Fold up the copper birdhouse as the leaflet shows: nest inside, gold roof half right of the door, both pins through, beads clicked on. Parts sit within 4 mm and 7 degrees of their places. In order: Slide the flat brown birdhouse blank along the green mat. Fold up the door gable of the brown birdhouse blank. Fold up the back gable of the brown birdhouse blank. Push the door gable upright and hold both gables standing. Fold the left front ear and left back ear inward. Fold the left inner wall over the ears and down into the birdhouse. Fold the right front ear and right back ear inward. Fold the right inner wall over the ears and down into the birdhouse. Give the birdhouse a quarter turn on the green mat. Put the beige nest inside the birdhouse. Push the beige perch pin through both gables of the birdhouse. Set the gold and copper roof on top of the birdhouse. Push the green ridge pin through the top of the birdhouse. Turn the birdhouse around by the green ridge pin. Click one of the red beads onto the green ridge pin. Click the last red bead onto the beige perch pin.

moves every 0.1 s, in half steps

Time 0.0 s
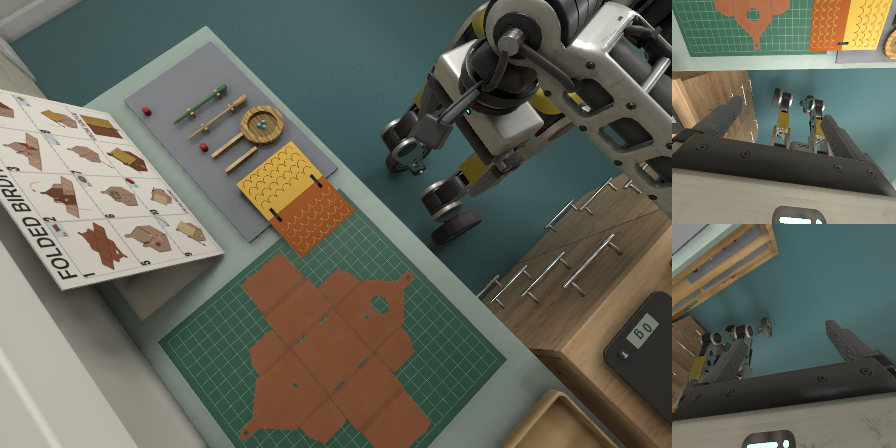C574 R472631445500600500453500588110e524580495 L537607304500600500453500588110e593570261

hold
B500500505
B500500518
B500500534
R500500497 L501500499 B500500549
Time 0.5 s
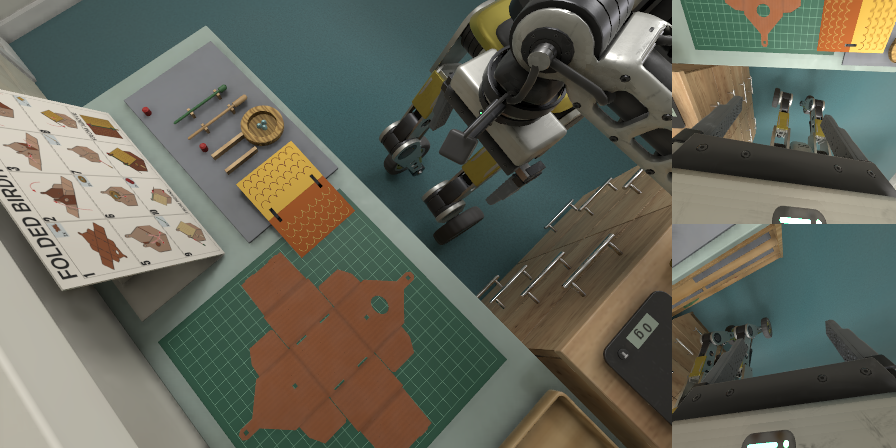C574 R468631436500600500447500585110e518580491 L544607300500600500447500585110e599570261

L501500499 B500500560
R500500497 L501500499 B500500565
B500500565
B500500561
B500500552
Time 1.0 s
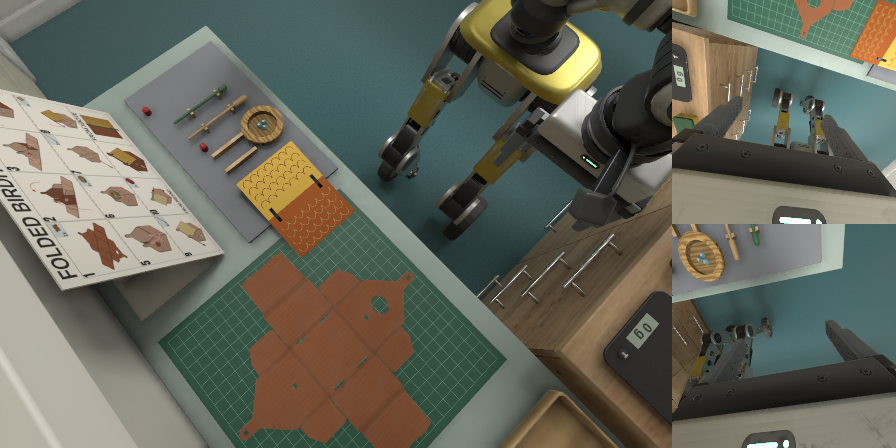C574 R460631404500600500428500570110e495581470 L566607290500600500428500570110e629570266

B500500538
R500500503 B500500521
L499500501 B504500506
R500500503 B515500499
B530500499
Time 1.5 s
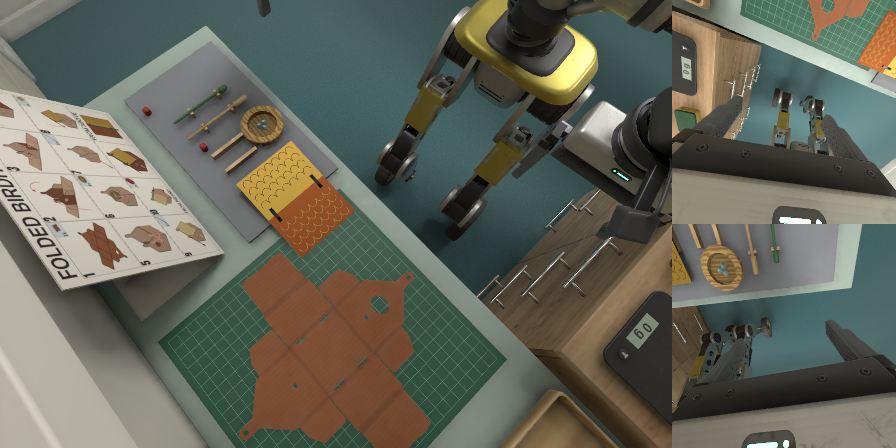C574 R457631394500600500425500566110e488580460 L569607286500600500425500566110e636570267

R496502496 B542500500
L496502496 B545500500
B537500500
B522500500
B507500496
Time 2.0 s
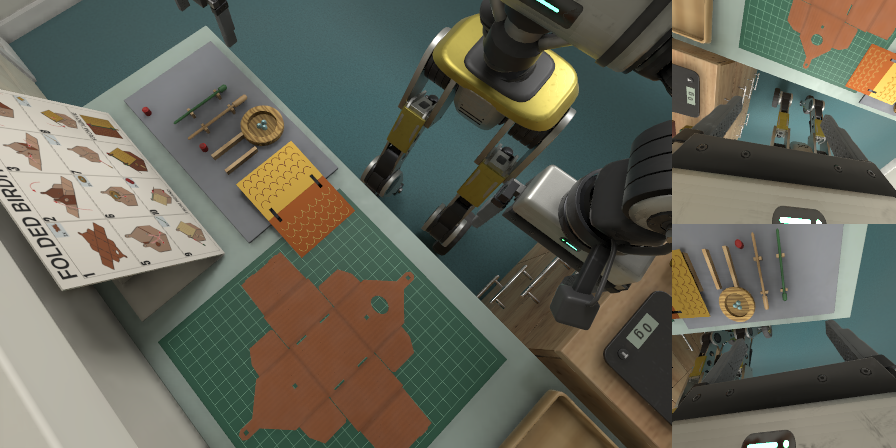C574 R444631379500600500425500566110e475580445 L555607271500600500425500566110e623570252

B499500483
B497500468
R500502503 B499500460
B500500464
B500500479
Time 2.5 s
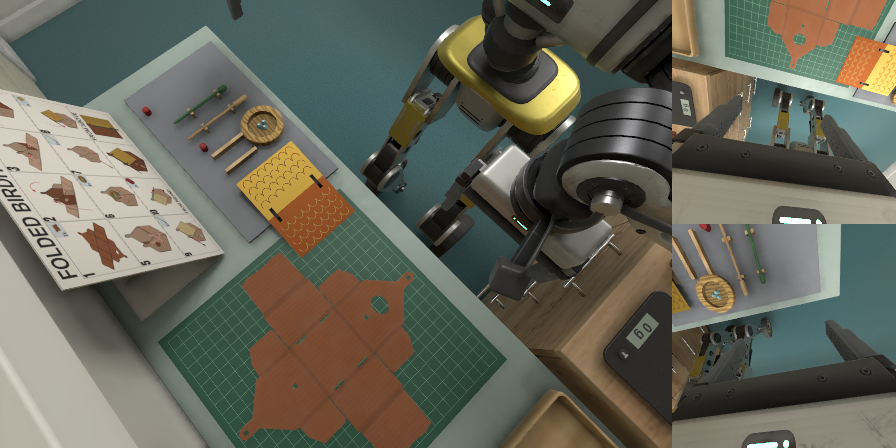C574 R447631397500600500433500574110e484579457 L545607276500600500433500574110e610570248

hold
R500498497
hold
hold
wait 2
R501500499
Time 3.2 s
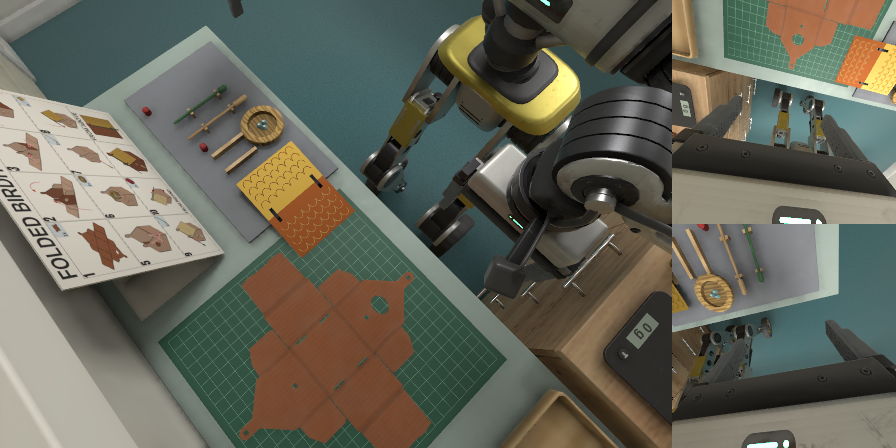C574 R447631396500600500433500574110e485580458 L545607276500600500433500574110e609570248

R502502491496502499500
R506504481491506498500
R510506471487512494500
R514506458481516491500
R517504448477518490500
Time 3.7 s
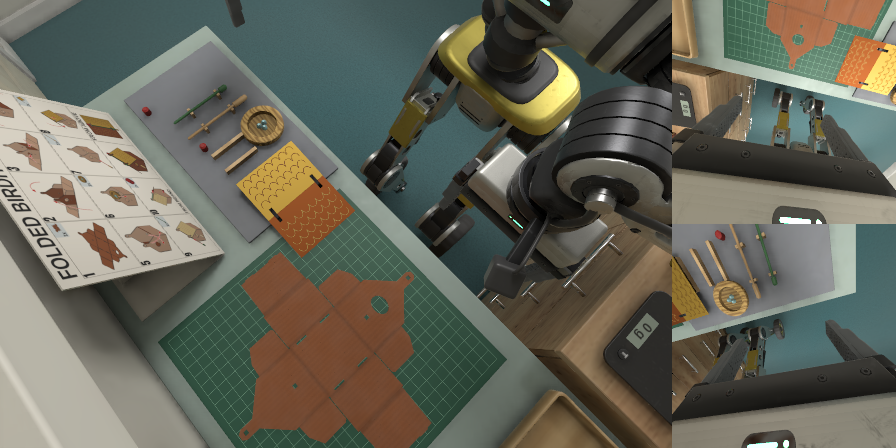C574 R449632390504599490440510579110e484581457 L545607276500600500433500574110e609570248

R523502437472522486500
R528498425468528479500
R530494416465534473500
R534486409465538468500
R537474403463540461500
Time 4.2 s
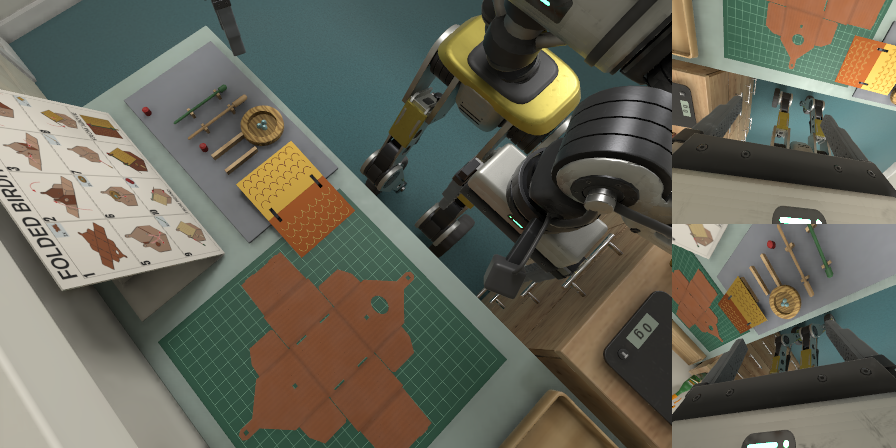C574 R456632371515591462465541584110e482586455 L545607276500600500433500574110e609570248

R536462398462544452500
R536452398462546444500
R533442398463548434500e487518485 Le500502500
R528432401465550425500
R518422406468550417500
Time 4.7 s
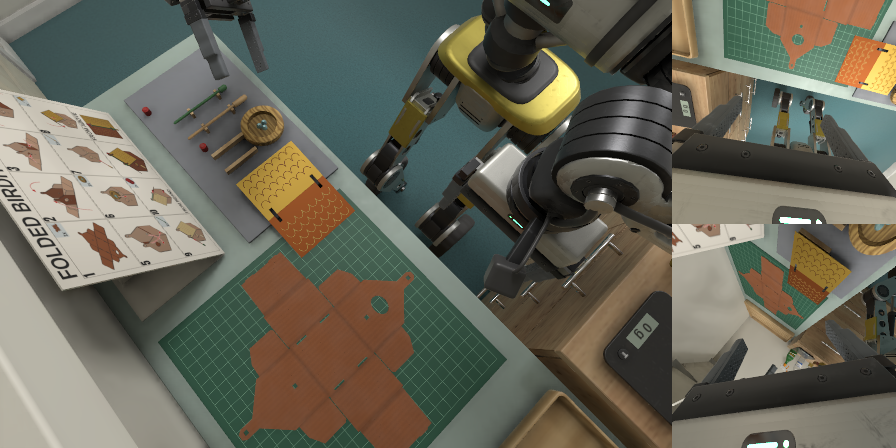C574 R466617341531554421539568562110e477593451 L545607276500600500433500574110e609570248

R512420413470546405500e483522477
R502418421474544398500e483520474
R490422428479542389500e483522471
R480432433482538383500e481522467
R469442439486534379500e480516463
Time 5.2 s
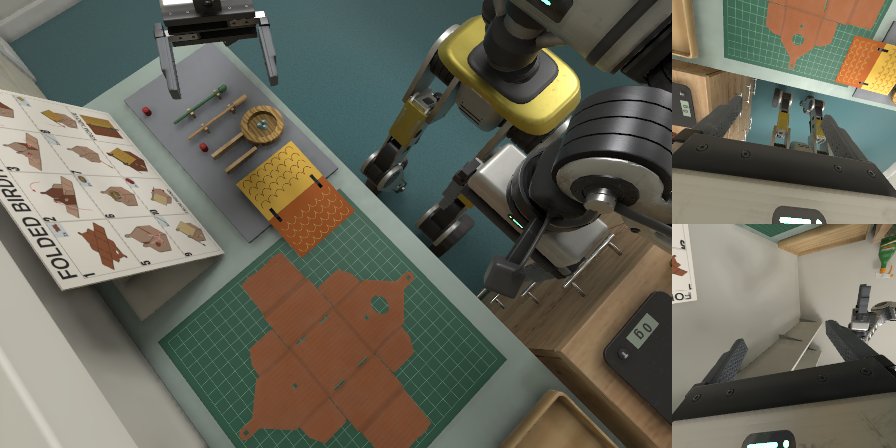C574 R466596320522505403598501522110e472599443 L545607276500600500433500574110e609570248

R462458444490530374500
R459478450491528373500
R460498452495526371500
R460518455498526371500
R458534457501528371500e482508454
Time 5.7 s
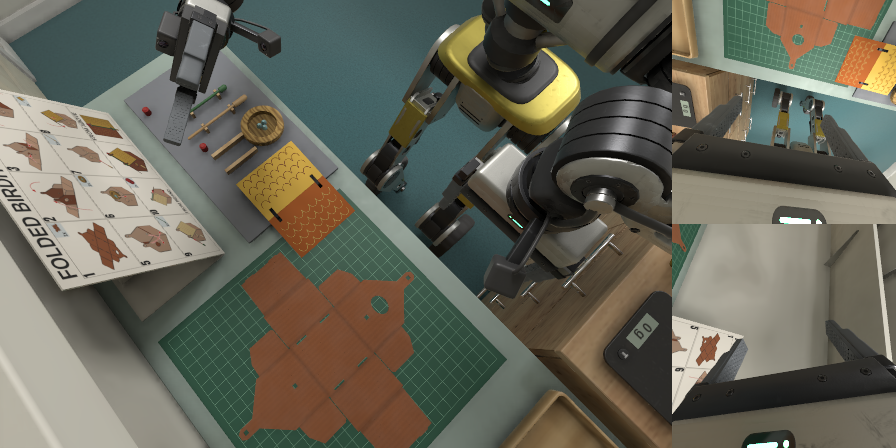C574 R455592306489492401537407504110e467603432 L545607276500600500433500574110e609570248

R463554458505530370500e481498450
R470568462508532372500e481494447
R486580468511534378500e483494444
R505588477519538384500e485488445
R522592488523540394500e486482447
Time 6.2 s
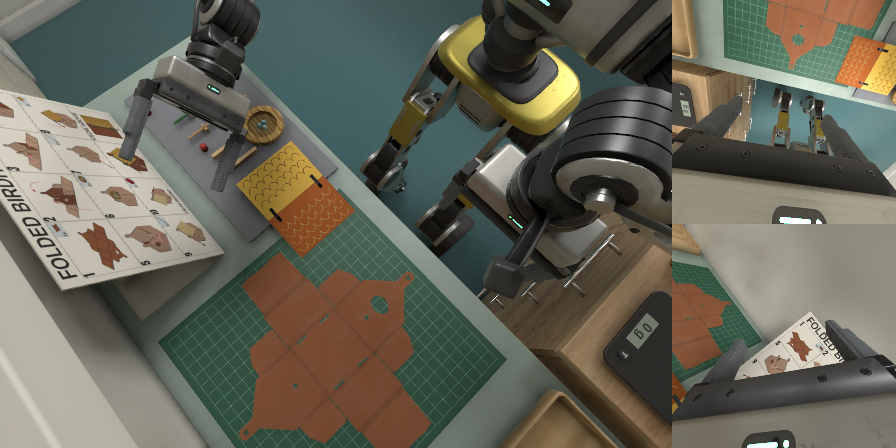C574 R449611296468530410428431503110e463602417 L545607276500600500433500574110e609570248

R538590500528540404500e489482450
R547584513533542414500e492482449
R555574523537542423500e493480451
R560566533539542436500e495476452
R560554538541540446500e497474456
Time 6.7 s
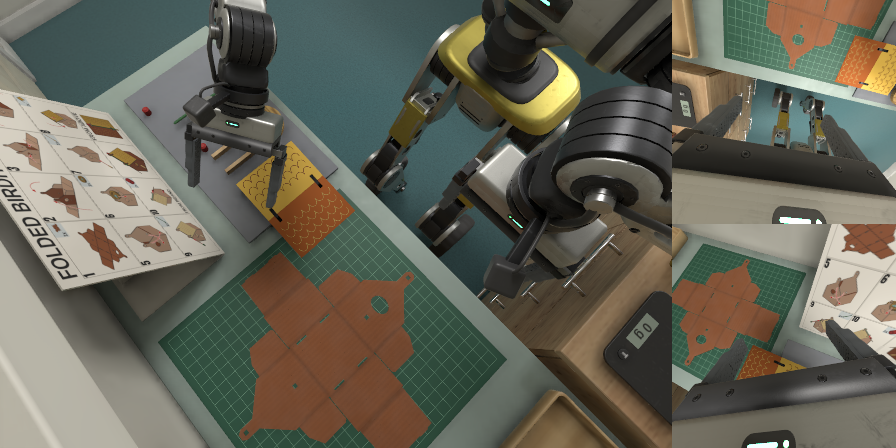C574 R463633300479577440404497529110e460597404 L545607276500600500433500574110e609571248

R557542544542538454500e498476460
R553530548541536464500e500478465
R548522549540534471500e500478470
R542514546536530479500e502482472
R537508542532524483500e503486473
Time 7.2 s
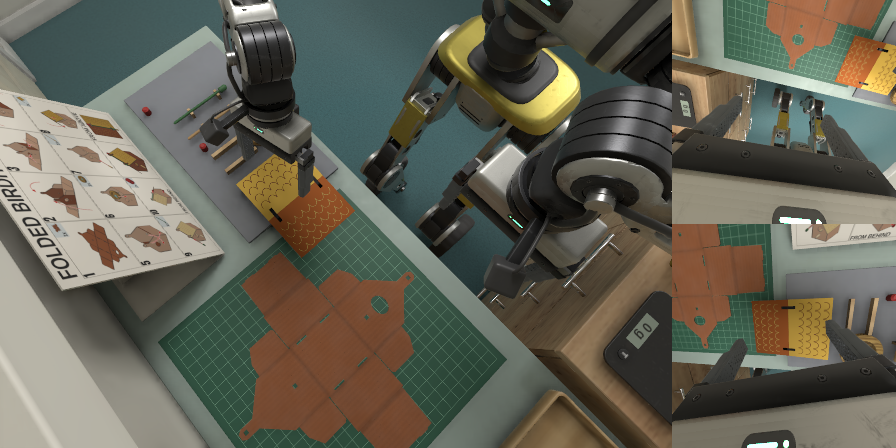C574 R477641313494597477422509561110e460591395 L545607276500600500433500574110e609570248

R530502538528520487500e502486480
R524500533524516492500e501484484
R518498525520514493500
R512496516514510497500
R506500511510504498500
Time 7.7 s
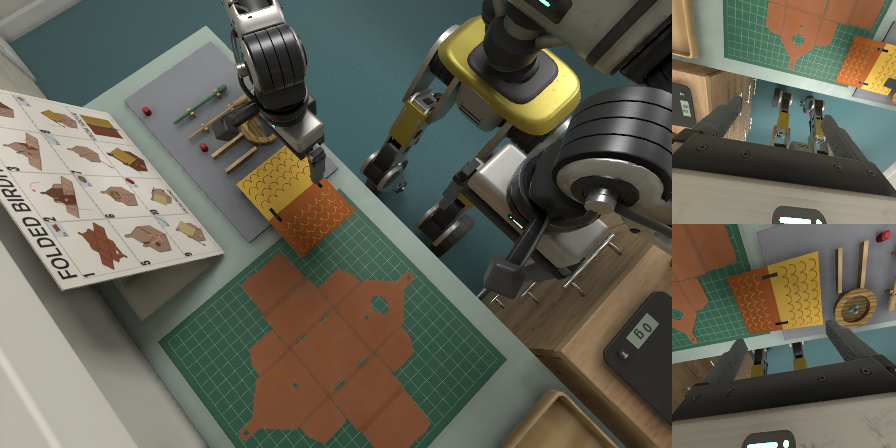C574 R483641321499600498432501574110e461588391 L545607276500600500433500574110e609571248

R503500506504502498500
hold
R500500500
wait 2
L496506499
L488526495500498500500
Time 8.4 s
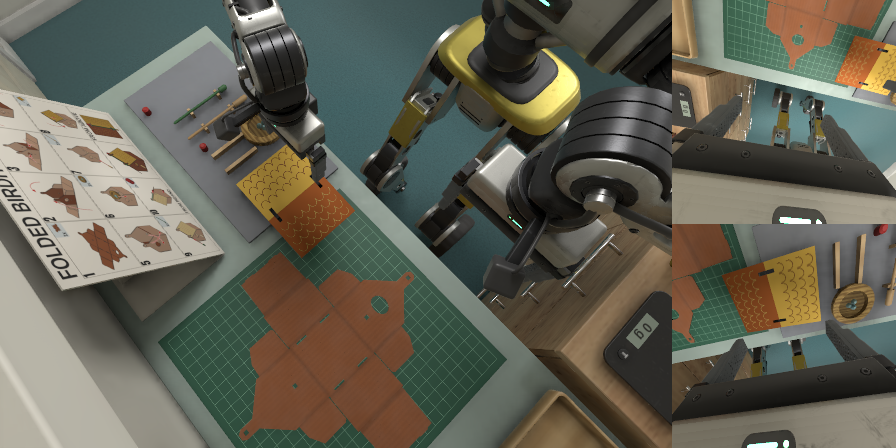C574 R484641322500600500433500574110e461588390 L545607276500600500433500574110e609571248

L477558490500496500500
L468588484501496501500
L465614485
L470630489500498500500
L479636497500500500500
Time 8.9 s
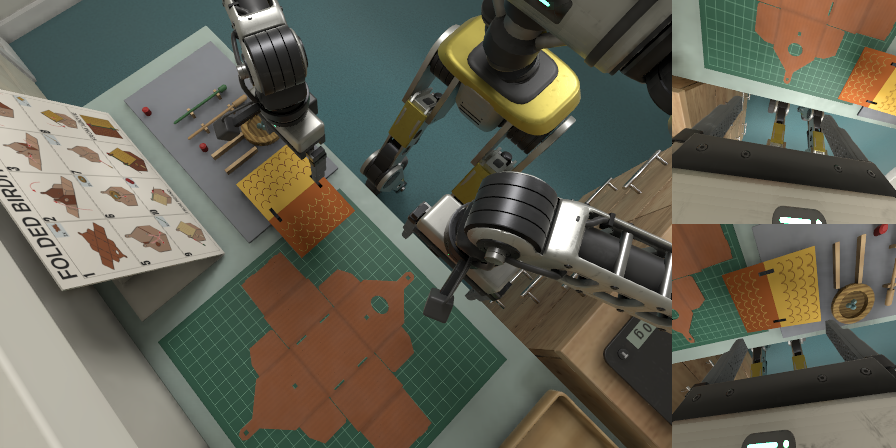C574 R484641322500600500433500574110e461588390 L537633272500600501431500572110e604582246

Re499500499 L486628503499502501500e487568499
L493608507499504501500
L499580510499504501500
L502546507
hold
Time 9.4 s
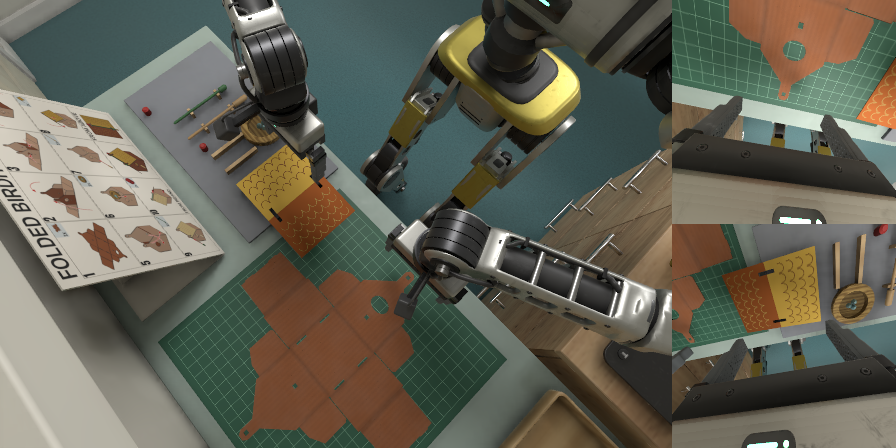C574 R484641322500600500433500574110e461588390 L535659274500600500432500574110e601595246

L500502500500502500500
hold
hold
R500512494503472500500 L500528497500498500460
R499526489504446501500 L498556496500498500460
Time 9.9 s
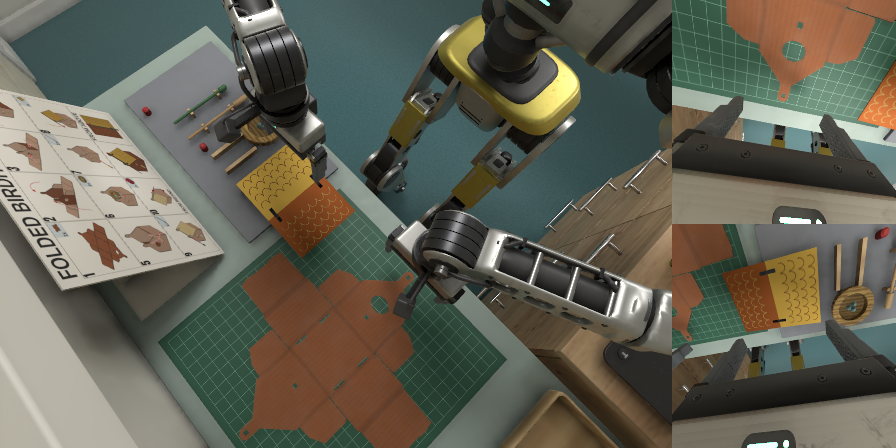C574 R484641322500600500431500572110e461588389 L535659274500600500433500574108e601596247

R498530487506438500500 L497566497500500500460
R497528486506438500500 L497562500500500500466
R498530487506438500500e506502476 L499552499
R498530487506436500500e506506478 L499538499
R498526487504436501500e506506478 L500520500
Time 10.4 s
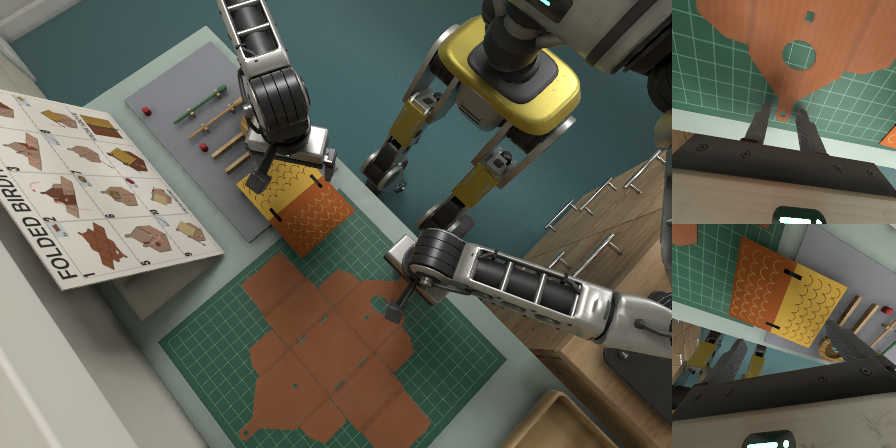C574 R483650318498600506401498515110e462591383 L535677273500600500432500574036e600603248

R498528487504438501500 L500506500501500501481
R497530486506438500500
R498530485506438500500 L501504499500500500500
R499528486506438500500
R499528489506440500500
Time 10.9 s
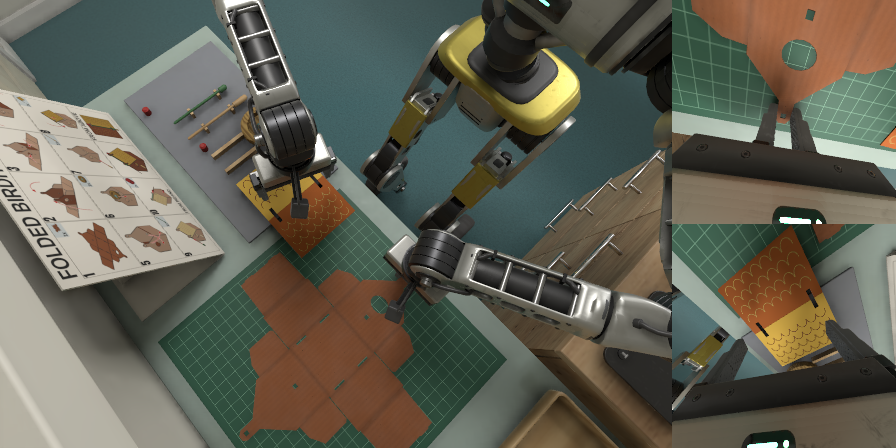C574 R483658314494599509410498456110e465594377 L534677273500600500433500574019e600604248

R498524490504450501500
R500518492503462500500 L501504499500500500497
R498508496501478499500
R499502499500494500500
hold
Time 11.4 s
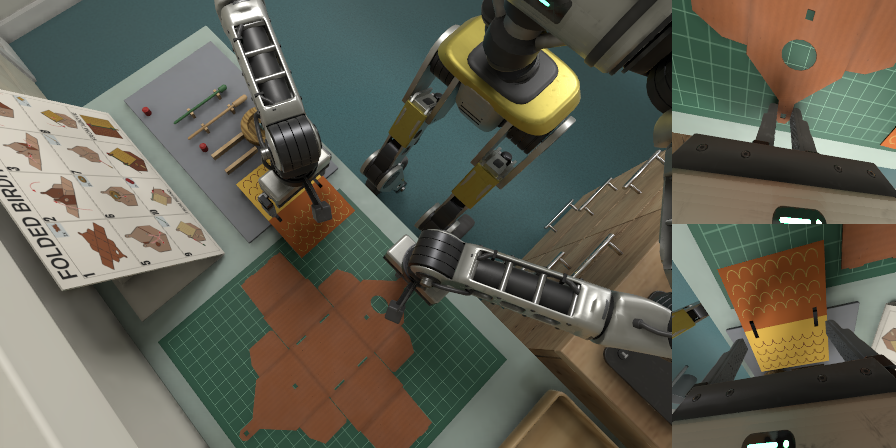C574 R482662313491599509427500432110e465596375 L534677273500600500433500574019e600604248

hold
hold
hold
R497532503
R496560507e502522504
R496552507
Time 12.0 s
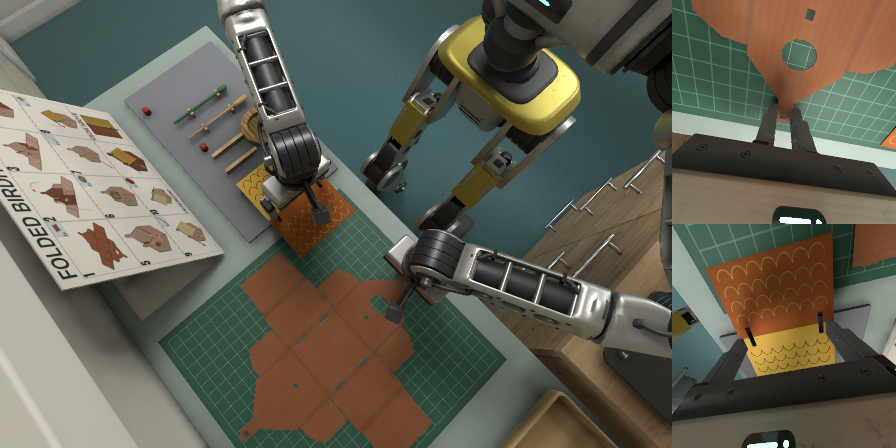C574 R482670314491599509426500432110e466598375 L534677273500600500433500574019e600604248

R497528503
R500516500
R500510500
hold
hold
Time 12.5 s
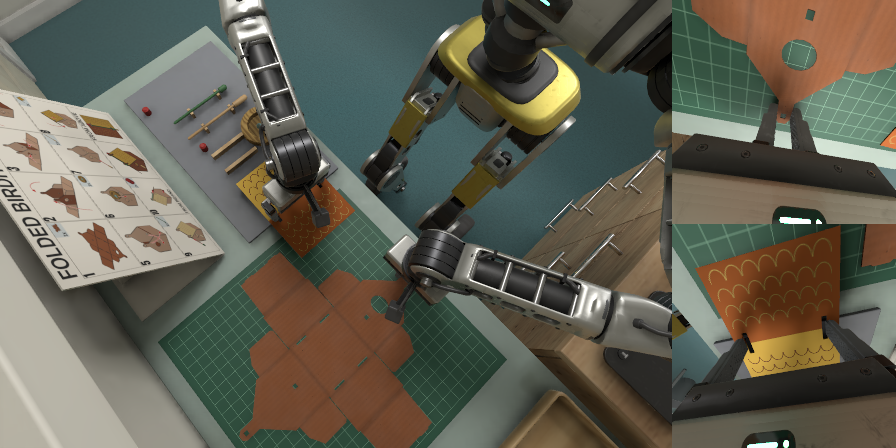C574 R482673314491599509426500432110e466600375 L534677273500600500433500574019e600604248

hold
R500502500
R497504500500498500500
R482502499501490499500
R463500499503480500500
R453500498503476500500
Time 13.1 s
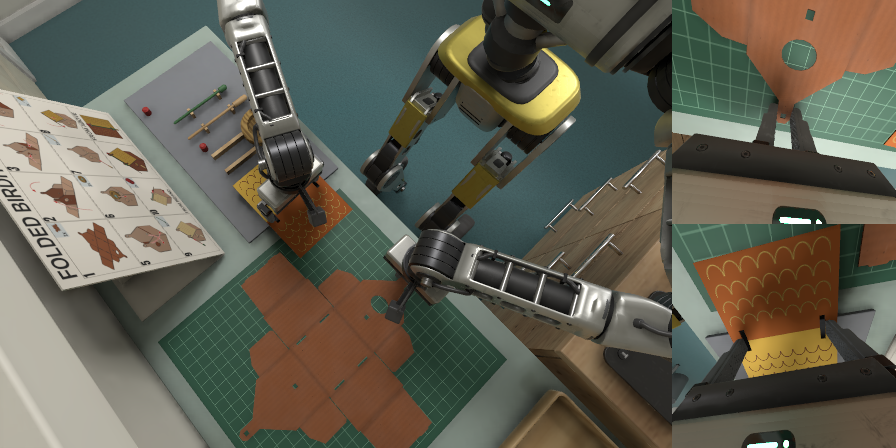C574 R478673314491599509432501427110e466600376 L534677273500600500433499574019e600604248

R455500499504474498500
R453502504506472500500
R455502505501472499500
R466504504490480491500
R478506504481490482500
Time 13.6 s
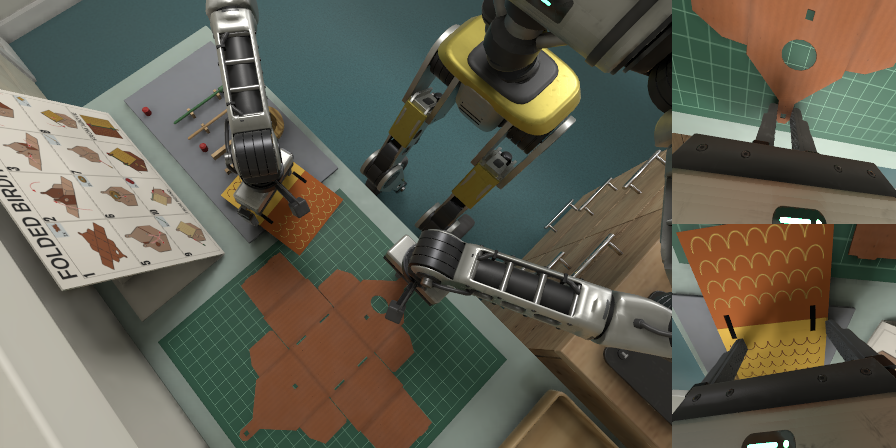C574 R468672314494600507451503413110e464599379 L534677273499600500433499574019e600604248

R473506508485496487500
R464508513494498495500
R468508514
R475508515
R485508511
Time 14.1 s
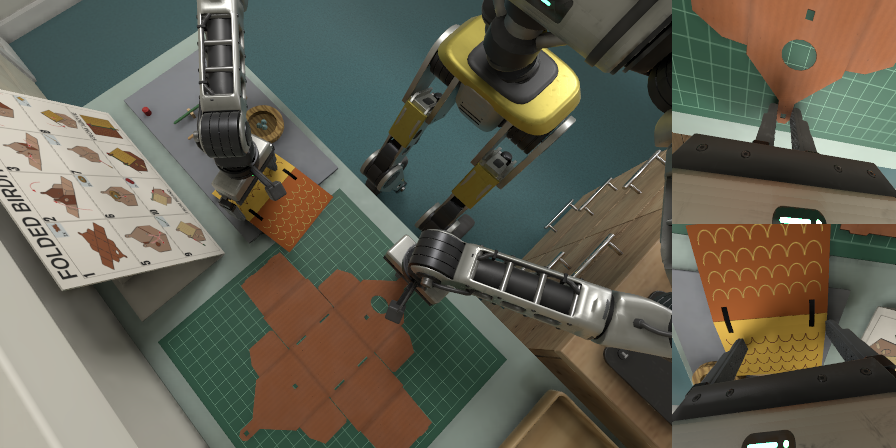C574 R461672316501600500453500412110e463600386 L534677273499600500433499574019e600604248

hold
hold
R499500501
R501494501499502501500e497488503
R519494509499516501500
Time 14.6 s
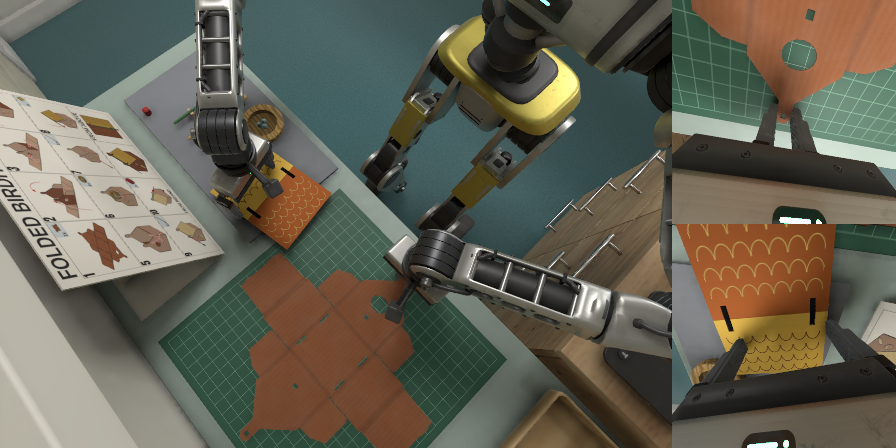C574 R461671317500600500452500412110e462599387 L534677273500600500433500574019e600604248

R532496518500528500500
R523504516500520500500
R506510505
R489510498501494499500
R473506494500486500500
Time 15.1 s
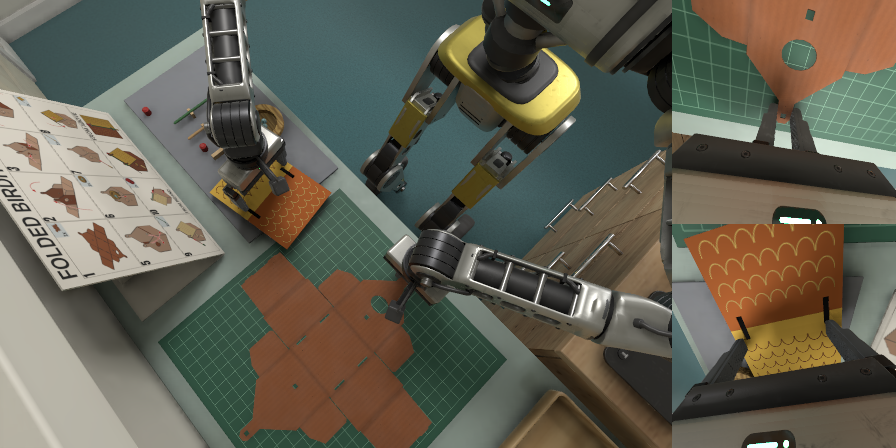C574 R464672320500600500442500418110e462599390 L534677273500600500433499574019e600604248

R466504496500480500500
R466504499500480500500
R472504501500488500500
R479504505
hold
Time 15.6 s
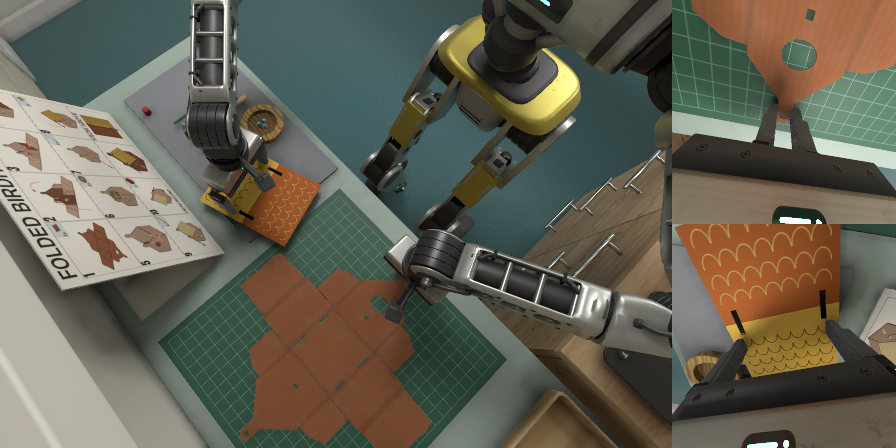C574 R457672320500600500453500412110e462599389 L534677273500600500433499574019e600604248

hold
hold
R500488500 L534500523
R506470497499504499491 L567494548501500499500
R537454480490524491500 L582492558505500494500
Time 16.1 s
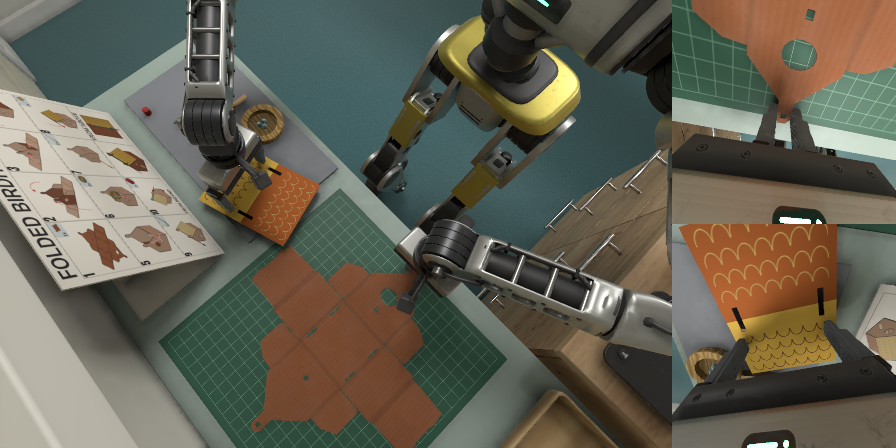C574 R457669320501600500452500412101e461598390 L542676278500600501433500574019e605604247

R569450463482546484492 L581492557508500491500
R583452454481556480500e499490504 L579496556509500490500e535494500
R584458455481554477491e499490501 L581498557511500488500
R586474454481538480500e501504496 L579496559512500487500
R588492451484520482491 L578498557511500485500
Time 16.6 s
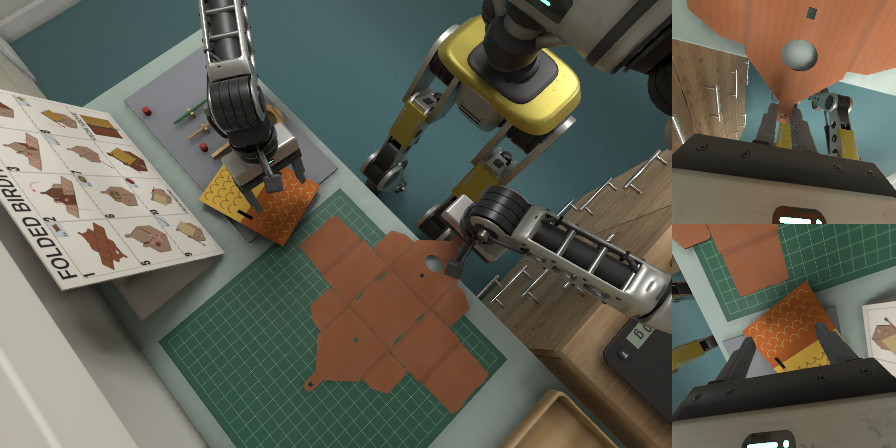C574 R478657308514597479419499441084e461596391 L564675294509599509433499574020e615603248

R590508449487504485500 L566498546509500490500
R590518449487496488491 L548498533507500493500
R588522451485492489500 L526500519504500496500
R588522451485490489492e518526457
R587522449485490489500
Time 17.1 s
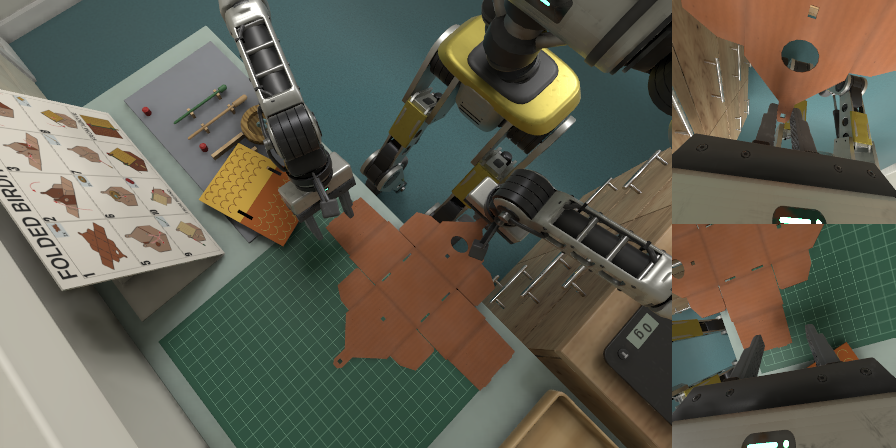C574 R503662294526591467420501440058e465604380 L575674302515598514433500574020e620605248

R587522449485492489491
R587522449485492489500
R584520452487492491491
R570516461488494492500
R551512471490494493500
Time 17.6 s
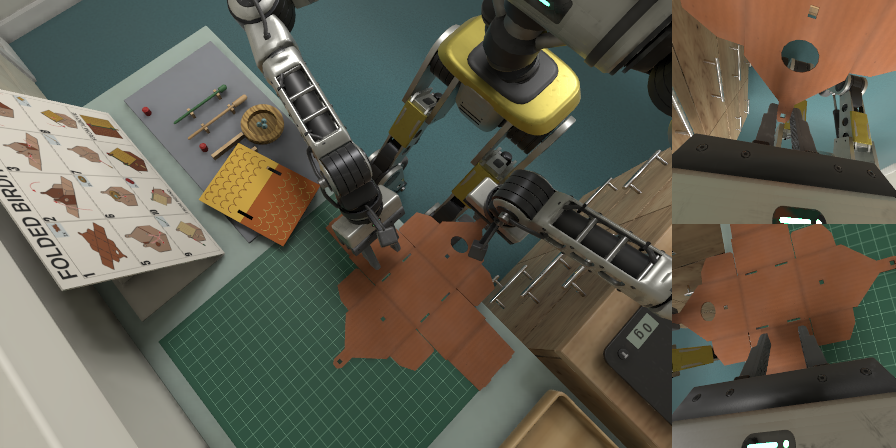C574 R526667281536584459425500434040e473613368 L574675302515598514433500574019e620605248

R528506485e512506484
hold
R500500500
hold
hold
hold
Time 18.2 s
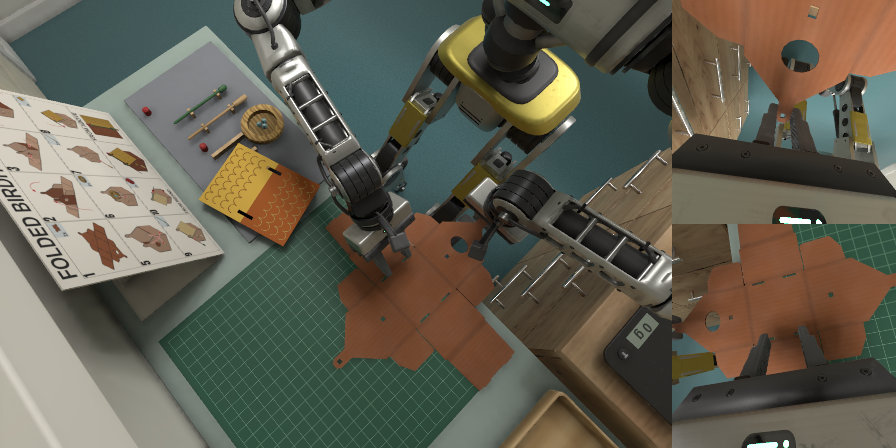C574 R529668279538582457426500433040e475614366 L574675302515598514433500574019e620605248

R505520488 L500500500500500500513
R510540477 L501504501
R510540477 L504524504
R506528484 L506540508
R504514493 L505528507
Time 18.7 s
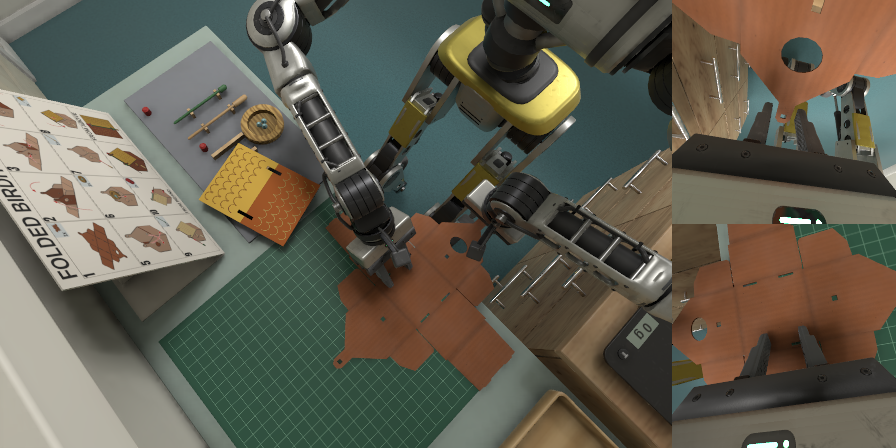C574 R531675275538582457426500433040e479618362 L575679303515598514433500574032e619607249

R501510499 L503510503500500500483
hold
L499500499
hold
hold
L499500499500500500494
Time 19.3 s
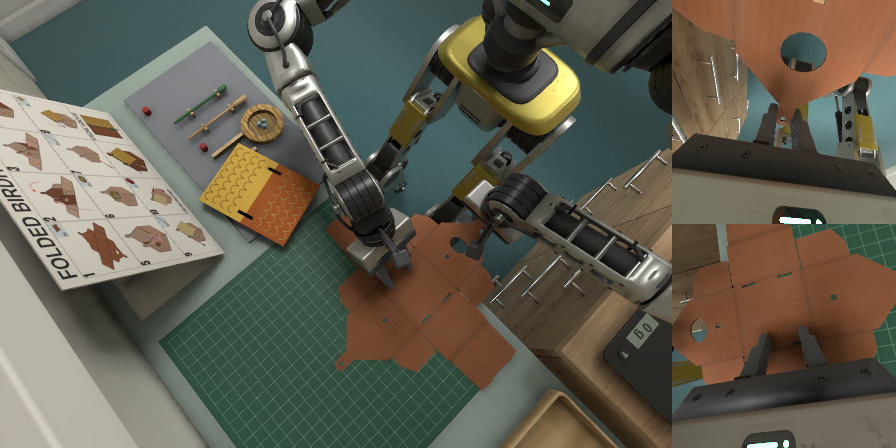C574 R531675274539582457426500433040e479618362 L576680303515598514432500574019e619608249

L497492497
L494456495504500496500
L488418489508500491500
L476404478511500488500e490450488
L467406470511500488500
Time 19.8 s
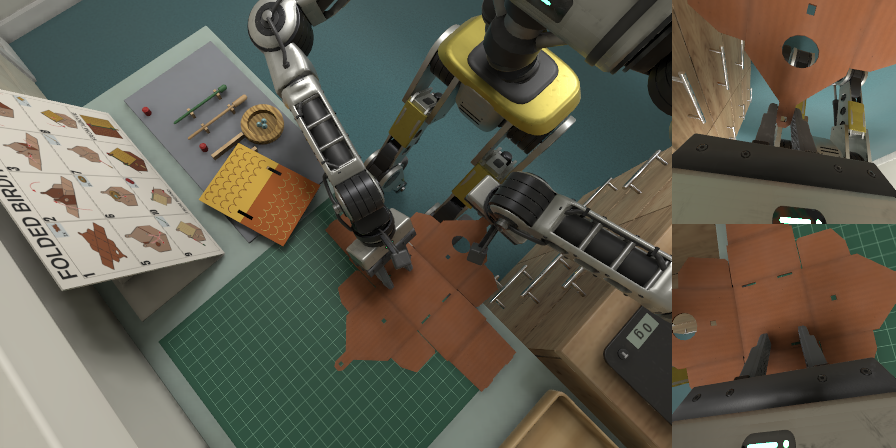C574 R531675274538582457426499433040e479618362 L573663300523595521432500573020e619601248

L457416461512500487500
L450426454515502487500
L440436448514502488500
L434448442514502488500
L429464438514502488500
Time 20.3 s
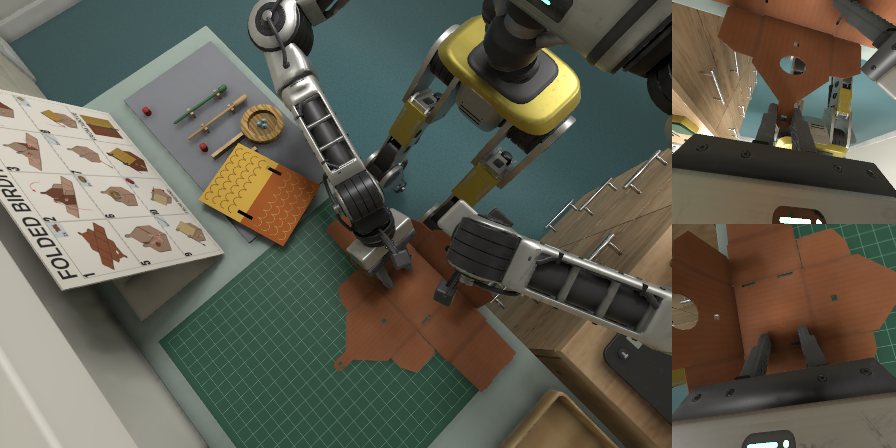C574 R531675274538582457426499433040e479618362 L560647288535588532432500573020e608594246

L428478434514502488500
L426494435514500488500e425488508
L428504437514500488500e417476514
L438512446511502491500e422480518
L454514461508502494518e440492518
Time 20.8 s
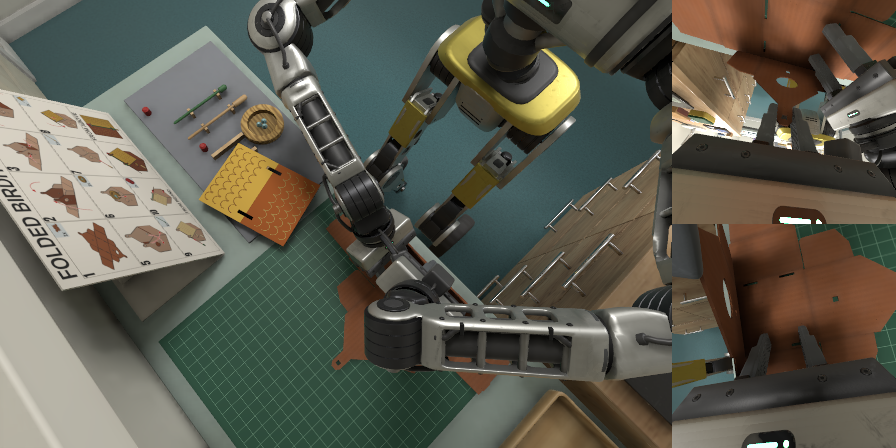C574 R531675274539582457426499433040e479618362 L541646270548577542432501574020e587591249

L474508479e471496511
Le492492503
hold
R503510503503498500500 L497502497500500503500
L479498481491500513500e499482499
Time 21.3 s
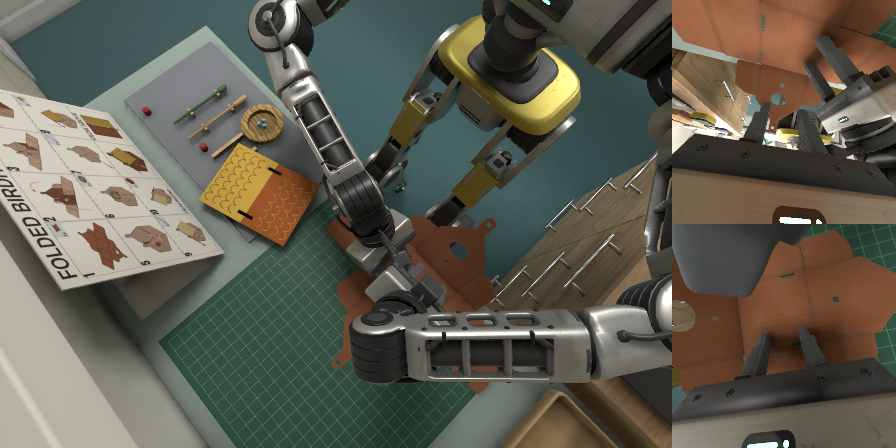C574 R531675274539582457426500432040e480618362 L538647268546578543432500574038e583590250

L461496462481500521500e496474502
L453494454477500525500e496478502
L451496456476500527500e499478501
L451496456476498527500
L451502456477500525500
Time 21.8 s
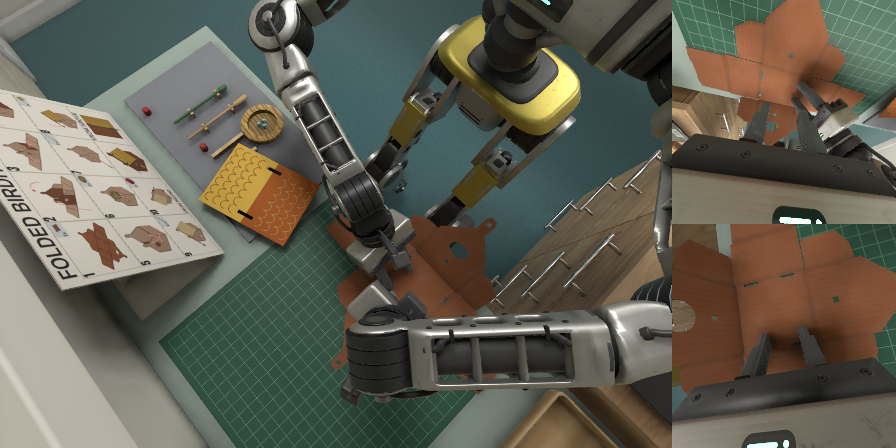C574 R531675274539582457426500432040e480618362 L525645256525594524432500573038e582584251

L448526450477500525500
L442550445477500525500
L439572442478500524500
L439580445481500521500
L450572454482500516500
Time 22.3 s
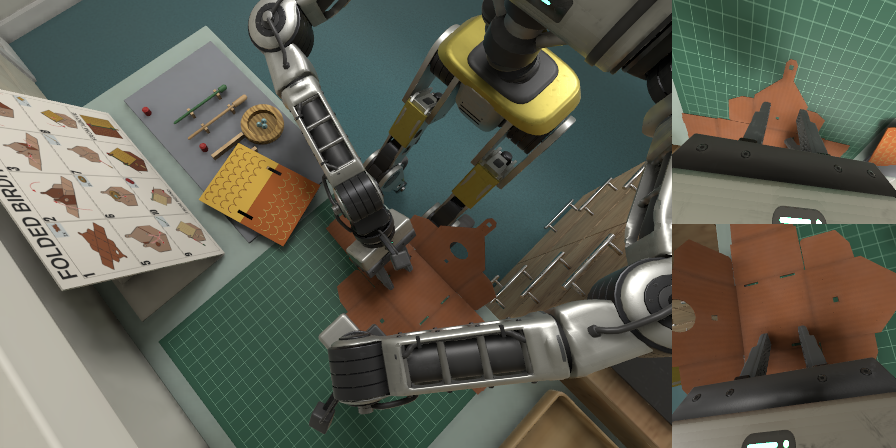C574 R531675274539582457426500432040e480618362 L510659243506600507432499574038e576590253

L463554466485500513500
L482530481
L495512493
hold
hold
L494528495
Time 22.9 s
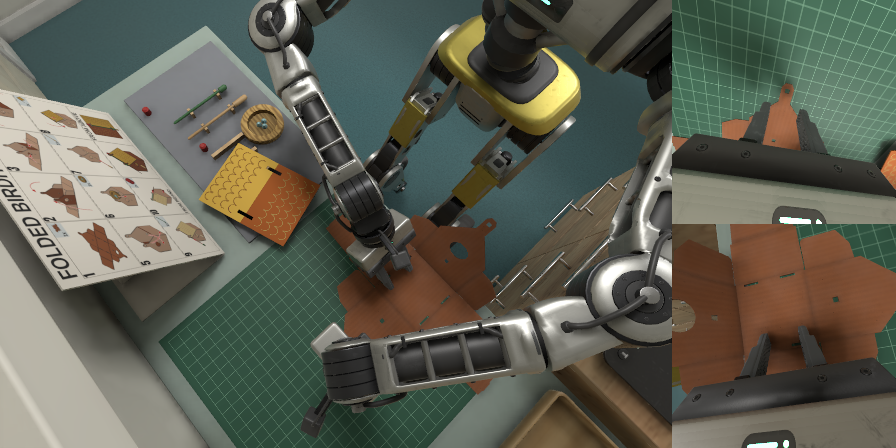C574 R531675274539582457426500432040e480618362 L505666238500600500432500574038e573594255

L487554491
L488556492501502501500
L491538492
L494520495
hold
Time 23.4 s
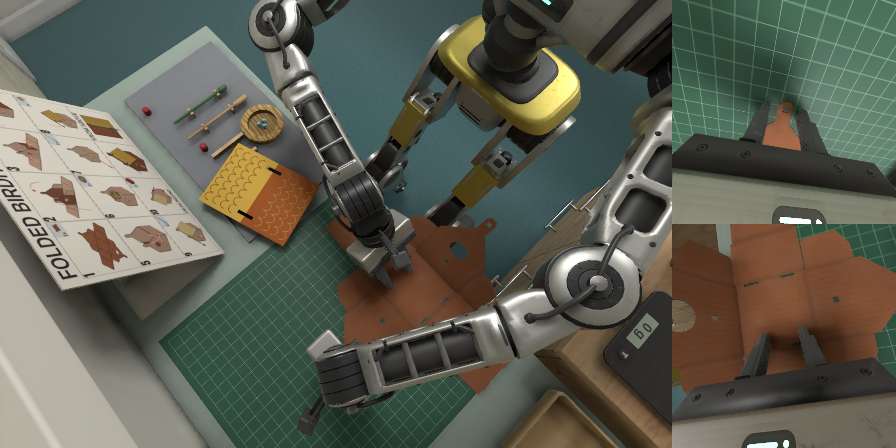C574 R531675274539582457426500432040e480618362 L503677236500600501433500574038e568601260

hold
L500506500500500500477
hold
hold
L499506501500502500493
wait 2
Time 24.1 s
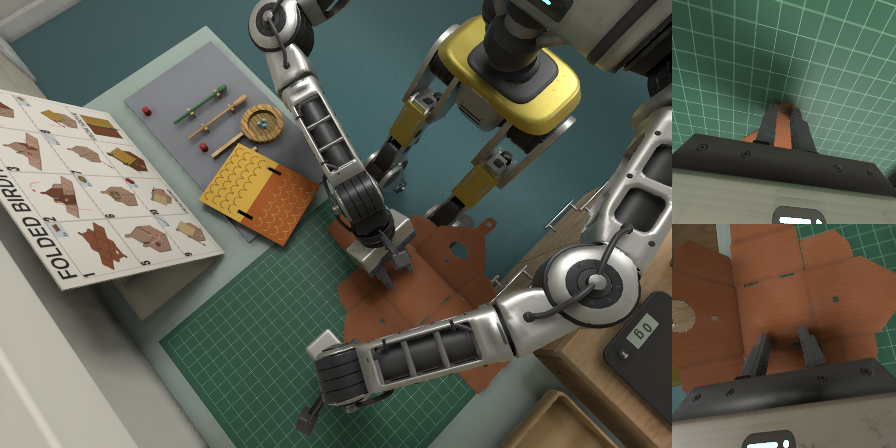C574 R531675274539582457426500432040e480618362 L503677236500600500433500574019e568601260

L499500501500500503500
L503474503496500507500
L506442505489500512500
L513424512488500513500e559440462
L519426518489500515504
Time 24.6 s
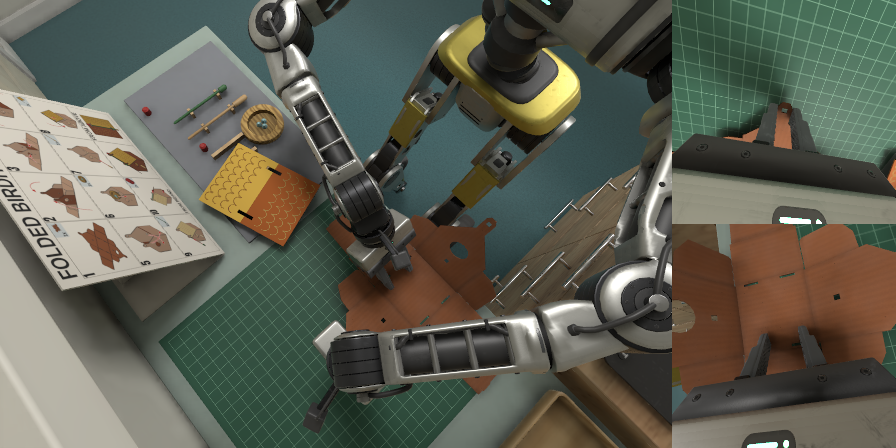C574 R531675274539582457426500432040e480618362 L504666237492599492433500575020e577593253

L525434523491500513500
L527442524491500510513
L516464518495500506500
L506488505
hold
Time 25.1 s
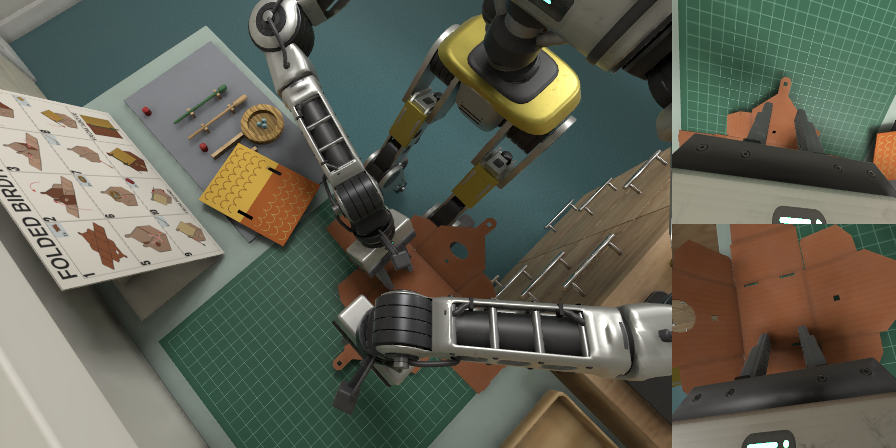C574 R531675274539582457426500432040e480618362 L509654242483597485433500574033e589585248

hold
hold
hold
L487540488503500497500
L475580477507500493500
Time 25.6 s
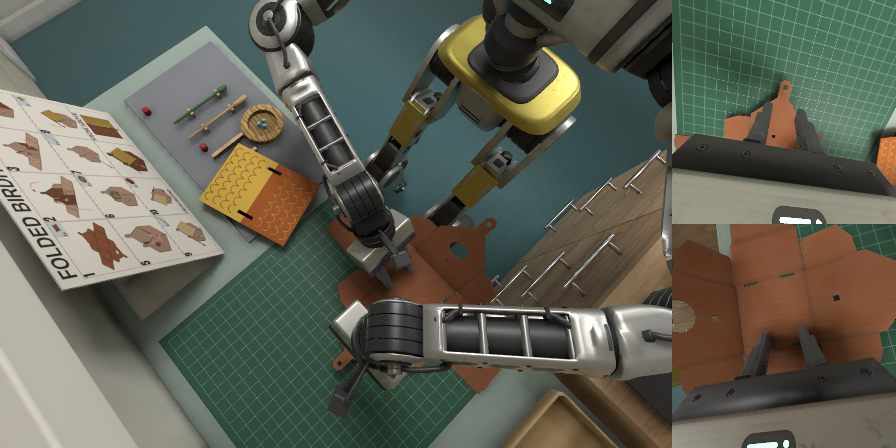C574 R531675274539582457426500432040e480618362 L507660240485598487433500574033e587587249

L470596473508500491500
L473586476507500493500e442548528
L484554485
L494518495
hold
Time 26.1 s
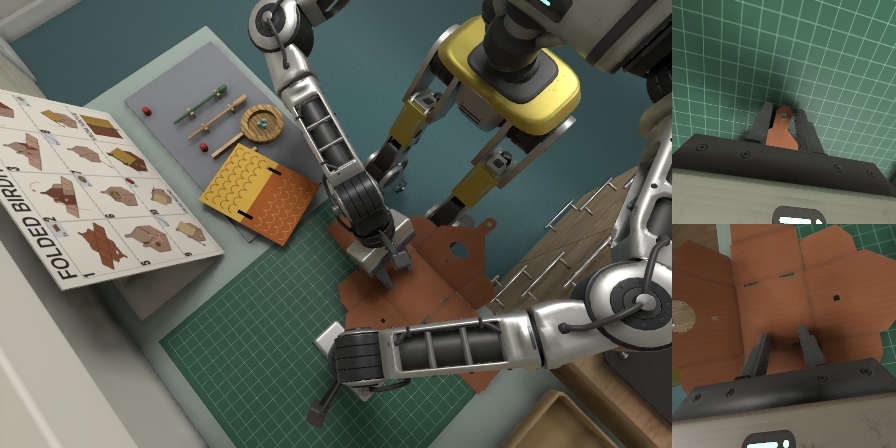C574 R531675274539582457426500432040e480618362 L502675236489599491433500574033e576597254

L500500500500500500500
hold
L500502500500500500483
hold
L500500500
hold
L500500500500500500494
hold
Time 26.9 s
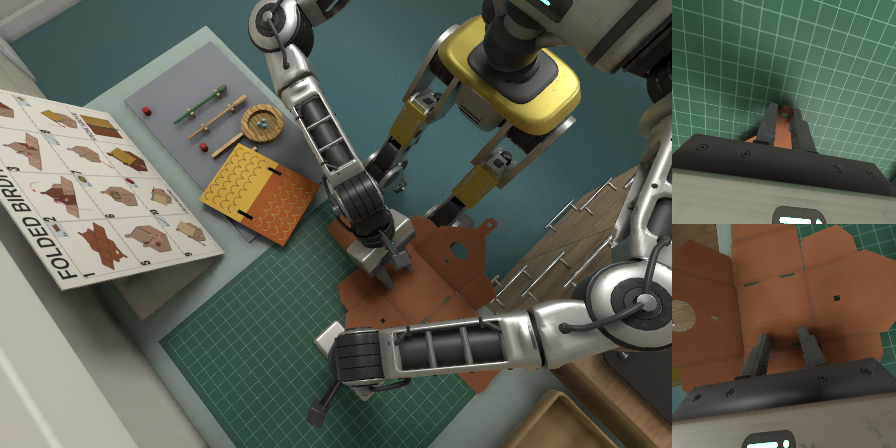C574 R531675274539582457426500432040e480618362 L502674236489599490433500574019e576597254

L500494500
L507464507495500506500
L515430513488500513500
L525420523487500515500
L534424528488500516500
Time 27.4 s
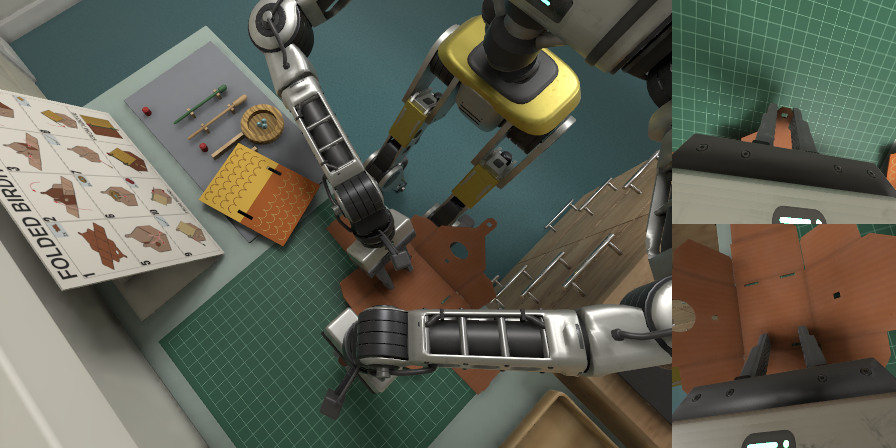C574 R531675274539582457427500432040e480618362 L505662239481596482433500575020e586590249

L540432536488500516500e567458483
L546440542487500515500e565460488
L552450547488498513500
L556460551488498513500
L559472557489500515500
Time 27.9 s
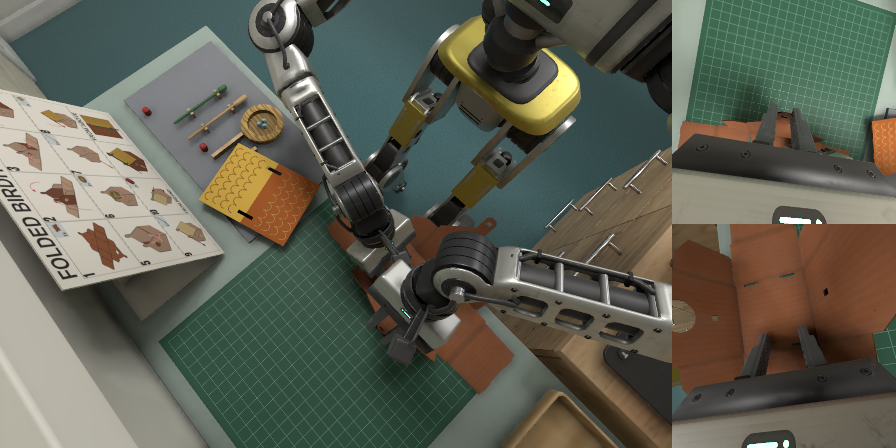C574 R531675274539582457427500432040e480618362 L519646250466589469433500574020e604581246

L559484557489500515500
L550494549492500512500
R499504507501500501503 L537502536495500509500
R497472521 L519504520
R493434534500502500517
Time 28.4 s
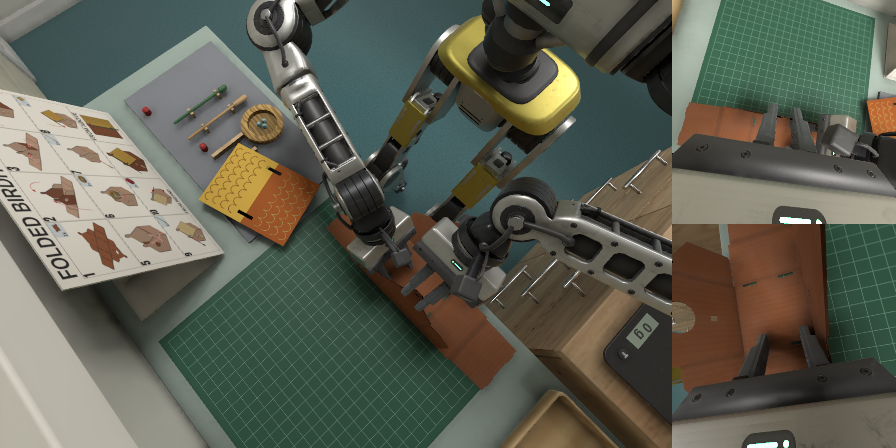C574 R531673276539582458427500432043e478617363 L530644261457581462433499574019e615583246

R495418544e460454532
R504426552500500500540
R521452551496504504540
R533480547493512510523
R539506541488516516500
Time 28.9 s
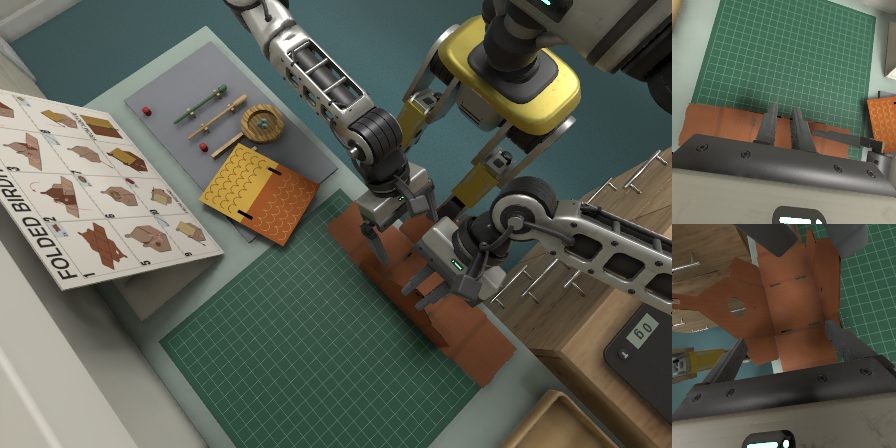C574 R534657289533582453423495436110e470609370 L530644261457582462433499574019e615583246

R537520531482518519500
R535520500481520521500
R527512468481520521500
R493502451488512513500
R456494447
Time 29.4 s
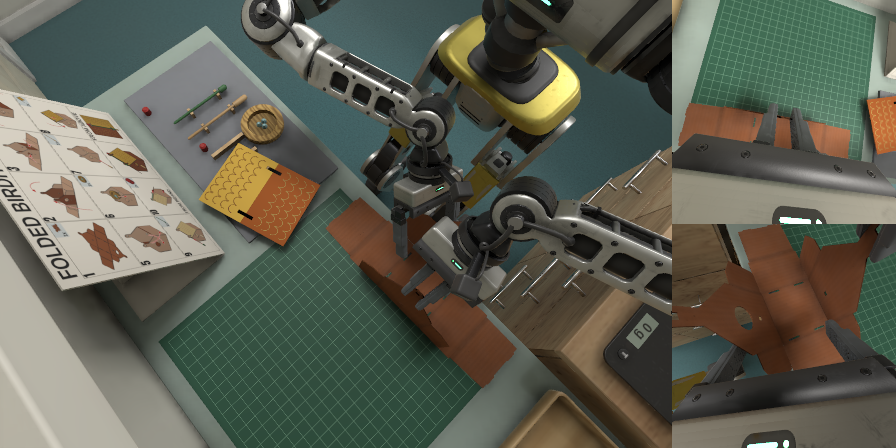C574 R541661287511577437417472451110e477616364 L530644261457582462433499574019e614583246

R437490445
R441490449 L500502500500500500500
R465492468
hold
hold
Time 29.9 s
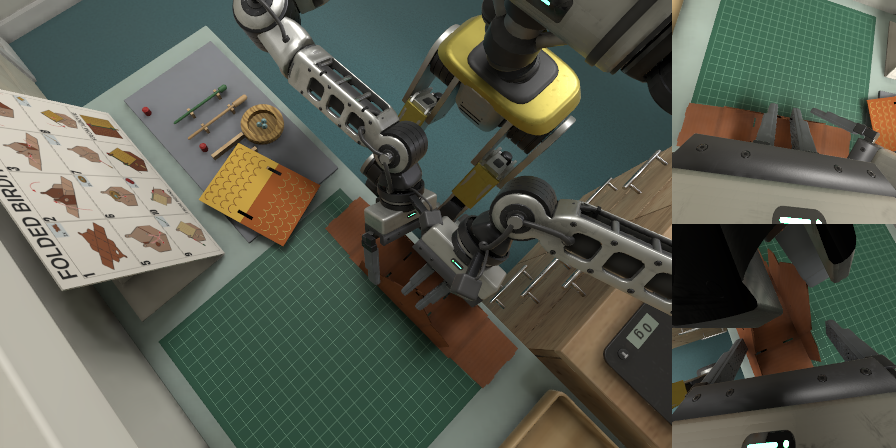C574 R530659277511577438417472451110e475612364 L530644261457582462433500574019e614583246

hold
R504508504505492494500
R510514507512482487500
R510516501515478484500
R508520497518480481500
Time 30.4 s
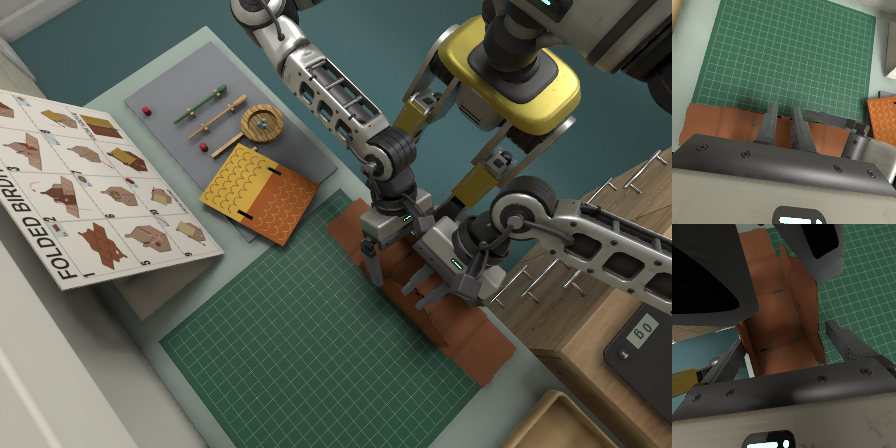C574 R531661277524580445421483441110e474610364 L530644261457582462433500574019e614583246

R511534491518482481500
R514548488516484482500
R512552492511490488500e520520483
R508544494
R504534496
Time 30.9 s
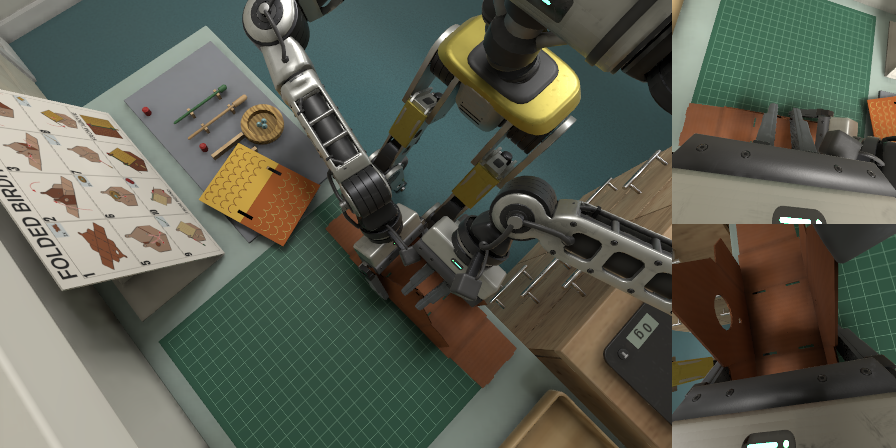C574 R534671275540582459427501431110e479614361 L530644261457582462433500574019e614583246

R501524496499500501496
R500512497
L500502500500500500515
R499504499
hold
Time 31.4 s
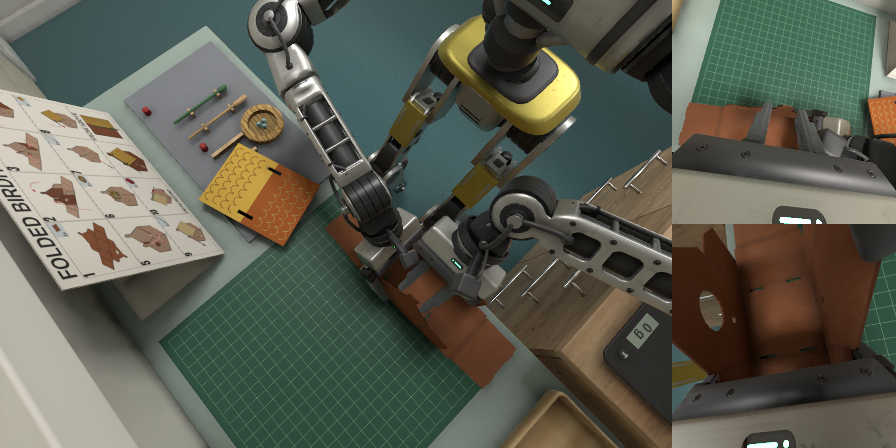C574 R535675275540582458428500431108e480616360 L530644261457582461433500574034e614583246

R499504499501500501497
L506496500500502500500
L533484503500510500500
R500504500499500501500 L561472504499520501505
L569484487500536503500
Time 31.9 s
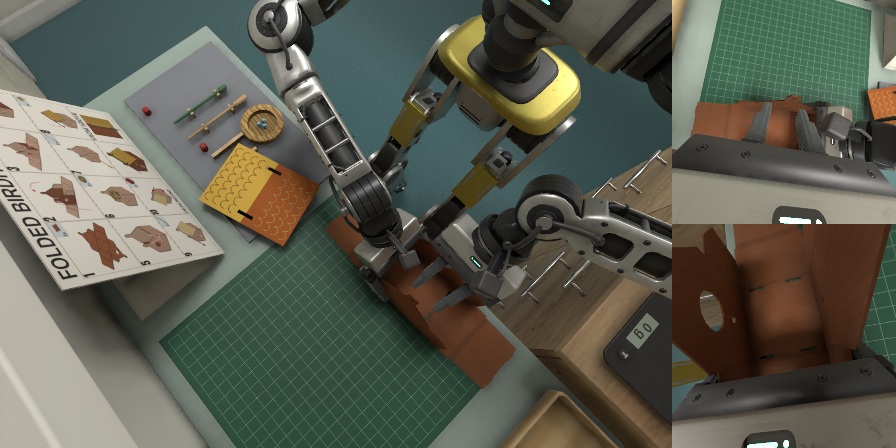C574 R535675275540582458428500431108e480616360 L537641262454581464439500579039e625583248

L559504468500550503522
L552510461499554504500
L546510464497550503500
L542512465497548503522
L541522470497548503500
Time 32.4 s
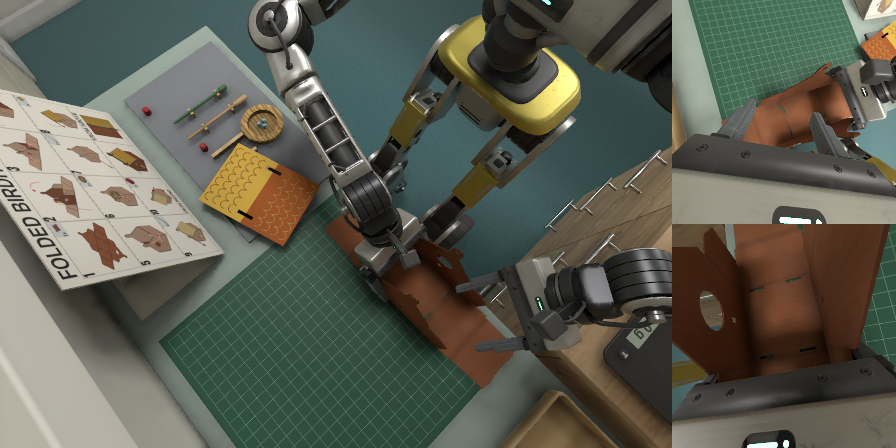C574 R535675275540582458428500431108e480616360 L552643253440579489481499598083e656589263

L541532473499550504500
L540542477500552503522
L539550481500554503500
L538556486500556503505
L534566490500556503500
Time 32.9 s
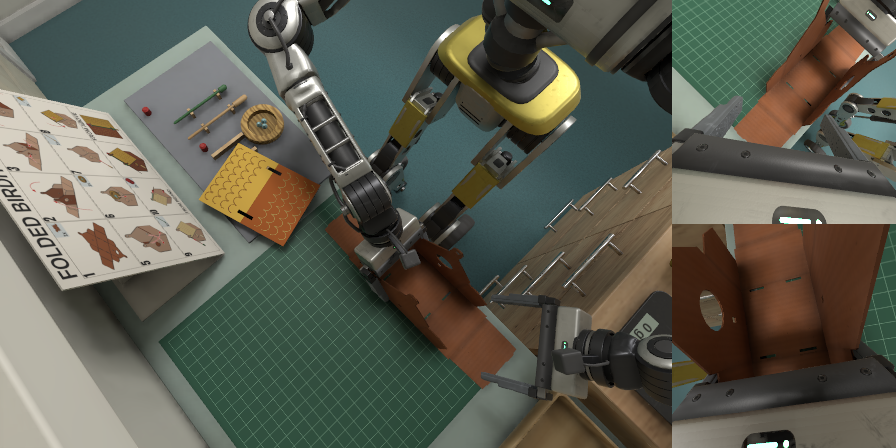C574 R535675275540582458428500431108e480616360 L563655247440577520530499595110e658590265

L525572496499552504500
L505568510497534503500
L485558522
L485534516500502500500
L495512506
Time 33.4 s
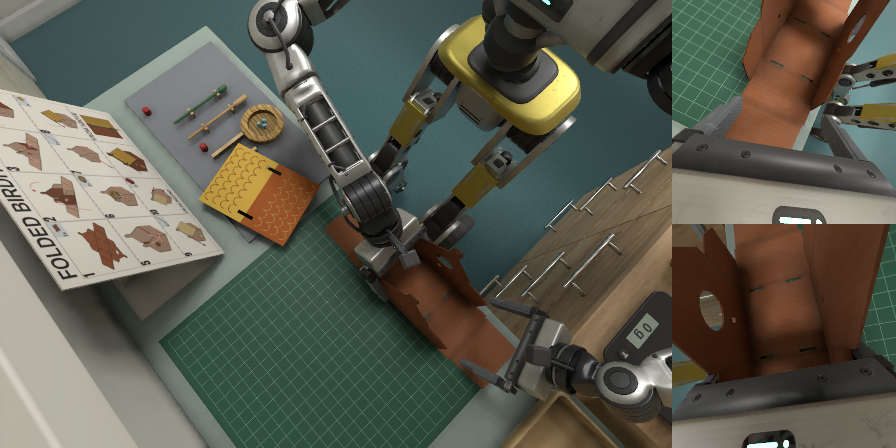C574 R535675275540582458428500431108e480616360 L564671249445576535553500585110e649591257

hold
hold
L485508508
L469516513
L466514502
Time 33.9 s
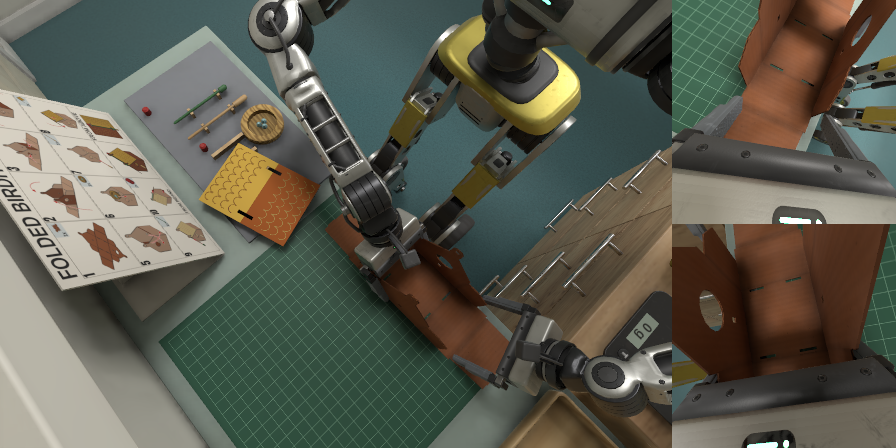C574 R535675275540582458428500431108e480616360 L561673251445576534553500585110e646591256

L471506484500502500500
L478500488500514500500
L485500502500526500500
L488502508500532500500
L489502509500530500500
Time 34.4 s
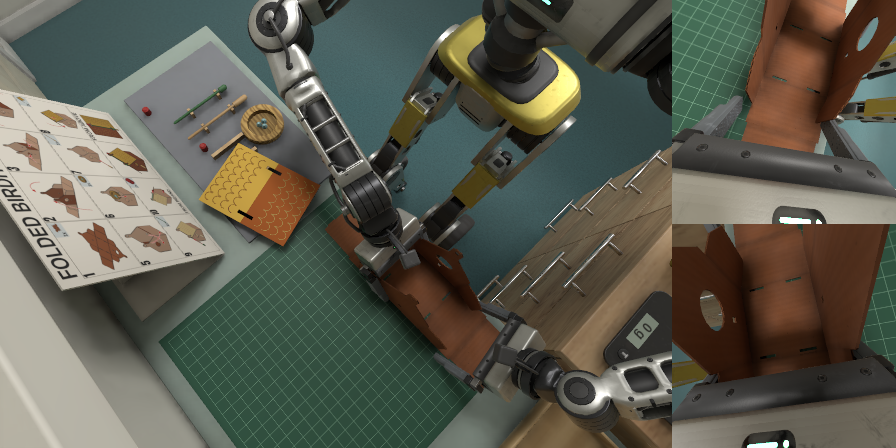C574 R535675275540582458428500431108e480616360 L555674250452576543567500575110e637593251

L496502513499518499500
L505502515
L503500511
L499500504
hold
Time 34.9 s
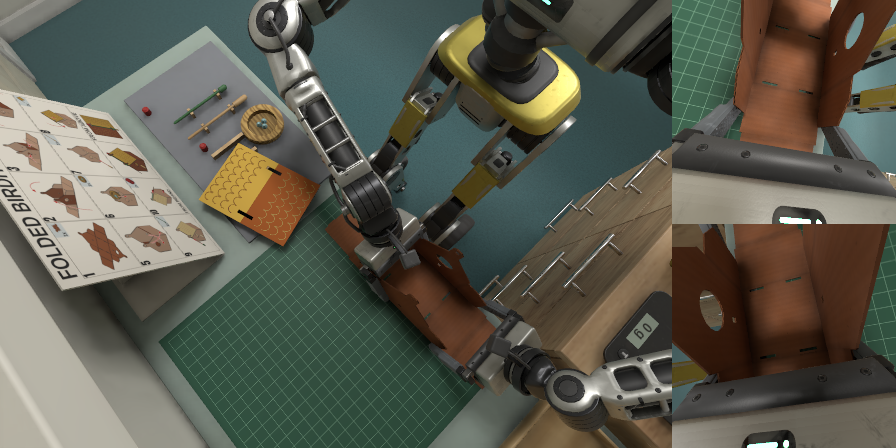C574 R535675275540582458428500431108e480616360 L555674253456577546572500569110e635593251

hold
L500500500500500500460
L500500500500500500460
L500500500501500501460
L500500500500500500484
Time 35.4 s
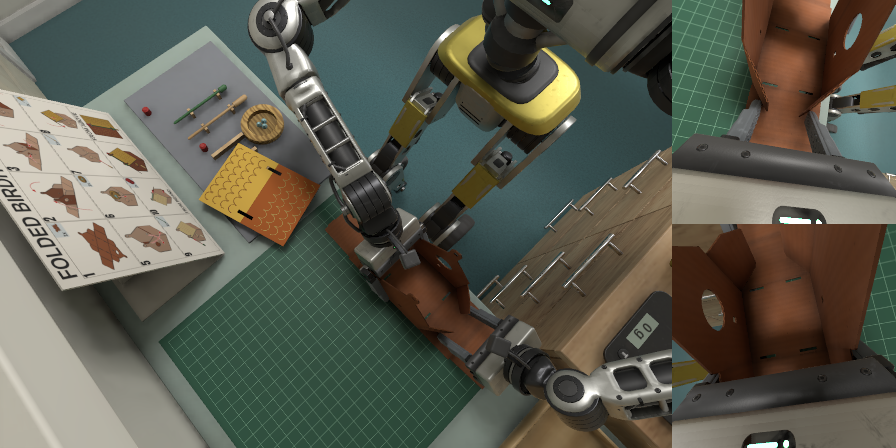C574 R535675275540582458428500431108e480616360 L555674253456576547572500569062e635593251

L500502500500500500500
hold
L500500500
hold
hold
hold
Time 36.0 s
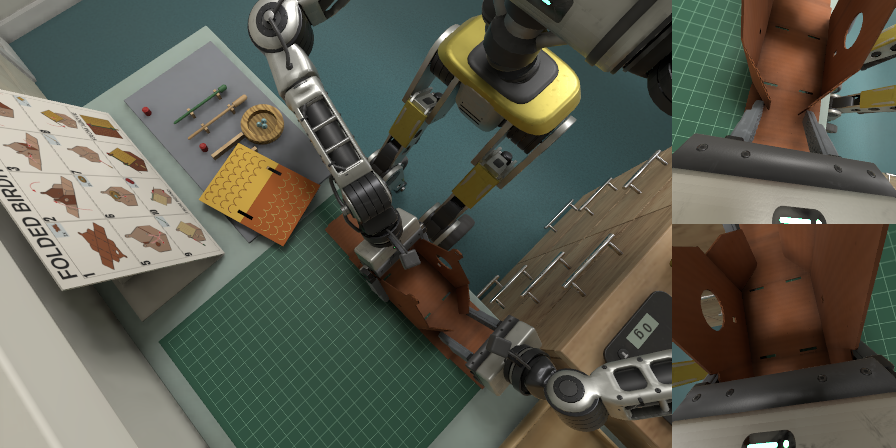C574 R535675275540582458428500431108e480616360 L555674253456577547572500569056e635593251

hold
hold
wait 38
L499500501500500500490
L491500510500500500490
L480500519500500500477
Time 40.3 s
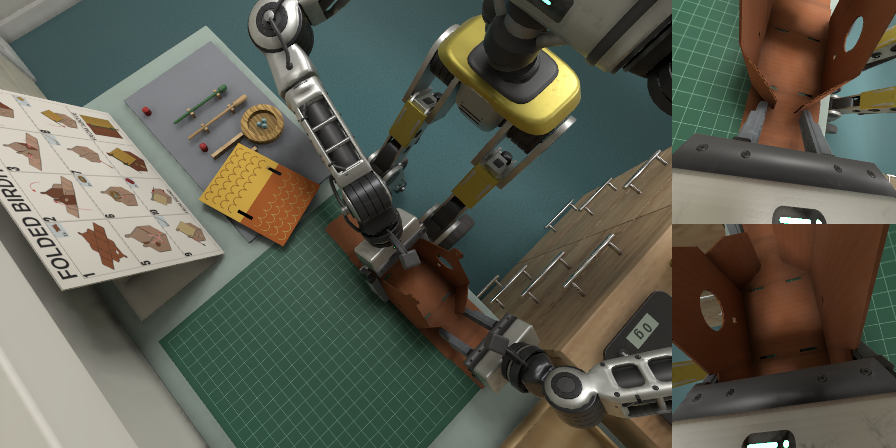C574 R535675275540582458428500431108e480616360 L554674254456577546572500569046e635593251

L473500527
L472500528
L472500531
L473500530500500500522e480492492
L477500525e481494494
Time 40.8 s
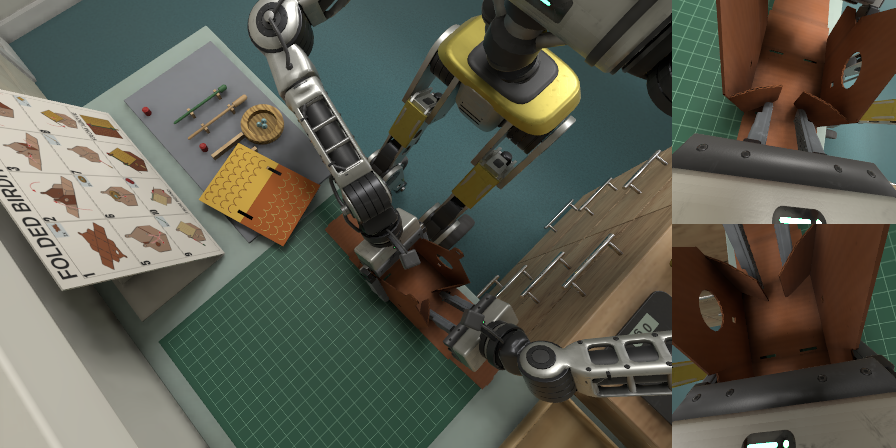C574 R534675275540582458428500431108e480616360 L546674262456577546572500569045e630593249

L481500518500500500538e487500496
L489500512e491500498
L493500505
L494500503
hold
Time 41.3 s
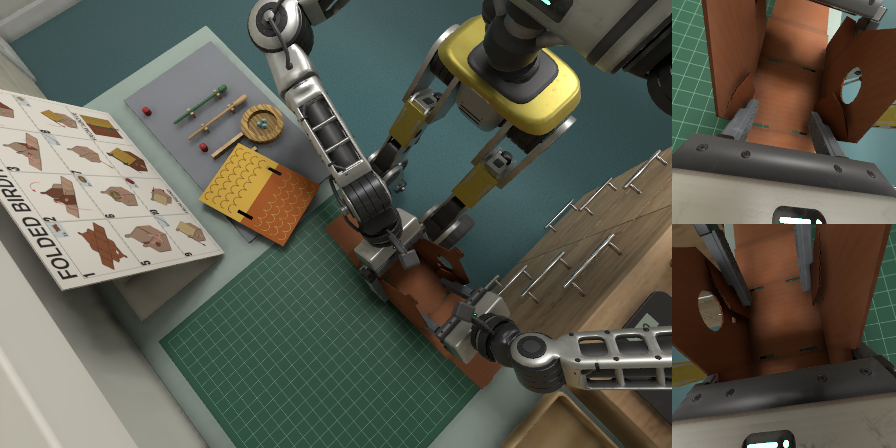C574 R534675275540582458427500431108e480616360 L544674264456577546572500569070e628592248

hold
hold
hold
L499500501
hold
hold
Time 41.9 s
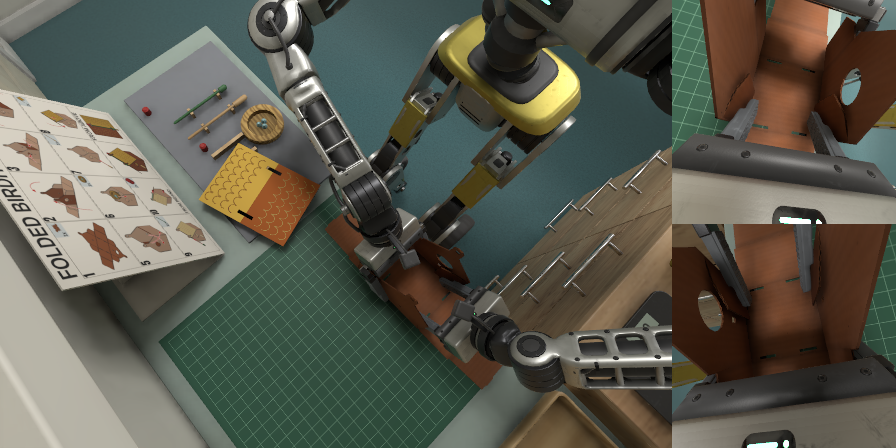C574 R534675275540582458428500431108e480616360 L544674265456577546572500569070e628592248

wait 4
L497500500
hold
hold
hold
L503498497500500500490
L508496491500500500490
L524494473500500500460
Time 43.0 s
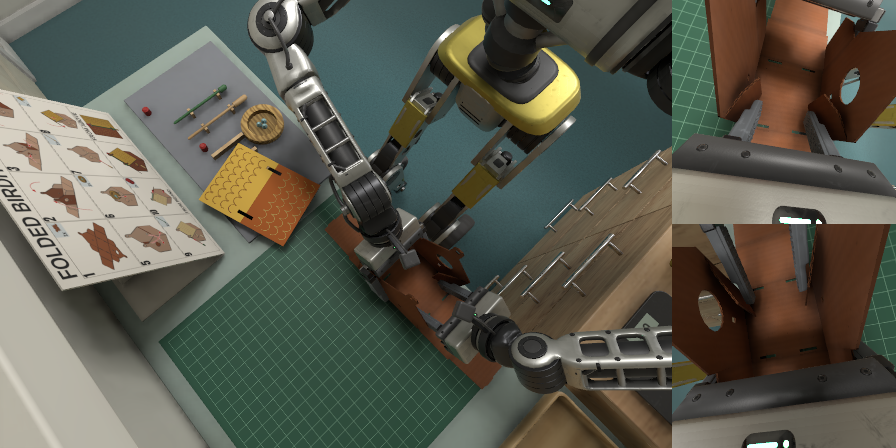C574 R534675275540582458428500431108e480616360 L544673264456577546572500569059e629592249

L543494456500500500490
L559488438500500500480
L567478429500496500500
L561478439498480490500
L545482454495460479500
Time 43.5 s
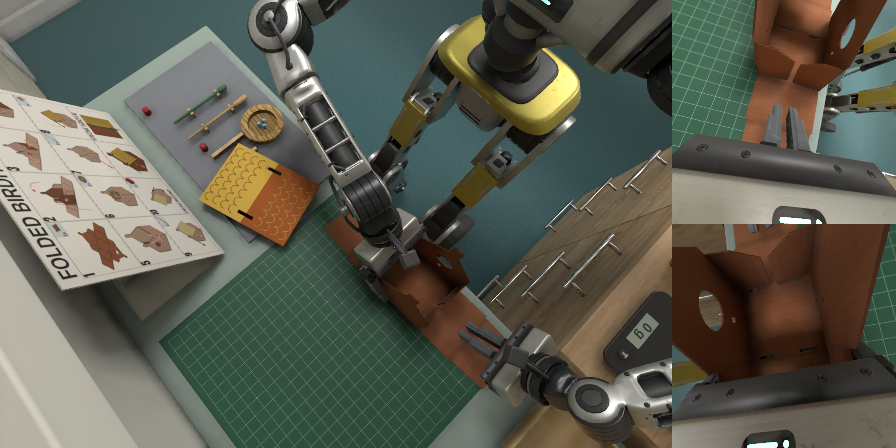C574 R534675275540582458428500431108e480616360 L559669248455578543567499574009e641591253

L531486466493448472500
L524488473492444471500
L522488476492444471500
L523486475492442471503
L523486475493442469503
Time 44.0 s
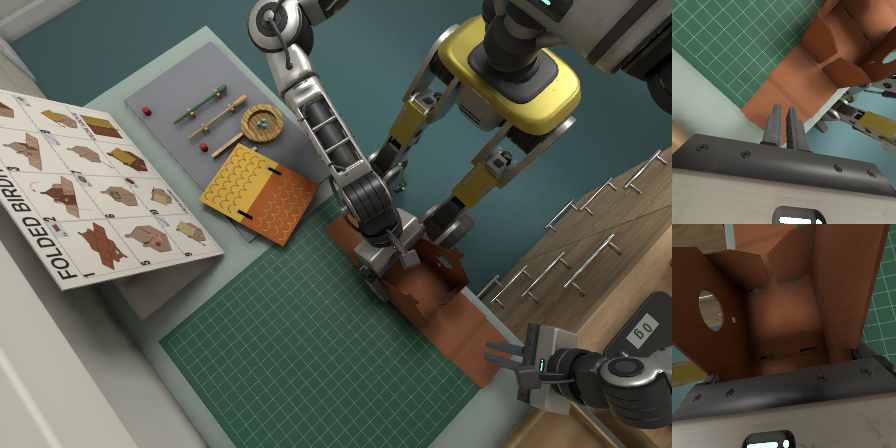C574 R534675275540582458428500431108e480616360 L567665240463592514520493598011e650589258

L523488475493442469495
L523492475494442471500
Re499500501 L522496476496442472490e480488487
L520506478502440474500e472486483
L520514478508438480500
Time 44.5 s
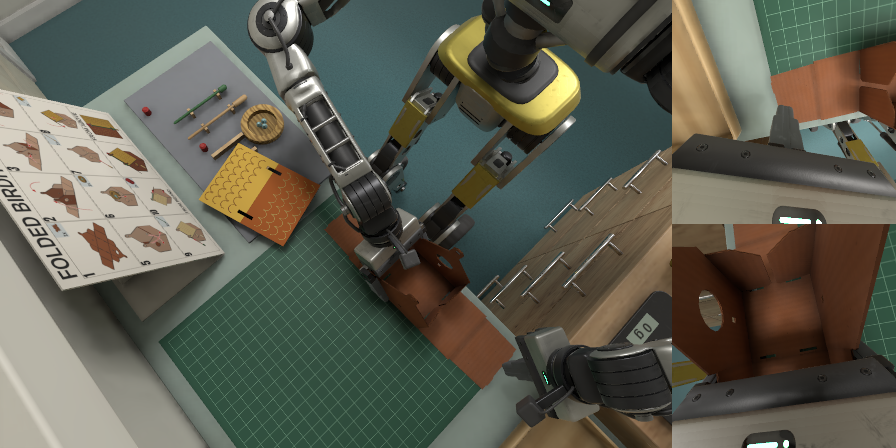C574 R534675275540582458428500431108e480616360 L573663234487599496464499593000e646587256

L520522481511438483500
L518520481511442483500
L509512490505464488500
L503504497
hold
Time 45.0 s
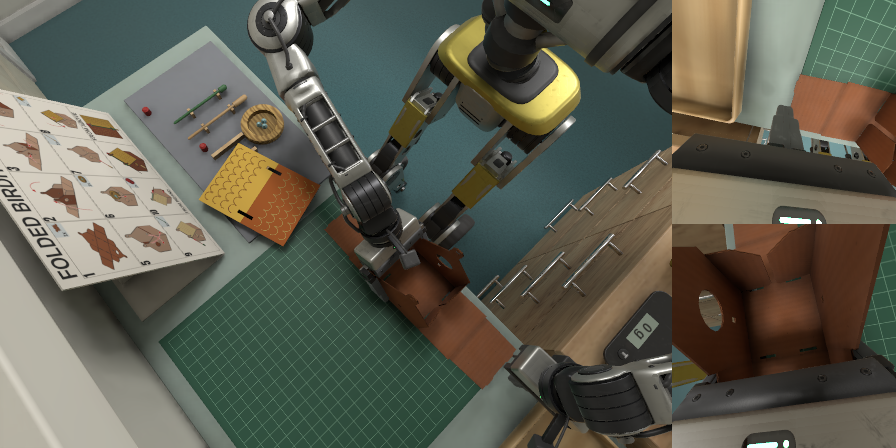C574 R534675275540582458428500431108e480616360 L577667230500600500431500572000e640586253

hold
L501524499
L504546498
L503548500
L499538501
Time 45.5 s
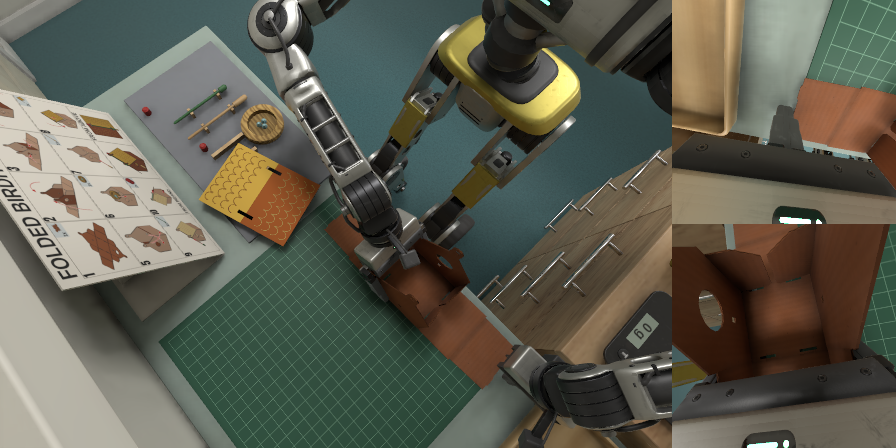C574 R534675275540582458428500431108e480616360 L577675230500600500431500572000e638588252

L496522504
L495506506
L495500506
L493496505
L495482506
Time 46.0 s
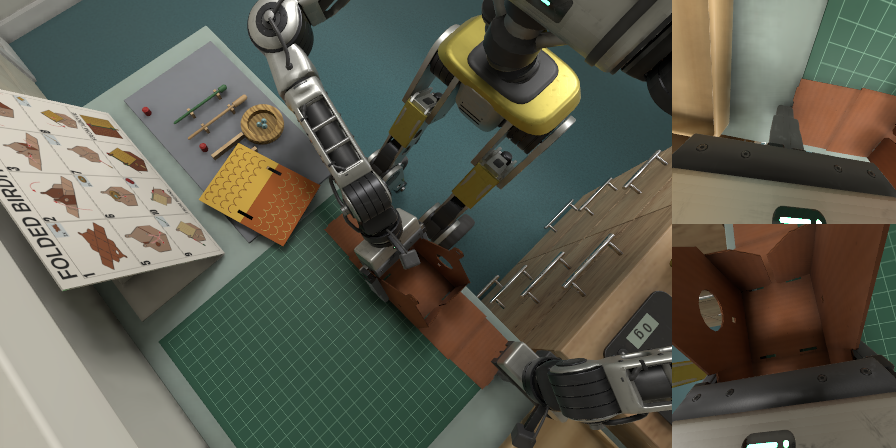C574 R534675275540582458428500431108e480616360 L576676231500600499431501572000e637589251

L493466507503500503500
L489462512513500512500
L485464513522500520500
L482466519527500524500
L478470524528500526500
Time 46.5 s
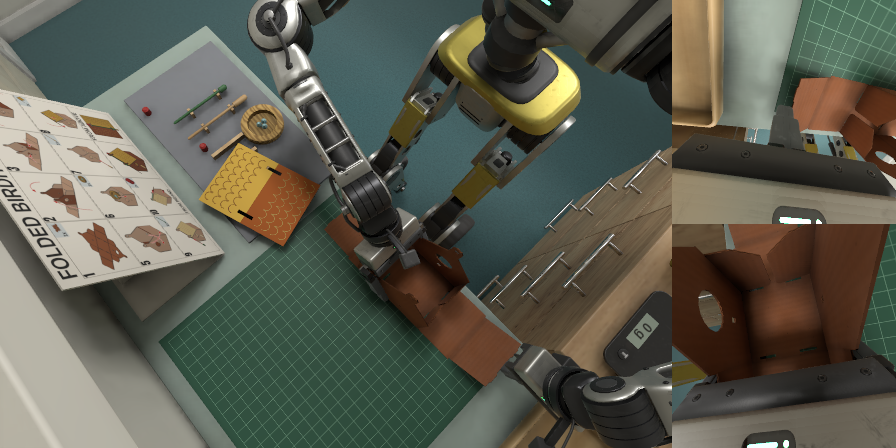C574 R534675275540582458428500431108e480616360 L573666234486598515432479571000e642588254

L473476530530500527500
L469484531525500526500
L470490530515500516500e497496497
L473500527
L480522519501500501500
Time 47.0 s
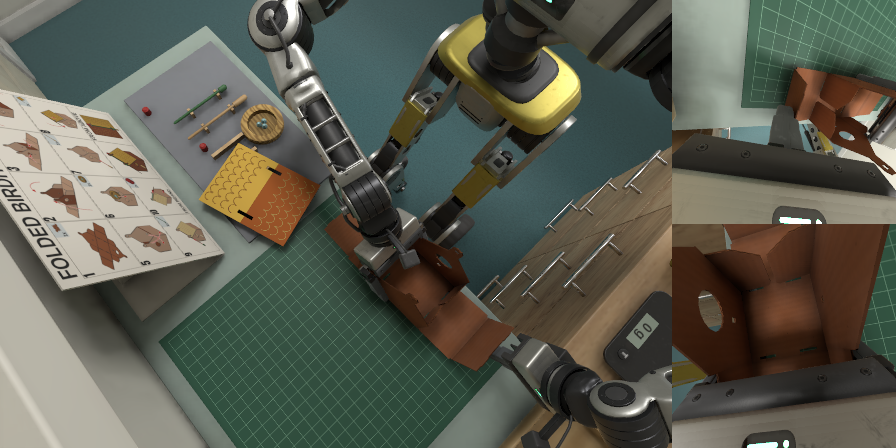C574 R534675275540582458428500431108e480615360 L565664242472591529437460566000e643588254

L488544513
L493554507
L496552504
L497532503
L497510503
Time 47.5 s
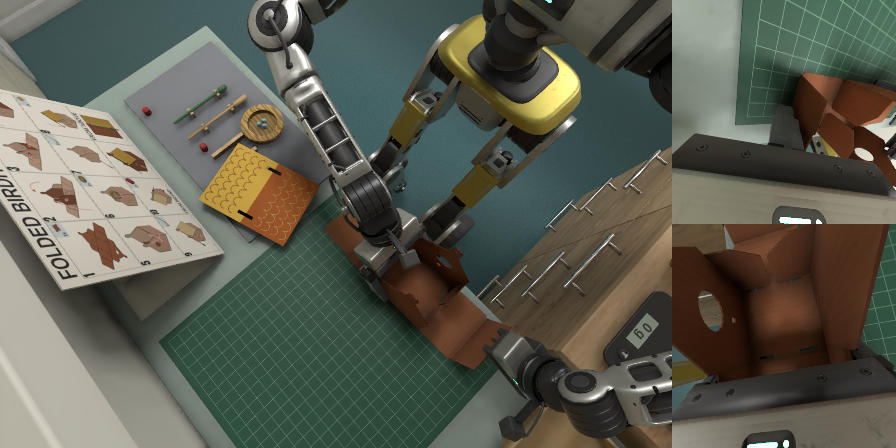C574 R534675275540582458428500431108e480615360 L564675244472591530437459566000e638590252

L496494502
L496484502
L494478503
L495476506
L492476509503500503500
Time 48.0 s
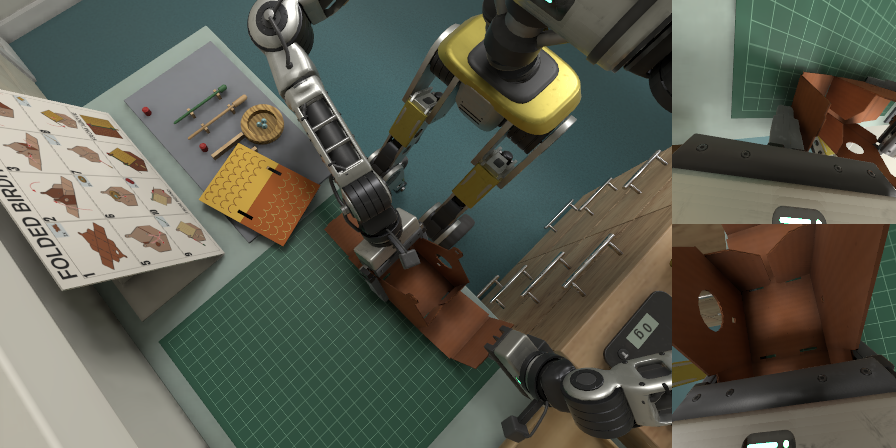C574 R534675275540582458428500431108e480615360 L563670245472591529437459566000e639589252

L489474512507500507500
L484472515509500508500
L481472518510500509500
L480474519512500511500
L480476522509500511500
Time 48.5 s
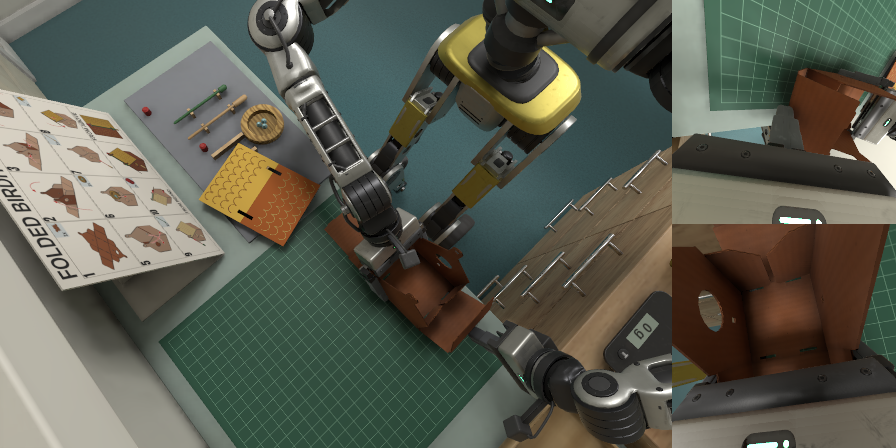C574 R534675275539582458428500431108e480615360 L559663249465586537440449562000e641589253

L477480525509500511500
L476484527510500509500e494496495
L478488524507500507500
L482492519504500504514
L482492519501500499500
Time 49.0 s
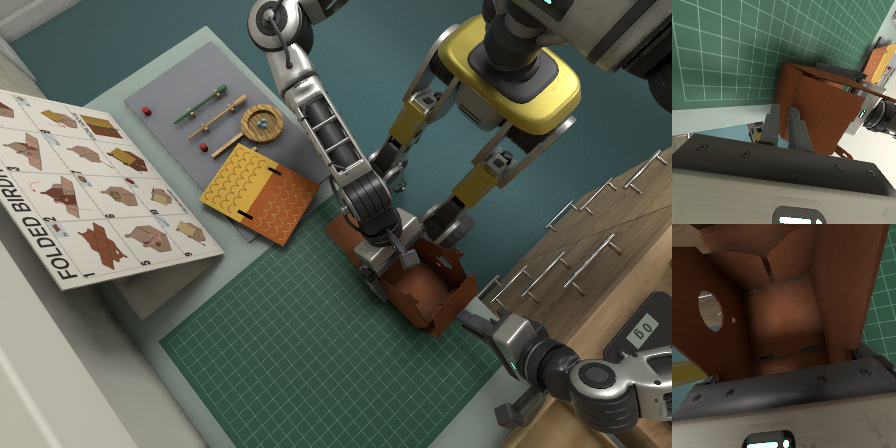C574 R534675275540582458428500431108e480615360 L554659255459581542444442558014e640588253

L481492518495502493515
L478496521482502484500
L480500522473500476500
L488502513481500482500
hold
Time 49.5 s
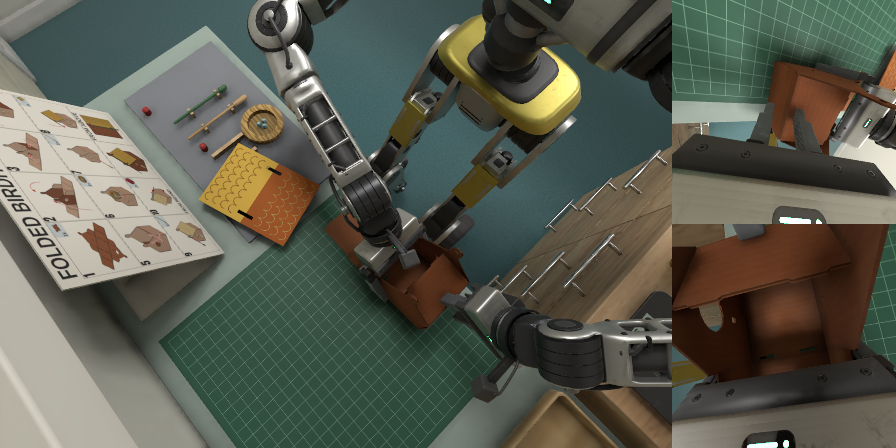C574 R534675275540582458428500431108e480615360 L549658259472591529437460566028e633586250

hold
L487508515488500486510e458482489
L476512527475500474508
L481516518476500478500
L496518502485500487493
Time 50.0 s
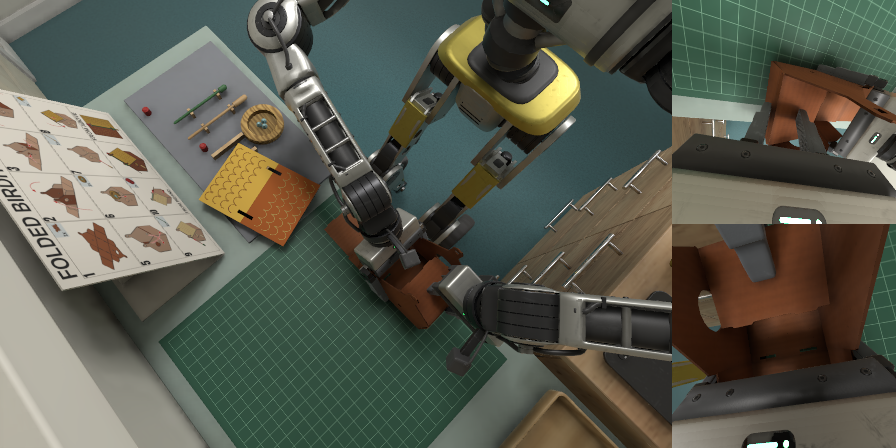C574 R534675275540582458428500431108e480616360 L546660262485598515433479571031e622581247

R500502500 L504522496487500488500
L503524497485500484491
L505520494484500482500
L505518494482500487492
L507518493480500498500
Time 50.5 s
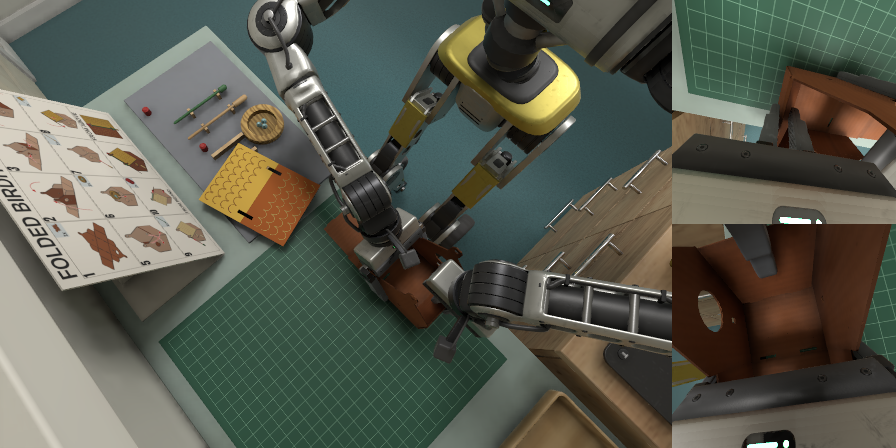C574 R534675275539582458428500431108e480616360 L547665261498600499431499572014e613580246

L502518491481500512494e520518499
L496522483481500521496
L486526479477500525500
L483524480476500524500
L484520482477500525500
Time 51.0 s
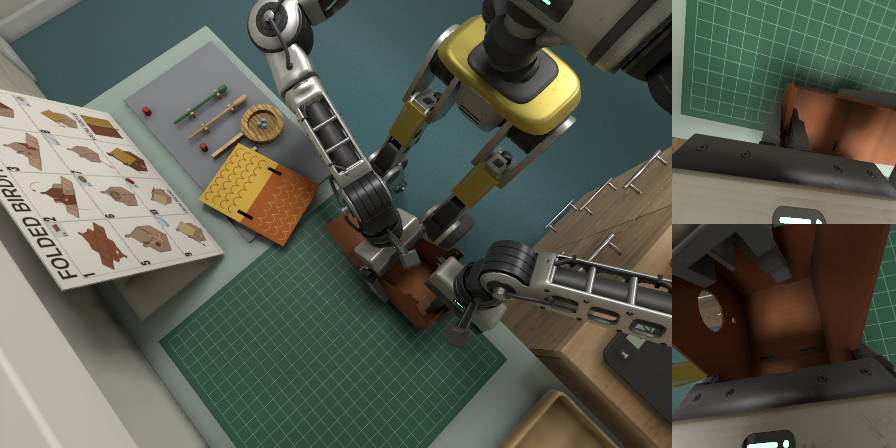C574 R534675275540582458428500431108e480616360 L545671257478595479431500572010e617585246

L485518484478500524500
L488516486480500522500
L494516492487500515500
L498516496496500504497
L501514499499500499500
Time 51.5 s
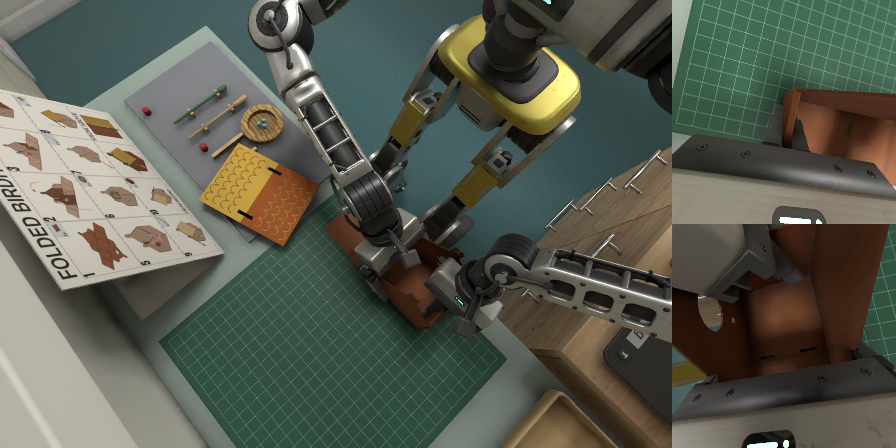C574 R535675275540582458427500431108e480615360 L543674254466588468431500572006e619590246

hold
L500514500
L500514500500500500497
L500518500
L500522500
L501526499500500500508
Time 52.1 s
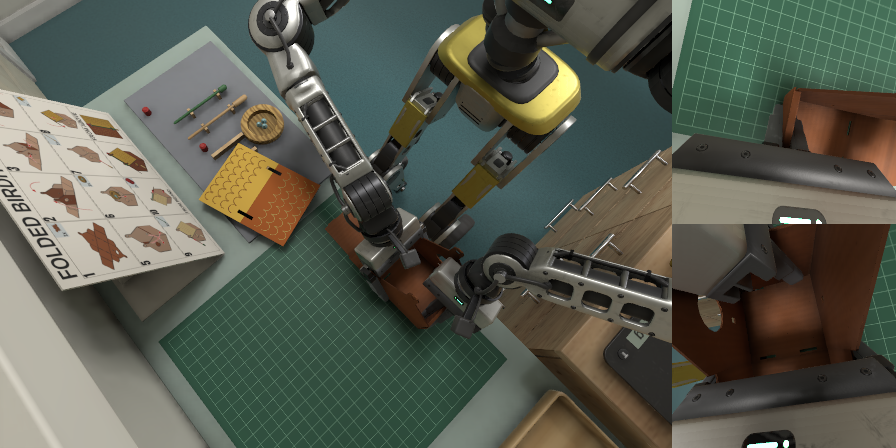C574 R535675275540582458427500431108e480616360 L543674254466589468431500572006e618590246

L501530499
hold
L500526497500500503506
hold
L500526497497500503500
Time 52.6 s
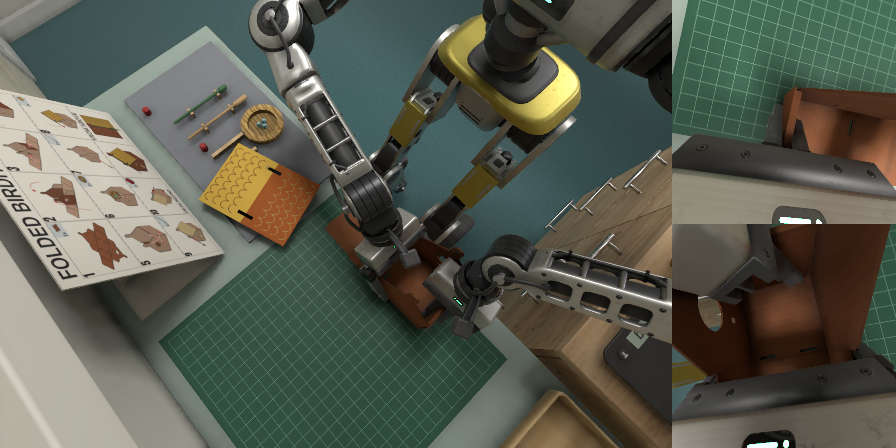C574 R535675275539582458427500431108e480616360 L543675255467589469431500572007e618591246

hold
hold
L500514497
L500504497497500503524
L500498500
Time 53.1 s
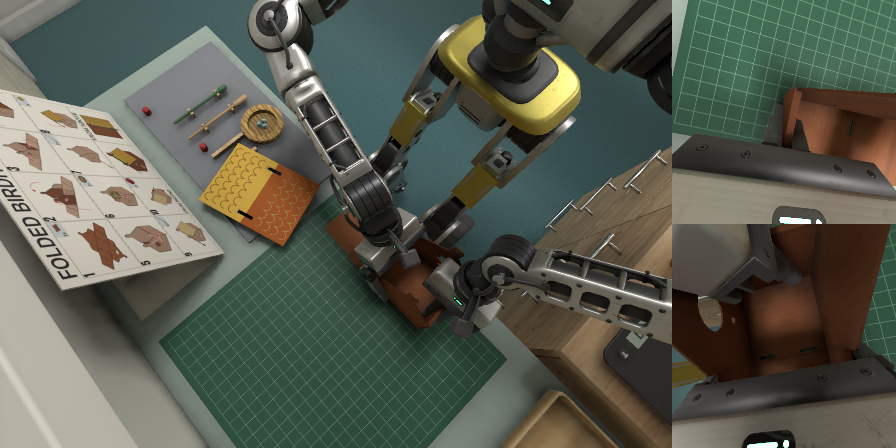C574 R534675275539582458427500431108e480616360 L543675255467589469431500572008e618591246

R500502500501500501490 L501492501499500501500
R500502500500500500490 L506482505507500493500
R499502499500500500490 L509472508515500484500
L512468511522500479500
L513468512523500478500
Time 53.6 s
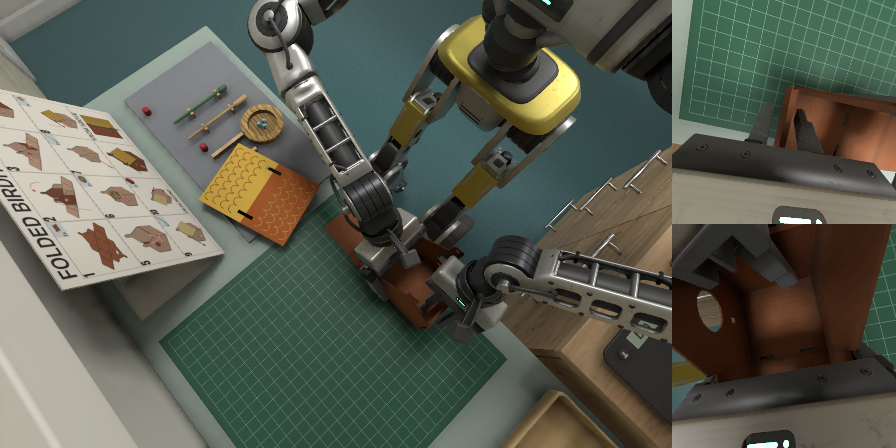C574 R534675275539582458428500431108e480615360 L545669256477595478431500572031e619586246

L513464512522500476500
R500502500 L512458511522500476500
L513450509522500476500
L512448508522500479490
L507466504521502495500e513484504
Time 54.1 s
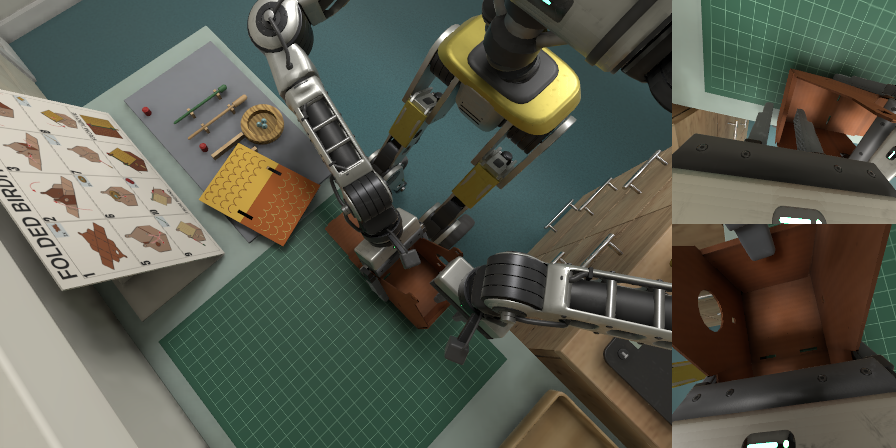C574 R534675275539582458427500431108e480615360 L548657259498600498431500572026e617580247

L504488498520502510485
L506500497521500516500
L503502497519498518490
L501502499518500519500
L503500497516500518500
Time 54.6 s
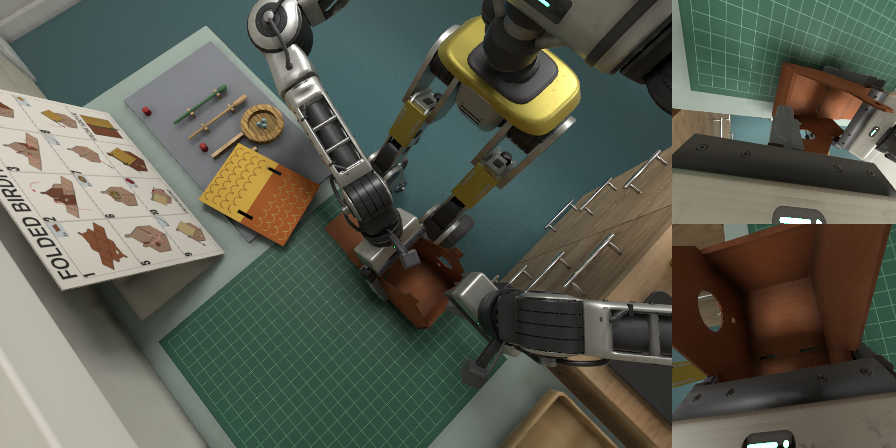C574 R534675275539582458427500431108e480616360 L549655259484597517433477570000e628583248

L503500497510500509500
L499500499503500503500
hold
hold
L500512503510500509500
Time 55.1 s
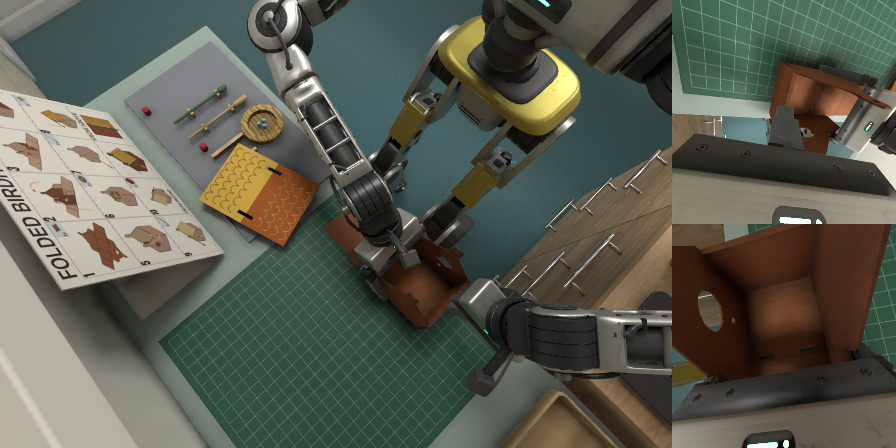C574 R534675275539582458427500431108e480616360 L549655259480596521434471569000e630584249

R500502500500500500510 L499520504519500518500
L500520503513500512500
R497500503 L497514503
R478498521498498496500
R458496543494498492500
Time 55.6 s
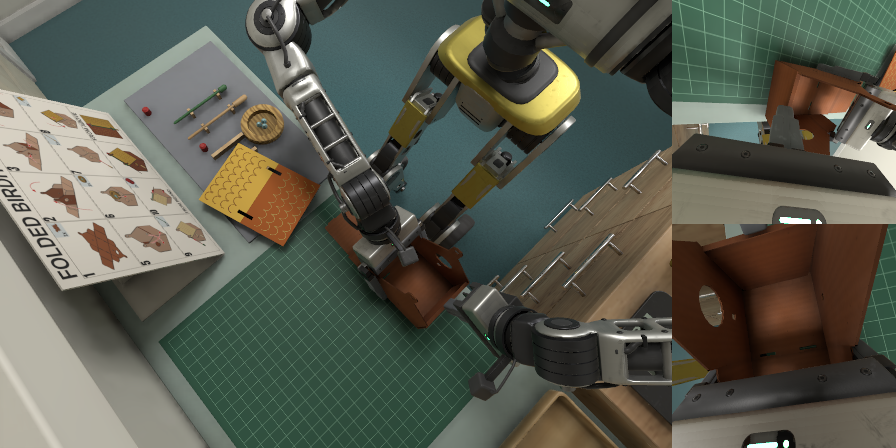C574 R533675277540581458428500431110e478616363 L549659259472591530437459566000e633586250

R450492552491500492500
R453492549493500493500
R473496527496500496500
hold
hold
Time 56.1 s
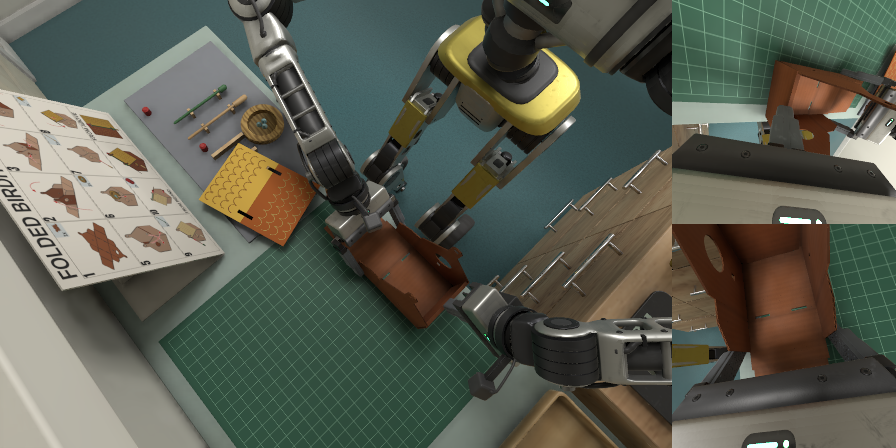C574 R523674286544577454428500431110e471617376 L549659259472591530437459566000e633586250

R501500499500500500460
R500500500500500500460
R500500500500500500490
R500500500500500500490
R501500499500500500490
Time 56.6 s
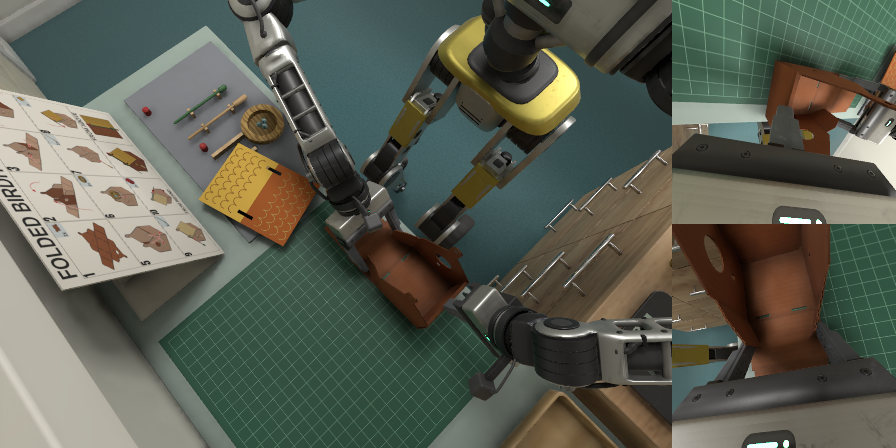C574 R523674286544577454428500431086e471617376 L549659259472591530437459566000e633586250

R501500499500500500490
R500500500500500500483
hold
R501500499500500500490
R509500490500500500490
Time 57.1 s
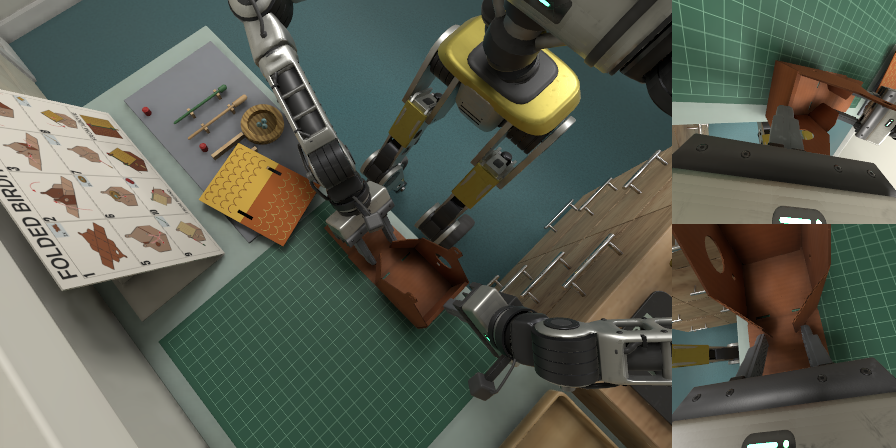C574 R524674286544577454428500431047e471617376 L549659259472591530437459566000e633586250

R520500478500500500490
R527500470501500499490e516498468
R527500470501500499487e517498467
R528500472e518500468
R528502472499500501522
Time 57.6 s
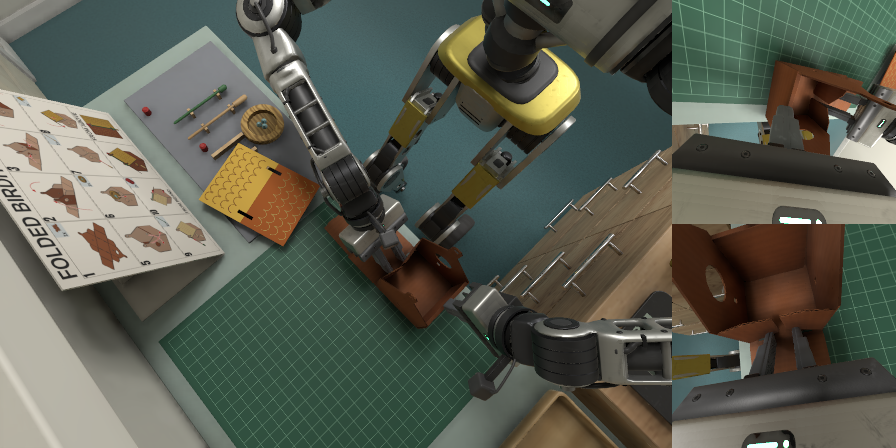C574 R530674279545577454428500431024e475617368 L549659259472591529437459566000e633586250

R523500475
R518500481499500499529
R512500487
R507500493
hold
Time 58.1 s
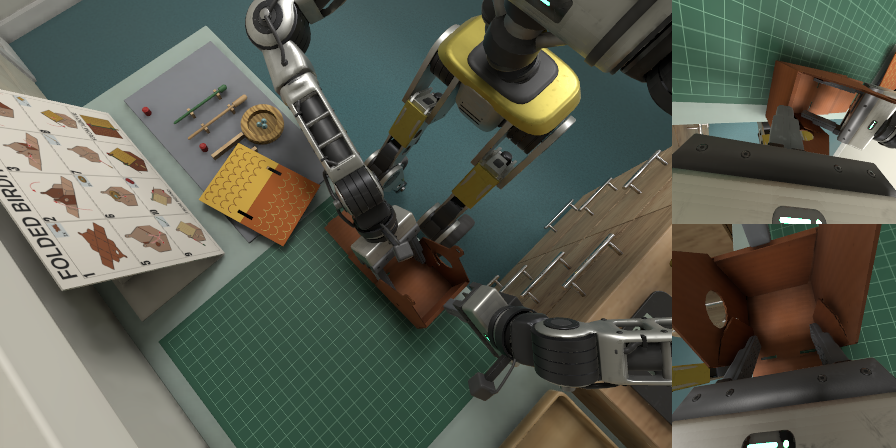C574 R535674275545576453428500431070e478618364 L549659259472591529437459566000e633586250

hold
hold
hold
R501500499
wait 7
R501500499
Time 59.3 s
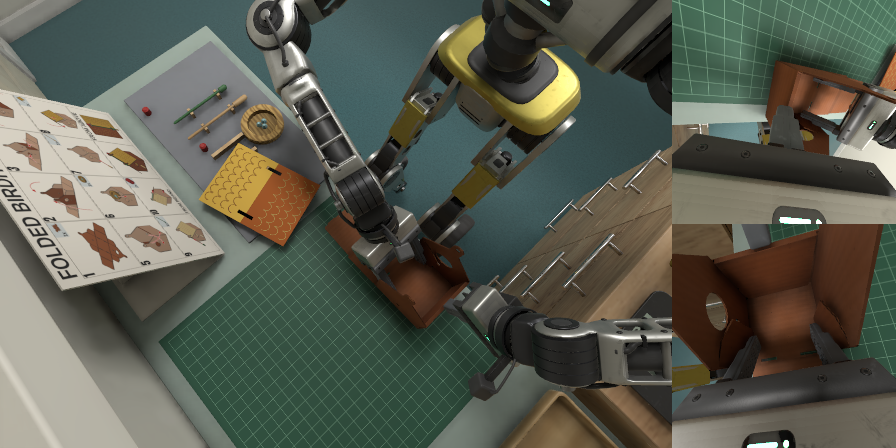C574 R535674274545576453428500431070e479618363 L549659259472591530437459566000e633586250

hold
hold
hold
R497498503500500500490
R492496509500500500490
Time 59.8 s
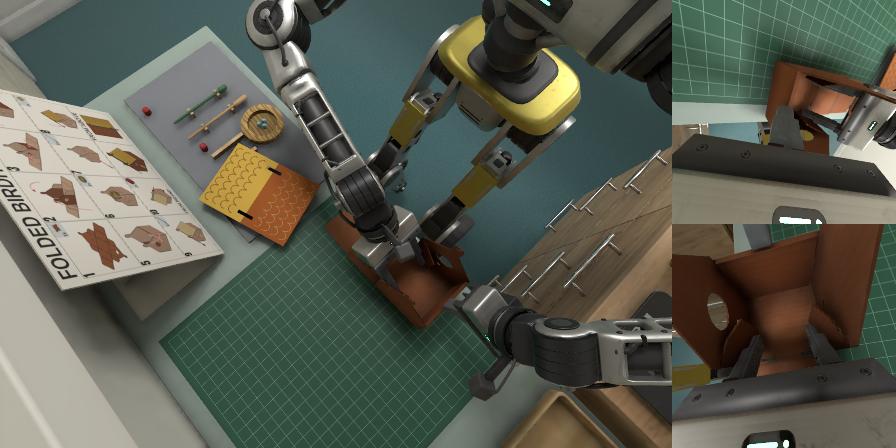C574 R535673275545576453428500431060e479618364 L549659259472591530437459566000e633586250

R474496525501500501490
R458494543501500501490
R439486561500500500460
R431478570501504499460e453476579
R441478562511520502471
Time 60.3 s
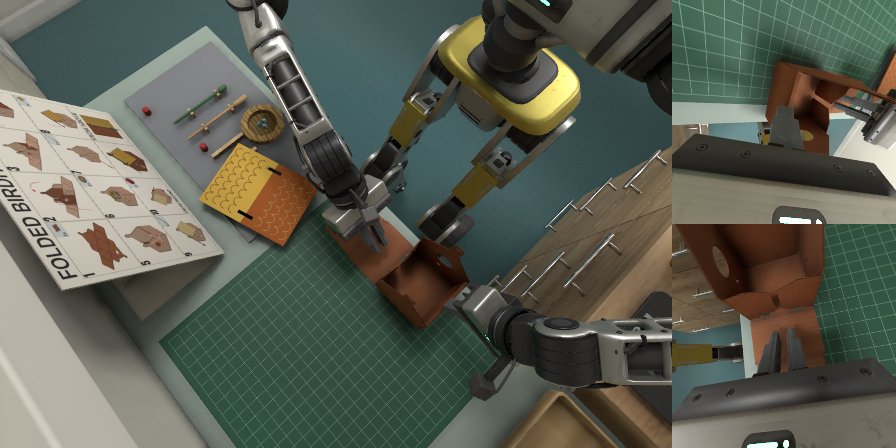C574 R520670289542577453425500433008e469615378 L549659259472591530437459566000e633586250

R457482547523540505500
R469486534527552506500
R474486525529556507500
R477486522531556507500
R477486522531558507500
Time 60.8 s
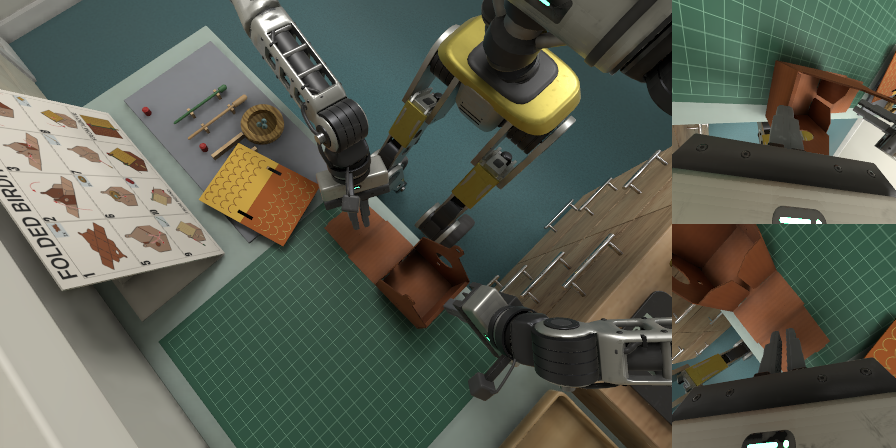C574 R512665298515591461403507478008e466607381 L549659259472591530437459566000e633586250

R476488524529558507503
R476488524529558507503
R478490524530558506503
R478496524530558503489e510484468
R480506522525560496500e508492480
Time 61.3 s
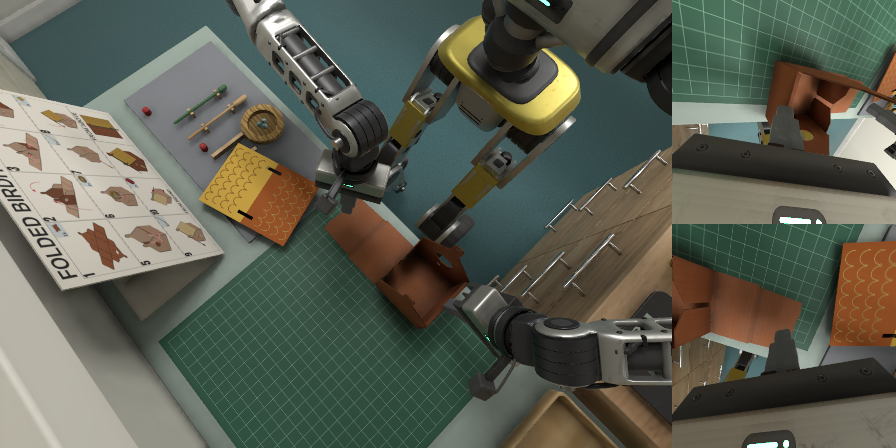C574 R506663305495599485406501535000e468603373 L549659259472591530437459566000e633586250

R480514519519560491500
R480520519518560489500
R482520519517558491500
R491512510511536494500
R497504503
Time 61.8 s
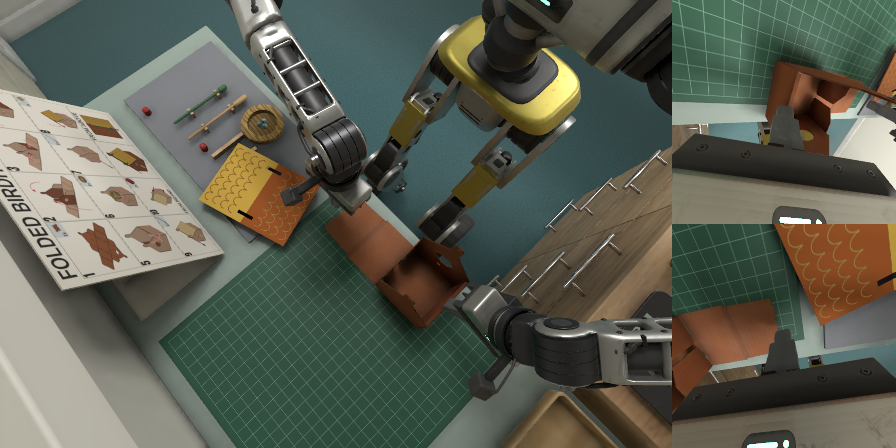C574 R502667309500600500431500572000e469606372 L549659259472591530437459566000e633586250

hold
hold
R496524504
R495546509500500500500
R497548506
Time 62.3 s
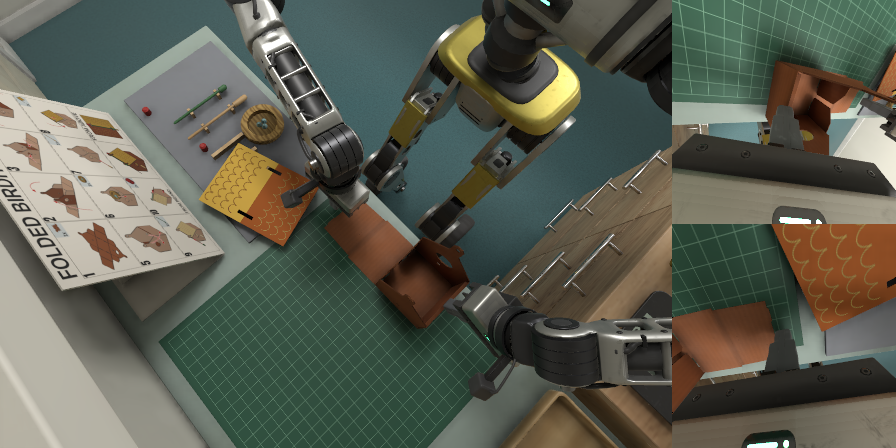C574 R501673310500600500431500572000e469608373 L549659259472591530437459566000e633586250

R501536499
R504520496
R505506494
R507502493
R508498491
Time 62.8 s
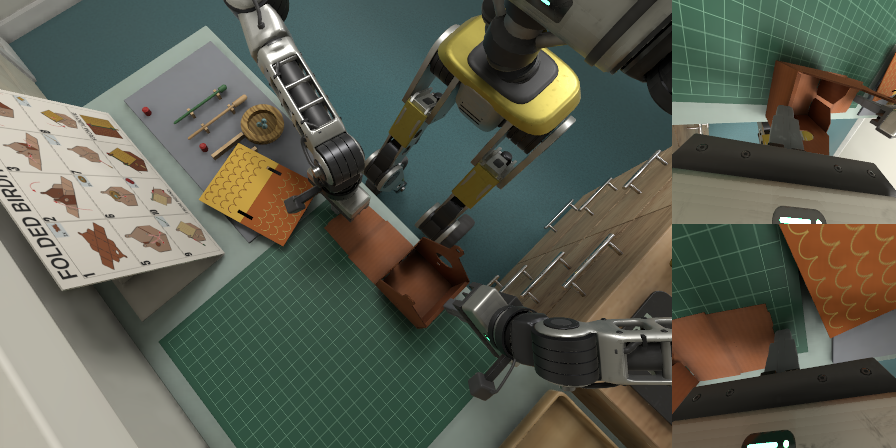C574 R502677309500600500431499572000e470611373 L549659259472591529437459566000e633586250

R508484491
R507466493497500497500
R511460488487500488500e487484518
R513462485478500480500
R518464481472500474500
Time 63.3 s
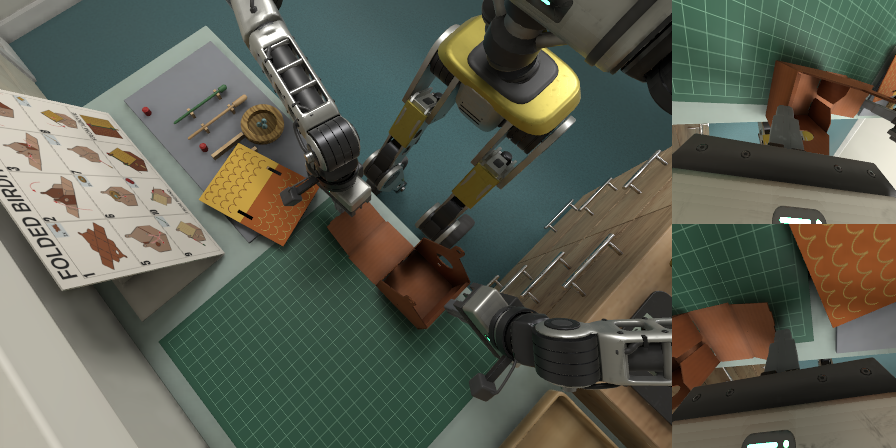C574 R504668307509599490432514572000e468609376 L549659259472591529437459566000e633586250

R523468478470500473500
R528476472473500473500
R532484467475500474500
R532492467484500485500
R527500470
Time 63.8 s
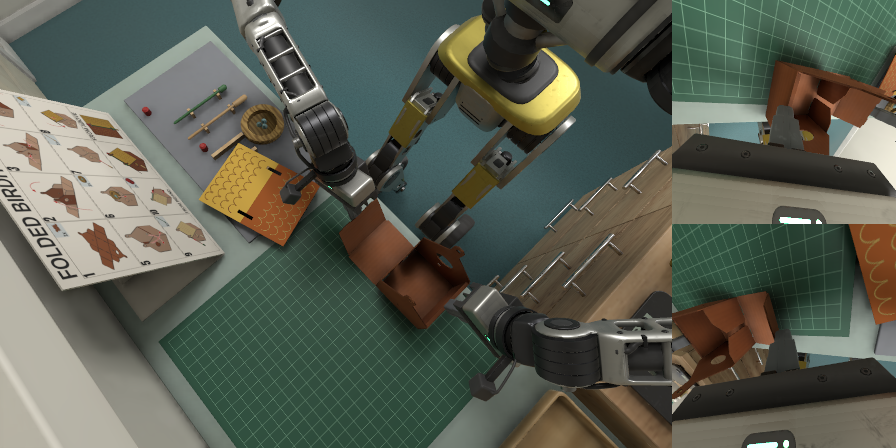C574 R512663299527592471437540567000e467613382 L549659259472591529437459566000e633586250

R519522479499500499500
R511544488
R507554493
R505550494
R504532496e504508498
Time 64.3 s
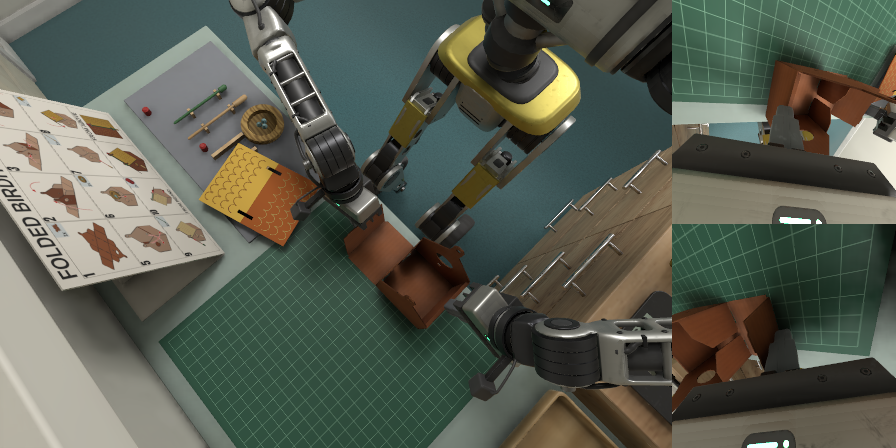C574 R514675296528591471437541567000e471618379 L549659259472591529437459566000e633586250

R504510496
R501492496
R503484497
R504480496
R505478494
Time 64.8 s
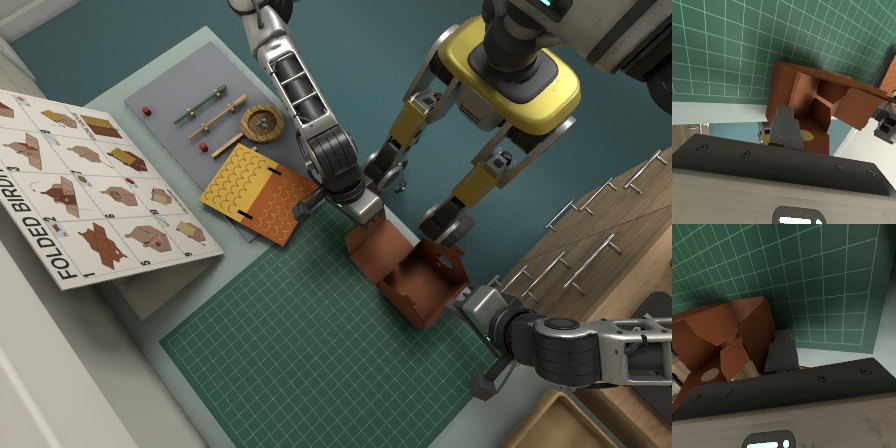C574 R515672296528592471437540567000e471617378 L549659259472591529437459566000e633586250

R508474491497500497500
R511472488493500493500
R515472484491500492500
R516472482490500491500
R520472478488500489500
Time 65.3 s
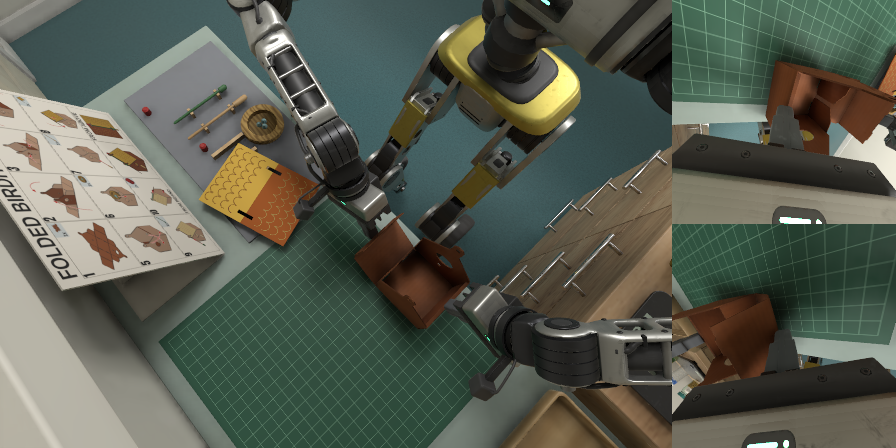C574 R518664292533587464440549564000e470616377 L549659259472591529437459566000e633586250

R520478478490500491500
R523480475490500491500
R524484473490500491500
R522490476493500493500
R518494481497500497514
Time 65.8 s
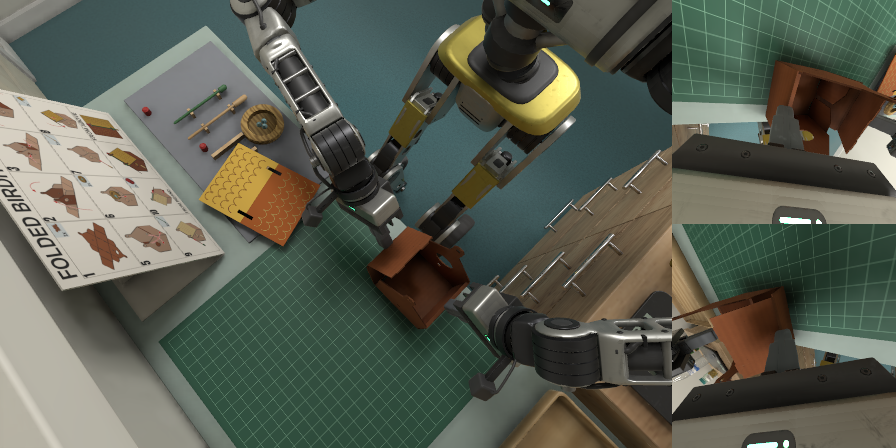C574 R524659286540581457444558559000e472618375 L549659259472591529437459566000e633586250

R516494482501500501500
R518494481506500505528
R519496479518500516500
R520498481527500524500e530458422
R514500488519500518500e523466445
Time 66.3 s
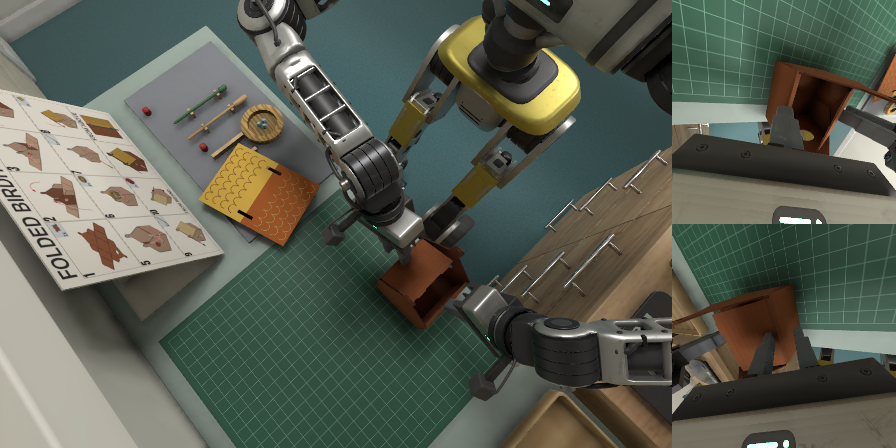C574 R529658281529591469438542566028e477612362 L549659259472591529437459566000e633586250

hold
hold
hold
R513510485515500513510
R524514473527500524508
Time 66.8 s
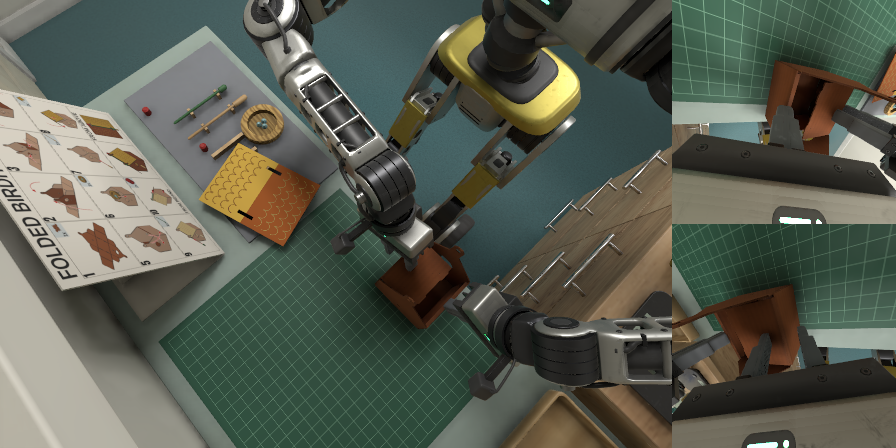C574 R531659279522595477435532569038e480609356 L549659259472591529437459566000e633586250

R519516479522500523500
R504518496515500516492
R496520502515500513500
R497522503516500515490
R495520506518500516500
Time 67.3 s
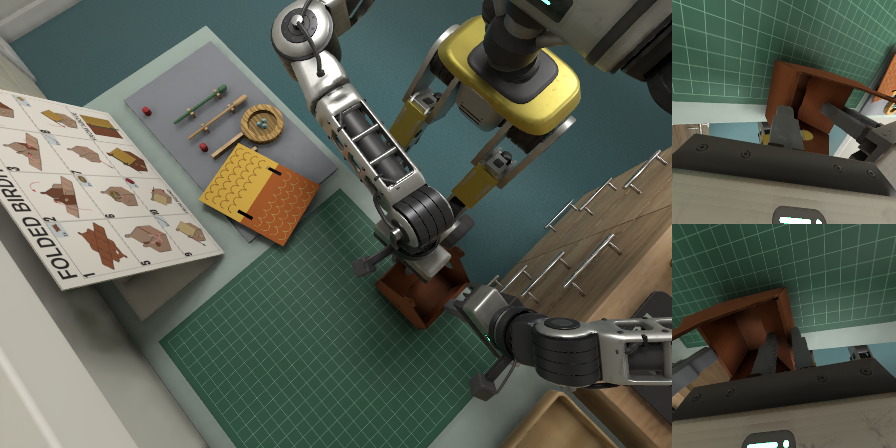C574 R531664278506600493432509572020e491605345 L549659259472591529437459566000e633586250

R496520504515500516490
R493516505502500518493
R493520502487500520496
R483522495478500524496
R477522487477500525500e494496503
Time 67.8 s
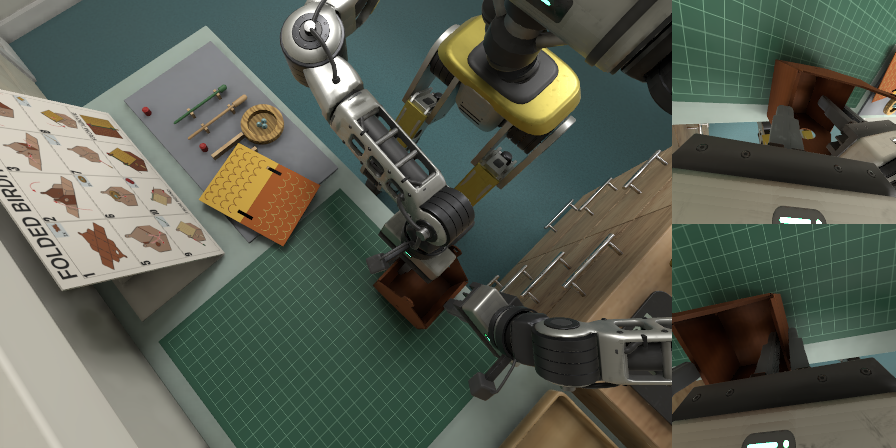C574 R528668278486598487431500573014e494605343 L549659259472591529437459566000e633586250

R479522484477500525500e499492499
R482522484477500522492
R484522485478500524500
R485520487480500522500
R490526491488500516500
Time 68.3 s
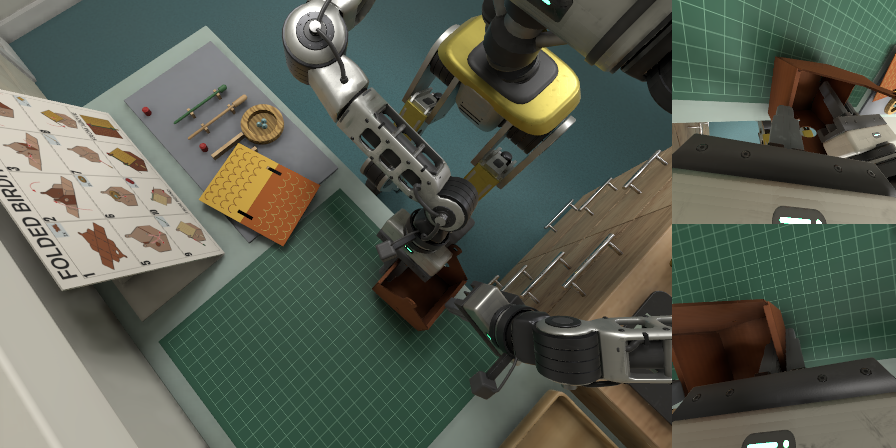C574 R524672275469590468431502572007e494604343 L549659260472591529437459566000e633586250

R496532496
R499526499499502507500
R500516500
R500514500
R500516500
R500520500
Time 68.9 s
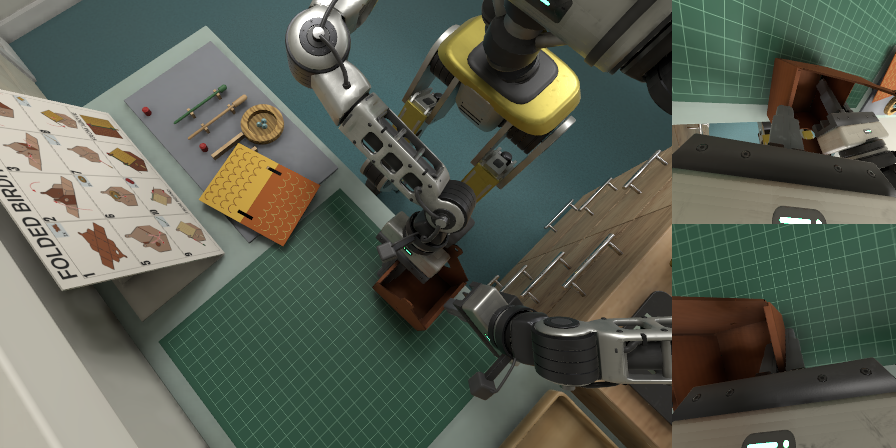C574 R524674274467589468431501572007e494606342 L549659259472591529437459566000e633586250

R500524500
R500528500
R500530500
hold
hold
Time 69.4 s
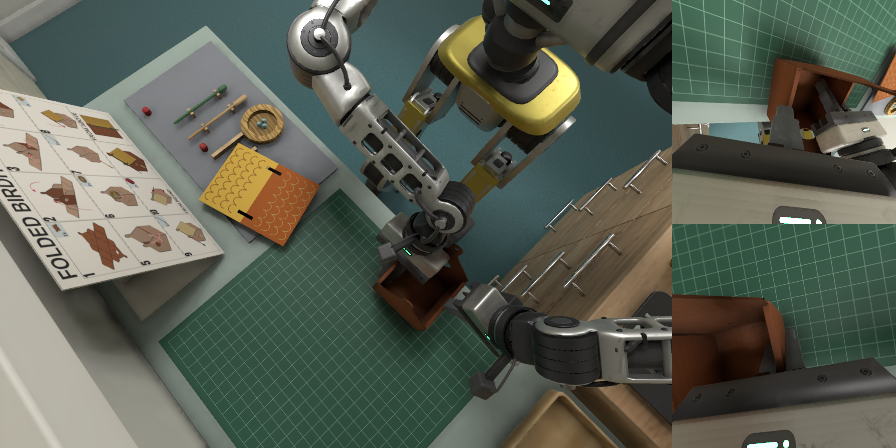C574 R524675274467589468431500572007e495606342 L549659259472591529437459566000e633586250

R499518501 L526466475
R499510501 L549430450500504500500
R499506501 L548434444496518507500
R499502499499496501500 L536460457492534515500
R491500486499472501500 L516482477487548520500
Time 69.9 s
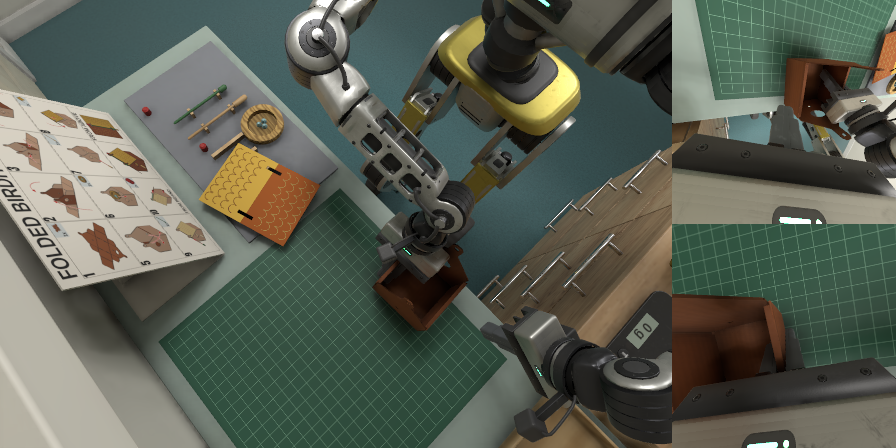C574 R524675274469589467428500569006e494606343 L559646249470590531453458578000e643586254

R483498474497446503500e470478516 L501492493484558523500
R483498468499434501500 L493498499483562525500
R489500468499430501500 L492498500483564525500
R496500469499430501500 L493498502483564525500e491494498
R497502470500432500500 L493498502483562525500
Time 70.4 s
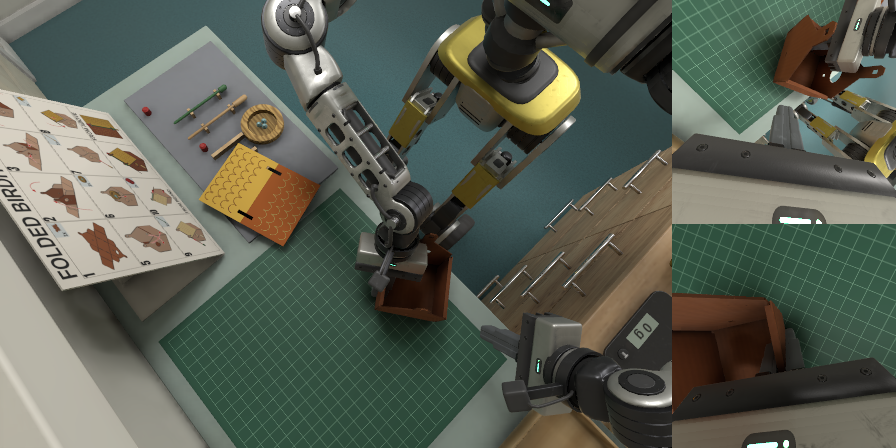C574 R521674266494589454401500513006e487602347 L557645249468588535516469594000e642586254

R502502472500432500500 L493498502481562526500
R507502474497430500500 L493500502481564526500
R512502478497430500500 L493500502483564525500
R513504482499432501500 L490498502484562526500
R515506487500444500500 L480500507494550530500
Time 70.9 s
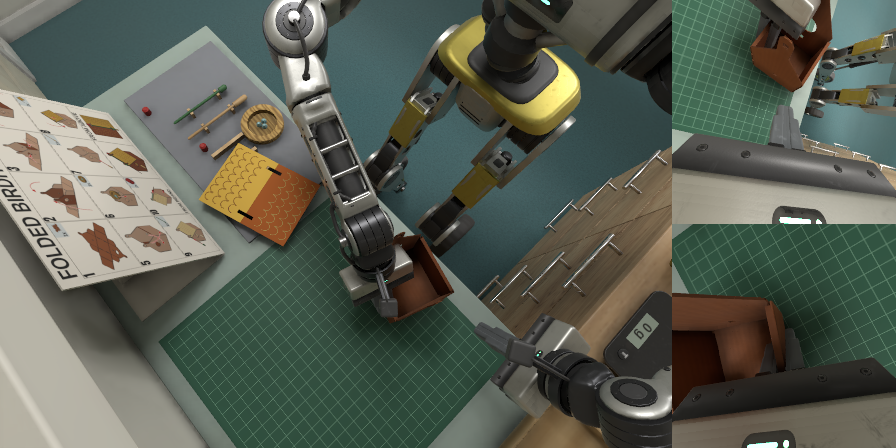C574 R523674260520589458410500457006e487604347 L556645249469587539567491574000e640586253

R512508492500458500500 L468500511509538532500
R508508497497476500500 L460500515518520530500
R501508499497490500500 L458500513524506524500e475508488
L475500507518500513500
L492500500
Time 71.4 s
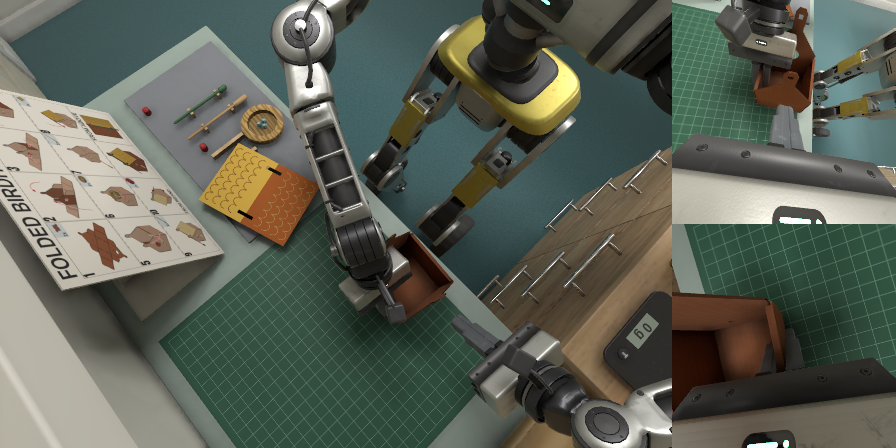C574 R525675259528589463420500439006e490607346 L547645253457571556580500561000e634589250

hold
L500502500500500500500
hold
L496500502
L482500516
L470500530
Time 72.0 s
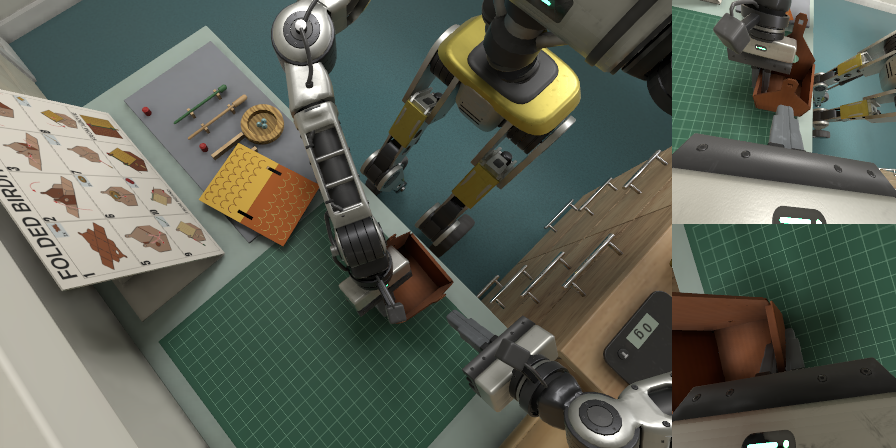C574 R525675259528589463420500440006e490607346 L544645255457571556580500560000e633589250

L476502527
L485500516
L491500510
L492500509
hold
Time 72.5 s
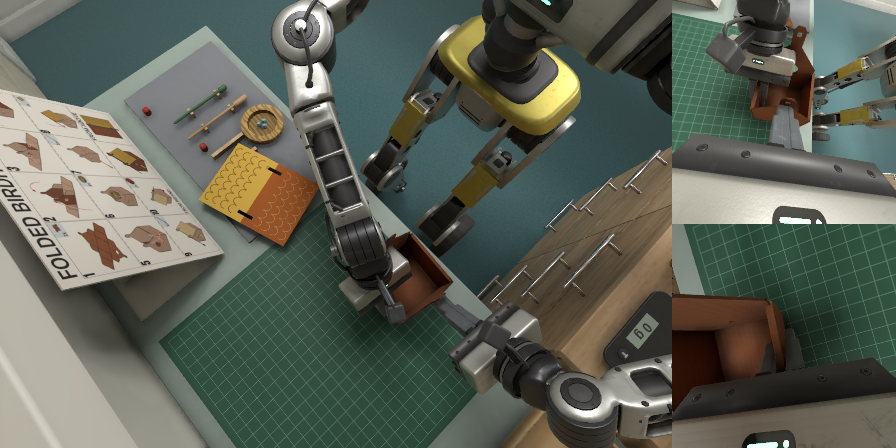C574 R525675259528589463420500439006e490607346 L541645259457571556580500561000e631589249

R500506500499500499518 L504502498
L537504477
R500502500 L575506460
R495484509504500504500e493478499 L596510466
R488458516512500511500e491454495 L598514481
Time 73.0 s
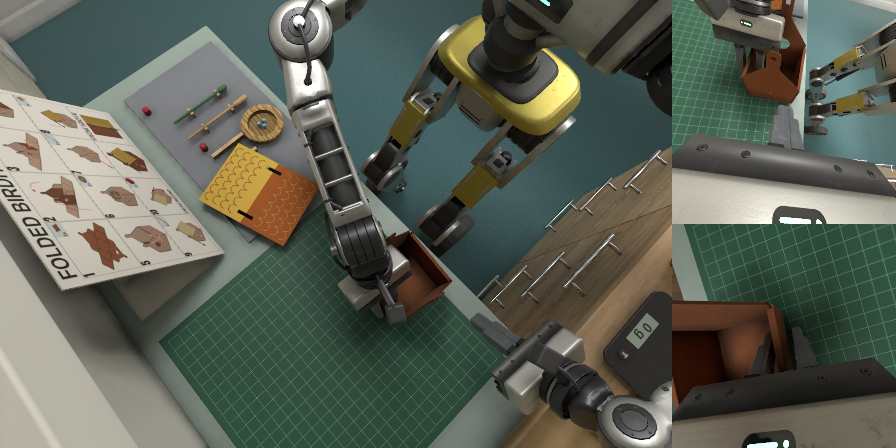C574 R524672260526590466420500440024e489605346 L557646253457571556579500561000e641589253

R476420527526498521500e502426483 L583514495
R464398537537498528500e512412478 L562512500
R434408548529500521500e485426505 L534506498
R411438562515504511500e448448542
R406468585507516504500 L497500500
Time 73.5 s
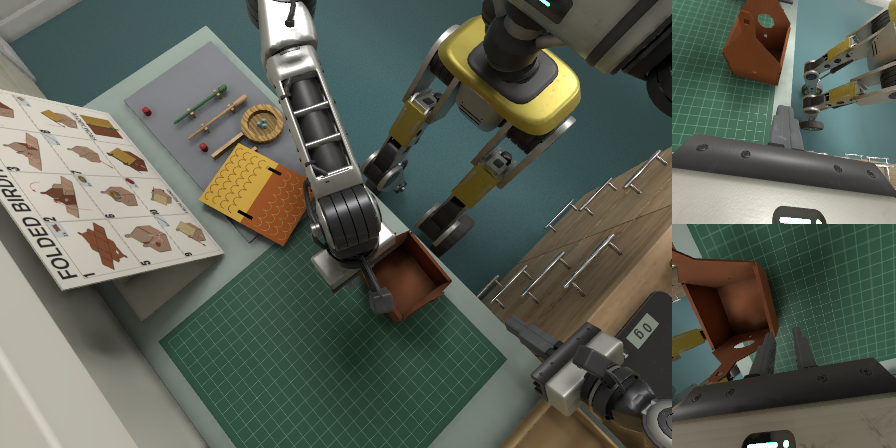C574 R507651273510598485419499441024e484586348 L568648252457571556580500561000e651590259

R418488604507528501503
R433500615509536502500
R441508622509540502500e441478598
R445508626510542501500e448478607
R445508626510542501500e458486608
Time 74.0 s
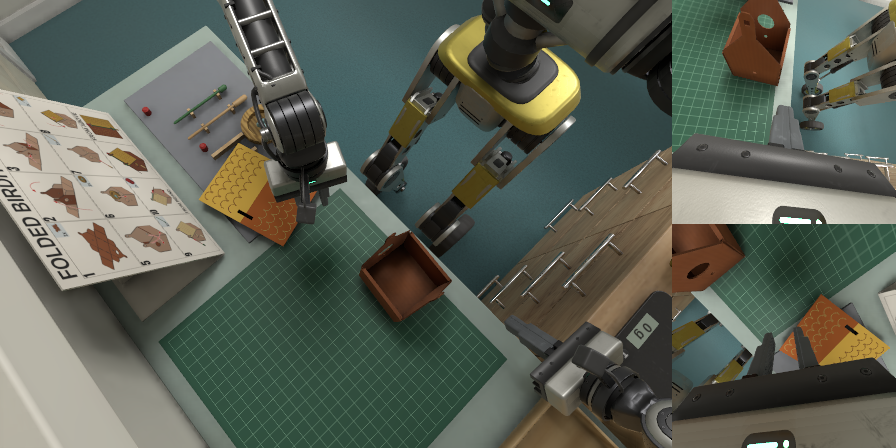C574 R490651306504599490404501473027e466580375 L568648253457571556580500561000e651589259

R444510624509542502500e467490613
R444510624509540502500e477494614
R444510624510540501500e487498612
R442512623510540501503e496502618
R435524616507530501500e505512610
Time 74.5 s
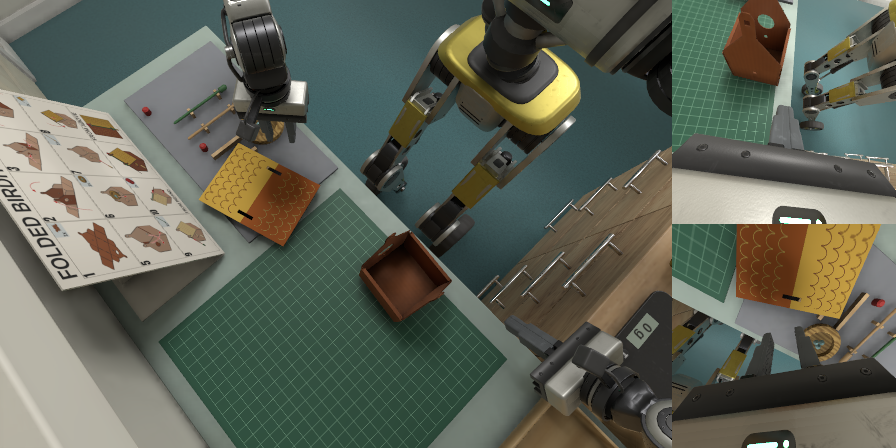C574 R474654339500600496401501511030e460579406 L568648252457571556580500561000e651589259

R430536604504516501500e512520603
R439536579
R453532557501502501500
R473518530
hold
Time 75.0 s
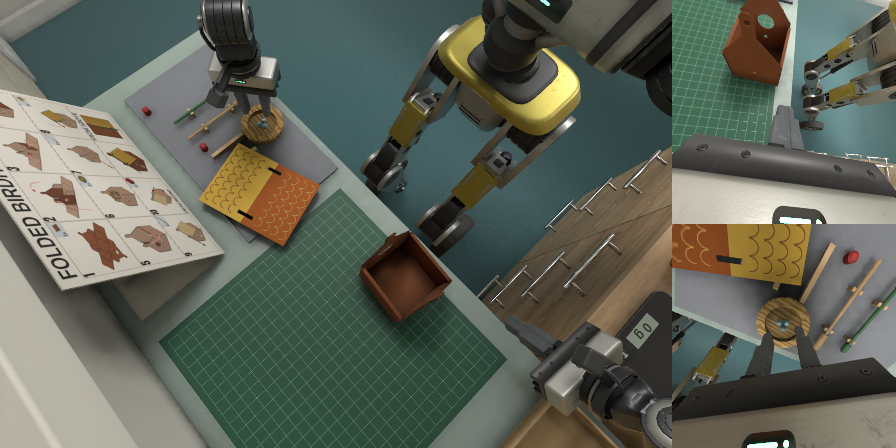C574 R462662355499600497401500515030e463584425 L568648253457571556580500561000e651590259

hold
hold
R500500500
R500504500
R503524500500502500500
R506544503
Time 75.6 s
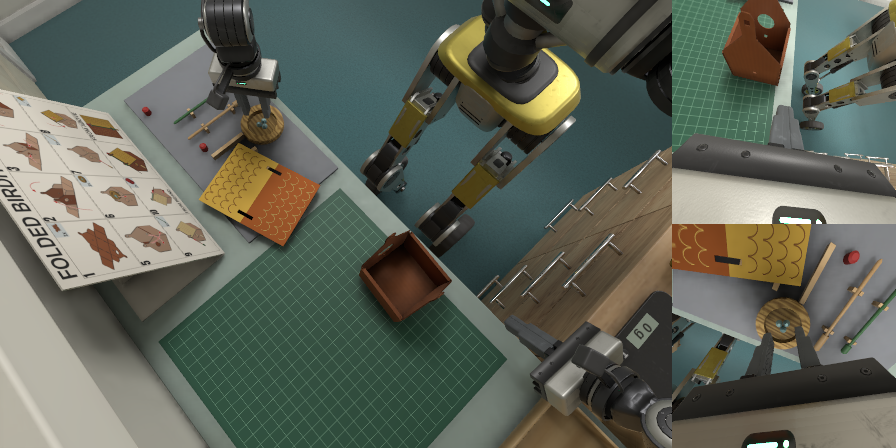C574 R462662355499600497401500515030e463584425 L568648253457571556580500561000e651590259

R504550501
R501542501
R500528500
R500518500
hold
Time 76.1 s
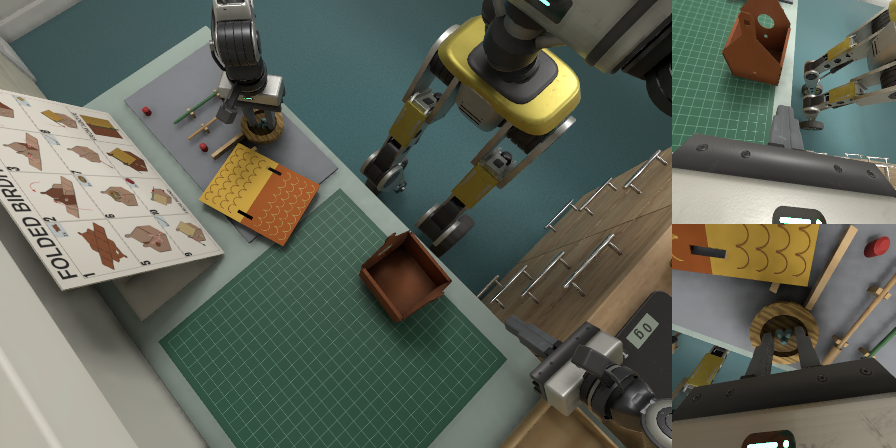C574 R462674356499600497401500516030e462588422 L568648253457571556580500561000e651590259

R500502500500502500517
hold
hold
hold
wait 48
R511450485500496500500e500474497
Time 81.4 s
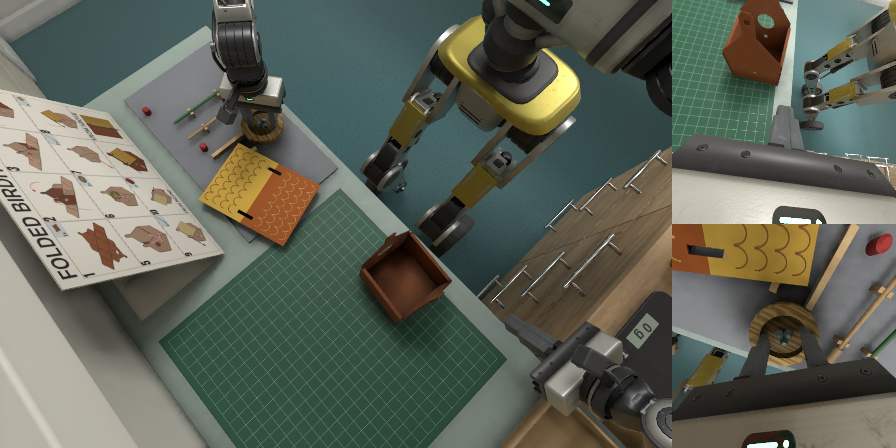C574 R462674356499600497401500517042e462588422 L568648253457571556580500561000e651590259

R525402469500494500500
R547404443500486500500
R566432422501480499500
R575444409501476499500e491466400
R578448406500476500500
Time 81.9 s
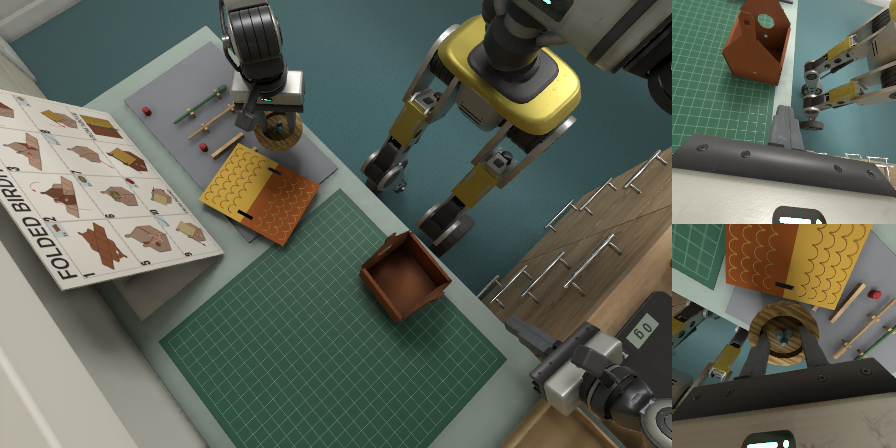C574 R476652339500600497400500502041e461578408 L568648253457571556580500561000e650589258

R579448407500478500500
R578450406499478499500
R578450406499476499500e527472390
R578450406500476500500e536472392
R579452404500478500500e545480395
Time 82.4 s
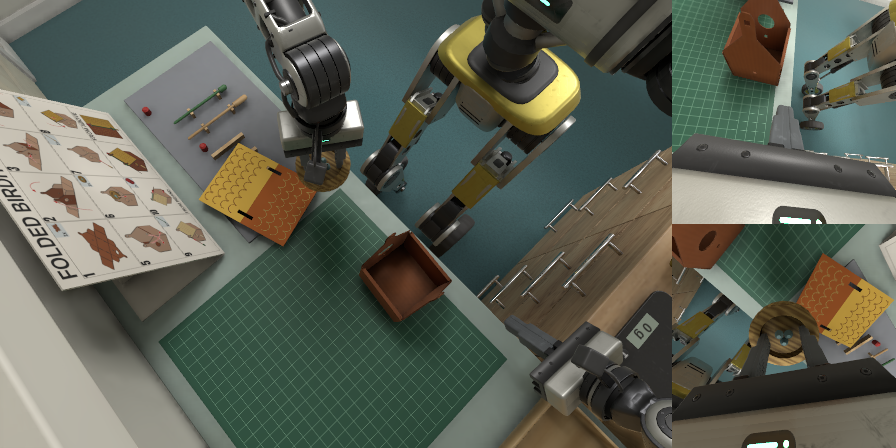C574 R498638313500600498402500480042e466571378 L568648253457571556580500561000e651589259

R579460404499480499500e555482398
R580474403499486499500
R583488400
R584498398
R580500400e594512412
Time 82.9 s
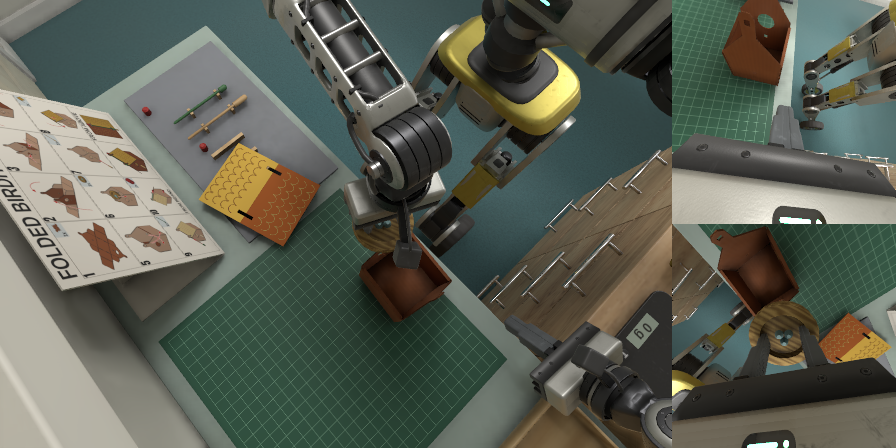C574 R521632285501600498405501470042e485570349 L568648253457571556580500561000e651590259

R567502418
R547502440
R524502468
hold
hold
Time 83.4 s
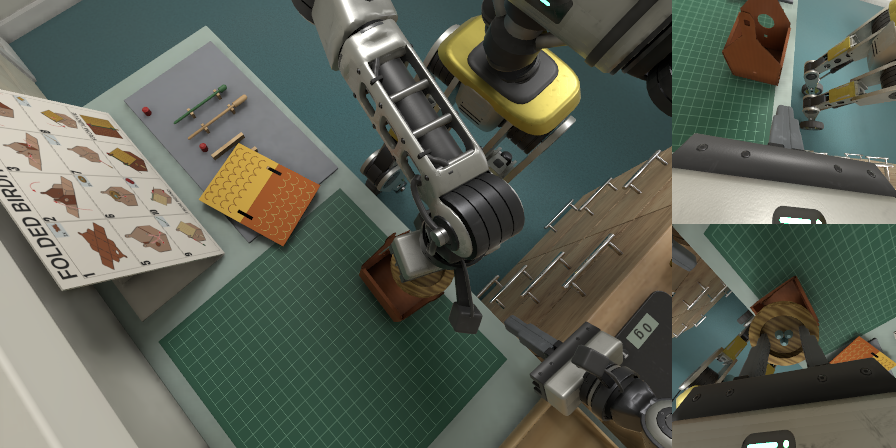C574 R532632272501600498405501470042e500573338 L568648252457571556580500561000e651590259

hold
hold
hold
R497538500
R497576500500502500500
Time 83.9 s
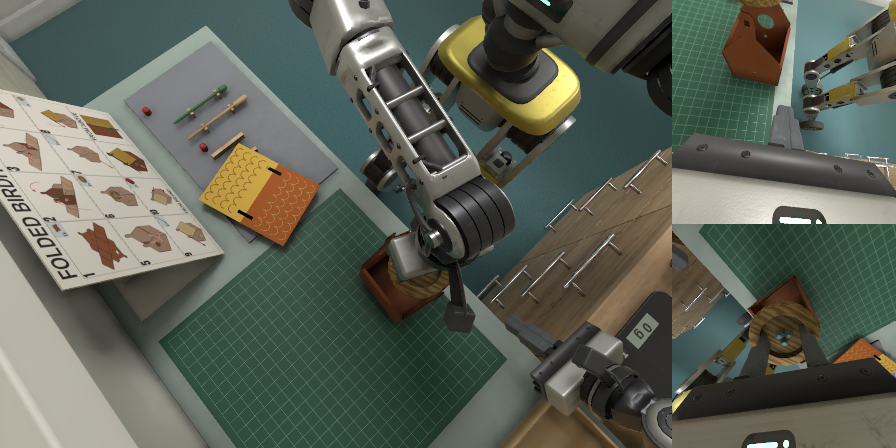C574 R532638272501600498404500470041e500575338 L568648253457571556580500561000e651590259

R497590500e498542493
R497588503499502501500e500538494
R497588503499502501500e501542496
R499584501500502500500
R497568500
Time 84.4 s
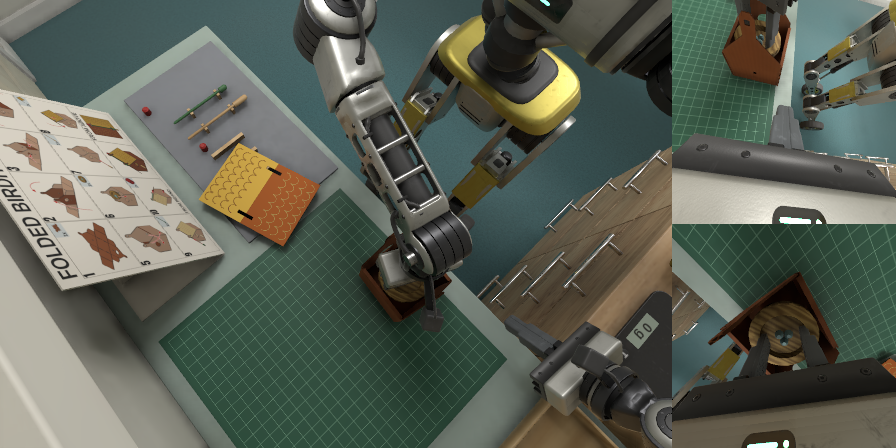C574 R531662272501600498404500472041e500587337 L568648252457571556580500561000e651590259

R500554500
R500546500
R500544500
R500536500
R500528500
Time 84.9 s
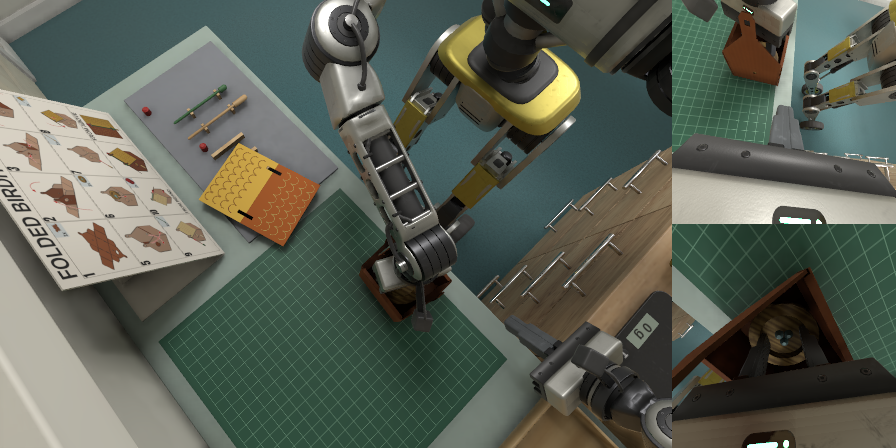C574 R531674272501600498404500472041e502595336 L568648253457571556580500561000e651589259

R499514499
R500506500
hold
hold
R500502500500500500490
hold
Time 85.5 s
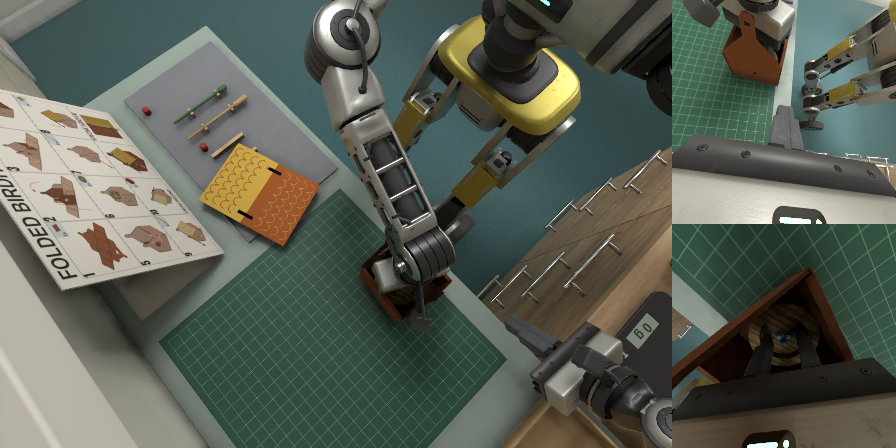C574 R531675272500600497404500472031e502597336 L568648253457571556580500561000e651589259

hold
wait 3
R500460500e493472499
R497420500e485446502 Le500498500
R486396495e483438506 Le499496499
R465394487500500500497e486444506 L499500504499500499510
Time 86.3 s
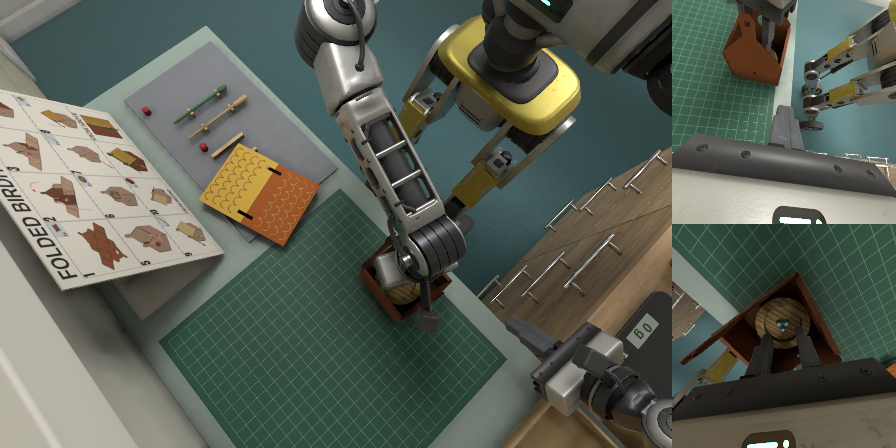C574 R529660272500600497404500472031e500587337 L568648252457571556580500561000e651589259

R430418479e483466509 L485502522488500492507
R401448481500502500500e478484512 L469498542478502485509
R393478519494514500500e437482543 L463498553475502480500
R404498564489528503500e402476575 L461498551474502479503
R418510593485534505500e394470601 L463498553472502480500
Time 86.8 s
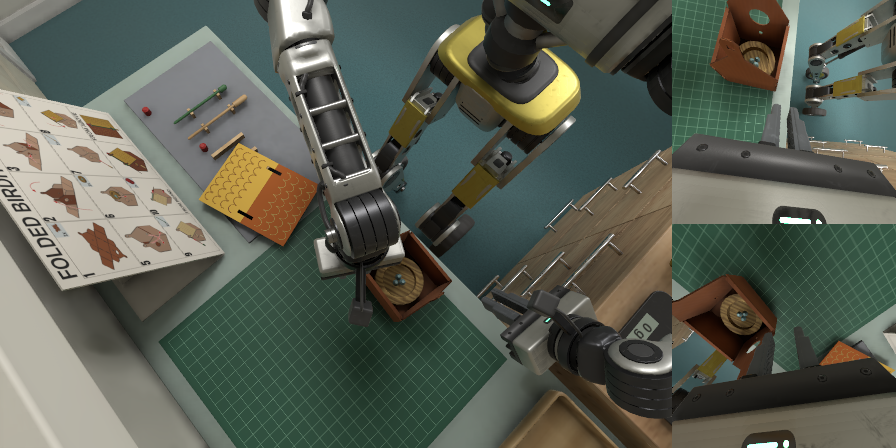C574 R506648275499600493402498483028e486580347 L561648263469585542581500559011e647588256

R428514605486534503497e407476608 L463498553472500480504
R433516609487532502500e423480611 L464500548472500480500
R433518609487532505500e439484612 L464502546472500480504e418478466
R436518609487532505500e449490616 L465504541475500480500e407474472
R436516609487532502500e459496622 L466506534475500480503
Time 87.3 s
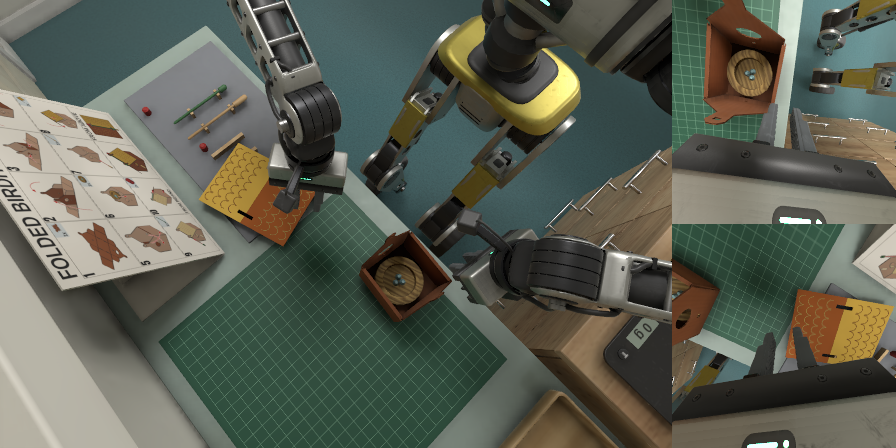C574 R486652305490598480401493515025e465574378 L551648276487597518581500559019e627584248

R433516609487532502500 L466510528474500479500
R431516608487534505496 L467514524474500481504
R431518608487534505500 L469524513483500489500
R433518609486532503500e508522634 L476532500
R432516611486532503500 L486522495
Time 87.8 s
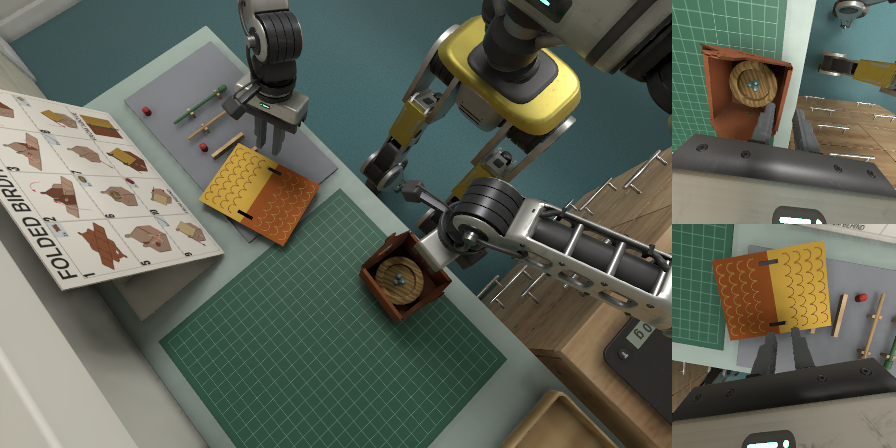C574 R468657335480594472411494546021e461578415 L542654281500600500581500559026e604582246

R430516609486534503500e538540640 L496508496500500500500
R430518609487534505500e551546631
R431516608487532505497
R445514590489528503500
R458510567493522502500
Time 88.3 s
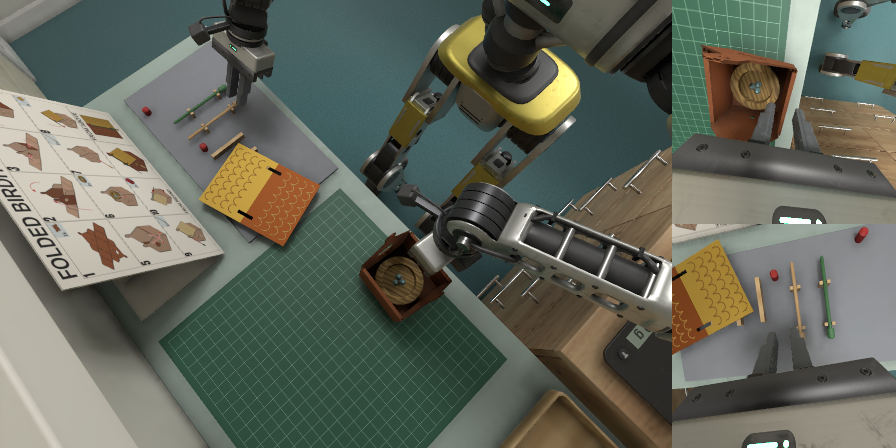C574 R450661364467589468429499571018e476588449 L542655280500600500581500559026e603582246

R478506536 L500500500
R493502510499504501500
R500500500
hold
hold
hold
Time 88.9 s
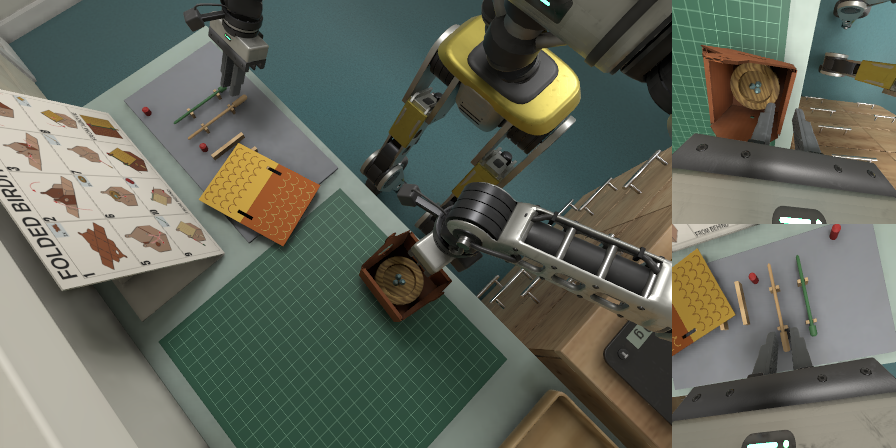C574 R447662368465588468433500574018e479589453 L542655280500600500581500559026e603582246

R506528500 L501524499
R510554498500498500500 L500546497
R510552498 L500546497
R504536501 L500532497
R501524501 L501516499
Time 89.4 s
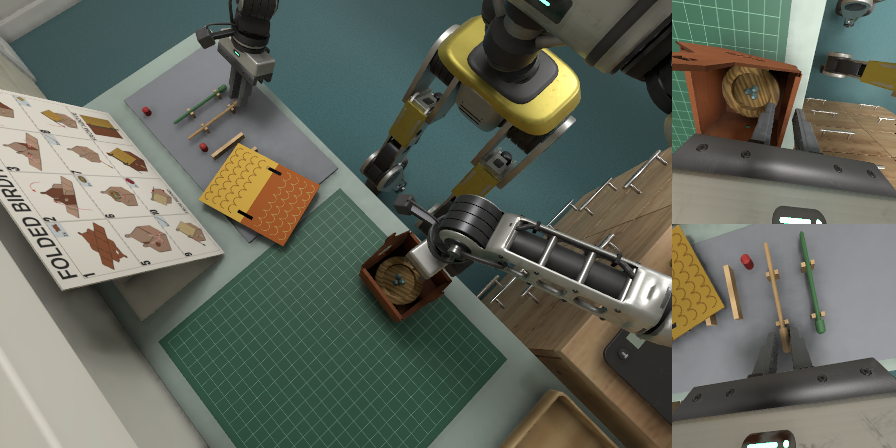C574 R449672368465588468432500574018e476590449 L542664280500600500581500559026e602587246

R500514500
R500506500
hold
L500500500
L500500500500500500474
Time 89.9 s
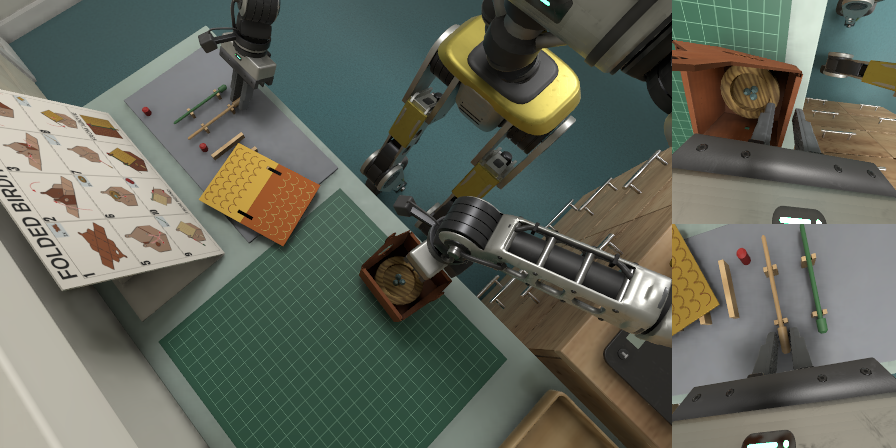C574 R449674368465588468432500574018e475590448 L542664280500600500581500559026e602587246

hold
hold
hold
R500500500500500500482
hold
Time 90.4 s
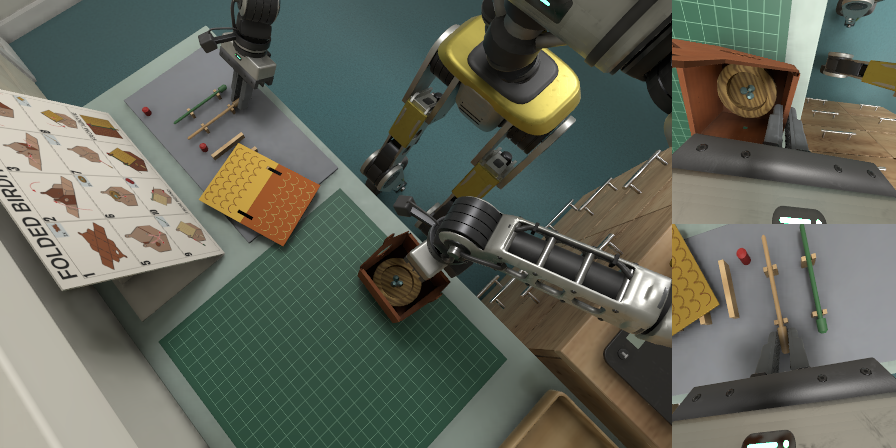C574 R449674368465588468432500574014e475590448 L542664280500600500581500559006e602587246

hold
hold
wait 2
R500484500
R501464499500498500500
R512440487500490500500
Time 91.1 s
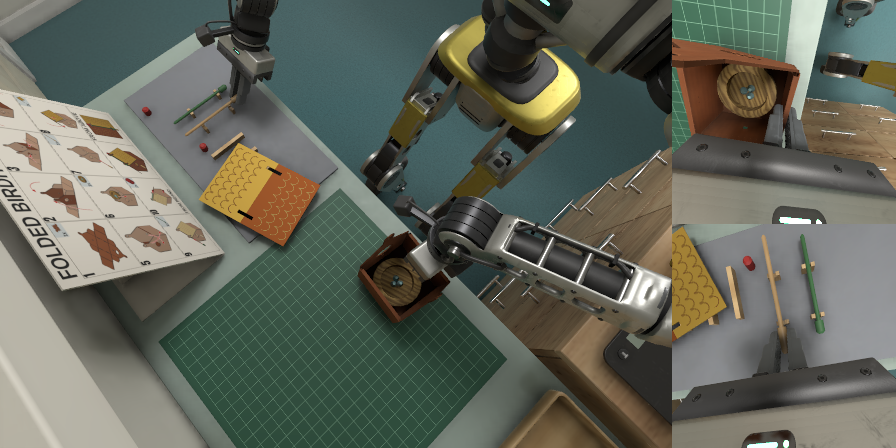C574 R449668368466588467431500573011e477590450 L542664280500600500581500559006e602587246

R527432473501478499500
R545456454501460499500
R561490436500444500500
R569506430499438501500
R572506430500438500500
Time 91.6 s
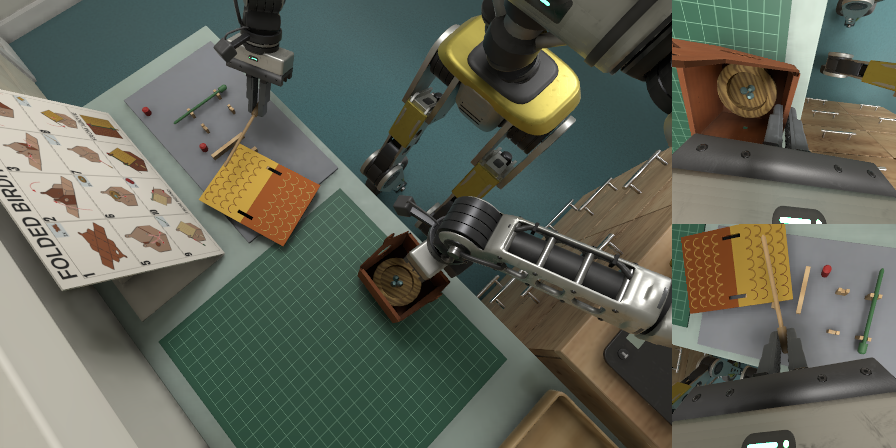C574 R464661353483588456406500535011e474589446 L542664280500600500581500558006e602587246

R572506430500438500500
R569508430500438500500e460488428 Le499500499
R569506430500438500500e464486418
R569506430500440500500e466488412
R569506430499440499500e472492406 Le499494501
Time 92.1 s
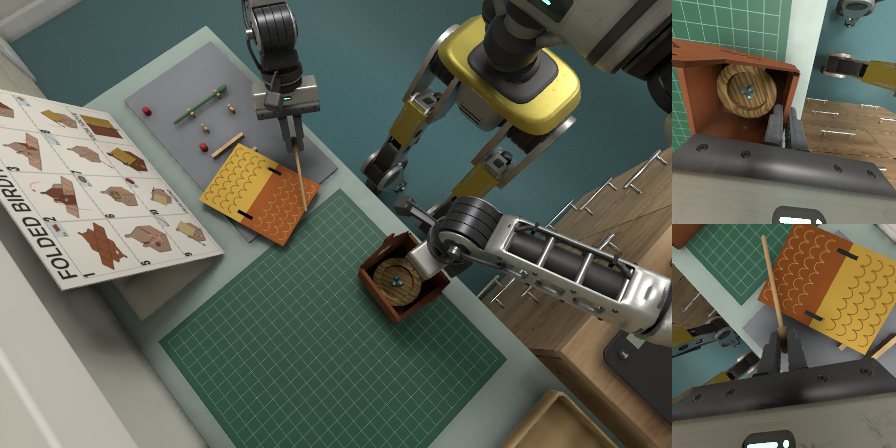C574 R483663333511589455403500477011e463586425 L542664280500600500581500559006e602587246

R569506430500440500500
R567512429500444500500
R566520428500454500500
R555526437499474499500e500514408
R539528451
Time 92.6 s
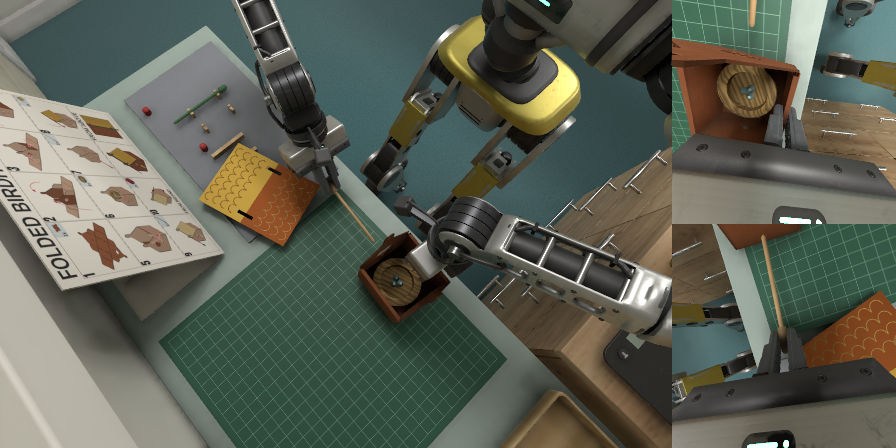C574 R500668315528588462419500441011e460588397 L542664280500600500581500558006e602586246

R519518474
R505506491
hold
hold
R504500496
R509500490
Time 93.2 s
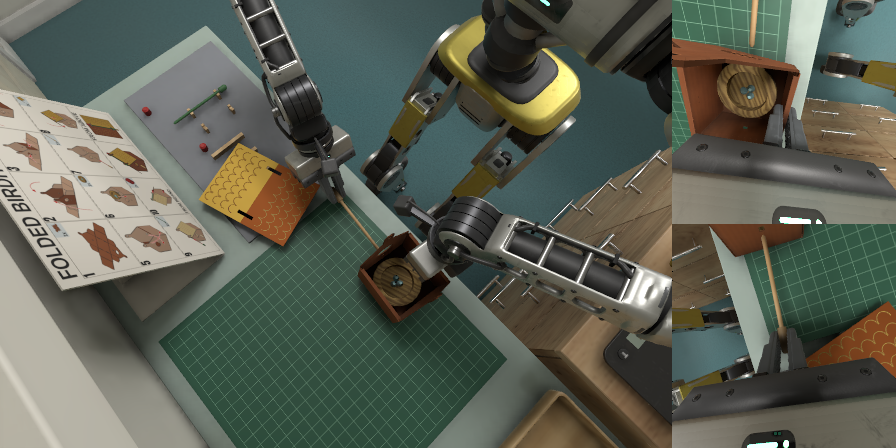C574 R502670312528588462419500441011e461589392 L542664280500600500581500558006e602586246

R512500484
R513500482
R508500488
R503500497
hold
hold
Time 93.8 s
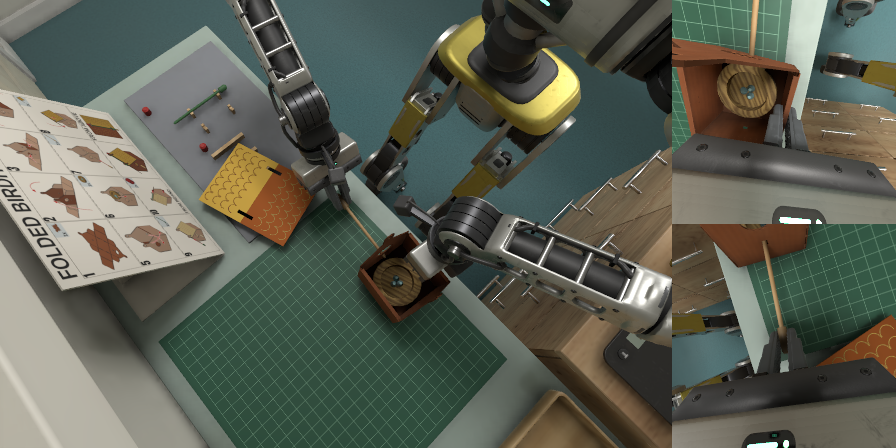C574 R505670309528588462419500441011e461590388 L542664280500600500581500559006e602586246

R515502481
R528500460
R535500453
R535500453
R533500455e520498445
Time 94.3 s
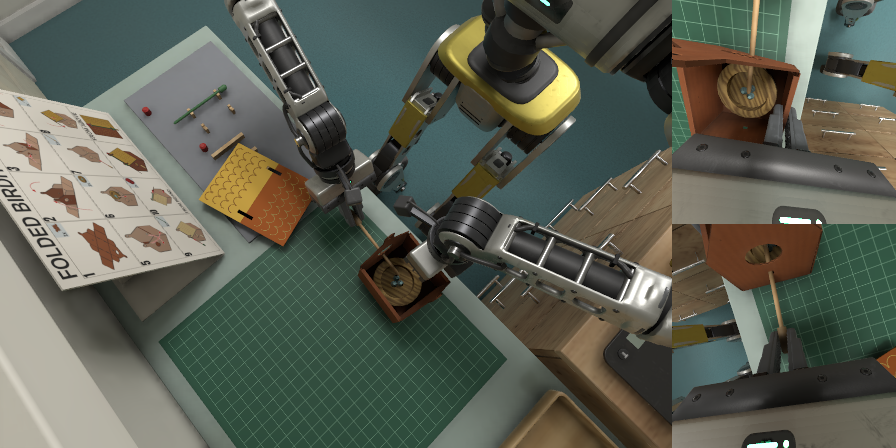C574 R512670299528588462419500441011e464591378 L542664280500600500581500558006e602586246

R533500455e523498445
R535500453e523506451
R533500455
R527498462
R519500474
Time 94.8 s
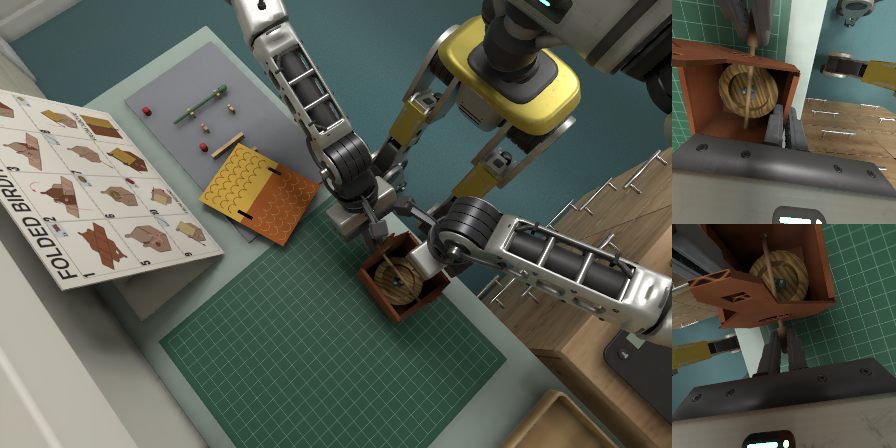C574 R520670287528588462419500441011e470593365 L542664280500600500581500559006e602586246

R511500485
hold
hold
hold
R501500501500498500511
R499498501
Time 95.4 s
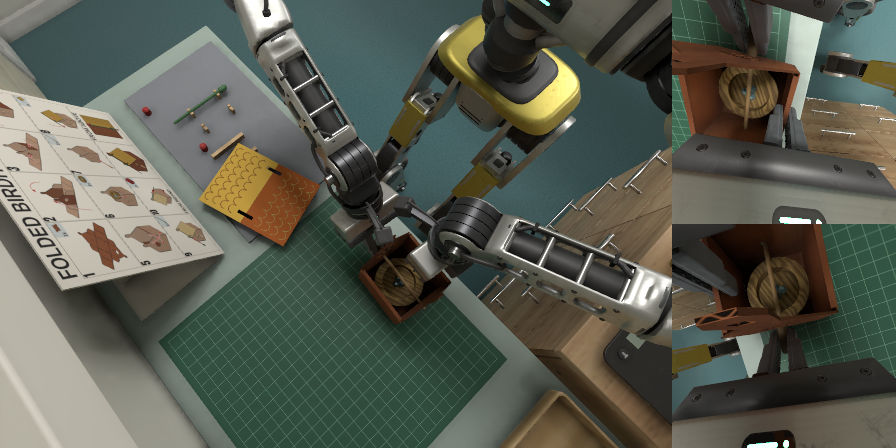C574 R521670286528588462419500441011e471593363 L542664279500600500581500559006e602586246

R497494506
R491484510
R485462519
R483444525500500500493
R487434520e486456528
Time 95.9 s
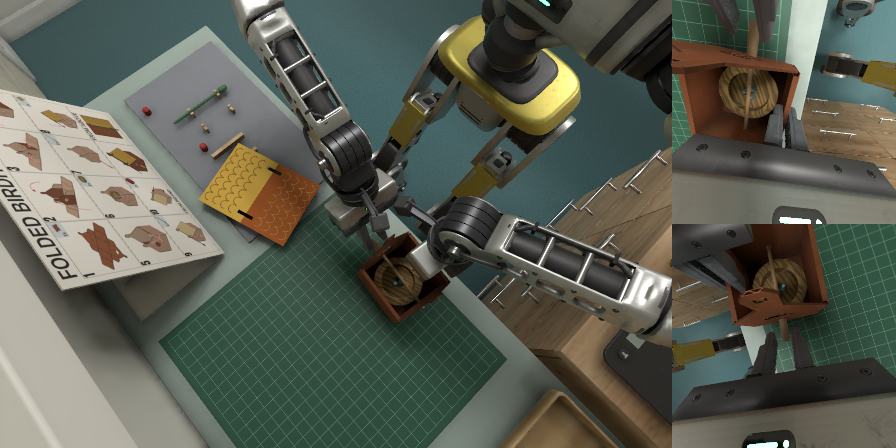C574 R519662290528588462419500441015e468588368 L542664280500600500581500559006e602586246

R495428509500500500485e494454516
R501426499e498456511
R504432493
R511458485
R516486479
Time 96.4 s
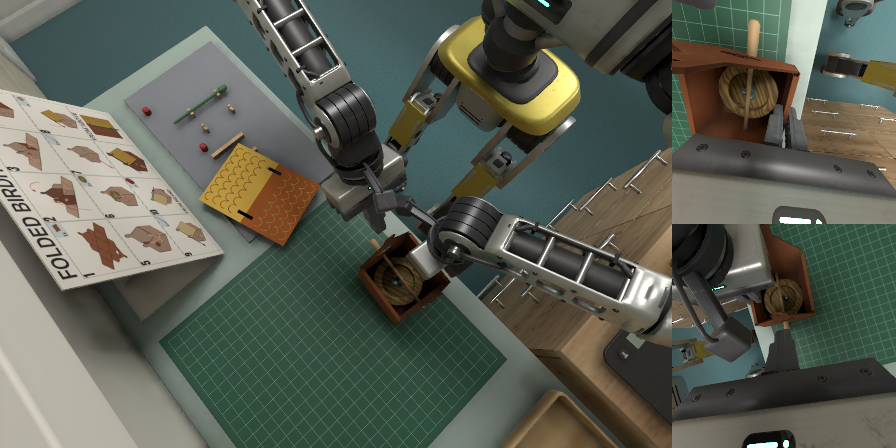C574 R519645289528588462419500441000e468578370 L542664280500600500581500558006e602586246

R515500481
R511500485
R508500488
R507500490
R504500493
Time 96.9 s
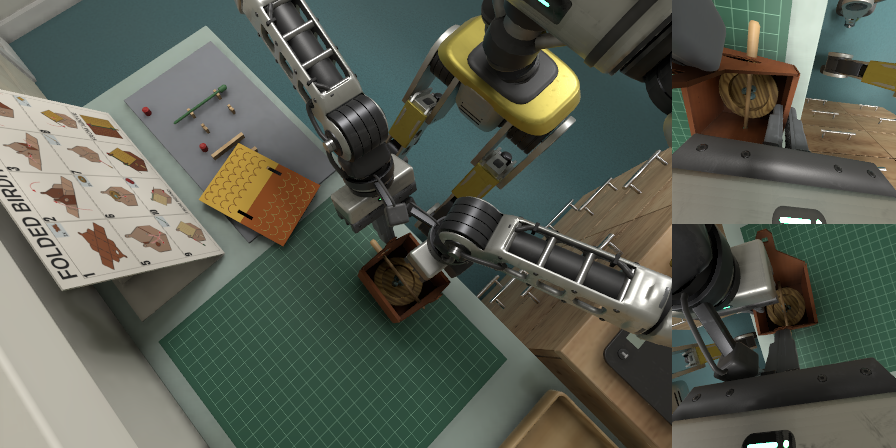C574 R522645285528588462419500441000e470579366 L542664280500600500581500559006e602586246

R503500497
hold
hold
hold
R487498518
R471490538500500500510 L500500500500500500518
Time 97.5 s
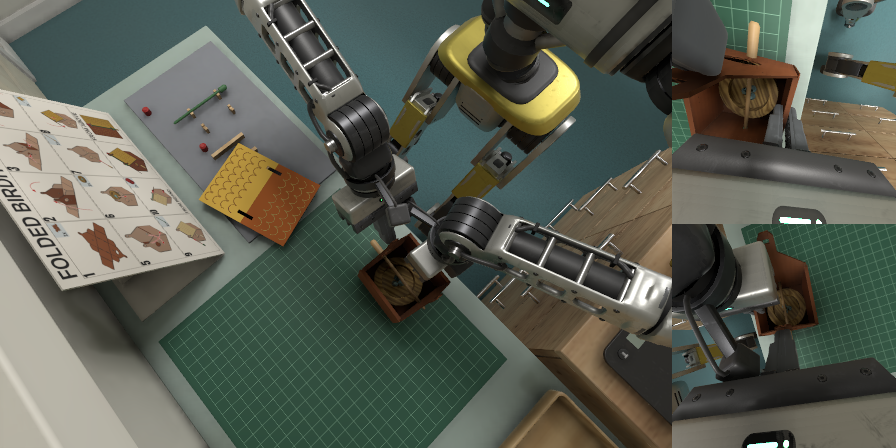C574 R521645286528588462419500441000e470579367 L542664280500600500581500559006e602586246

R456462557500502500508e469474572 L499500499
R451440569500506494511e469470591 L498492496
R460458556497520476500e468500598 L500460497
R472490537495534458510 L501422501500500500533
R480508525495542449500 L505400510
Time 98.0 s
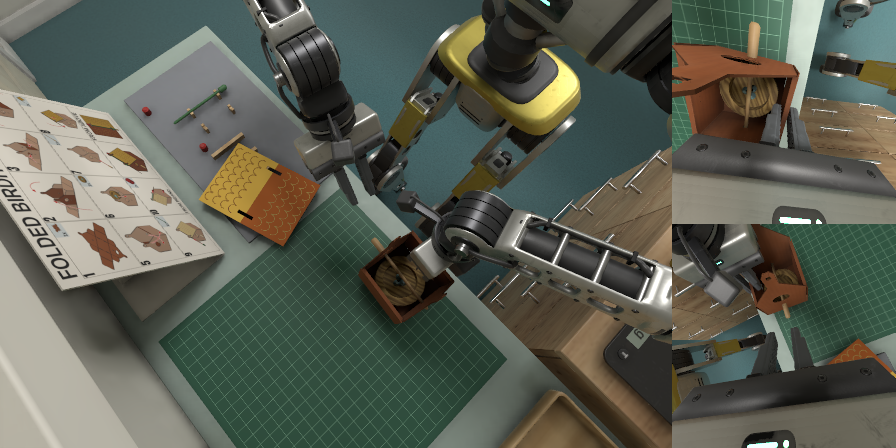C574 R511636300536582455412513454021e462578390 L542655279499600500581500559027e604582246

R483514522493544448507 L505392518500502500526
R485514522492544449500 L490390520
R485514522493544448507 L473392518501500499515e476446511
R483514522493544448500 L461402513512500505500e485458511
R481514521493544451507 L455414508523500516514
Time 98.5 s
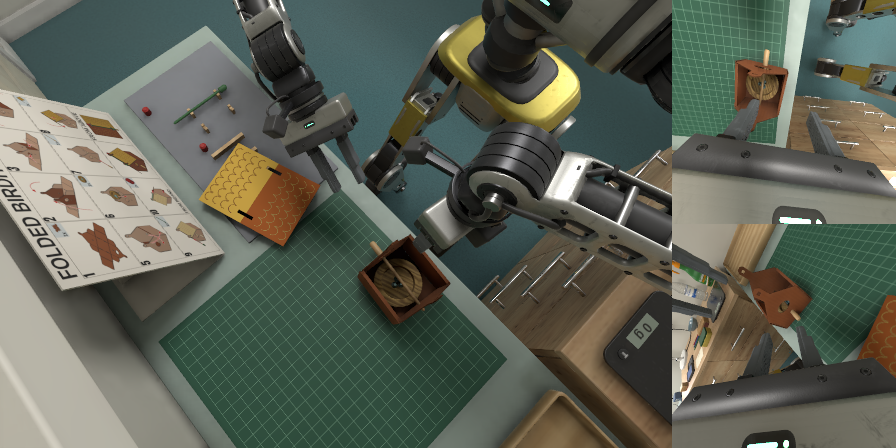C574 R507639306547560435415551486035e460592411 L538628284499600501581500558068e603570248

R484514521493544451500 L455428502537500525500
R484514521493544448507 L457440499545500530514
R484514521493544448500 L457446496547500535500
R484514521493544451507 L459448495545500533515
R485514519492542452500 L466458496538500527500e520522496
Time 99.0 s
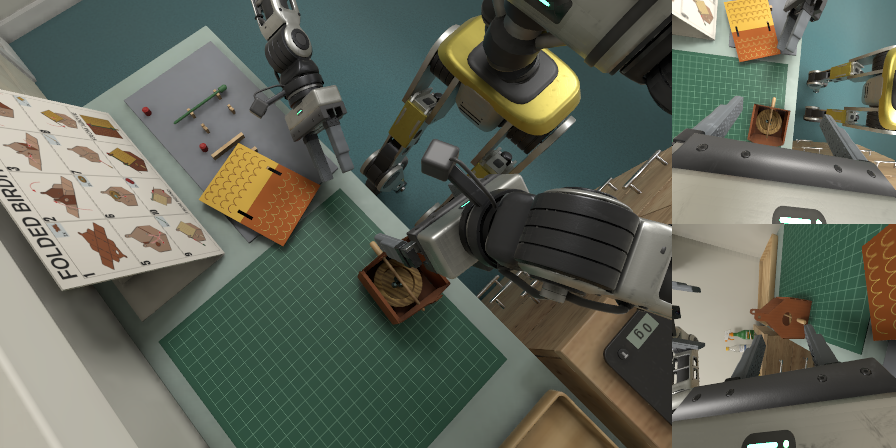C574 R502643312537534413449585512055e466604428 L526610284473589538582500558108e611576247

R485514519494540454507 L474468498528500520500
R483514522495542452500 L484482499516498512500
R485514522493544451507
R477516525492546455500 L500500500501500501500
R466516534493546461507
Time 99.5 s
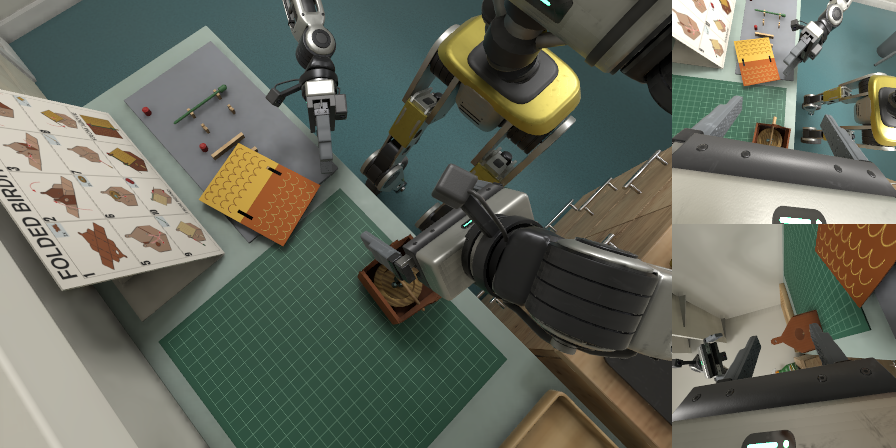C574 R496647318506516401503599516070e477618440 L522604283462576553581500558110e612578246

R436518553496548480500
R406520571502552504506
R389526580504554517500
R389530580505552521507
R418542555505536515500
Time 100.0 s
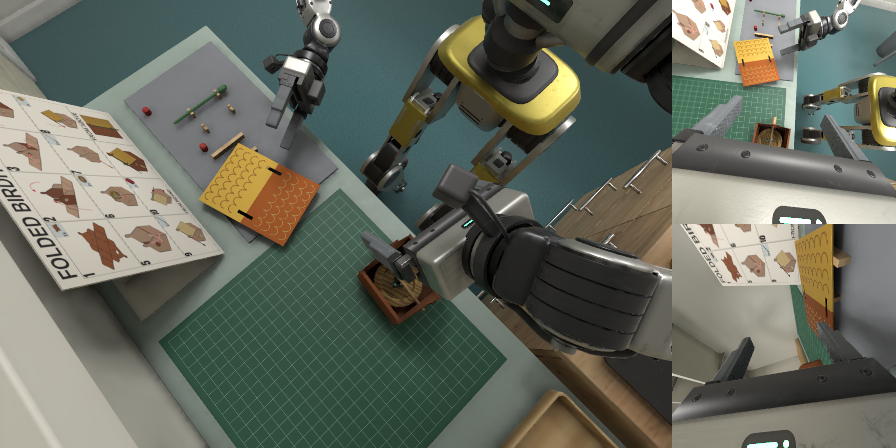C574 R472653337459514410509599512090e482612450 L522604283462576553581500558110e612578246

R453554522502516507500
R480544504
R494518500501502501500
hold
hold
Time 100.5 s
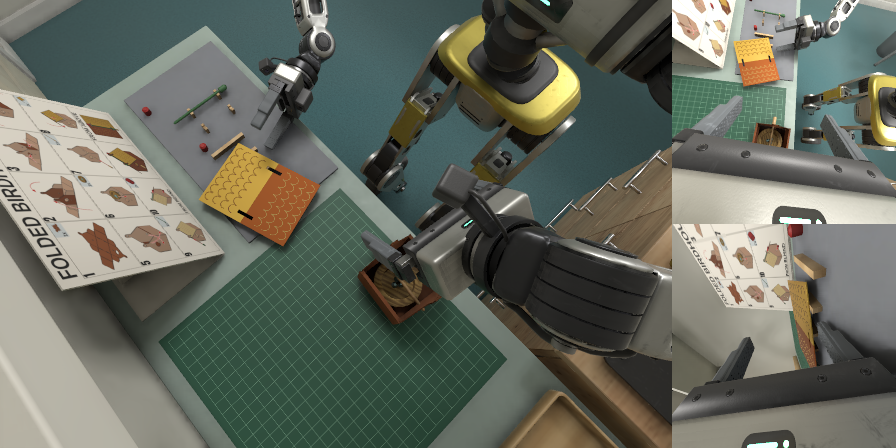C574 R465661340452514413506599512090e483616449 L522604283462576553581500558110e612578246

R494504483
R486506468
R481504464
R483502468
R489500479
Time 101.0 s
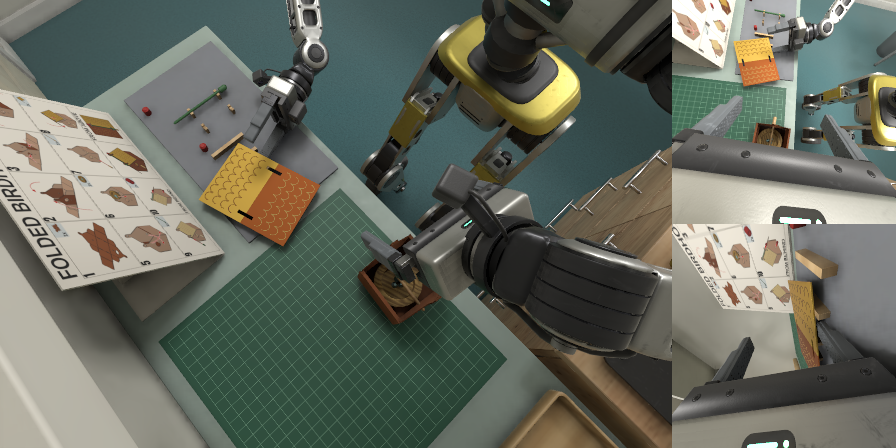C574 R462662333452514413506599512089e482621444 L522604283462576553581500558110e612578246

R492500490501500499481
R497502497503500497500
R500506500504500496460
R501508501506500497470
R501512501506500497470
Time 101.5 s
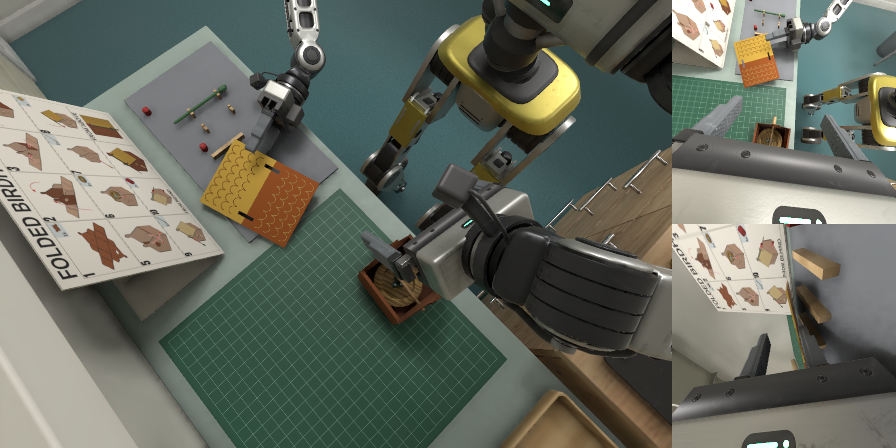C574 R461663332452517414509598515040e482621444 L522604283462576553581500558110e612578246

R501512501506500497500
R500512503504500498487
R500510503
R501508501501500499500
R501504501501500499500
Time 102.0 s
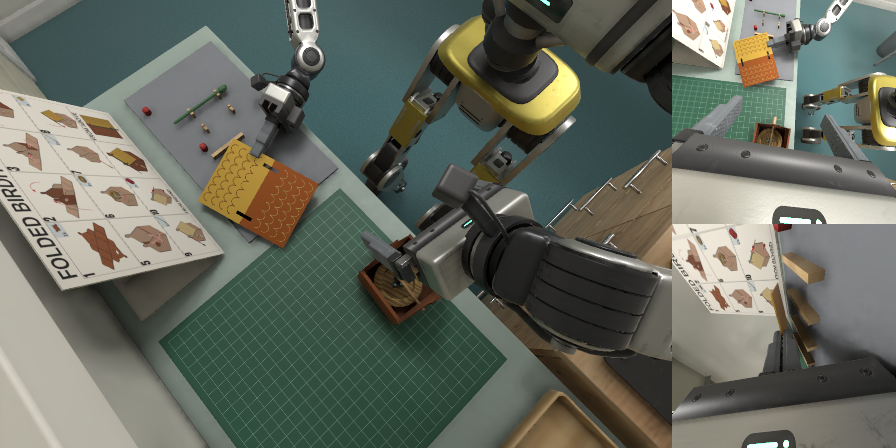C574 R461666332452521415510598518001e482622443 L522604283462576553581500558110e612578246

hold
hold
R501486499 L499476504
R504468498499498499500 L495454514
R520442493497492494500 L474468541
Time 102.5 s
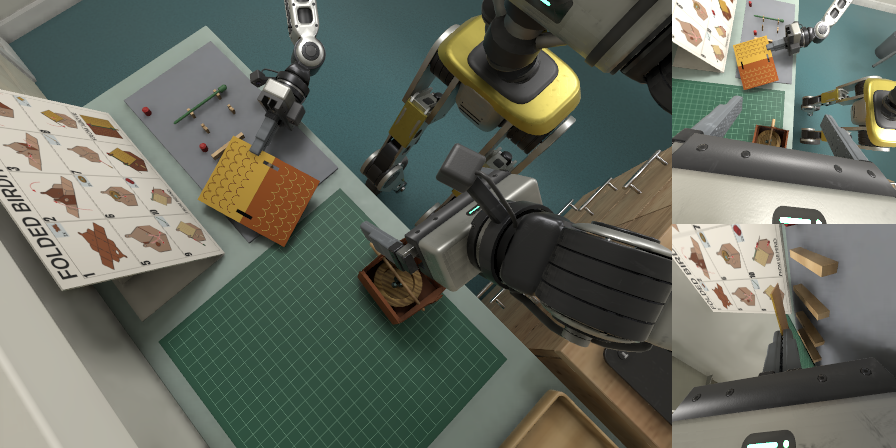C574 R462661332454521414511598518001e481620444 L521598286462576552581500558110e611576247

R539424487495482487500 L454494566e444478505
R558424477492470479500 L454504566
R574434472490462472500 L466502550
R572442468489458471500 L483502525500500500500
R561446466489456471500 L493502507
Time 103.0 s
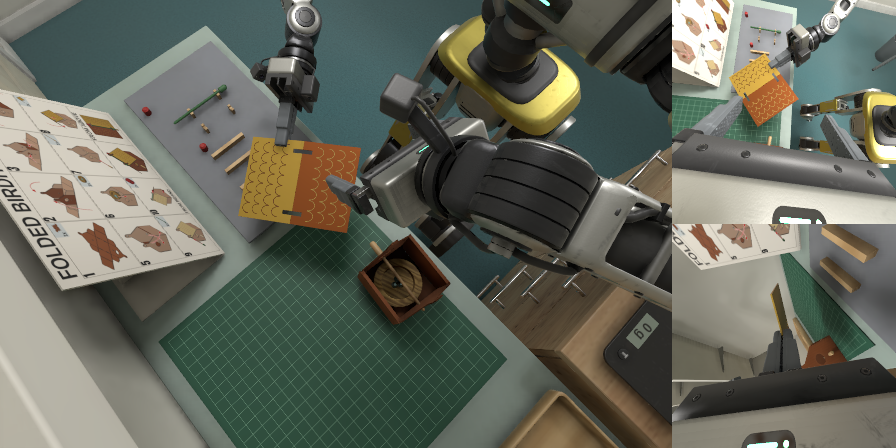C574 R479642325489520403528595517001e479610447 L512599299463577552581500558110e599573248

R549452464490454472500
R536456463492454473500
R529460465493454475500e511570467
R529458465493454475500
R529456465492454473500
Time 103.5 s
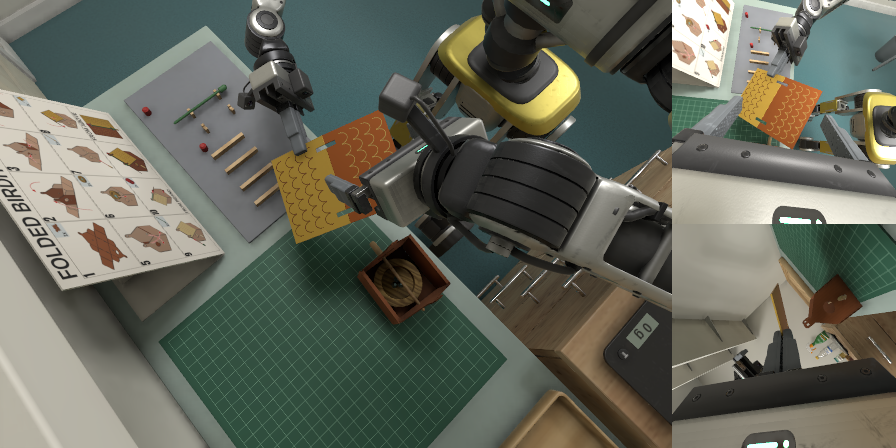C574 R488632316531512406541588524001e479622440 L512599299463577552581500558110e599573248

R528456466490454475500
R526464472492462479500
R520474478495472485500
R511486488498486493500
R503496497499496499500
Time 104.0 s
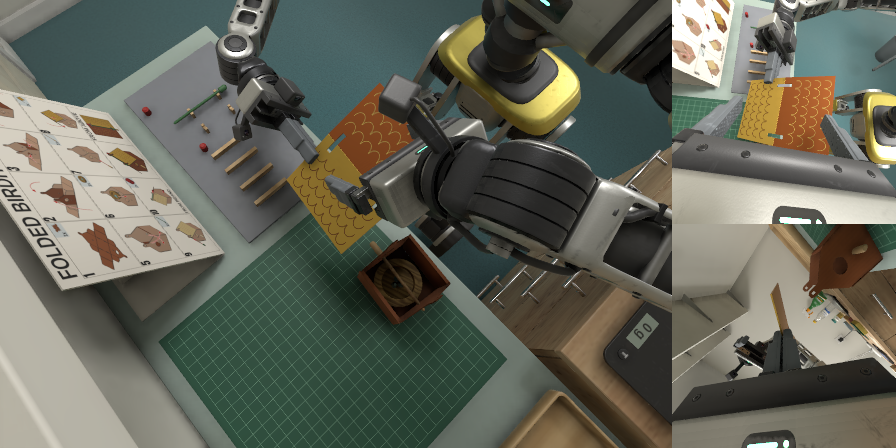C574 R494623309559499419547582533001e477630424 L512599299463577552581500558110e599573248

hold
hold
R504498498503500500500 L501532499
R508496497 L501564499
L499570499
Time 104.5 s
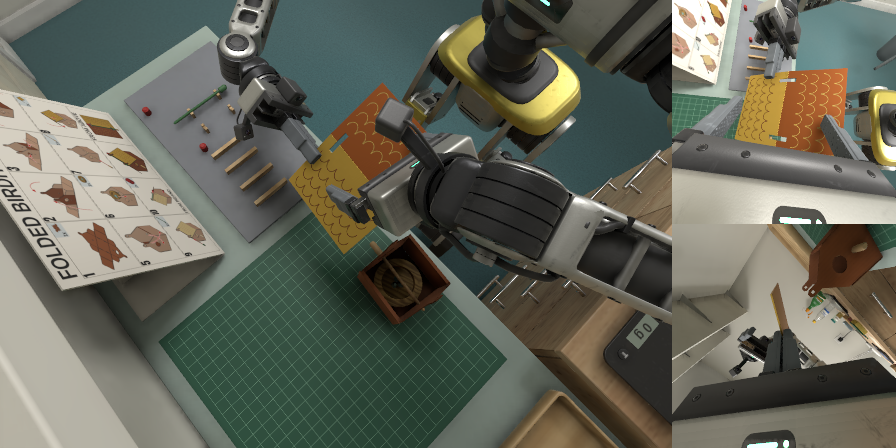C574 R495623309559500419547582534001e477630424 L512608299463577553581500558110e600576247

R501498499 L500564500e503522497
R500500500501500499500 L500562500e506520497
R503500500504500496500 L500558500e503524497
R501502501505500491500 L500554500e499522499
R503504503509500487500 L500548500
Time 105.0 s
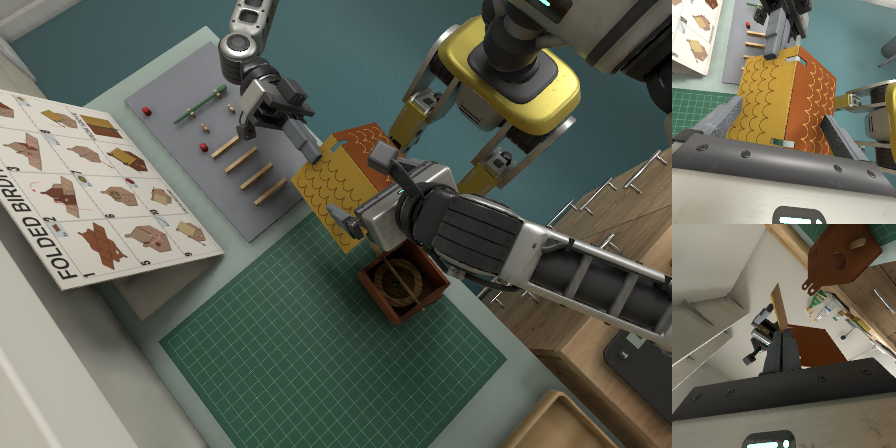C574 R495623309559500419550578536001e476630424 L512624299463577553582500558110e600583246

R503508503513500480500 L500528500
R504506504517500475500 L501508499500500500474
R506508505521500471500
R509508505521500468500 L500500500500500500460
R509508505523500466500 L499500501500500500478
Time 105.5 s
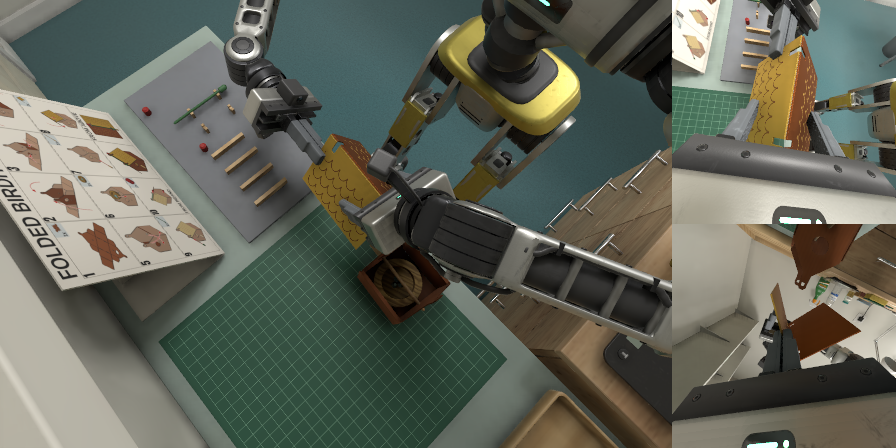C574 R497625310559499419568555549001e476629426 L512626298463576553581500558062e600584246

R509506505524500468500 L500500500500500500476
R509504505520500472500
R506504505516500477500e505500507 L501500501500500500488
R504504504509500487500e504504504
R501502501504500496500 L500500500500500500496
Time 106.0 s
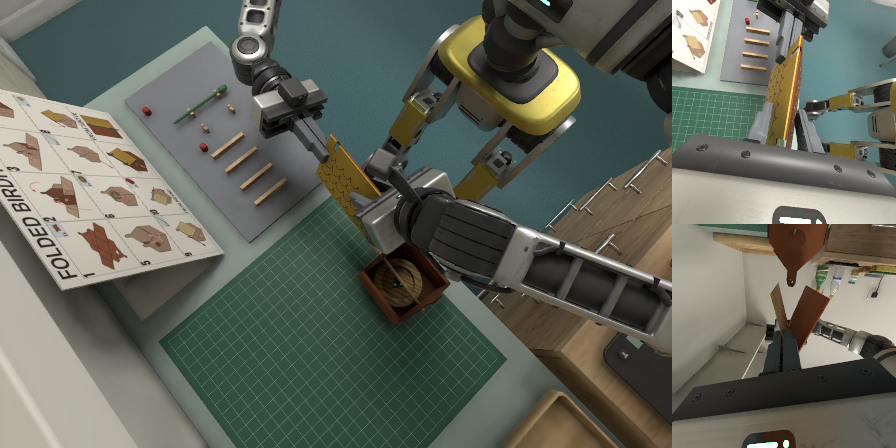C574 R499626312559499419577532555001e476628428 L512626299463577552581500558029e600584246

R500500500
L500498500500500500511
R499498499495502506500
R496498496491502513500 L500494500500500500540
R493496496487500520500 L503478497500500500540
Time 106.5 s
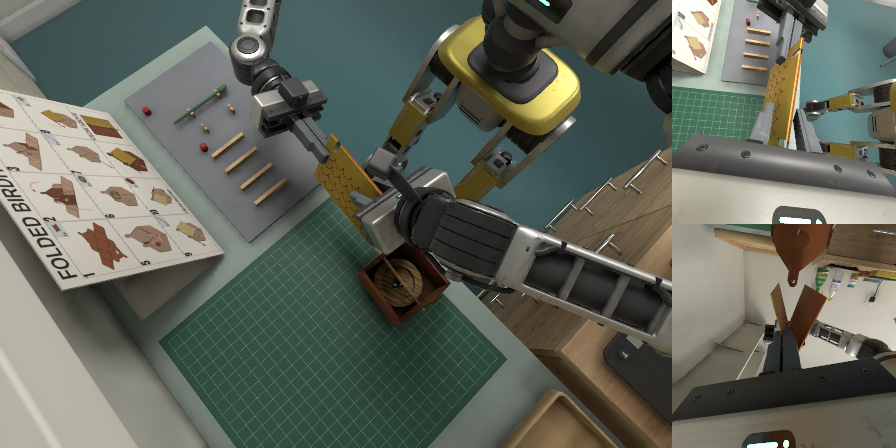C574 R498626311559499419575539554001e476628427 L512625298462577552581500558029e600584246

R490496493481500526500 L507462493500500500540
R490494493479502529500 L513442482500500500540
R494494495479502529500 L519428474500500500540
R496494496483500525500 L523430469500500500531e523472502
R500494492487500518500 L524444465e526476502
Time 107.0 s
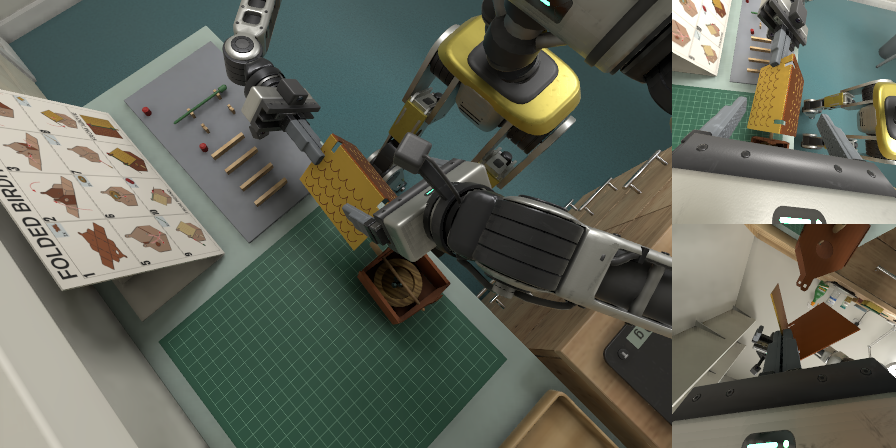C574 R496624310559500419562565544001e477630425 L516608292462577552581500558100e605579246

R517498469493500510500 L537470444496502496500e537488501
R536504446 L553492424491500492500
R546506434500500500500 L561502415488500492500
R548508435 L560504414487500491500
R547512437 L560510417487500491500
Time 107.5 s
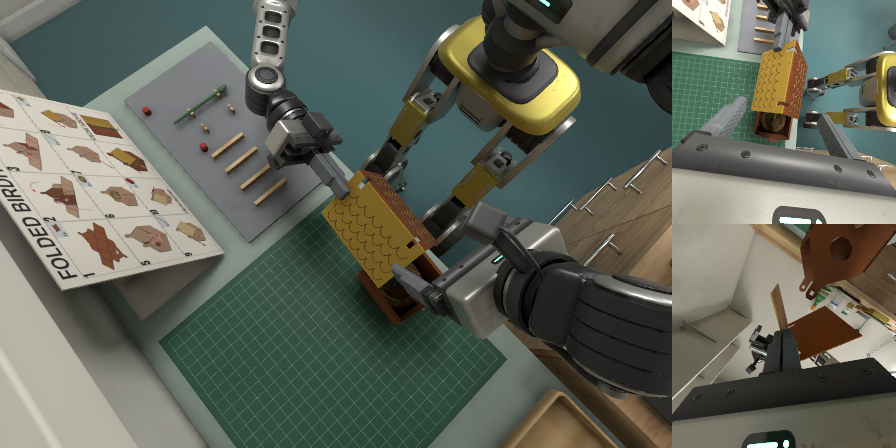C574 R506626295559500419559568543001e477635412 L531606271468583545581500558100e618578247

R545514436 L558518418487500491500e538504505
R545518436 L558526415487500491500e537500507
R543524441 L556530421487500491500
R529530459 L546528434490500491500
R516530477 L533520452493500493500
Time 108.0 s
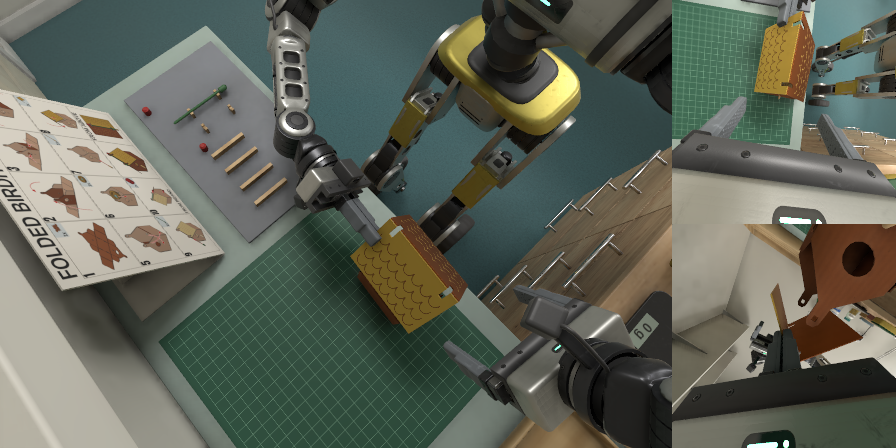C574 R516631280559500419559568543001e480639397 L545613252474590536581500558100e627580248

R507518490 L517510475
L507504493
hold
hold
R499516501508500494500
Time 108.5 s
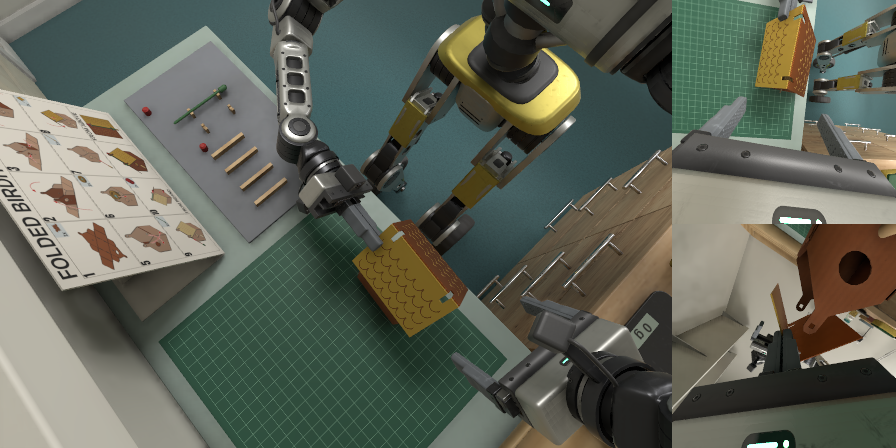C574 R517634279559500419560567544001e482640395 L547614249475591535581500558100e628580249

R497532503515500489500
R497536503511500494500
R499530501506500500500e499500501
R500524500
R500518500501500501500
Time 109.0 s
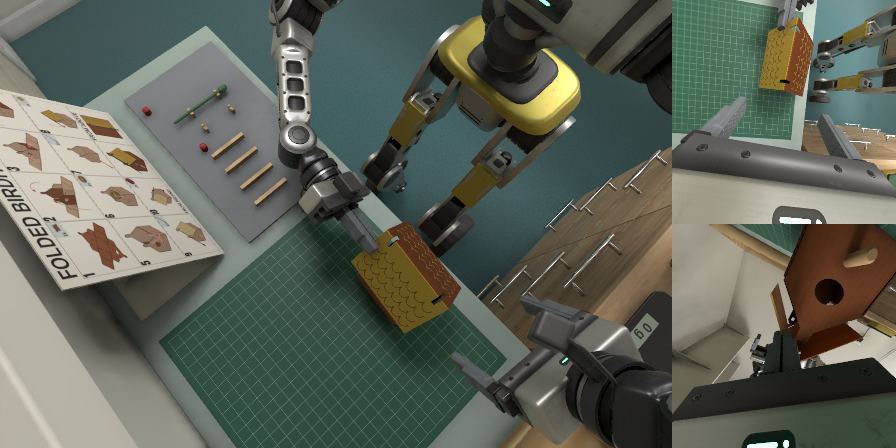C574 R517642280559504419562561548001e482641396 L547614249475591535581500558100e628580249

R501512499
R501508499
R501504499
R501502499
R501504499
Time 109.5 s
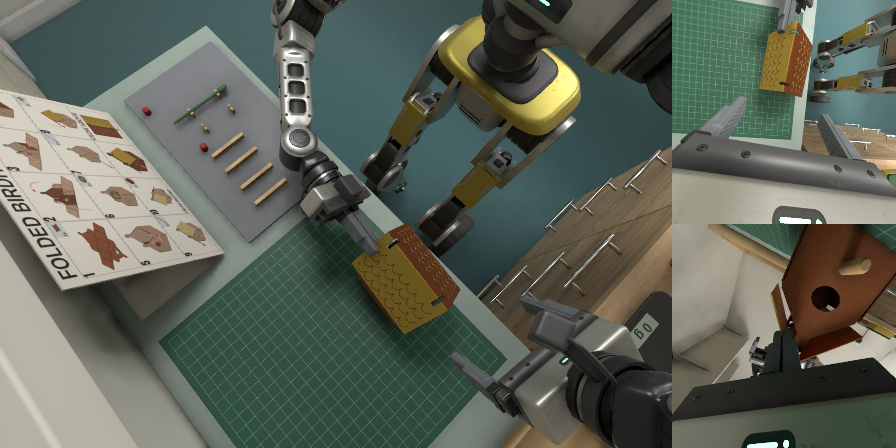C574 R517644279559505419562562549001e483642396 L547614249475591535581500558100e628580249

R501508499499500499500
R500506500
hold
hold
R499506499496500502500
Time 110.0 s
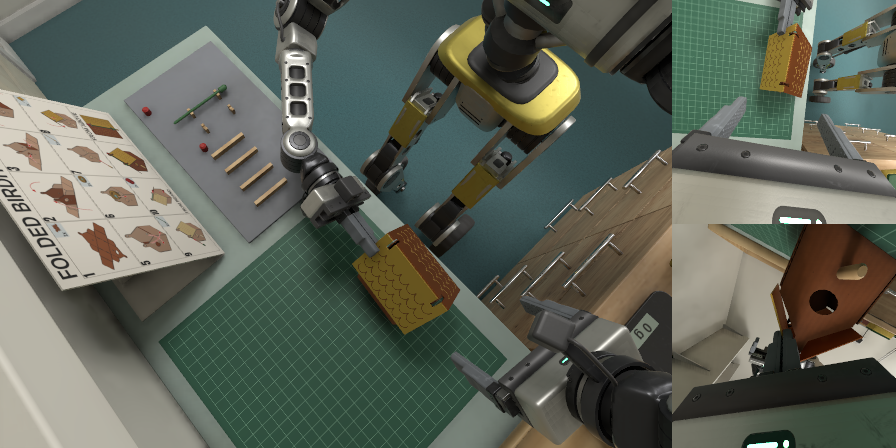C574 R517645279559504419562562548001e484643396 L547614249475591535581500558100e628580249

R497512500492500503500
R497516500490500505500
R499518499490500508500
R499516499490500508500
R499512499493500507500
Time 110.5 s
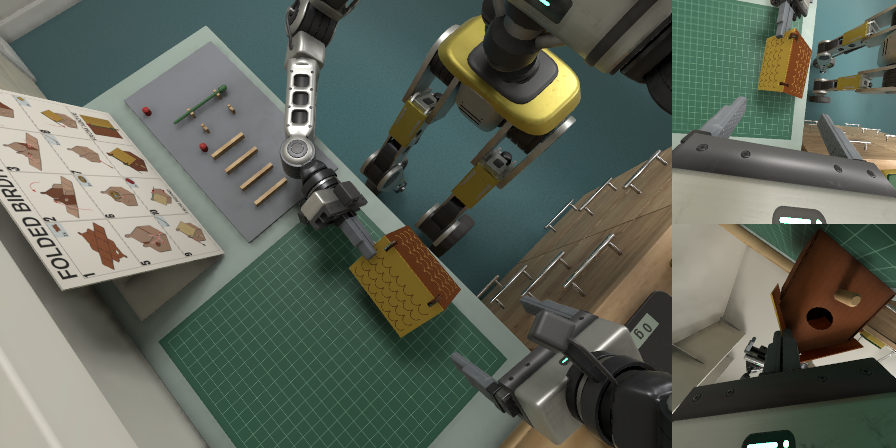C574 R517649279559500419558569542001e489647395 L547614249475591535581500558100e628580249

R499506499
hold
hold
R500500500500500500513
hold
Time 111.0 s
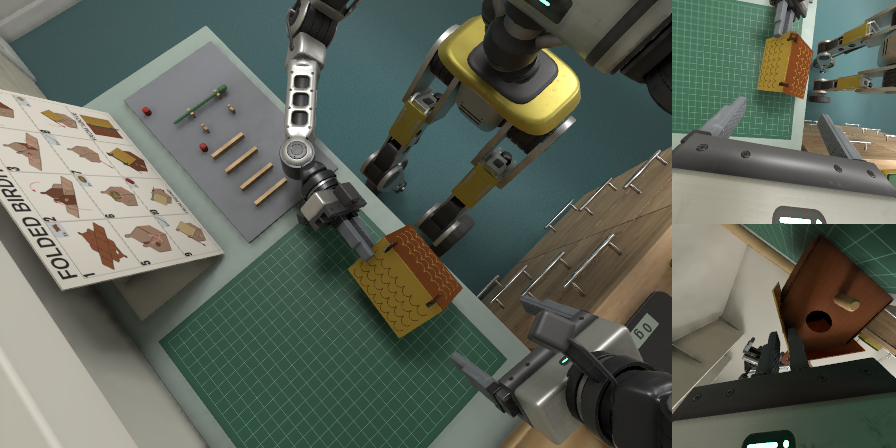C574 R517650279559500419557570542014e489647395 L547614249475591535581500558100e628580249

hold
hold
L496504504500500500493
R499502504 L476526529
R494500513 L456552557500500500489
R479488541 L447564570500498500500e471506493
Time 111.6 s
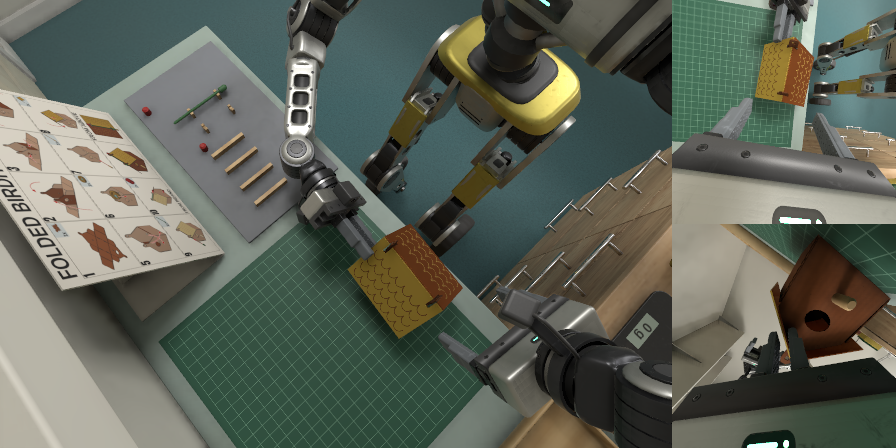C574 R516650280559500419557570542014e489647396 L542620255476591535581500558085e626582248

R464478570500500503500 L448568569500498500493
R440484586503498511500 L457578559
R423496590508494521500 L468588544500498500492
R418504587514492538500e448432572 L481578524
R419512589518490552500e447416568 L493562510
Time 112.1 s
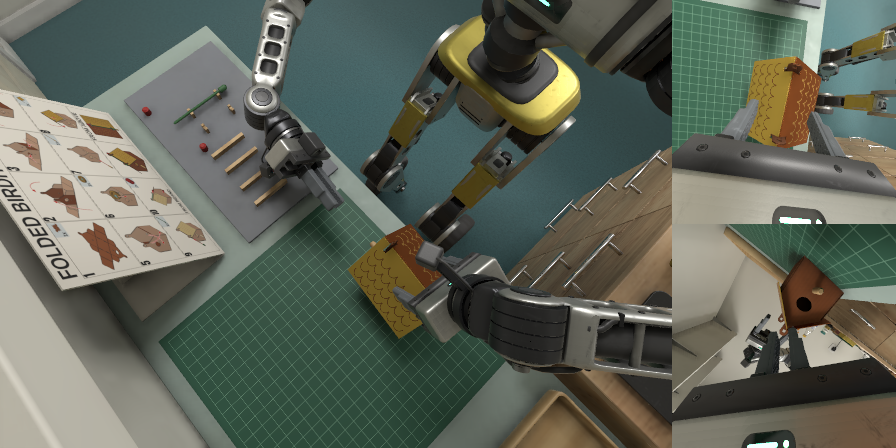C574 R501647300560511421548575546014e479636416 L532639269476591534581499559070e617587246

R422516591520488559500 L499534501499500501500
R422518591521488560500
R422518591521488560500
R423518590521488560500
R423520590523490558500
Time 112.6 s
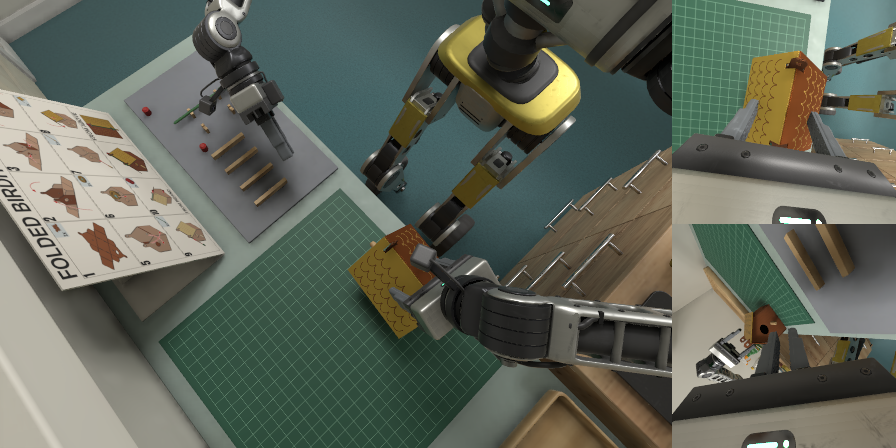C574 R478652328545561435493575565014e472615433 L532646269475591534581500559070e617588246

R423520590523490558503
R421518590521490560500 L500500500
R421518590521490560500
R423518590523490558500
R423518590523490558500
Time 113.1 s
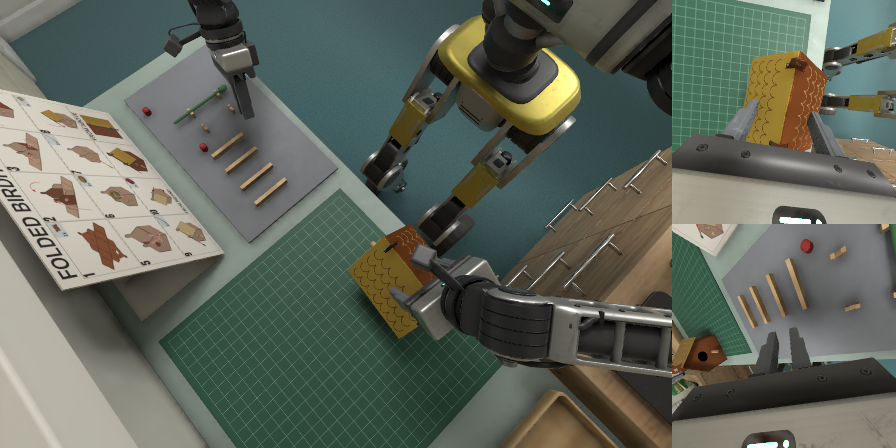C574 R456657353507588453451544575017e475601446 L532646269475591534581500559070e617588246

R423518590523488558500
R426518587521490557500
R438516574516492547500
R456510554512494535500
R476506529507496520500
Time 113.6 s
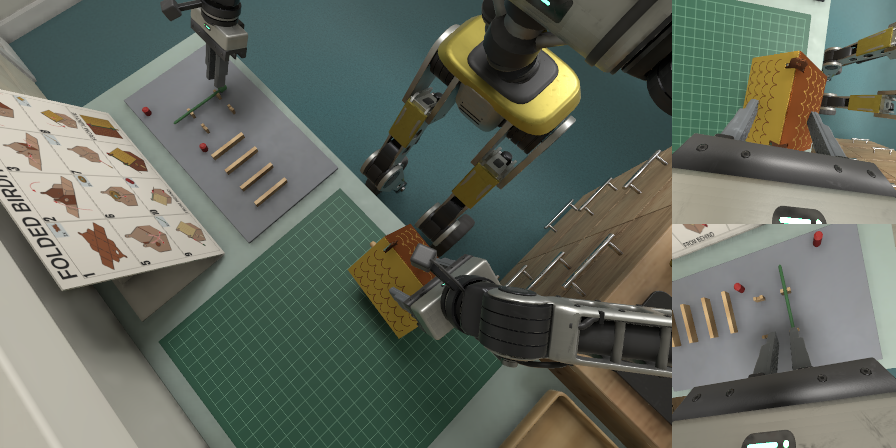C574 R438661374468589467433503574017e481589455 L532646269475591534581500559070e617588246

hold
hold
hold
R507528507 L500514500
R515556511 L501526499
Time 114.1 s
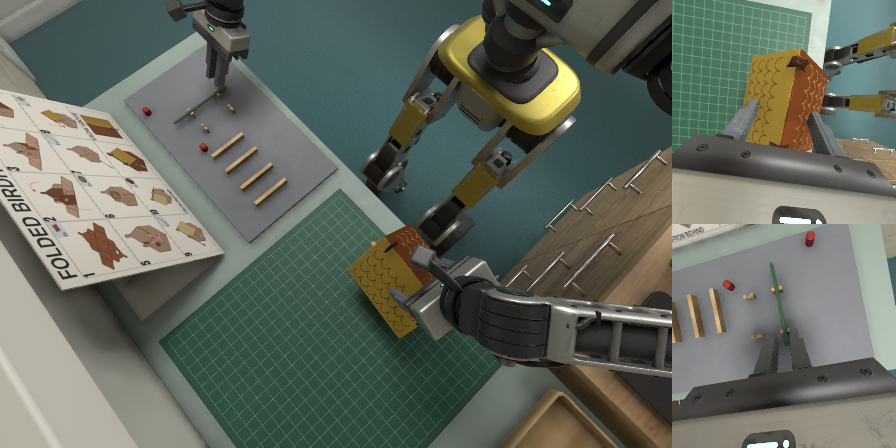C574 R439666376466588468432500574017e482589455 L532648269475591534581500559070e617589246

R512554508 L501524499
R506536505 L500514500
R500522503 L501512501
R500514500 L500510500
R500508500 L500508500
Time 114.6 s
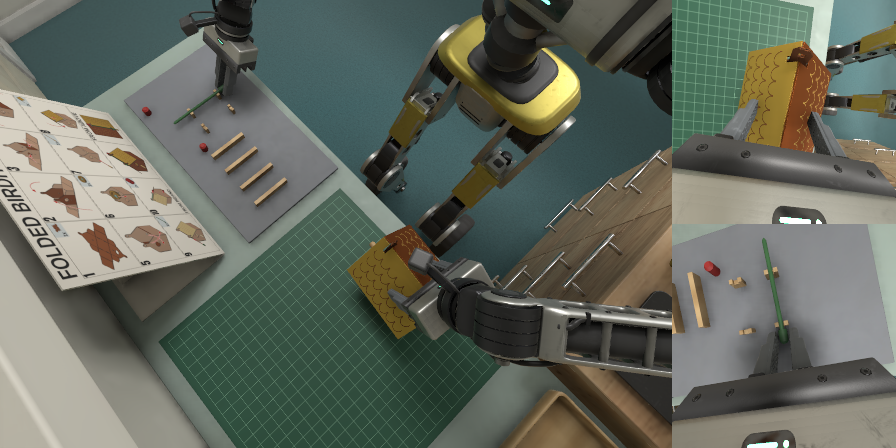C574 R440674377465588468433500574017e481592455 L532651269475591534581500559071e617590246

hold
hold
R500500500501500501483
hold
R500500497
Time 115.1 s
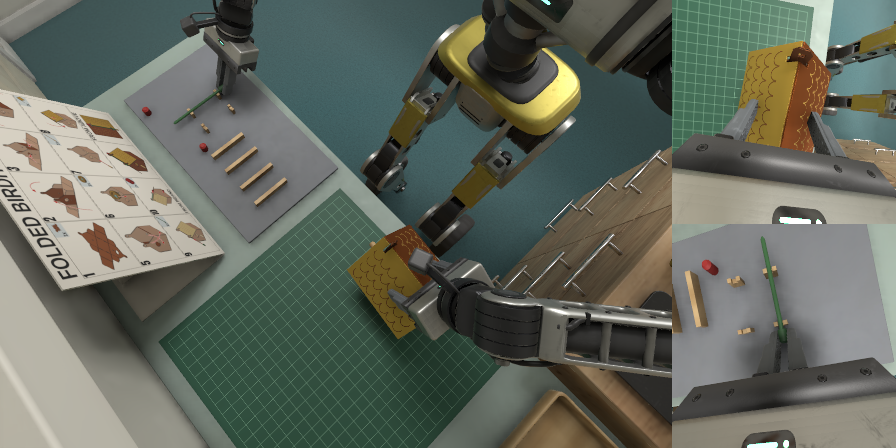C574 R440674377465588468433499574011e481592454 L532651269475591534581500559070e617590246

hold
hold
hold
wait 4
R500482497
R501462496500498500500
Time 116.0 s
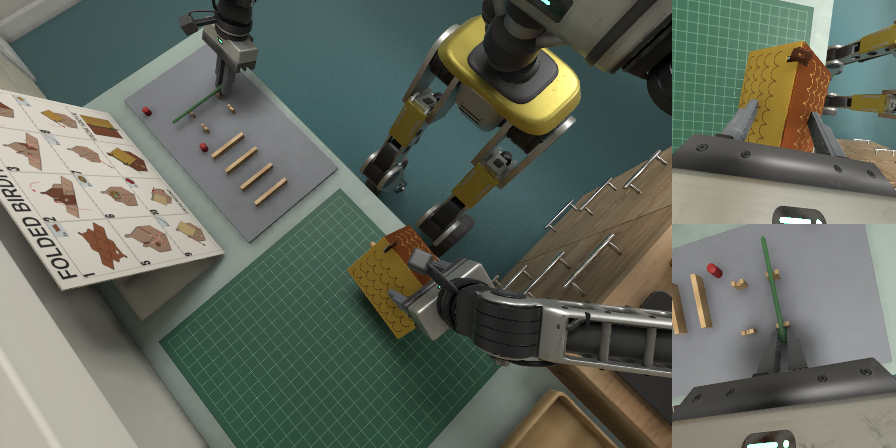C574 R440671376465588468432500574011e481592455 L532651269475591534581500559070e617590246

R512436487501490499500
R528420472501478499500
R551434447500462500500
R570458426500446500500
R580470416500438500500
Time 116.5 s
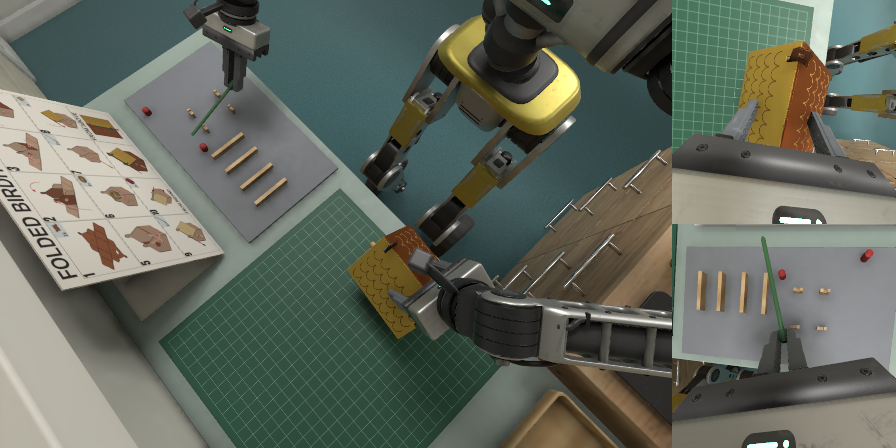C574 R453655363478588459412499547011e481589455 L532651269475591534581500559070e617590246

R581472414500438500500
R581472414499440499500e467556451
R580470416499438499500e463556434
R580470416500438500500e461558421
R580472416500440500500e461556403
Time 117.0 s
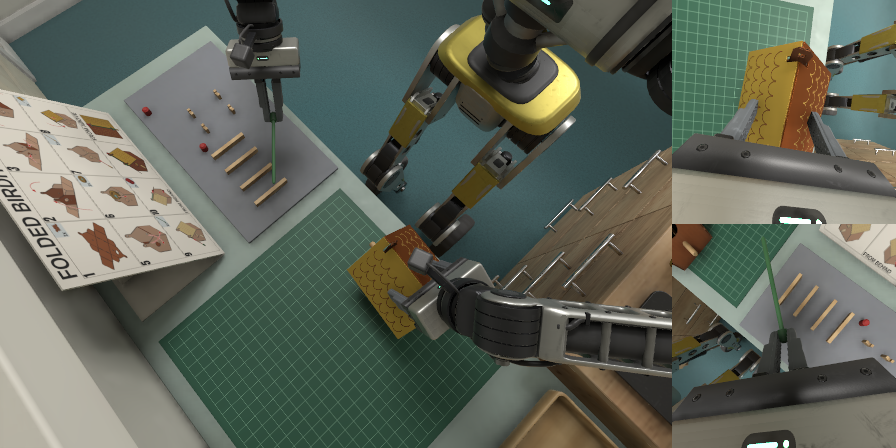C574 R475647340505588453401500489011e472604440 L532651269475591534581500559070e617590246

R581472414500440500500e464548388
R581472414500440500500
R579478413500444500500
R575484414500452500500
R562498426499472499500
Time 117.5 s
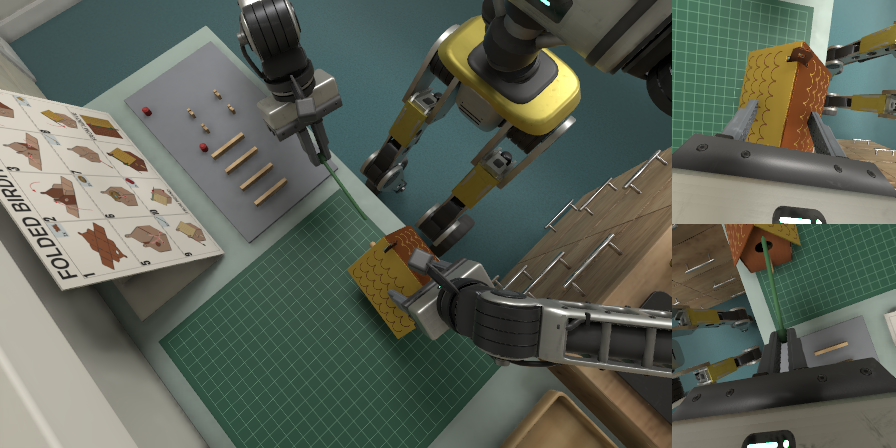C574 R495641318526589461417500444011e465615406 L532651269475591534581500559070e617590246

R544510446
R523510469
hold
R499502499500500500500
hold
R501500499
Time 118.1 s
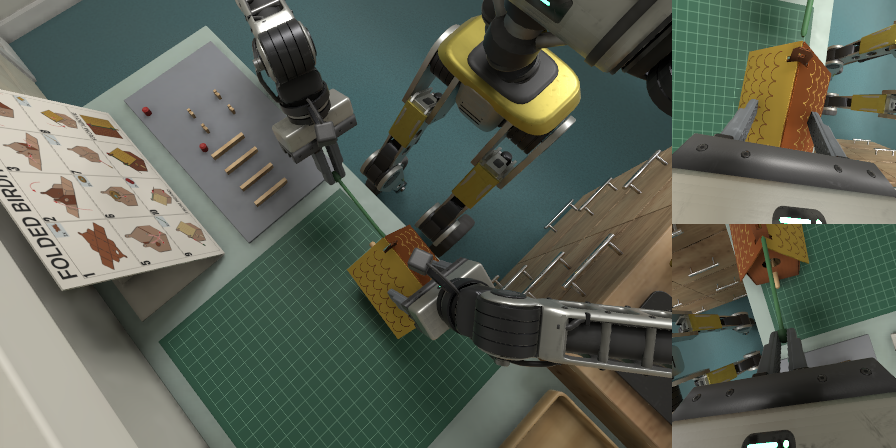C574 R501643311528588462419500441011e466617397 L532651269475591534581500559070e617590246

R506500497
R511500494
R516500485
R519500476
R512502481
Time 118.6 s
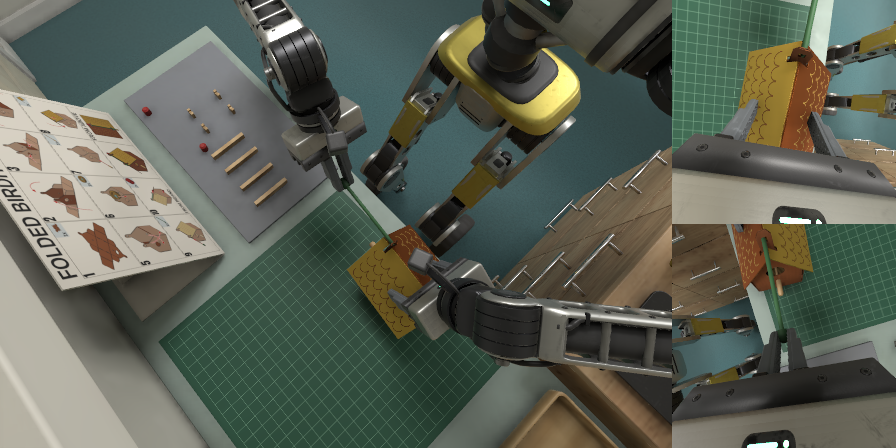C574 R505643307528588462419500441011e466617393 L532651269475591534581500559070e617590246

hold
hold
hold
R513500482
R527500462
R533500455
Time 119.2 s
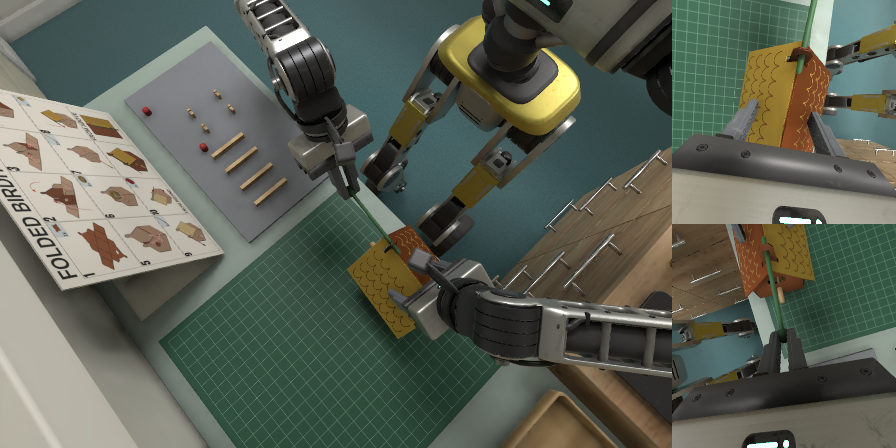C574 R508643303528588462419500441011e468618387 L532651269475591534581500559070e617590246

R533500455
R532500453
R532500453
R533500455
R531500458
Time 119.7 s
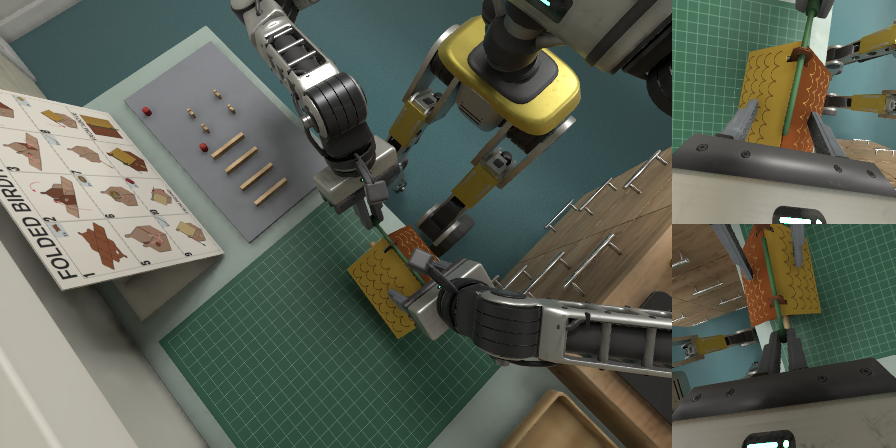C574 R517643290528588462419500441011e473618373 L532651269475591534581500559070e617590246

R525500463
R519500474
R509500487
hold
hold
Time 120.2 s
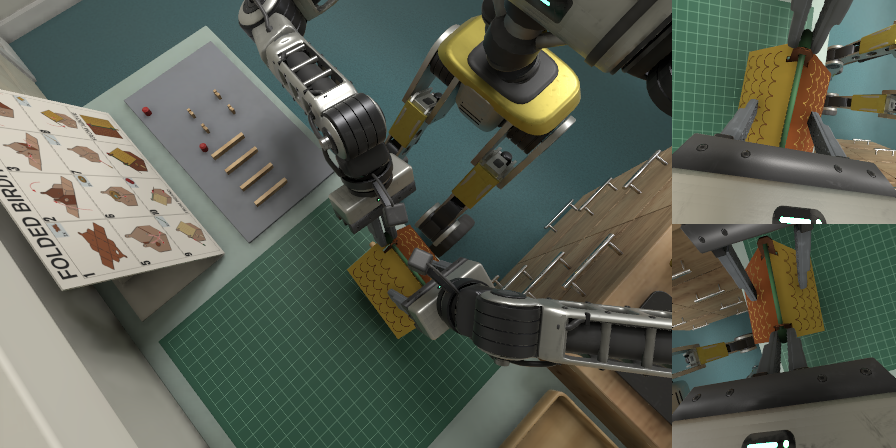C574 R521643285528588462419500441011e476617367 L532651269475591534581500559070e617590246

R500502500500500500511 L500506500500500500506
R499500501 L500502500
R496494504 L499492501
R489486515 L497480503499500501484
R472474540 L496470504494500497500
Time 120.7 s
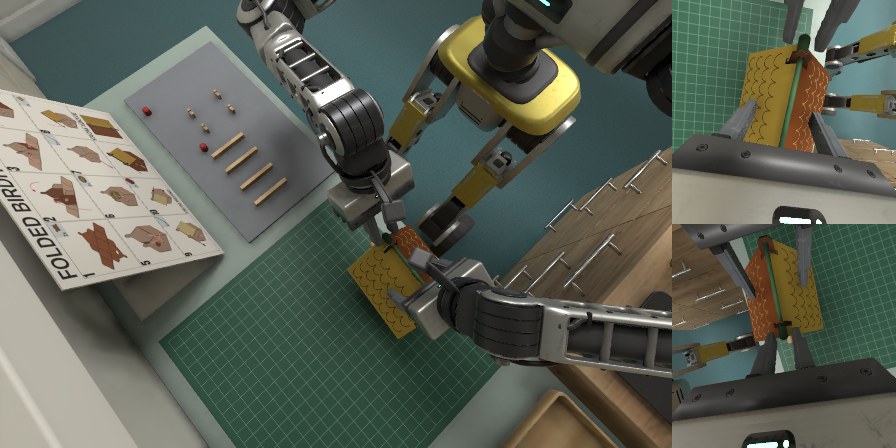C574 R520641286528588462419500441022e475617368 L532649269475591534581500559061e617590246

R451470563500504500500 L495464506488500492469
R421494572503524500500 L495470509478502483500e459464498
R401524570507546498500 L495482509466500475484
R391538569507556498500 L496492504459500471500
R391540569506558500503 L500498500462500471500
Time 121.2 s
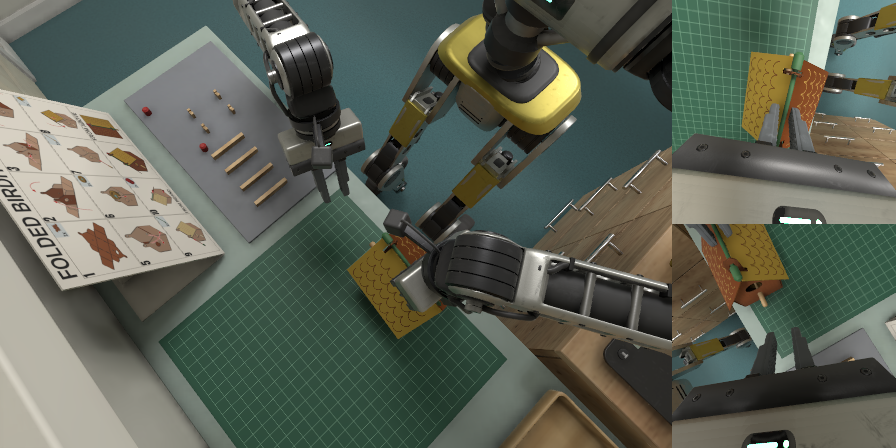C574 R498642304516589458406502467022e467617392 L530643271492599510581500559016e604581246

R391536569506558500500 L500500500476500481500
R391536569508558500500 L500500500491500495485
R390538567508558500500
R390538567506558500500
R390538570506558500500e503486562
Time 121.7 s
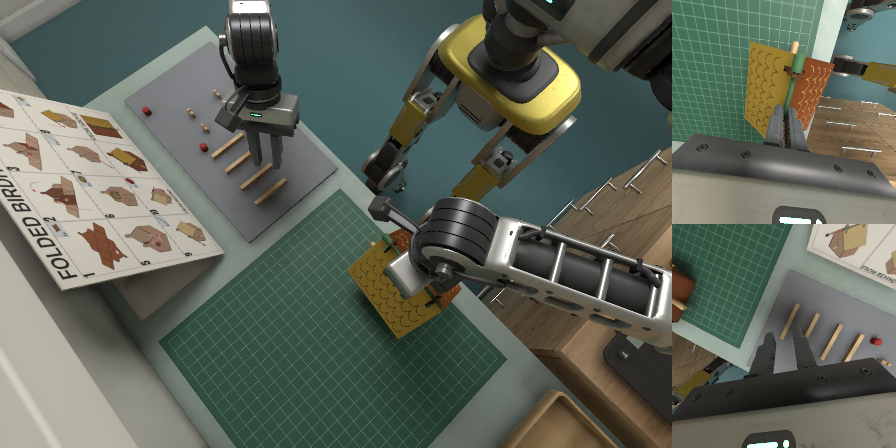C574 R468652323494592461403503522025e467616416 L530642271500600499581500559005e598579247

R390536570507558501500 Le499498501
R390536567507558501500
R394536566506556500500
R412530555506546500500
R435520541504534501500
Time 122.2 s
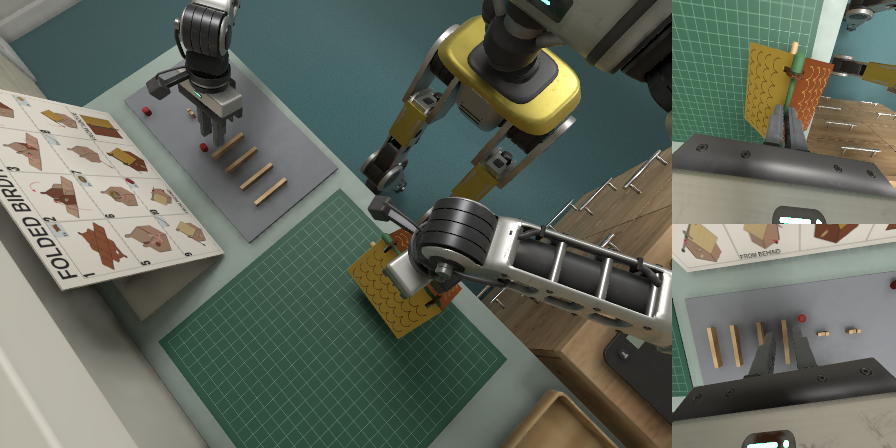C574 R441661340478594473424501566025e468614426 L530642271500600500581500559005e598579247

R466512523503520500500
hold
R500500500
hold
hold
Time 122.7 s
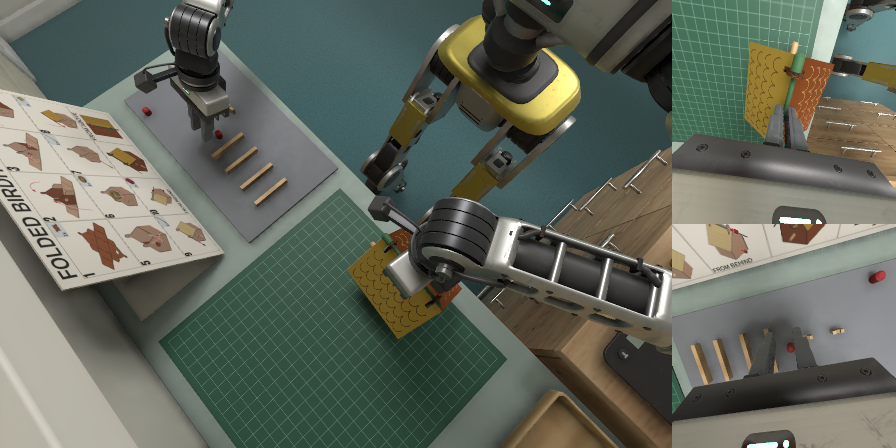C574 R435663344475594477433500574025e468614426 L530642271500600500581500559005e598579247

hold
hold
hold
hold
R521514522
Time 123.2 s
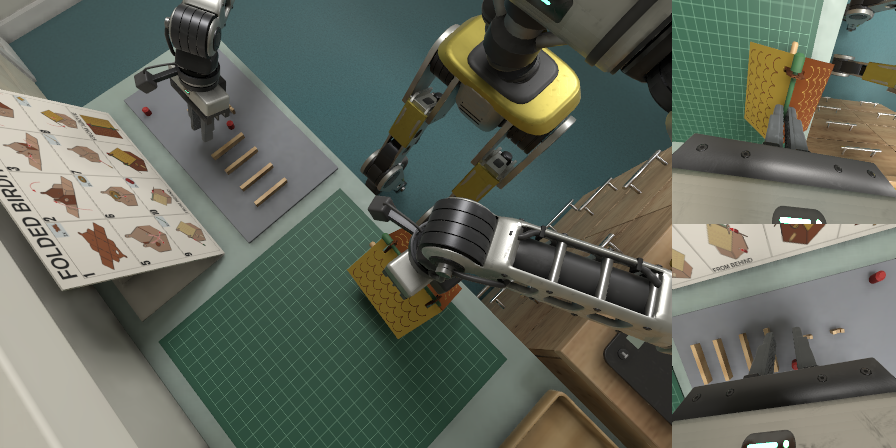C574 R435663344475594477433500574025e468614426 L530642271500600500581500559005e598579247

R540528542
R548532552 L500500500
R545530546
R527530527
R508528510
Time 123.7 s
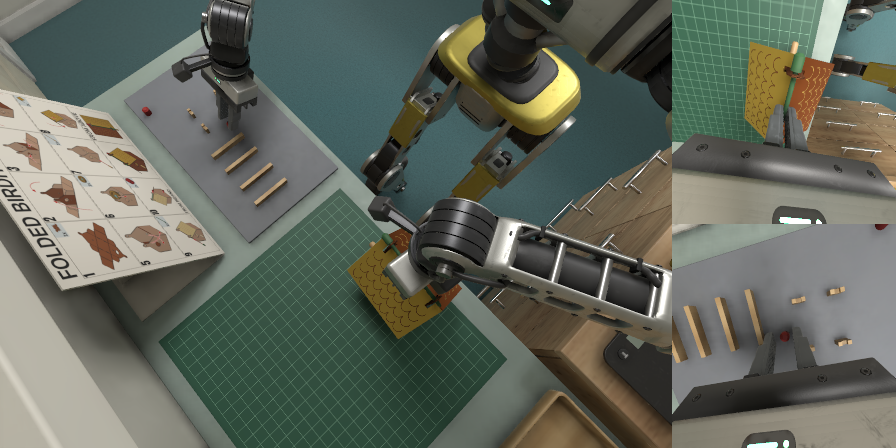C574 R445671355475594477433500574025e473611438 L530643271500600500581500559005e598579247

R499520501
R500512500
hold
hold
R499500499499500501482
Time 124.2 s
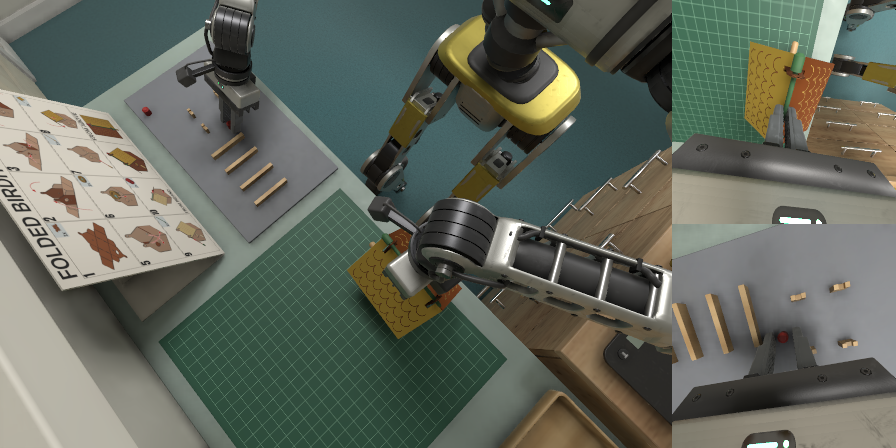C574 R445674355475594478433500574025e473612438 L530643271500600500581500559005e598579247

hold
R500500500
hold
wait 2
R500482500 L500500500500472500500
R503462500501500499500 L500500500500444500500
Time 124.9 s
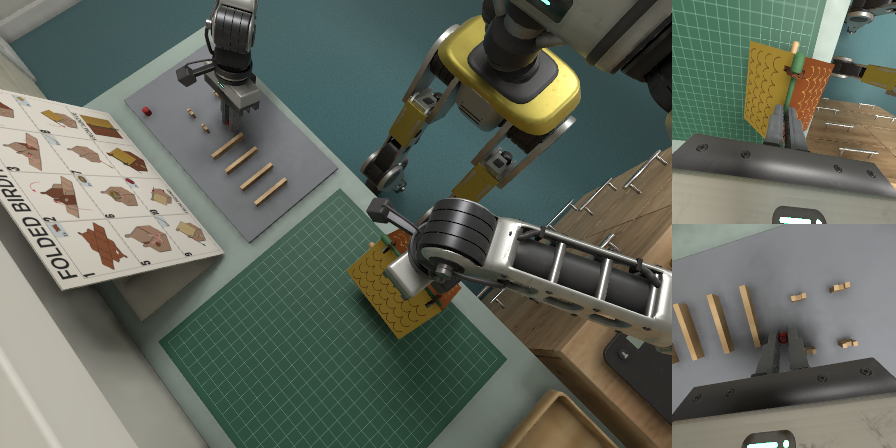C574 R445673355474594477433500574013e473612438 L530643271500600500576500565005e598579247

R518436495500506492500 L500500500500434500500e499492501
R533420487499514480500 L500500500500434500500
R548434471497526465500 L500500500500436500500
R557462455495534452500e481510456 L500500500500436500500
R561476448495538446500 L500500500500434500500
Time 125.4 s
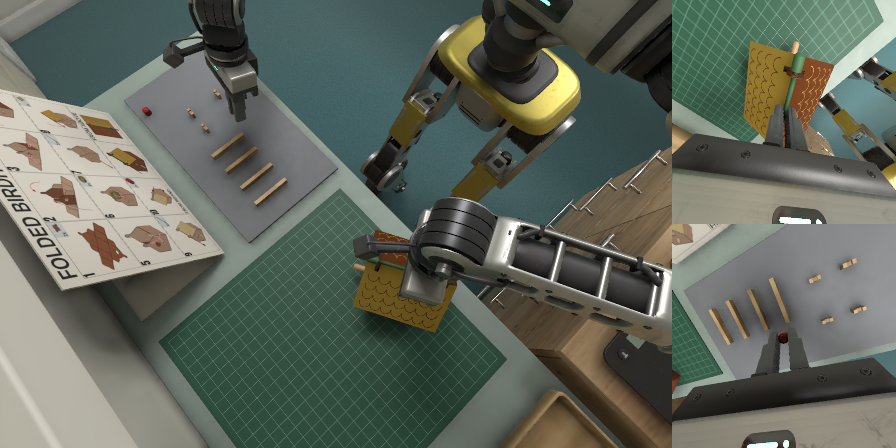C574 R453658351490597478446513583013e470610432 L530643271500600500529500596005e598578247

R563478446495540446500 L500500500501434501500
R564478445495540446500 L500500500501436501500
R561478445495538446500 L500500500500436500500e499492501
R561480445493538448500 L500500500501434499500
R563480446493540448500 L500500500500434500500
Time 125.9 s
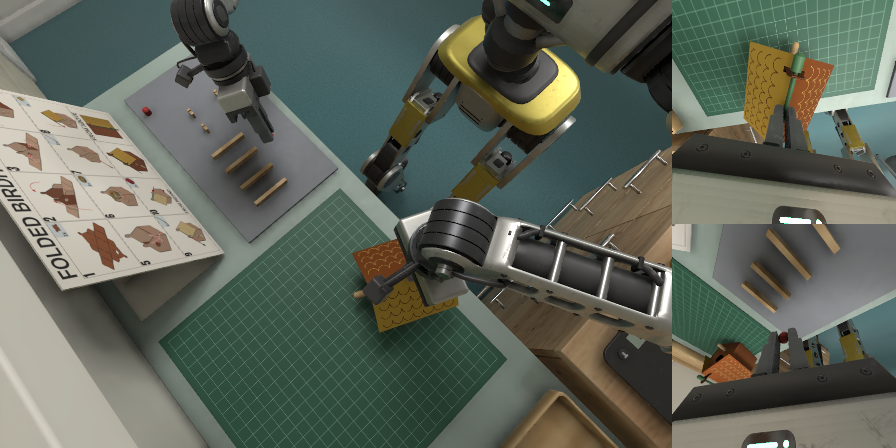C574 R470651336529591470493534594013e468617421 L530643271500600500468500595005e598577247

R563478446493540448500 L500500500500434500500
R563480446495540446500 L500500500500436500500
R563480446495540446500 L500500500500436500500e499492501
R563478446493540448500 L500500500500434500500
R561478448493540448500 L500500500500434500500
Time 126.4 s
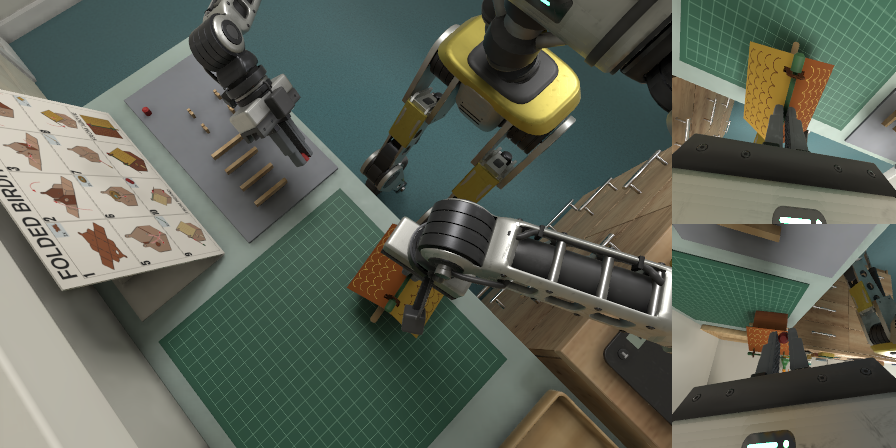C574 R488646321554567449545529585013e472625418 L530643271500600500418500558005e598576247

R563478446493538448500 L500500500500436500500
R562480443493538448500 L500500500500436500500
R564484439493538451500 L500500500500434500500e501490501
R570492423497526468500 L500500500500434500500
R574498410498510485500 L500500500500434500500
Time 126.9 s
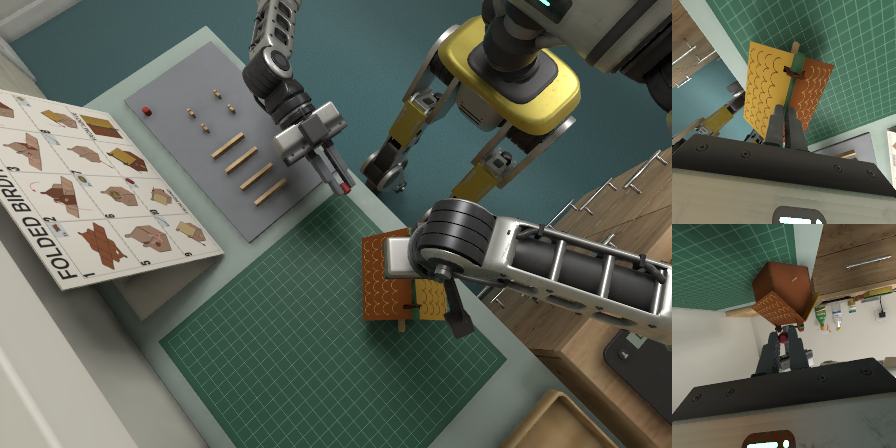C574 R508641302556536425580501560013e479637413 L530643271500600500400500493005e597575248

R563502416 L500500500500434500500
R545504438 L500500500500438500500
R524504468 L500500500500448500500
L500500500500460500500
L500500500500478500500
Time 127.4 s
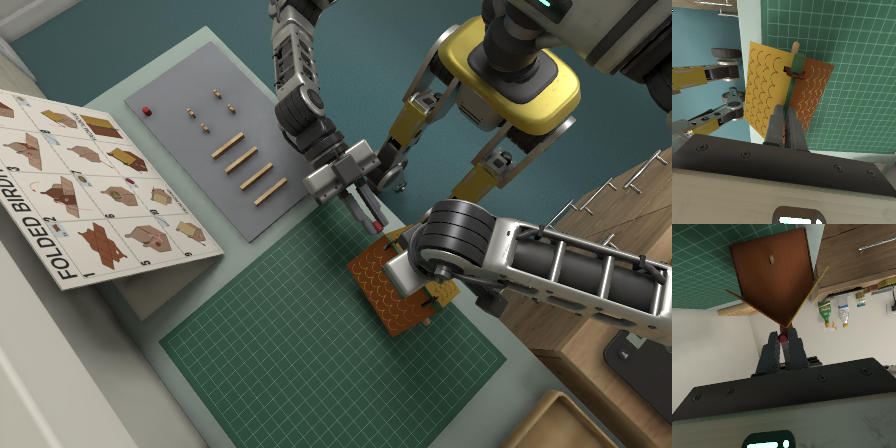C574 R518641288556534424580500559013e482641399 L530643271500600500418500443005e597575248

hold
R500500500
hold
R501500499
R507500493
R509500487500502500500
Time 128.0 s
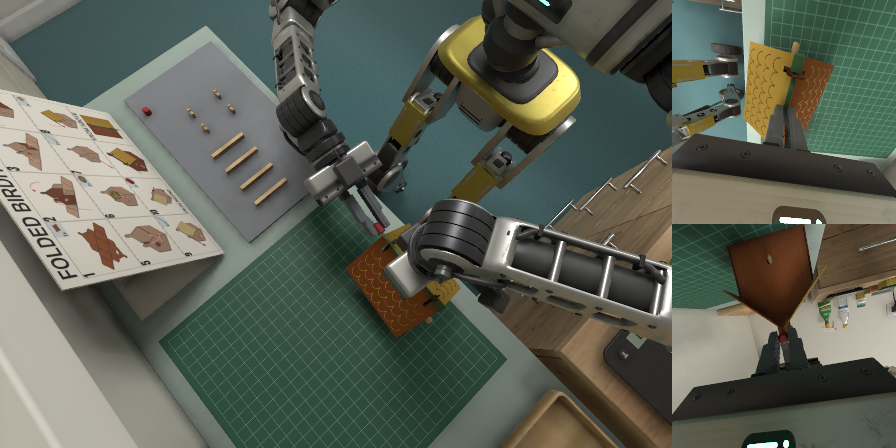C574 R519641287556534424580500559013e482641398 L530643271500600500419500441005e597575248

R511500485
R509500487
R511500488
R508500488
R507500490 L497500503
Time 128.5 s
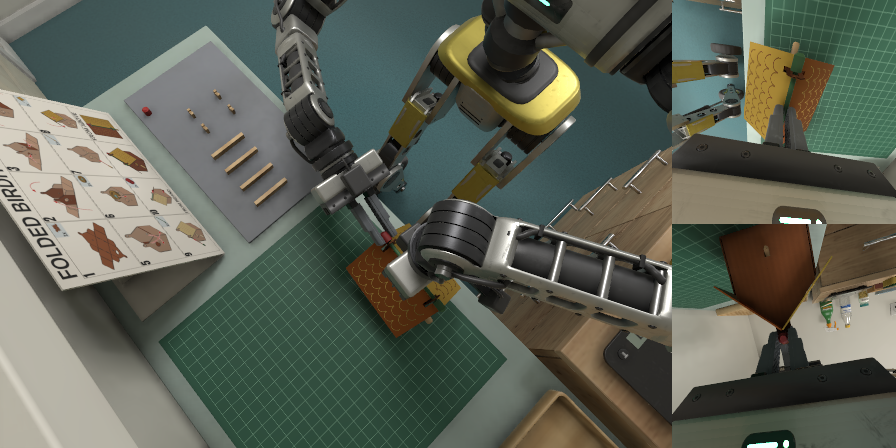C574 R521641284555534424581500559013e483641394 L530643271500600500419500441005e597575248

R507500490 L496500507
R509500490 L493500510
R511500485 L491500513
R512500487
R511500494
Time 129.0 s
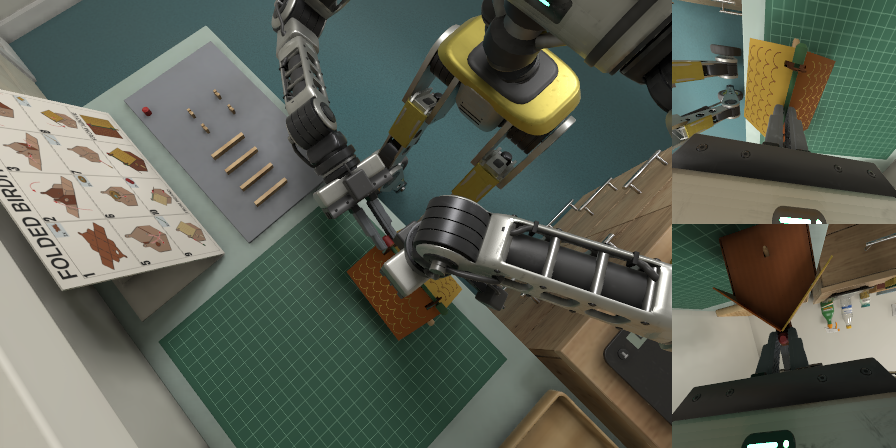C574 R522641282555535424581500559013e483642393 L530643271501600499420500441005e596575248

R504498501 L497498506
R497498506e493494507 L501498501
R495500509 L503500497
R493502510 L505500494
R496500507
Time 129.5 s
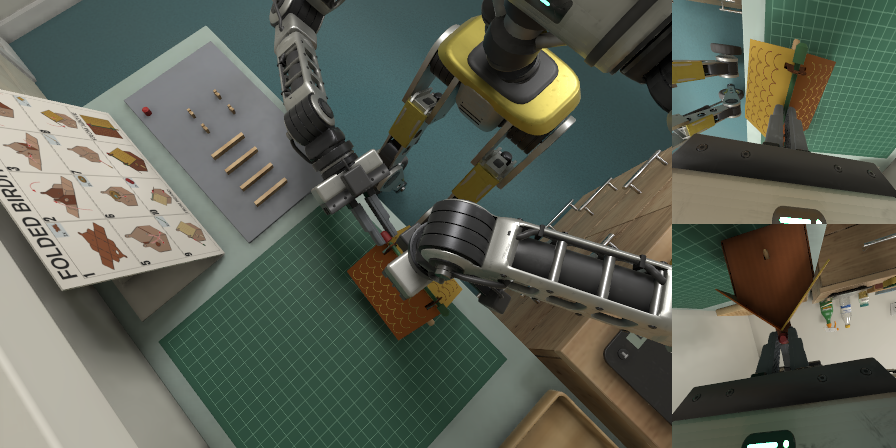C574 R521641284555534424581500559013e482641395 L531643271500600500419500441005e597575248

L501500499
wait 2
R500500497
R501500496 L497500503
R505500491 L495500506
R509500487 L493500507e493494502
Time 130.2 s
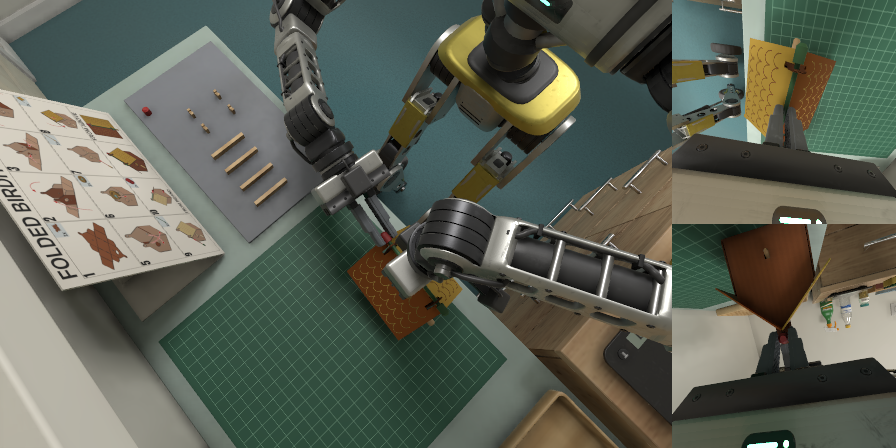C574 R522641283555534424581500559013e483641394 L530643271500600500419500441005e597575248

R511500485 L495500509e492492503
R509500487 L493498510
R512498490
R510498495
R503498503 L499500504
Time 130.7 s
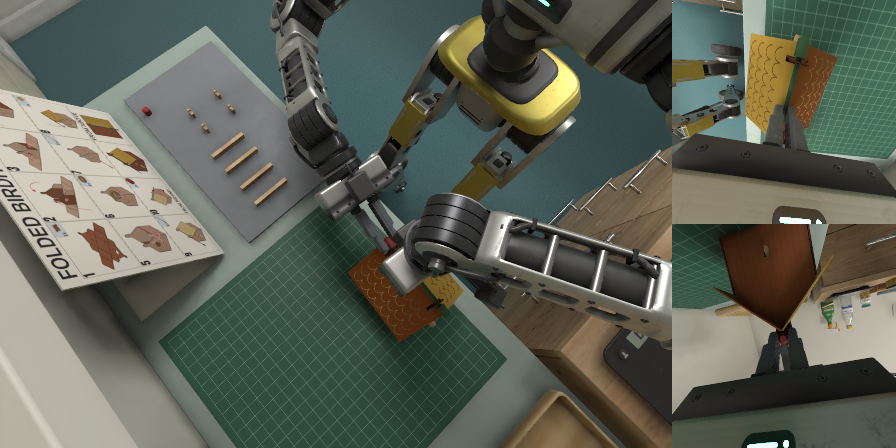C574 R523641281555535424581500559013e483641392 L530643272501600499419501441005e596574248

R496500510 L503500497
R492500512 L505500491
R491500513 L505500491
R495500509 L504500496
hold
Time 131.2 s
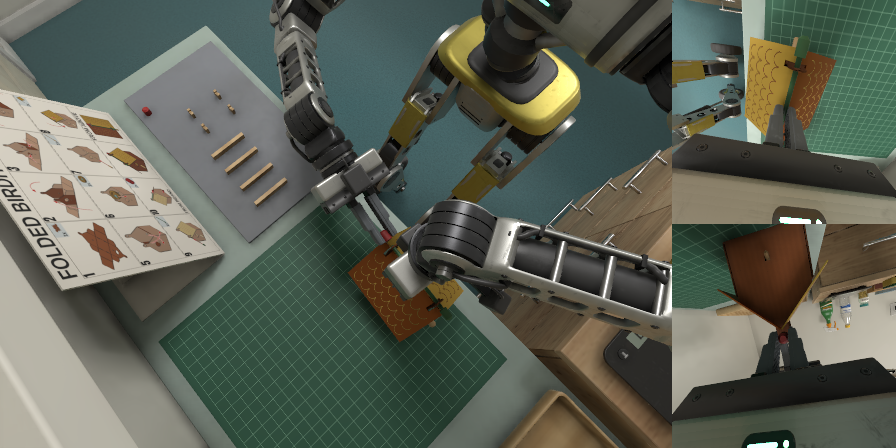C574 R521641284555534424581500559013e482641395 L531642271500600500419500441005e598575248

hold
hold
R493500507 L496500504
R489500515 L493500507
R492500512 L493500507
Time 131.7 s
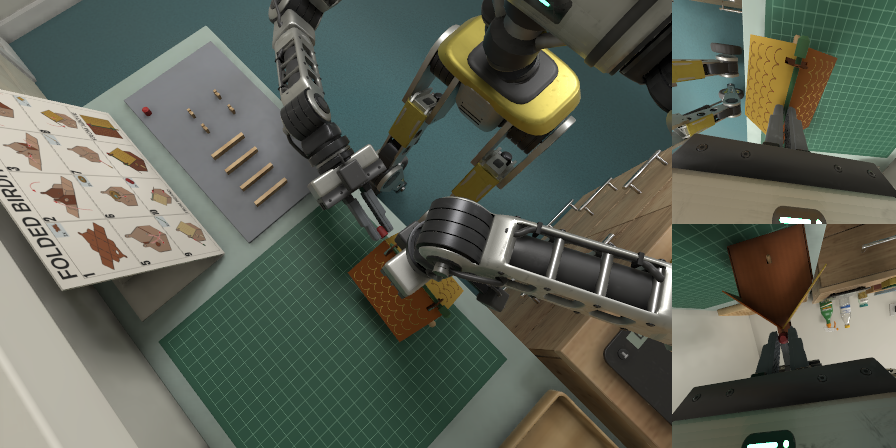C574 R520641286555534424581500559013e482641397 L530643272500600500419500441005e597575248

L496500507
hold
hold
hold
R507500493
R511500485
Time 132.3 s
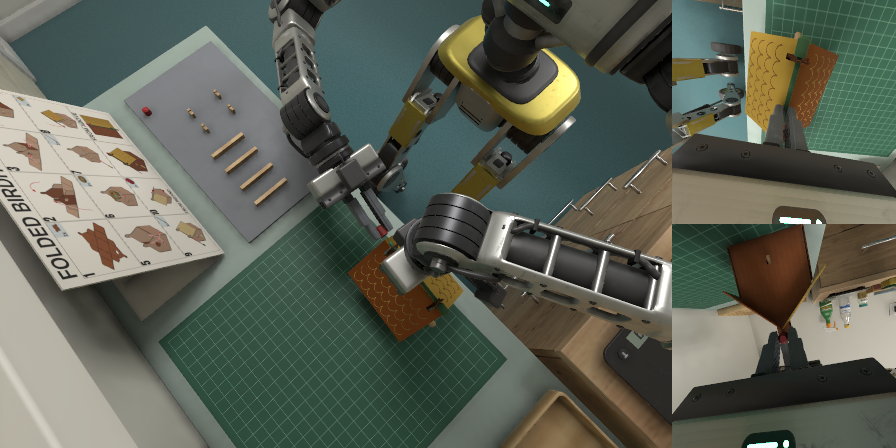C574 R520641286555534424581500559013e482641397 L529642273500600500419500441005e596575248

R511500483
R509500484
R508500488
R508500491 L499500501
R508500491 L496500504
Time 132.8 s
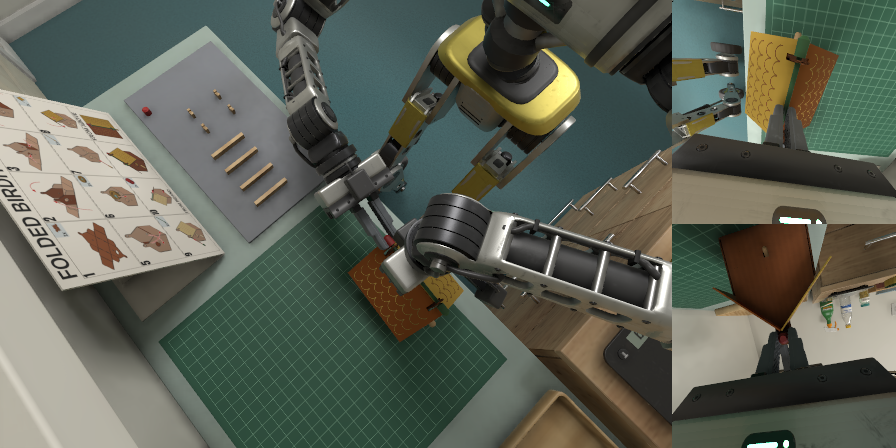C574 R523641282555534424581500559013e483641393 L529643272501600500419500441005e596575248

R508500491 L495500506
hold
hold
hold
R506498497 L497500506
R503498500 L500500503
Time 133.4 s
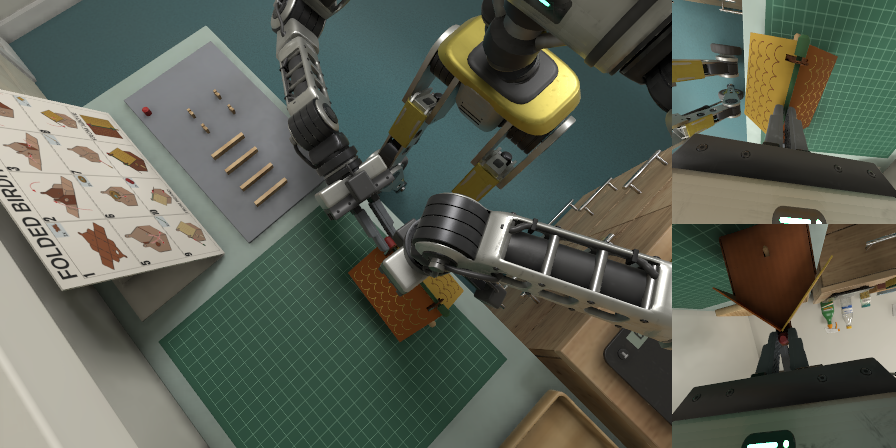C574 R523641281555535424581500559013e483641392 L529643272501600499419500441005e596574248

R501498501 L500500500
R499500504 L501500499
L503500497
hold
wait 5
R499500501
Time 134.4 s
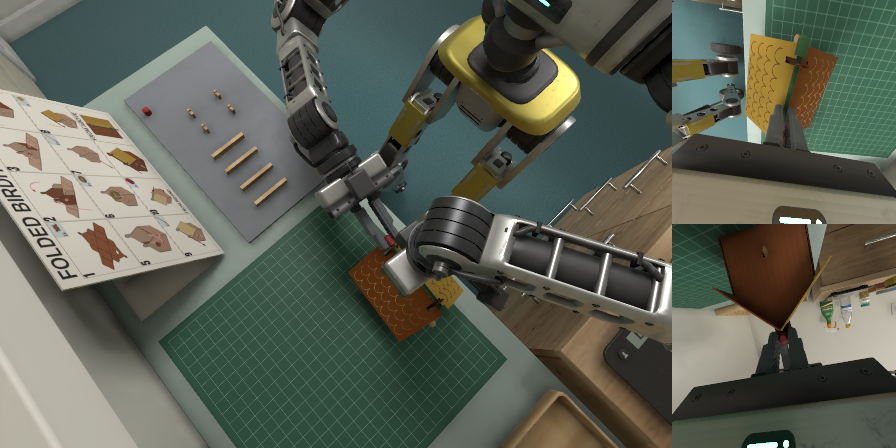C574 R523641282555534424581500559013e483641393 L530643272500600500419500441005e597575248

hold
hold
hold
L500500500500500500517
hold
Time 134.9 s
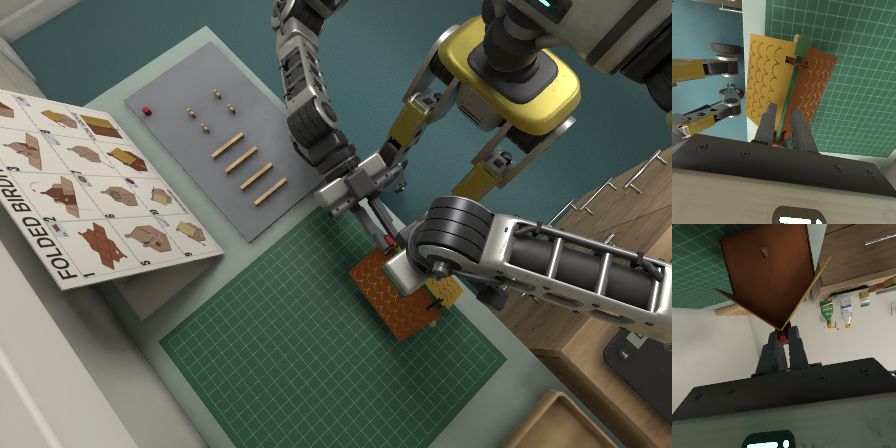C574 R523641282555534424581500559013e483641393 L530643272500600500419500441022e597575248

hold
hold
L501492499
L503480494
L511468483
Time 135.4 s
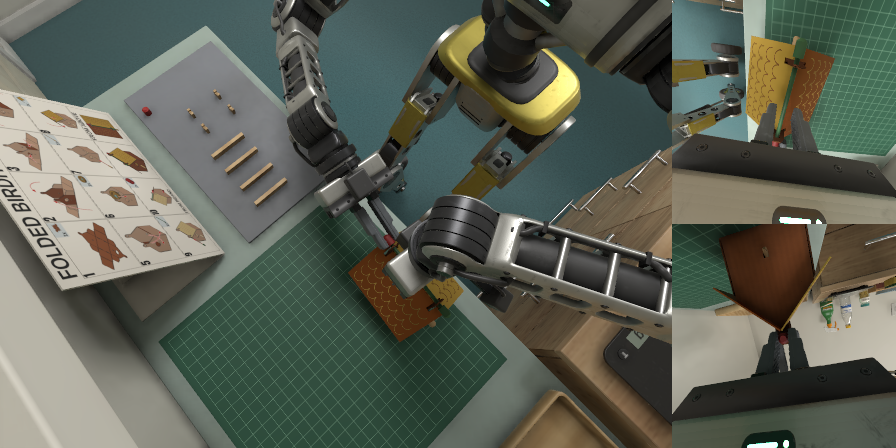C574 R523641282555534424581500559013e483641393 L530641271500600500419500441022e597574248

L525462463
L540468447500500500488
L549486434e565498497
L549500431500500500487
L545510438
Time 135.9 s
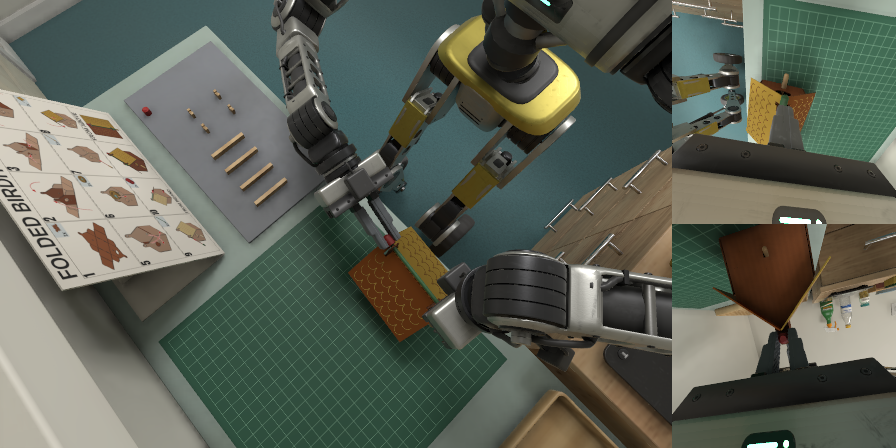C574 R523641282555534424581500559013e483641393 L541635257500600500419500441000e612573247

L533522455
L517536475
L504536496
R500500500 L496524507
L492512512
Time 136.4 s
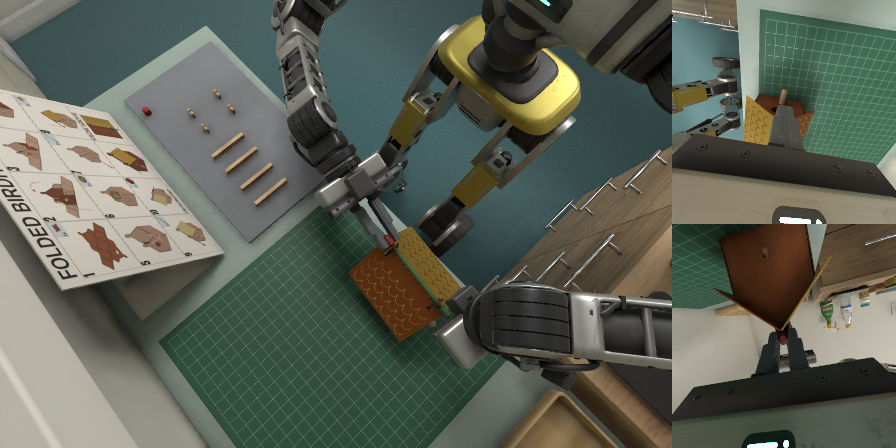C574 R523641282555534424581500559013e483641393 L545642251500600500419500441000e616577247

L492504509
L493500507
hold
hold
hold
R501500499
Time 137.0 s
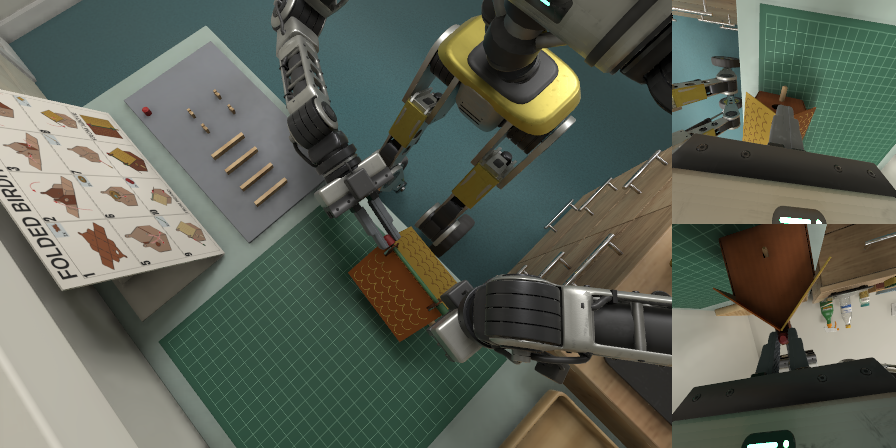C574 R523641282555534424581500559013e483641393 L544642253500600500419500441000e615577247

R503500497 L499500501
R504500496 L497500503
R505500494 L496500507
R508500491 L493500510
R509500490 L492500512
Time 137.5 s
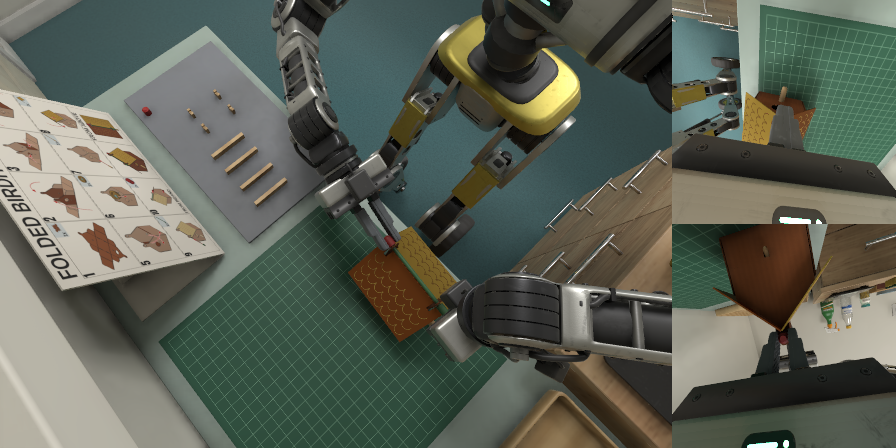C574 R523641282555535424581500559013e483641392 L544642253501600499420500441000e614577247

hold
hold
hold
R512500490 L491500513
R512500487 L489500515
hold
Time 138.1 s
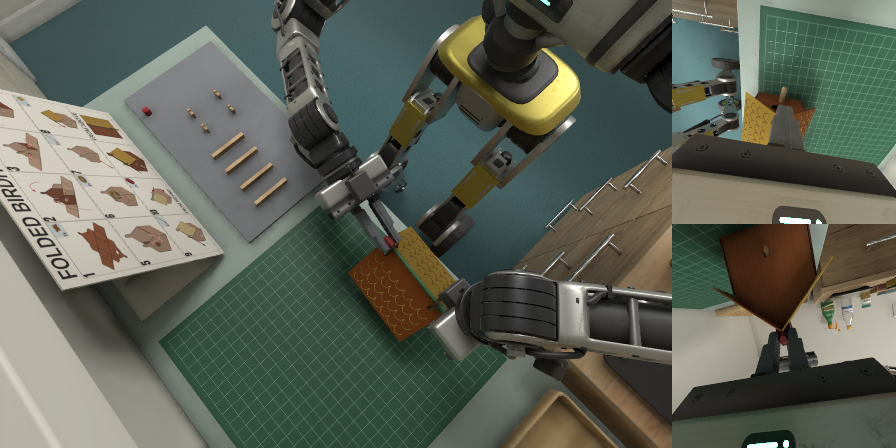C574 R523641281555535424581500559014e483641392 L543642253501600498420500440000e614577247

hold
hold
R508500494 L495500509
R507500498 L499500504
R503500500 L501500499
R500500500 L504500496501500501520
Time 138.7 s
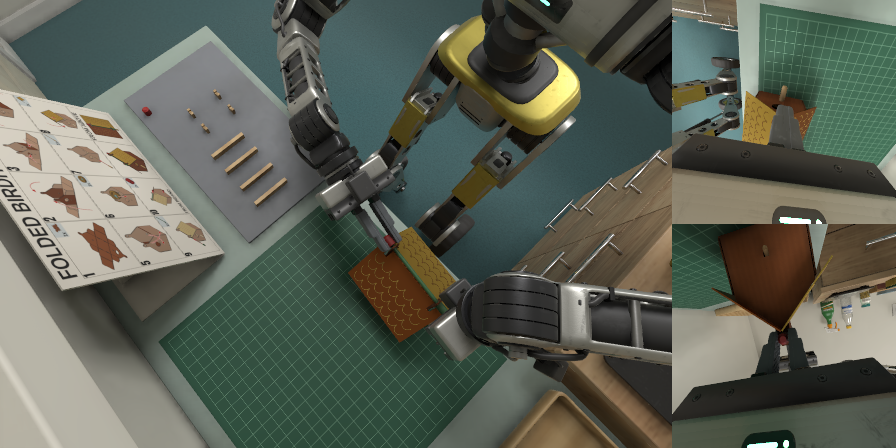C574 R523641281555535424581500559013e483641392 L543642253501600499419500441000e614577247

R499500501 L504500496501500501500
hold
hold
hold
L495502506
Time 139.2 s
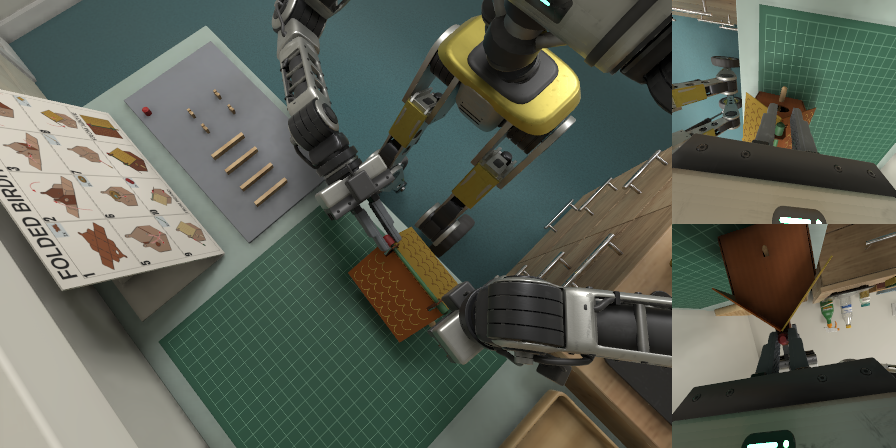C574 R523641281555534424581500559013e483641392 L544642252500600500419500441020e615578247

L491502513
L488500516
L489498515
hold
L497500503
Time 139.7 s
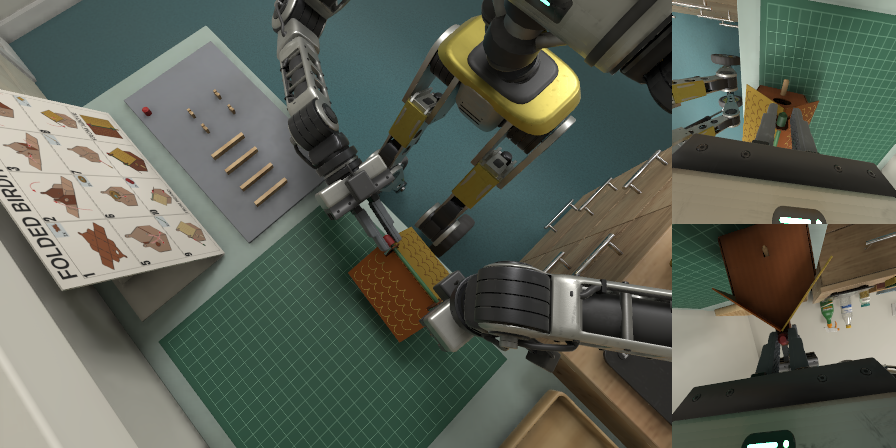C574 R523641282555534424581500559013e483641392 L541642256500600500419500441020e613577247

L500502500500500500486
hold
L500500500
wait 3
R499500501 L501500499
R497500503 L503500497
hold
L501500496
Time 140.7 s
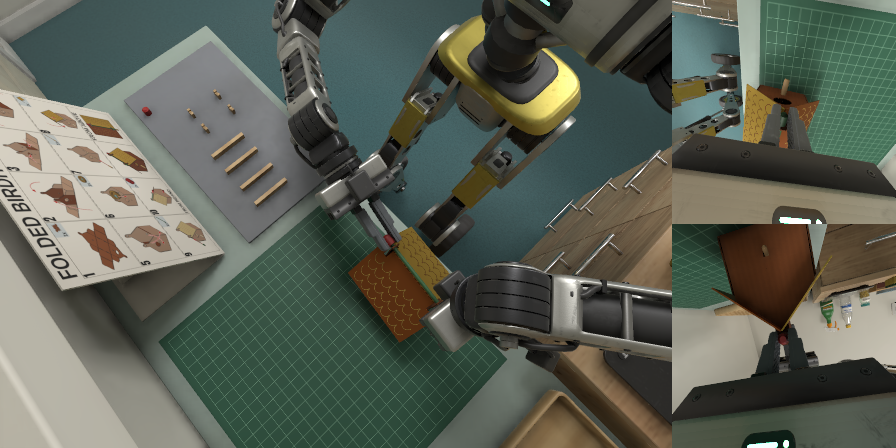C574 R523641282555534424581500559013e483641392 L541642256500600501419500441011e613578247

hold
hold
R500500503 L501500499e499490501
R501500501501500501513 L501500499499500499511e499490501
L500500500
hold
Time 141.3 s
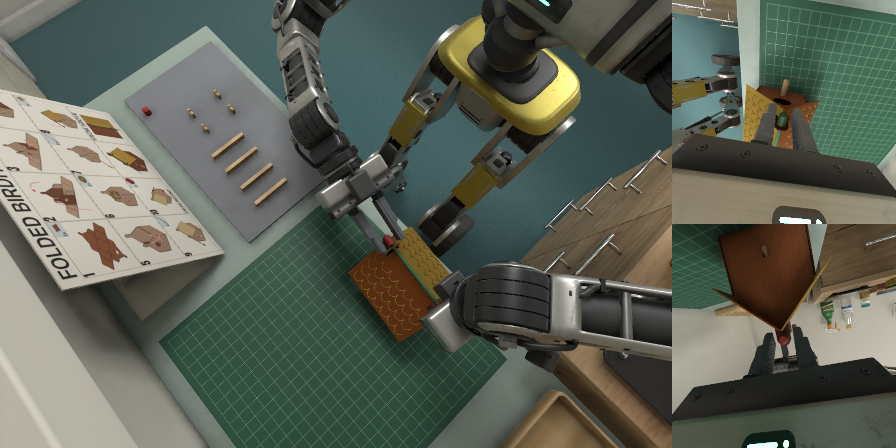C574 R523641282555535424581500559026e483641392 L541642256500600500419500441022e612576247

hold
R499500501 L501500499
R495498506 L507498493
R489496515 L512498484501500501500
R473490538 L516498477509500508500
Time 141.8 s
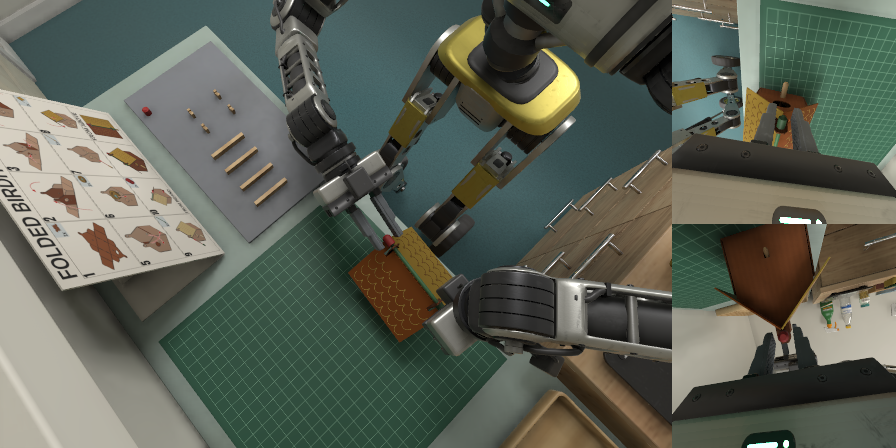C574 R522641283555535424581500559026e483641394 L543642254500600500419500441022e614577247

R453488557501498501500 L519500474518500513500
R424500569511492515500 L519504476523500516500
R397518571521488530500 L515510481523500516500
R382524573527486538500 L512514484522500517500
R380526575529484540500 L509516487522500517494
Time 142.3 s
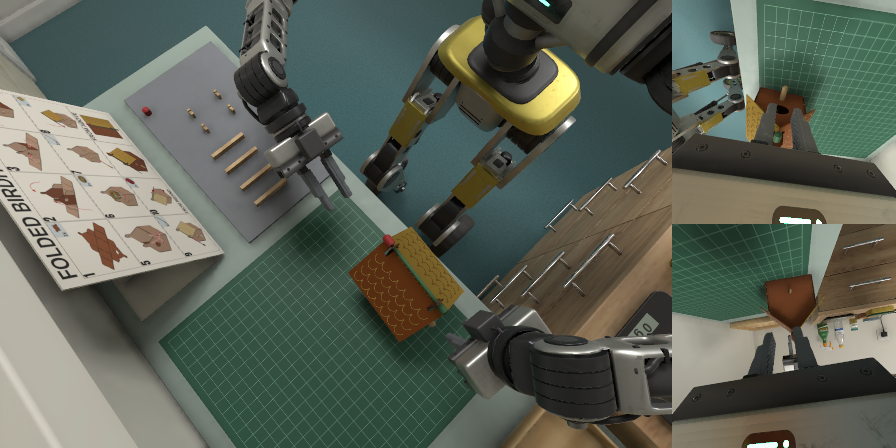C574 R499643302552555434576507565026e473630408 L547644248485597520419500441022e626582248

R380526575529484540500 L508518488522500515500
R377526575529484540500e471442520 L505520491522500515494
R376526577530486541500 L504522493522498517500
R376526577530486541500 L504524496522498517497
R379526576532484540500 L501532499521500516500
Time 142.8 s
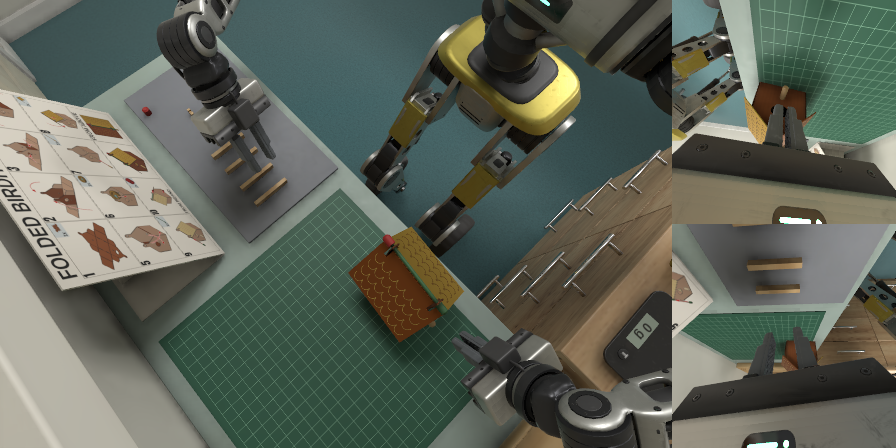C574 R466650323533585459561514578026e466616413 L549650246471587540419500441005e631587249

R376528577532484540500 L497542503519500515495
R375528578530486541500 L495548509518500513500
R376526579529486543500 L493548510515500511500
R376526579530484541500 L492540509512500508500
R375528578530484541500e493478502 L493530507509500505500
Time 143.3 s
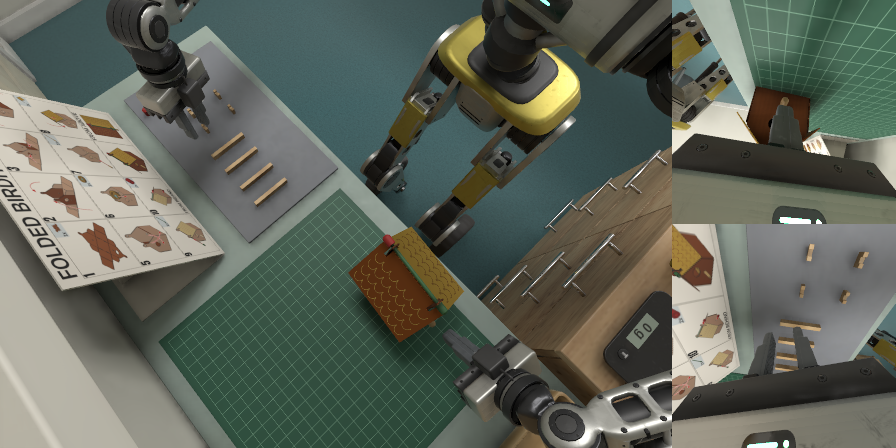C574 R432657344501599488545510589026e464610415 L547662248462576553419500441000e629594249

R376528577530484541500 L496516504
R379526574527486541500 L500504503501500501500
R400522563524488536500 L501500501
R426514546520490526500
R459508525511494515500
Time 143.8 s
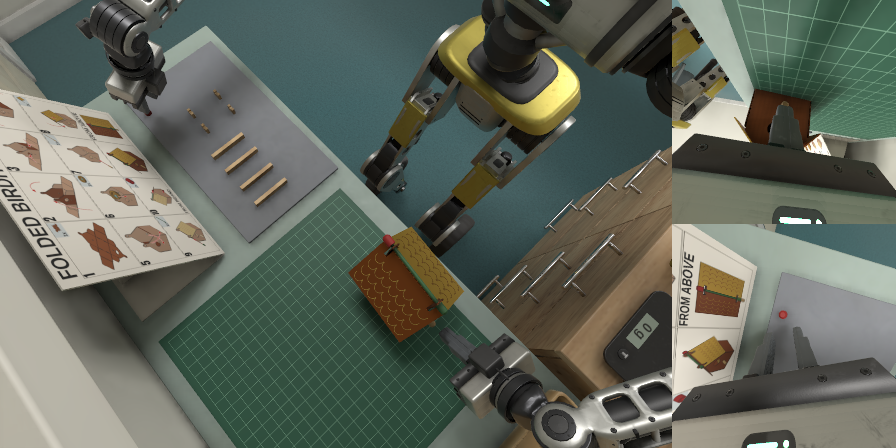C574 R404663362470595510531500595026e463607415 L547664248460574554419500441000e628595249

hold
hold
hold
hold
hold
R487528502 L499510499
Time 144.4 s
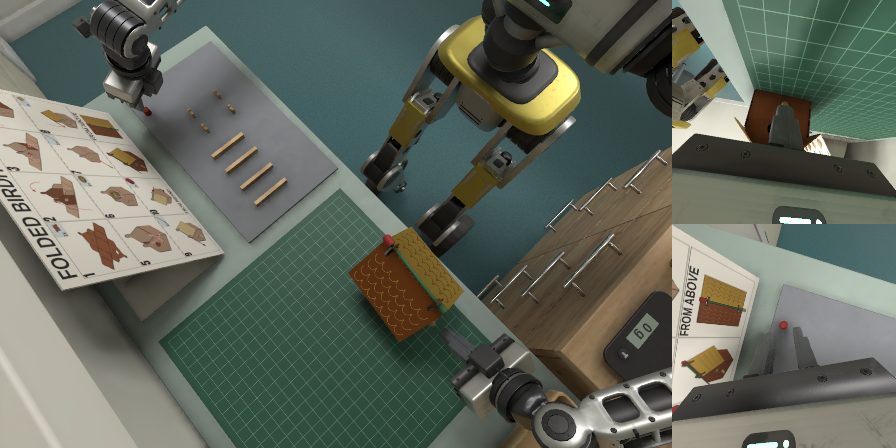C574 R402663363467594511531500595026e463608415 L547664248461574554419500441000e628595249

R476554505 L497522500e487498496
R483552504 L494526503e489502498
R493532502 L494522503
R499518499 L496520504
R500512500 L494512503
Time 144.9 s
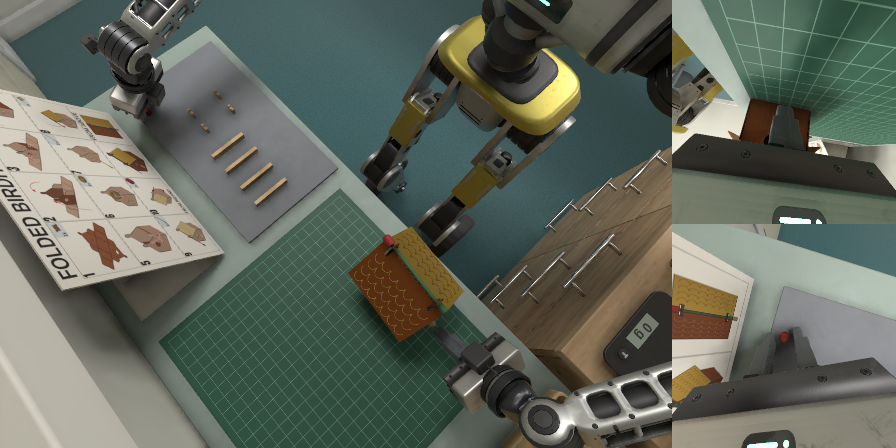C574 R399673364467594511531500595026e464611411 L546669249461574554419500441000e625597248

L496506502
L499502501
hold
R499500499500500500481
hold
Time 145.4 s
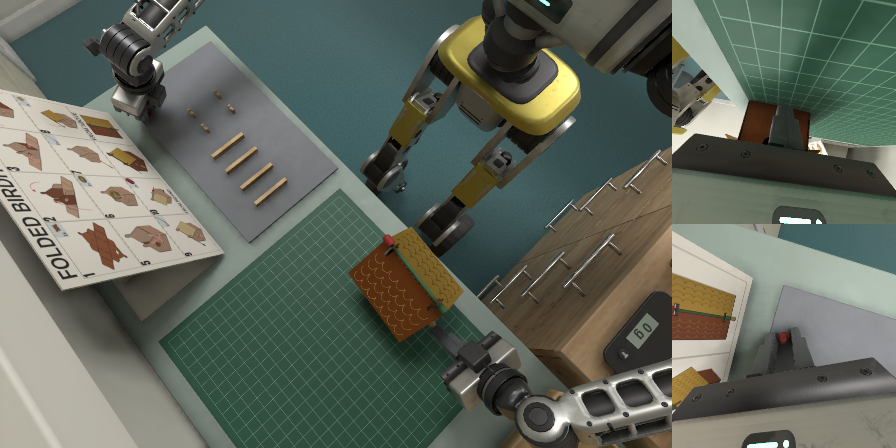C574 R399675364467594511531500595011e464612411 L545670249461574554419500441000e625597248

hold
hold
hold
hold
R500482500
R506462497499500499500
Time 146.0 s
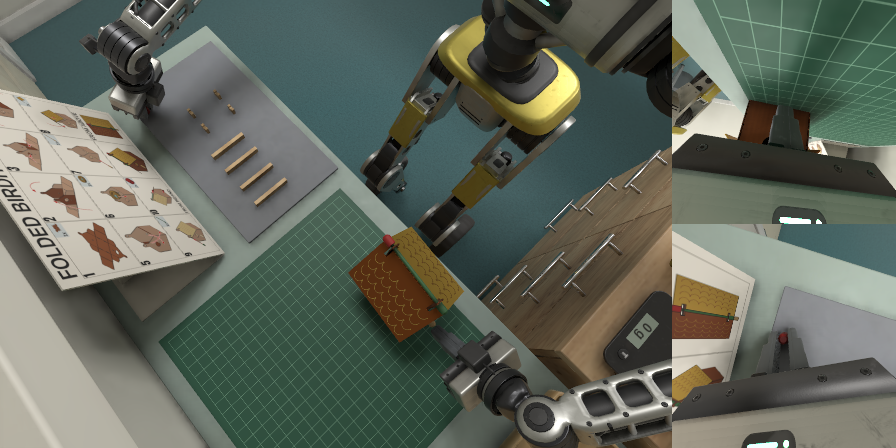C574 R399672363467594510530500595013e464611411 L545670249461574554419500441000e625597248

R532438486494504492500
R565428467486508482500e495472520
R597452447479512470500
R620488434471516457500
R630506429468518452500
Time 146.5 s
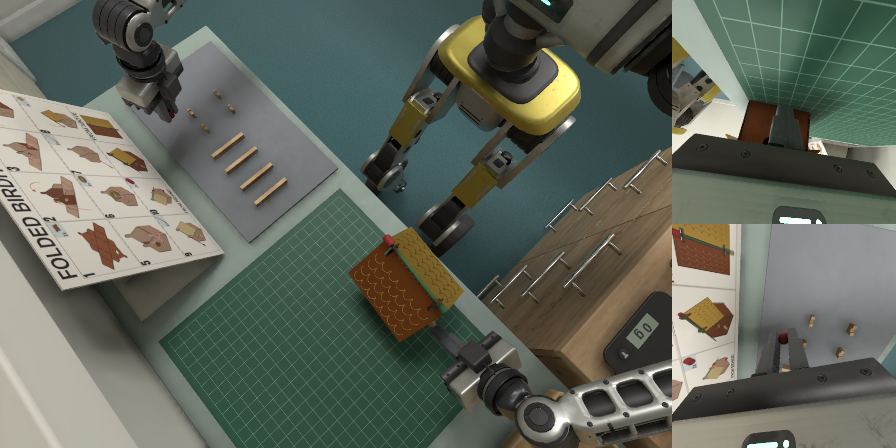C574 R419661353488599497539508592013e464608415 L545670249460574554419500441000e625597248

R631508427467516451500
R632508426465516452500e510526512
R632508426465518452500
R631508427465518452500
R631508427465518452500
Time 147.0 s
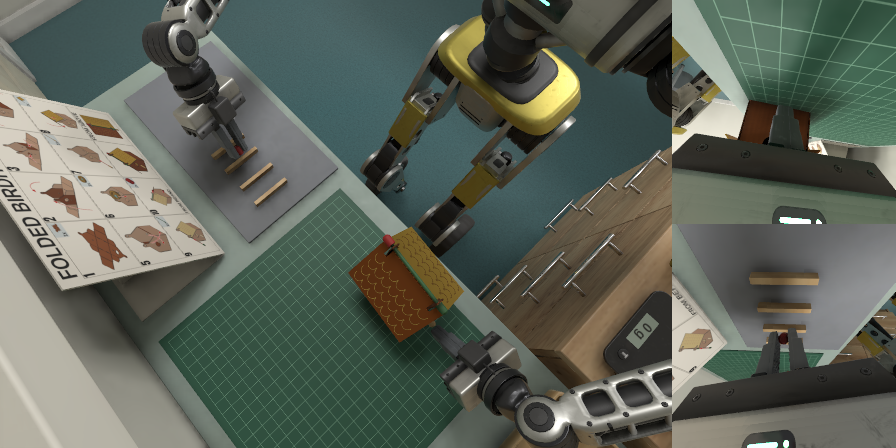C574 R458663331530587462560514579013e467617419 L545670249461574554419500441000e625597248

R630508426467518453500
R628506427467516453500
R627506429467516453500
R624506429467518453500e541560497
R623508428468518455500
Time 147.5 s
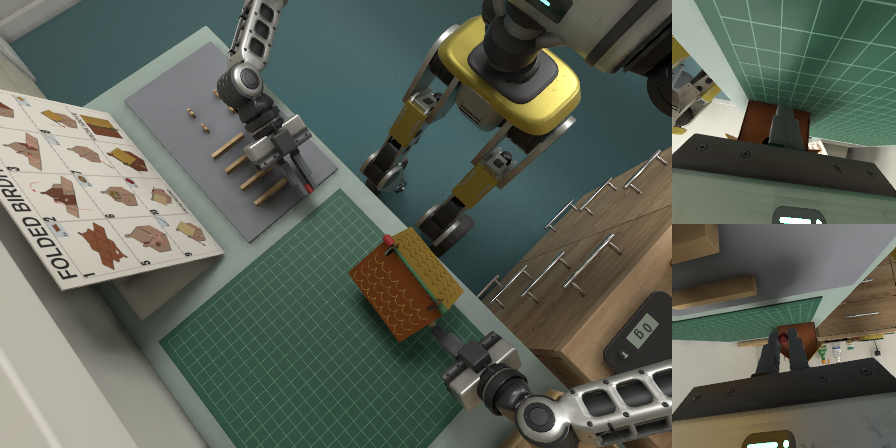C574 R489664313551556435575507566013e476632419 L545670249461574554419500441000e625597248

R617510425470516459500
R605514414480512474500
R591518407492506488500
R570516417
R549514437500500500500
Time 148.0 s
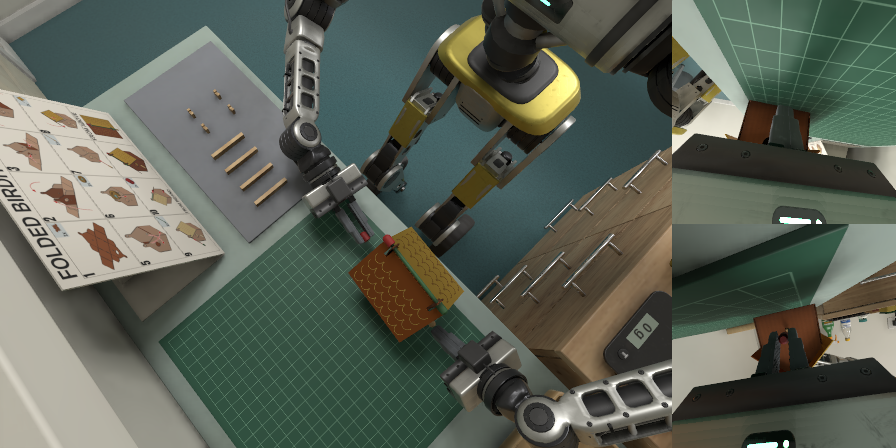C574 R517668289555534424581500559013e488646404 L545671249461574554419500441000e625597248

R525508466
hold
R500500500
hold
R501500499
R508500494
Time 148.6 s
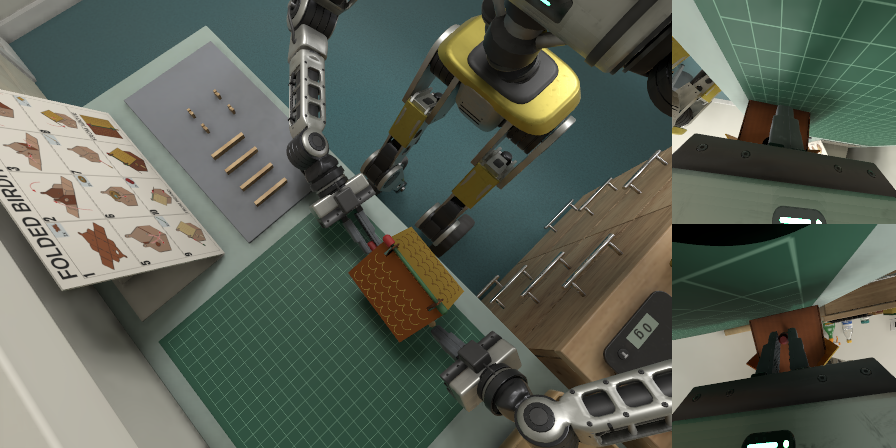C574 R519669286555534424581500559013e489647400 L545670249461574554419500441000e625597248

R512500490 L499500501
R512500487
R509500487 L499500501
R508500488
R509500490 L499500501
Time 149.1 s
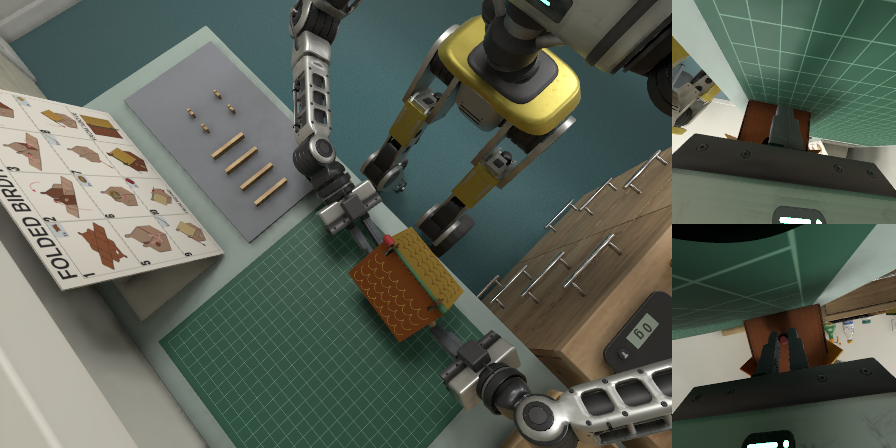C574 R522669283555534424581500559013e490648397 L545670250461574554419500441000e625597248

R508500491 L497500503
R507500493 L496500507
R505498491 L495500509
R508498491 L492500512
R512498490
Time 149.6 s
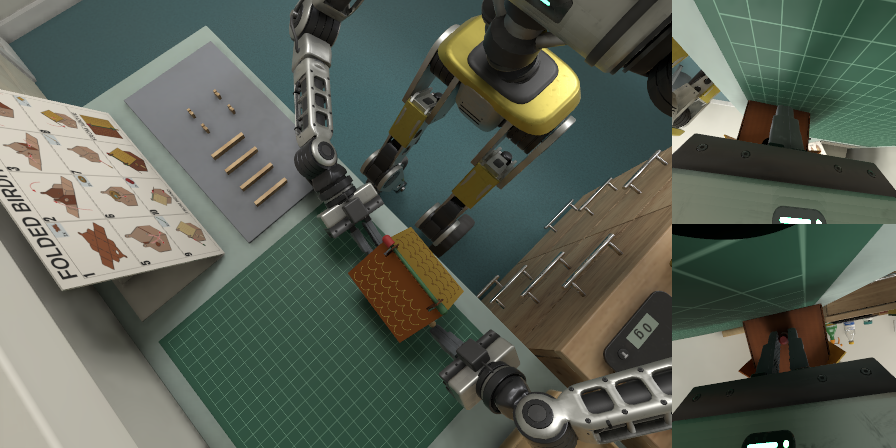C574 R522669282555535424581500559013e491648395 L545671250461575553420500440000e625597248

L491500513
hold
R510498492
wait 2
R507498495 L498500509
R506498497 L500498503
R501500499 L504498498
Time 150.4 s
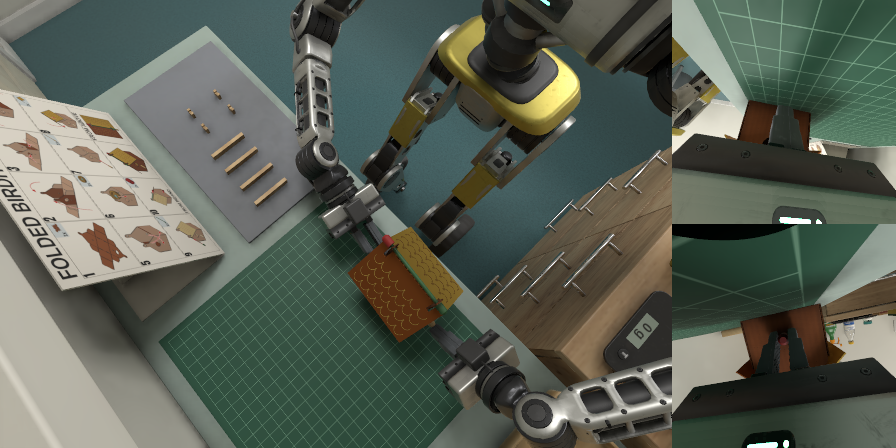C574 R523669281555535424581500559013e491648395 L545671250461575554419500441000e625597248

R500500500 L505498494501502501522
R499500501 L504500496500500500500
L501500499
hold
L499500501
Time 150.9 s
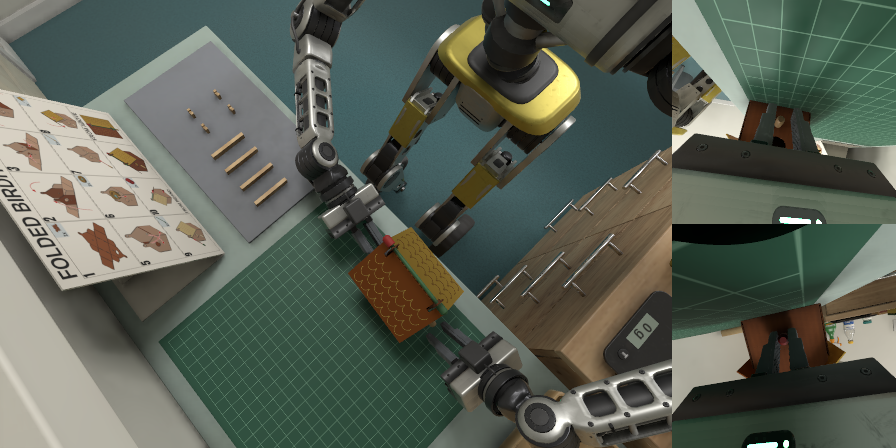C574 R523669281555534424581500559013e491648395 L546670249461574554419500441022e625597248

L492500509
L485498519
L483498525
L484500523
L489500515
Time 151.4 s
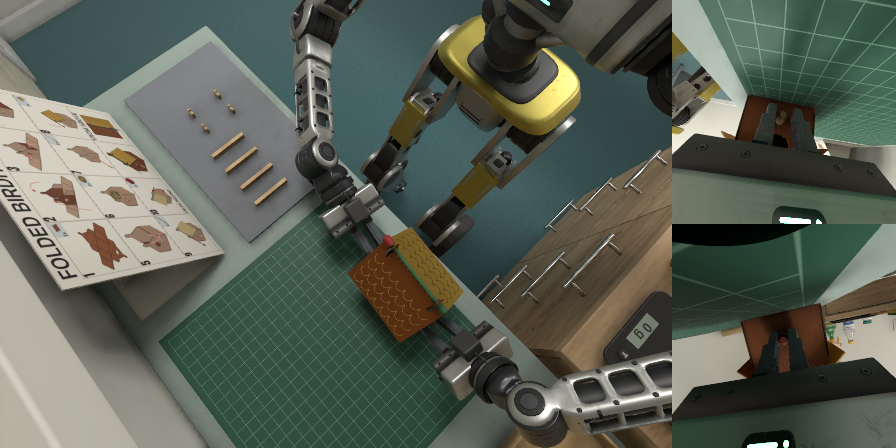C574 R523669281555534424581500559013e491648395 L542670254461574554419500441022e624597248

hold
hold
L500500500500500500484
hold
hold
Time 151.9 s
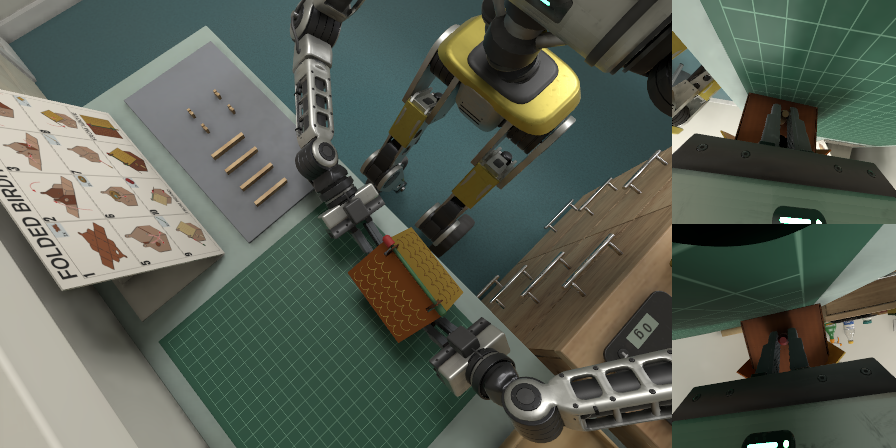C574 R523669281555534424581500559013e491648395 L542670254461574554419500441011e624597248

hold
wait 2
R499500501 L501500499
R497500503 L503500497
R497500503
hold
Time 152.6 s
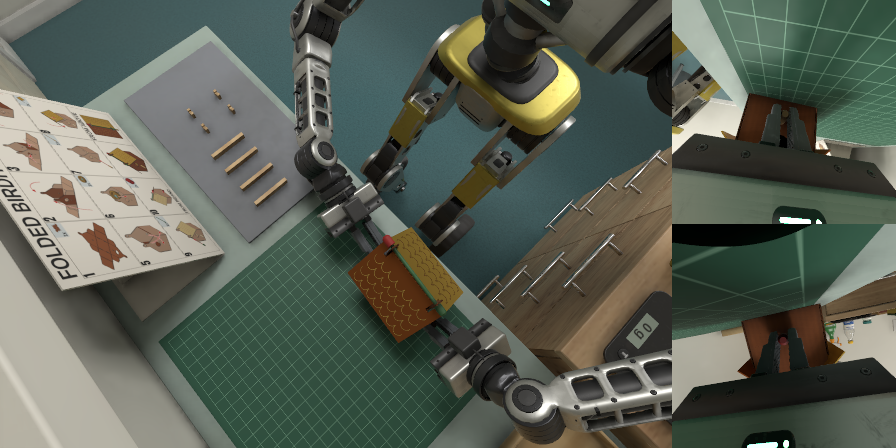C574 R522669282555534424581500559013e491648396 L542670254461574554419500441011e624597248

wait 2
L499500501
L499500501500500500512
hold
L499500501
hold
L501500499
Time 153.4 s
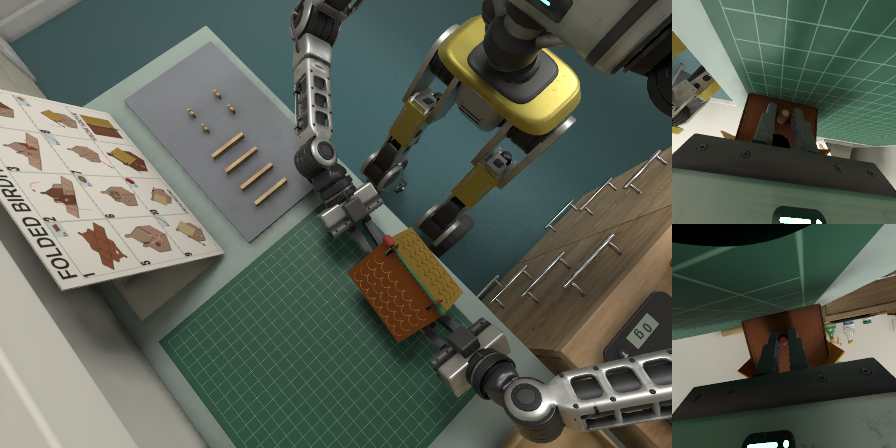C574 R522669282555534424581500559013e491648396 L542670254461574554419500441023e624597248

R496500504 L508500488
R492500509 L515500478
R492500512 L517500475
R492500512 L517500478
L511500485
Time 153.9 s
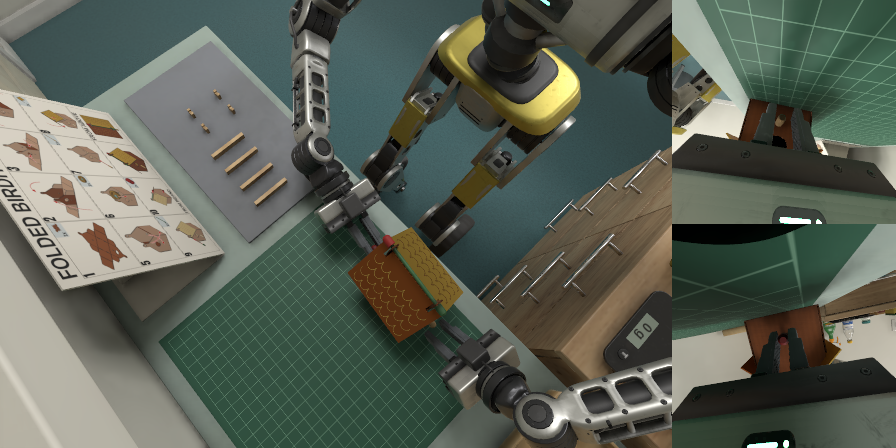C574 R521669284555534424581500559013e490648398 L545670250461574554419500441023e625597248

hold
R500500500
L500500500500500500478
hold
hold
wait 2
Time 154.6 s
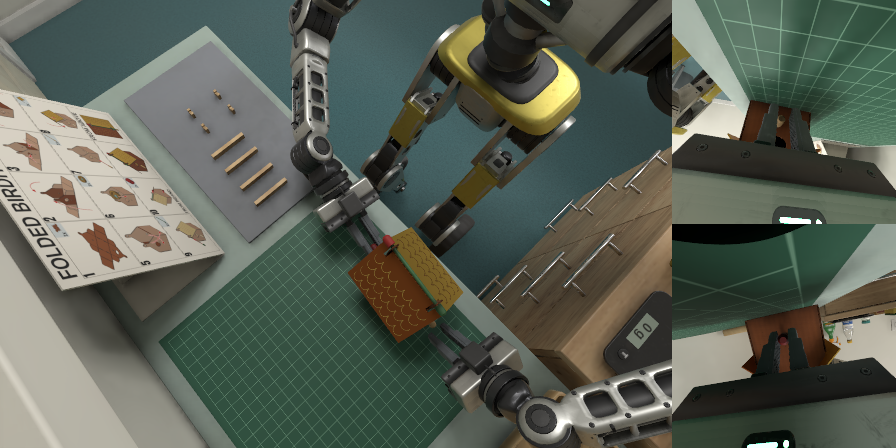C574 R521669284555534424581500559013e490648398 L546670249461574554419500441018e625597248

hold
hold
R503500494 L497500503
R507500490 L496500507
R508500488
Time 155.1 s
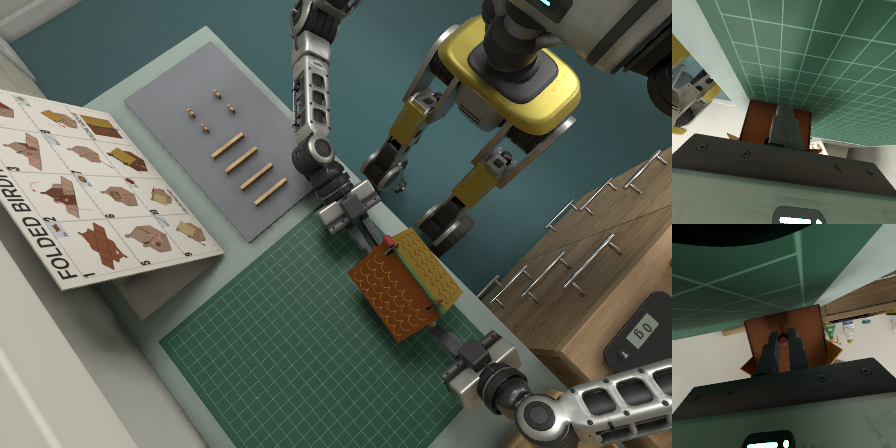C574 R521669283555534424581500559013e490648397 L545670250461574554419500441000e625597248

R508500491 L499500501
R508500491 L499500501
R507500493500500500510
R504500496500500500507
hold
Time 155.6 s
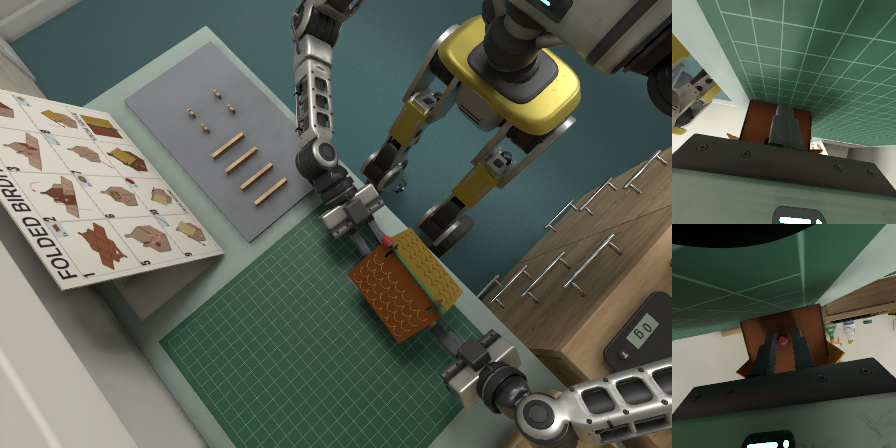C574 R523669281555534424581500559020e491648395 L545670250461574554419500441000e625597248

hold
R499500501
R493500510
R484500521
R480500525
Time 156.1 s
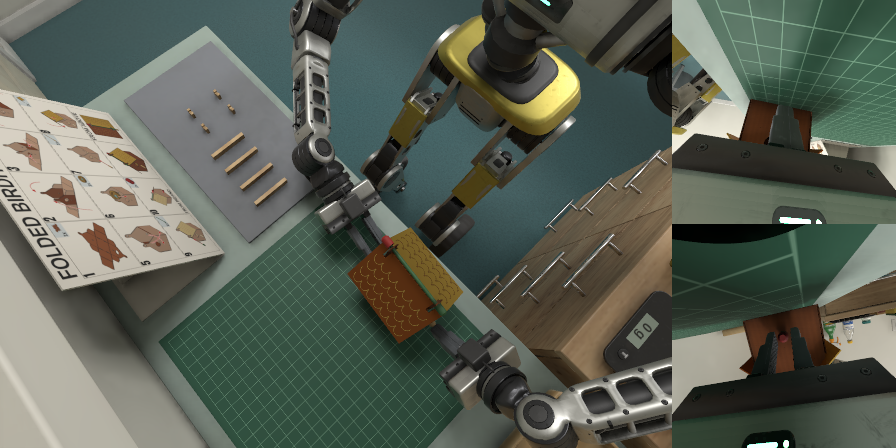C574 R521669284555534424581500559020e491648397 L545670250461574554419500441000e625597248

R481502524e490494523
R491502513e491494513
hold
R500500500
R500500500500500500480
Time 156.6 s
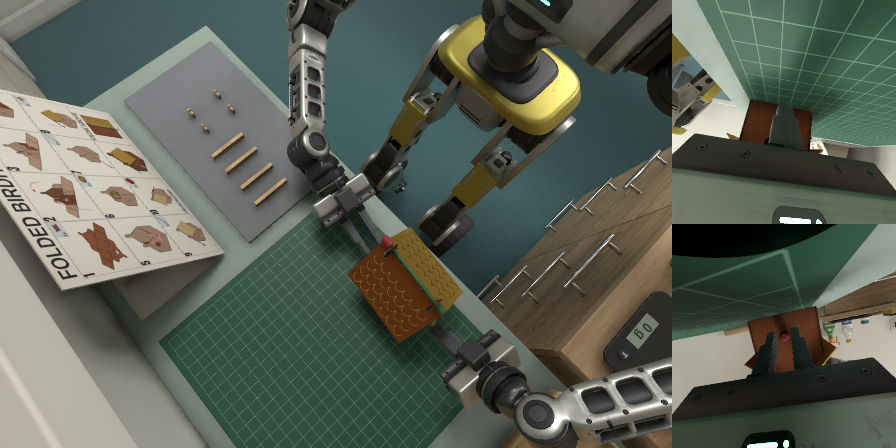C574 R519669287555534424581500559015e489647400 L545670250461574554419500441000e625598248

hold
hold
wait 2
R503500497
R504500493
R505500491 L497500503
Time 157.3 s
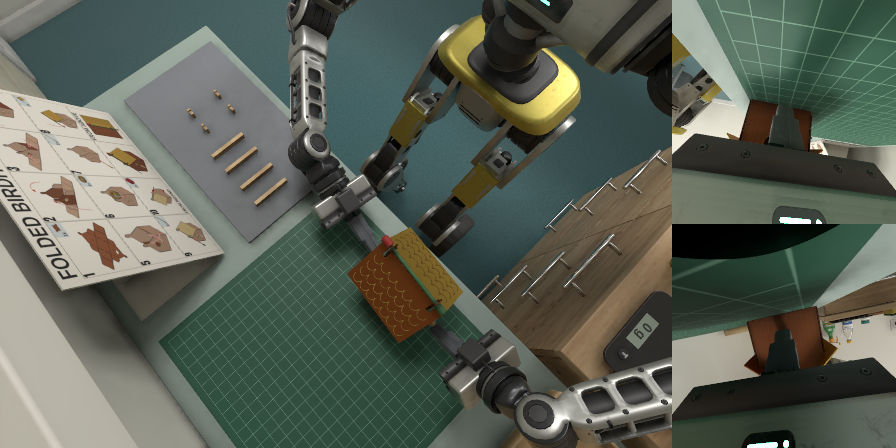C574 R519669286555534424581500559000e489647400 L545670250461574554419500441000e625598248

R507498493 L496500504
R510500492 L495498509
R512500492 L494500513
R514502491 L491500516
R514504491 L489500517
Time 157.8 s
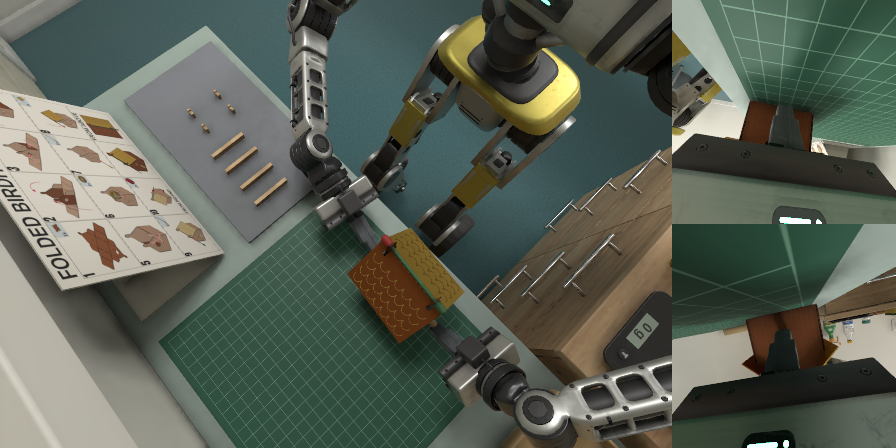C574 R521668285555534424581500559000e489647399 L544670251461575553419500441000e626597248

R512504492 L491500513
L497500506
R501500499
hold
hold
hold
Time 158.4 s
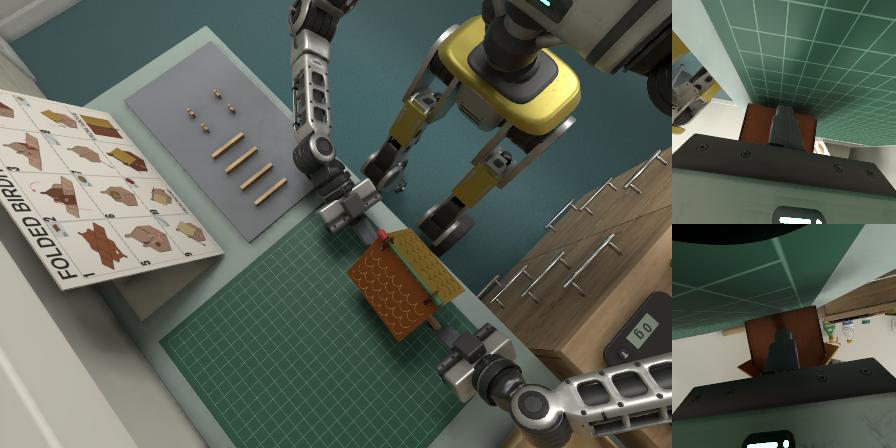C574 R522669284555534424581500559000e490647398 L544670252461574554419500441000e625598248

L503502494
L507504490
L509506487
L511506485e500498500
L509508487e494496497
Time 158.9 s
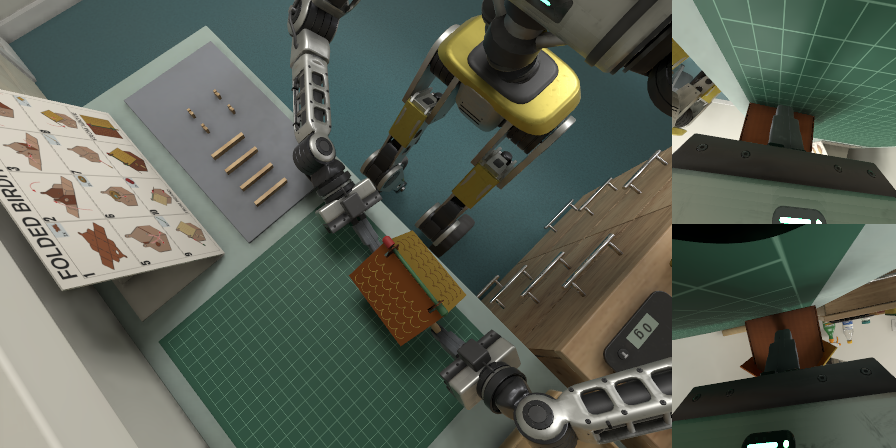C574 R522669284555534424581500559000e490647398 L546671250461574554419500441000e625598248

L506506487
L506502487
L508500488501500501500
L507498493513500509500
L503494497525500517500
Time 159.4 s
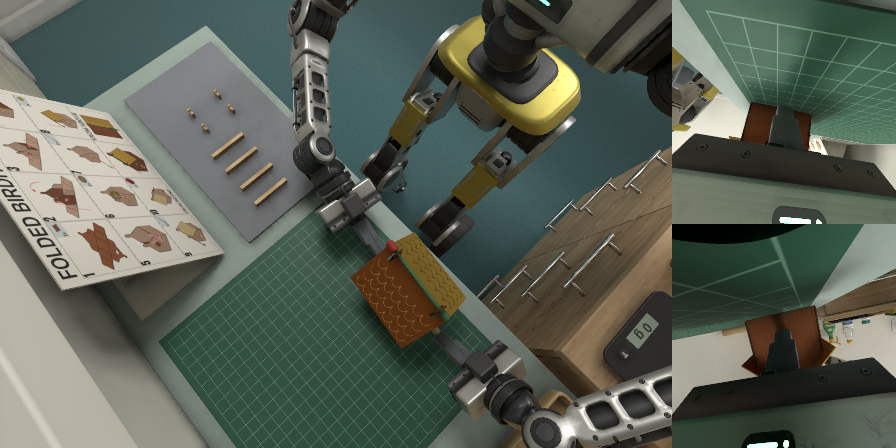C574 R522669284555534424581500559000e490648398 L548671247457569559419500441000e625599248

L500490497528500520500
L500488497529500521500e489538506
L501490499529500521500e489546509
L501492499528500520500e483544509
L500494500518500513500
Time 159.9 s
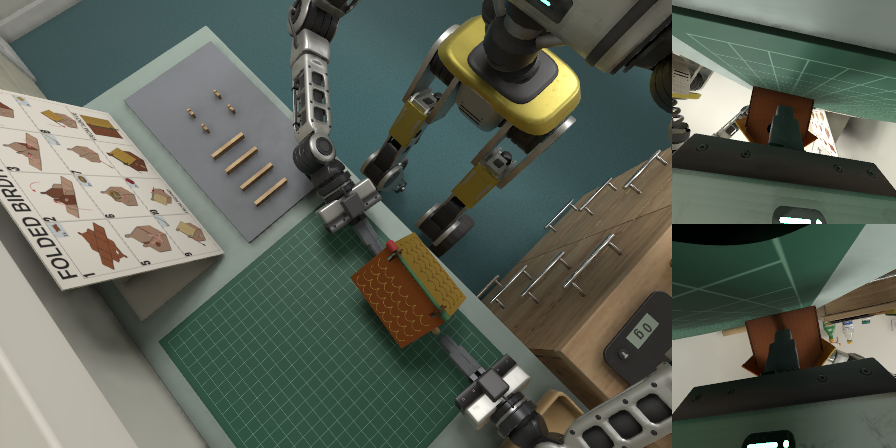C574 R522669284555534424581500559000e490647398 L548669246447542574419500441000e621609250

hold
hold
hold
R499498499 L494498503
R498496496 L489496509500502500500
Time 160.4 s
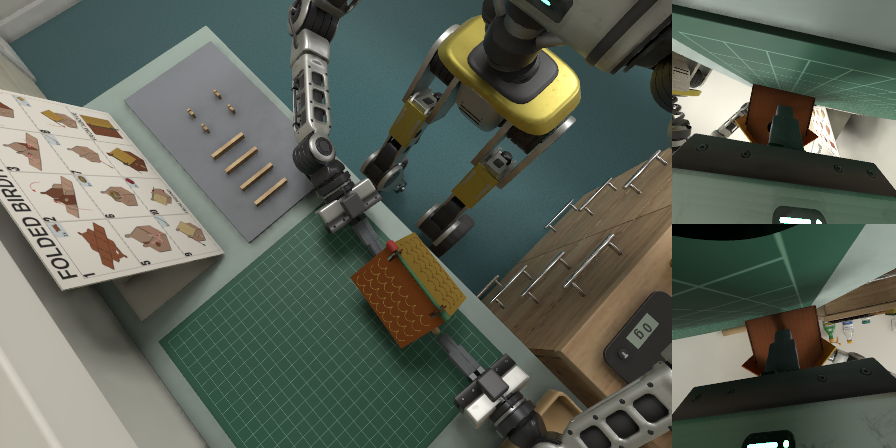C574 R521668284555534424581500559000e490647398 L547668247446540574419500441000e621610250

L489498512e503508503
R500498497 L491500510e504510504
R501498496 L496500507e507504504
R503500494 L496500504e504504504
R504502496 L495500506e504506504
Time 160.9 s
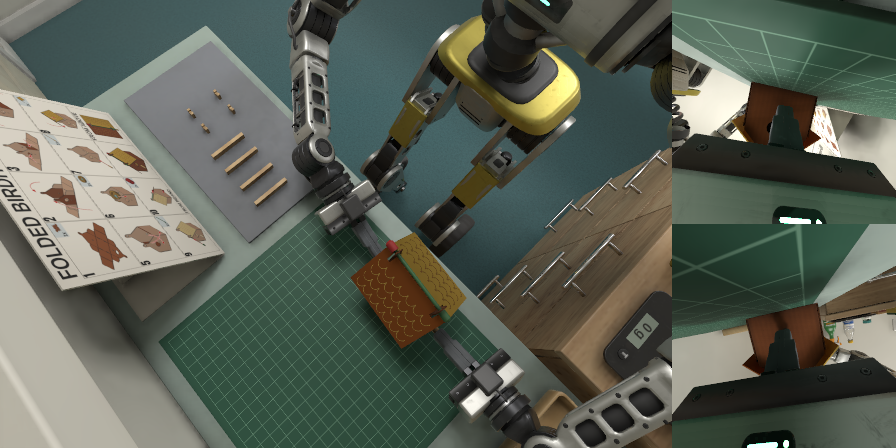C574 R521668283555534424581500559000e490647397 L545668249447541574419500441000e622612251

R508502494 L493502510e504506504
R510502492 L494502513e504508504
R512502492 L492502515e502508504
R512502492500500500500
hold
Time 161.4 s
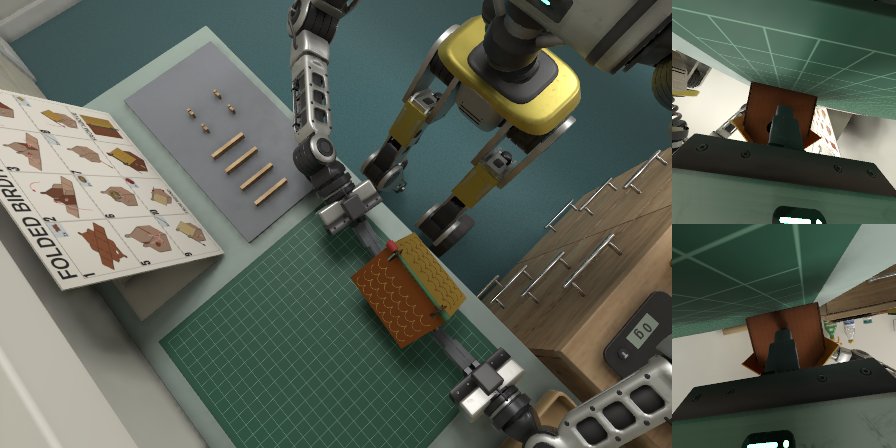C574 R522668283555535424581501558000e490647397 L545668249446541574419500441000e623613251

L491502513501502501500
hold
hold
R512504490 L489504517
R514506488 L488504519
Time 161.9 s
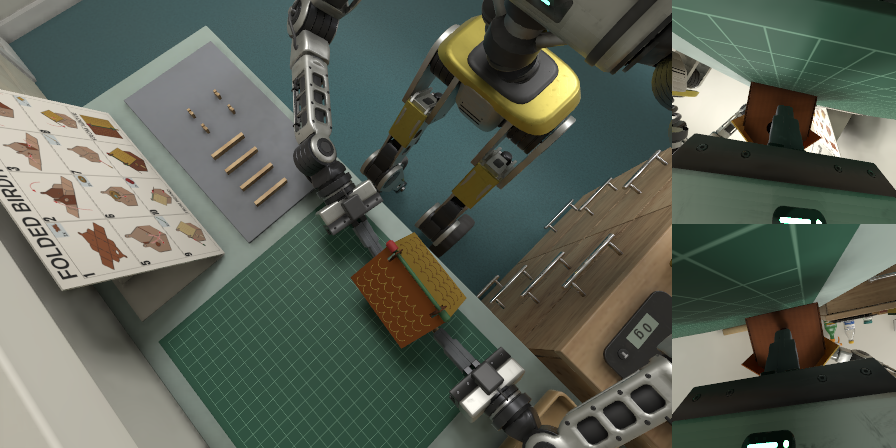C574 R522668282555535424581501558000e490647396 L545668249446542573419500441000e623613251

R516506488 L487504520e499514504
R516506488 L485504522e502514507
Le497508503
hold
hold
R512504490 L488504516
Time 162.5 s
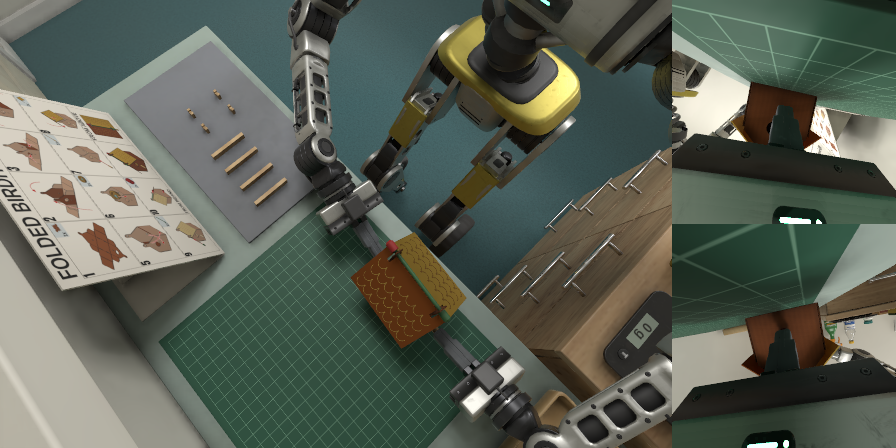C574 R522668282554535424581501558000e490647396 L545668249446542573420500441000e624614252

R508504494 L493502510
R503502497 L496502504
R499500501 L501502499
R496500504 L504502496
R493502507500500500524 L505500491500500500522
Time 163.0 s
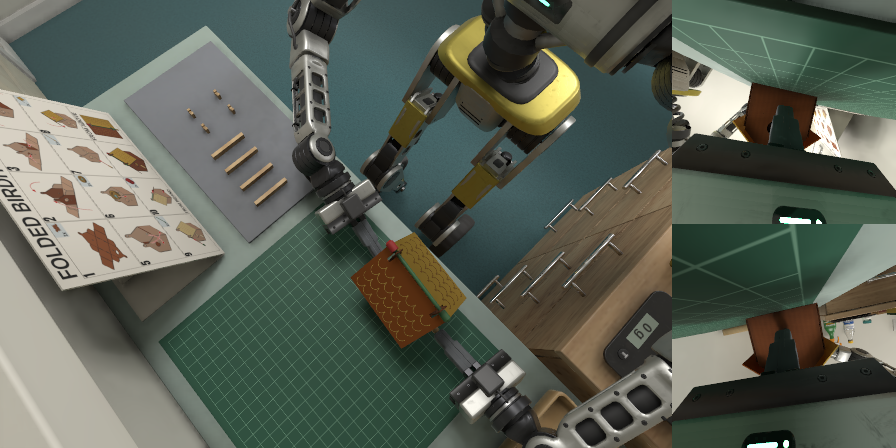C574 R521668283555535424581500559000e489647397 L546668248447541574419500442000e622614252

hold
hold
hold
hold
hold
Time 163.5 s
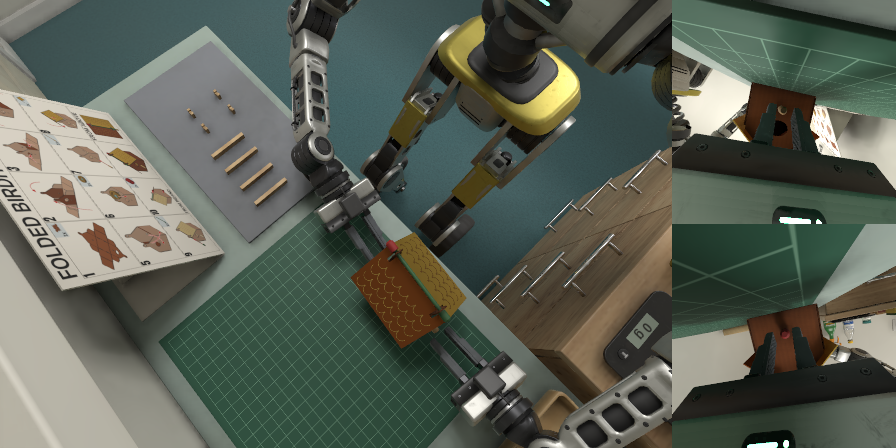C574 R521668284555535424581500559024e489647398 L546668247447541574419500442022e622614252

hold
R505502491 L495502509
R511502485 L488504519
R513502482 L487506520
R512502484 L487504518
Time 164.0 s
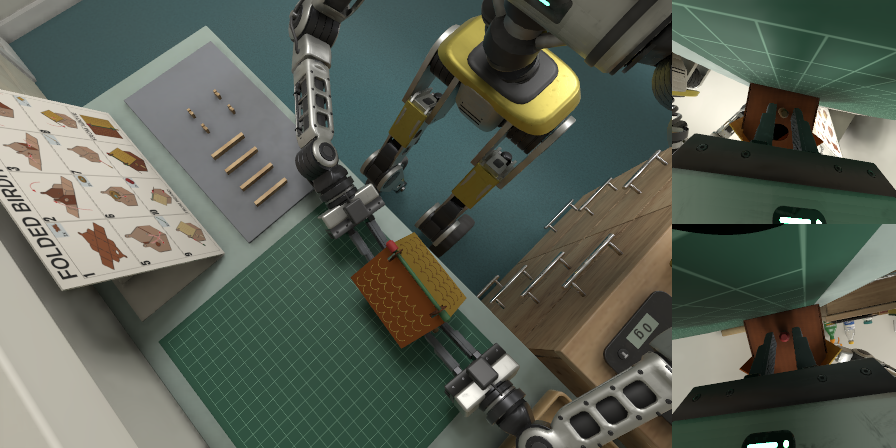C574 R523669281555535424581500559024e490648395 L544669251447541574419500442022e623615252

R507500490 L491502510
hold
hold
R500500500500500500483 L501502501500500500484
hold
L500500500
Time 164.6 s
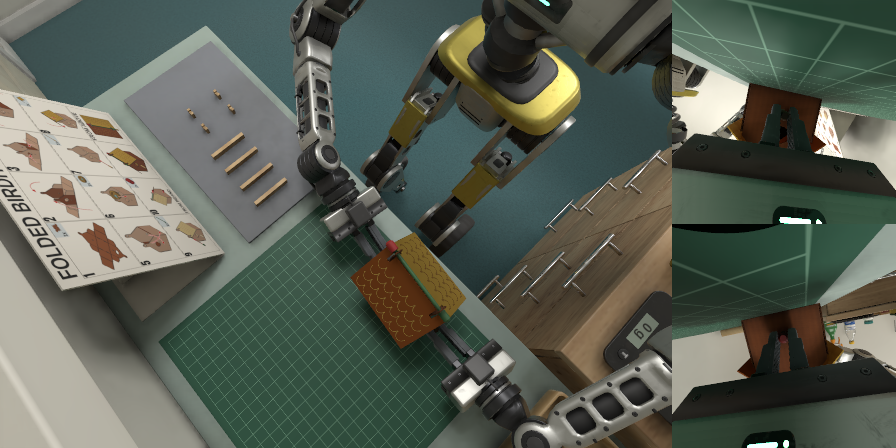C574 R524668280555535424581500559013e491648394 L543669252447541574419500442011e623615252

hold
hold
R499500501 L500500497
R496502504 L501500496
R496502504
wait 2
R499500501 L503500497
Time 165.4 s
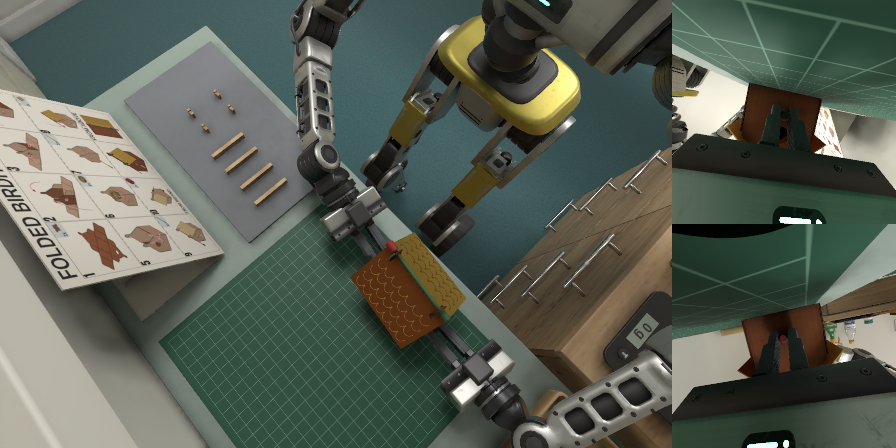C574 R524668280555534424581500559013e491648394 L543669252447541574418500442011e622615252

R500500500500500500515 L501500499500498500513
hold
hold
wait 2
R496500504 L503498497
R491498510500500500507 L508494488
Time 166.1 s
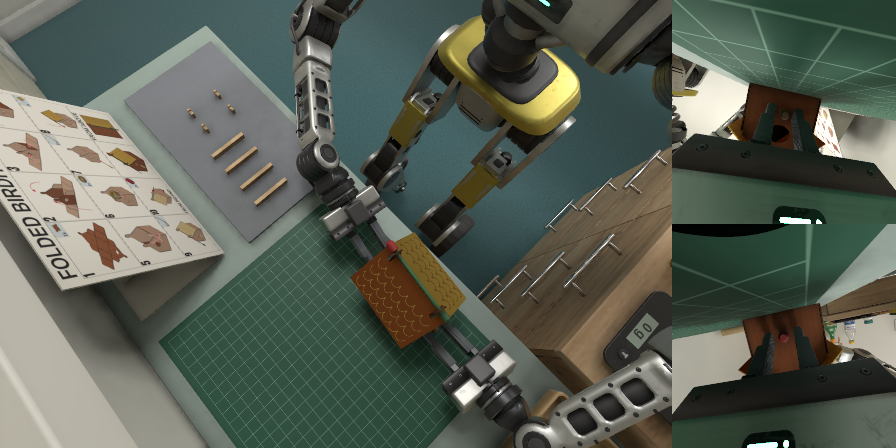C574 R523668280555534424581500559028e491648394 L543669252446541574419500441024e623615252

R471496523 L520480469
R451494533500500500517 L532466456500502500516
R438494533 L535456453
R436496523500500500518 L532452456500500500534
R444498511 L527458465
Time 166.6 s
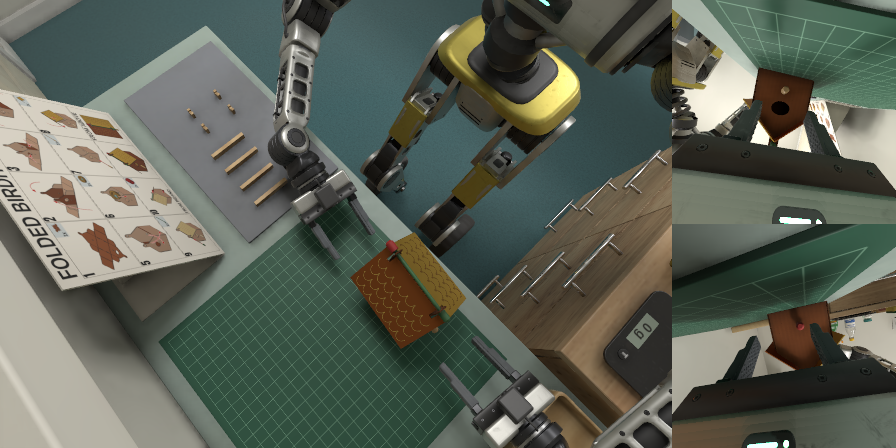C574 R508667288555534424581500558070e487646401 L552658240446541574419500441060e624611251

R458500505 L519468476
R479500502 L509482487
R493500502
R500500500
hold
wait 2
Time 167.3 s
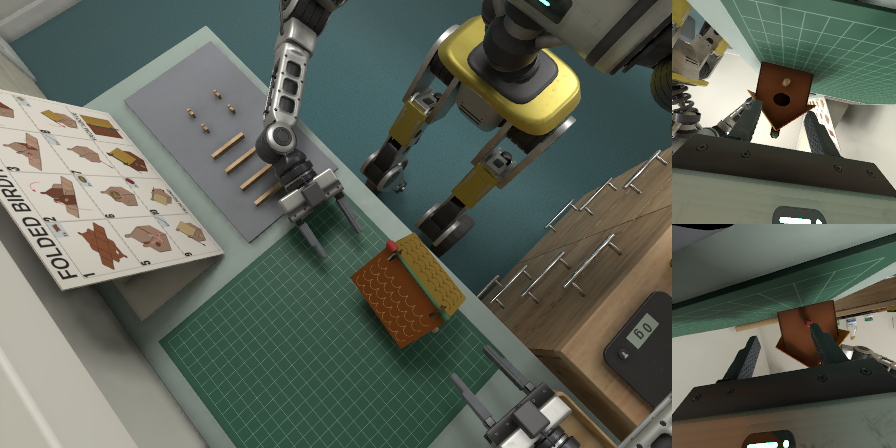C574 R504667288555534424581500558070e486645401 L553655238447541574419500442060e625609251

R515500481500502500506
R534500463
R560500460500502500500 L500500500
R582500466
R592500470e517508472
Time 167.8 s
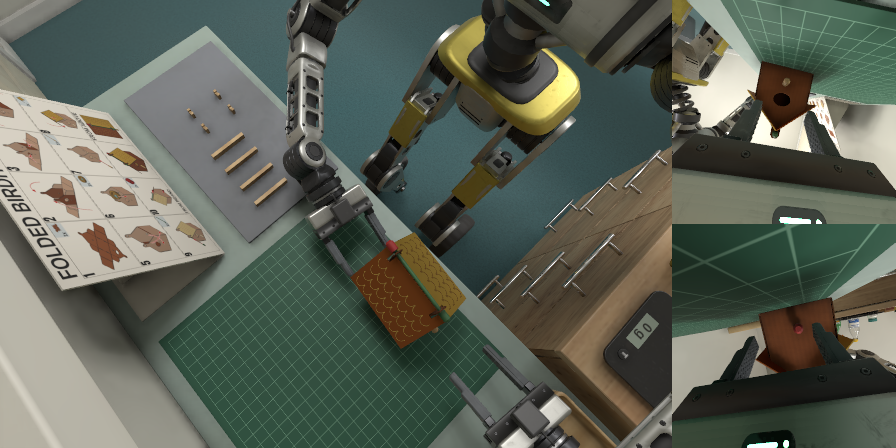C574 R519667279554534423582500557076e489647395 L553655238447541574419500442060e625609251

R588500472e518506471
R554498482e513506480
R515500498e503502497
R485500519
R471494538
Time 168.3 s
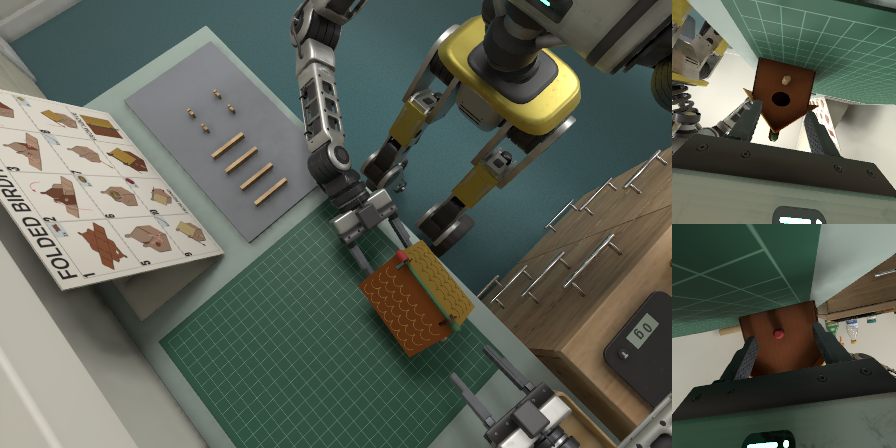C574 R527667279553534423582500557076e491648392 L553655238447541574419500442060e625609251

R456486552
R446476556
R450468549
R461464537
R478476518
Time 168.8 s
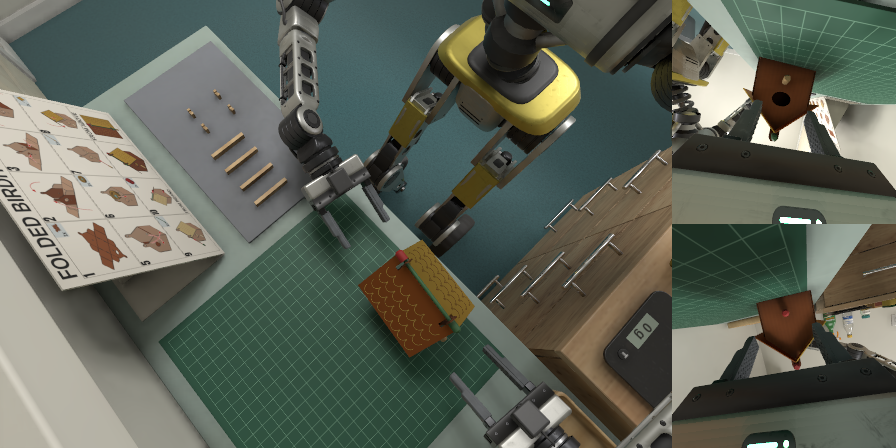C574 R515659292553535423582500557076e485643406 L553655238447541574419500442060e625609251

hold
hold
hold
L513486482
L524474465
R500500500 L524474465
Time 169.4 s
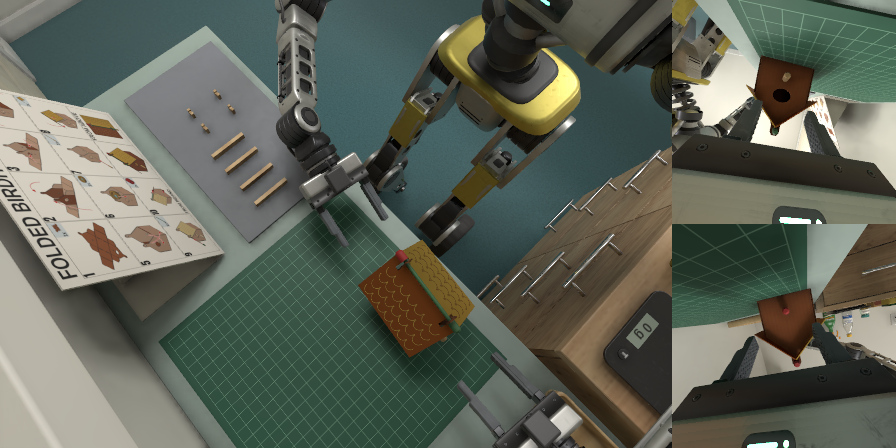C574 R514659292554534423582500557076e484643406 L556652234447541574419500442060e624608250

L516480477
L508490488
L501496496
hold
L500500500
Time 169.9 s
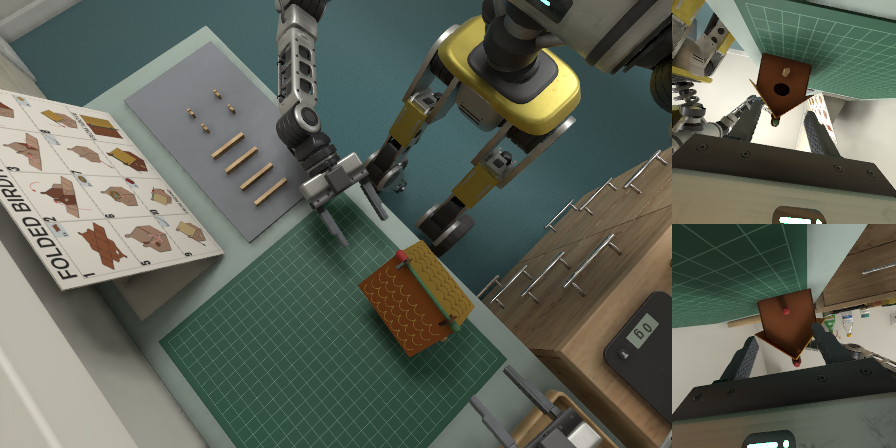C574 R514659292554534423582500557076e484643406 L558649230447541574419500442060e622608250

hold
hold
hold
hold
hold
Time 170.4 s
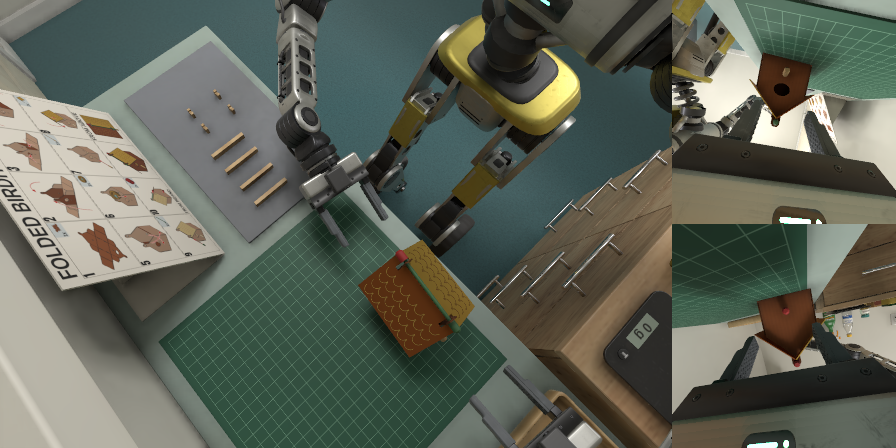C574 R514659292554534423582500557076e484643406 L558649230447541574419500442060e622608250

hold
hold
hold
hold
hold
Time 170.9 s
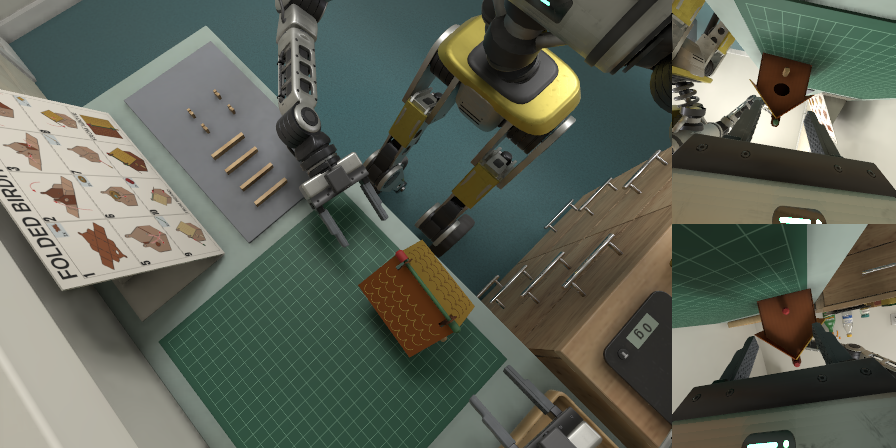C574 R514659292554534423582500557076e484643406 L558650230447541574419500442060e622608250

done
